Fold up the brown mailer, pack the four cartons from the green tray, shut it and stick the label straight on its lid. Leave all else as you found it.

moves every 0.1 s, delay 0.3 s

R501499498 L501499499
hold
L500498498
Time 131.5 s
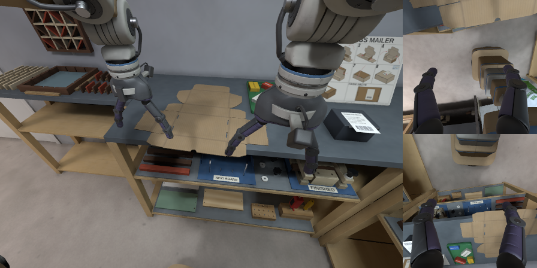C543 R532564301500600500404500529126t500426646i500574647e570488258 L462574334500600500596500471126t500575646i500426647e418493302 E517543

L500498498
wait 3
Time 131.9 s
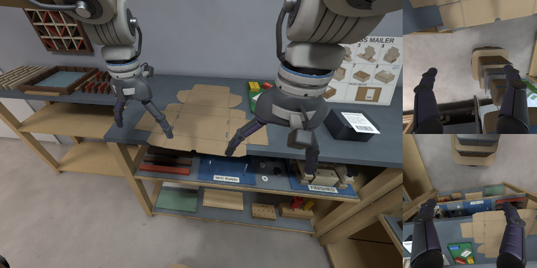C543 R532565300500600500404500529126t500426646i500574647e570488258 L462574334500600500596500471126t500575646i500426647e418493302 E517543

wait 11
R501500501501497500500t500501500i500499500 L502499500501497500500t500499500i500501500
R502505511503482502500t500512500i500488500 L509502507502483498500t500488500i500512500
R503511522506465503500 L516506515504468495500
R505513528508457503500t500510499i500490499 L520508519505460494500t500490500i500511500
R505513528509456502500t500507499i500490499 L520508520505458493500t500493500i500511500
R504513527510456501500t500506500i500489500 L520507519504459493500t500494500i500511500
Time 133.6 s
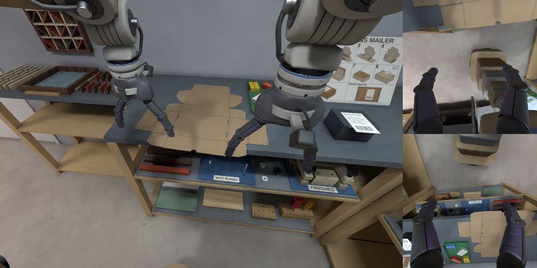C543 R532566304498600502401498511116t500433647i500566647e571489260 L465575336502600502599498487117t500567647i500434647e419495304 E517543

R504514528511455501500t500505500i500488500 L520507519504458492500t500495500i500511500
R504513528512456500500t500506500i500488498e503507506 L520507519503459490500t500494499i500511499
R505514529513456499500t500507500i500488494 L520508520503459489500t500493500i500511495
R504513528514456497500t500508500i500487488 L520508520502459488500t500492500i500512490
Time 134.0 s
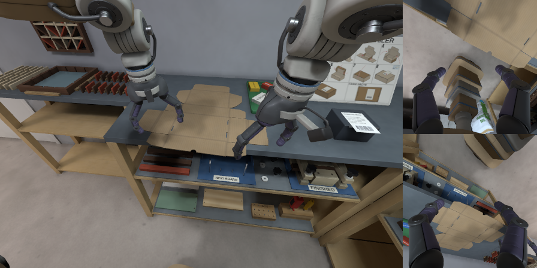C543 R534572317491599511414498449093t500443646i500553647e573492262 L473579345508599511588488545093t500557646i500447647e423501309 E517543

R504513528514457496500t500508499i500489486 L520507519502459488500t500492499i500512485e512513509
R504514529516456495500t500508496i500496493e507520515 L520507520501459487500t500492496i500504493e512513508
R505513528516458495500t500508492i500498495e512525516 L520507519500460486500t500492493i500503494e511515509
R505514528517459494500t500509489i500499498e511526516 L520508519500461484500t500492490e510517509
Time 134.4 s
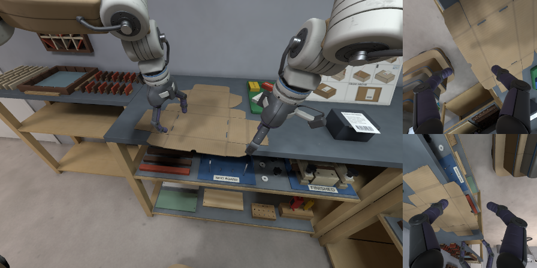C543 R535578328484597519455510411071t500450646i500538640e574495264 L480582353513597519552477582072t500550646i500460642e425505312 E517543

R504514528518458492500t500505493e508527515 L519508519500461483500t500495493i500502497
R504513528519459492500t500503496e507528514 L519508519499461483500t500497495
R504512526518462492500t500502496e505528513 L520507519498461482500t500498496
R504508516512475495500t500503496e503520509 L520507520497462480500t500497496
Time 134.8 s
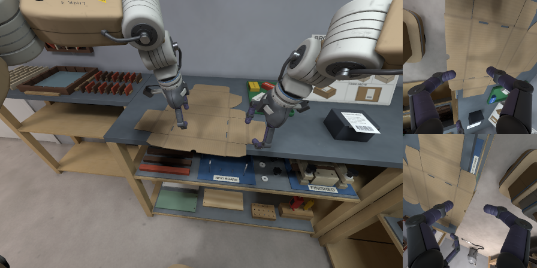C543 R536585343475592529524535409051t500464636i500532631e578506271 L490587364519593530484473595052t500537637i500468631e430513316 E517543

Rt500502501i500496499e500508504 L520507520497463479500t500497499i500502499
Rt500499502i500501500 L519508519498464480500t500497502i500507498
Rt500501500i500499500 L518507517498465481500t500499498i500499500
Rt500501497i500502501 L511504510498478487500
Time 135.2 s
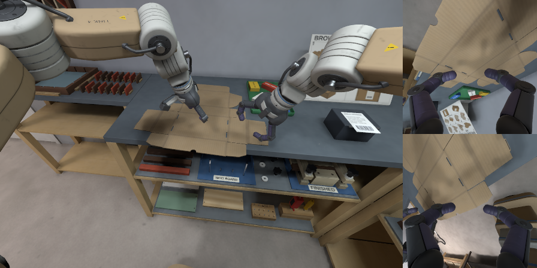C543 R538590352469588535562547437048t500467631i500531631e580513274 L498590373525589538430489571048t500534632i500469630e435521319 E517543

R500499499i500501500 Li500496501
hold
R500499498500500499500
hold
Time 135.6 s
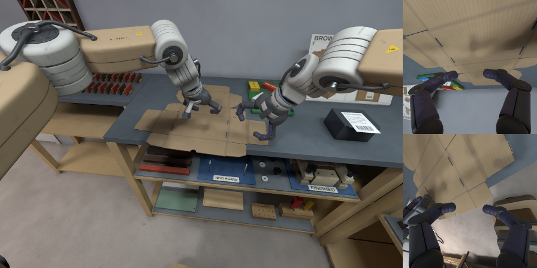C543 R537590352469588535562547437047t500467632i500531631e580512274 L504593379527585546408509538045t500532631i500470630e439526320 E517543

hold
hold
hold
R500498497 L500498498
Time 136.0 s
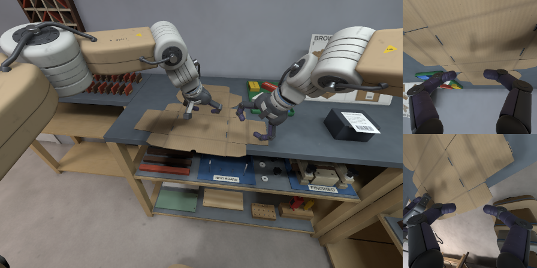C543 R537590352470589535562546437047t500467630i500532630e579512274 L504593379527585546408509537047t500532630i500468630e439526320 E517543

R500497497 L500497497
hold
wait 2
B501501501
B506505504
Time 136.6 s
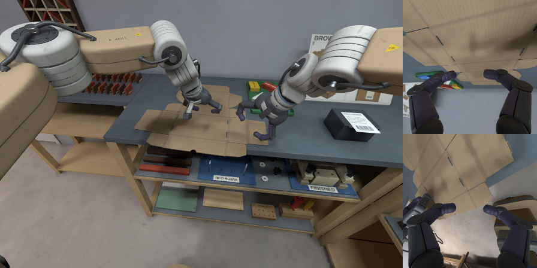C543 R537589352470588535562546437047t500467630i500532630e580512274 L504593379527585546408509537047t500532630i500468630e439526320 E517543

R500499498 B514510508
B522516513
L499500501500500500500 B528521517
B533525520
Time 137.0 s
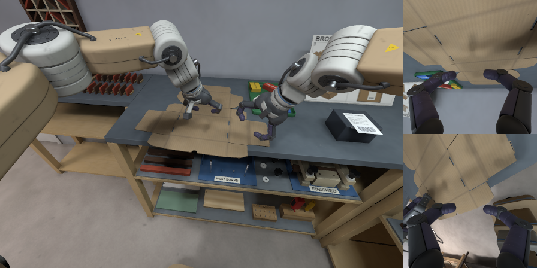C543 R537589352469588536562547437047t500467630i500532630e579512275 L504592379527584546408509538047t500532630i500468630e439526321 E517543

B536527522
B537528524
B536527523
B533525521
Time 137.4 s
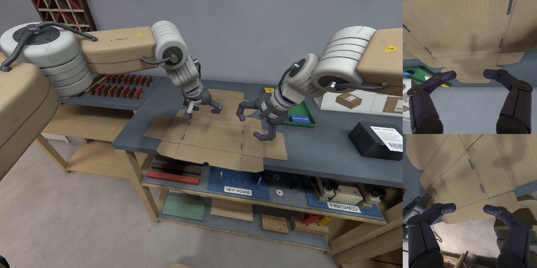C543 R537589352470588535562547437047t500467630i500532630e579512274 L505593379527585546408509538047t500532630i500468630e439526320 E517543

B529521518
B523517514
B516512509
B508507505
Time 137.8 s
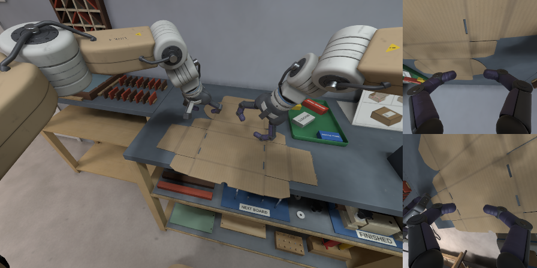C543 R537589351470589535562546437047t500467630i500532630e580512273 L505592379527584546408509538047t500532630i500468630e439526320 E517543

hold
hold
hold
hold
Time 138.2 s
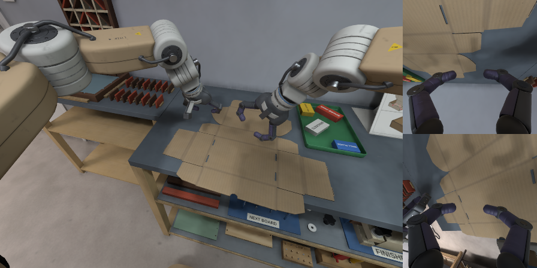C543 R538589351470589535562546437047t500467630i500532630e580511272 L505592378527585546408509538047t500532630i500468630e439526319 E517543

hold
hold
hold
R500513501t500504499i500495500 L500513501
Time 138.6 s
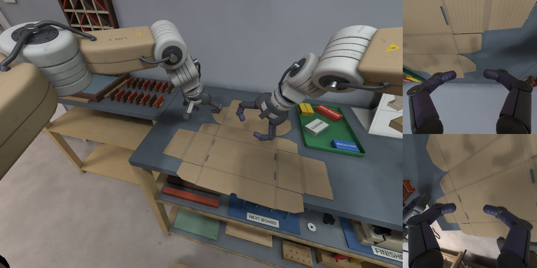C543 R537589351470589535562546437047t500467630i500532630e580512274 L505592379527585546408509538047t500532630i500468630e439526320 E517543

R500526503e499525510 L499526503
R500522503t500503500i500495500 L499522502501499500500
Rt500506500i500495500 L499507500
Ri500495500
Ri500495500
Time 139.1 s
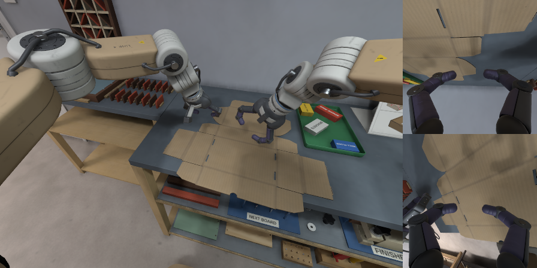C543 R537595352470589535562546437041t500470630i500528630e580517276 L505598380527585546408509538047t500532630i500468630e439529321 E517543

Rt500502500i500495500
Rt500502500i500495500 E495502
Rt500503500i500495500 E476508
Rt500503500i500495500 E451516
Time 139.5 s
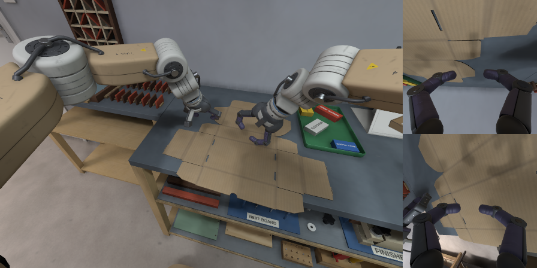C543 R537597353470588535562547437029t500476630i500522630e580518276 L504601380527584547407509537047t500532630i500468630e439531321 E517543

Rt500504500i500495500 E434521
Rt500504500i500495500 E439520
Rt500504500i500495500
Rt500504500i500495500
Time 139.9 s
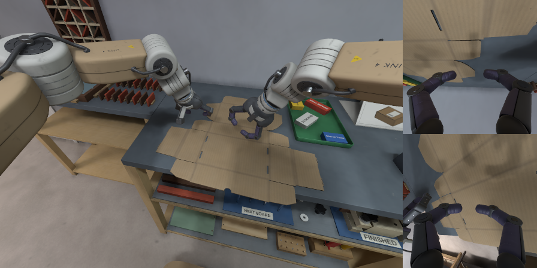C545 R523596357466589531569546445020t500479630i500516630e574517285 L486600380521584550404509526047t500532630i500468630e429530314 E510545

Rt500504500i500495500
Rt500504500i500495500
Rt500504500i500495500
Rt500504500i500496500
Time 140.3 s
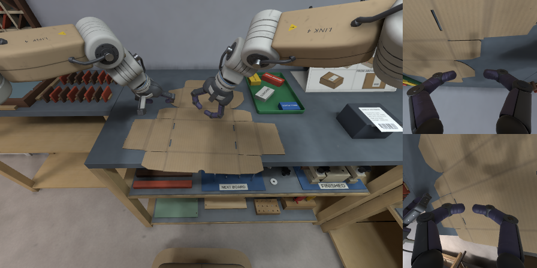C549 R500595359461588525578546458009t500484630i500510630e563516298 L461599376512584553401509509047t500532630i500468630e415529301 E500548

Rt500504500
R501505499t500504500 L501503499
R501522499t500505500 L500514499
R501535499t500501499i500498499 L500523499
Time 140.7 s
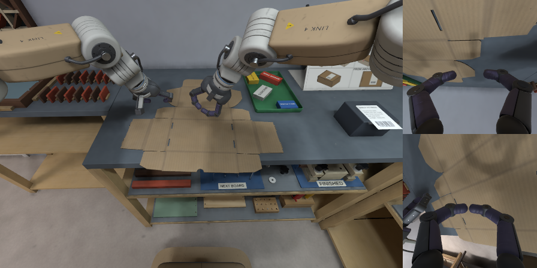C549 R500595359461588525578546458000t500489630i500505631e563516298 L460599376512584553401509508047t500532630i500468630e415529300 E500548

R500535499t500501498i500495498 L500525500
R501526499t500501498e500526506 L500520499500501500500
R502518498i500496498e502519505 L500515498
R503513497 L500511498
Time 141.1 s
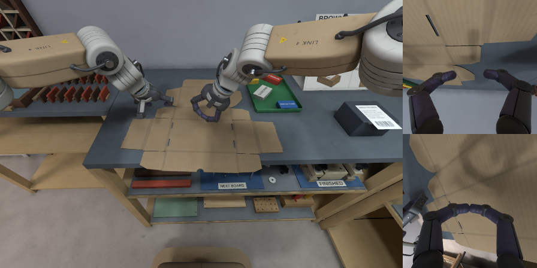C549 R500604359461589525578546458000t500492631i500506631e562522300 L460604376512584553401509508047t500532630i500468630e415532301 E500548

R502510496 L500508499
R501511496t500503499 L500505499
R501511497t500503499i500500499 L501503499
R500510497t500503499i500501500
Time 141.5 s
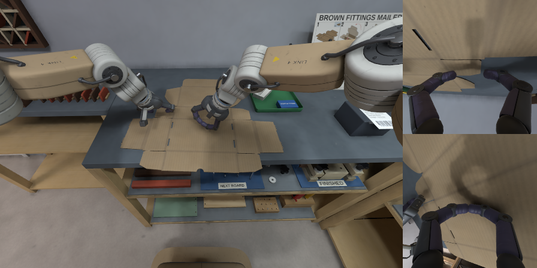C549 R500612359461588525578547458000t500490630i500502630e563528301 L460612376512584552401509509047t500532630i500468630e415537301 E500548

R500510497500500501500t500503499i500502500
Rt500502499
Ri500503501
Ri500503501
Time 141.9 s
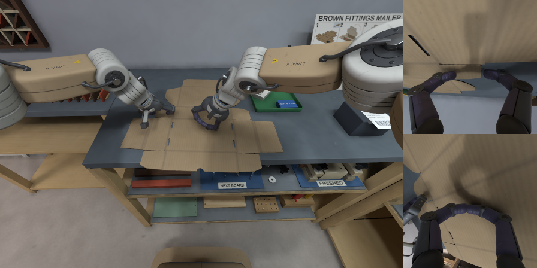C549 R501613360461589525578546458000t500489630i500501629e562528302 L460614377512584553401509509047t500532630i500468630e416538302 E500548

R500509497t500502499i500504501
L500498500
Rt500502500
Rt500501500i500505502
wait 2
R500510497 L500500499
R500511497 L500501499
Ri500506503 L500501499
Rt500501501
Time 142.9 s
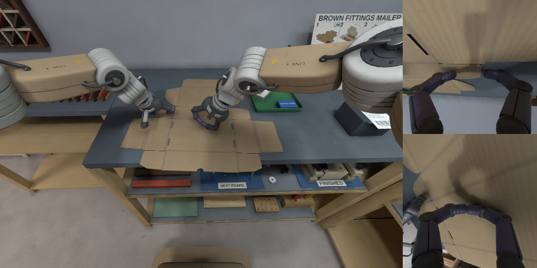C549 R501613360461589525578546458000t500488629i500500626e562529302 L460613377512584552401509509047t500532630i500468630e416538302 E500548

hold
Ri500507503 Lt500501501
hold
R499511498t500501500 L501499500
L502498500
R499512498t500501500 L506498500t500501501
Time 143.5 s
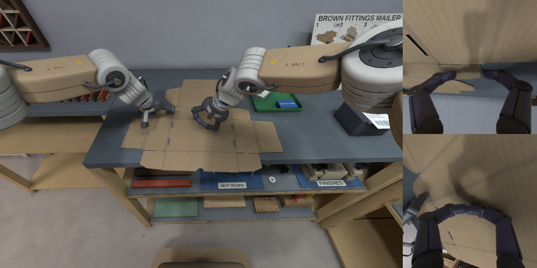C548 R501613360462589525578546458000t500487629i500500626e562529302 L460614377512584553401509509047t500532629i500468630e416538302 E500548

Rt500501500 L509499500t500501501
R499511498 L509499499
Rt500501500 L508499499t500499500
L506499499
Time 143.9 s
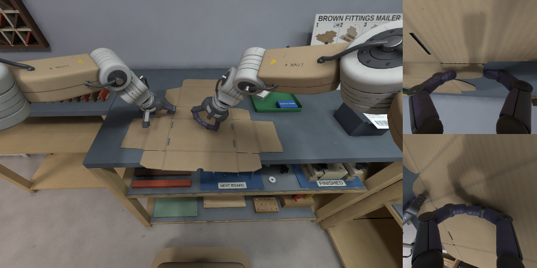C548 R501613360462589525578546458000t500487629i500500624e561529302 L462613378512584552401509509048t500533630i500468630e418538303 E500548

L505497499t500495499
L504495500t500494499
L504493500t500493498
L505492499t500492498
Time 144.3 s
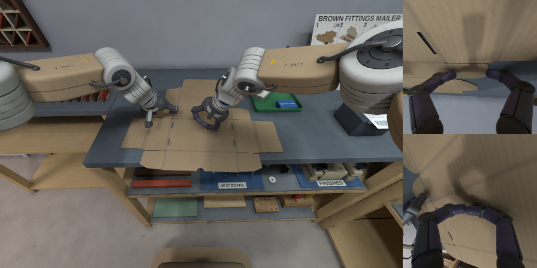C548 R501613360462589525578546458000t500487629i500500624e562529302 L463613377512584552401508509052t500537631i500468630e419538303 E500548

L505490499
L507488499t500491498
L508486499t500491497
L510485499t500490497
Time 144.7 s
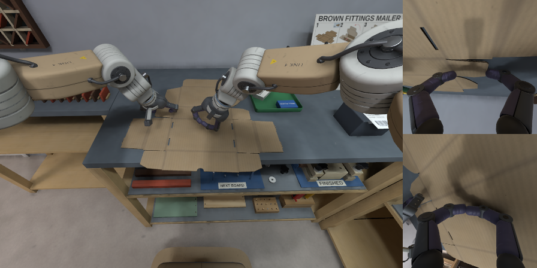C548 R501613360462589525578545458000t500487629i500500624e562529302 L463611377512584552401508509051t500536631i500468630e419537303 E500548

L512485498
L514486498t500489498e510490501
L514488498t500489499
Ri500506505 L517489498
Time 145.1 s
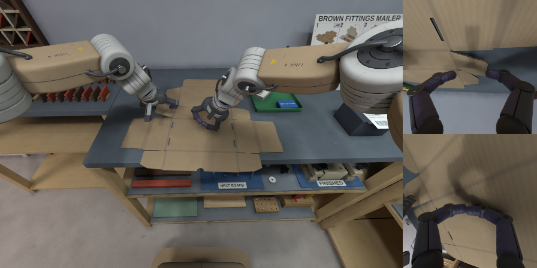C548 R501613360462589525578545458000t500487629i500500624e562529302 L465605378512584553401508509051t500536631i500468630e421534303 E500548

Rt500502500 L518490498t500489499
L515495498
hold
Lt500492500
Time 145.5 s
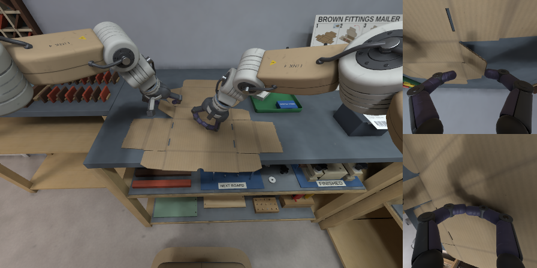C548 R501614360462589525578546458000t500487629i500500624e562529302 L469600378511584553401508509048t500533631i500468630e424530303 E500548

hold
Lt500495501
Lt500496502
Ri500506505 L502505498t500497502
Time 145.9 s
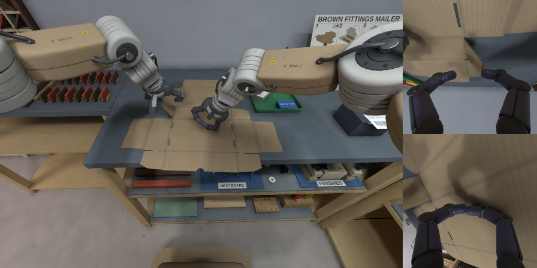C548 R501614360462589525578546458000t500487629i500500624e561529302 L470598378511584553401508509044t500529630i500468630e425530303 E500548

L492505499t500497502
L482509500
Ri500506505 L475519500t500498501
L475527500t500501500
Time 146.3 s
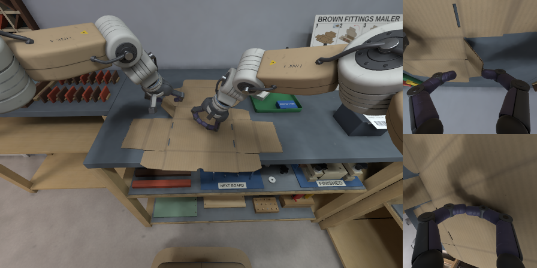C548 R501613360462589525578546458000t500487629i500500624e561529302 L468599378511584553401508509044t500529631i500468630e424530303 E500548

L484530500t500505499
Rt500503500 L496525499t500505498
L507514499
L513505499
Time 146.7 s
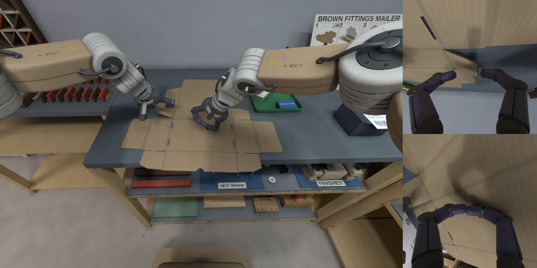C548 R501613360462589525578546458000t500487629i500500624e561529302 L460608378512584552401509509043t500528632i500468630e417534302 E500548

Ri500505505 L516500499
L517498499
L515494499
L513488499t500500501i500501500
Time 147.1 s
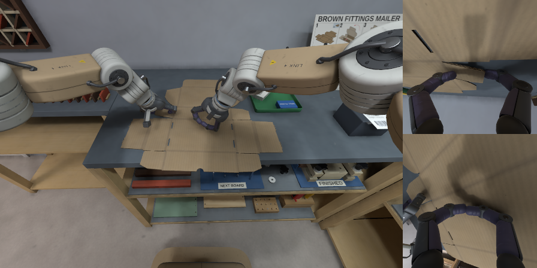C548 R501613360462589525578546458000t500487629i500500624e561529302 L463613378512584552401509509047t500532630i500468630e418539303 E500548

L511481499t500496500i500508498
L511477499t500490497i500516494
L514478499t500484494i500523489
L519481498500501499500t500488495i500516492
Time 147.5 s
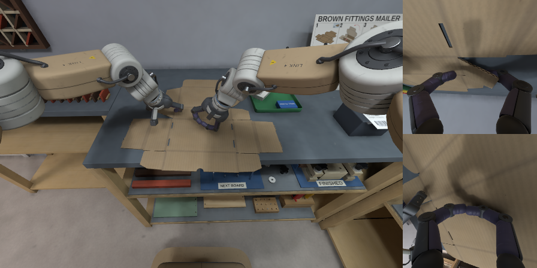C548 R501613360462589525578546458000t500487629i500500624e561529302 L469609378512584553401509509044t500531631i500470630e424537303 E500548

Re501509501 L524485498500504494500t500489496i500512497e508492500
L525492497499507489500t500494499i500504503
L525499497499510484500t500505505i500488510
L524505497499512480500i500493507
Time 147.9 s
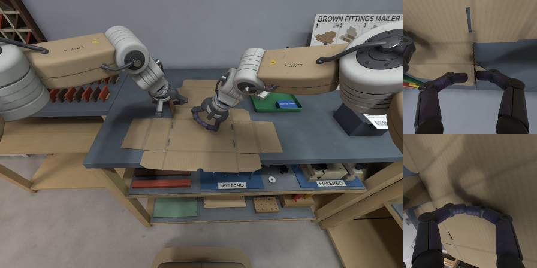C548 R501613360462589525578546458000t500487629i500500624e561529302 L477601377517584552401512512008t500516625i500491621e428532303 E500548

L520511497500512480500t500503504i500492505
L515514498500511482500i500498502
L510516498500510484500t500498501
L506513498500508487500t500498500
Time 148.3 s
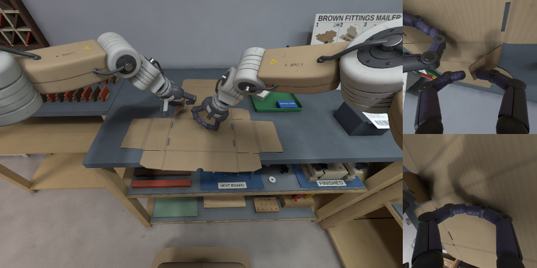C548 R501613360462589525578546458000t500487629i500500624e561529302 L488603376545577546411537526019t500520630i500484630e421538303 E500548

L503508498500505492500
L501504499
Rt500504499i500504504
L499497499500498503500t500503500i500497500
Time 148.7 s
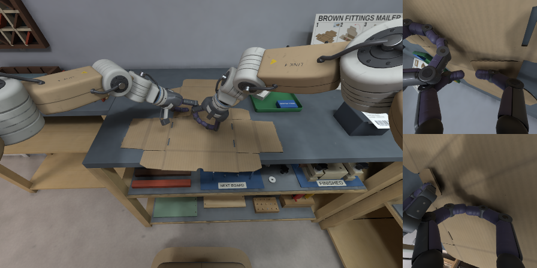C548 R501613360462589525578546458000t500487629i500500624e561528302 L491608375563567540422552535018t500517631i500483631e417547302 E500548

L494486500500492512500i500497499
L486478501500487521500t500507500i500494499
Rt500503499i500505505 L479479502501485525500t500507500i500496500
L475486502501485524500t500506500i500495500
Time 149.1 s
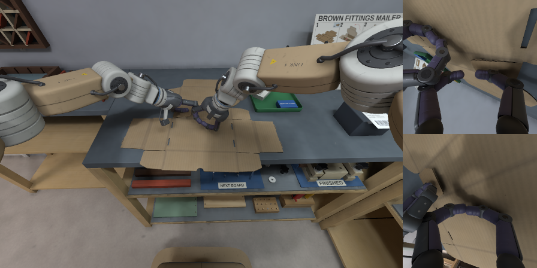C548 R501613360462589525578546458000t500487629i500499624e561528302 L491607375560569541420549534020t500518630i500482631e417547302 E500548

L474493502501486521500t500503500
L479499502501490516500
L489500501500495509500
Lt500499500
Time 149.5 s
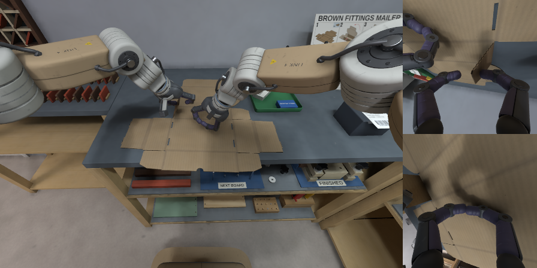C548 R501613360462589525578546458000t500487629i500499625e561529302 L480601377521583551402517514034t500526630i500476630e427533304 E500548

L499498499500499501500
hold
hold
L495495477497508504500t500507500i500493500
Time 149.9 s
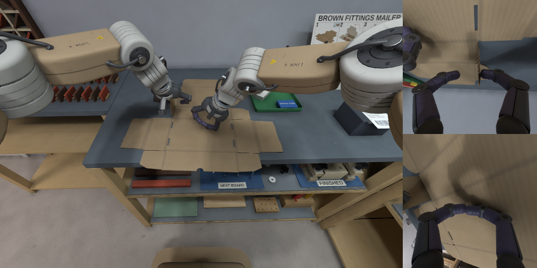C548 R501613360462589525578546458000t500487629i500499625e561528302 L477601377512584552401509509034t500526630i500475630e430532303 E500548

L490492455494517507500e469482496
L490493447495526509500t500505500i500495500
L496498451497532509500
L500501453499537509500
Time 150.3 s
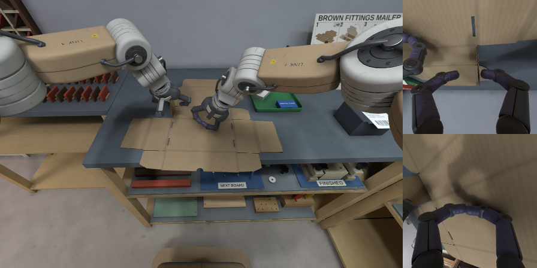C548 R500613360462589525578546458000t500487630i500499625e561528302 L475600371513586549402506517041t500529630i500472630e428530303 E500548

L502502455501540508500
L503503456502541508500
L504504456503541508500
L507507457505539507500
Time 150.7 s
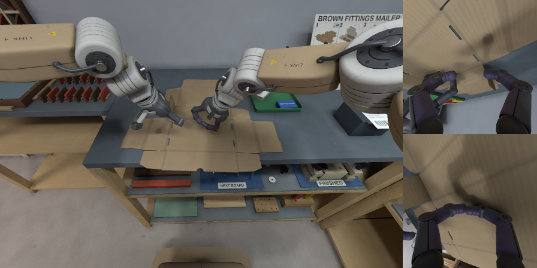C548 R501613360462589525578546458000t500487630i500499625e561529302 L474599351522589539420494559047t500532630i500469630e414525301 E500548

L511510456507536506500e490502497
L514515457511532505500e495503499
L513519462514526504500e502511503
L510526472517517506500e513518508
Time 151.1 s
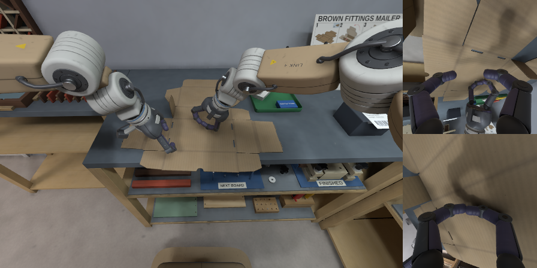C548 R501613360462589525578546458000t500487630i500499625e561529302 L478603330533590529473480594047t500532630i500469630e405525298 E500548

L508529483518510507500e524521511
L505520501512505504500e514515508
L502506516
L499496515494501497500
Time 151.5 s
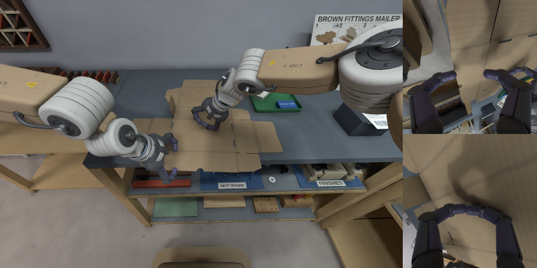C548 R501613360462589525578546458000t500487630i500499625e561529302 L482612319535586538500460591047t500532630i500469630e407529299 E500548

L500490508486502494500
L500485507483503493500
L501483510482503492500t500501501i500501500
L501481513481502491500t500497500i500509498
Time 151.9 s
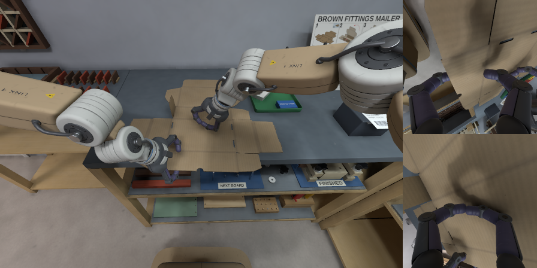C548 R501613360462589525578546458000t500487630i500499625e561529302 L483614323538586534503462592048t500532630i500467631e406532299 E500548

L501481514483501492500t500491498i500519494
L501486511490500495500t500485494i500528488
L501493505496500498500t500501500i500504499
hold
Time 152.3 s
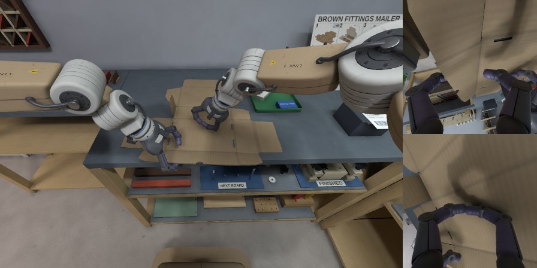C548 R501613361462589525578546458000t500487630i500499625e561529302 L483608327548587513504484599049t500531631i500465632e402532298 E500548

Rt500504499 Li500492504
Li500497502
L502498499i500499500
Li500501499
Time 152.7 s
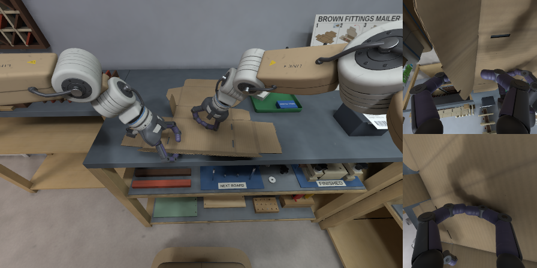C548 R501613361462589526578546458000t500486630i500499625e561529302 L483606328550586507504490599043t500529630i500469631e402531297 E500548

Li500503498
L501497501t500498500i500501500
L499490510500501500500t500494498i500508498
L498484520501503500500t500489496i500518494
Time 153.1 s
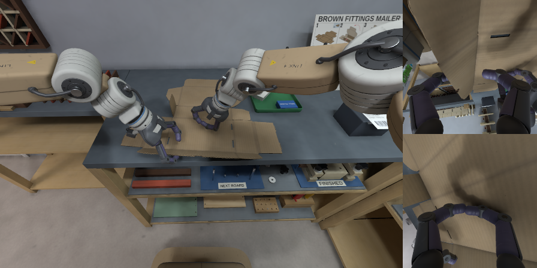C548 R501613361462589526578546458000t500486630i500499625e561529302 L483606328550586507504490599046t500530630i500467632e402531297 E500548

L499484526504502502500t500485494i500528488
L500488526508500504500t500487494i500529486
L501493525514498506500t500492497i500521489
L501498523519497508500t500499501i500509497
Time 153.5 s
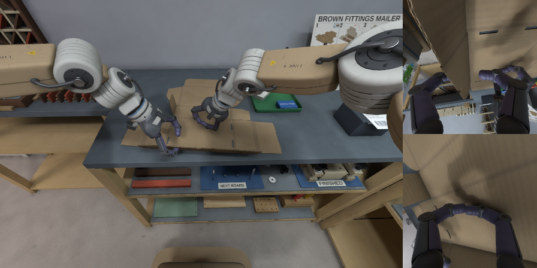C548 R500613361461589526578546458000t500486630i500498625e561529302 L483602335550586508507487599026t500518626i500476630e404529298 E500548

L501504519519497508500t500496502i500505500
L501506515518497507500t500508507i500488510
L501507510514497505500t500508505i500485510e509501503
L501506506509498504500i500484509
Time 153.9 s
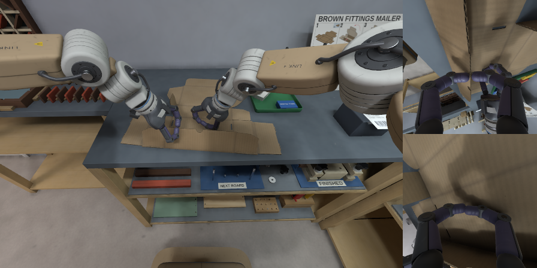C549 R500613361461589526578546458000t500486630i500498625e561529302 L483601344542587526506468595003t500511624i500491623e407526299 E500548

L500505503506498502500i500486507
L500506501503499501500
L500506500501500501500i500487507
L500504499498500500500i500487508
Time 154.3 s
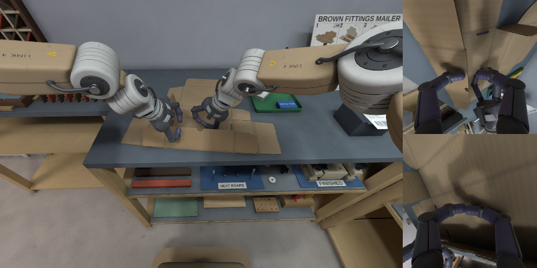C548 R500613361461588526578546458000t500486630i500498625e561529302 L483603349535583544505451587018t500519630i500484628e411526300 E500548

L499499491490502497500i500486509
L499494482481504493500
L499493474475504490500
L498495471476503492500i500497502
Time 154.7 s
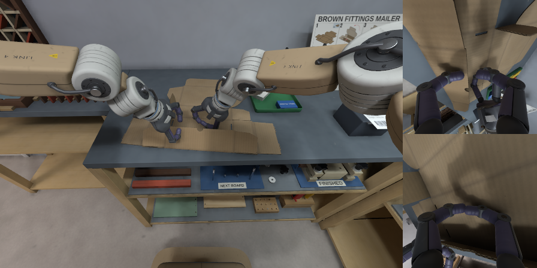C548 R500613361461588526578546458000t500486630i500498625e561529302 L483602348536584540505455589024t500519630i500479631e410526300 E500548

L496501472487499506500i500502499
L493505475498496521500i500505498
L488507481504495526500i500509496
L482507486505496522500i500509495
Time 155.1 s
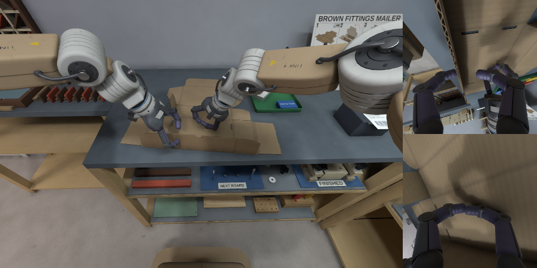C549 R501613361461589526578546458000t500486630i500498625e561529302 L483601338545588515506481598033t500519630i500470637e406526298 E500548

L474506492503497514500e509490499
L470504496501499507500e492496497
L479502499e489498497
L493500499e497500499
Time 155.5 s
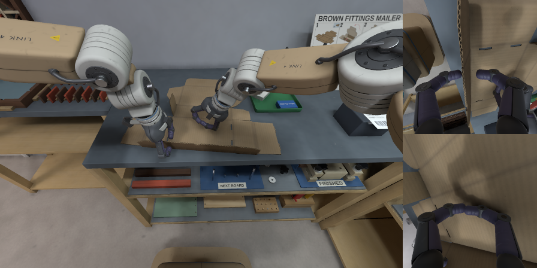C549 R500613361461588526578546458000t500485631i500498625e561529302 L474605331513597522506477597022t500519630i500480631e417518299 E500548

hold
L501499499
L499499499t500498500i500505500
L493499500
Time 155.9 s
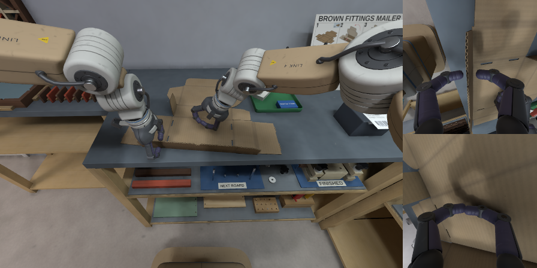C549 R500613361461589526578546458000t500485631i500498625e561529302 L468605331511597522507477597021t500519630i500481631e414517298 E500548

L487499501t500497500i500505500
Rt500505498 L484500501500501500500t500497500i500505500
L483500501t500497500i500505500
L483499502500501500500t500497500i500505500
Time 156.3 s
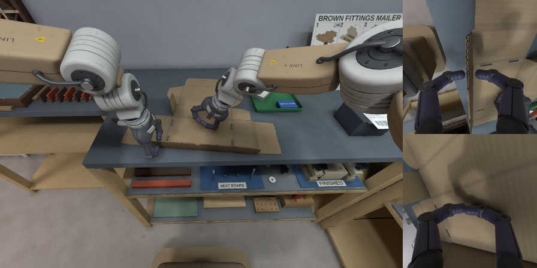C549 R500613361461589526578546458000t500485631i500498625e561529302 L465605331511597522506478597015t500517630i500485631e412518298 E500548

L484499503500504501500t500496500i500505500
L492497507502517504500t500496500i500505500
L500495512504529507500t500496500i500505500
L504495512504530507500t500496500i500500499
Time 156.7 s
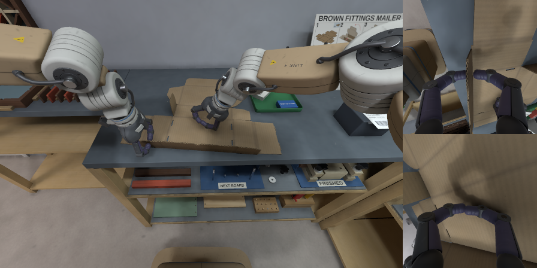C549 R501613361461589526578546458000t500485631i500498625e561529302 L458606332511597521510478597005t500513630i500491631e406518296 E500548

L505496509503526506500t500496500i500499499
L505496508503524505500t500499499i500505497
L506496507503523505500t500499497i500511494
L507497507503523505500t500497496i500514492e513494502
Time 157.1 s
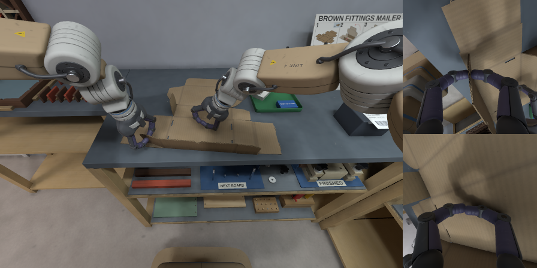C549 R501613361461589526578546458000t500485631i500498625e561529302 L459604336511597522545476586001t500509630i500492631e407517296 E500548

L509497506503523506500i500511494
Ri500506504 L509496506503524506500t500495497
L509497506502523505500
L510498505502524505500
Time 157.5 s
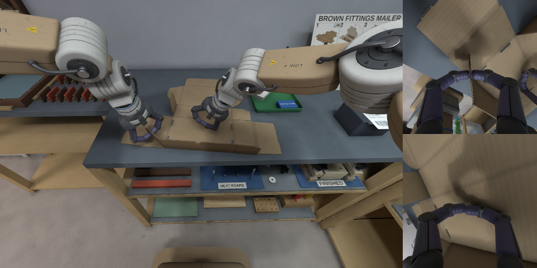C549 R501613361461589526578546458000t500485631i500498625e561529302 L462604340511597522576478561000t500509629i500494630e413514297 E500548

L511498504503525505500
L512498503503525505500
L512498503503525505500
L512499501503524505500
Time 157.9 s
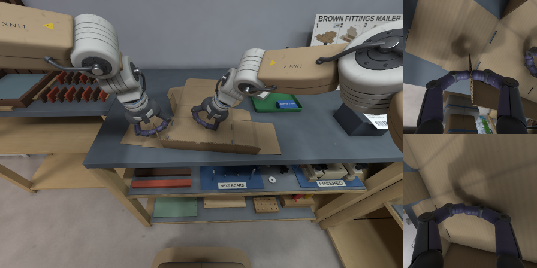C549 R501613361461589526578546458000t500485631i500498625e561529302 L465603342511597521592482535000t500509629i500494630e417513297 E500548

L512500500503522505500
L513500499503521505500
L514500498503522505500
L515501495503526505500
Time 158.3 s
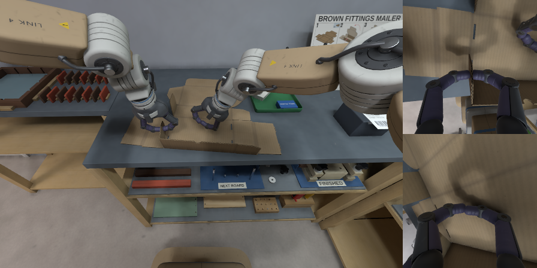C549 R501613361461589526578546458000t500485631i500498625e561529302 L470603344511597521599490495000t500510629i500494630e424511298 E500548

L517502492503529506500
L517503488503527506500
L514503487502520504500
L508502490501510502500
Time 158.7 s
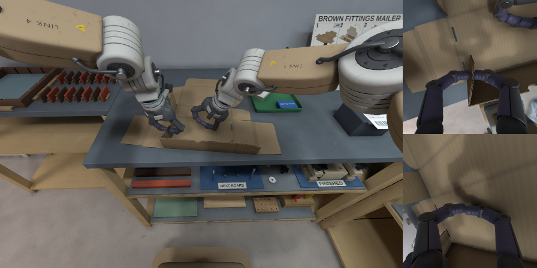C549 R501613361461589526578546458000t500485631i500498625e561529302 L476603342510597521591500458000t500510630i500494630e430510297 E500548

L506502492t500495497i500509496
Lt500499500i500504499
L504502497500500499500t500502501i500501500
Lt500504501i500498500
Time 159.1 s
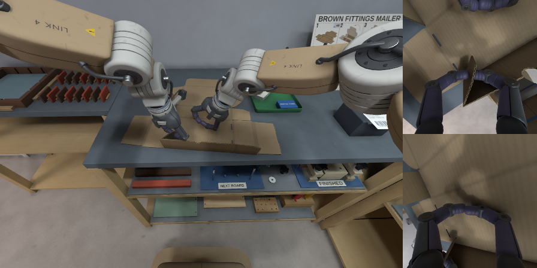C549 R501613361461589526578546458000t500485631i500498625e561529302 L479604339510597522582505442001t500510629i500492631e432508297 E500548

Lt500506500i500496499
L500500499t500513500i500486499
Lt500509500i500486499
Lt500505500i500488499
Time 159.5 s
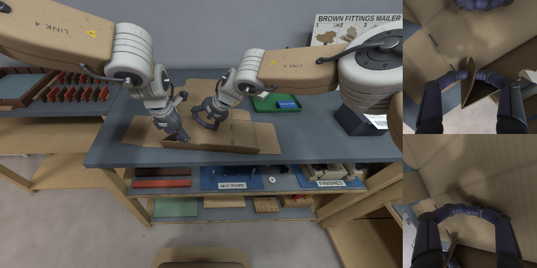C549 R500613361461589526578546458000t500485631i500498625e561529302 L480604338511597521581504442008t500513630i500489631e432509297 E500548

Li500492500
Li500496500
Rt500506498 L499499501500499500500i500499500
L494498506499493498500i500501500
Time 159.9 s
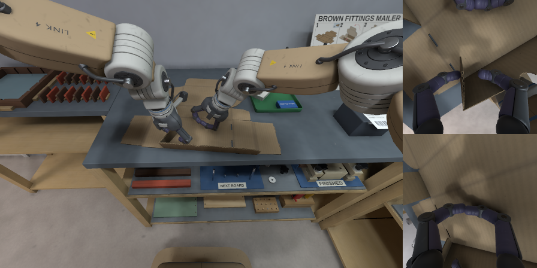C549 R500613361461589526578546458000t500485631i500498625e561529302 L480605338511597521581504442031t500522630i500474630e432509297 E500548

L489496511498485497500i500503500
L485495512497476495500i500504501e491503501
L482495509497470493500t500503500i500502501
L480496505497466493500
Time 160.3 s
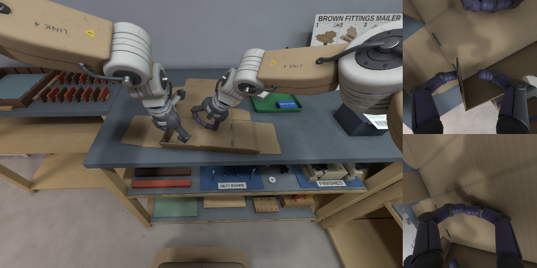C549 R500613361461589526578546458000t500485631i500498625e561529302 L478604341511597521587501451032t500522630i500474630e431509297 E500548

L482497501497468493500
L489498500498479496500
L496499499
L500499499
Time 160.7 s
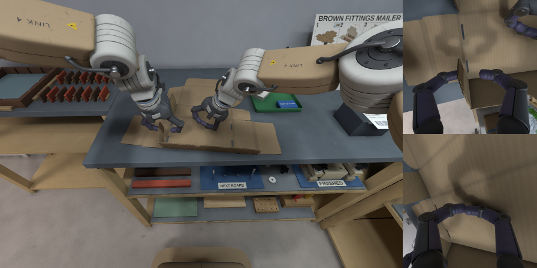C549 R500613361461589526578546458000t500485631i500498625e561529301 L471603343511597521599491490033t500525630i500475631e425510297 E500548

hold
L499496500500499499500t500506500i500494500
L495484507499491498500t500507500i500493500
L489472513498482496500
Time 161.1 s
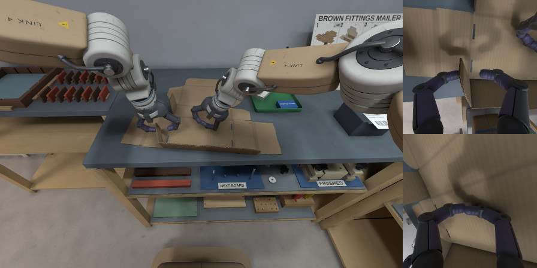C549 R500613361461589526578546458000t500486631i500498625e561529301 L469602343510597521599489502033t500525630i500475631e422511297 E500548

L486475514497472493500
L484487511496466491500
L484495509496462491500
L484497507496461491500
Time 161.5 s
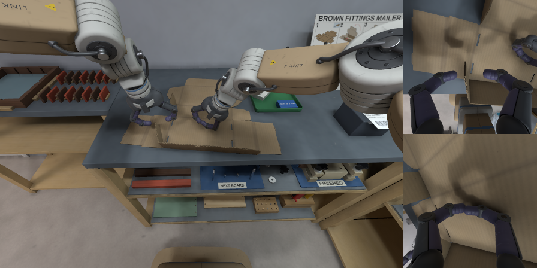C549 R500613361461589526578546458000t500486631i500498625e561529301 L466595347511597522597485521046t500532630i500469631e421509296 E500548

L484498507496460491500
L484498507496459490500
Ri500505505 L484501506497459489500
L484505504497460488500e482511499
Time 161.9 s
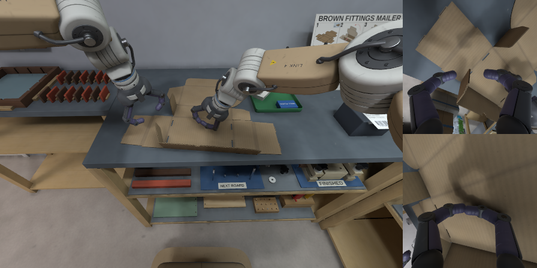C549 R500613361461589526578546458000t500486631i500498625e561529301 L459593351512597522568476569047t500532630i500469631e416511296 E500548

Ri500505504 L484507502498461488500
L484509501499459488500
L484510500499460487500
L484510500499460487500
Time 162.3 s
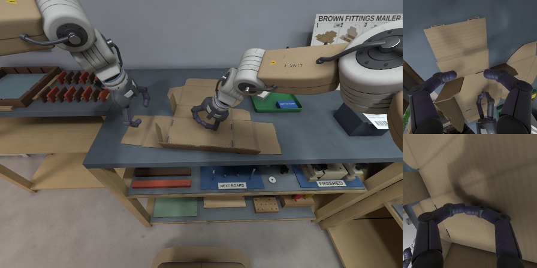C549 R501614361461589526578546458000t500485631i500498625e561529301 L452595354515596525513473595047t500532630i500469631e409516296 E500548

L484509501498460487500
L486509501498461487500
L488510501499463487500
L490511501500466486500e487515495
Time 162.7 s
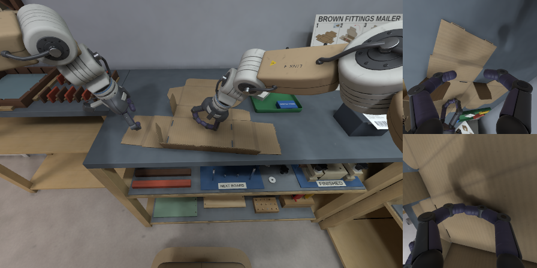C549 R501614361461589526578546458000t500485631i500498625e561529302 L444600355515593533446480582047t500532630i500469631e397524294 E500548

L492512502501467486500e488515495
L494513502501470486500e490516496
L496518502501473487500e493518497
L497522501501479490500
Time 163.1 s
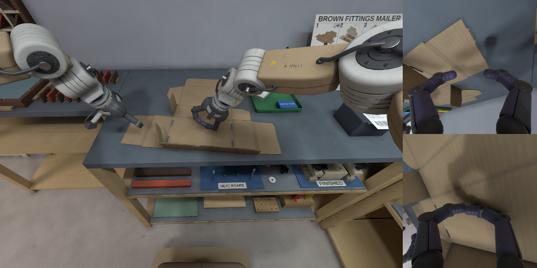C549 R501613361461589526578546458000t500485631i500498625e562529302 L439605356515590540410495543047t500532630i500469631e391530292 E500548

L499518500501488494500
L502508500
L506502499
L509500498
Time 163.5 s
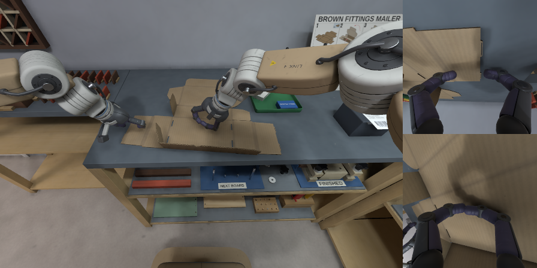C549 R501614361461589526578546458000t500485631i500498625e562529302 L438613357515588545401509515047t500532630i500469631e389536291 E500548

L510499498
L509499499
L506498499500500500500
L504497499
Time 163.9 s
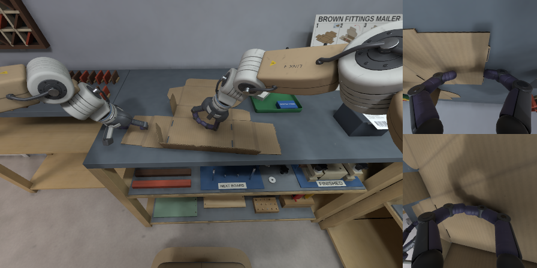C549 R501614361461589526578546458000t500485631i500498625e561529302 L440614357515588546401509514047t500533630i500469631e390538291 E500548

L504495499t500495499
L504493500t500494499
L504491500t500493498
L505489500t500493498
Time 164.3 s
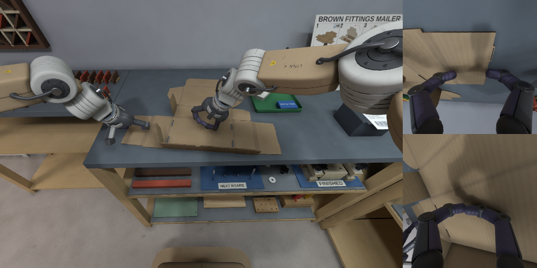C549 R501614361461589526578546458000t500485631i500498625e562529302 L441614357514588546401509513051t500536631i500469631e391538292 E500548

L506488499t500492498
L507486499
L509485499t500491498
L511485499t500491497
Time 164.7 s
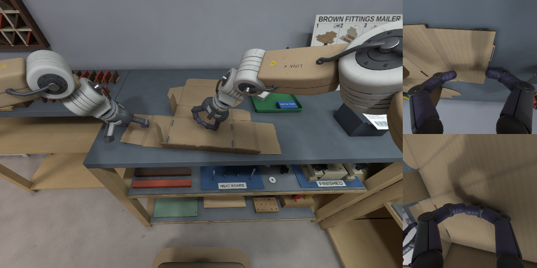C549 R501614361462589526578546458000t500485631i500498625e562529302 L442610357514588546401509513051t500536631i500469631e391536292 E500548

L513486498t500490497
L514487498t500490498
L517488498t500489498
L518488498
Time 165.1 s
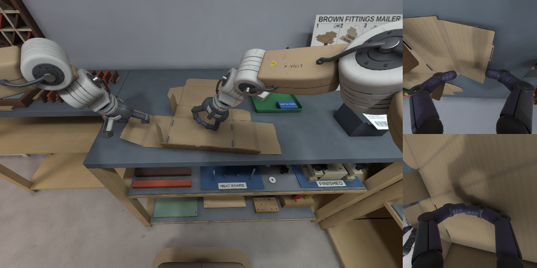C549 R501614361462589526578546458000t500485631i500498625e562529302 L444604357514588546401509513050t500536631i500469631e393533293 E500548

L514493498t500488499
hold
L506503498
hold
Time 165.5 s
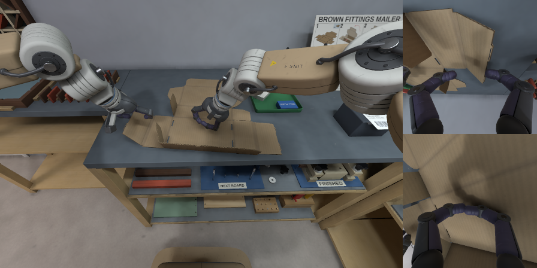C548 R501614361461589526578546458000t500485631i500498625e562529302 L447600357513587547401508513048t500534630i500469631e395531294 E500548

hold
Lt500495502
hold
L500504498t500496502
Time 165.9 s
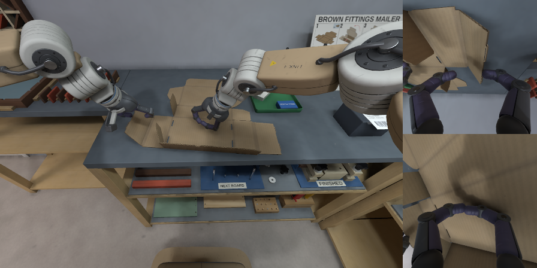C548 R501614361461589526578546458000t500485631i500498625e562529302 L448599357513587547401508513044t500529629i500469631e396530294 E500548

L490503499t500496502
L481510500
L474520502t500498501
L477527501t500504499e486514492
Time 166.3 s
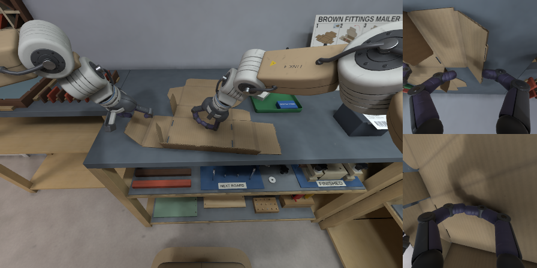C548 R501614361461589526578546458000t500485631i500498625e562529302 L446599357514588546401508513044t500530631i500469631e395530294 E500548

L487529500t500506498
L499522499
L509511499
Ri500505504 L515503498
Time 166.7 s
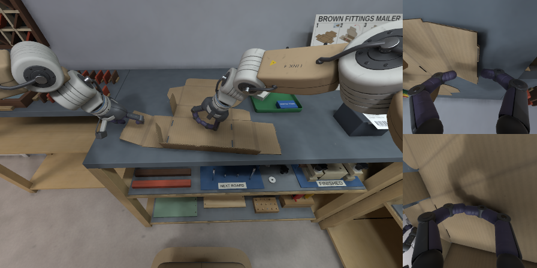C549 R501613361462589526578546458000t500485631i500498625e562529302 L437609357515588546401509514043t500529632i500469631e389534290 E500548

L517499498i500499500
L518496497495499493500
L520492497487498481500
L520488496482500474500
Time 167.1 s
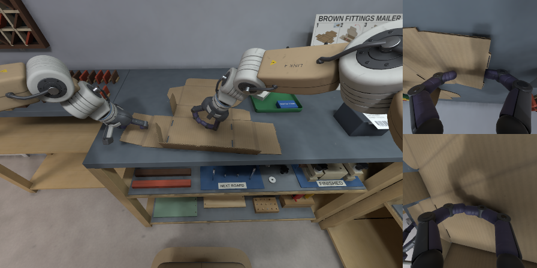C549 R501613361461589526578546458000t500485631i500498625e562529302 L442613357515588546401509514047t500532630i500469631e391538292 E500548

L518485496483503475500
L517481497487504481500
L517477497493503489500
L518474497497502497500
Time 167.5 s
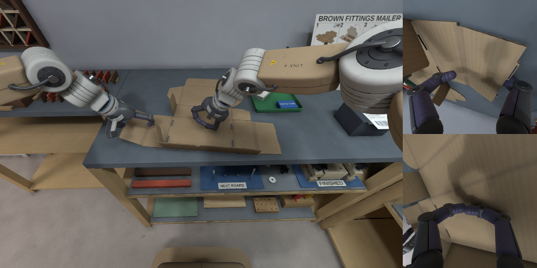C549 R501613361461589526578546458000t500485631i500498625e562529302 L450609355542587526409541508048t500533630i500468631e391539292 E500548

L519474497499501503500
L523473497501500507500
L526476497502500510500t500497500
L529479497502500512500e534475512
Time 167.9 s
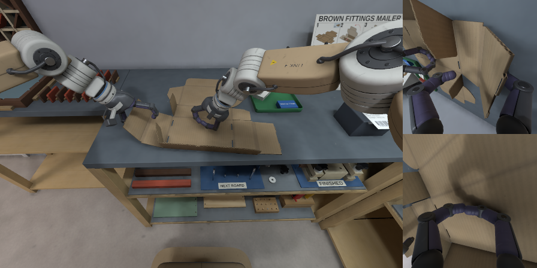C549 R501613361462589526578546458000t500485631i500498625e562529301 L456601354550584519413550507049t500534630i500468631e393537293 E500548

L532483497502500512500e540477512
L532487497502500511500t500497499e541482510
L530491497502499509500e539484507
L524494497501499507500t500498499e533487504
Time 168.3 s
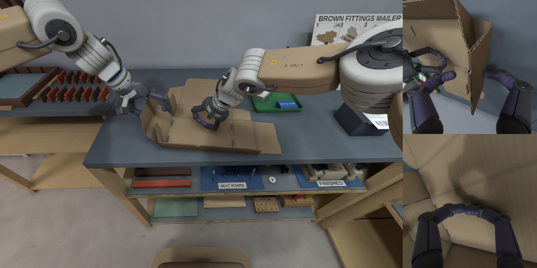C549 R501613361461589526578546458000t500485631i500498625e562529302 L468591353536591521407535508048t500533630i500468631e407526298 E500548

Rt500507497 L516497497501500504500e523490502
L509499498e513495501
hold
hold
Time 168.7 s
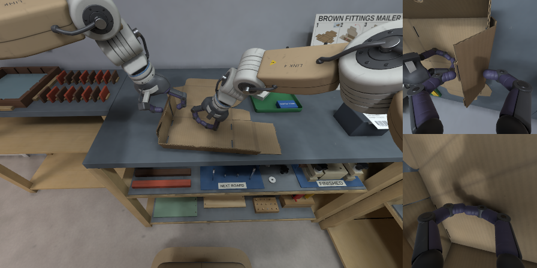C549 R500613361461589526578546458000t500485631i500498625e561529301 L478589352527594523404525508047t500531630i500468631e420520300 E500548

L500499499500500500500t500500501
hold
L497490500501500501500
R499511496499501501500 L490476502503499503500t500501501
R499511497500502501500 L486462503504499504500e501471490
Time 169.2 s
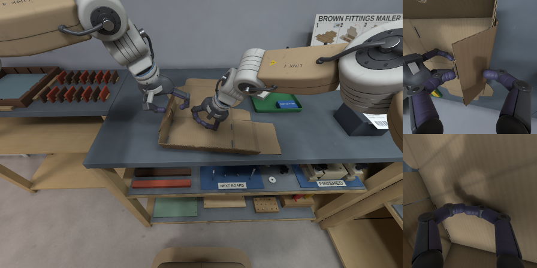C549 R501613361461589526578546458000t500485631i500498625e561529302 L478589352526594523404525508047t500531630i500468631e421520300 E500548

R499511498500502502500 L487453504504499504500t500500501e506462485
R499511499500502502500 L498459504502498501500t500501501i500505500e512469487
R499511500500503501500 L514477503499496496500t500501500
R498505501500502501500 L526498503496493491500i500505500
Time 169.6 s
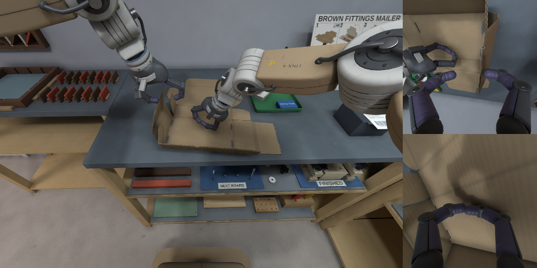C549 R501613361462589526578546457000t500486631i500498625e561529302 L474578354522594527403521509048t500533631i500468631e420513298 E500548

R497493502 L531512503493488488500i500505500
R509484501498510504500t500503498i500506504 L531524503490482486500i500505500
R530479497496527507500t500493500i500515505 L529534502487478484500i500505500
R543480494493539509500t500482501i500526503 L527542500486479483500i500505500
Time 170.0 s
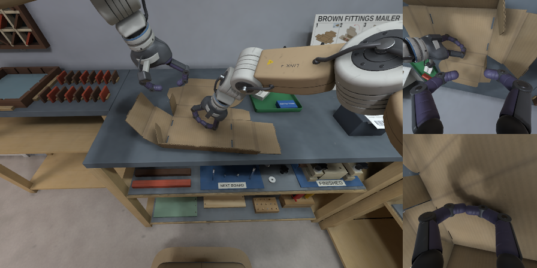C548 R500613362463589527576546454000t500487631i500500626e560529302 L481570356528592526404529500044t500533631i500473631e425506296 E500548

R542485497492542511500t500479501i500526501 L523548500487481484500i500505500
R535492501492543514500 L517551500490485488500i500505500
R527498505492542516500 L510550500494491492500i500505500
R523501508493542517500 L506545499498496495500i500505500
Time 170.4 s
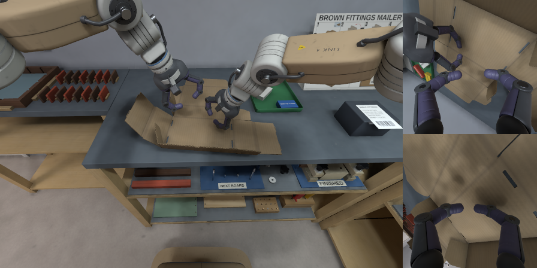C549 R512606361467588535546547425026t500477631i500520631e572524301 L493586356541589519418545466038t500533631i500479631e429519300 E500548

R521502508494542517500t500501500i500501500 L501536499500498497500i500505500
R520502508494542517500t500501499 L499526498i500505500
R520503508494542517500t500501499 L498518497i500505500
R520504509494542518500 L498519497i500505500e501509500
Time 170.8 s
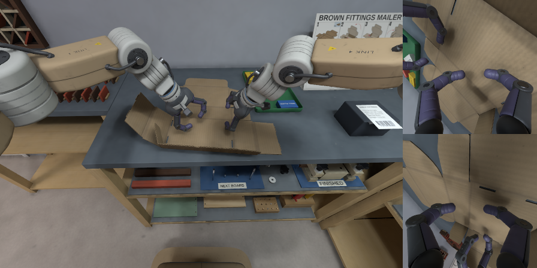C549 R524605364471584545483542411049t500466631i500532631e585527300 L498606357548586517428550452032t500533631i500485631e429536303 E500548

R520504510494541517500 L498522497i500505500
R520503511494542517500 L499523498t500506504i500505500
R520502511494543517500e494509502 Lt500496503i500501499
R518506510494539516500e493508502 L501520499t500492502i500508495
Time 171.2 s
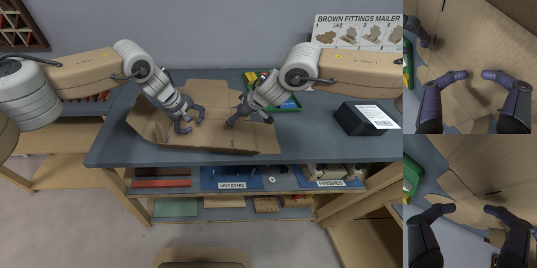C548 R534607369481583553421519442048t500468630i500532631e589535301 L497610357546587517427548451018t500526627i500491631e429539304 E500548

R515514508495533514500e492511502 Lt500486498i500518488
R510515505497522509500 L504517501503501495500t500483494i500525480
R506507502499511504500 Lt500486496i500522483
Lt500489498i500517489
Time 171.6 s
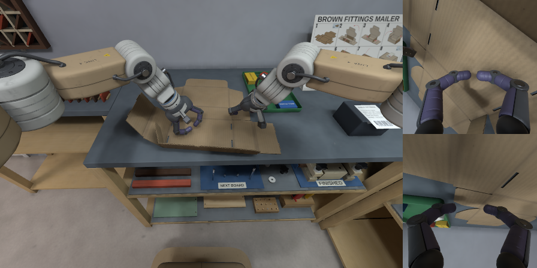C548 R542609373491584554401497488048t500468630i500532631e588538302 L495612357544588516426546450003t500517625i500497628e431539305 E500548

Lt500492500i500512493
R500499500 Lt500495501i500507496
R501500502500499500500 Lt500499502i500501499
R502502506500498500500 L504512499t500503504i500496502
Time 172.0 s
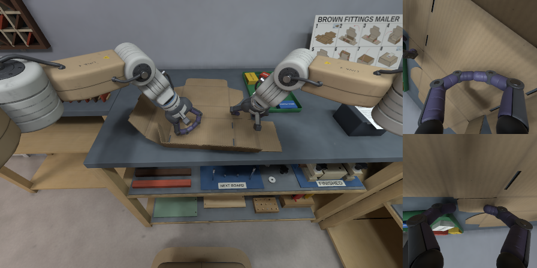C548 R544613374495585553400491504048t500468630i500532631e587541302 L495613357545588516427547451000t500512625i500501627e430540304 E500548

R500503507 L503511499
R495502503 Lt500504504
R492500500
R492499500 Lt500498501i500510494
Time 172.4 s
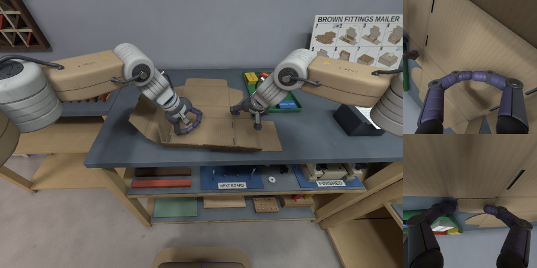C548 R544614376494585553400492502048t500468630i500532631e585542302 L495612356546587516427547451000t500511625i500497629e429540304 E500548

R493499500 Lt500491497i500519485
R495498500500499501500t500504500 Lt500489495i500521481
R496496499 Lt500492498i500516488
R496494499t500507499 Lt500496500i500509494
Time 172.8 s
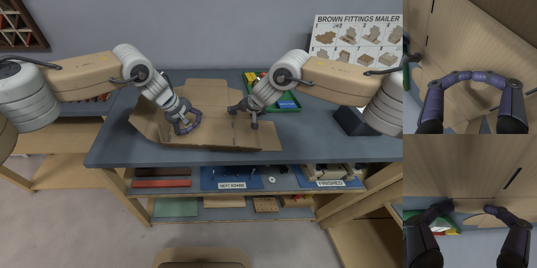C548 R541614376494585553400492502052t500463630i500532631e583542302 L495613356546587517427548451000t500511624i500499628e428540304 E500548

R496492499t500508498 Lt500500502i500504498
R496491500t500509498 Lt500505504i500498502
R495489500t500510498 Lt500506504i500496503
R494487499t500511498
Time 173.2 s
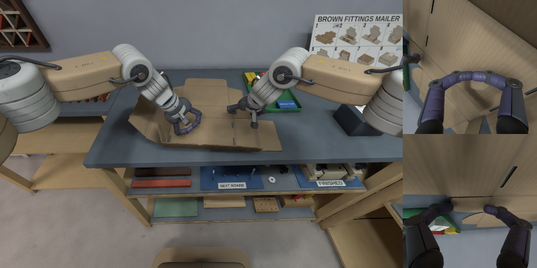C548 R541613376494585553400492501053t500462632i500532631e583541302 L495613356546587517427548451000t500511625i500500627e428540304 E500548

R492486499t500511497
R489486500t500511497 Lt500498501i500510493
R487486500 Lt500491498i500520484
R486487500t500511498 Lt500488495i500523479
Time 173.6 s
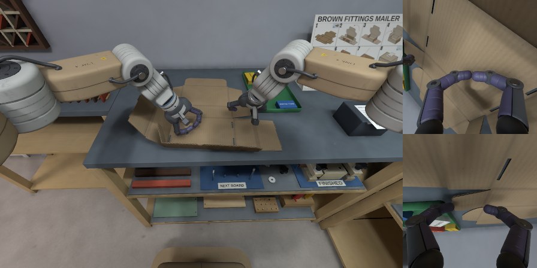C548 R540608376494585553400492502051t500464632i500532631e582539302 L495612356546587517427548451000t500512624i500496629e428540304 E500548

R484488499t500512498 Lt500491498i500518486
R482489499 Lt500495499i500512492
R485492500t500510499 Lt500499501i500506496
Rt500506500 Lt500503503i500501500
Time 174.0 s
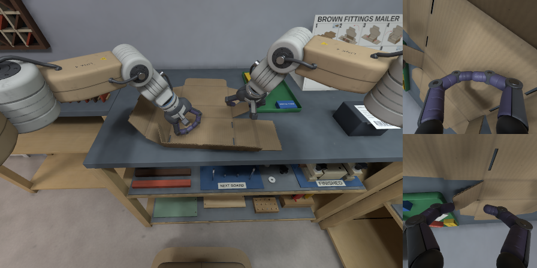C548 R538603377494585553400492502050t500465632i500532631e580536303 L495613356546587517427548451000t500510624i500500626e428540304 E500548

Rt500501501 Lt500507505i500495503
R501498499t500498501
Rt500496501
Rt500496501 Lt500502503i500505497
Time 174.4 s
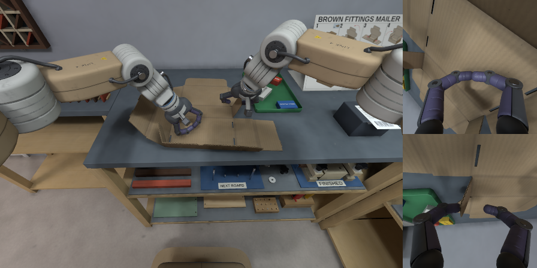C548 R534600377493585553400492501040t500476631i500532631e576534303 L495613356546587517427548451000t500511624i500498627e428540304 E500548

Rt500496501 Lt500495499i500516488
Rt500496500 Lt500488495i500524479
Rt500496500 Lt500491497i500520483
Rt500497500i500499500 Lt500494499i500515489
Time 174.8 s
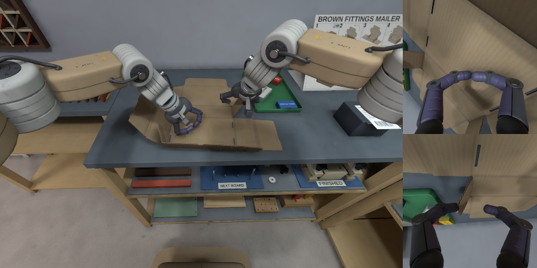C548 R533600377493585553400491501044t500471632i500532631e577534303 L495613356546587517427548451000t500510623i500497628e428540304 E500548

R497502501i500495500 Lt500498500i500509495
R490506503500499500500t500500499 Lt500502503i500503499
R483504503500497503500i500495500 Lt500506504i500497502
R477498502501495507500i500495500 Lt500507505i500495503
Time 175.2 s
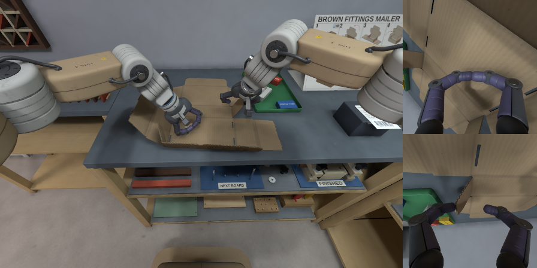C548 R533601377493585553400491501048t500466632i500531631e576535303 L495613356546587517427548451000t500510624i500499626e428540304 E500548

R475497500501492513500i500495500
R474501499501489518500i500495500 Lt500503504i500504498
R479508499501488520500i500495500 Lt500495500i500516489
R482512499501488520500t500501500i500499500 Lt500489495i500524479
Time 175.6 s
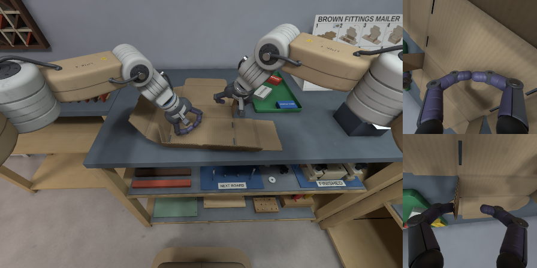C548 R524601378481583553402481494041t500466631i500524631e575537303 L495613356546587517427548451000t500511623i500495629e428540304 E500548

R487514499501489518500t500505499i500496498 Lt500491497i500520484
R491515499501490515500t500506497i500495497 Lt500494499i500515489
R495513499501493511500t500505498i500494498 Lt500498500i500508495
R498507499501496507500t500506498i500493498 Lt500502502i500502499
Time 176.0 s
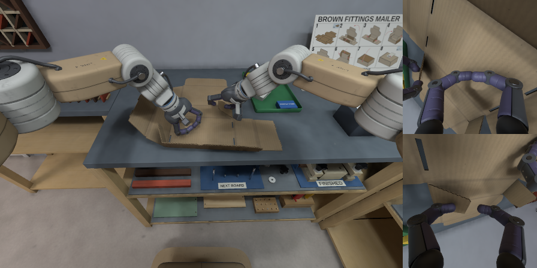C548 R515605378452573548413457478036t500468631i500520630e583547302 L495613356546587517427548451000t500510624i500500626e428540304 E500548

R498504499t500505499i500493498 Lt500506505i500497503
R497504499t500506500 Lt500507505i500495503
R501496498499504495500t500506500i500496499
R509485498498510485500t500506500i500497499 Lt500503504i500503498
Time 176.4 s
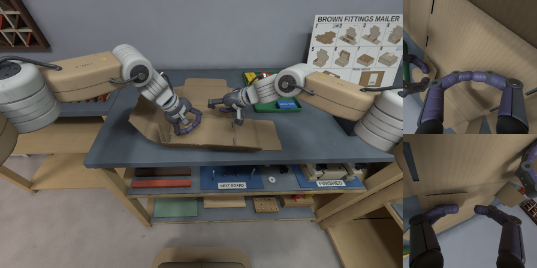C548 R513608378441567545419448471021t500475628i500513627e585551301 L495613357546587517427548451000t500511623i500498627e428540304 E500548

R519476500499512482500t500503503i500509504 Lt500495500i500515489
R525476499500509486500e498470503 Lt500489495i500524479
R528483499500506490500t500499502 Lt500491497i500520484
R529490499499505492500i500503501 Lt500495499i500515490
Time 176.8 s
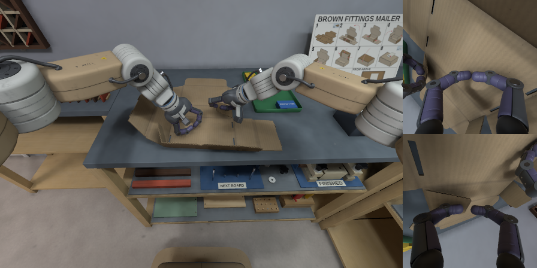C548 R516605378454574549411459479011t500481628i500509626e584547302 L495613356546587517427548451000t500511623i500497628e428540304 E500548

R520495499499503495500 Lt500498501i500508496
Lt500502503i500502500
Lt500506505i500497503
Lt500508505i500495503
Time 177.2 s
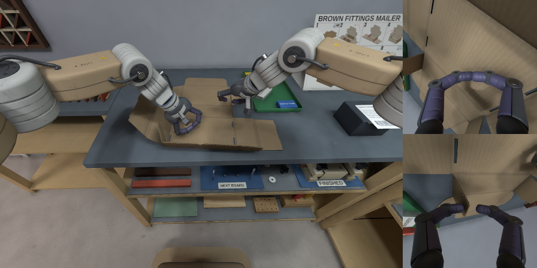C548 R527599377469580552405472487021t500481630i500518630e585538302 L495612356546587517427548451000t500510624i500499626e428540304 E500548

hold
R501499499 Lt500502503i500504497
R501500501500501499500t500502500i500499500 Lt500495499i500516488
R503504506502505493500t500504498i500495498 Lt500488495i500524479
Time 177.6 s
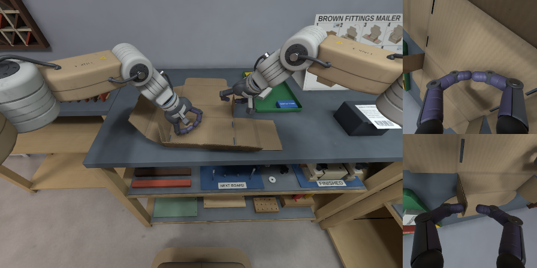C548 R528598377470580552405473488021t500481630i500518630e586537302 L495612356546587517427548451000t500511623i500496629e428540304 E500548

R505508511503509487500t500502500i500499500 Lt500491497i500520484
R505510513504511484500t500504498i500495498 Lt500494500i500514491
R505508512504510485500t500506497i500491496 Lt500498501i500508496
R504504507503506490500t500507497i500490495 Lt500502503i500503500
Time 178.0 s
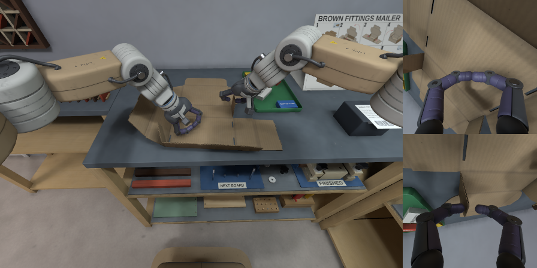C548 R529600379478581554403479492016t500483629i500516630e583537302 L495612356546587517427548451000t500510623i500499625e428540304 E500548

Rt500497502i500504502 Lt500506505i500497503
Lt500507505i500495503
Rt500501503i500500504
Ri500497502 Lt500503503i500504497
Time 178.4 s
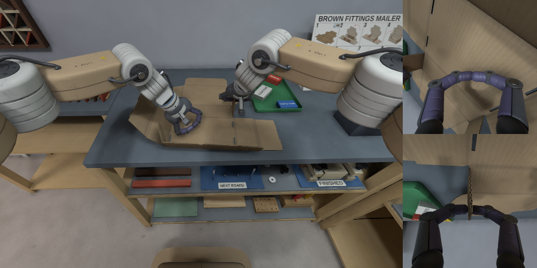C548 R532603384498581559400496502002t500489627i500508626e569537303 L495612356546587517427548451000t500511624i500498627e428540304 E500548

Rt500506500 Lt500495499i500516488
Rt500505500i500495500 Lt500489495i500524479
Rt500504500i500495500 Lt500491497i500520484
Rt500501500i500495500 Lt500494499i500514490
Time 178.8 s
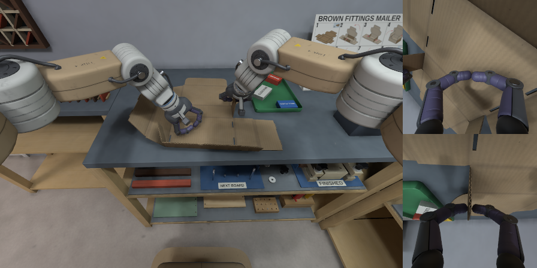C548 R532603384498581559400496502004t500490630i500511631e569537303 L495612356546587517427548451000t500510623i500498627e428540304 E500548

Rt500502497i500494496 Lt500498501i500508496
Rt500508493i500486490 Lt500502503i500502500
Rt500514489i500480483 Lt500506505i500497503
Rt500514490i500480484 Lt500507505i500495503
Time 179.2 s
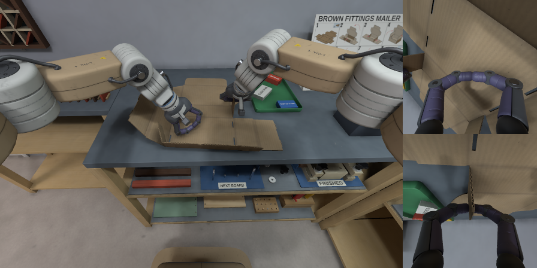C548 R532603384498581559400496502000t500491631i500507631e569537303 L495612356546587517427548451000t500510623i500499625e428540304 E500548

Rt500515490i500479484 Lt500507505
R500497497499500500500 Lt500503504i500503498
R500495494 Lt500496500i500516489
R499493491498500501500i500478483 Lt500489495i500524479
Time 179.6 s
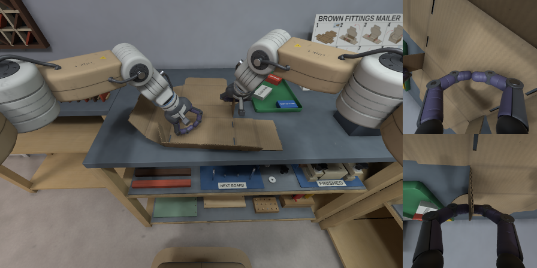C548 R532603384498581559400496502000t500492629i500507630e569537303 L495612356546587517427548451000t500511623i500495629e428540304 E500548

R499492487496500501500 Lt500491497i500519484
R499491483495500500500 Lt500494499i500514490
R499491481495500500500 Lt500498501i500508496
R498492479495500501500 Lt500502503i500502500
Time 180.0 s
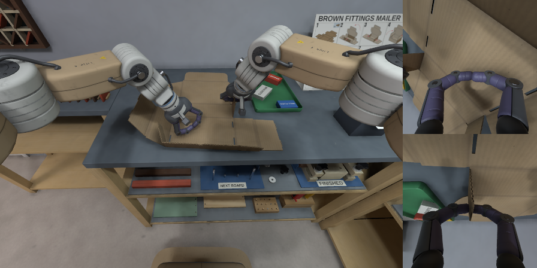C548 R531601381498583556400496503000t500492630i500507630e570535303 L495612356546587517427548451000t500510623i500499625e428540304 E500548

R497494477495500501500 Lt500506505i500496503
R497496476494499501500 Lt500508505i500495503
R496499475494499501500e504493500
R495502475494499501500e503491499 Lt500504504i500504498
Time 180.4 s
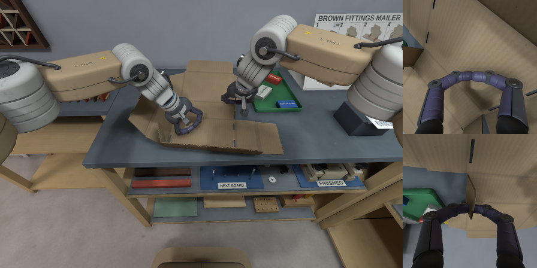C549 R531599374499586552400496503000t500492630i500507631e571533303 L496612356546587517427548451000t500510624i500498627e428540303 E500548

R495506476494499501500t500515488i500476480e503494499 Lt500496500i500516489
R495510478494499501500e502495499 Lt500490496i500524479
R496513479495499501500e502499500 Lt500492497i500520483
R497516481e504502500 Lt500496500i500515489
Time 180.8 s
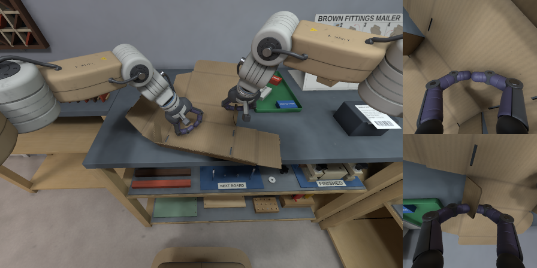C549 R531599365498589546400496504000t500492630i500508633e574530302 L495612356546587517427548451000t500510623i500496628e428540304 E500548

R497518484e504504500 Lt500500502i500510494
R498515488e501505501 Lt500503504i500505498
R498510492498498500500t500514493 Lt500507505i500499501
Lt500508506i500497502
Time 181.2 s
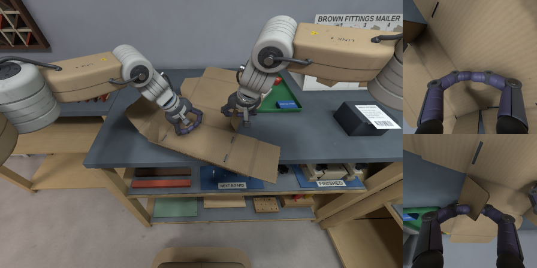C548 R530603359498591542400495505001t500493627i500511633e576528302 L496612356547587517427548451000t500509623i500497627e428540304 E500548

hold
Li500499501
R498507495498501501500t500511496i500476482 Lt500502504i500509495
R495510496495507504500t500509497i500479485 Lt500495500i500519486
R492514496493511507500t500508499i500481487 Lt500491497i500524480
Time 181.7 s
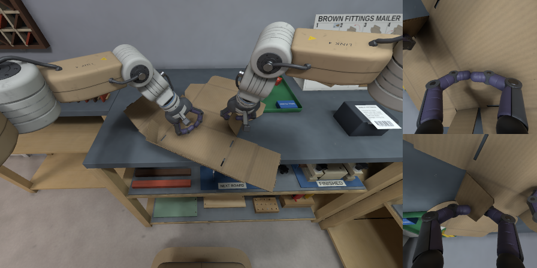C548 R530604358497591541400495505001t500493626i500511633e576528302 L496612356547587517427548451000t500509623i500494629e428540304 E500548

R492515497493513508500t500506500i500482488 Lt500495499i500519485
R492514498494515509500t500504501i500482487 Lt500499501i500514491
R491512499495516509500t500502502i500483487 Lt500503503i500508495
R490511499496515508500t500501504i500483488 Lt500506505i500503499
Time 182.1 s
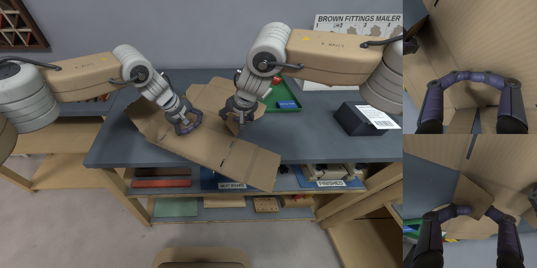C548 R529606358497593537402490515001t500495625i500512634e573530303 L496613356547587517427548451000t500508623i500497628e428540304 E500548

R490510500498513507500i500484489 Lt500508506i500499501
R490511500499511506500t500499507i500486490
R490513499499508505500t500499508
R491514499500505504500t500498510 Lt500507506i500501500
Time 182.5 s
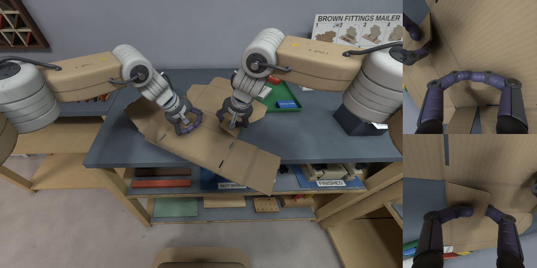C548 R526611359494595530410481540000t500498620i500511634e569535303 L496612356547587517427549451000t500509623i500496629e427540304 E500548

R491515499 Lt500505505i500504498
R491516499 Lt500498501i500514490
R491515498
Rt500497512i500487491 Lt500502504i500507496
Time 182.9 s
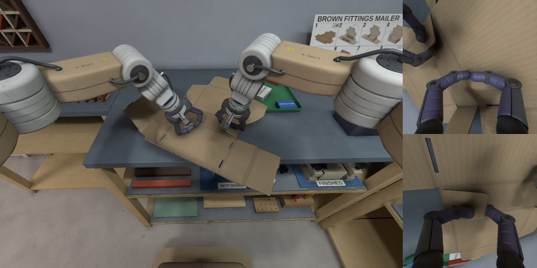C548 R525614359493595529415479548000t500499616i500511634e567537303 L495613357547587517427549452000t500509623i500495630e427540304 E500548

Lt500506506i500502500
Lt500507506i500501500
R492512498t500499511i500483488 L501509499
R495505498t500502509i500477483 L500506499
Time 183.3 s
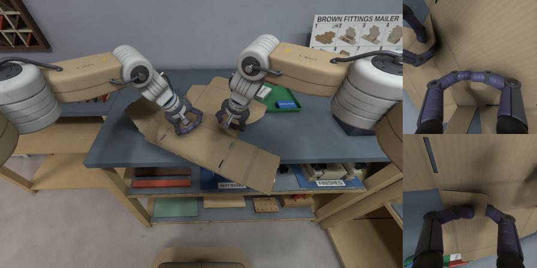C548 R525614360494596529415480549000t500499616i500511633e566537304 L495613357547587517427549452000t500508623i500496629e428540304 E500548

R498501500502499504500 L500504499501499498500
R497500507502496503500 L500504502501496498500t500506505i500502499
R497501513502494502500 L500504504501493498500t500505505
R498503516502493502500 L500504505501492498500t500501502i500508495
R498504517502493502500 L501505505501492498500t500496500i500515490
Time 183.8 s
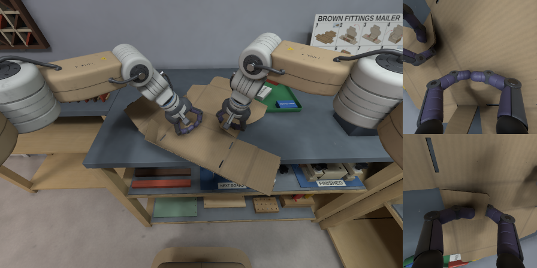C548 R525613359492596528414479547000t500501616i500509632e567537303 L496612356547587517428549450000t500509625i500495630e427540304 E500548

R498504517502492502500 L501505505501492499500t500498500i500512491
R497504517502492502500 L501505505501492499500t500502502i500506496
R497505516501493502500e468509495 L501505505501492499500t500505504i500501500
R496504514501493502500e466511493 L500505503501493499500i500500499
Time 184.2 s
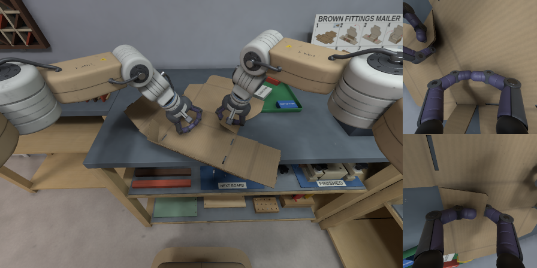C548 R525613365488596527410479538000t500502615i500507632e562537303 L496612359545586523435550443000t500509625i500497629e428541304 E500548

R496502511 L500505501
Li500501499
hold
hold
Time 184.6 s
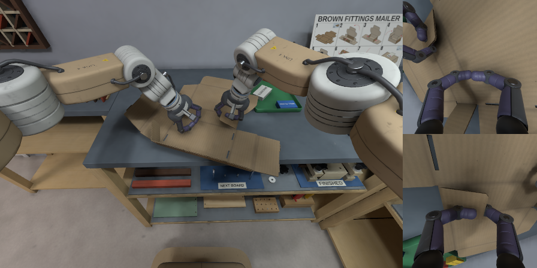C548 R524613370485596525407478529000t500503615i500508632e551538301 L495612362543586528441550437000t500510626i500497630e428542304 E500548

R498506507502501501500 L501505500i500502499
R496504512503500500500e486515495 L500505502
R493502514504499500500e491512497 L500505503
R494503513503500500500e500504501 L499505504
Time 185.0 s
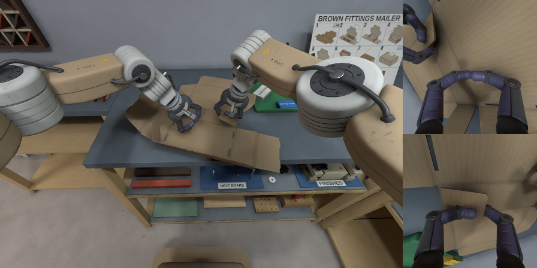C548 R524613371485595526406478527000t500503615i500507632e549539300 L495612362542586528441550436000t500509625i500496630e428542304 E500548

R496503507e503502500 L499505504t500504504i500503499
Re502503500 L500505503
R499503500501501502500 L500505502
Lt500503503
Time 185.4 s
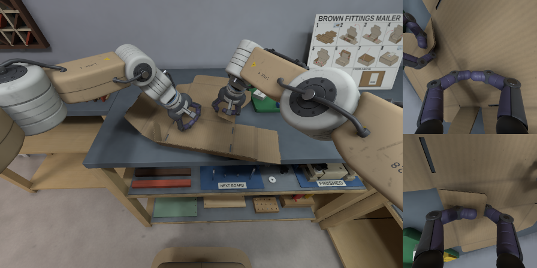C548 R522613376487595528405480524000t500503615i500508632e546541299 L495612364543586528441550436000t500509626i500496630e430541304 E500548

hold
hold
R498504504506500500500 L500508503
R497504509510498498500 L500510505
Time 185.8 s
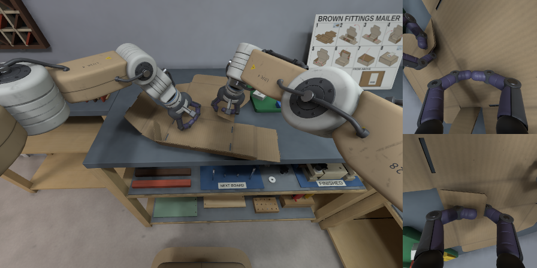C548 R522613377487595529405479524000t500503615i500508632e546541299 L495612365542586528441549436000t500510626i500497630e431541304 E500548

R497505511512497496500
R497505511513497496500
R497504512513497497500
R497504512512497497500e507506501
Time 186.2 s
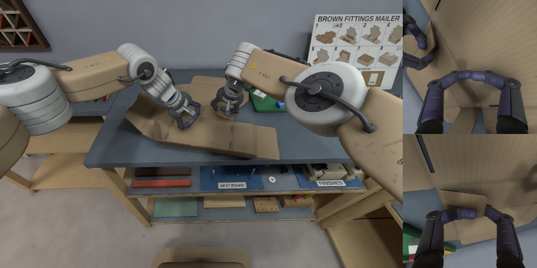C548 R521613379489592536404481520000t500503614i500508632e547540300 L495612366542586528441549436000t500509625i500496630e432541304 E500548

R497503509509499499500 Li500504498
hold
R499503503
hold
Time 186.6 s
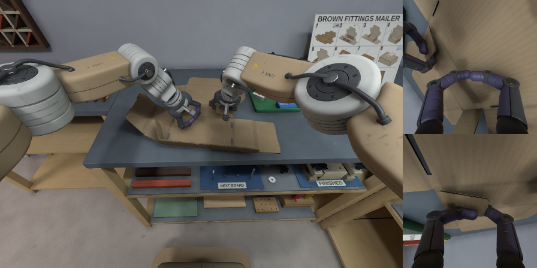C548 R521614383493586550402485512000t500504613i500508633e550538300 L495612367542586528441550436000t500507625i500495631e433542304 E500548

Rt500497513 L501508497
R499503502i500481486 L504504495500504499500
R499503501t500496514i500482487 L510500492501509499500
R500503500i500483487 L519499487501516498500
R500503499 L525501484501522498500
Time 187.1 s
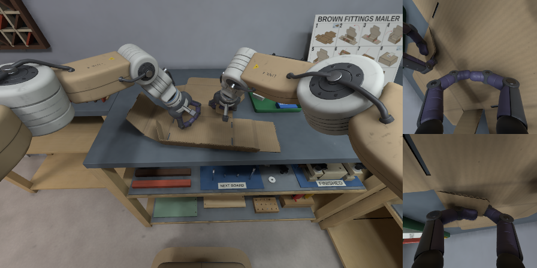C548 R521614384493586551402485511000t500504613i500508633e550539301 L495612367542586528441550436000t500507625i500495631e433542304 E500548

Ri500483487 L516506486501516499500
R499502498502501501500 L504512490
R499495496506499495500 L496518491
R499487495509498490500i500483487e502493500 L495522491
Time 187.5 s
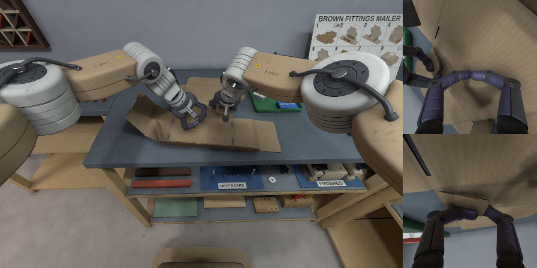C549 R521613383493585551402485511000t500504613i500508633e552538300 L502612362549586517428551453000t500510627i500497630e439540303 E500548

R503484496507499493500e507494502 L496522492
R509484497e516493504
R516484499 L500518494500500498500
R521485499 Lt500513512
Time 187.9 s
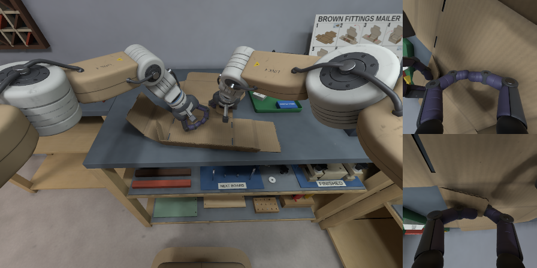C548 R521610382500582557401494508000t500503616i500508634e553535301 L501613361549586517427551455000t500503622i500491632e437541303 E500548

R522490499501501499500
R521494499t500497510i500478483
R514497500
Rt500501504
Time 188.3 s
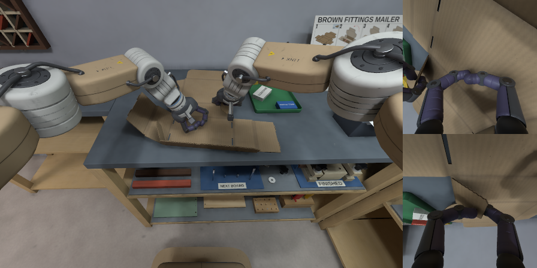C548 R526605381499581558401493508000t500503617i500513637e563530302 L501615360548586517426550455000t500498617i500494632e437542304 E500548

R502501499t500504499i500478484
Rt500506497
hold
Rt500505498i500484490
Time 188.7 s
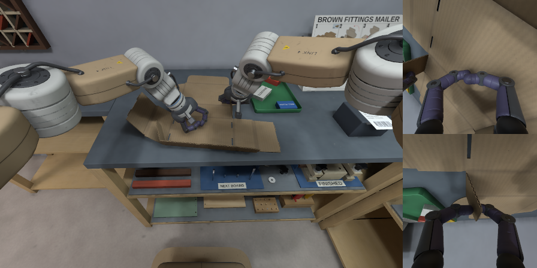C548 R531604381500581559401494508000t500498626i500512636e565530302 L500615360548586517426550455000t500498617i500494632e437542304 E500548

Rt500501499i500494497
Rt500499500i500501500
Rt500497501i500503500
Rt500495501i500505499
Rt500483504i500511496
Rt500485504i500507496
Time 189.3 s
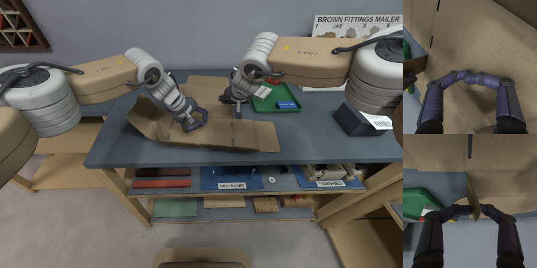C548 R531604381501581559401494509001t500496625i500514636e565530302 L500615360548586517426550455000t500498617i500494632e436542303 E500548

Rt500491503i500503497
Rt500497501i500499498
hold
hold
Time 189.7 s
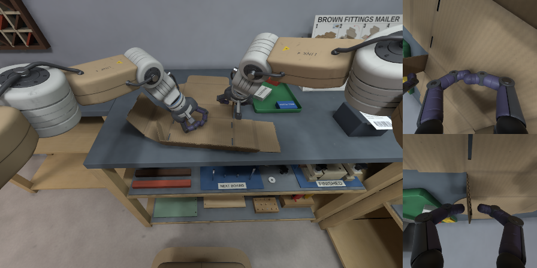C548 R531604381501581559401494509024t500481629i500522632e566530302 L500615360548586517426550455000t500498617i500494632e436542303 E500548

R500499502
R499500505
R498500505
R498500503
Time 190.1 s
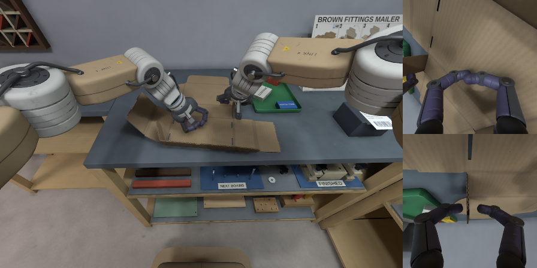C548 R531604382501581559401494509024t500480630i500521631e565530302 L500615360548586517426550455000t500498617i500494632e436542303 E500548

R499500502
R500499502
R500499501
hold
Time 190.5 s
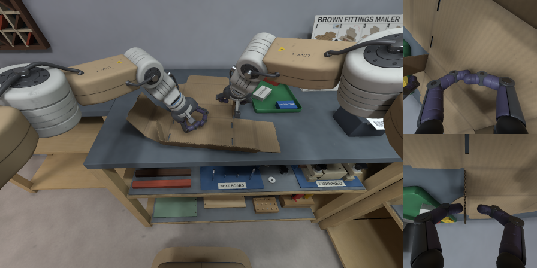C548 R530605383501581559401494509024t500480630i500521631e563531302 L500615360548586517426550455000t500498617i500494632e436542303 E500548

hold
Rt500505500i500495499
hold
Rt500504500i500495500
Rt500503500i500495500
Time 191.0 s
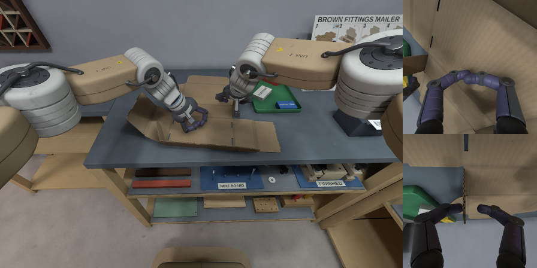C548 R530605384501581559401494509024t500480630i500521631e562531302 L500615360548586517426550455000t500498617i500494632e436542303 E500548

Ri500495500
Rt500503500i500495500
Rt500503500i500495500
Rt500504500i500495500
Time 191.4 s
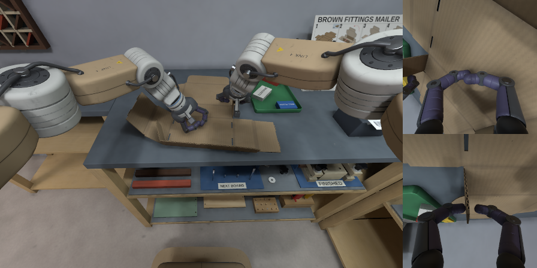C548 R530605384501581559401494509013t500485630i500515631e562531302 L500615360548586517426550455000t500498617i500494632e436542303 E500548

Rt500504500i500495500
Rt500504500i500495500
Rt500501498i500497498
R501499499t500507494i500488491
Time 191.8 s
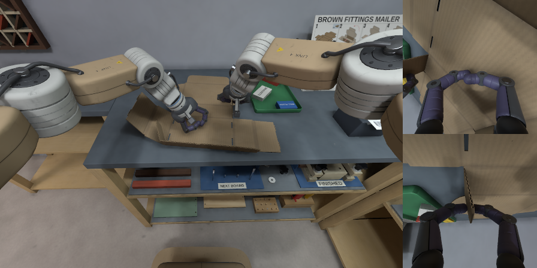C548 R530605384501581559401494509004t500488630i500509631e562531302 L500615360548586517426550455000t500498617i500494632e436542303 E500548

Rt500513490i500481484
Rt500514490i500479484
Rt500515490i500479485
R499499499
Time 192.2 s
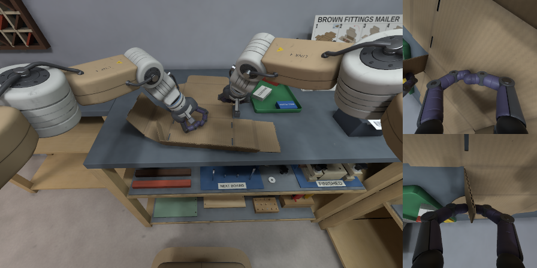C548 R530605384501581559401495509000t500490630i500506630e562531302 L500615360548586517426550455000t500498617i500494632e436542303 E500548

R500499499
R500498498
R501497497499500501500
R500496495
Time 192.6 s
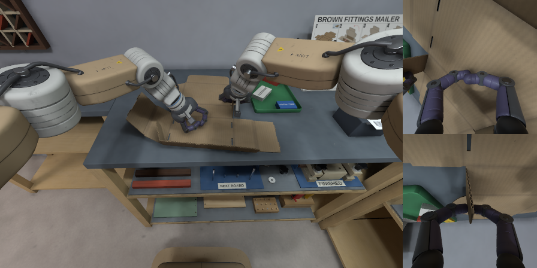C548 R531605384501581559401495509000t500490630i500505630e563531302 L500615360548586517426550455000t500498617i500494632e436542304 E500548

R499495492498500501500
R499494490
R498494489497500501500
R498495488497500501500
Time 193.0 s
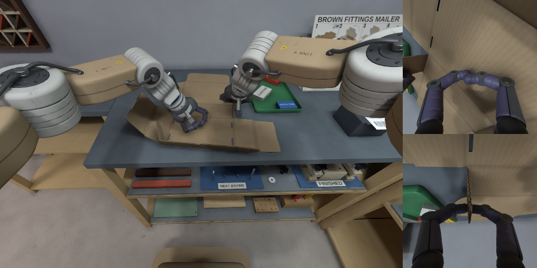C548 R531604383501581558401495509000t500490630i500505630e564530302 L500615360548586517426550454000t500498617i500494632e436542303 E500548

R498496486496500500500
R498497485496500500500
R498498485496500501500
R498500485496500501500
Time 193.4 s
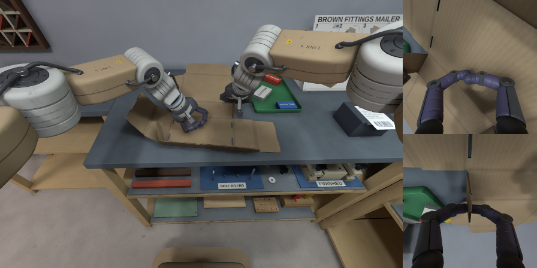C549 R531602379500583555401494509000t500490630i500505630e566527302 L500615360548586517426550454000t500498617i500494632e436542303 E500548

R498501485t500516488
R498502489497500500500
hold
hold
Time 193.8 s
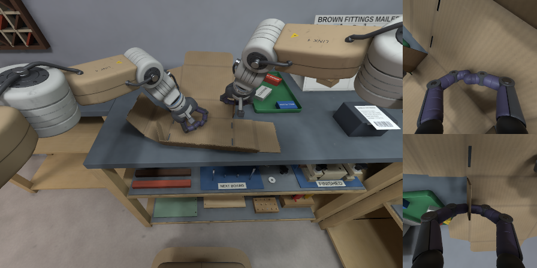C549 R530600375499585552401494509000t500490630i500505630e567526302 L500615360548586517426550454000t500498617i500494632e436542303 E500548

hold
R499503490498500501500
R499504485497500501500
R498505483496500501500
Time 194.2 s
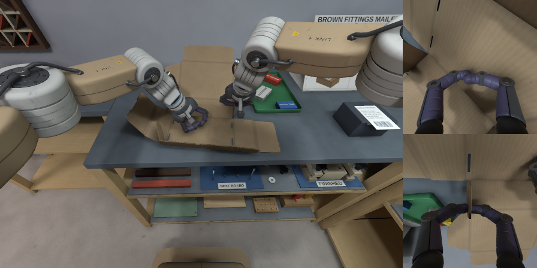C548 R530600373500586551401494509000t500490630i500505630e567525302 L500615360548586517426550454000t500498617i500494632e436542303 E500548

R498506484496500500500
R498507484495500500500e500499499
R498508485495500501500
R498509485495500501500
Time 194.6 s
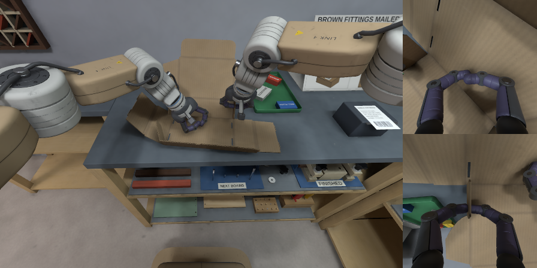C548 R530601369499588548401494509000t500490630i500505630e569525302 L500615360548586517426550454000t500498617i500494632e436542304 E500548

R498510487
R498510487497500500500
R498510488
R498510490498499500500
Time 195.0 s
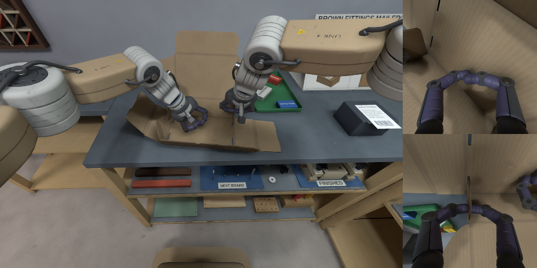C548 R529602364499590544401494510000t500491629i500505630e570523301 L500614360548586517426550454000t500498617i500495632e436542304 E500548

R498509491
R499507494
R499506495
hold
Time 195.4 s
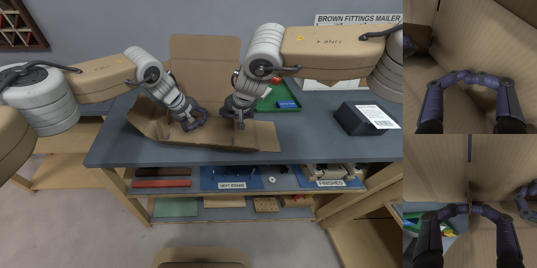C548 R529605360499591542401494510000t500491629i500505630e571524302 L500614360548586517426550455000t500498617i500495632e436542304 E500548

hold
R496510495496506504500t500512492i500483488
R493514495493512507500t500510494i500485490
R491517496492515509500t500508495i500487491
R491517497494515509500t500508496i500488493
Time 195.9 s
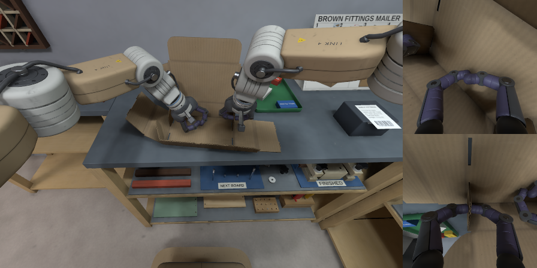C548 R529605360499591542401493511000t500491629i500505630e571525302 L500614360548586517426550454000t500498617i500495632e436542304 E500548

R492517498495515509500t500507497i500489494
R491516499496515508500t500506498i500490495
R492516499497514507500i500490496
R493515500498512506500i500491496
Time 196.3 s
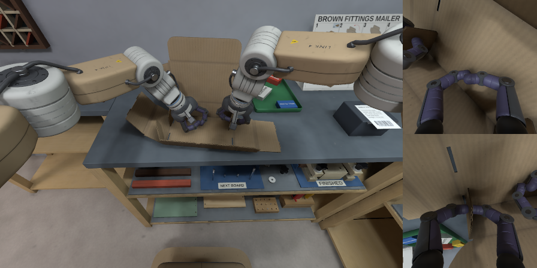C548 R526608359496593535406484531000t500491628i500506629e569529303 L500614360548586517426550455000t500498617i500495632e436542304 E500548

R495515499498509505500t500505499
R497515499499506503500
R498515499
R498518499
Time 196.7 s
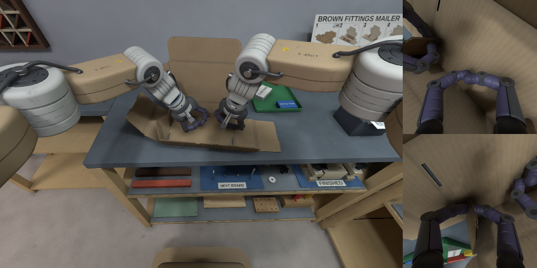C548 R523613360493594532417476551000t500491628i500507629e566534303 L500614360548586517426550455000t500498617i500495632e436542304 E500548

R498519498
hold
hold
hold
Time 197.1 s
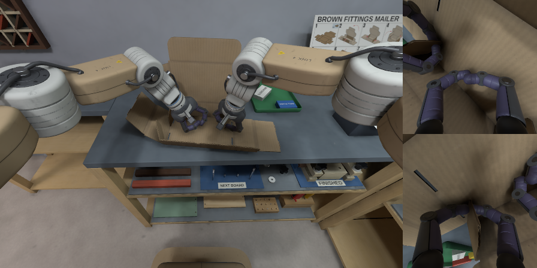C548 R523614361494595532419476554000t500492627i500507629e564535304 L500614361548586517426550455000t500498617i500495632e437542304 E500548

R497517499t500507498i500485492 L499509498i500504497
R497516499t500511495i500478486 L497503500i500500498
Rt500512495i500477485 L495497503t500513512i500496499
R497515499501500503500 L492490504503500500500i500495498
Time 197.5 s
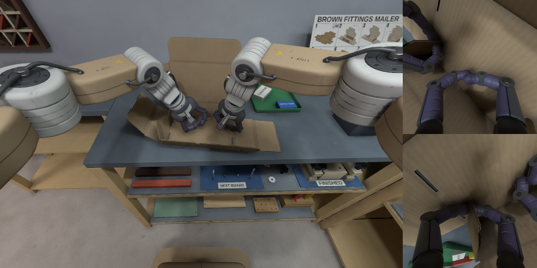C548 R523615361494595531419477554000t500492626i500508629e564535304 L500614361548586517426550455000t500498617i500495632e437542304 E500548

Rt500512495 L490473500514506507500t500512510i500497498
L490458494526512514500t500509507
L493450493532514518500t500502502
L497452497531514519500t500499500
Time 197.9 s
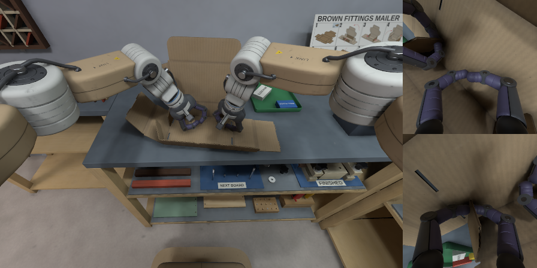C548 R523614360494595530419478554000t500493626i500508629e563535303 L499612361548586517426550455000t500506626i500490632e435541304 E500548

L502455502530514519500t500498498
L505459507529513518500
L507460510528512517500
L508462513526511516500
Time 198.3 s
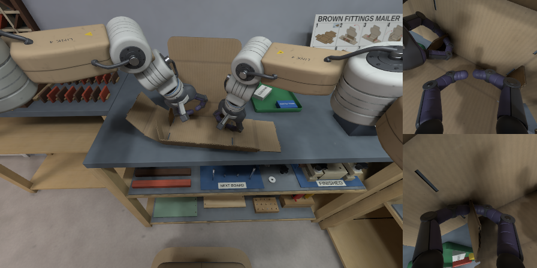C548 R523614360494595531419477554000t500492626i500508629e564535303 L495591361532581548408540495006t500512631i500489631e426524302 E500548

L507468515524510514500
L506475518521507510500
R497516499 L505485522516504505500
L504492525512502502500
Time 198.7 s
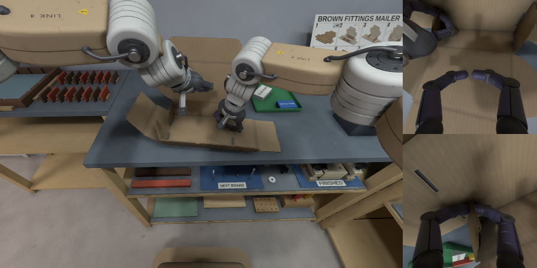C548 R523615360494595531419477554000t500492626i500508629e564535303 L498574366525564573403513522005t500511630i500489631e431515300 E500548

L503498526509501499500e504509503
L503502527508500498500e506511503
L502505528508500497500t500500501e505515504
L501506524507500498500t500507501i500494500
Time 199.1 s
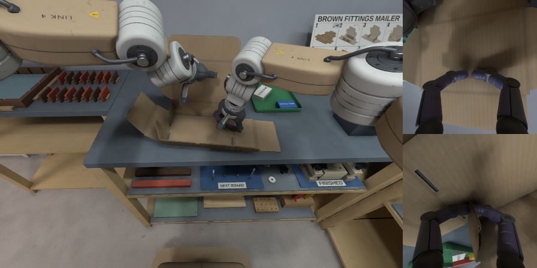C548 R523615360494595531419477554000t500493626i500508629e564535303 L500568375525550583404500529005t500511630i500489631e433516300 E500548

R497515499502499504500 L497500498500500500500t500522503i500482500
R497515499504499506500 L492495472492500503500t500529502i500480500
R497515499505499507500 L483493461487501505500t500526500e483476493
R497515499504498507500 L474495460484501508500t500517499
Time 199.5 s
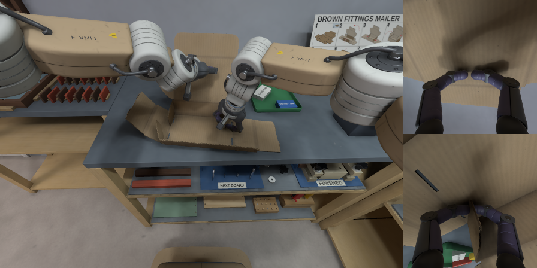C548 R523615360494595531419477554000t500493626i500508629e565535303 L501570386526540588404500529011t500514629i500486631e434521302 E500548

R497515500504498507500 L464499461482503510500t500507500
R497515500505499507500 L457501464481506512500t500493501
R497515500504499506500 L452503466483512514500t500488500
L450503469485518516500t500490499
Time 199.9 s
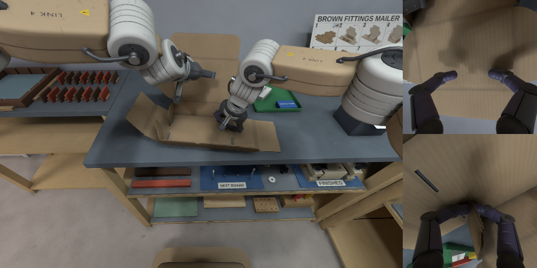C548 R523614360488593534420471552000t500493627i500508630e571535304 L493568371524557578405497531059t500544630i500469631e425511298 E500548

L447504471487526518500e452491481
L447505473488533518500t500498501e454494479
L448508475491536516500t500499501e456500478
Re507509500 L448512477493537513500t500499500e460505479
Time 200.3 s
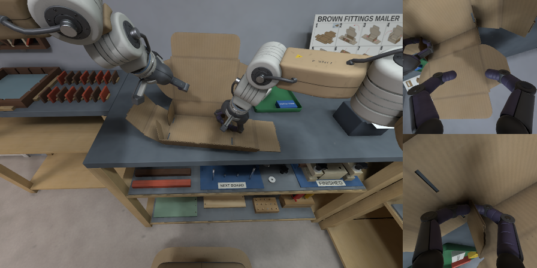C548 R523614360486592536421467552000t500493627i500508630e574536304 L473570357523577559415486551048t500534630i500468631e407507292 E500548

L449517480495536510500t500500499
L453522483495533508500
L464528488493527505500
L474534492490520503500
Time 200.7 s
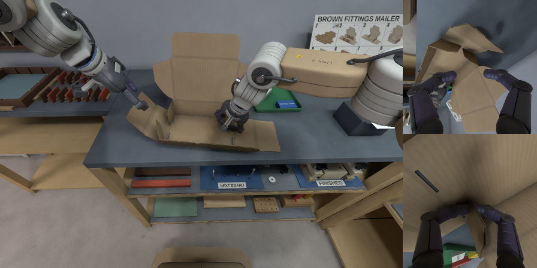C548 R523614360486592536421467552000t500493627i500508630e574535304 L452575347530588536456479587047t500532631i500468631e390509284 E500548

L486539496486511502500
L494539498485505502500
L499525499490502501500
hold
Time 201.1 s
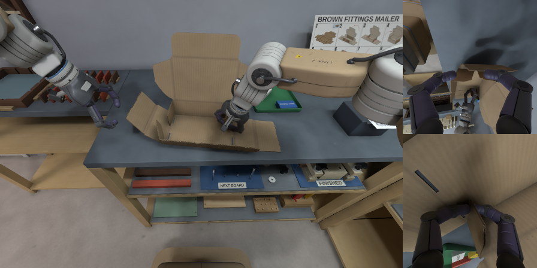C548 R523614360486592536421467552000t500493627i500508630e574535304 L439586342534592517488486598047t500533630i500468631e387513284 E500548

L501500499
hold
hold
hold
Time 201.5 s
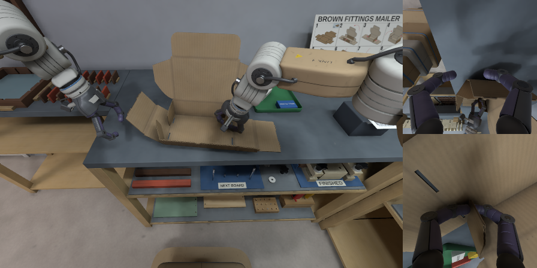C548 R523614360486592536421467552000t500493627i500508630e574535303 L437597341534594501493501600047t500533630i500468631e393517290 E500548

hold
L501500500
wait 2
L500499500
hold
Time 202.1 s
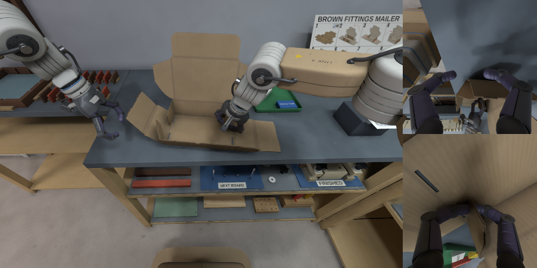C548 R523614360486592536421467552000t500493627i500508630e574535303 L437598341534594502493501600047t500533630i500468631e393517290 E500548

L506505499
R498516499 L518517496
L528523494502499500500
L532520493504498499500
R498515499 L533513493506496497500e496510501
L532506493510492494500e491507496
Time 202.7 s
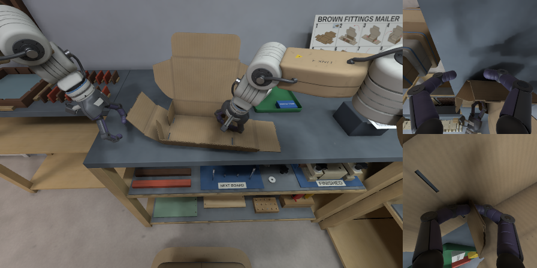C548 R523614360486592536421467551000t500493627i500508630e574535303 L440601341534594502493501600047t500533630i500468631e394519291 E500548

L532501493513488493500e487509494
L531497493515485492500
R498516499 L528496495515485492500
L524494498514488493500
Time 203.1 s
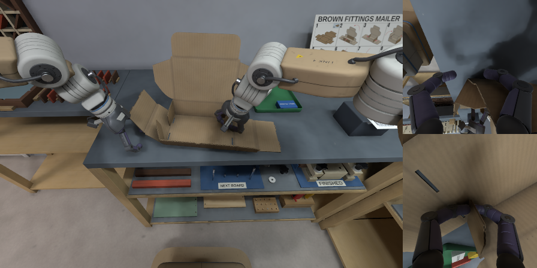C548 R523614360485592536421467551000t500493627i500508630e574535303 L454608338537592512486492599047t500533630i500468631e392524292 E500548

L518494500511492495500
L510496500506496497500t500499500
hold
hold
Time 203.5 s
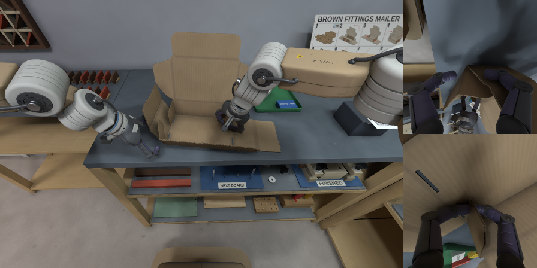C548 R523614360485592536421467551000t500493627i500508630e574535303 L467606337541581541463473589048t500533630i500468631e390529291 E500548

L503496504503499501500
L505493509505498501500
L506491512506498501500
L504491512505499502500
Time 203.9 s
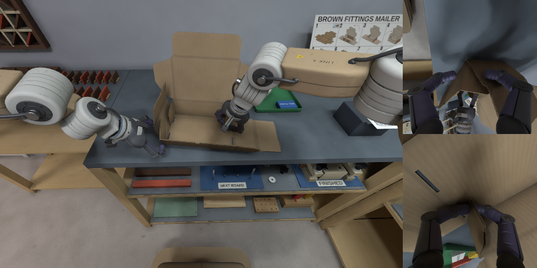C548 R523614360485592536421467551000t500493627i500508630e574535303 L468605337541579545461471587047t500532630i500468631e390529291 E500548

L504490511507500504500
L504490509509500504500
L503493506507500503500
Li500503499
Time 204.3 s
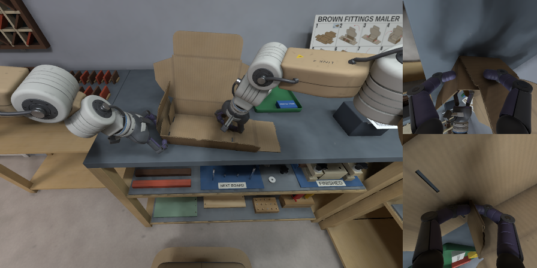C548 R523614360485592536421467551000t500493627i500508630e574535303 L469602342539577551459464584048t500532630i500467631e393528293 E500548

hold
Li500504499
L501498500502501501500t500501501
L502496501513506504500i500505499
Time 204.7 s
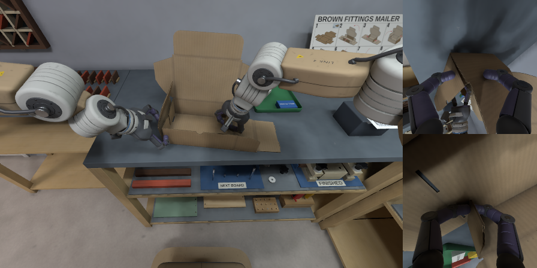C548 R523614360485592536421467551000t500493627i500508630e574535303 L470600344536574557461456581049t500532630i500466631e395527294 E500548

L504493501523512508500e493509498
L506493501522520511500t500500501
L508494501515526513500i500505499
L510497501503529515500
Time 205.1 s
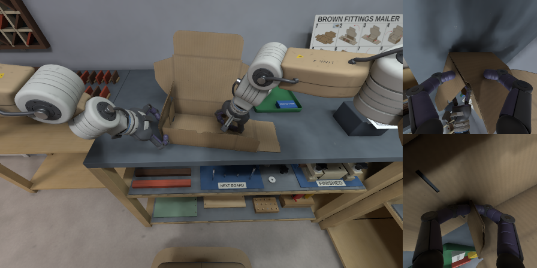C548 R523614360485592536421467551000t500493627i500508630e574535303 L470599345536570562465449579049t500533631i500467631e394528294 E500548

L514499502493527516500
L516502502486518517500i500506499
L507506503482506517500t500499500
Ri500475482 L500507502484498514500
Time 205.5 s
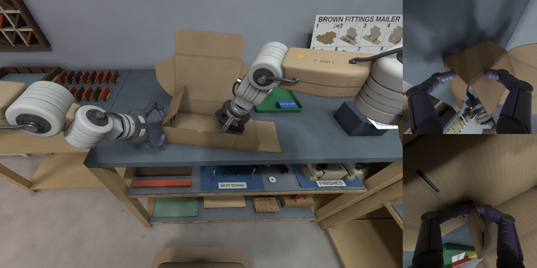C548 R524614360486592536421467552000t500493627i500508630e576535303 L472598345545565561500431572050t500533631i500466630e391529291 E500548

L496506500489496513500i500505500
L490505496496508515500t500500502i500504500e523486504
L487503493500522518500e516483500
L488502493503526517500t500498501i500501500
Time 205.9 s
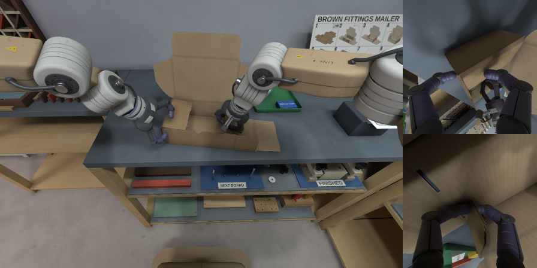C548 R523614360485592537421467551000t500494627i500509631e574535304 L475599345537584539524451584047t500533630i500469630e403520296 E500548

L491502494505525514500i500499500
L492502494506523512500t500495500i500497501
L492502496507523511500i500496501
L493502501508522509500t500494499
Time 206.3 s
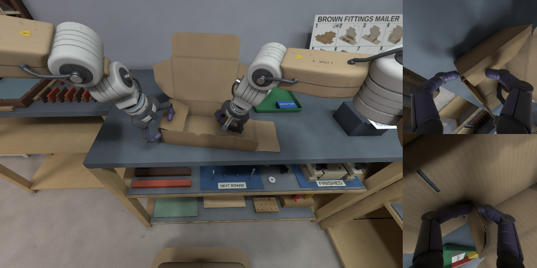C548 R523614360485592536421467551000t500494627i500509631e574535303 L470600343525591532556459572046t500536632i500472630e410513296 E500548

L495502507507519507500t500494499i500498500
L500501512504510503500
L503501516501502500500
L503502512t500497501
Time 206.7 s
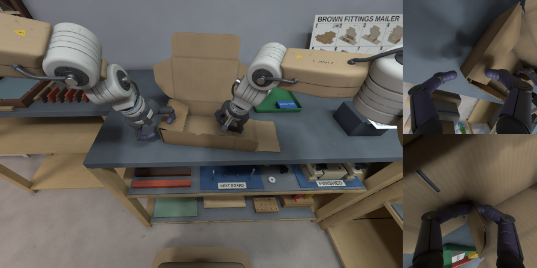C548 R523614360485592536421467551000t500494627i500509631e574535303 L468600343523591535579461548049t500535632i500469631e409512295 E500548

L501502505499499500500t500499501
hold
hold
L504502502498490500500t500500501
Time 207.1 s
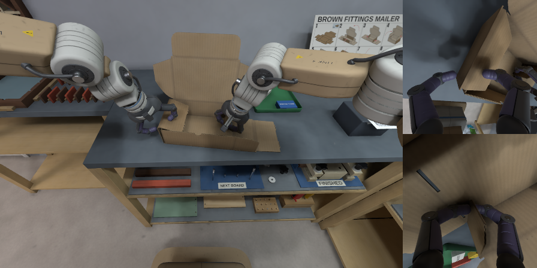C548 R523614360485592536421467551000t500494627i500509631e574535303 L470600349525590536583461539045t500530631i500468631e411513296 E500548

L508502504496482499500t500501501
L509503505493482501500
L506505505491485504500
L504508505489489507500t500501501
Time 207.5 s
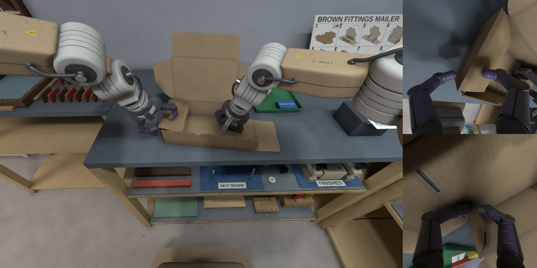C548 R523614360485592536421467551000t500494627i500509631e574535303 L471600349522590537579461547045t500530631i500468631e415513298 E500548

L501510505489493508500i500502500
L499511507489494507500t500501501
L499511509491494506500i500503500
L499507506495496503500
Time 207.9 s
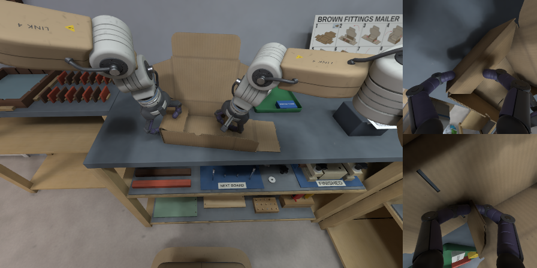C548 R523614360485592536421467551000t500494627i500509631e574535303 L473602352510595529571473565048t500531631i500466631e428515300 E500548

L498503502498498501500t500501500
L498501499
hold
L499500500500500501500t500499501i500503500
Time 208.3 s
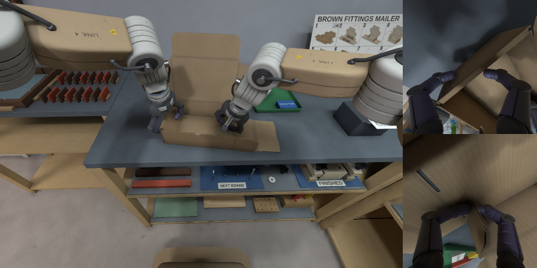C548 R523614360485592536421467551000t500494627i500509631e574535303 L473606354503598519568484571048t500532632i500467631e437519301 E500548

L499501505502503505500t500496499i500506498
L499501510505507509500t500493498i500510497
L500502512507511510500t500493497i500510496e517506499
L500501513509513510500t500492497i500510497e512507500
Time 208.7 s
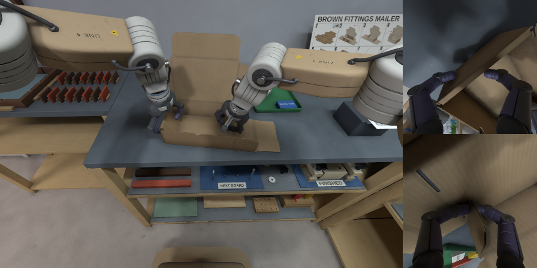C548 R523614360485592536421467551000t500494627i500509631e574535303 L473606354502598520569484571047t500533632i500469631e439519301 E500548

L499501513511515511500t500493498i500509498e506508501
L499501513513517511500
L500502513514520510500t500496500i500506500
L499502514514521509500t500496500i500506499e487504503
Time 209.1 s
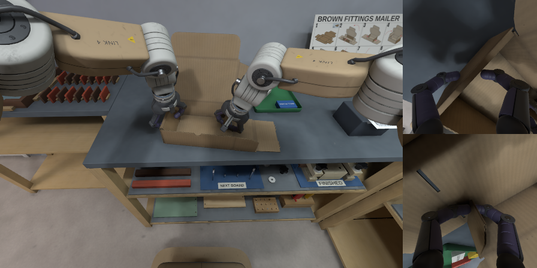C548 R523614360485592536421467551000t500494627i500509631e574535303 L473607359493595529580488558033t500526629i500476628e444520300 E500548

L499502513514522508500t500496500i500506499e480508505
L499502513513523507500t500495500i500506499e478506504
L499502512511525506500t500494499e472505503
L499502512510527505500t500494499i500505499e468506503
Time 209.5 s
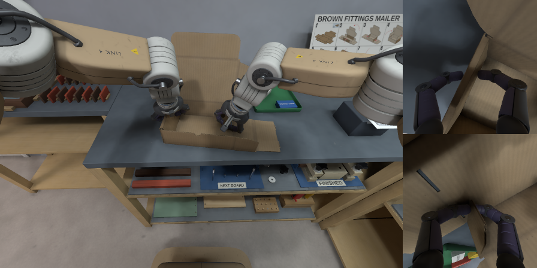C548 R523614360485592536421467551000t500494627i500509631e574535303 L473607366492585552596493527022t500521628i500483628e439522302 E500548

L498502509507518503500i500505499e477506502
L498503505
L498504504501501500500
Li500505499
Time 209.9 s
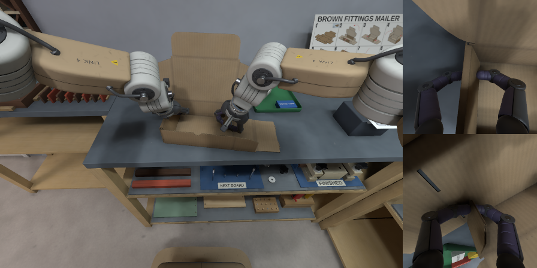C548 R523614360485592537421467552000t500494627i500509631e574535303 L474607371507575565600499490018t500519628i500485628e429524303 E500548

L497504503
hold
hold
L497502503500499497500t500493498i500508497
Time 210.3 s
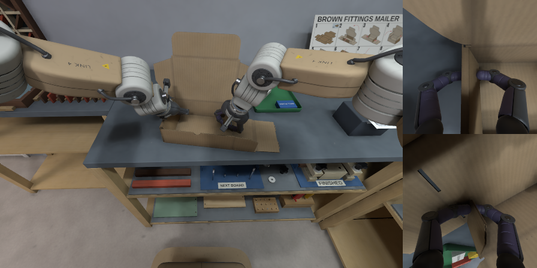C548 R523614361485592537421466552000t500494627i500509631e574535304 L474607372509574567599500487017t500519628i500485628e428524303 E500548

L497500503499500494500t500487495i500516492
L497499503499500492500t500483492i500522487
L497498504499500492500t500483491
L498496503499500492500t500481490i500523486
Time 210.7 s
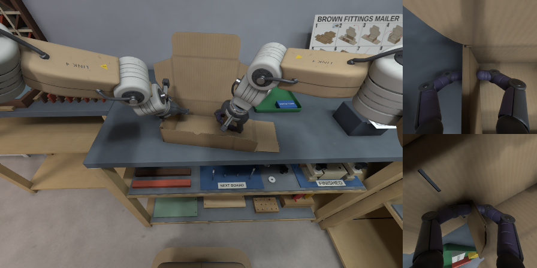C548 R522614360485592537421466552000t500494627i500509631e574535304 L474607373512574566599496487017t500519629i500486628e426525303 E500548

L500495503499501492500i500522487
Lt500485492i500521488
Li500521487
hold
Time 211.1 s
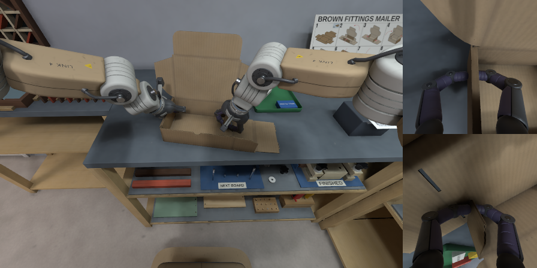C548 R523614360485592536421467552000t500494627i500509631e574535303 L473607373519573565598486487006t500513628i500490626e421525302 E500548

hold
L501501501501499506500t500486491i500520487
L500505501502499513500t500490494i500516492
L500508501502500515500t500492495i500512493
L499511501501500514500t500494496i500510495e523512504
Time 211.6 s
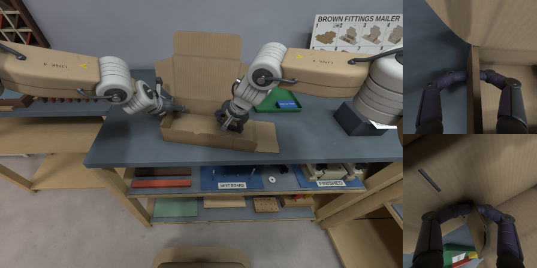C548 R523614360485592537422466552000t500494627i500509631e574535303 L473607373521573565598484486005t500512629i500490627e419526302 E500548

L498516501500499510500t500495498i500508497
L496519500500499507500t500496499i500506498
L496518499500500505500i500505499
L495519499i500505498
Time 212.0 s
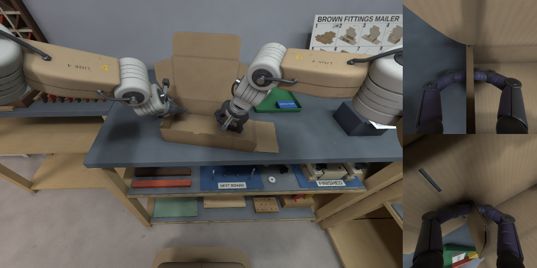C548 R522614361485592537422466552000t500495627i500509632e574535304 L473609374505573568599506486005t500513628i500491627e430528304 E500548

L495519499
Li500504498
Li500504499
hold
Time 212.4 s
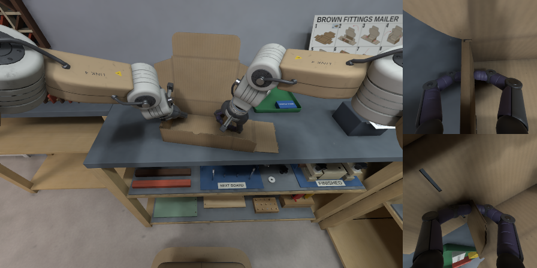C548 R522614361485592537422466552000t500495627i500510632e573536304 L472612375502574567598510486005t500513628i500491627e432529304 E500548

Rt500512491i500472477 Lt500497498i500503499
Rt500513490i500470475 L497511501504500498500t500499499i500501499
L498507502504501496500t500501500i500499500
Ri500469474 L500503503504501495500t500503500i500497500
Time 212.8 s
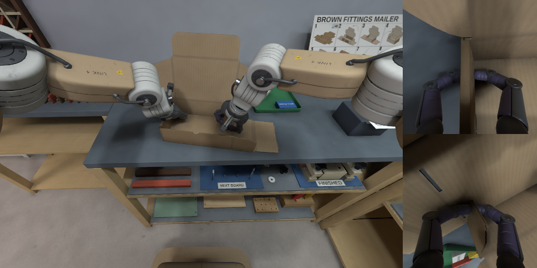C548 R522614361485592537422466552000t500495627i500510632e573536304 L472612374501576565599510486005t500514629i500491628e432530304 E500548

R499514498t500510493i500475482 L501499503503501495500t500505500i500495500
R499512498501497501500t500504498i500490495 L501495503503502494500t500508501i500488502
R499508498500496500500t500499500i500500501 L501491502501502494500i500488502
R500505499500496499500t500497500i500502500 L501481495494501496500i500492502
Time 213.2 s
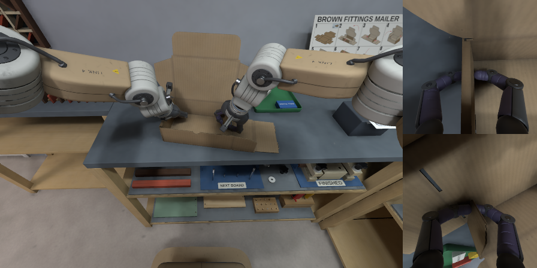C548 R522614360485592537422466552000t500495626i500510632e574535303 L473611374505576565599506486012t500517629i500488628e430529304 E500548

R500501499500497499500t500494501i500504500 L501471489487500500500
R501498499500498498500t500480505i500515498 L502465486484500502500
R503494499499496498500t500470504i500522498 L506464485484500501500
R506492497498490496500t500468503i500517498 L514466485485500497500
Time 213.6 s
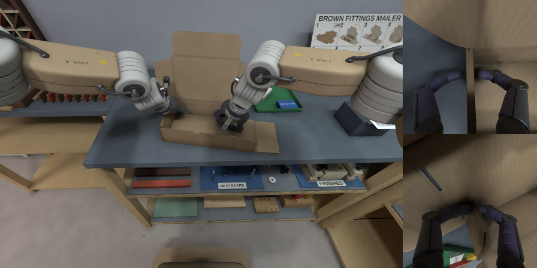C549 R522614359486593534419470550002t500494625i500513632e572534302 L473604372509580559599500485029t500523630i500478630e428523301 E500548

R509489494497485494500t500476501i500508499 L524473486486500492500t500493500i500504500
R510486489498482494500t500493502 L534485488487499485500t500494500
R510483484498482496500t500506501 L540498490489499481500t500495500i500504500
R510478475500483501500t500511500 L539512492491499482500t500498500i500504500
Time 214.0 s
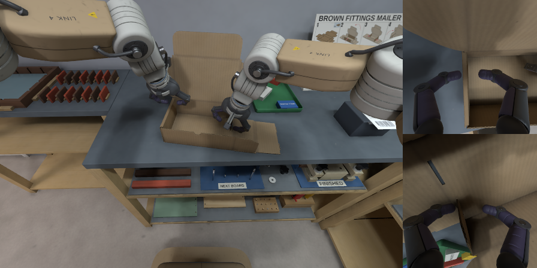C549 R524611358488595529411477539056t500459630i500532630e571531302 L479592366513591540599493485027t500522630i500478630e433515299 E500548

R508472467502485506500t500508499 L534523493493499485500i500504500
R507466460503488511500 L525534494496499490500t500498500i500504500
R503464458504491515500e555493481 L515539495499499495500t500497500i500504500
R499469457504494516500e550497479 L508537497t500496500i500504501
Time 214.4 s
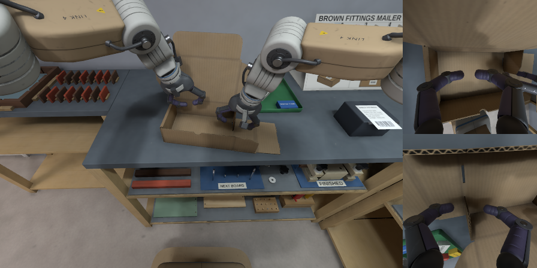C549 R528604350483595526404478519050t500465631i500532630e579526301 L494594363533590529595469489017t500517630i500483630e435520300 E500548

R497480460503496513500 L504529498t500496500i500504501
R496495467501497510500 L500521498t500497500i500505500
R497512475500498507500 L498514498t500497500i500505500
R497527485 L498511499t500496500i500505500
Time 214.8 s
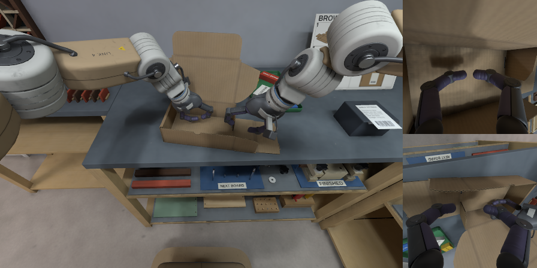C549 R528590334462588529409459505048t500467630i500532630e602522293 L500609362538588527592463491009t500513630i500487631e437531302 E500548

R499533494499500502500 L500514498t500496500i500503501
R500524499 L502513498t500496500
R501510501500500501500 Lt500500499i500497502
Lt500498498i500499501
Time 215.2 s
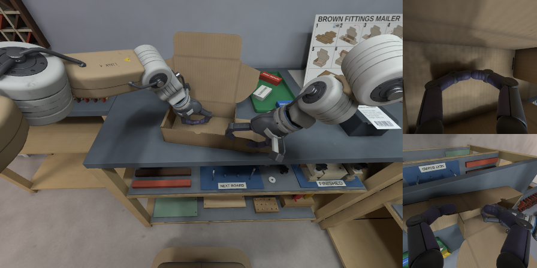C548 R527599325454584529413451503048t500467630i500532630e611532291 L499614363537588528593464491000t500509631i500496628e438535303 E500548

R500499500
hold
Li500499503
R499499500 L504511497499501497500
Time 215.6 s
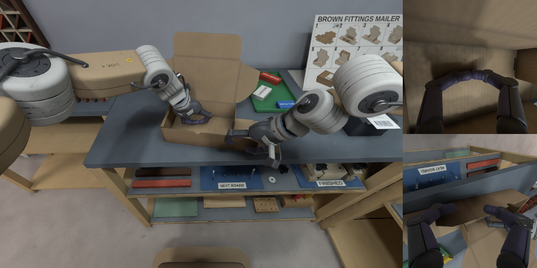C548 R527601326453583529413450503048t500467630i500532630e611534291 L499614363536589528593465491000t500509630i500496626e439535303 E500548

R499499501 Li500498503
hold
Lt500499499
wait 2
R504496508500499499500 L503513497
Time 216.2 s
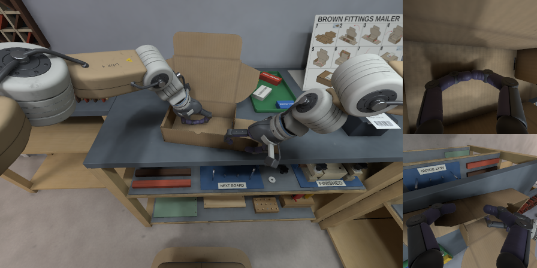C548 R527601326453583529413450503048t500467630i500532630e611534291 L499614363536589528593465491000t500509630i500496626e439535303 E500548

R507494516499499499500 L502513497
R506494521498500499500
R502496523497500500500 L503513497
R495497524497500500500
R490497524496500501500
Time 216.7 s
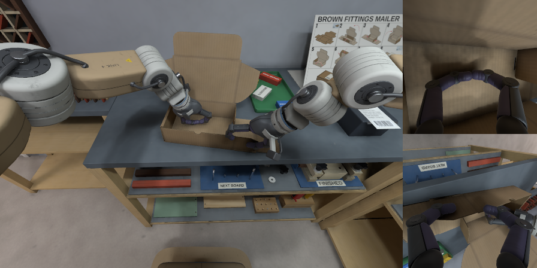C548 R529600332454584527413451503048t500467630i500532630e610533291 L499614363536589528593465491000t500510629i500497626e439535304 E500548

R484498521496500501500e476496512
R479498518496500501500e473495513
R474499512496500500500t500501501
R472499505496500500500
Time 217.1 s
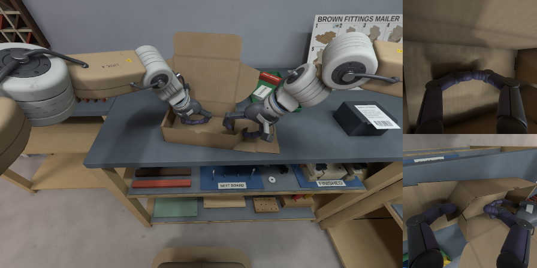C548 R525599341453585522413451506048t500467630i500532630e602532296 L499614363536589528593465491000t500510629i500497626e439535304 E500548

R474500498497500501500
R477500493497500501500t500501499
R481500488497500501500t500501499
R484500486
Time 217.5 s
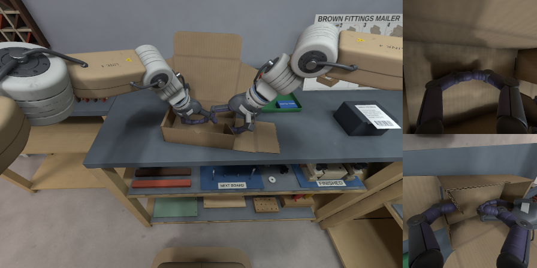C548 R515599344452586517413451508048t500467631i500532630e591531300 L499614363536589528593465491000t500510629i500497626e439535303 E500548

R491500490 Li500496504
R499499497t500501500
R508493507501500500500 Lt500499500
R517486514502500500500
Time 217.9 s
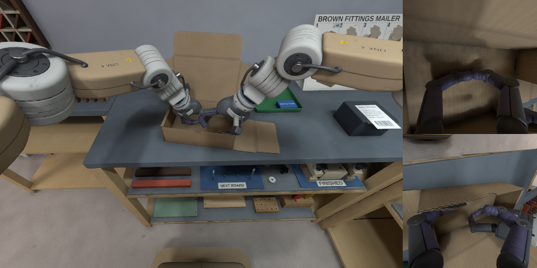C548 R508599340452586514414450510047t500468630i500532630e587532301 L499614363536589528593465491000t500510629i500497626e439535303 E500548

R523481512503500500500t500500501
R525479508504500499500
R529478503503501497500
R532482500501501494500t500500499
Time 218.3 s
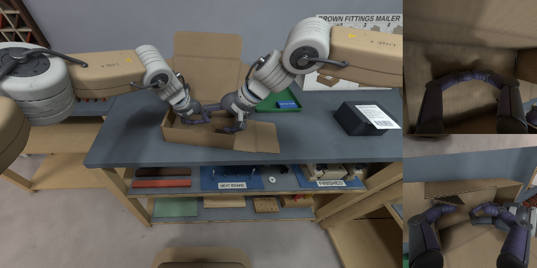C548 R512596343452586516414450509047t500468630i500532630e589530300 L499614363537589528593465491000t500510630i500497625e439535303 E500548

R541492499499501490500e512484492
R548504499498502487500e509486493
R551510500499502486500e510490493
R551513501501502485500
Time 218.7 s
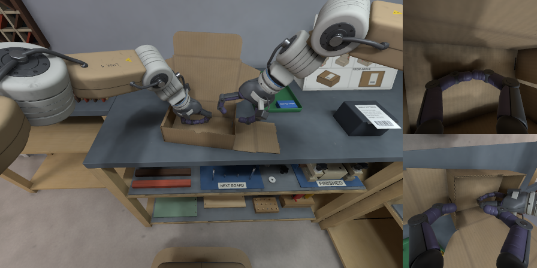C548 R525588345457588519411455508047t500468631i500532630e596525297 L499614363536589528593465491000t500510630i500497625e439535303 E500548

R546521501507503485500 Li500496504
R541529502514504485500
R535535503519504486500
R529535504521503487500
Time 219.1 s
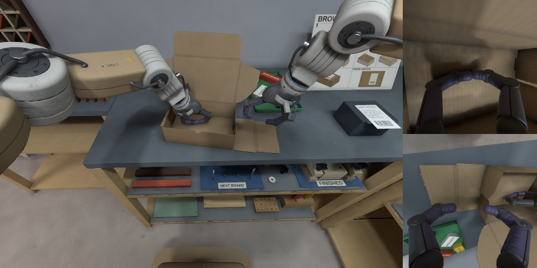C548 R549595345479595523403476511047t500468630i500532630e603521293 L499614363536589528593465491000t500510630i500497625e439535303 E500548

R517522502515502491500
R506508500
Li500497504
Lt500498500
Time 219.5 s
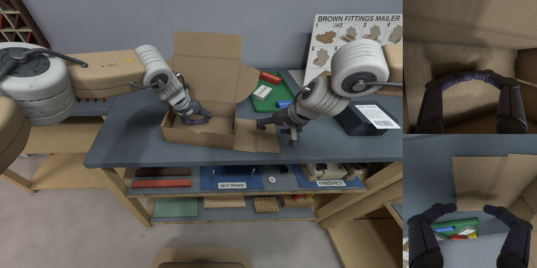C548 R562608347497588547401491511047t500468630i500532630e608528292 L499614363536589528593465491000t500510630i500497625e439535303 E500548

R499500500 Lt500498499
R499507499
R500513499
R500512499
R498507499
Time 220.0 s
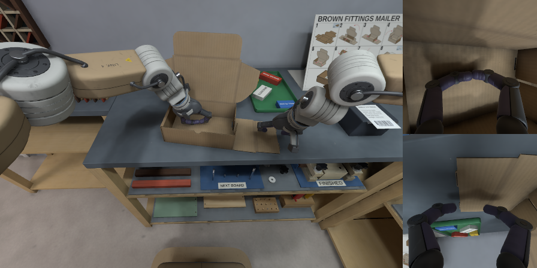C548 R562609347498588548401491511047t500468630i500532630e608529292 L499614363536589528593465491000t500510629i500497625e439535303 E500548

R494503500e494499503
R491501501
R491500501
R492499501
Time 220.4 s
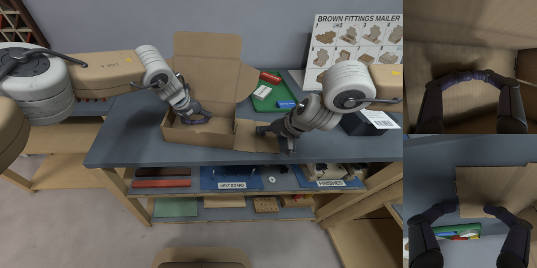C548 R562613347498588548401491511047t500468630i500532630e608532292 L499614363536589528593465491000t500510629i500497625e439535303 E500548

R494498501
R496497501
R496495501t500506499
R496493501t500507499
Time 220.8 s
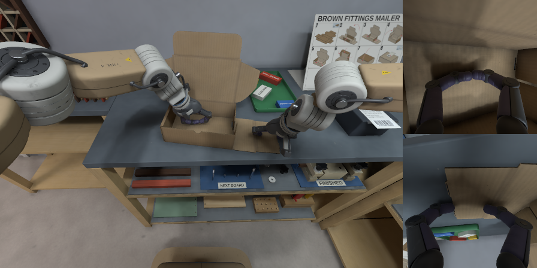C548 R559614348498588548401492511051t500464630i500532630e605531294 L499613363536589528593465491000t500510629i500497625e439535304 E500548

R496491501t500508498
R496490501t500509498
R494488501t500510498
R493486501
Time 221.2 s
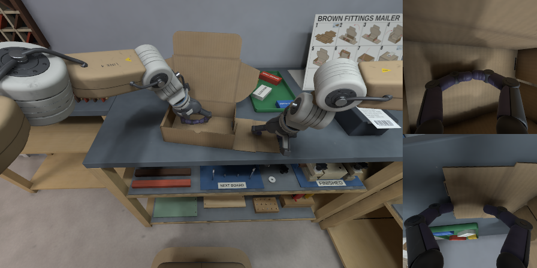C548 R559612348498588548401492512052t500463631i500532630e605529294 L499613363536589528593465491000t500510629i500497625e439535304 E500548

R491485502t500511497
R489485502
R487486502t500511497
R486487502t500512498
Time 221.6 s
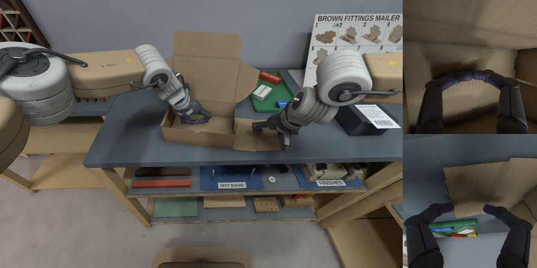C548 R558608348498588548401492512051t500464632i500532630e604527294 L499613364536589528593465491000t500510629i500497625e439535304 E500548

R483488503 Lt500498500
R484489502t500511498
R487494501t500510499
hold
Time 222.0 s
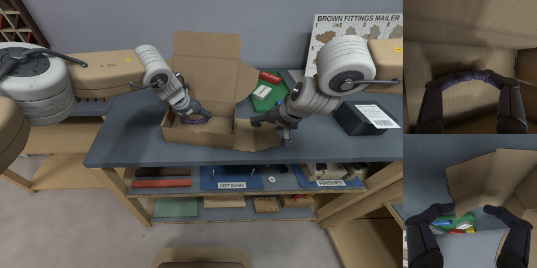C548 R555602348499588548401492512049t500466631i500532630e601523295 L499613364536589528593465491000t500510629i500497625e439535304 E500548

Rt500504501
Rt500500501 Li500497504
R499499500499500503500t500498501
R495504500495501515500t500497501 Lt500497499
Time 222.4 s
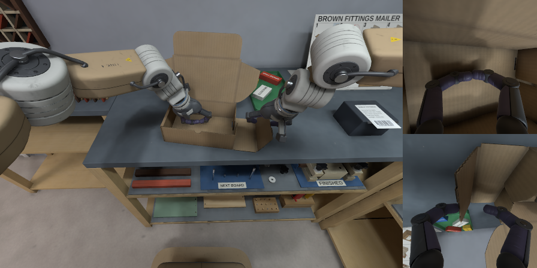C548 R551600349498588548401492511040t500475630i500532630e599523296 L499613363536589528593465491000t500510630i500497625e439535303 E500548

R491508500490502527500t500496501e535520486
R491508499489499529500t500496501
R490505497491495526500t500497501
R490499493495492517500
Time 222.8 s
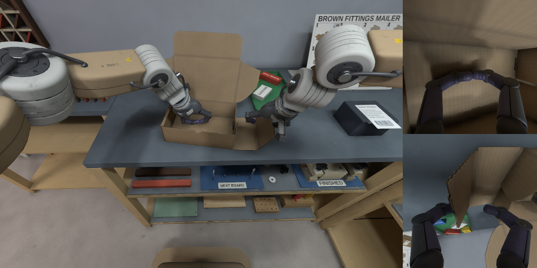C548 R550601349490589545402483512042t500473631i500532630e603525294 L499613363537589528593464491000t500510630i500498625e439535303 E500548

R489492489499490509500
R485485484505486500500t500501499
R483482481509480493500t500501499
R481481478512471487500
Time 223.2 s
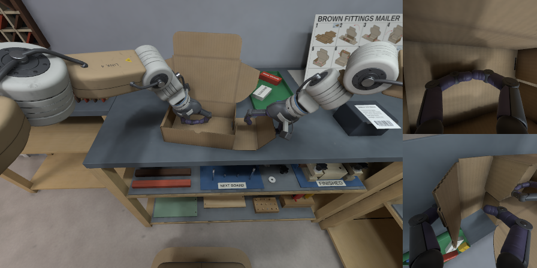C548 R545603347457585532413452512048t500467633i500532630e614533288 L499614363536589528593465491000t500510630i500497625e438535303 E500548

R480482478514465483500t500502500e484474507
R483487482512467483500
R487492486510471484500
R490495489509474485500t500503499
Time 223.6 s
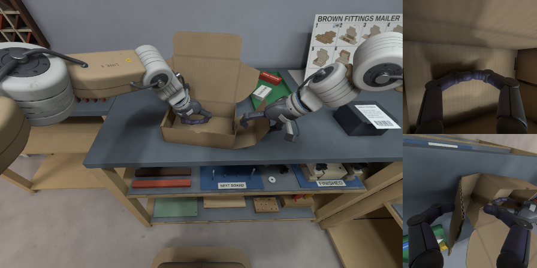C548 R538596339455585528411462474050t500465632i500532630e612526289 L499614363536589528593465491000t500510630i500497625e439535303 E500548

R491496490509475484500
R492497493510476485500
R492498495512475486500t500502500
R492498496513475486500t500502500
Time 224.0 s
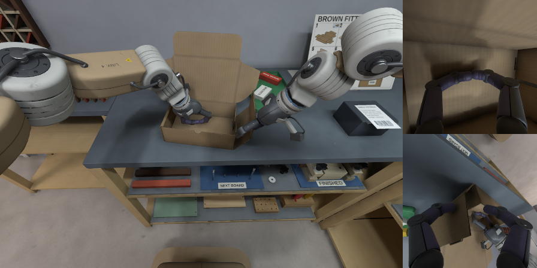C548 R533593333463590524423485438049t500466633i500532630e606520291 L499614363536589528593465491000t500510630i500497625e439535303 E500548

R492498496513475486500e480484502
R493500498512476487500e483488502
R494501500511477489500t500501500
R494501501511477490500
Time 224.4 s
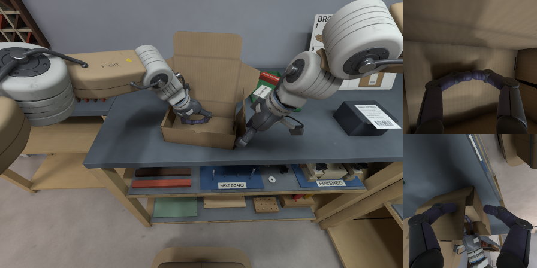C548 R530592331474592529454515413047t500468632i500532630e596513294 L499614363536589528593465491000t500510630i500497625e439535303 E500548

R493502502510477490500
R493504504509470487500
R493506507509463483500
R495507509509458481500t500499500e485496502
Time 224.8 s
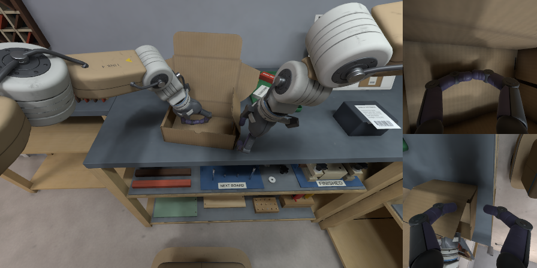C548 R527593331478591536489535407046t500469632i500532630e591511295 L499614363536589528593465491000t500510630i500497625e439535303 E500548

R496508512508458480500t500499500
R496509517509461481500t500497501
R497510521510467484500t500499500
R498511524511471486500i500498500
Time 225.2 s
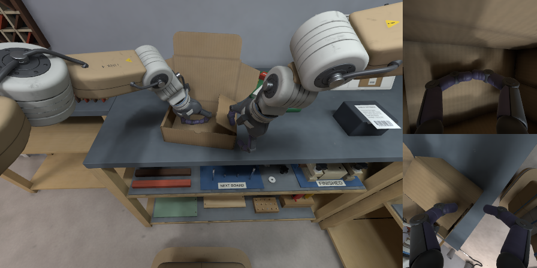C548 R525595334480591537539542418045t500470631i500532630e587510295 L499614363536589528593465491000t500510630i500497625e439535304 E500548

R499511524510476486500t500503500i500495500
R501510522509482486500t500503500i500497499
R503509519508488486500t500504499i500496498
R505508517507491487500i500497499 Lt500498499
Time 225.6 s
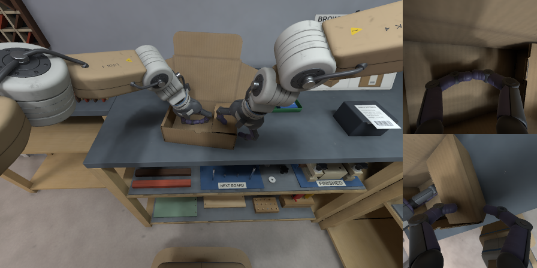C548 R524599343483590540582536456045t500470630i500531630e581511297 L499614363537589528593465491000t500510630i500497625e439535304 E500548

R505507514505493488500t500504500i500496500
R503504508503495492500i500497500
R501501503i500497499
R501500501t500503500i500496499
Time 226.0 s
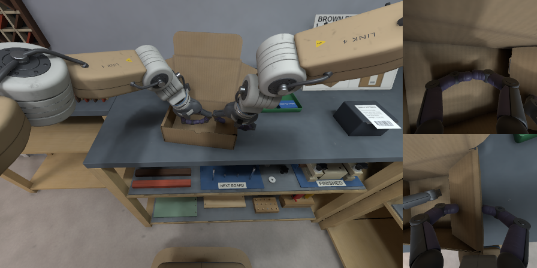C548 R525603352492587548596520480038t500473629i500527629e571513299 L499614363537589528593465491000t500510630i500497625e439535303 E500548

Ri500495499
Rt500504499i500494499
Rt500505499i500493499 Lt500497499
Rt500505498i500493498
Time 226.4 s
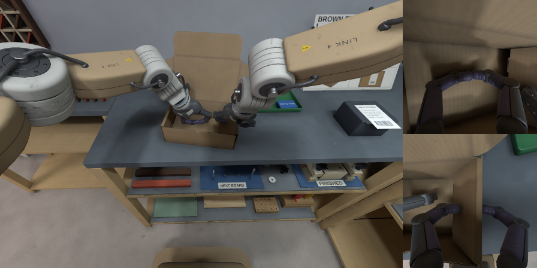C548 R526604353495587549597515483034t500475629i500526629e570513299 L499614363537589528593465491000t500510630i500498625e439535303 E500548

Rt500505498i500492498
R502501504502500498500t500505498i500492498
R504503510505499494500t500505499i500492498e491509503
R505505513507499492500i500492498e488512504
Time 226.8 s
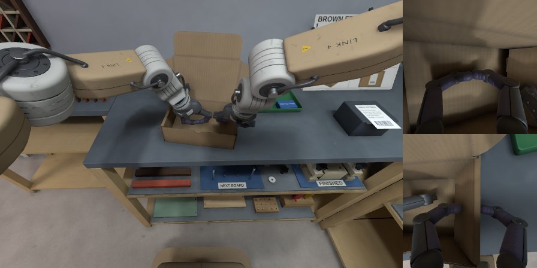C548 R526604353495587550597515483029t500478629i500524629e570513299 L499614363537589528593465491000t500510630i500498625e439535303 E500548

R506506514507500492500t500504499
R506505513507501494500t500504499i500493499
R506503512507501495500t500505499e492512503
R506503511506500495500i500495499e494512503
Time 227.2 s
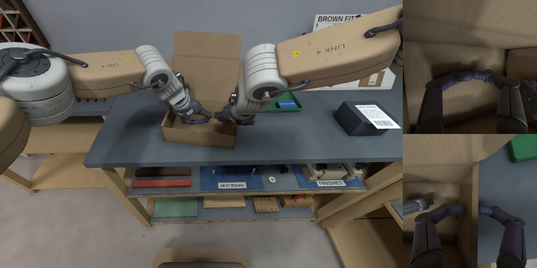C548 R527605357500584554598510484021t500481628i500520628e567516300 L499614363537589528593464491000t500510630i500498625e439535304 E500548

R508503511506500494500t500505499i500494499e493512503
R508503509505501495500
R505503505
R505504504502500499500
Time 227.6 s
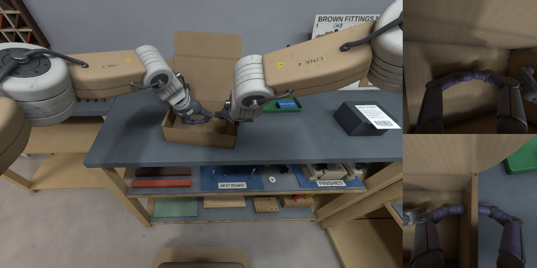C548 R529607362508578563599502485018t500482628i500517628e563520301 L500614364537589528593464491000t500510630i500498625e440536304 E500548

R505504504
R505504504
hold
hold
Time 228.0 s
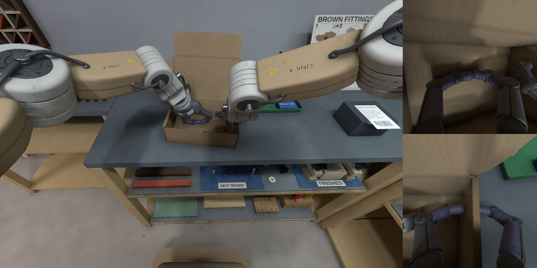C548 R530607364510575566599500484018t500482628i500517628e562522301 L500614364537588528593464490000t500511630i500498625e440536304 E500548

R505501503500500503500
R505500504501499506500t500511496i500488495
R504498505501499507500t500515493i500482491
R504497506501499507500t500515492i500482491
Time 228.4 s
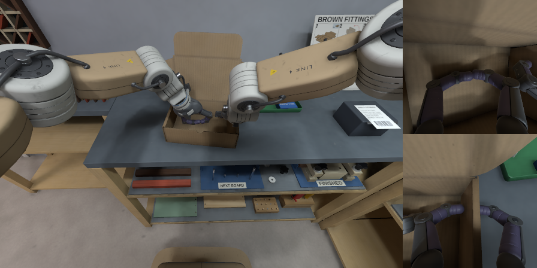C548 R530607365510574566599501485019t500482628i500517628e562522301 L500614364537588528593464490000t500511630i500499625e440536304 E500548

R503496506502498508500t500517491i500480490
R502495504502498508500t500517490i500479489
R502495503t500517489i500478488
Rt500516489i500477487
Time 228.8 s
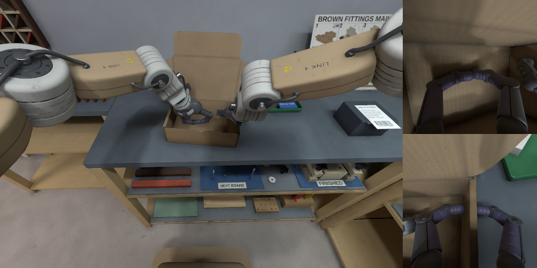C548 R530607366502575567599510486017t500483629i500517628e569521301 L500614364537588528593464490000t500511630i500499625e440536303 E500548

Rt500516489i500476486
hold
Rt500514491i500476486
hold
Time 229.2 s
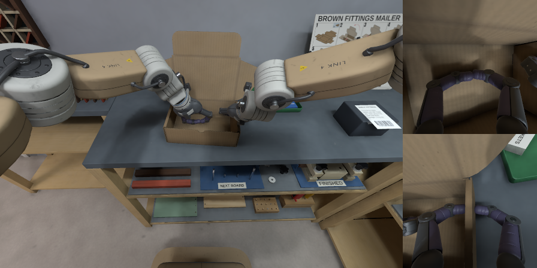C549 R531607366496573568598516488009t500488628i500514628e573521301 L500614364537589528593464490000t500511630i500499625e439535303 E500548

R498494501501500503500t500515489i500475484
R498494501501500505500
R499493501501501506500
R499492501501501506500
R499492501
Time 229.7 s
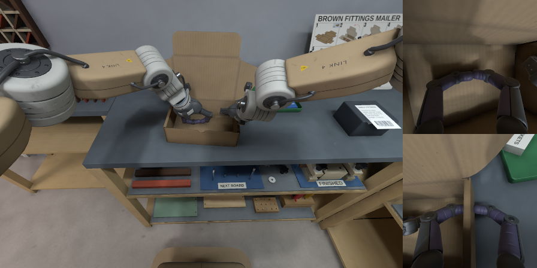C549 R531607366495573568598517489005t500491629i500513629e574521301 L500614364537588528593464490000t500511630i500499625e439536303 E500548

hold
R499492501501500502500
hold
hold
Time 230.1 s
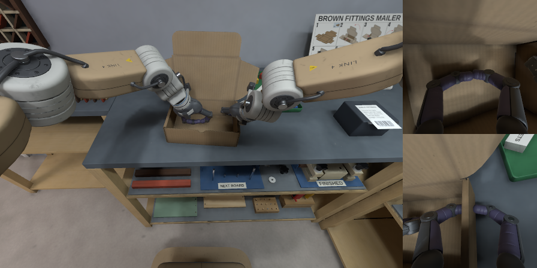C549 R531606366491573568597523488006t500490629i500513630e577521300 L500614363537588528593464490000t500511630i500499625e439535303 E500548

R499497501500500494500t500514488i500477484
R500501501499500487500t500511491i500482489
R500504501499500484500t500509493i500485492e470506502
R501507501498500485500t500508495i500488494e473513503
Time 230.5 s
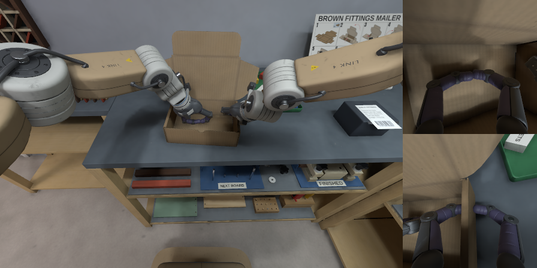C549 R531606366491573568597523488006t500490629i500513630e578521300 L500614363537588528593464490000t500511630i500499625e439535303 E500548

R502510500498500487500t500506496i500490496e476514502
R503514499498501489500t500505497i500492497e480514500
R503515499498501493500t500505498i500493498
R504515499499500495500t500505498 Lt500496498
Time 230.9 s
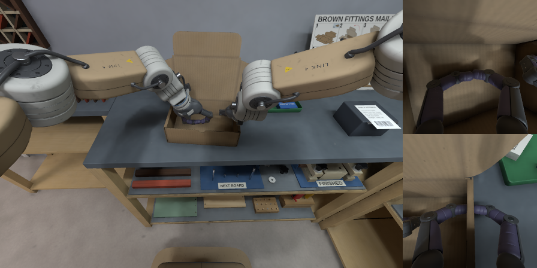C548 R532608367508574567599500488005t500491628i500512629e565524302 L500614364537588528593464490000t500511631i500499625e439536303 E500548

R505515498i500494498
R506516498499500498500t500504499i500493497
R506515498500500498500e501515503
Ri500493497e504513503
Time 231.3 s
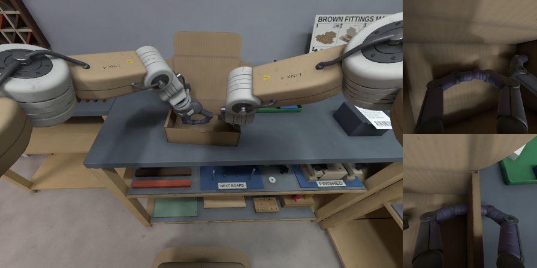C548 R532611367515574566599491488005t500490628i500512629e560527302 L500614364537588528593464490000t500512631i500499625e440536303 E500548

R506511499
Ri500494497
Rt500504499
R505506500503498502500t500503499i500495498
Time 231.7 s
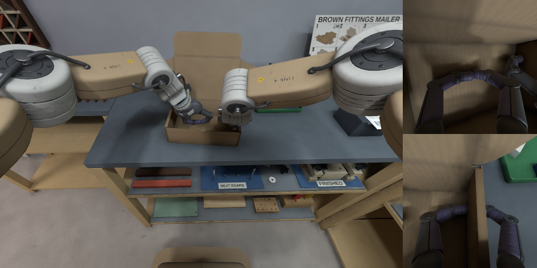C548 R532613367518575564598488487005t500490628i500512629e559530302 L500614364538588528593464490000t500512631i500500625e440536304 E500548

R504502500503498504500i500496498
R503498500504498505500t500502499i500497499
R503495500504498506500
R502495500t500503499i500495498
R502496500503498504500
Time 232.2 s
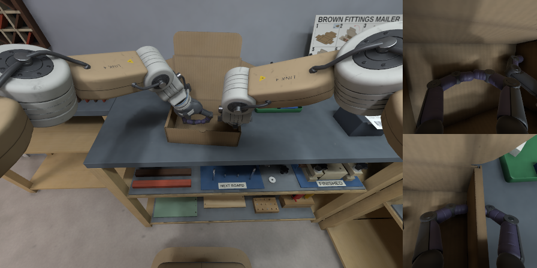C548 R532613367517576563599489487006t500490629i500512629e560529302 L500614364537588528593464490000t500512631i500500625e440536303 E500548

R503501500
R503505500502498501500
R504510499501498500500t500502499
R505514499501498500500
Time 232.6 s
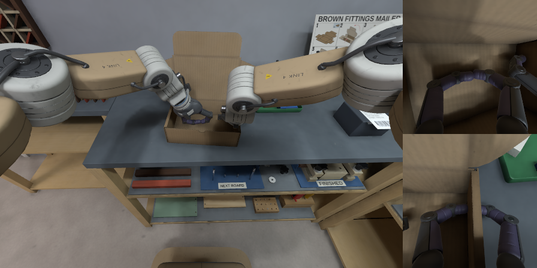C548 R532612366513575565599495486005t500490629i500512630e563528302 L500614363537589528593464490000t500512631i500500625e439536303 E500548

R505514499501498500500i500496498
hold
hold
hold
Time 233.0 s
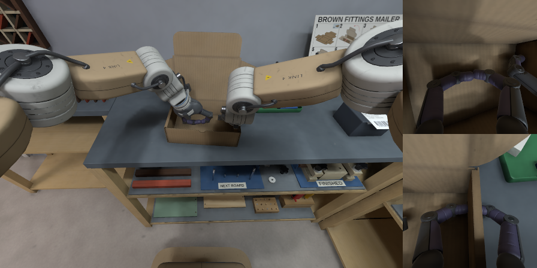C548 R532612367514575564599493486005t500490629i500512629e562529302 L500614364538588528593464490000t500512631i500499625e440536304 E500548

hold
R505507500504498500500i500496499 Lt500495498i500496504
R504503500504498499500i500497499
R504499501504498498500t500501499
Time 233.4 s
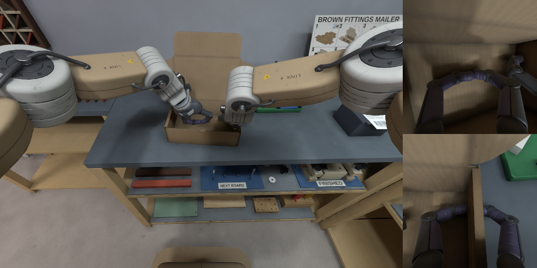C548 R532613367514576563599493486005t500490629i500512629e562529302 L500614364538588528593464490000t500512631i500500625e440536304 E500548

R504496500504498498500i500498499
R504496500503498498500t500502499
R503497500502498498500i500499500
R504501500502499498500
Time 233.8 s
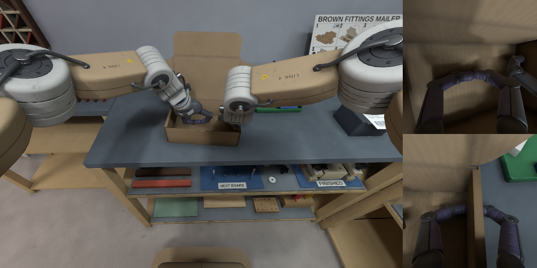C548 R532612366516575564599490487006t500489630i500512630e561529302 L500614363537589528593464490000t500512631i500500625e440536303 E500548

R505505500
R506509499500500498500
R507513499
R507512499
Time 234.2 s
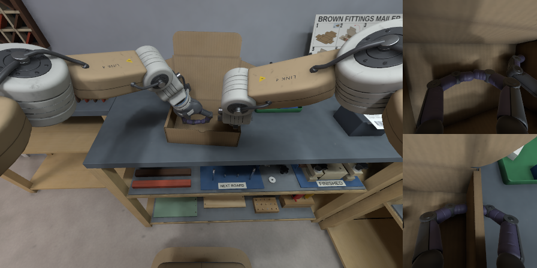C548 R532612366518574565598487488007t500488630i500512630e560529301 L500614363537588528593464490000t500512631i500500625e439536303 E500548

Rt500502500
R508508500502498500500
hold
R507508500
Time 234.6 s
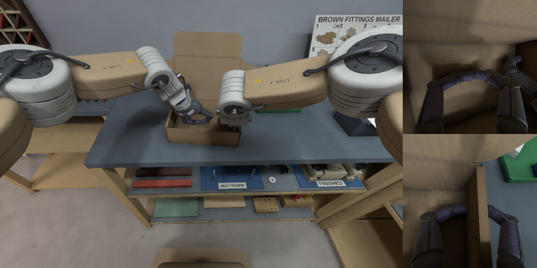C548 R533614366520575563598485487007t500489630i500512630e558530302 L500614364538588528593464490000t500512631i500500625e440536303 E500548

hold
R506504500503498503500t500501500i500499500
R505500500503497506500t500499500i500501500
R504496501503496508500t500496500i500503500
R503493501504496509500t500494500i500505499 L501510496
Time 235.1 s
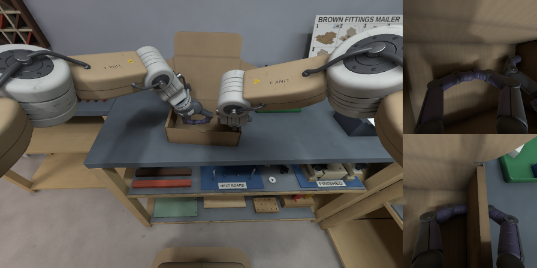C548 R533614367520575563598484487007t500489630i500512630e558531302 L500614364538588528593464490000t500512631i500500625e440536303 E500548

R501491500503496509500t500490501i500510500 L501498498499497499500
R500488499501496508500i500508500 L503484499499495498500
R499478496494497506500t500495500 L501469501500495498500
R498467492486498504500i500501500 L497457500500496499500
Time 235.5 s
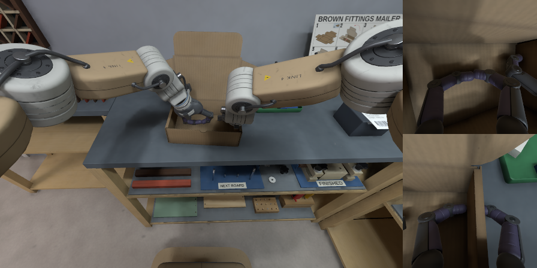C549 R532612366513575565599493488016t500484630i500516630e565528302 L500614363537589528593464491000t500512631i500500625e440535303 E500548

R496461488483500504500 L490452499500497499500
R496460485485503505500 L484451497500497499500
R497463477489509508500 L476456493498494498500
R500464466493515512500e516477491 L468461488497489497500
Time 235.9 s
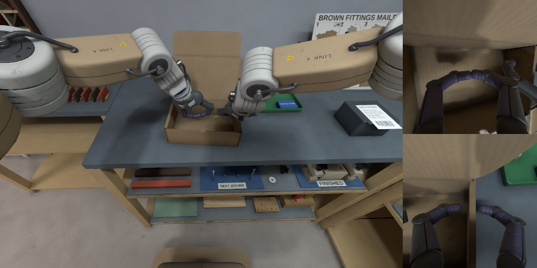C549 R532604365506581558600499492029t500477630i500523630e569521300 L500603363536588529593463497000t500509630i500496628e438529301 E500548

R505469455499523516500e528474487 L460468482495484495500
R509473446502530520500e533474483 L453474477494480494500
R511476441504534522500e531472479 L449477475494477494500
R511479444504533521500e520469475 L448479475493476494500
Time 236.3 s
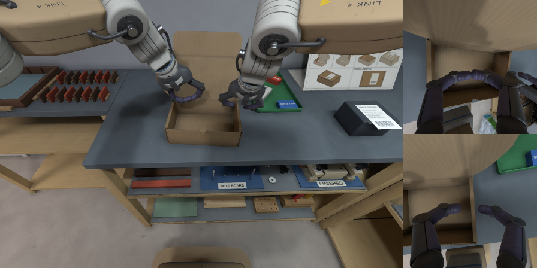C549 R530588355501590544597509480029t500477630i500522630e573510296 L491584361536588531591460506000t500509630i500496628e427517299 E500548

R508488464502522514500e509478482 L447479475493476493500
L447480474493476493500
R500500498 L448480475493476494500e462488470
L451481477493477494500e467485468
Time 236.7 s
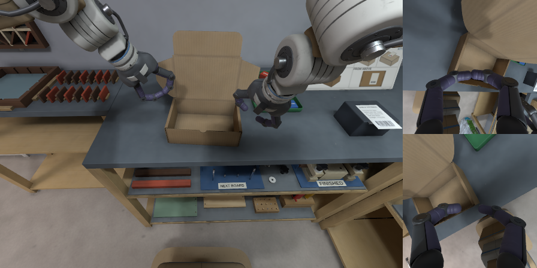C549 R535576331495586551569540439029t500477630i500522630e586495285 L467572351533587536578453541000t500509630i500496628e399513291 E500548

R501499498 L469487484495486496500e481491480
hold
hold
L502500499
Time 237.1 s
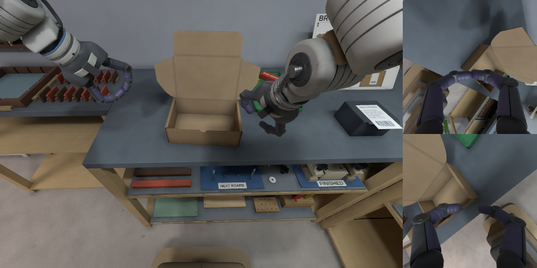C549 R535576329495586550566541437029t500477630i500522630e587495285 L449565342530587539557451565000t500509630i500496628e387509280 E500548

hold
hold
hold
R501499498
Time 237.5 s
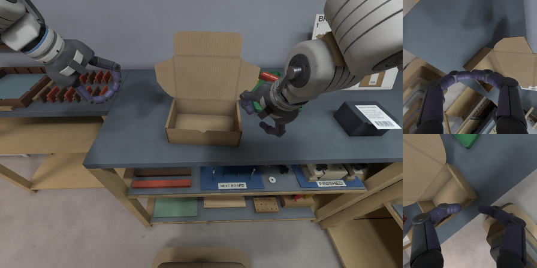C549 R535577330495586550566541437029t500477630i500522630e586495285 L446565341529588539554452569000t500509630i500496628e385509279 E500548

L501498498
R501499498
hold
hold
hold
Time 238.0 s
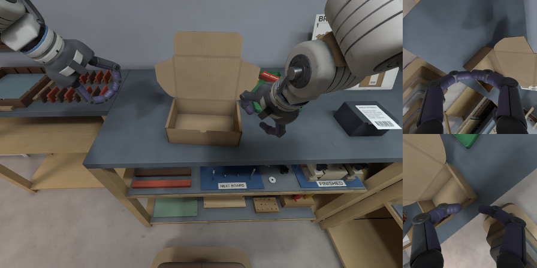C549 R535577329495586550566541437029t500477630i500522630e587495285 L446564340529588539554452569000t500509630i500496628e385509279 E500548

Lt500500501i500498503
Lt500513511i500484514
Lt500538518i500459521
Lt500554514i500443515
Lt500545505i500448504
Lt500525498i500469497
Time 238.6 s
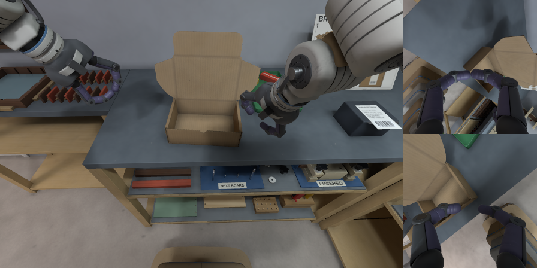C549 R535577329495586550566541437029t500477630i500522630e587495285 L446564340529588539554452569014t500517638i500486638e385509279 E500548

Lt500512497i500485497
Lt500507498
Li500498499
hold
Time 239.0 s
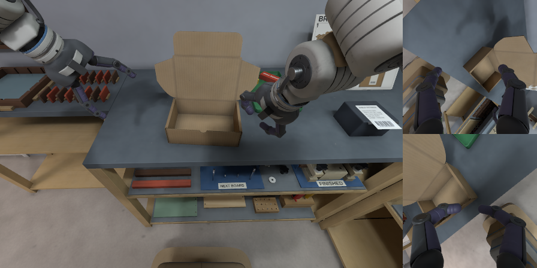C549 R535577329495586550566541437029t500477630i500522630e587495285 L446564340529588539554452569120t500568648i500431648e385509279 E500548

Rt500497504i500503504
Rt500485512i500516513
Rt500466517i500535517
Rt500457511i500544511
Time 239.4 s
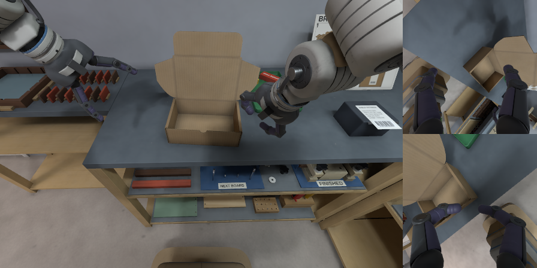C549 R535577329495586550566541437029t500477630i500523631e587495285 L446564340529588539554452569126t500575646i500427647e385509279 E500548

Ri500530504
Rt500482498i500518498
hold
Ri500504499
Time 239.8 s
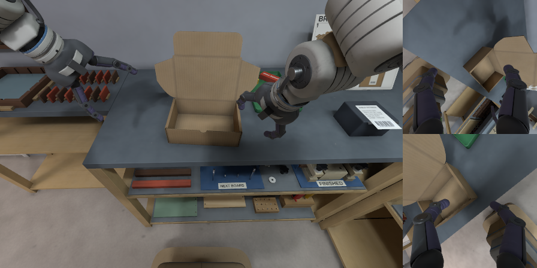C549 R535577329495586550566541437110t500437648i500563648e587495285 L446564340529588539554452569126t500575646i500426646e385509279 E500548

hold
B500499504
B500496514
B500491528
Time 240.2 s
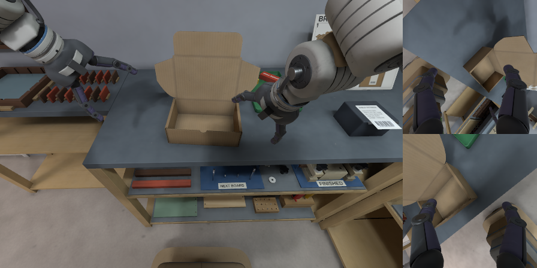C549 R535577329495586550566541437126t500426646i500573646e587495285 L446564340529588539554452569126t500575646i500426646e385509279 E500548

B500487540
B499483552
B499480561
B500477570
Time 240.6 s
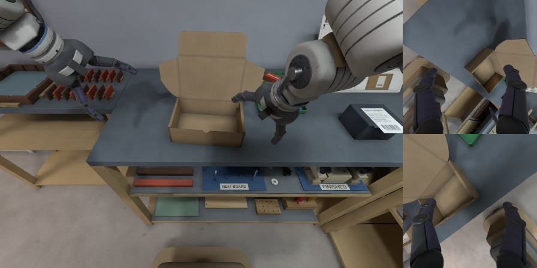C549 R535577329495586550566541437126t500425646i500574646e587495285 L446565340529588539554452569126t500575646i500426646e385509279 E500548

L501499499 B500476573
B500475578
B500475579
B500475578
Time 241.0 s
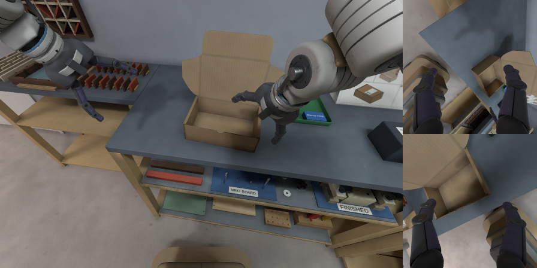C549 R535577329495586550566541437126t500425646i500574646e586495288 L446564340529587539554452569126t500575646i500426646e385509276 E500548

B500477571
B500480564
B500482557
B500485547
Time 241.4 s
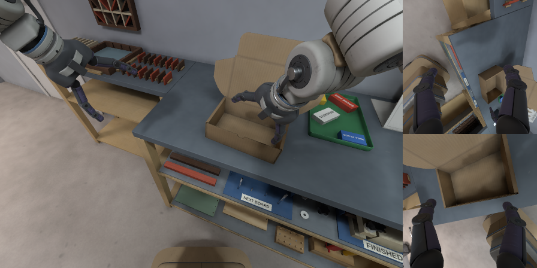C549 R535577329495586550566541437126t500425646i500574646e586495288 L446565340529587539554452569126t500575646i500426646e385509276 E500548

B499489535
B499493523
hold
hold
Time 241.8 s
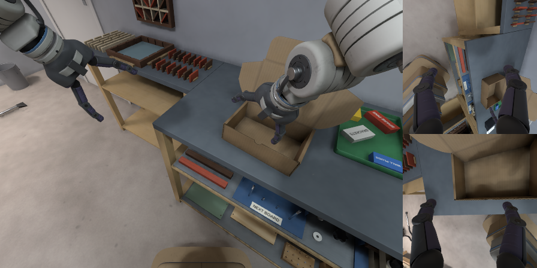C549 R535577329495586550566541437126t500425646i500574646e586495286 L446565340529587539554452569126t500575646i500426646e385509279 E500548

hold
B500500500 E491499
E468496
E435491
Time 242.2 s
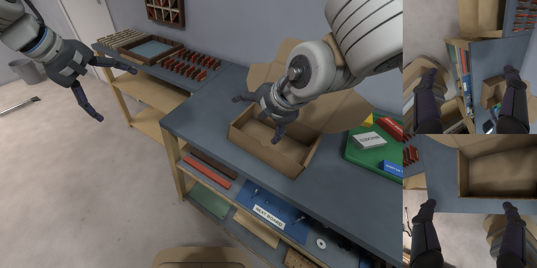C549 R535577329495586550566541437126t500425646i500574646e586495285 L446565341529587539554452569126t500575646i500426646e385509279 E500548

E403487
E382484
E376483
E387485
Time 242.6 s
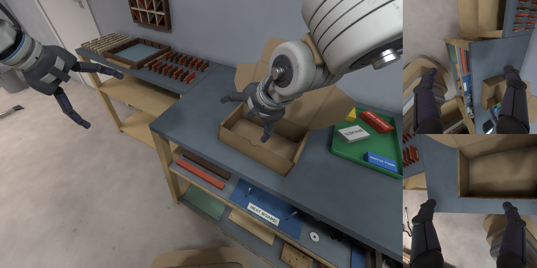C547 R519577333487586549575541448126t500425646i500574646e577495298 L429565330523588543543452576126t500575646i500426646e379509260 E491547

E415489
hold
hold
hold
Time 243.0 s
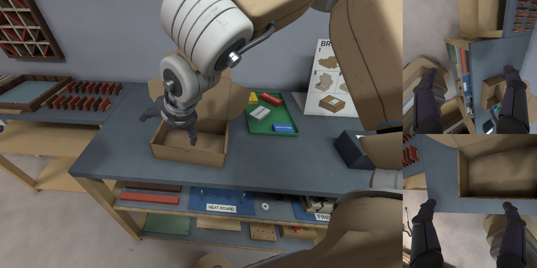C544 R473579331467586539590541485126t500425646i500574646e540497324 L392566289502588548505452587126t500575646i500426646e378511204 E465544

hold
hold
hold
hold
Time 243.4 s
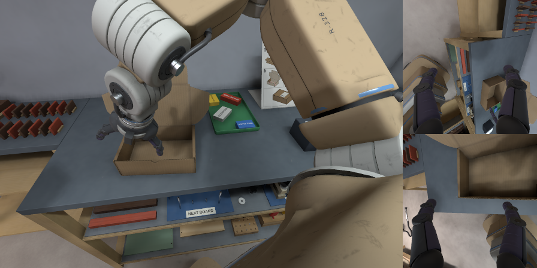C543 R456579324461586533591541501126t500425646i500574646e523497329 L384567270494588548491452587126t500575646i500426646e384511183 E456542

R512482519499500502500t500509500i500490500
R523466538498500503500t500513500i500488500
R529459547497500504500t500512500i500489500
R528460546497500504500t500508500i500489500
R527460545498500504500t500506500i500489500
R527461544498499505500t500505500i500489500e545506503
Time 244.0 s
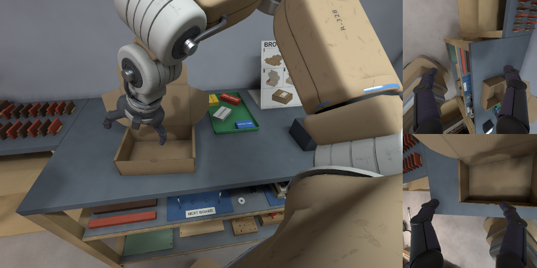C543 R460572332459586531590543500115t500434646i500565647e535497333 L384567270494587548490452587126t500575646i500426646e384511183 E456542

R532462542498498507500t500506500i500489500
R538463539498496510500t500507500i500490500
R545466535497494514500t500508500i500496500
R549469532497492517500t500508500i500496500
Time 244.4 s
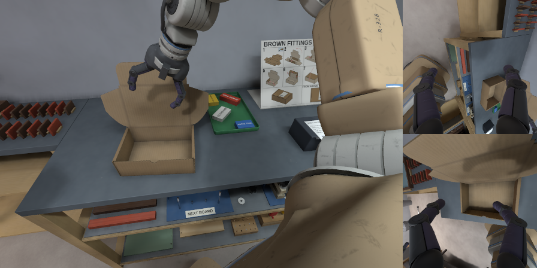C543 R471556351453584527587549499092t500444646i500552647e557499337 L384567269494588548491452587126t500575646i500426646e384511183 E456542

R549475529498493516500t500501500i500499500
R547482528498495514500t500504500i500485498
R539498527499500507500t500501500i500499500
R532515526499505499500t500503500
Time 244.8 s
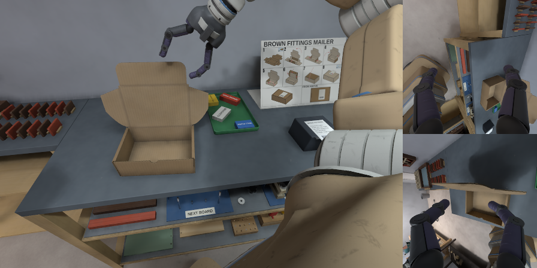C543 R491540368433572517574568504073t500454646i500544647e585515337 L384567269494588548491452587126t500575646i500426646e383511183 E456542

R525533525500512490500t500502500
R522546524501517484500e500503501
R522551523502519481500
R524550522502519480500
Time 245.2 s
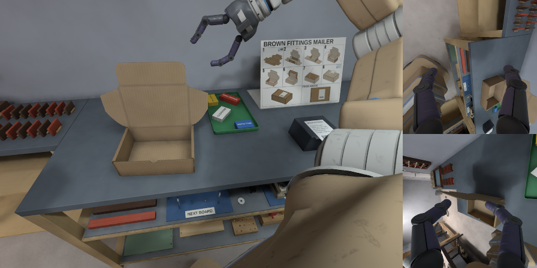C543 R506540379427566516567574503068t500455646i500540647e590522336 L384567269494588548491452587126t500575646i500426646e383511183 E456542

R525550523499518479500
R523550525496518477500
R516551526493518476500
R509552526490518476500
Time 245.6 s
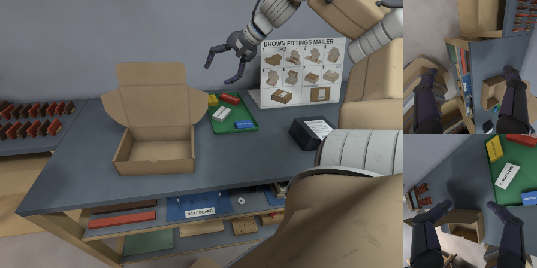C543 R518565391456583534583552481069t500457646i500542647e587522338 L384567269494588548491452587126t500575646i500426646e383511183 E456542

R501555524490516476500
R495554519491514477500e400512513
R493534510496508486500
R495510503500503495500
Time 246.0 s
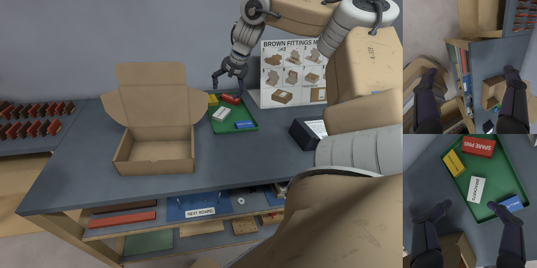C543 R525588403495596528587518454069t500457646i500542647e560518346 L384567269494588548491452587126t500575646i500426646e383511183 E456542

R499499498
hold
R499500498
R499505499
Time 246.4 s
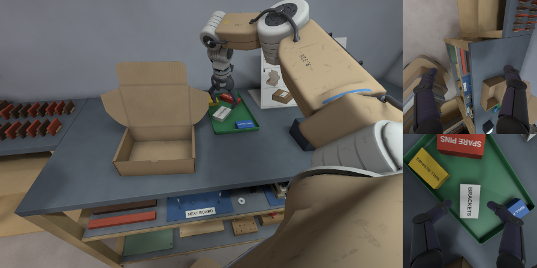C543 R525600407514597521584500445069t500457646i500542647e544521347 L384567269494588548491452587126t500575646i500426646e384511182 E456542

R499511498
R500515498
R501517498
R500519498
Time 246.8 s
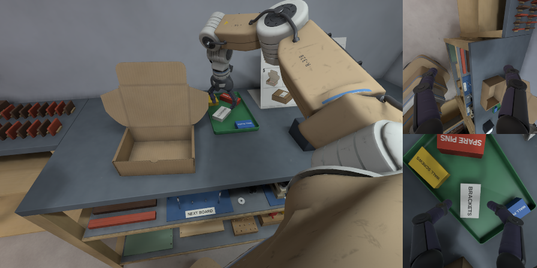C543 R524602407514597522584500445069t500457646i500542647e543523348 L384567269494588548491452587126t500575646i500426646e384511183 E456542

R500518498
R500511498
hold
hold
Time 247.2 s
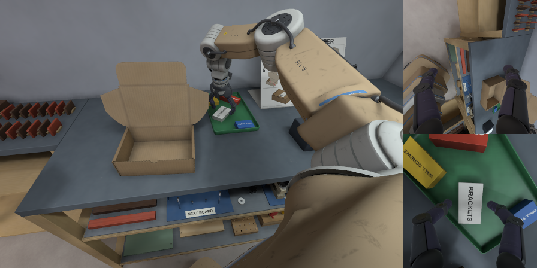C543 R524610407514597522584500445069t500457646i500542647e543527349 L384567269494588548491452587126t500575646i500426646e384511183 E456542

Rt500505500i500495500
hold
Rt500505500
Rt500505500i500495500
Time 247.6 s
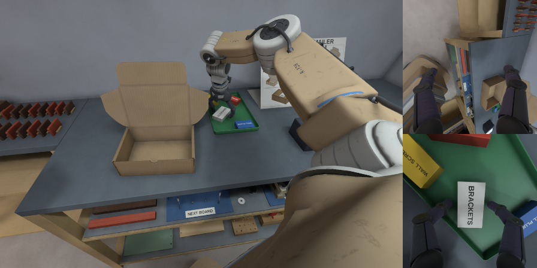C543 R524612407514597522584500445069t500457646i500542647e544528349 L384567269494588548491452587126t500575646i500426646e384511183 E456542

Rt500505500i500495500
Rt500505500i500495500
R501499499t500505500i500495500
Rt500505500i500495500
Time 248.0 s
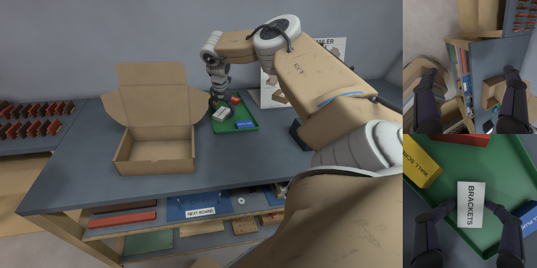C543 R524612407514597522584500445056t500465646i500537647e543528349 L384567269494588548491452587126t500575646i500426646e384511183 E456542

Rt500506500i500495500
Rt500501500i500499500
Rt500504499i500495499
Rt500507498i500489498
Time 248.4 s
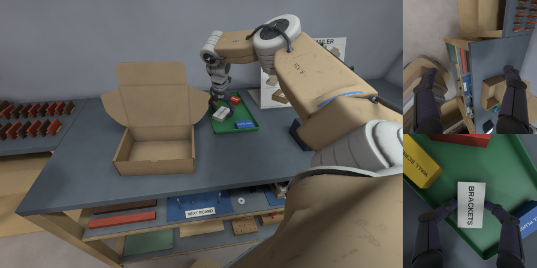C543 R524612407514597522584500445047t500470647i500534647e544528349 L384567269494588548491452587126t500575646i500426646e384511183 E456542

R501497498t500510497i500485497
R500484498
R500472499i500485497
R500477498t500509498
R501489498
hold
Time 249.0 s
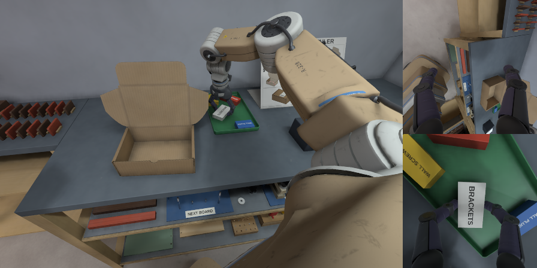C543 R524608407514597522584500445045t500471646i500533647e544527348 L384567269494588548491452587126t500575646i500426646e384511182 E456542

hold
hold
hold
R499498498
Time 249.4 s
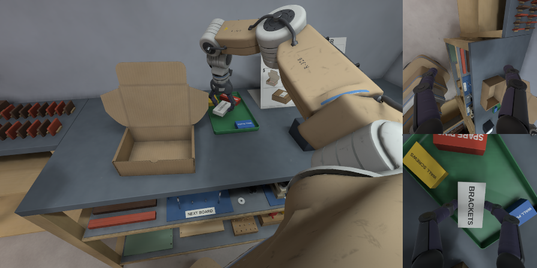C543 R524605407514597522584500445045t500471646i500532647e544524348 L384567269494588548491452587126t500575646i500426646e384511182 E456542

R499498497
hold
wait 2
R501491476498498504500
R502485452496495508500
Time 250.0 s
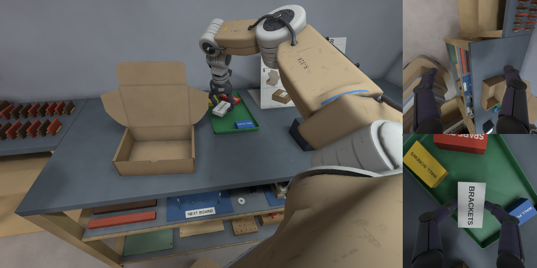C543 R524605406514597522584500445045t500471646i500532647e544524348 L384567269494588548491452587126t500575646i500426646e384511182 E456542

R502484437496492511500
R501488432496491512500
R496491432497490513500
R492492432499489513500
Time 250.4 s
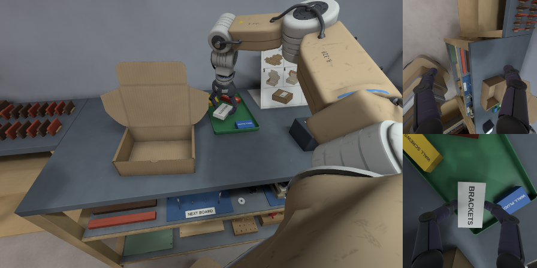C543 R524601394506598519586505449045t500471646i500532647e556521347 L384567269494588548491452587126t500575646i500426646e384511182 E456542

R490492430500488514500
R488489433499489512500
R479476443497493502500e488477500
R470463455497498492500e452438502
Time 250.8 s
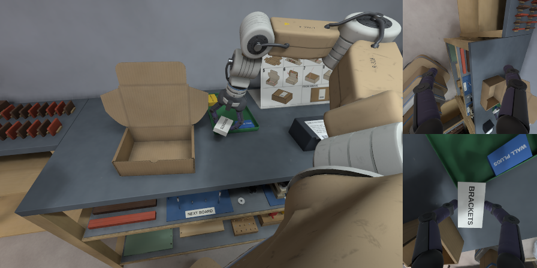C543 R520598362482597518591523465045t500471646i500532647e584527341 L384567269494588548491452587126t500575646i500426646e383511183 E456542

R463463464498500486500e427425495
R459473471499499484500e420435486
R449485489501495487500e416458485
R440495507503490492500e421482487
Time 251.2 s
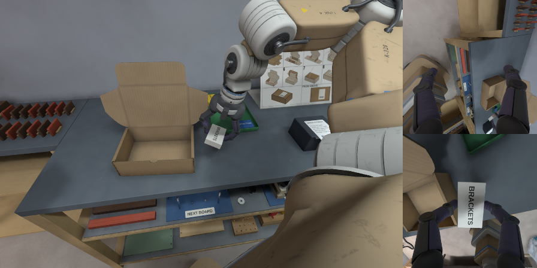C543 R511588345484598515593520470045t500471646i500532647e577516341 L384567269494588548491452587126t500575646i500426646e383511183 E456542

R435502513503487495500e425496486
R433504510504486496500
R432506505506485498500
R437510501506485499500
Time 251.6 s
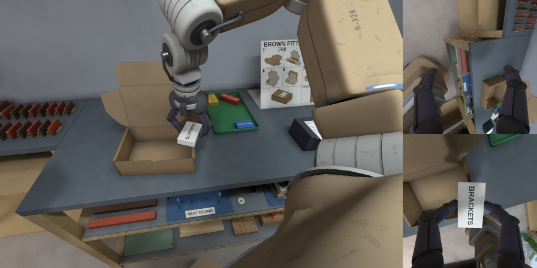C543 R489583343500599517598504479045t500471646i500532647e544497335 L384567270494588548491452587126t500575646i500426646e384511183 E456542

R451519500505487500500
R468528500504491500500
R485537501
R496541500
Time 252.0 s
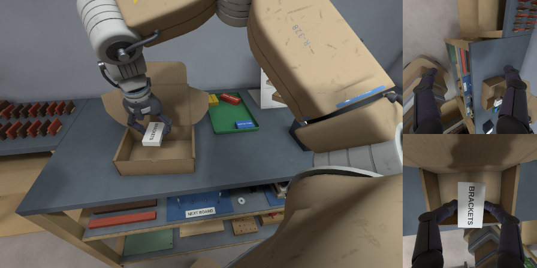C543 R462587345500597523600500500045t500471646i500532647e516500327 L384567269494588548491452587126t500575646i500426646e384511183 E456542

R501541500
R502537500e493529510
R502526499e496524509
R502511500t500507499i500489498e499515506
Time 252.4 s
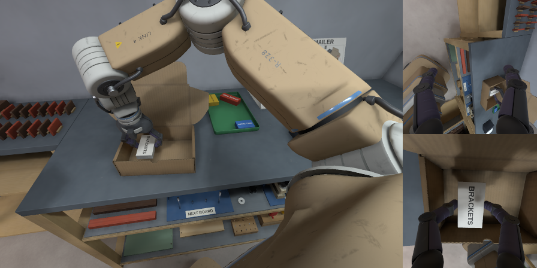C543 R456603345499597526600499505045t500471646i500532647e506510326 L384567269494588548491452587126t500575646i500426646e384511183 E456542

R501502500t500502500i500496500
Rt500499500i500501500
Rt500497500i500503500
Rt500495500i500505500
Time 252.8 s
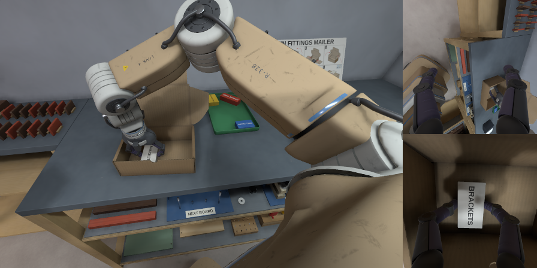C543 R456612345499597526600500505045t500471646i500532647e504518329 L384567269494588548491452587126t500575646i500426646e384511183 E456542

Rt500492500i500506500
Rt500492500i500507500
Rt500493499
Ri500505500
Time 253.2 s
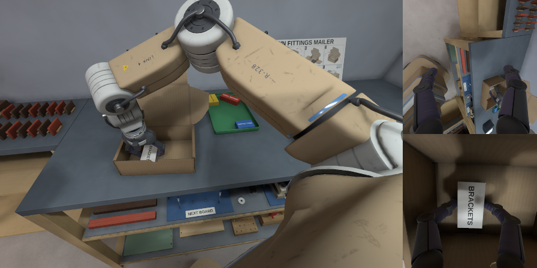C543 R456612345499597526600500505051t500467646i500535646e504519329 L384567269494588548491452587126t500575646i500426646e384511183 E456542

Rt500501500i500505500
Ri500498500
Rt500506500i500491500
Rt500509499i500485499
R502496500t500509499i500485498
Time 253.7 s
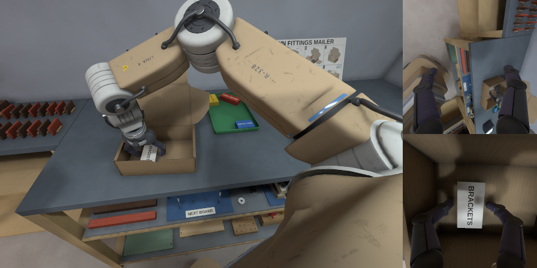C543 R456612345499597526600500505062t500460646i500540646e504519329 L384567269494588548491452587126t500575646i500426646e384511183 E456542

R502476500t500507500i500490499
R505454499499502501500t500500501i500501501
R513444497497507503500i500502501
R523446496494512505500i500501500
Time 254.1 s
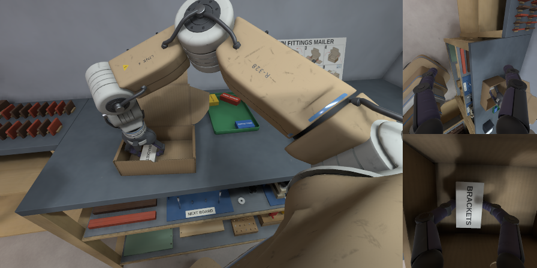C543 R456609345499597526600500505046t500467646i500530646e505516329 L384567269494588548490452587126t500575646i500426646e384511183 E456542

R536451495490518507500i500499500e547468510
R546455493487524509500t500495500i500506500e561473514
R552459489485528511500e572480514
R556462484483529512500e580490512
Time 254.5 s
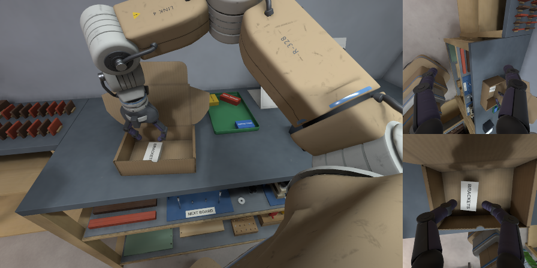C543 R462589344496598521600506492048t500467646i500531647e514506330 L384567269494588548491452587126t500575646i500426646e384511183 E456542

R557468477482528512500e582503509
R556472472482526512500
R549477476483523511500
R541479486484521512500
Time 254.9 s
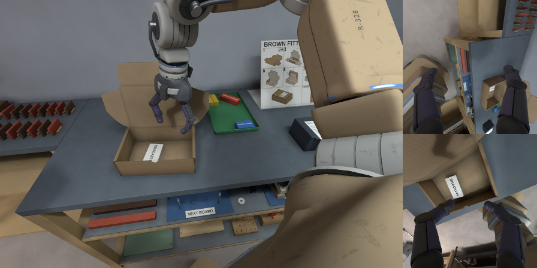C543 R483573338483599503586516452058t500462646i500537647e545497336 L384567269494588548491452587126t500575646i500426646e384511183 E456542

R527479506487518512500
R515478526490515513500
R504479545493512513500
R500481557496511513500
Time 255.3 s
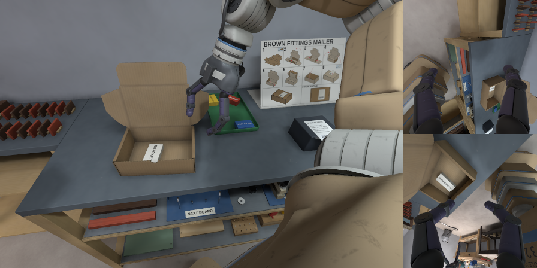C543 R502562332461592490560517422058t500462646i500537647e582511336 L384567270494588548491452587126t500575646i500426646e383511183 E456542

R503484562498511512500
R510488562500512510500
R520494561502512508500e504505499
R528500559504513507500e505506499
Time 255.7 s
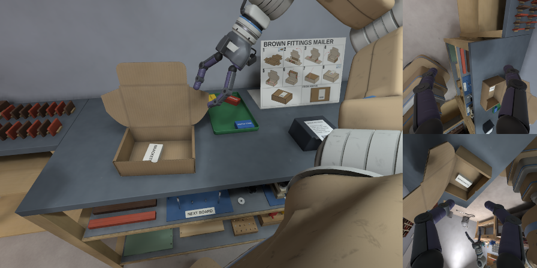C543 R503554351444583490545519413058t500462646i500537647e587517336 L384567270494588548491452587126t500575646i500426646e383511183 E456542

R533503559505514506500
R534506559504514505500
R530511556501516503500
R526517555498519503500
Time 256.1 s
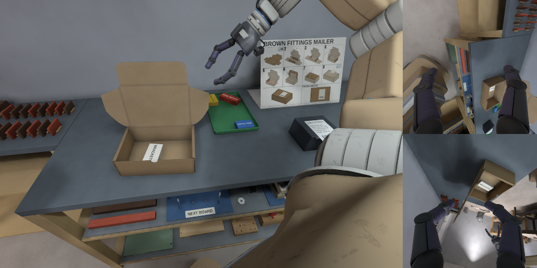C543 R513552380433574504524527407058t500462646i500537647e589521336 L384566269494588548491452587126t500575646i500426646e383511183 E456542

R520526556494523503500
R515533555491525502500
R513540551490526501500
R513545548489527501500
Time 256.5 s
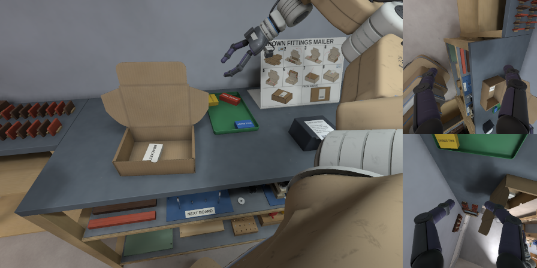C543 R523558401431571517502525403058t500462646i500537647e586521338 L384567269494588548491452587126t500575646i500426646e383511183 E456542

R515548543490526500500
R517551538491524498500
R520555534493523497500e463535514
R520553530494521497500e468544509
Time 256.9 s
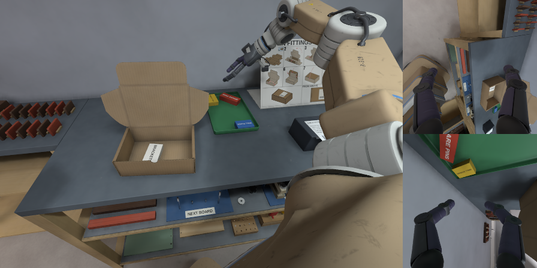C543 R529576422438573528467508406059t500462646i500537647e575525344 L384567269494588548491452587126t500575646i500426646e383511183 E456542

R513533517497513498500e480533503
R504512504
hold
hold
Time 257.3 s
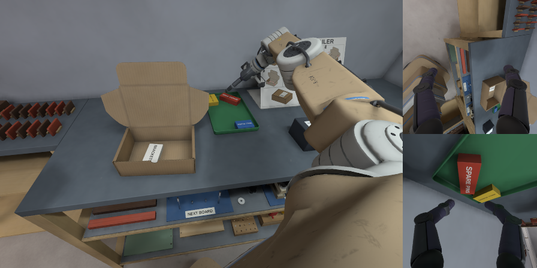C543 R537598436450579536441499420059t500462646i500537647e560538350 L384567269494588548491452587126t500575646i500426646e383511182 E456542

R500499498
hold
R500502496
R499507495
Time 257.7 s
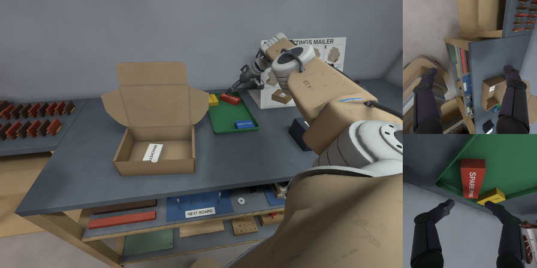C543 R538599437451579537439500421059t500462646i500537647e559541350 L384567269494588548491452587126t500575646i500426646e383511182 E456542

R499512494
R498515495
R499518495
R500519496500501500500
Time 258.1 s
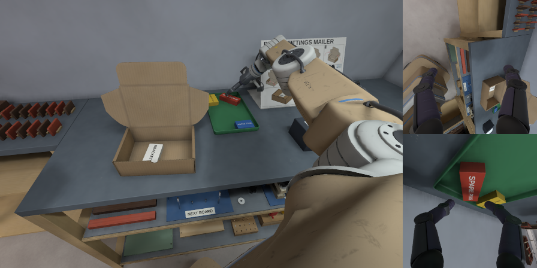C543 R538602437451579538439500421059t500462646i500537647e559542350 L384567269494588548491452587126t500575646i500426646e383511182 E456542

R500514497
R500506497
hold
hold
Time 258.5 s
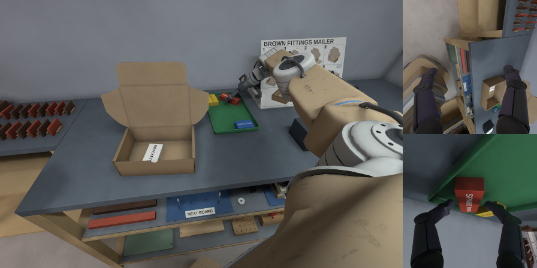C543 R537611436452579538438500421059t500462646i500537647e560546350 L384567269494588548491452587126t500575646i500426646e383511182 E456542

Rt500505500i500495500
hold
Rt500505500i500495500
Rt500505500i500495500
Rt500505500i500495500
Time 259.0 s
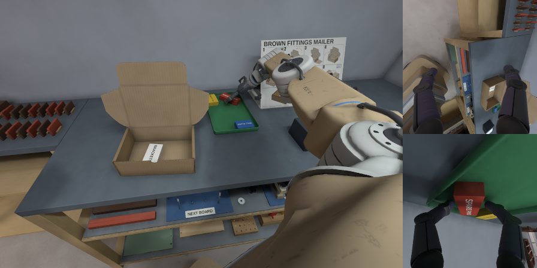C543 R537611436452579538438500421054t500464646i500535647e560547350 L384567269494588548491452587126t500575646i500426646e383511182 E456542

Rt500506500i500495500
Rt500506500i500495500
Rt500506500i500495500
Rt500502499i500498499
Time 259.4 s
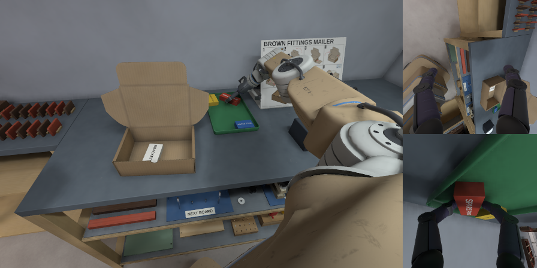C543 R537611436452579538438500421042t500470646i500529647e560547350 L384567269494588548491452587126t500575646i500426646e383511182 E456542

Rt500504498i500493498
Rt500507497i500488496
Rt500509497i500486496
R500490498
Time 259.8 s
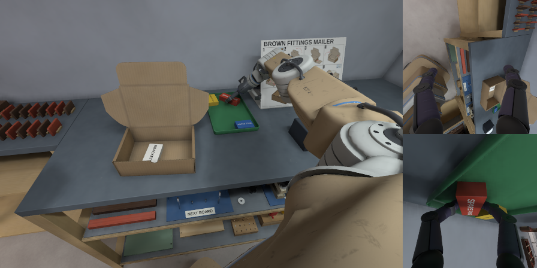C543 R537611436452579538438500421037t500474646i500528647e560547350 L384567269494588548491452587126t500575646i500426646e383511182 E456542

R500476498
R499473497t500508498
R500484496
hold
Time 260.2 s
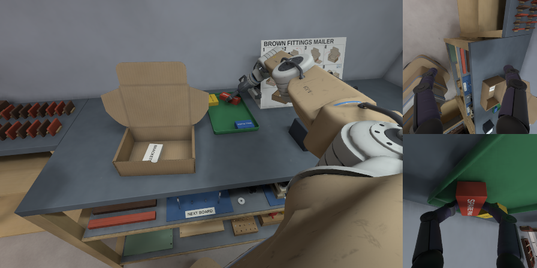C543 R537609436452579538438500421035t500475645i500526646e560546350 L384567269494588548491452587126t500575646i500426646e383511182 E456542

R500498497
hold
hold
hold
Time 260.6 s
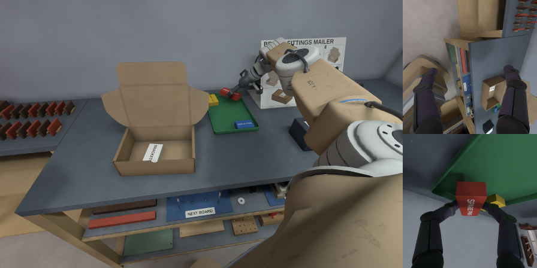C543 R537604436452579538438500421035t500475646i500526646e561542350 L384567269494588548491452587126t500575646i500426646e383511182 E456542

hold
R499497497
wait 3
R493479482496500507500
R484460466492499514500
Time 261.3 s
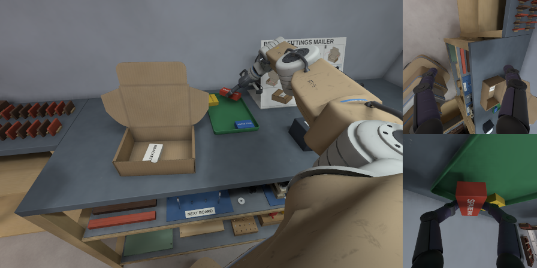C543 R537604436452579538438500421035t500475646i500526646e561542350 L384567269494588548491452587126t500575646i500426646e383511182 E456542

R479450455490498518500
R478452453489499519500
R477454452488499520500
R477455452488498520500
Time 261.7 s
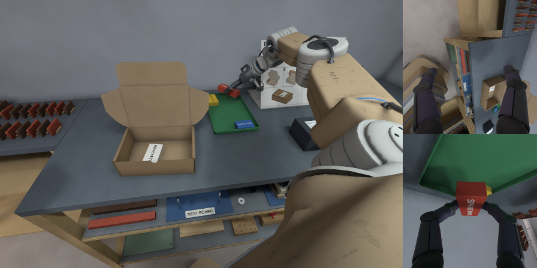C543 R533594428441574532440487421035t500475646i500526646e569536348 L384567269494588548491452587126t500575646i500426646e383511182 E456542

R481457449492497518500
R486459445496496515500
R492462442501494512500
R495465439504493510500e531519470
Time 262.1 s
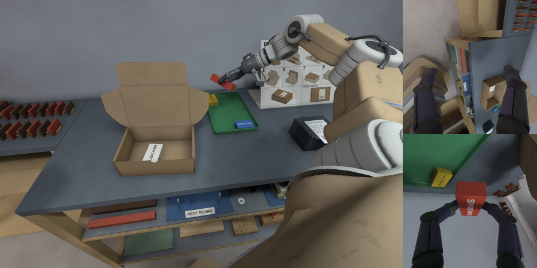C543 R523575409423559521448459425035t500475646i500526646e588536340 L384567269494588548491452587126t500575646i500426646e383511183 E456542

R496466439506493509500e525523471
R495467439506494508500
R492469441504494505500
R487474444500496501500
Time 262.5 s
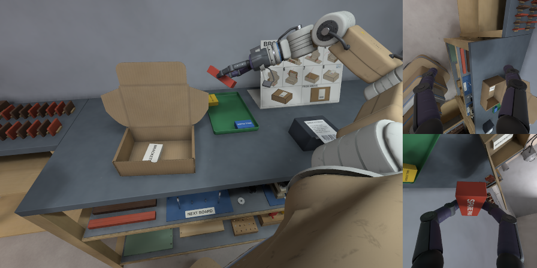C543 R519559385413546517460454421035t500475646i500526646e604543327 L384567269494588548491452587126t500575646i500426646e383511183 E456542

R474485456491500489500
R461496467482504476500
R452502473478506469500
R452505473478508469500e426430546
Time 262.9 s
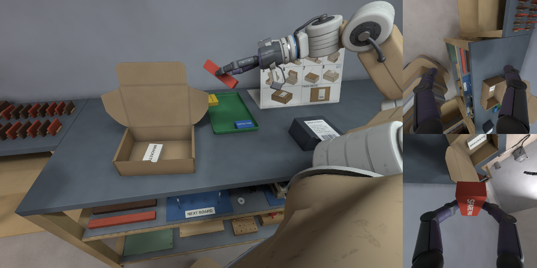C543 R513548360412546514463455419035t500475646i500526646e608547322 L383566270494588548491452587126t500575646i500426646e383511183 E456542

R460512470485514469500e429429524
R471519468494520470500e433431504
R474524467498524470500e424431491
R473526471500524471500e414436478
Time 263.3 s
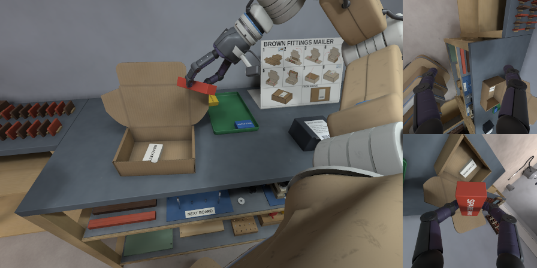C543 R495553348443582504433457440035t500475646i500526646e582519340 L384567269494588548490452587126t500575646i500426646e384511183 E456542

R467531486507524477500e409451470
R461535501515523486500e411471466
R457537510520519494500e413491466
R452539512524515499500e412510467
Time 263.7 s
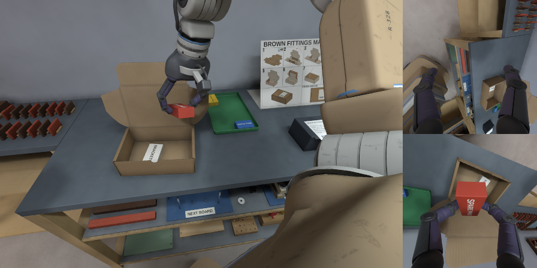C543 R485563339481597516407488465035t500475646i500526646e557497336 L384567270494588548491452587126t500575646i500426646e383511183 E456542

R451541507525510503500e417523463
R455542501523506505500e427531462
R473542498514503505500e451534479
R490544498505500503500e471536499
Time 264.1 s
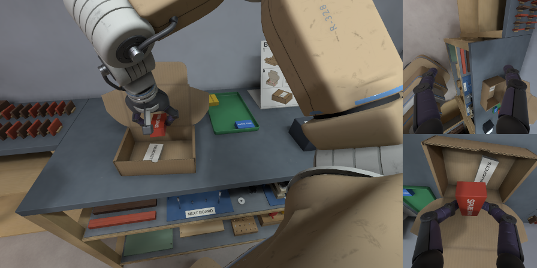C543 R465581345499586551400503492035t500475646i500526646e511494317 L384567269494588548491452587126t500575646i500426646e384511183 E456542

R500543499
R501539499
R501525498
R501511498t500506499i500490498
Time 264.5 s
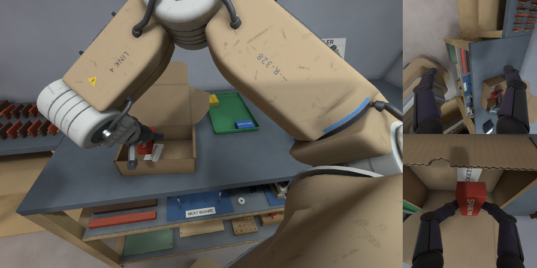C543 R458597345498579562400501496035t500475646i500526646e498504312 L384567270494588548491452587126t500575646i500426646e384511183 E456542

Rt500502499i500497499
R502500500t500499500i500501500
Rt500497500i500503500
Rt500495500i500505500
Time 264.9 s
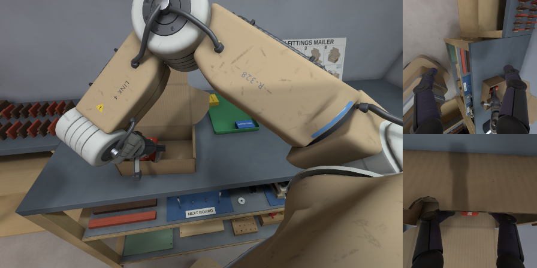C543 R457607345497579561400500495035t500474646i500526646e494513314 L384567269494588548491452587126t500575646i500426646e384511183 E456542

Rt500494500i500506500
Ri500504500
hold
hold
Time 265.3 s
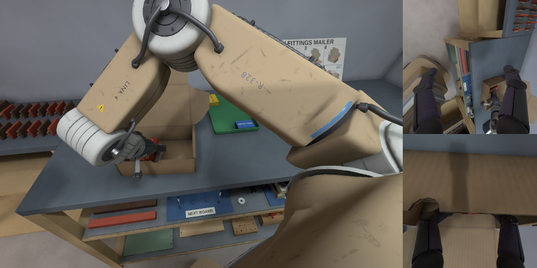C543 R458607345497579561400500495046t500469646i500531646e494513314 L384567269494588548491452587126t500575646i500426646e384511183 E456542

hold
hold
hold
R503500501
R504500502
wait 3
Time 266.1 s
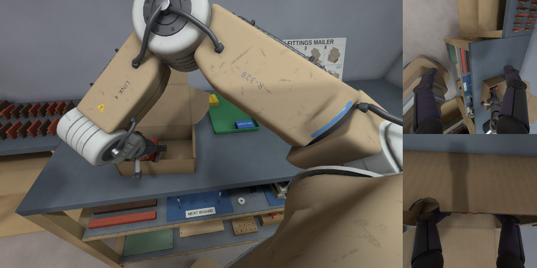C543 R458607345497579561400500495049t500467646i500533646e495513315 L384567269494588548491452587126t500575646i500426646e384511183 E456542

R501474499
R501449497499500501500t500493500i500506500
R501437494496499501500t500492500i500507500e525459495
R501437491494499501500t500494500e527460493
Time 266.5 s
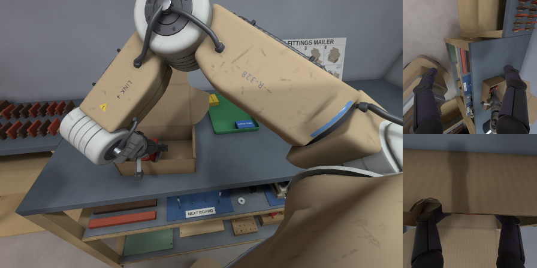C543 R458606345497579561400501495049t500467646i500533646e495513315 L384567269494588548491452587126t500575646i500426646e384511183 E456542

R501433486493498502500e531457486
R503433482492497502500e534460483
R505436479491495502500e535467486
R507439481491494503500e535474490
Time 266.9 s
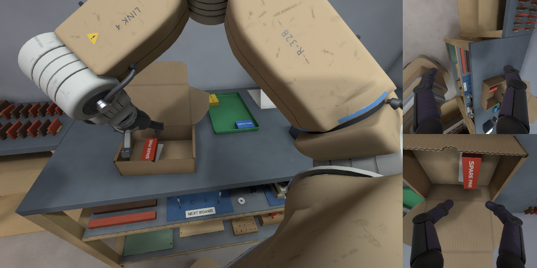C543 R458580342495582556400498493063t500459646i500539646e505497313 L384567269494588548491452587126t500575646i500426646e384511183 E456542

R509445494493493504500
R512451509495494504500
R515462530498495505500
R518469546499495505500
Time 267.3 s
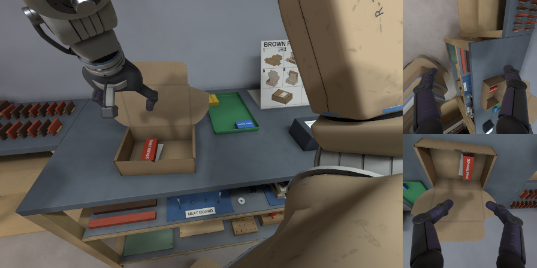C543 R459554334487588545401492486063t500459646i500539646e520482307 L384567270494588548491452587126t500575646i500426646e384511183 E456542

R522475556500496504500
R525477560502497504500
R530482558503497504500
R536487555503498503500
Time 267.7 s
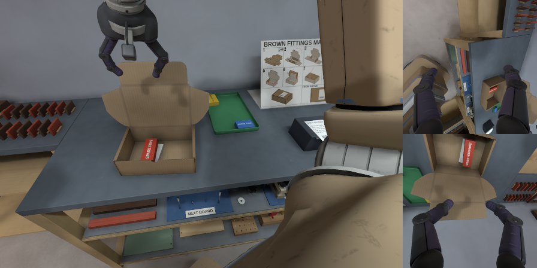C543 R465538348477588541404485478064t500459646i500540646e534478311 L384567270494588548491452587126t500575646i500426646e384511183 E456542

R541492554503499502500e523514523
R543496554504499501500
R540502551504499500500e517518521
R536509550503499500500e511519521
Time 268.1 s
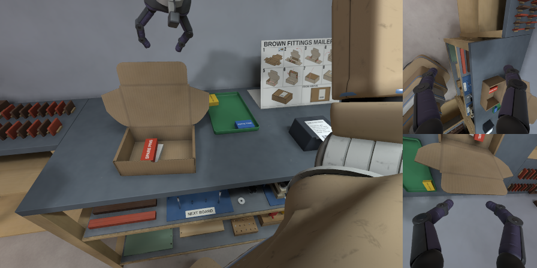C543 R480531376471586542406480474064t500459646i500540646e549483322 L384567269494587548491452587126t500575646i500426646e384511183 E456542

R525521547e502523524
R515533544501500499500e495527525
R508544543501500498500e488532527
R503551542501500498500e484536527
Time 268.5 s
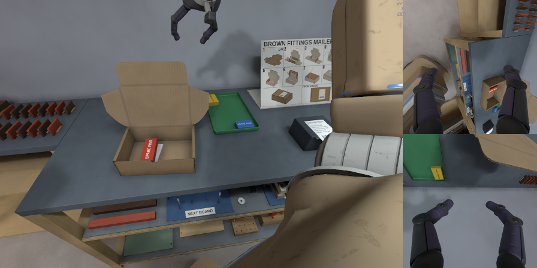C543 R494536397469584544406481471064t500459646i500540646e555491331 L384567269494588548491452587126t500575646i500426646e383511183 E456542

R505553538501500498500e483538525
R510554535501501497500e484539521
R518553530501502496500e489536517
R525554527502503495500e494535515
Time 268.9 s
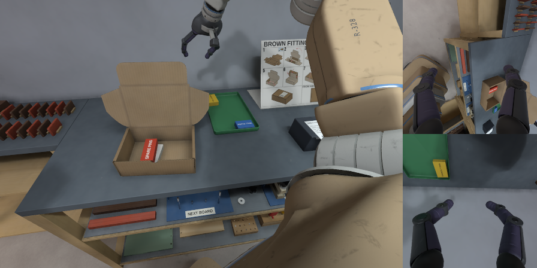C543 R497554413471585544406483471064t500459646i500540646e552501339 L384567269494588548491452587126t500575646i500426646e384511183 E456542

R530554525502503494500e496535512
R532554524502503493500
R533553523502504493500
R529548520503503494500
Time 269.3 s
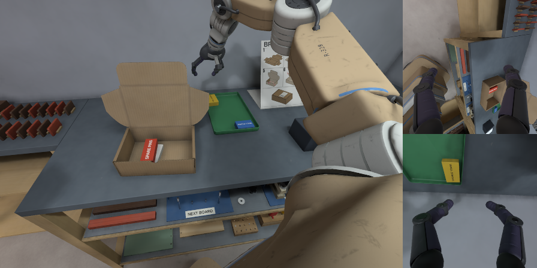C543 R508580428480587546404491474064t500459646i500540646e548520347 L384567269494588548491452587126t500575646i500426646e384511182 E456542

R518529511502502496500
R507510503
R499499498
hold
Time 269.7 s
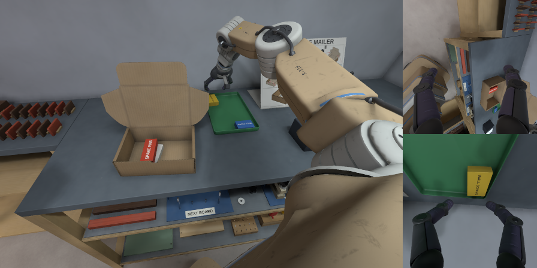C543 R520599436489587548403500478064t500459646i500540646e545530349 L384567269494588548491452587126t500575646i500426646e384511182 E456542

R499501496t500501500i500498500
R501511493t500505500i500493500
R503519490501501501500t500501500i500499500
R503513492
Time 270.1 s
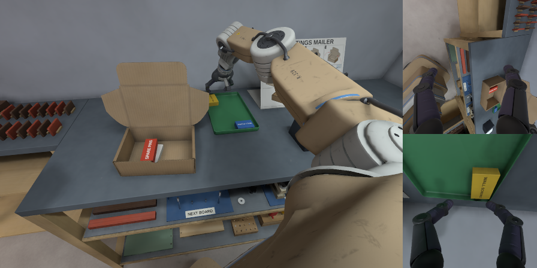C543 R520601437490587549402501478063t500459646i500539646e543533350 L384567269494588548491452587126t500575646i500426646e384511183 E456542

hold
R500499497
hold
R501498498
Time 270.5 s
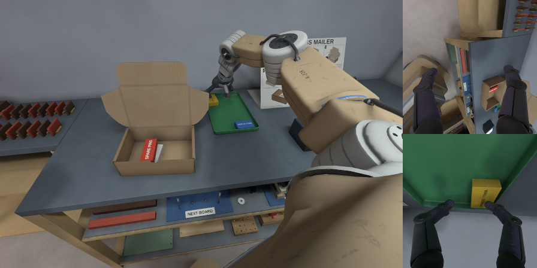C543 R521606435489586549402500479060t500461646i500537646e549535350 L384567269494588548491452587126t500575646i500426646e383511182 E456542

hold
hold
hold
hold
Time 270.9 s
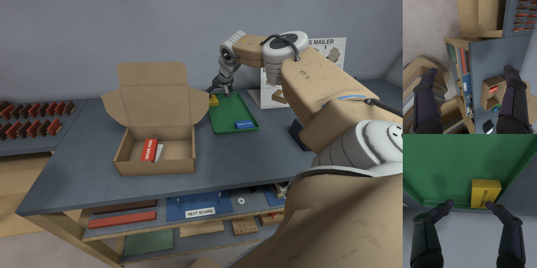C543 R521606435489586549402500479061t500461646i500538646e550535350 L384567269494588548491452587126t500575646i500426646e383511182 E456542

R499498497
R499497496
R499497496
hold
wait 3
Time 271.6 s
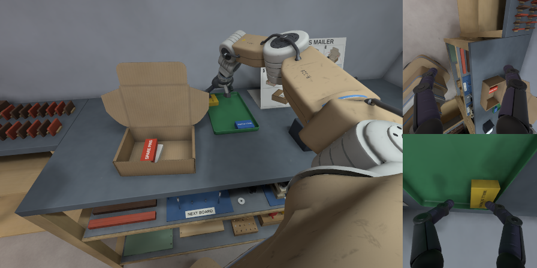C543 R521606434489586549402500479061t500461646i500538646e550534350 L384567269494588548491452587126t500575646i500426646e383511182 E456542

R500499498
hold
R501500497
R504500498
R509500500
R513500502
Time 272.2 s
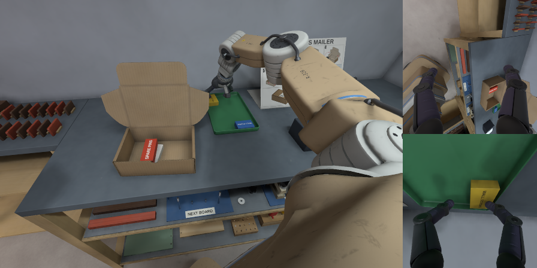C543 R521607434489586549402500479061t500461646i500538646e550535350 L384567269494588548491452587126t500575646i500426646e384511182 E456542

R515500502
R512500501i500499501
hold
hold
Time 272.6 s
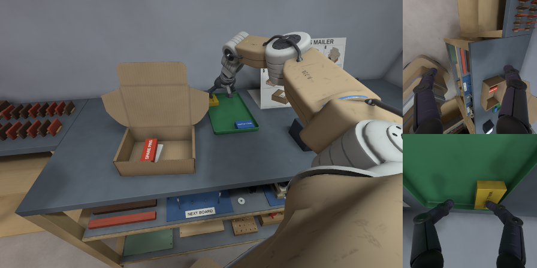C543 R525607436489586549402499479063t500461646i500540646e552535350 L384567269494588548491452587126t500575646i500426646e384511183 E456542

Ri500496500
hold
R500498498i500495500
R497494497
R489491496500500499500i500496500
R482490494500499499500i500499500
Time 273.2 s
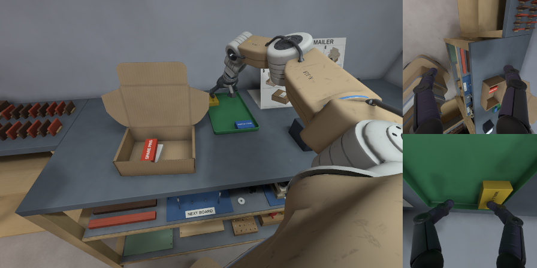C543 R526607436489586549402499479064t500461646i500541647e553535350 L384567269494588548491452587126t500575646i500426646e384511183 E456542

R484493494i500501500
R492496496i500502500
hold
hold
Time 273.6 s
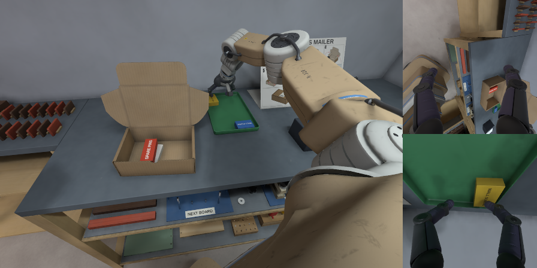C543 R522605435489586549402500479060t500461646i500537647e550534350 L384567269494588548491452587126t500575646i500426646e383511183 E456542

Rt500499500i500502500
R498501499t500498500i500502500
R496504501499501500500i500502500
R497503500
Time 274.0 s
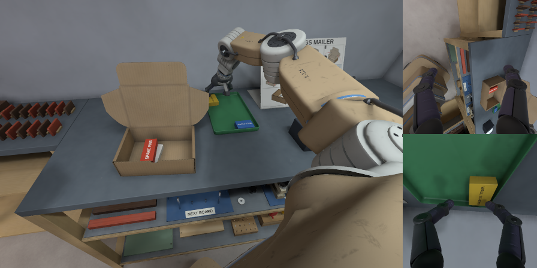C543 R520604435489587549402500478061t500461646i500538647e548534350 L384567269494588548491452587126t500575646i500426646e383511182 E456542

hold
hold
hold
R500498497
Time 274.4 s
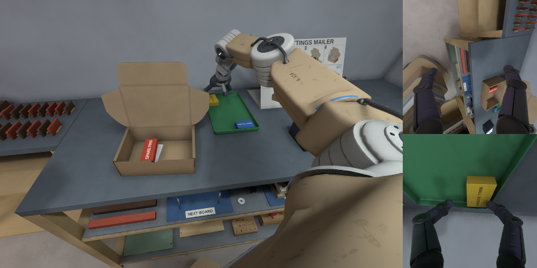C543 R519606436490587548402500479065t500459646i500540647e544536350 L384567269494588548491452587126t500575646i500426646e384511182 E456542

hold
R500499497
hold
R501500497
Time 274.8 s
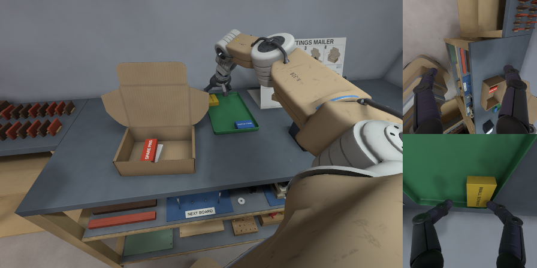C543 R519606436490587548402500479065t500459646i500540647e544536350 L384567269494588548491452587126t500575646i500426646e384511182 E456542

hold
R503500498
R507500499
R510500500
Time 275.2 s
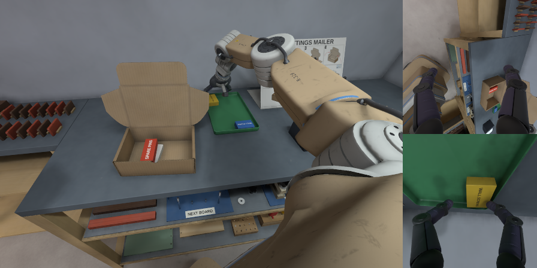C543 R519606436490587548402500479065t500459646i500540647e544536350 L384567269494588548491452587126t500575646i500426646e384511182 E456542

R511500500
R511500499
R511500499
R509500499i500497500
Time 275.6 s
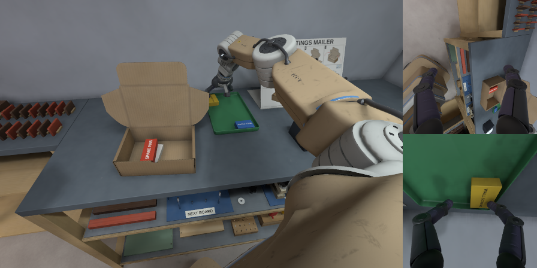C543 R521607437490587548402500479067t500459646i500542647e545536350 L384567269494588548491452587126t500575646i500426646e384511183 E456542

R506500499i500496500
Ri500495500
hold
Ri500495500
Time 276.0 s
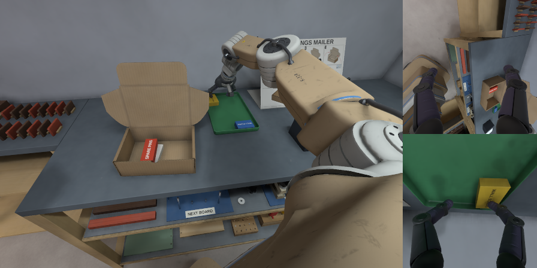C543 R524607437489587548402499479068t500459646i500543646e547537350 L384567269494588548491452587126t500575646i500426646e384511183 E456542

R500497497i500494500
R497494496
R490491495i500497500
R483490493501500499500i500501500
R484492493i500503500
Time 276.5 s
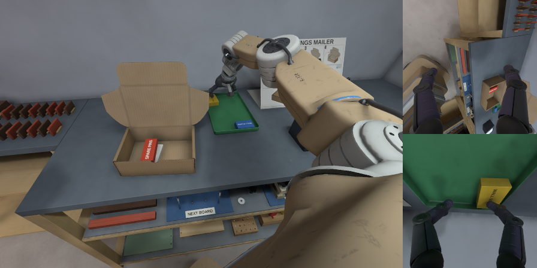C543 R524606437490587548402500479064t500459646i500539646e547537350 L384567269494588548491452587126t500575646i500426646e383511183 E456542

R492495495501500500500
hold
R501498498
hold
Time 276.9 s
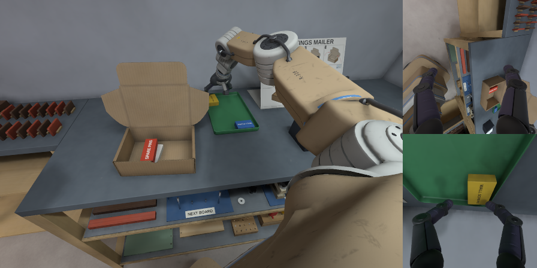C543 R519604436490587549402501479064t500459646i500540646e545534350 L384567269494588548491452587126t500575646i500426646e384511183 E456542

hold
R502503498
R504506498500499501500
R504504498
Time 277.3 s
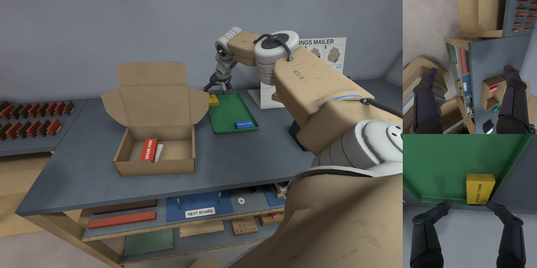C543 R519604436490587549402501479065t500459646i500540646e545534350 L384567269494588548491452587126t500575646i500426646e384511182 E456542

hold
hold
hold
R500499498
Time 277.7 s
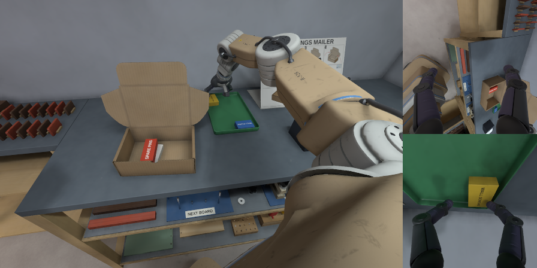C543 R519606436489587549402500478065t500459646i500540646e546536350 L384567269494588548491452587126t500575646i500426646e383511182 E456542

hold
R500500497
hold
R503499498
R507499499
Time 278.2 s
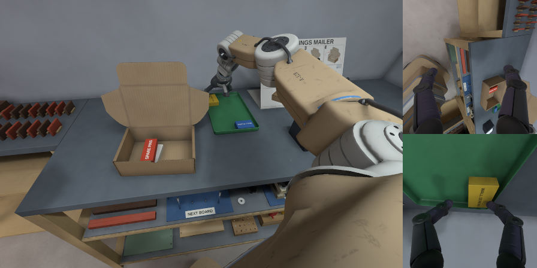C543 R519606436489587549402500478065t500459646i500540646e546536350 L384567269494588548491452587126t500575646i500426646e384511182 E456542

R510500500
R511500500
R511500500
R511500499
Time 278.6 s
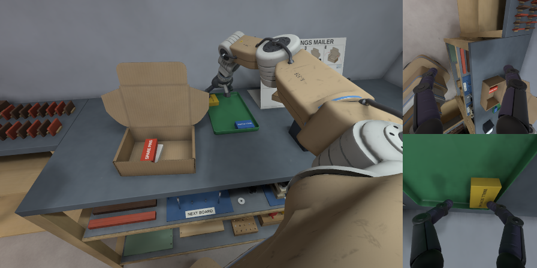C543 R521607436489586549402500478066t500459646i500542646e547536350 L384567269494588548491452587126t500575646i500426646e384511183 E456542

R510500499i500497500
hold
Ri500495501
hold
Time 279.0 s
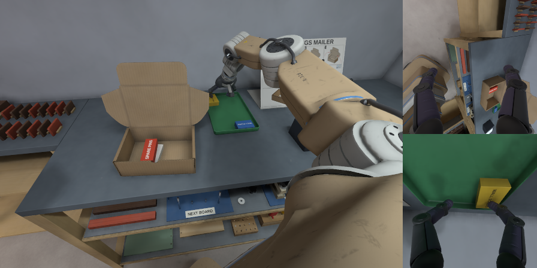C543 R525607437488586549402499478068t500459646i500544646e549537350 L384567269494588548491452587126t500575646i500426646e384511183 E456542

Ri500494501
R500498497
R497495497i500494500
R491492495500501498500i500495500
R483490493i500500499
R483492493i500502499
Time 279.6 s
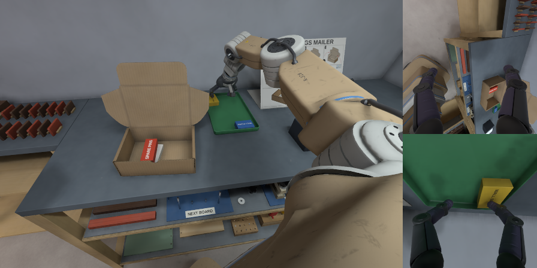C543 R525607437488586549402499478066t500459646i500542647e549537350 L384567269494588548491452587126t500575646i500426646e384511183 E456542

Ri500503500
R498497497
hold
hold
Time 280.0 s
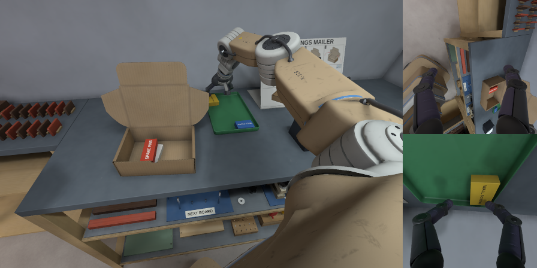C543 R520604436490587549402501479063t500459646i500539646e545535350 L384567269494588548491452587126t500575646i500426646e384511183 E456542

R492501496t500498500i500503500
R484503495
R485506495
R492508496500500501500
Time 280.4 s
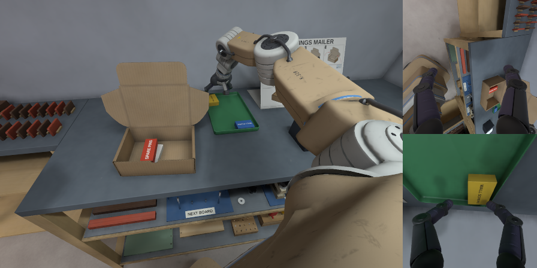C543 R519604436490587549402501479065t500459646i500540647e545535350 L384567269494588548491452587126t500575646i500426646e383511182 E456542

R501505497
R509501499
R512499500
R512500499
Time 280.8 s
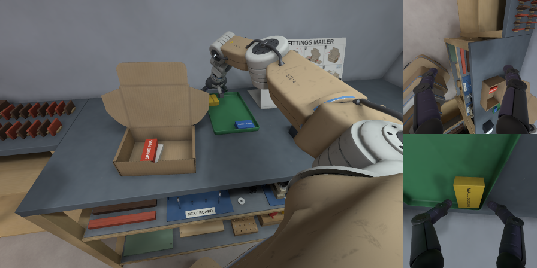C543 R514608435490587549402500479069t500457646i500543647e541537350 L384567269494588548491452587126t500575646i500426646e384511182 E456542

R511500499i500499500
R509499499
R505498498
R499496497i500497499
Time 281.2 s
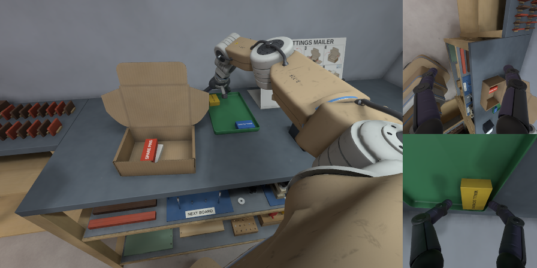C543 R518608436489587549402500479071t500457646i500545647e544537350 L384567269494588548491452587126t500575646i500426646e384511182 E456542

R497496497
Ri500498500
Ri500500501
hold
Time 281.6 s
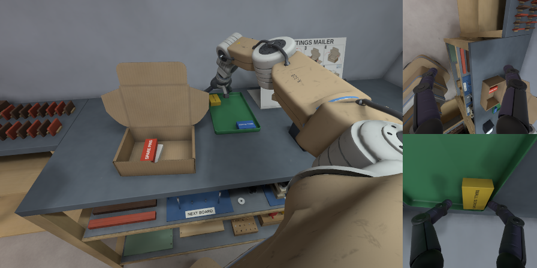C543 R519608436489587549402500479069t500457646i500542646e544537350 L384567269494588548491452587126t500575646i500426646e384511182 E456542

R502498496
R507494488
R513490481
R519490477
R522495478
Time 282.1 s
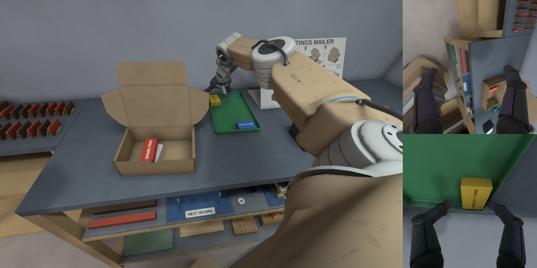C543 R519608436489587549402500479069t500457646i500543647e548536350 L384567269494588548491452587126t500575646i500426646e384511182 E456542

R522501482
R520506486
R515511491
R510514496
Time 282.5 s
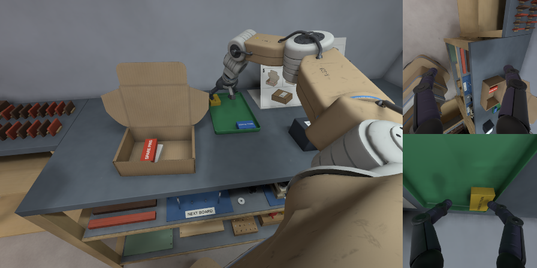C543 R526605428490586549402500479069t500457646i500543647e563534349 L384567269494588548491452587126t500575646i500426646e383511183 E456542

R505509502
R502502506
R500498508
R499498508
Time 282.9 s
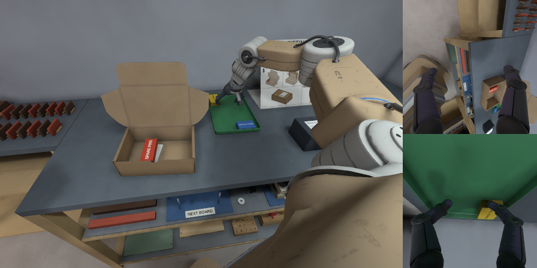C543 R533611425489587549402500479069t500457646i500543647e571536347 L384567269494588548491452587126t500575646i500426646e383511183 E456542

R500498505
R499498499
R494497491
R488496485
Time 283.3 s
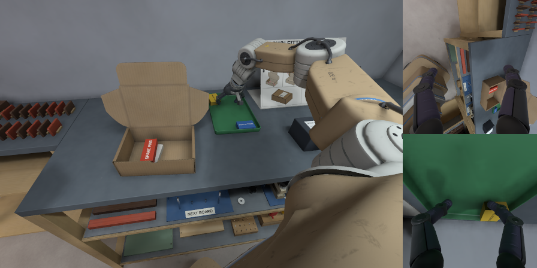C543 R533611429489587548402500479069t500457646i500543647e567537348 L384567269494588548491452587126t500575646i500426646e383511183 E456542

R481496484
R479497485e491495501
R486498491
R495498496
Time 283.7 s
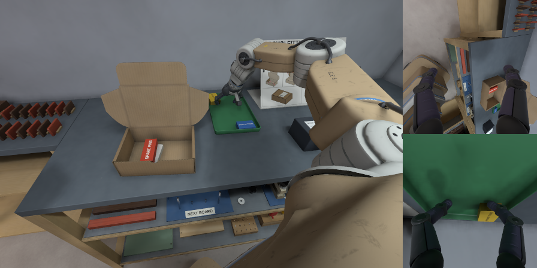C543 R529611425489587549402500479069t500457646i500543647e568536348 L384567269494588548491452587126t500575646i500426646e383511183 E456542

hold
hold
hold
hold
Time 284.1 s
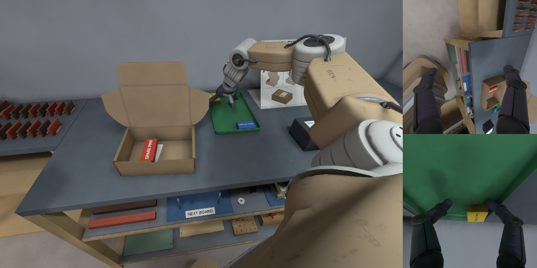C543 R525611423490587549402500479069t500457646i500543647e567535348 L384567269494588548491452587126t500575646i500426646e383511183 E456542

hold
R499498499
hold
R500498499
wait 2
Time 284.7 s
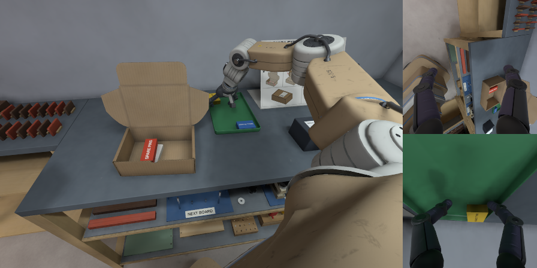C543 R524611423489587549402500479069t500457646i500543647e566535348 L384567269494588548491452587126t500575646i500426646e383511183 E456542

R497491504
R493485510
R490486516
R491491517
R494497511
R498502503
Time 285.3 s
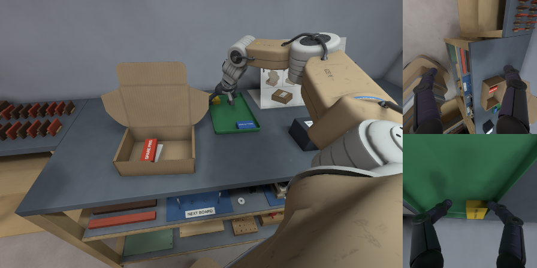C543 R523608426489587548402500479069t500457646i500543647e560534349 L384567269494588548491452587126t500575646i500426646e383511183 E456542

R501504499
R502504498
R503503498
R505502499i500502499
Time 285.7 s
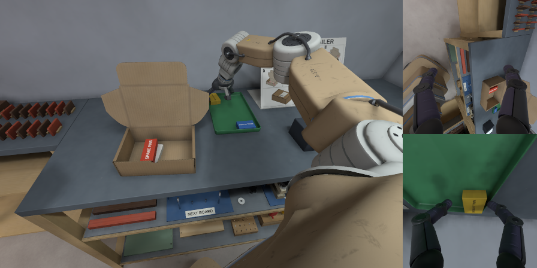C543 R521608430489587548402500479069t500457646i500543647e556535350 L384567269494588548491452587126t500575646i500426646e384511182 E456542

R507502499
R508501499
R508500499
R507500500
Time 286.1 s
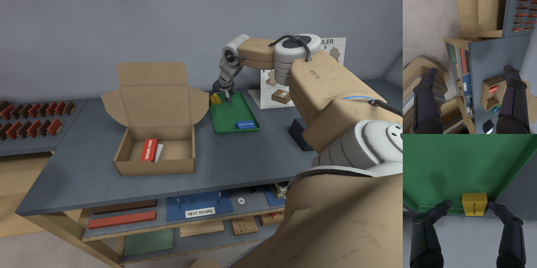C543 R522609431489587549402500479069t500457646i500543646e557536350 L384567269494588548491452587126t500575646i500426646e383511183 E456542

R504500504i500499501
R501499508i500498501
R499499509
R499499508
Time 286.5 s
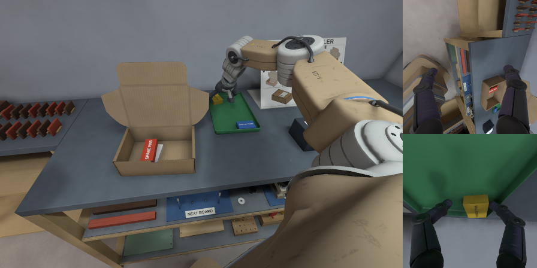C543 R525610431489587549402500479071t500457646i500544646e557537350 L384567269494588548491452587126t500575646i500426646e383511183 E456542

R499498504i500498500
R500498500
Ri500499500
hold
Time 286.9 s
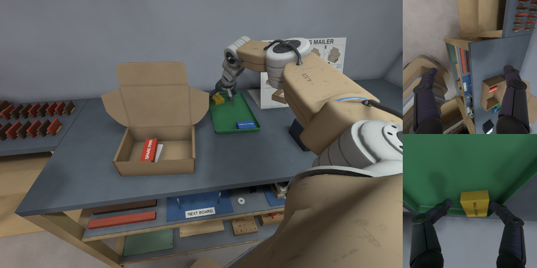C543 R525611435489587548402500479070t500457646i500543647e551538350 L384567269494588548491452587126t500575646i500426646e384511183 E456542

Ri500500499
Ri500501500
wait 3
R501498496i500499500
hold
hold
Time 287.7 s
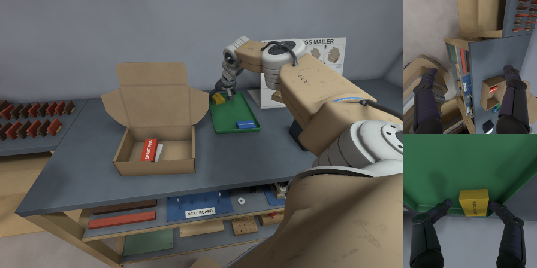C543 R525611436489587549402500479070t500457646i500544647e550538350 L384567269494588548491452587126t500575646i500426646e383511182 E456542

R500498498
hold
R500499499500498500500t500502500i500497500
R499499502500495500500t500506500i500492499
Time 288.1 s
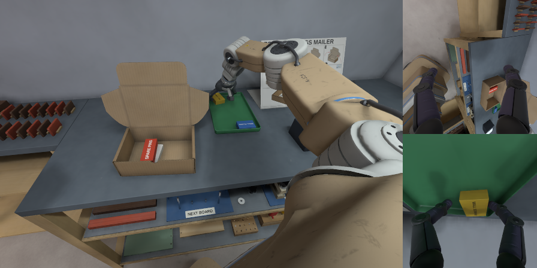C543 R525611436489587549402500479070t500457646i500543647e551538350 L384567269494588548491452587126t500575646i500426646e383511182 E456542

R499500504500493500500t500502500i500498500
R498500505500492500500t500503500i500494500
R499500503501494500500t500499500i500500501
R499498500t500500501
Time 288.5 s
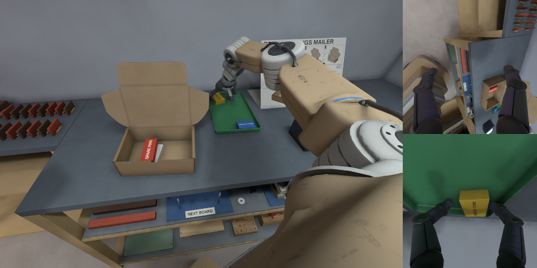C543 R525611436488587548403500476065t500459646i500541647e549539350 L384567269494588548491452587126t500575646i500426646e383511183 E456542

Rt500499500i500501500
hold
Rt500505500i500495500
Rt500505500i500495500
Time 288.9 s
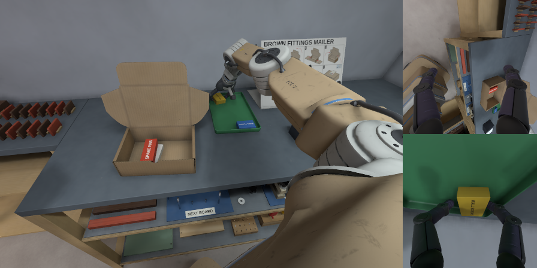C543 R524612439484587547405500468061t500460646i500539647e544542350 L384567269494588548491452587126t500575646i500426646e384511182 E456542

Rt500505500i500495500
Rt500505500i500501500
Rt500505500
Rt500505500
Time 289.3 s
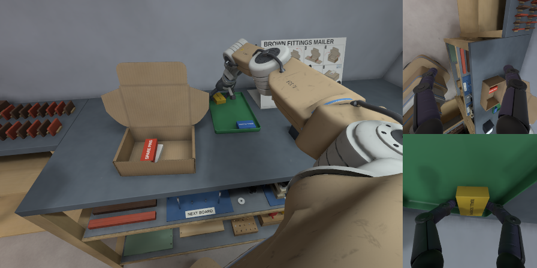C543 R524612439484587547405500468053t500465646i500535647e544542350 L384567269494588548491452587126t500575646i500426646e384511182 E456542

Rt500505500
Rt500505500
Rt500505500
Rt500502499i500495499
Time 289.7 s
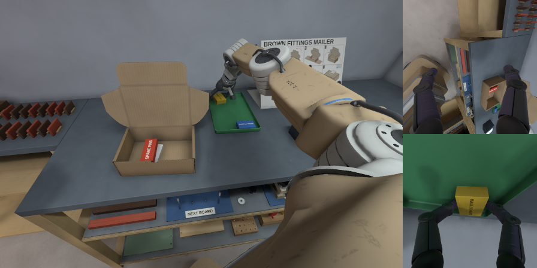C543 R524612439484587547405500468050t500470646i500537647e544542350 L384567269494588548491452587126t500575646i500426646e383511182 E456542

Rt500504498i500488498
Rt500507498i500483497
R500490496t500509498i500486498
R500476494t500510498
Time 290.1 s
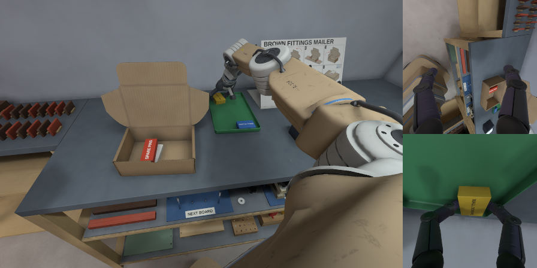C543 R524612439484587547405500468046t500473646i500536647e544542350 L384567269494588548491452587126t500575646i500426646e384511182 E456542

R501474494
R501484495i500487497
hold
R500497497
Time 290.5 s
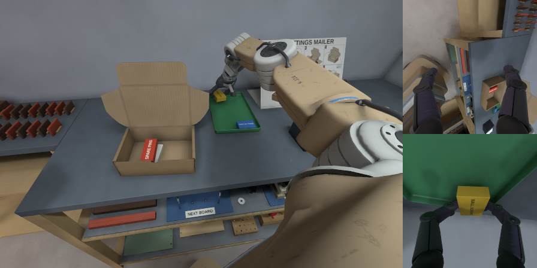C543 R524605438484586548405500468045t500473646i500535647e547537350 L384567269494588548491452587126t500575646i500426646e383511182 E456542

hold
R507495487497497500500
R518489469493492500500
R526486452491487501500
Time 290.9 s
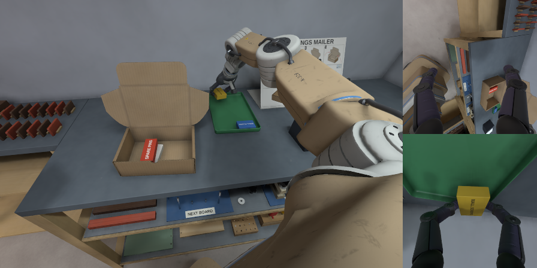C543 R524604438484587547405500468045t500473646i500535646e547536350 L384567269494588548491452587126t500575646i500426646e383511182 E456542

R526489442491483502500
R520494437492481503500
R514495434493479504500
R505490434495480508500
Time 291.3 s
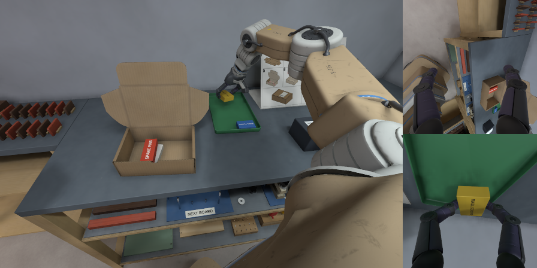C543 R532601421476591535412495453045t500473646i500535646e570531347 L384567269494588548491452587126t500575646i500426646e383511182 E456542

R495482437497484514500
R488476439497487519500
R484472441497489522500e533527470
R486471441499490522500e531533468
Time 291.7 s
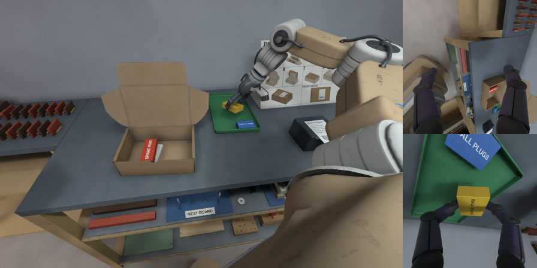C543 R534597395458588522428483432045t500473646i500535646e594537336 L384567269494588548491452587126t500575646i500426646e383511183 E456542

R493473441502491519500e530529462
R501473439504492516500e531521453
R507473437506493514500e531514444
R499478448507491508500e520503460
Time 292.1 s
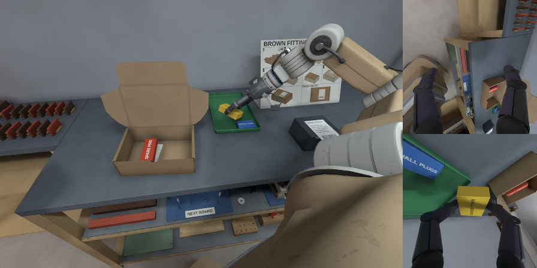C543 R528585371433572515446465423045t500473646i500535646e608550321 L384567269494588548491452587126t500575646i500426646e383511183 E456542

R480484465508488502500e504494495
R458491486507484495500
R443496502507481489500
R436502505508480486500
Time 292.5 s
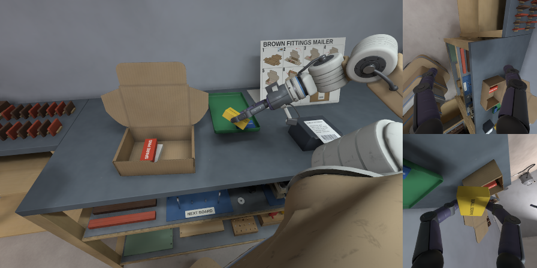C542 R526576351423563513460469414045t500473646i500535646e616553307 L383567270494588548491452587126t500575646i500426646e383511184 E456542

R436509499509481485500
R437515492510482485500
R437518488511483486500
R449523488510487489500e430482528
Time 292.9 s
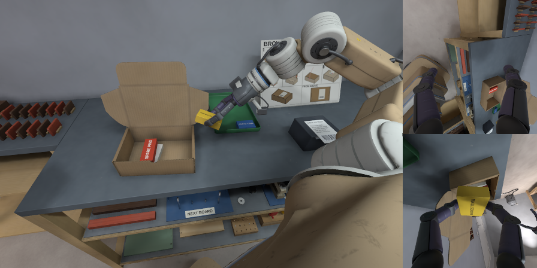C543 R501578351435576500481484403045t500473646i500535646e597538333 L384567270494588548491452587126t500575646i500426646e383511183 E456542

R466531491507491492500e450493516
R484536495504496496500
R495541498
R500540500
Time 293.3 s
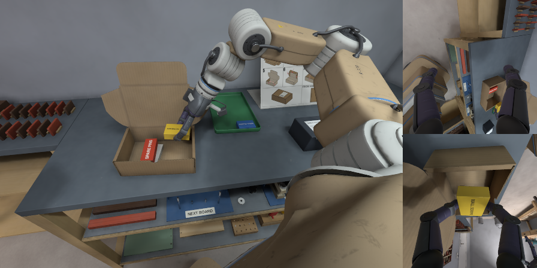C543 R481590347449586499500499400045t500473646i500535646e570531347 L384567269494588548491452587126t500575646i500426646e384511183 E456542

R502538500
R502530499
R502517499
R501506499t500505499i500493499
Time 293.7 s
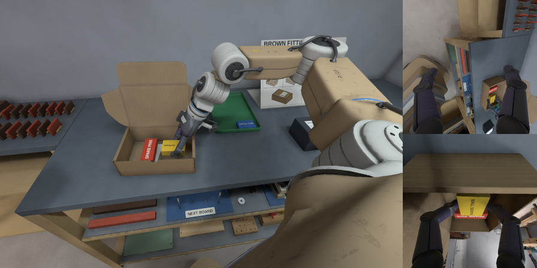C543 R479605346450587499501500400045t500473646i500535646e567536349 L384566269494588548491452587126t500575646i500426646e384511183 E456542

Rt500501500i500499500
R501499499500499500500t500498500i500502500
Rt500496500i500504500
R500499499500500500500t500490500i500505500
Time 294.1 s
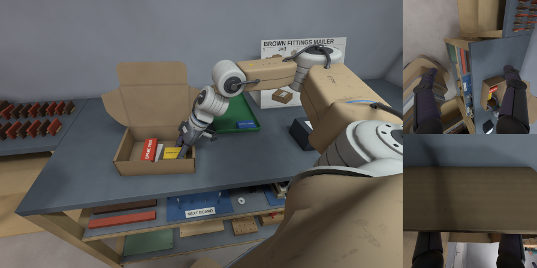C543 R479612346450587500501500400046t500473646i500535646e567540349 L384566269494588548491452587126t500575646i500426646e384511183 E456542

Rt500491500
Ri500499500
Rt500498500i500497500
hold
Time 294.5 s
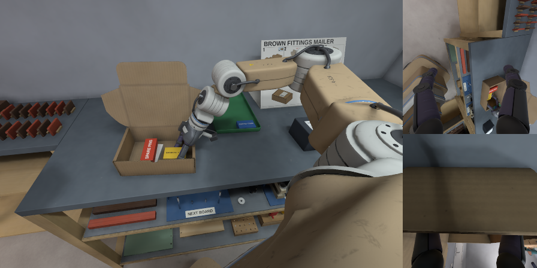C543 R479612346450587499501500400059t500464646i500540647e567540349 L384566269494588548491452587126t500575646i500426646e384511183 E456542

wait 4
R501499500
R501499501
hold
Ri500499500
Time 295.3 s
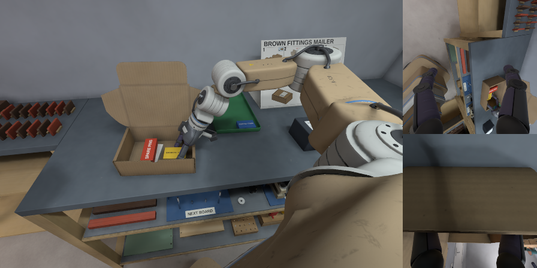C543 R479612346450587499501500400058t500462646i500537647e567540349 L384566269494588548491452587126t500575646i500426646e384511183 E456542

hold
R501495499
R501477499
R500458499500502500500
R501454497500507500500e497476498
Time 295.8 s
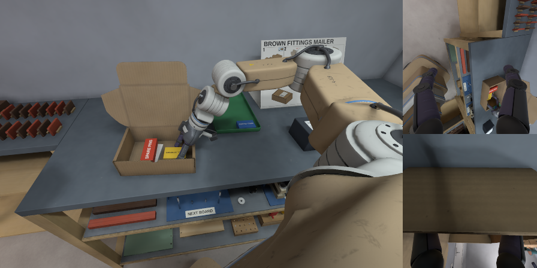C543 R479612347450587499501500400059t500462646i500538647e568540349 L384566269494588548491452587126t500575646i500426646e384511183 E456542

R501461495500513500500t500494500i500506500e496478499
R501471495500520500500t500489500i500511500
R502479494500527499500
R501484493500531500500e473476500
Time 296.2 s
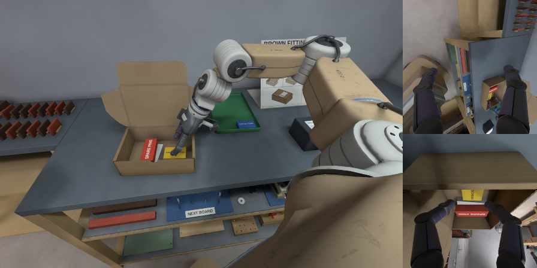C543 R479597346450586503494500400058t500462646i500537647e568532348 L384567269494588548491452587126t500575646i500426646e384511183 E456542

R501487492500532500500e467467497
R501487492500533500500e460455490
R502487493500532500500e459452484
R502492496500520500500e474470487
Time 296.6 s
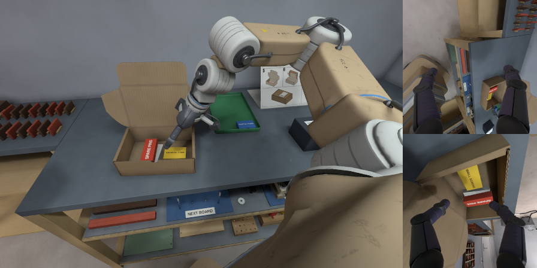C543 R480589345455586522457500410079t500452646i500547647e558522348 L384567269494588548491452587126t500575646i500426646e383511183 E456542

hold
hold
hold
hold
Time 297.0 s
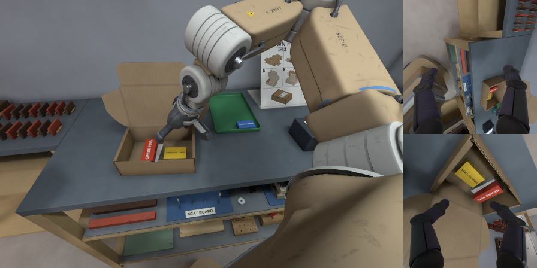C543 R481585343466586537428500431079t500451646i500548647e548509343 L384567269494588548491452587126t500575646i500426646e384511183 E456542

hold
hold
R501499498
hold
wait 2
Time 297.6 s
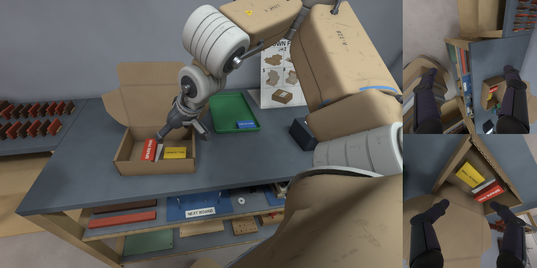C543 R481585343466587536428500431079t500451646i500548647e548509343 L384567269494588548491452587126t500575646i500426646e384511183 E456542

B500500498
B500502489
B501506476
B502509463
B503511451
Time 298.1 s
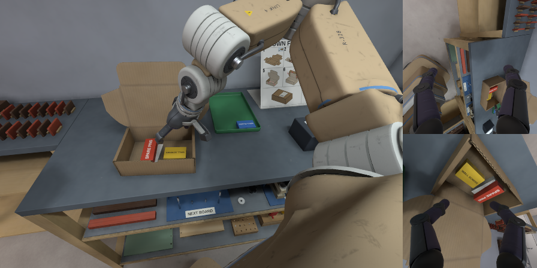C543 R481585343466587536428500431079t500451646i500548647e548509342 L384567269494588548491452587126t500575646i500426646e383511184 E456542

B503513442
B503515433
B503516428
B504517424
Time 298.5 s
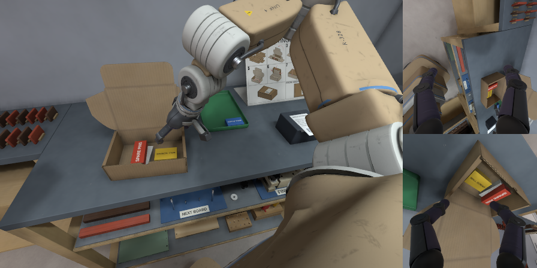C543 R481585343466587536428500431079t500451646i500548647e550509341 L384567269494588548491452587126t500575646i500426646e382511186 E456542

B504517422
B504517422
B504517425
B503515432
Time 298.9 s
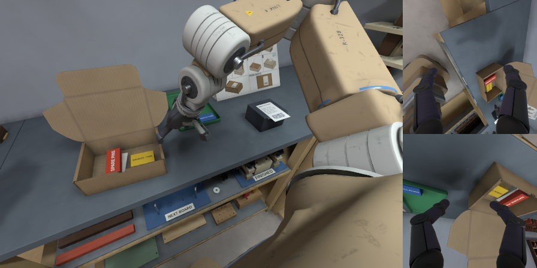C543 R481585343465587536428500431079t500451646i500548647e550509341 L384567269494588548491452587126t500575646i500426646e382511186 E456542

B503513441
B502511449
B502509460
B501507473
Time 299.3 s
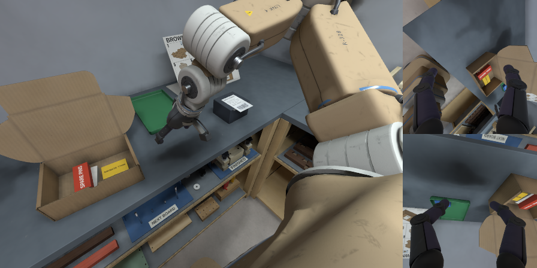C543 R481585343466587536428500431079t500451646i500548647e550509342 L384567269494588548490452587126t500575646i500426646e382511185 E456542

B501504486
hold
hold
hold
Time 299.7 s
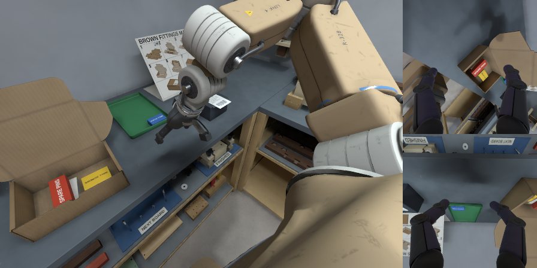C543 R481585343465587536428500431079t500451646i500548647e548509343 L384567269494588548491452587126t500575646i500426646e384511183 E456542

hold
hold
E510500
E535501
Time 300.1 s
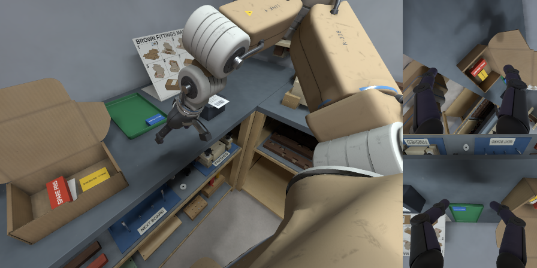C543 R481585343466587536428500431079t500451646i500548647e547509343 L384567269494588548491452587126t500575646i500426646e384511183 E456542

E569502
E598504
E612504
E604504
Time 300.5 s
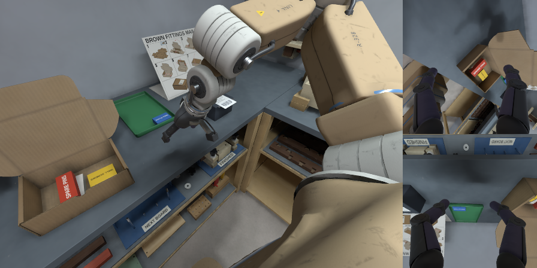C543 R494585345470587540420500440079t500451646i500548647e560508337 L389567283499588548501452588126t500575646i500426646e379511197 E462543

E577503
hold
hold
hold
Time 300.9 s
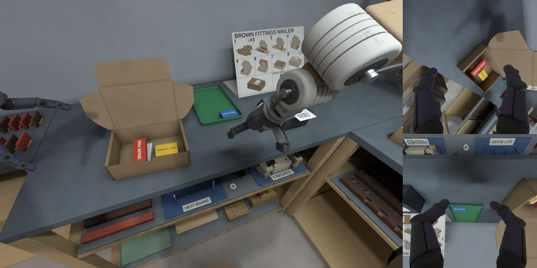C544 R543585336490587549402500479079t500451646i500548647e600508301 L422566325520588544538452579126t500575646i500426646e377511251 E487544

hold
hold
hold
hold
R494505526497500501500e495502505
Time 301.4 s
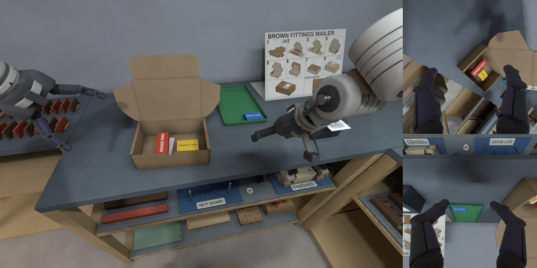C544 R550585333493587549401500486079t500451646i500548647e605508295 L429566330523588543543452576126t500575646i500426646e379511259 E491544

R490511555495500503500e488511513
R493515570496500503500e485523520
R498517568498500502500e483526521
R505520566501500501500e480524519
R510521563503500500500e477522517
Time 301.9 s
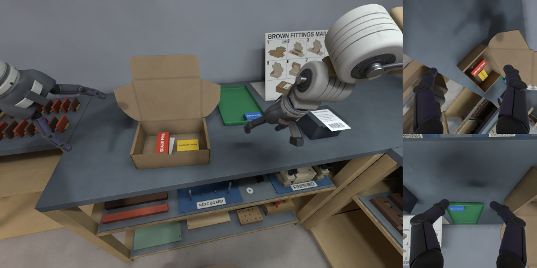C544 R548588348491589545401497486080t500451646i500548647e602510297 L429566330523588543543452576126t500575646i500426646e379511259 E491544

R517522563505500498500
R520520558507500497500
R515513537
R506504513503500499500
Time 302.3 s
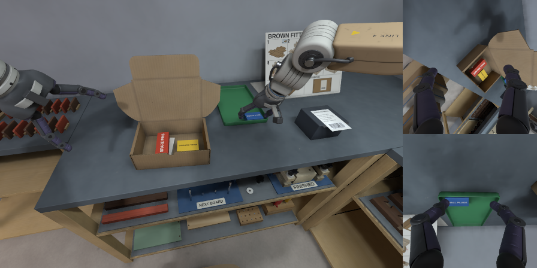C544 R550597376490589544401496486080t500451646i500548647e594519305 L429566329523588543543452576126t500575646i500426646e379511259 E491544

hold
hold
hold
hold
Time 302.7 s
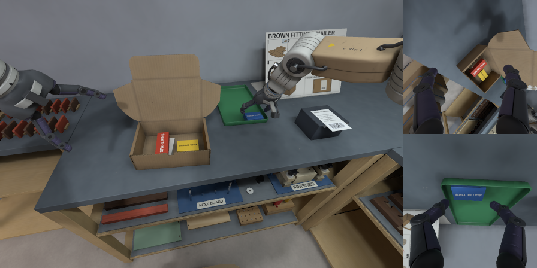C544 R555602389493587549401500486080t500451646i500548647e587526309 L429566329523588543543452576126t500575646i500426646e378511259 E491544

R501499499
hold
hold
hold
R501506500
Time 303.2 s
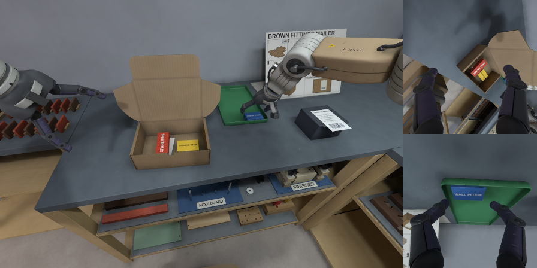C544 R555602389493587549401500486080t500451646i500548647e587526309 L429566329523588543543452576126t500575646i500426646e379511259 E491544

R501513501
R500517501
R499515501t500501500i500499500
R499512501t500505500i500493500
R499507500t500501500i500499500
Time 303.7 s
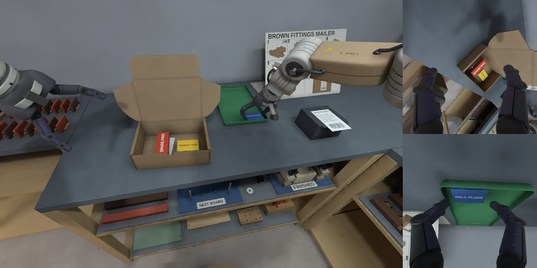C544 R555606390493587549401500486080t500451646i500548647e587529310 L429566329523588543543452576126t500575646i500426646e379511259 E491544

R499502499t500503500i500495500
Rt500500499i500501500
hold
Rt500503500i500495500
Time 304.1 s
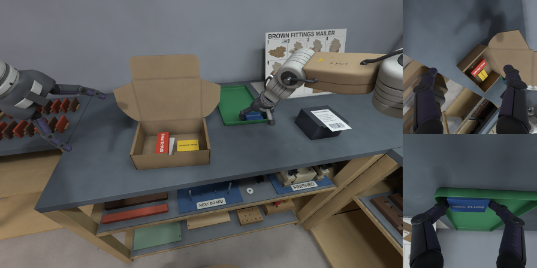C544 R555611391493587549401500486074t500454646i500544647e585532310 L429566329523588543543452576126t500575646i500426646e379511259 E491544

Rt500505500i500495500
Rt500505500i500495500
Rt500501500i500498500
Rt500504500i500493499
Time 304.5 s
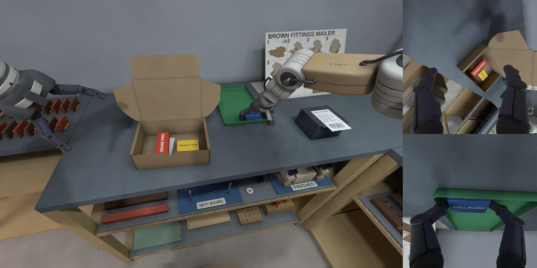C544 R554611391493587549401500486072t500455646i500543647e585532310 L429566329523588543543452576126t500575646i500426646e379511259 E491544

Rt500507500i500487499
Rt500509499i500486498
Rt500509499
R500491499t500511499i500486498
R500477501
R499475501
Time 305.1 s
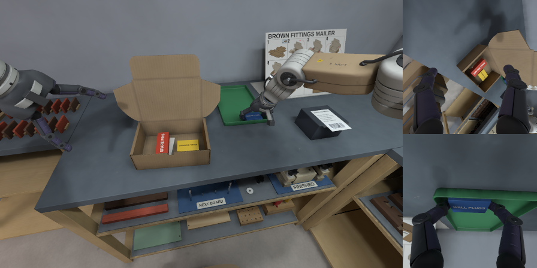C544 R554611391493587549401500486064t500458646i500539646e585532310 L429566329523588543543452576126t500575646i500426646e379511259 E491544

R500485499
hold
hold
hold
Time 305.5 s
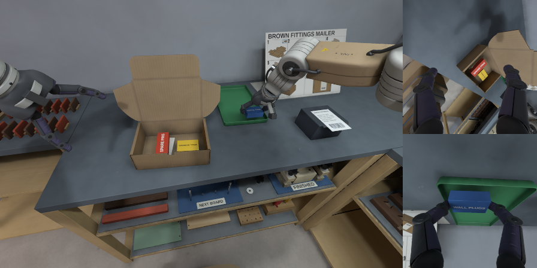C544 R554604392493587549401500486064t500458646i500539646e585528310 L429566329523588543543452576126t500575646i500426646e379511259 E491544

R486491483497488500500
R472484466494477499500e505482495
R466481455493470499500e508479493
R465483450493467499500e507482493
R464482450494467500500e504484494
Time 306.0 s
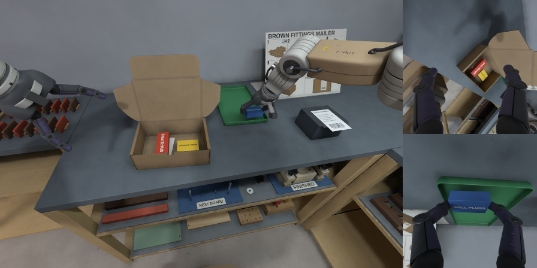C544 R552603389490587547402500480064t500458646i500539646e586527309 L429566329523588543543452576126t500575646i500426646e379511259 E491544

R462480451495468501500e499484495
R462476452496468501500
R464476454496469501500
R461479460497468502500
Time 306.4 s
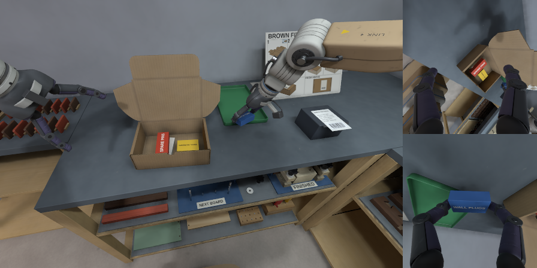C544 R537596370474591531420498439064t500458646i500539646e590518306 L429566329523588543543452576126t500575646i500426646e379511259 E491544

R457484471499469503500
R449493490501471505500
R442500504503471506500
R442506509505473506500
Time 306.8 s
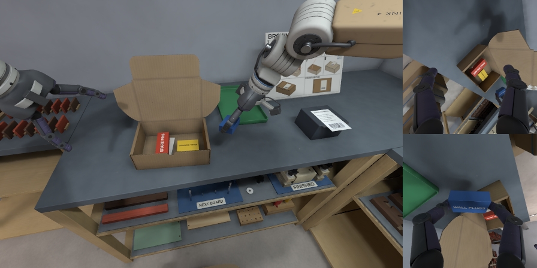C544 R519586350461592511460494409064t500459646i500539646e585511305 L429566330523588543543452576126t500575646i500426646e379511259 E491544

R448509506506476507500
R469521502504486505500
R489534500
R501538500501500501500
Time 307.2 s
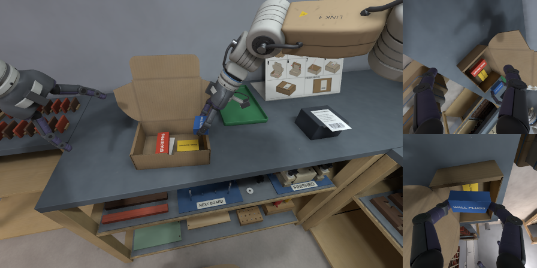C544 R495587350453588497501497400064t500459646i500539646e564517308 L429566329523588543543452576126t500575646i500426646e379511259 E491544

R503536499
R502522499
R501511499t500508499i500489499
Rt500503500i500496500
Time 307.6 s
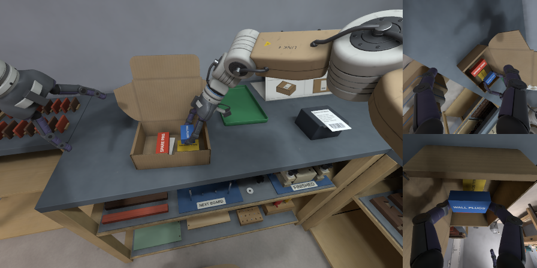C544 R489599351451587494510499400064t500459646i500539646e561524310 L429566329523588543543452576126t500575646i500426646e379511259 E491544

Rt500499500i500501500
Rt500497500i500503500
Rt500495500i500505500
Rt500495500i500506500
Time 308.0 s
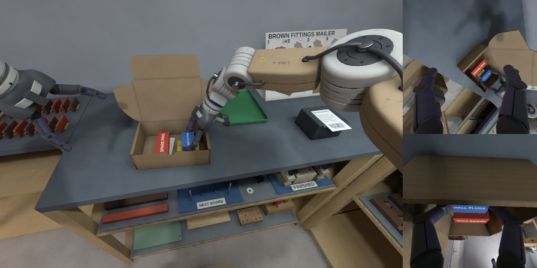C544 R489606351450587495509500400065t500458646i500540647e561528311 L429566329523588543543452576126t500575646i500426646e379511259 E491544

Rt500497500i500504500
hold
Rt500501500
hold
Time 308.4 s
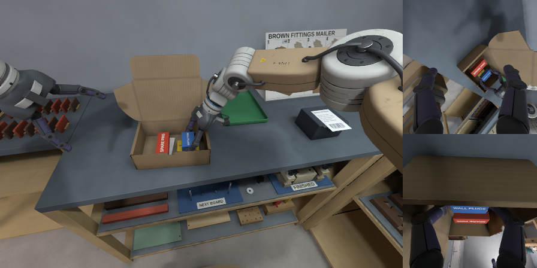C544 R489606351450587495509500400076t500453646i500546647e560529311 L429566329523588543543452576126t500575646i500426646e379511259 E491544

hold
hold
hold
R503498498
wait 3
R501477498500501500500 L504497506494490491500t500488500i500512500
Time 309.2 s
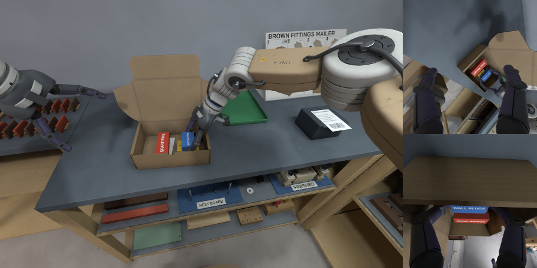C544 R489606351450587495509500400077t500453646i500546647e561528311 L429566329523588543543452576126t500575646i500426646e379511259 E491544

R503456498499503501500t500505500i500494500 L508495513487479482500
R510445498498508502500t500511500i500488500 L510494517484474478500t500489500i500511500e514500516
R518447497496514503500t500511500i500488500e527471492 L509493518485474479500t500493500i500511500e514498514
R529447499495519505500t500511500i500488500 L507489520485474479500t500494500i500512500
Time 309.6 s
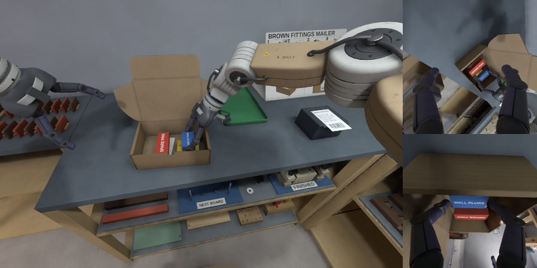C544 R489600351450587496508500400076t500453646i500546647e562526311 L430566331526588540531453583117t500568647i500433647e379511260 E491544

R536450503495522506500t500512500i500488500 L505487520485474479500t500495500i500511500
R539452508496521507500t500503499i500495499 L504486521485474479500t500494500i500511500
R539452513497520507500t500514496i500479494 L502484523485473479500t500493500i500512500
R537453516498518507500t500504499i500494499 L500481523485474479500t500492500i500512500e521497515
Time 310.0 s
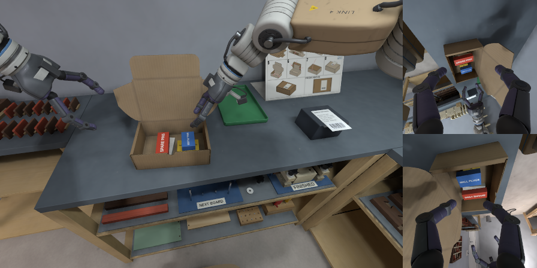C544 R500575352444583505482494402045t500469646i500531647e579512306 L433562341542585531478476595091t500557647i500449647e386511267 E491544

R534455516499517507500t500515496i500480493 L499480522486475480500t500492500i500512500
R522470510500511505500t500497502i500504503 L499485514492484488500t500492500i500512500
Ri500508503 L500494504t500492500i500512500
R500498499t500493503 Lt500492500i500505500
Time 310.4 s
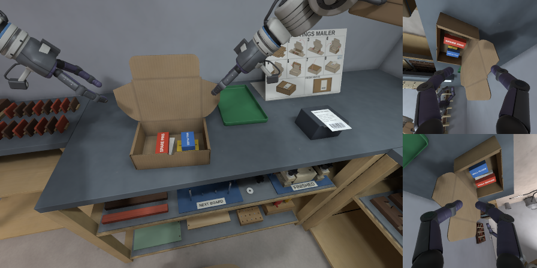C544 R514558358440578517459488409024t500478644i500518644e591508301 L434556349554578531445505583071t500549647i500461647e392511272 E491544

R499499498500500500500 Lt500489500i500506500
L500499498500500500500t500488500
Li500501500
Lt500492498i500514496
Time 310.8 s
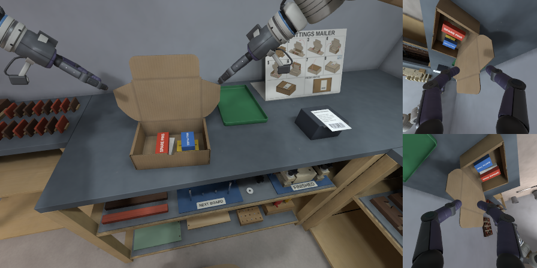C544 R517553360438576521454487412031t500475646i500523646e595507299 L434553352556576532438513577049t500538647i500472647e395510274 E491544

Lt500496500i500501500
Lt500491498i500510497
Lt500499500i500494501
R499499499 L501500497i500495501
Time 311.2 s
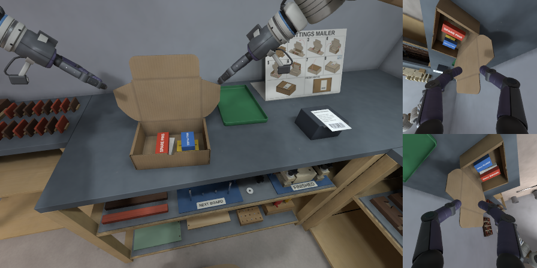C544 R517553360438576521453487412032t500475646i500524646e595507299 L434553352556576532438513577027t500525646i500481645e395510274 E491544

Lt500503501
hold
R500499498
hold
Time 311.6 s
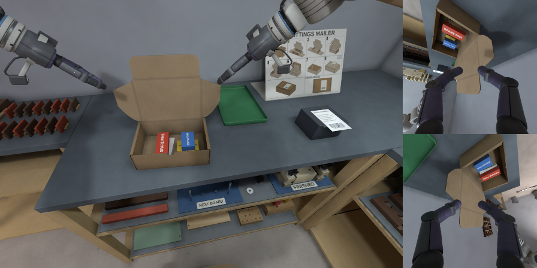C544 R517553360438576521454487412032t500475646i500524646e595507299 L434553352556576532438513577030t500524646i500477646e395511274 E491544

R498502508500501500500 L501501507501498500500
R493506525501504499500 L503506526501496500500
R490510535501506499500 L504511536501495501500
R491513533501506499500 L504512534501494501500
R493514522502505500500t500503499i500497499 L503513522501495501500t500497499i500503499
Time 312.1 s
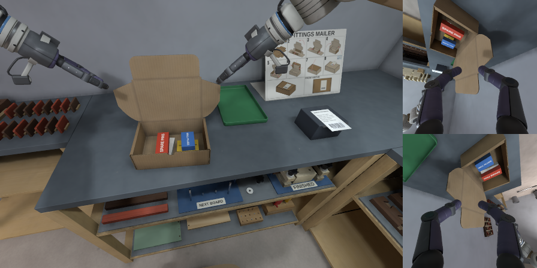C544 R515554365439576523451487413032t500475646i500524646e590507302 L434555358556576534436513576032t500525646i500476646e401511278 E491544

R496515510502504500500t500509497i500488496 L502515510502496501500t500491497i500512496
R498521502501504500500t500505500i500496500 L502522502502496501500t500495500i500504500
R499528497501504499500i500498501 L501529496501496500500i500502501
R500524495501505499500t500501501i500500502 L501526494500495501500t500499501i500500502
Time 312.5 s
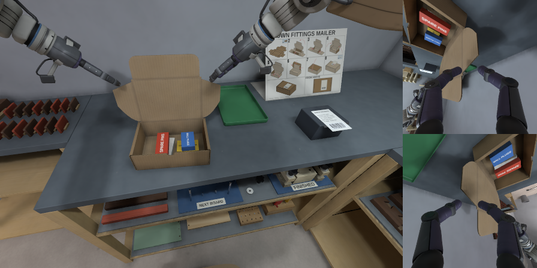C544 R512561375442576528446489417025t500479645i500520645e582511305 L435561368552576538431511572024t500521645i500480645e412516284 E491544

R500512496500507499500t500504500i500497501 L501513494500493501500t500496501i500503501
R500502497500508499500t500504500 L501501495500492501500i500504500
R500498497501508499500t500504500i500496500e497496499 L501498496500492501500t500496500i500504500
R499498495501512499500t500504500i500495500 L503499494500488502500t500494500i500505500
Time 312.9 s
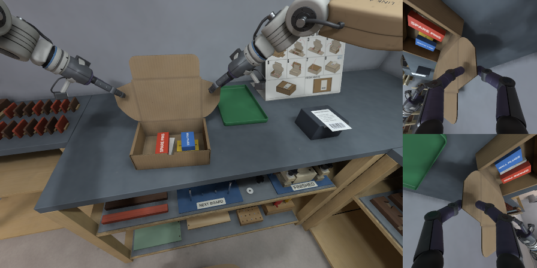C544 R512570375445577533439490421018t500483646i500517646e585516306 L435571368548577542426510566017t500517646i500483646e402522282 E491544

R498498490502518498500t500504500i500495500 L505499489501482502500i500501501
R496497485503523498500t500503499i500496498 L506498485503478503500t500493497i500509496
R495498484504524498500t500510495i500486493 L508498485503477503500t500487493i500519491
R494498485504522499500t500517492i500476488 L510498486503478502500t500482490i500528485
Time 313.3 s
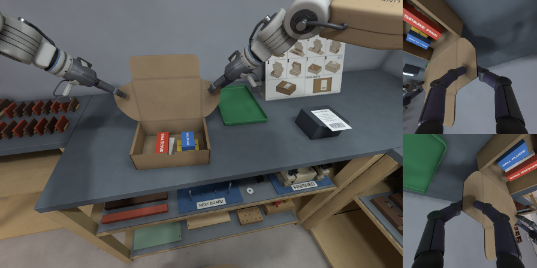C544 R512570374451577541428491431012t500486646i500514647e585514305 L436570367540578549417509555010t500513647i500486647e397523280 E491544

R492497485504521499500t500518491i500474486 L512498487504478502500t500484492i500526486
R491497484505521499500 L512498487505479502500t500485493i500525487e512490505
R490498485505520499500 L513498487504480501500e519481506
R488498486505519499500t500514493i500477488e453490495 L515499488504481501500i500524487e528478509
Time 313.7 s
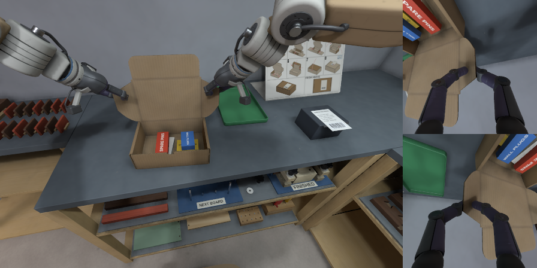C544 R510570368471575559408496461003t500491644i500510645e579509305 L439570361516576563402503521002t500508644i500490645e392526278 E491544

R486499487504518499500e448489490 L517500490504482502500t500486493e536480511
R484499488505518499500e444491486 L519499492505482502500e543482512
R483500490505518499500e443496483 L520500493505482501500e548484511
R486499492504514500500e454500485 L516499495504486501500e541488507
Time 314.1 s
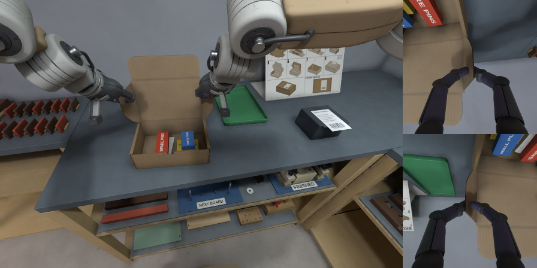C544 R506570363488572569401499484000t500492643i500507644e567506304 L444570357499572570400500497000t500507644i500492645e399520280 E491544

R493499495502507500500 L509499497
R498499498501502500500 L504499498500498500500
hold
hold
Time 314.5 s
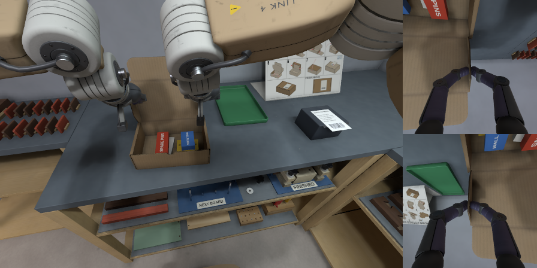C544 R501570360505567574400501506000t500492643i500506644e544503297 L450570355481567572403499476000t500507644i500493644e417512284 E491544

R499500495500500501500 L503500495500500499500
R499502491500501502500e497498497 L504502492500499498500e501498500
R499503489500501502500e497496496 L504503490501499498500e502496499
R500504487501500502500e498496497 L504505488e501496498
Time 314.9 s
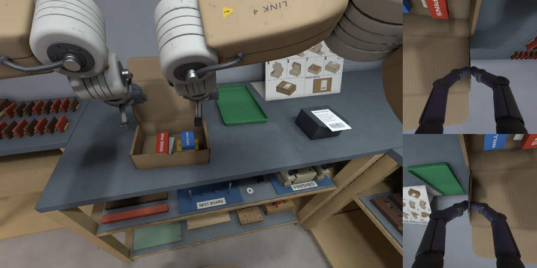C544 R500570360505567574400501506000t500492643i500506644e544503297 L450570355481567572403499475000t500507644i500493644e418512284 E491544

R500507486502499502500e499496496 L504507486501501498500e498496498
R501509485502498502500e498495495 L503509485502502498500e497495497
R503512484502497502500e499498498 L502512484503503498500e497494496
R504513484503496501500t500510496i500484492 L501514484503504499500e498495497
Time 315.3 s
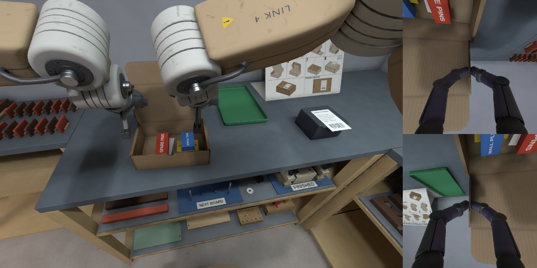C544 R500572356504566575400498507000t500492643i500506644e543502295 L451572351482566573403502474000t500507644i500493644e418510283 E491544

R505515485504495500500t500503499i500495498 L500515484503505500500e499495497
R505516486504495499500t500499500i500501500 L499516485503506502500e502496498
R505516488504494499500t500497500i500503500 L499516486503506502500e504499500
R505515489504494498500t500496500i500505500 L498515488503506502500e506499500
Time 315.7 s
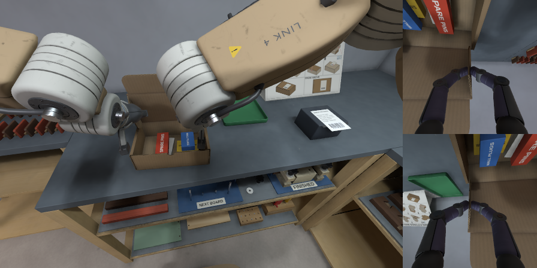C544 R501578349498562579400496501000t500492643i500506644e542501294 L451578345487562578402505480000t500507643i500493644e417507282 E491544

R504509493t500481501i500520501 L499510492502504502500
R501502496501499500500t500472501i500523502 L500504496
Rt500478501i500519502
R501498499t500493501
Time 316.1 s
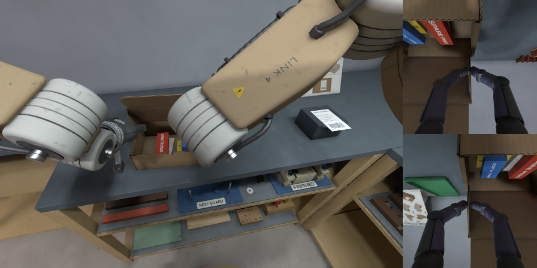C544 R502584345494558581400498494007t500486644i500510644e540503295 L450583340491558581401503488000t500507644i500493644e419505281 E491544

Ri500505501
hold
R502498500
Rt500501500i500501500
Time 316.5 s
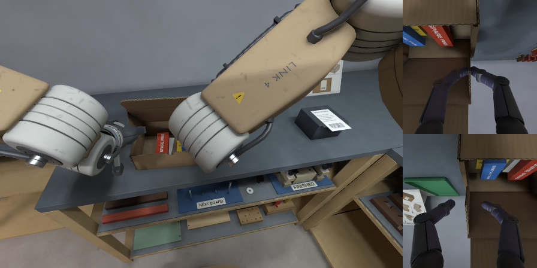C544 R503584345493557582400497494051t500464646i500532647e540503295 L450584340492557582401502488000t500507644i500493644e420505281 E491544

hold
hold
R503491489500498499500e501487491
R507483480499495499500e507475485
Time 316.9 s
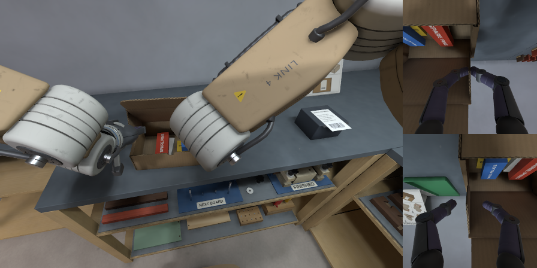C544 R503584345493557582400497494051t500466646i500534647e540503295 L450584340492557582401502488000t500507644i500493644e420505281 E491544

R515479479497489498500
R522479485494483496500e564480508
R530479491492475494500e602491516
R534480497491469493500e625508511
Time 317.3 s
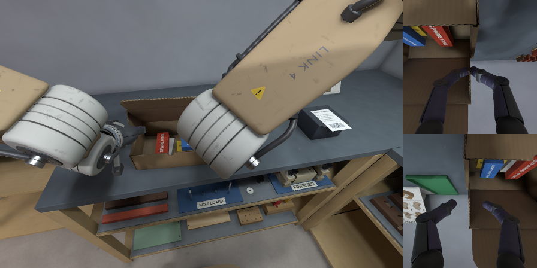C544 R506578340488559580401499486051t500466646i500534647e545495291 L450584340492557582401502488000t500507644i500493644e420505281 E491544

R531476505491465492500e622523498
R524470512492463492500e596528488
R512464520494461491500e556520488
R500460526496460491500e513506497
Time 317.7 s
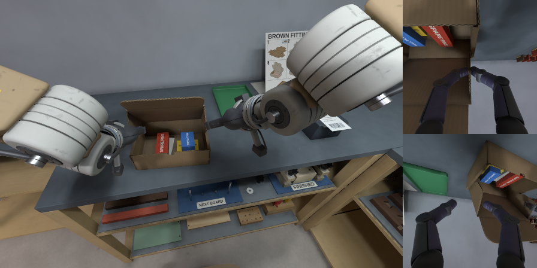C544 R517570337465570562415504447051t500466646i500534647e589495293 L450584340492557582401502488000t500507644i500493644e419505281 E491544

R485463527498462492500
R470469525499464494500
R455479518500468496500
R443488512501472498500
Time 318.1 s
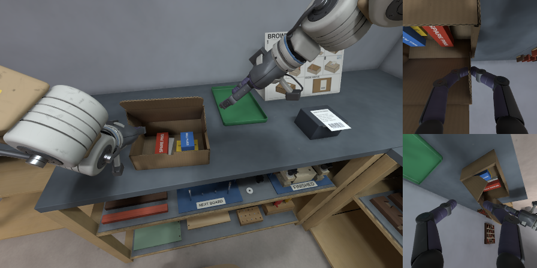C544 R517555347447579531458508410051t500466646i500534647e599499292 L450584340491557582401502488000t500507644i500493644e419505281 E491544

R437495505501478500500
R435499499500484500500
R442502493500491500500
R449505489500495500500
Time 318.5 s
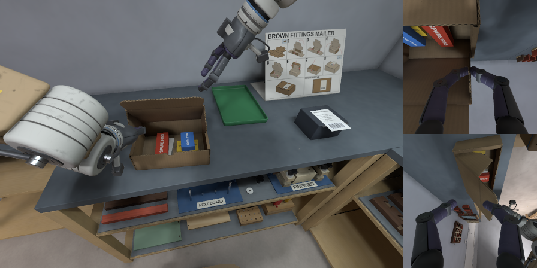C544 R495550352443582507499508400051t500466646i500534647e572498299 L450584340491557582401502488000t500507644i500493644e419505281 E491544

R465508486
R480509485500499501500
R492506488
hold
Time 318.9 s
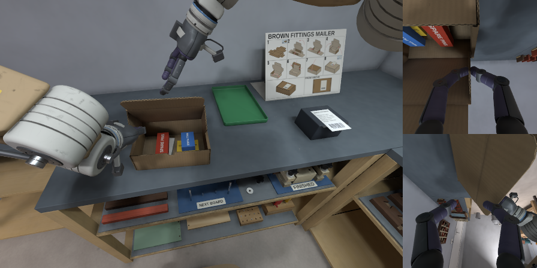C544 R474552348443582501509507401051t500466646i500534647e552502299 L450584340492557582401502488000t500507644i500493644e420505281 E491544

R501500497
hold
Lt500488495i500520489
R501499499 Lt500495498i500510496
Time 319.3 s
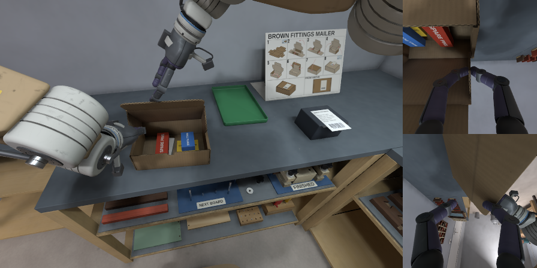C544 R472554345442582500510507401050t500466646i500533647e552503299 L450584340492557581401502488000t500507644i500493644e420505281 E491544

Lt500501500i500499500
Ri500502499 Lt500502500i500497500
Lt500504500i500495500
Ri500502500 Lt500509500i500491501
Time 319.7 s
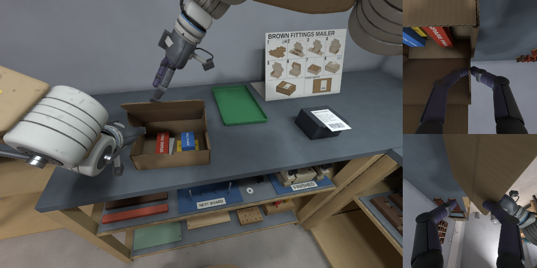C544 R472554346442582500509507401050t500466646i500533647e552503300 L450584340492557581401502488000t500508644i500493644e420505281 E491544

Lt500510501i500491502
Lt500508501
Lt500503501i500496501
hold
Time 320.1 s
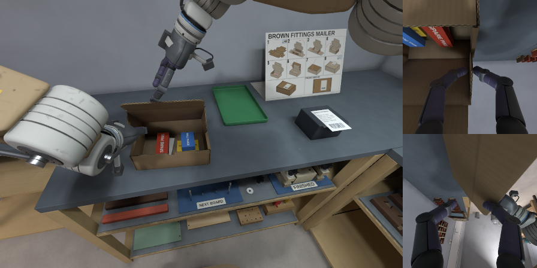C544 R472554345442582500509507401051t500466646i500534646e552503299 L450584340492558581401502488016t500517645i500485645e420505281 E491544

hold
Li500499500
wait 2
Lt500498500i500502500
L501504493500501499500t500491500i500504500
L500510485499502498500t500496500
L499513483498505495500t500496500i500504500
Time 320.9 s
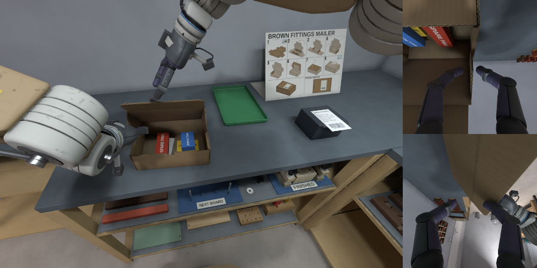C544 R472554345442582500509507401051t500466646i500534646e552503299 L450584340492558581401502488022t500520646i500481646e420505281 E491544

Ri500501501 L499512487497510490500t500497500i500504500
L498509493496515486500i500504500
L497504498496519484500t500500501i500501500
L496501501497522482500t500495498i500508497
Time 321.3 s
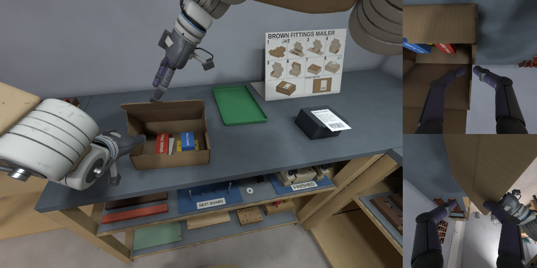C544 R472554345442582500509507401051t500466646i500534646e552503299 L450589335499560580400507494012t500514646i500485646e416507281 E491544

Ri500501500 L496499504498525479500t500499500i500501500
L496498506499526477500t500493497i500510496e459538459
L496499507499527477500t500501501i500498502
L496502506499525479500t500498499i500503499
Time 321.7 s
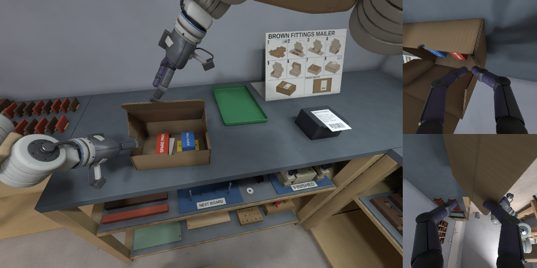C544 R472554345442582500509507401051t500466646i500533647e553503299 L450592335540560569409535522002t500509645i500491645e375529263 E491544

L497508502500515487500t500503501i500497502
L499512499
L501509499
Lt500506503
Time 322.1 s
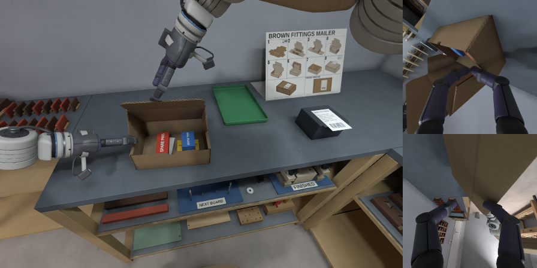C544 R472554345442582500509507401051t500466646i500534647e553502299 L449593336572547551431557545000t500508645i500492645e370536257 E491544

Ri500502499 L502506497t500508504
Lt500509505
R501502496 Lt500511505
R501511488500500499500 Lt500512505
R501520481 Lt500513505
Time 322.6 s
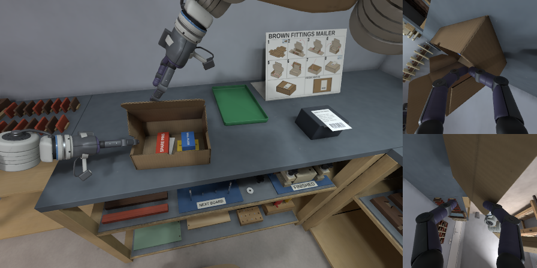C544 R472554346442582500509507401051t500466646i500534647e553503300 L449594337574544551433557548000t500505643i500490647e369540257 E491544

R501525481500500497500i500501501 Lt500514506
R502527486501500496500i500502501e501503503 Lt500516506
R501531494502500495500 Lt500517506
R500532503503500495500 Lt500517505
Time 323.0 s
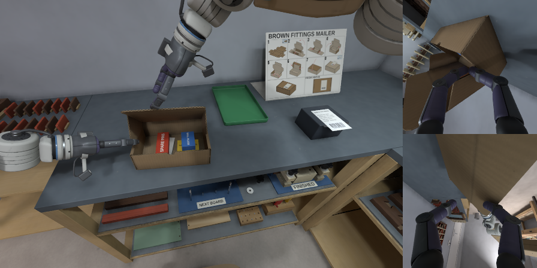C544 R472560341443582500509507401051t500466646i500533645e557504301 L449594337574544551434557548000t500505644i500490647e369540257 E491544

R499529511505500495500i500504502 Lt500518505
R499522514508500496500t500505500i500497501 Lt500519506i500499500
R500513510510500498500i500500501 Lt500520506
R501505505510501500500t500505500i500499500 Lt500521506
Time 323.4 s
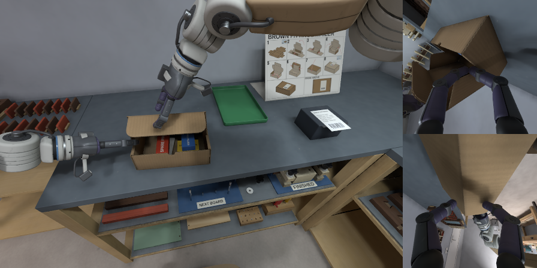C544 R472572340449586502510509401050t500466646i500533646e553507303 L449594337574543551434557548000t500506644i500490646e369540258 E491544

R501503503510501500500t500501500i500498500 Lt500522506
R501502503510500501500t500505499i500489498 Lt500522507
Rt500504499 Lt500522507i500498501
Rt500504499i500491499 Lt500522506
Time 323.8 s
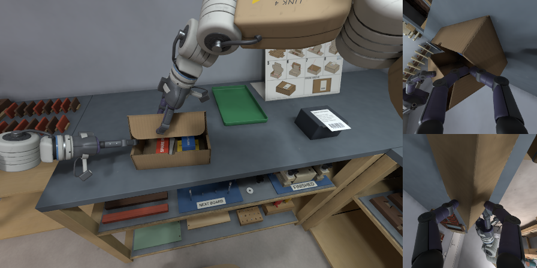C544 R471577344451586513510520403049t500471646i500536647e553507303 L449594337574543551434557548000t500507644i500490646e369540258 E491544

Lt500523506i500499500
Li500501500
Lt500524506
L500505499
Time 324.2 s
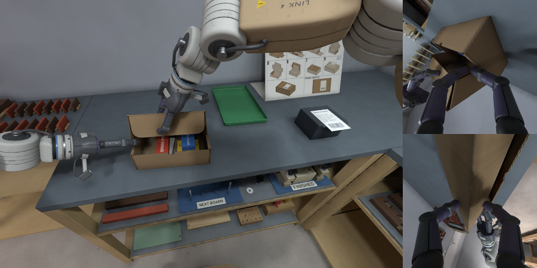C544 R471578344450585519510527404043t500473645i500532646e554507303 L449594337575543551434557548003t500509645i500489647e369540258 E491544

L498497498
L494491496498500501500t500531504i500493500
L487488492t500528502
R502503497504501500500 L483488489i500493499
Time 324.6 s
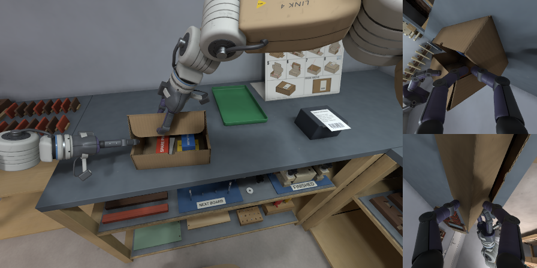C544 R471578344450585519510527404042t500473645i500532646e554507303 L449593337575544550434558548007t500514647i500490647e369539257 E491544

R503510492511501500500t500505499i500493499 L483484487t500490498i500496499
R504516488517500501500 L487486489t500480497
R504519487519500502500 L494492494t500481497i500500501
R504521488519500502500 Li500501500
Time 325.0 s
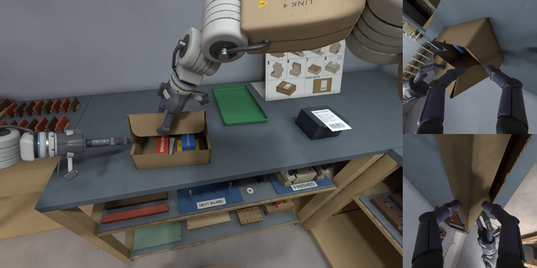C544 R471578344450584523509531405041t500473645i500531646e555506302 L444589333574545550433558547040t500540649i500483646e367537252 E491544

R503521490519500502500
R503516491513500501500t500502500i500497500 Li500501500
R502508492501499500500t500501500i500499500
R502501494490500499500t500499500i500502500e504500501
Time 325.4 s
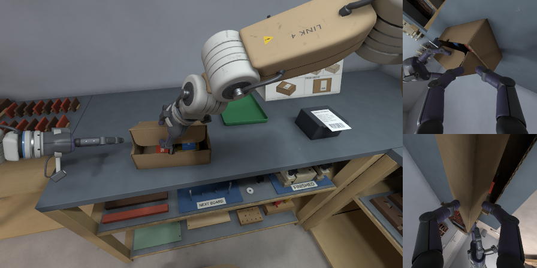C544 R472587339448572547508558419040t500474645i500531646e556507303 L441586331574545550434558547020t500519646i500482646e365536248 E491544

R502498495486500499500t500498499i500503499e504498500
R501498495485500498500t500493500i500505500
R501498495485500498500t500493500i500504500
R502501494485500499500t500494500i500502500
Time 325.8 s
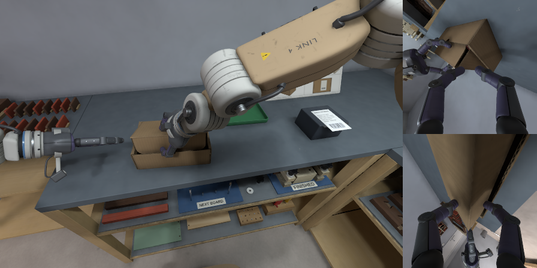C544 R472589337448574543508554416049t500469646i500535646e556508303 L441586331574545549434558547019t500518646i500483647e365536247 E491544

R502507494486500499500 L501499499
R502513494486500499500i500499500
R501517495487500498500
R501514496489500499500t500502500
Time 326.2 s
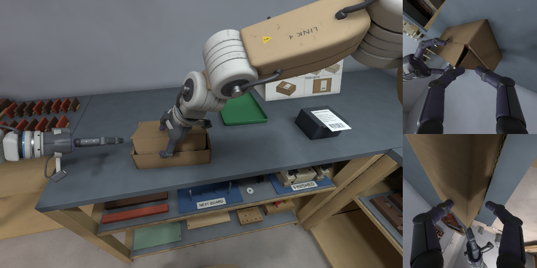C544 R472589335450582527509536407063t500459646i500539646e557508304 L441586331574545550434558547019t500518646i500483647e365536247 E491544

R501509497493500499500t500503500
R501497498496500500500
R501479498t500504500
R501472499
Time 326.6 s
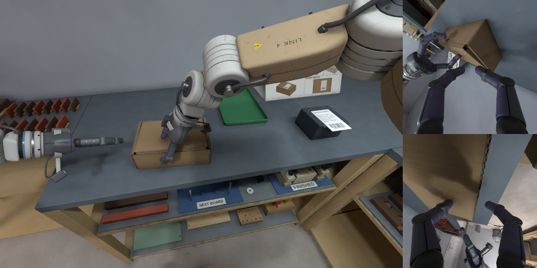C544 R473595333452587512510519402063t500458646i500538646e556514306 L441586331574545549434558547019t500518646i500483647e365536247 E491544

R501482499
hold
hold
hold
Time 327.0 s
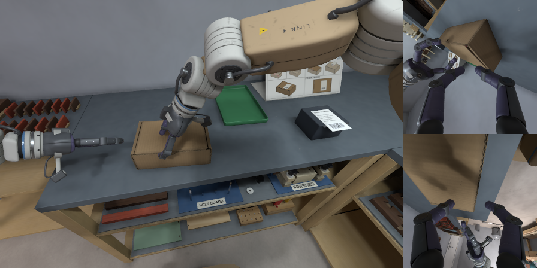C544 R473588332452587511510517402059t500462646i500538646e557510305 L441586331574545550434558547019t500518646i500483647e365536247 E491544

hold
hold
L501498500
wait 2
L502498499
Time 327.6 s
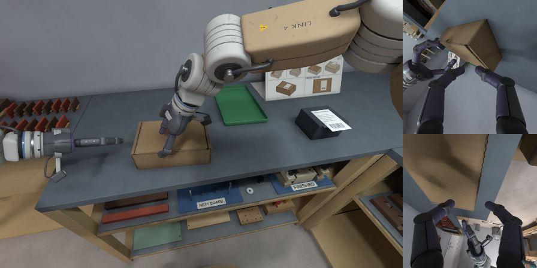C544 R473588332452587511510517402059t500462646i500538646e557510305 L441586331574545549434558547019t500518646i500483647e365536247 E491544

hold
R504499499499499501500t500504500i500495500 L501497499
R521498501494498513500t500512500i500488500 L502487502501503502500
R541497503488496527500t500512500i500488500 L504476506503506505500
R557495505487497534500t500512500i500488500e601546506 L510478513506512509500
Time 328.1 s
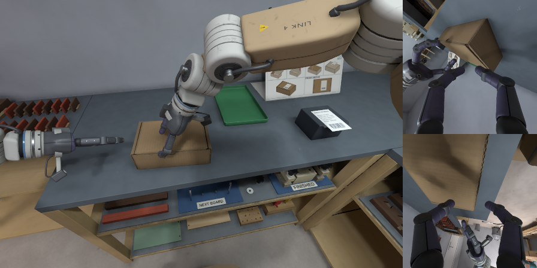C544 R473588332452587510510517402059t500462646i500538646e557510305 L441586331574545549434558547019t500518646i500483647e365536247 E491544

R562494505490498535500t500502500i500498500e596548490 L512487518508518512500
R564492504496501532500t500507498i500490497e584547476 L511495520509522515500e528479539
R567492503500504530500t500504500i500496500 L511498522510523516500
R569492503505507529500 L513497523511523516500
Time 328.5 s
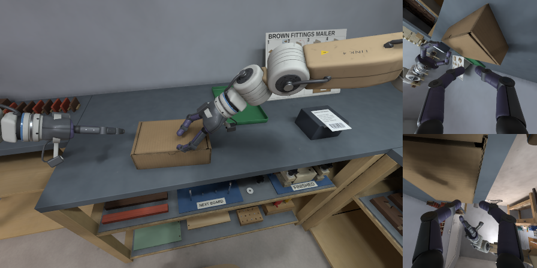C544 R492585334420559496509506401031t500476646i500524646e595526306 L444579336576550540437546562019t500518646i500483647e368530254 E491544

R571495505510510528500t500499501i500501501 L514498523511524516500
R570497504515514526500t500507498i500490497 L514499523511524516500
R569500502519516523500t500501500i500498500 L513499523511523516500
R568503498522517518500t500505499i500493499 L512499522511522516500
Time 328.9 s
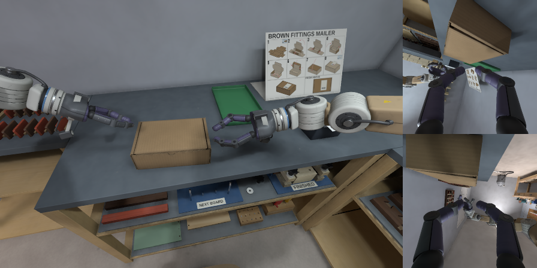C544 R516582336404527505498511401023t500480646i500520646e618539294 L448579344575561524452525584019t500518646i500483647e379523267 E491544

R569505495524518513500t500497501i500503502e514515472 L512498522511522516500
R568506495524517505500 L509498514507515511500
R567507498524516498500
R566510505523515491500
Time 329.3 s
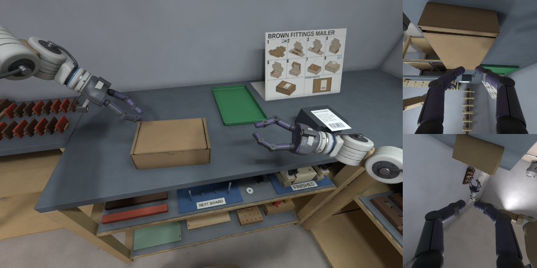C544 R545582337405493530470534411014t500484645i500515645e632551275 L453579354565575510481503598019t500518646i500483647e401518281 E491544

R562512512522513486500
R563514516521512482500
R562513516520511479500
R564512512519511475500e498514497
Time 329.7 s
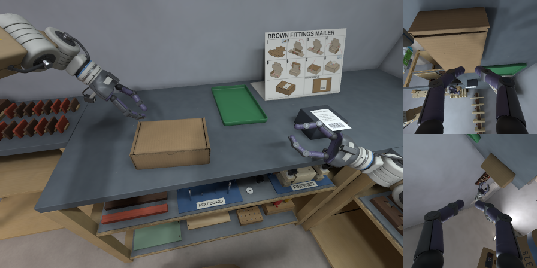C544 R577587340413488548457567439020t500481646i500518647e636555266 L454579357561579508490498600019t500518646i500483647e412520286 E491544

R565511507518511473500e499514493
R567510501518511471500e500514490
R565509499517510471500e499515490
R544506498511507480500e498512495
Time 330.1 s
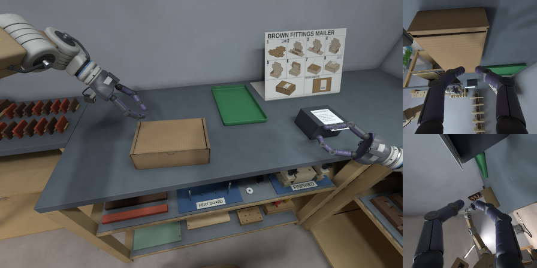C544 R604594345419502559478592466020t500481646i500518647e635560264 L454579357561579508490498599019t500518646i500483647e411520285 E491544

R519502498
hold
R499498499500501500500
R499498499
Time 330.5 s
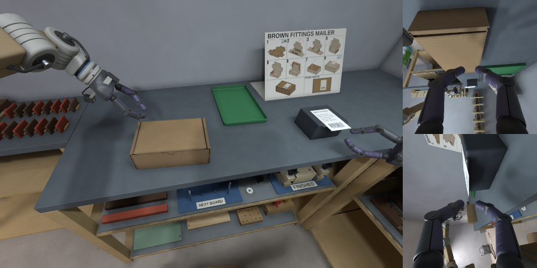C544 R623597345427514567503598483020t500481646i500518647e635563262 L454579357561579508490498599019t500518646i500483647e411520286 E491544

hold
hold
hold
L498499498
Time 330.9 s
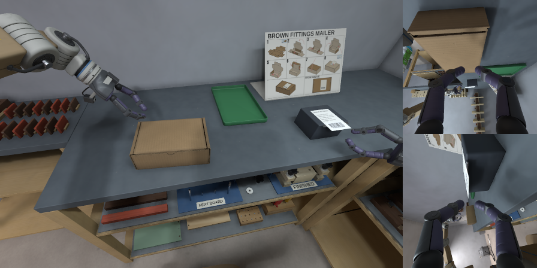C544 R623597345428514568503598483020t500481646i500518647e635563262 L454579357561579508490498599019t500518646i500483647e411520286 E491544

L498499497
L498499497
hold
L499499498
hold
R498498500
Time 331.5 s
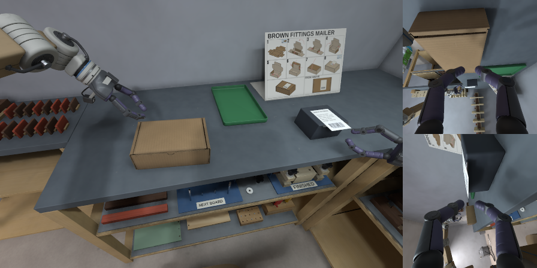C544 R623597345428514568503598483020t500481646i500518647e635563262 L454579357561579508490498599019t500518646i500483647e411519285 E491544

R497498509
R495498519e495503511
R493497524e493503514
R493497522t500504500i500495500
R496497514
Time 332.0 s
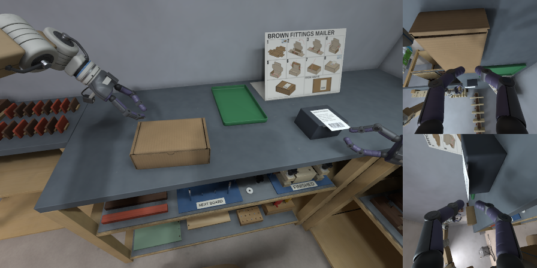C544 R622597349428514568503598483020t500481646i500518647e634564264 L454579357561579508490498599019t500518646i500483647e411519285 E491544

Rt500504500i500495500
Rt500504500i500495500
Rt500504500i500495500
Rt500504500i500495500
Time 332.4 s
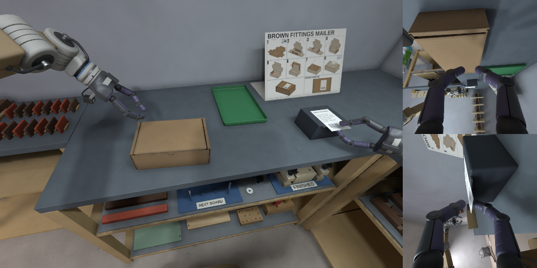C544 R620597356427514567503598483013t500484646i500514647e632565268 L454580356561579508490498599019t500518646i500483647e411520285 E491544

R499498499t500504500i500495500
Rt500504501i500495500
Rt500504501i500496500
Rt500503500i500499500
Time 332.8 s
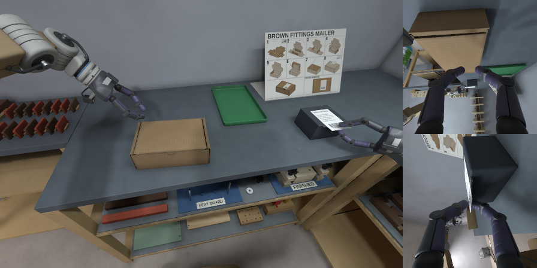C544 R621597356428514568503598483003t500489646i500509647e632565268 L454580357561579508490498599019t500518646i500483647e411519285 E491544

Rt500504497i500493496
Rt500507495i500486493
Rt500510495i500482491
Ri500484492
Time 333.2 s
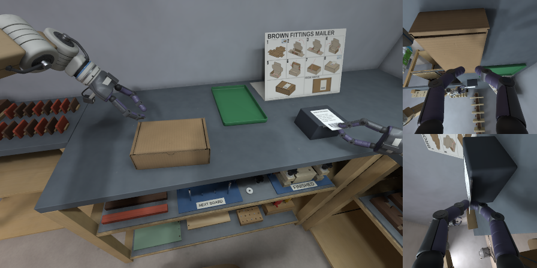C544 R621597356428514568503598483000t500492646i500507647e632565268 L454580357561579508490498599019t500518646i500483647e411520285 E491544

R498495499
R497485501496500499500
R498475502492500498500
R499473501492500498500e515457489
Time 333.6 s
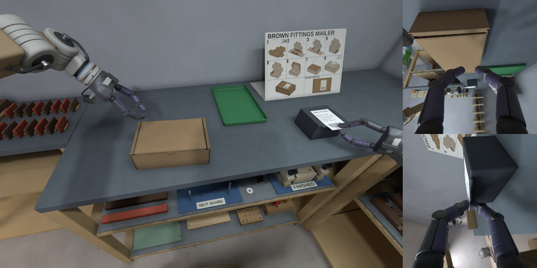C544 R621597356428514568503598483000t500493646i500505646e632565268 L454580357561579508490498599019t500518646i500483647e411519285 E491544

R500475499493501498500e511464484
R499474493495500499500e511472475
R498471487497500499500
R488474481
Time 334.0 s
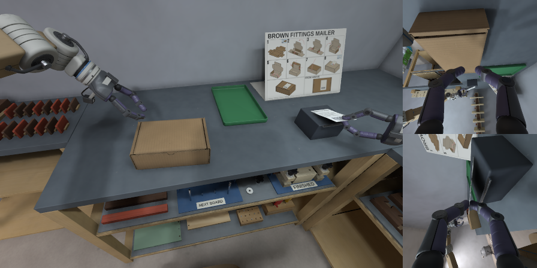C544 R620588357428522566505596474000t500493646i500505646e637552265 L454579356561579508490498599019t500518646i500483647e411519285 E491544

R476479480
R462488483500500499500
R450495489501500500500e502503483 Le503503502
R441499492502501501500
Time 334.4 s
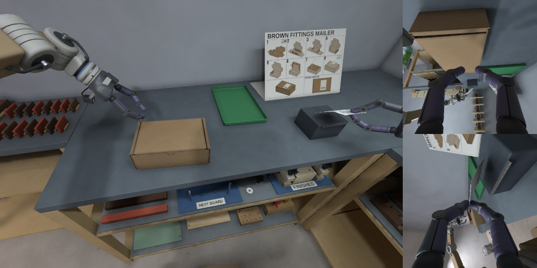C544 R616577351429524566505595471000t500493646i500505646e641543249 L454579357561579508490498599019t500518646i500483647e411520285 E491544

R439500494502501500500
R437501493502501500500
R438501494
R437501494502500501500
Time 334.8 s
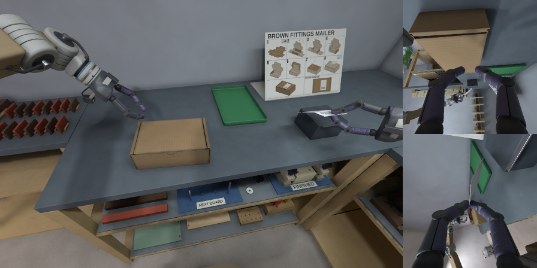C544 R596577348430523567505596472000t500493646i500505646e642544243 L454579357561579508490498599019t500518646i500483647e411520286 E491544

R439502494502501501500
R439502494502501500500
R438501494503501500500
R438501494
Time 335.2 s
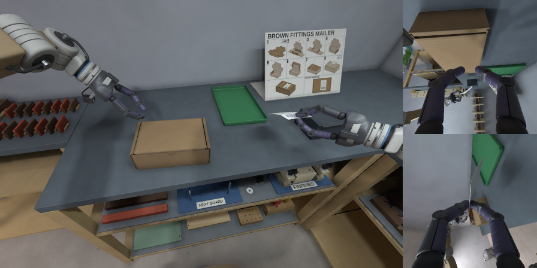C544 R567578346430521569504597475000t500493646i500505646e641543251 L454579357561579508490498599019t500518646i500483647e411520285 E491544

R438501494502501501500e477508556
R439501494502502500500e470511558
R439502494502502500500e462516558
R439502494502501500500e454521555
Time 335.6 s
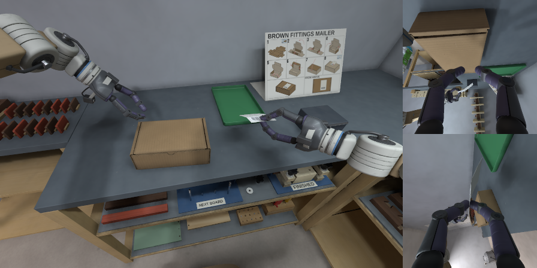C544 R544579344431518570503597477000t500493646i500505646e638545264 L454579357561579508490498599019t500518646i500483647e411520285 E491544

R438502494503501500500e447525550
R438502494503501500500e441529543
R437502493502501501500e436531535
R438501494502501501500e434529526
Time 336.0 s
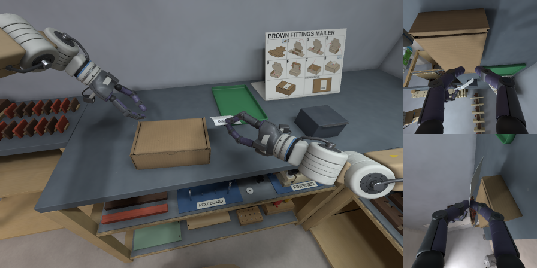C544 R518580342432516572503598480000t500493646i500505646e623551288 L454579357561579508490498599019t500518646i500483647e411519285 E491544

R439501494503501500500e433525518
R457500494502501500500
R481499496
hold
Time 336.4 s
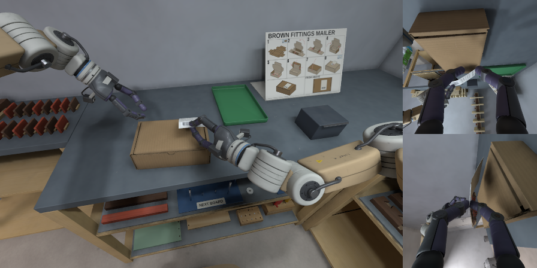C544 R489582340433514573502599483000t500493646i500505646e590566305 L454579356561579508490498599019t500518646i500483647e412519285 E491544

hold
hold
hold
hold
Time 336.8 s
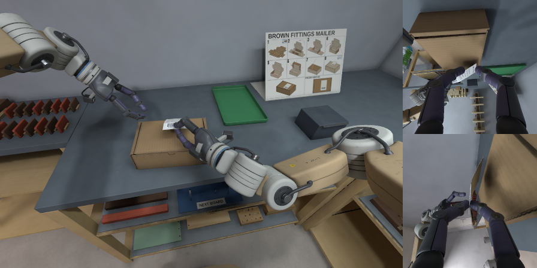C544 R484582340434513574502599484000t500493646i500505646e585568306 L454579356561579508490498599019t500518646i500483647e412519285 E491544

R499499498 L501499498
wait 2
R501501497496501500500 L510499499
R502505497492501499500 L520499500
R502507497490501499500 L525501500
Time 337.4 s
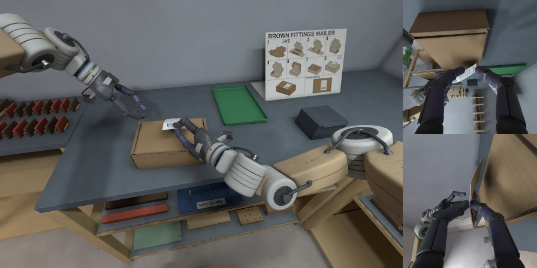C544 R483582340434513574502599484000t500493646i500505646e584568306 L454579356561579508490498599019t500518646i500483647e412519285 E491544

R501508498490501499500 L524502500
R500509498489500499500 L523504500
R500510498488500499500 L523506500
R501510498487500498500 L523508500
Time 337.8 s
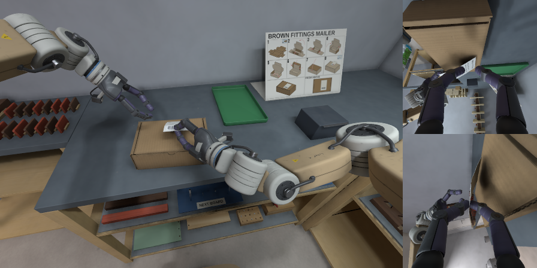C544 R484584340434520573502597475000t500493646i500505646e586566306 L461580357561579508490498599019t500518646i500483647e415520286 E491544

R501509499486500498500 L522508500
R502506499490500498500 L513504500
L505501499
hold
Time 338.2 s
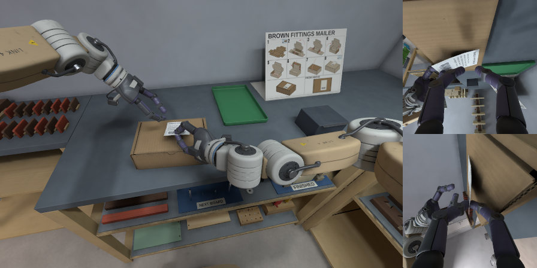C544 R483589339435535568503590457000t500493646i500505646e588563307 L472583358561579508490498600019t500518646i500483647e423523288 E491544

hold
hold
hold
L506508497
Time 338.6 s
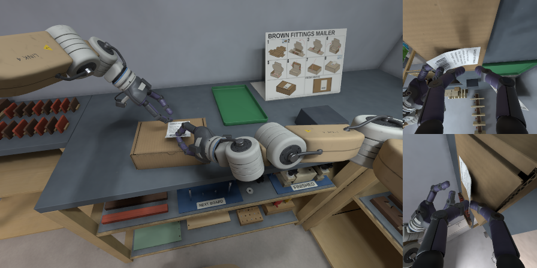C544 R484590339436540565504587451000t500493646i500505646e588562307 L474584358561579508490498599019t500518646i500483647e424524289 E491544

L513518496
L513522496
L508519497
L504515497
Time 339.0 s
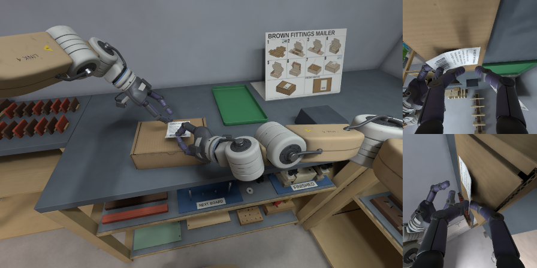C544 R484591339436540565504587451000t500493646i500504646e588562307 L475586358561579508490498599019t500518646i500483647e424524289 E491544

Rt500507497i500489495 L501510497
R500496499t500502499i500496498 L500510498
R500495500t500499500i500501500 L500511497i500496502
R500495501t500497500i500503500 L499511496t500501501
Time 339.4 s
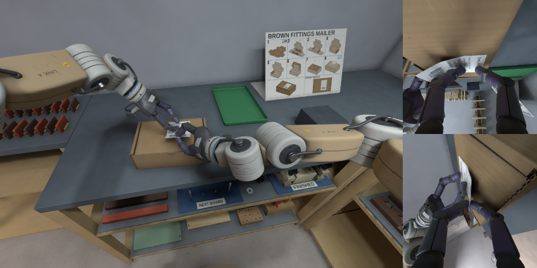C544 R484591339436540565505587451000t500493646i500505646e588562307 L479594358561579508490498600017t500518646i500485645e426529290 E491544

R499495501t500495500i500504500 Li500495503
R499495502t500488500i500515499 Lt500500501i500500501
R500495502i500516499 Lt500497499i500505499
R500495502i500515499 Lt500495499i500507498
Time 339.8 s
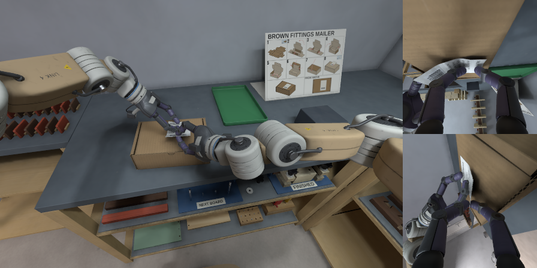C544 R484590340436540565505587451000t500491646i500507647e588562308 L479594359562578509490496599014t500517645i500486645e425530291 E491544

R500495501i500509499 Lt500497500i500505499
R500495501
R500495500i500501499
R500496496497500500500i500499500
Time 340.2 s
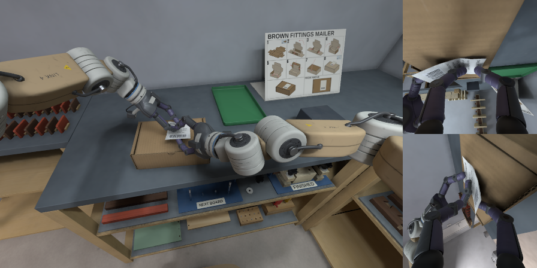C544 R484588341436540565504587451028t500480646i500525646e587560308 L479594359562578509490496599013t500516645i500487645e425530291 E491544

R500496493494500500500i500497500
R500496489492499499500i500495499 Lt500498500i500504499
R500497487492499499500i500494499 Li500503499
R500496485492499499500i500494498
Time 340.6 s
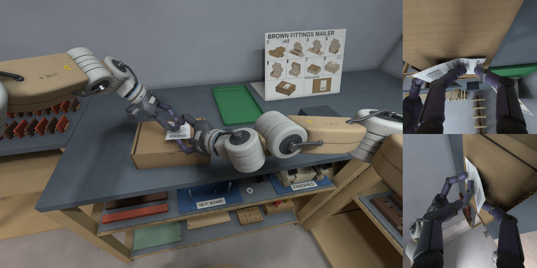C544 R484587342436541565504586450032t500479646i500528646e587559309 L479594359562578509490496599013t500516645i500486645e425530291 E491544

R500496485491499499500i500495498 Lt500499500i500507499
R500496485491499499500i500496498
R500495485491499500500i500496497
R500495487494499500500
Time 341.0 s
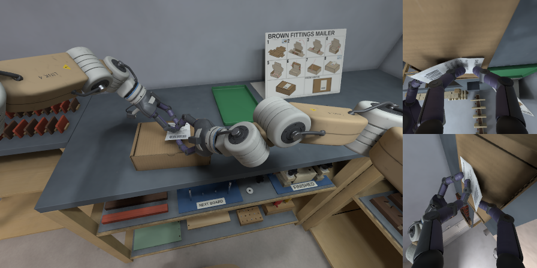C544 R484587339437548561505581442027t500479646i500523648e584555310 L479594358562578508491497600013t500513644i500483645e425529290 E491544

Ri500501500
Ri500502501
hold
Ri500501501 L499510500
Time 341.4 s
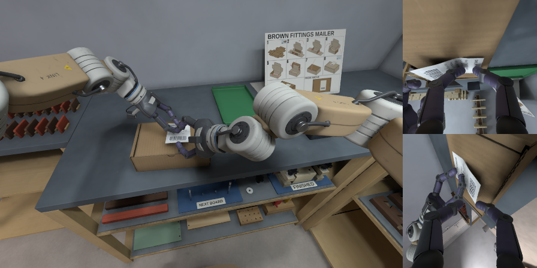C544 R485586334436554555506575434022t500479646i500518645e582551312 L479594358562578508491497600013t500513644i500484645e426530291 E491544

hold
hold
R499499501
hold
hold
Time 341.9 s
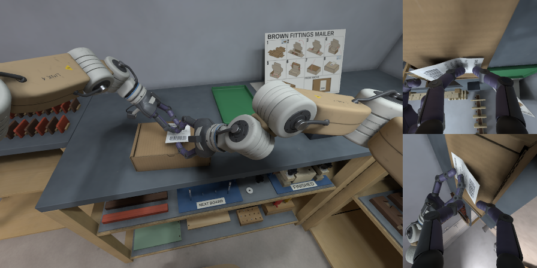C544 R485586335437555555506574433024t500479646i500520647e582551312 L479594358562578508491498600013t500513644i500483645e426530291 E491544

R500499499
hold
R505496498 L499506500
R514491497500498500500 L499499500
R524487498500495500500t500488500i500512500 L500496495
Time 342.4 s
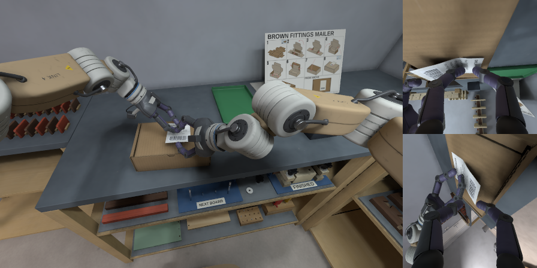C544 R484586335437555555506574433024t500479646i500520647e582551312 L479594358562578508491498600013t500513644i500483645e426530291 E491544

R530486499500492500500t500486500i500514500 L501496484
R534486501500489500500 L502496474t500505502i500494502
R537487503500487500500 L502497472
R532489504500489500500 L502498478
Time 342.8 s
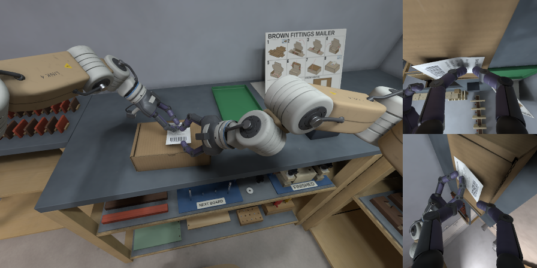C544 R490584334435555552508574433029t500476646i500523647e589549310 L480594357561579507490498600007t500513644i500489645e426529290 E491544

R516495502500494500500 L501499488500500500500
hold
hold
R499498499
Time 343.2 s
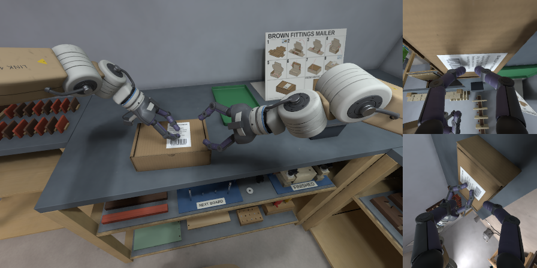C544 R505578335427555541519574436052t500465646i500534647e609549300 L480593347561579508490497599017t500518646i500484647e415521287 E491544

hold
R501498499
R522493503500492500500 L500500491
R552485508500481499500 L501501481
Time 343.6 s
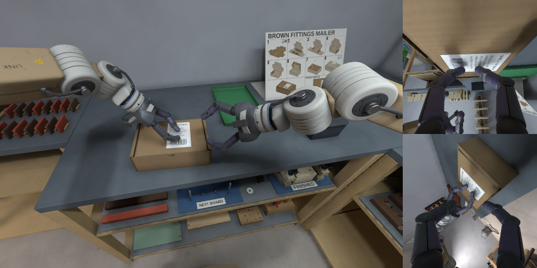C544 R505579335427555540520574436052t500465646i500534647e610549300 L481593347561579508490497599018t500518646i500483647e415521287 E491544

R551484506500482500500 L502502481
R524490501500491501500 L501504490
R504497500 L499506497
L498508498
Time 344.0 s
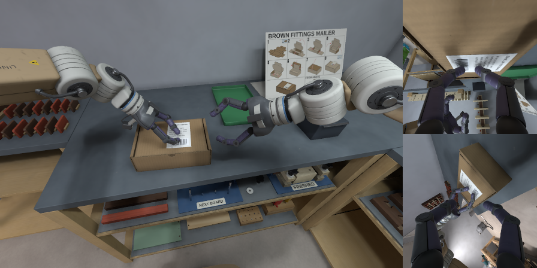C544 R519575338422555528530574440052t500465646i500534647e621546290 L481594342561579509490497599018t500518646i500483647e411520285 E491544

R499500500 L498509498
hold
hold
Lt500500501
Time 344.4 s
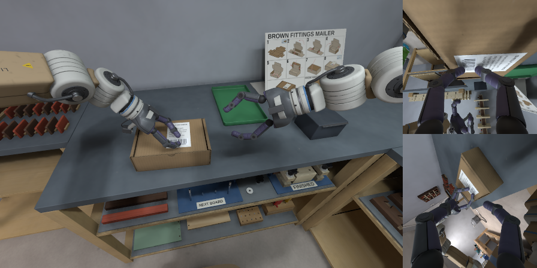C544 R522574338420555524533574441052t500465646i500534647e622546290 L481595342561578509490496599018t500518646i500483646e411520286 E491544

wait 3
R498498498 Lt500501501
hold
hold
Li500501501
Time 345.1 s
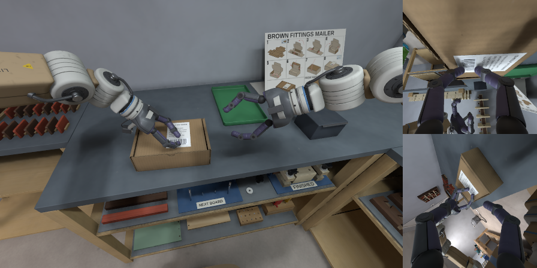C544 R521574338420555524533574441052t500465646i500534647e622546291 L481595342562578509490496599018t500517646i500482646e410520286 E491544

Lt500502501
L497505497
L493495497
L485484496t500511501i500491501
L475476494t500515500i500486500
L466475492t500510499
L457479491i500493499
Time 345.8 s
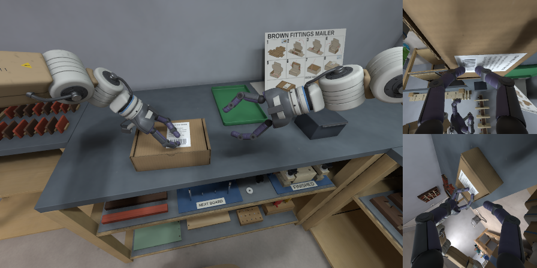C544 R521574338420555524533574441052t500465646i500534647e621546290 L479593341561579508490497599019t500519646i500483647e409518284 E491544

L452482490
L450484490t500499500
L449483490e474498482
L450483490
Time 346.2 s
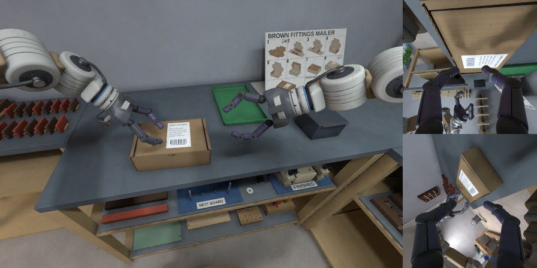C544 R521574338420555524533574441052t500465646i500534647e622546290 L467585339561579509489497599044t500531646i500470647e400513279 E491544

L455484491
L475491494
L492496498500500500500
hold
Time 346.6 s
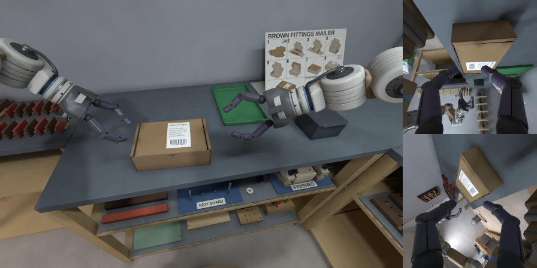C544 R521574338420555524533574441052t500465646i500534647e622546290 L443577335561579509490497599044t500530646i500470646e387510268 E491544

hold
hold
L500499498
hold
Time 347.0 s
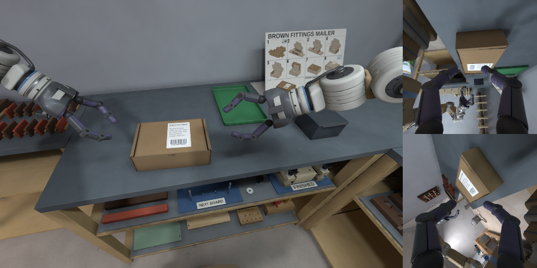C544 R521574338420555524533574441052t500465646i500534647e622546290 L439576334561579509490497599044t500530646i500470646e387510267 E491544

hold
hold
hold
hold
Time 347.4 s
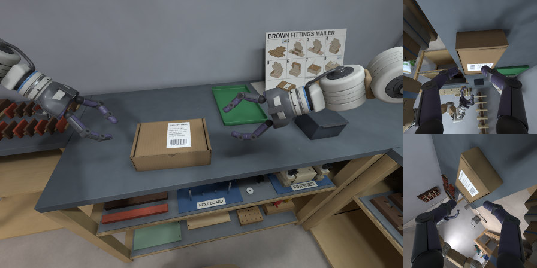C544 R521574338420555524533574441052t500465646i500534647e622546290 L439576334561579509490497599044t500530646i500470646e387510267 E491544

hold
hold
hold
hold
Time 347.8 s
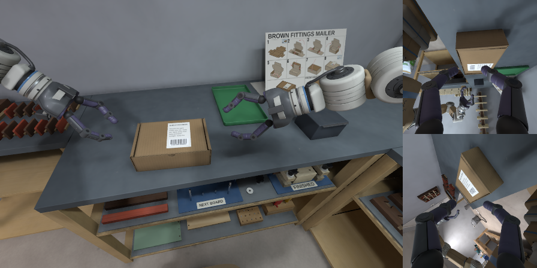C544 R521574338420555524533574441052t500465646i500534647e622546290 L439576334561579509490497599044t500530646i500470646e387510267 E491544

done
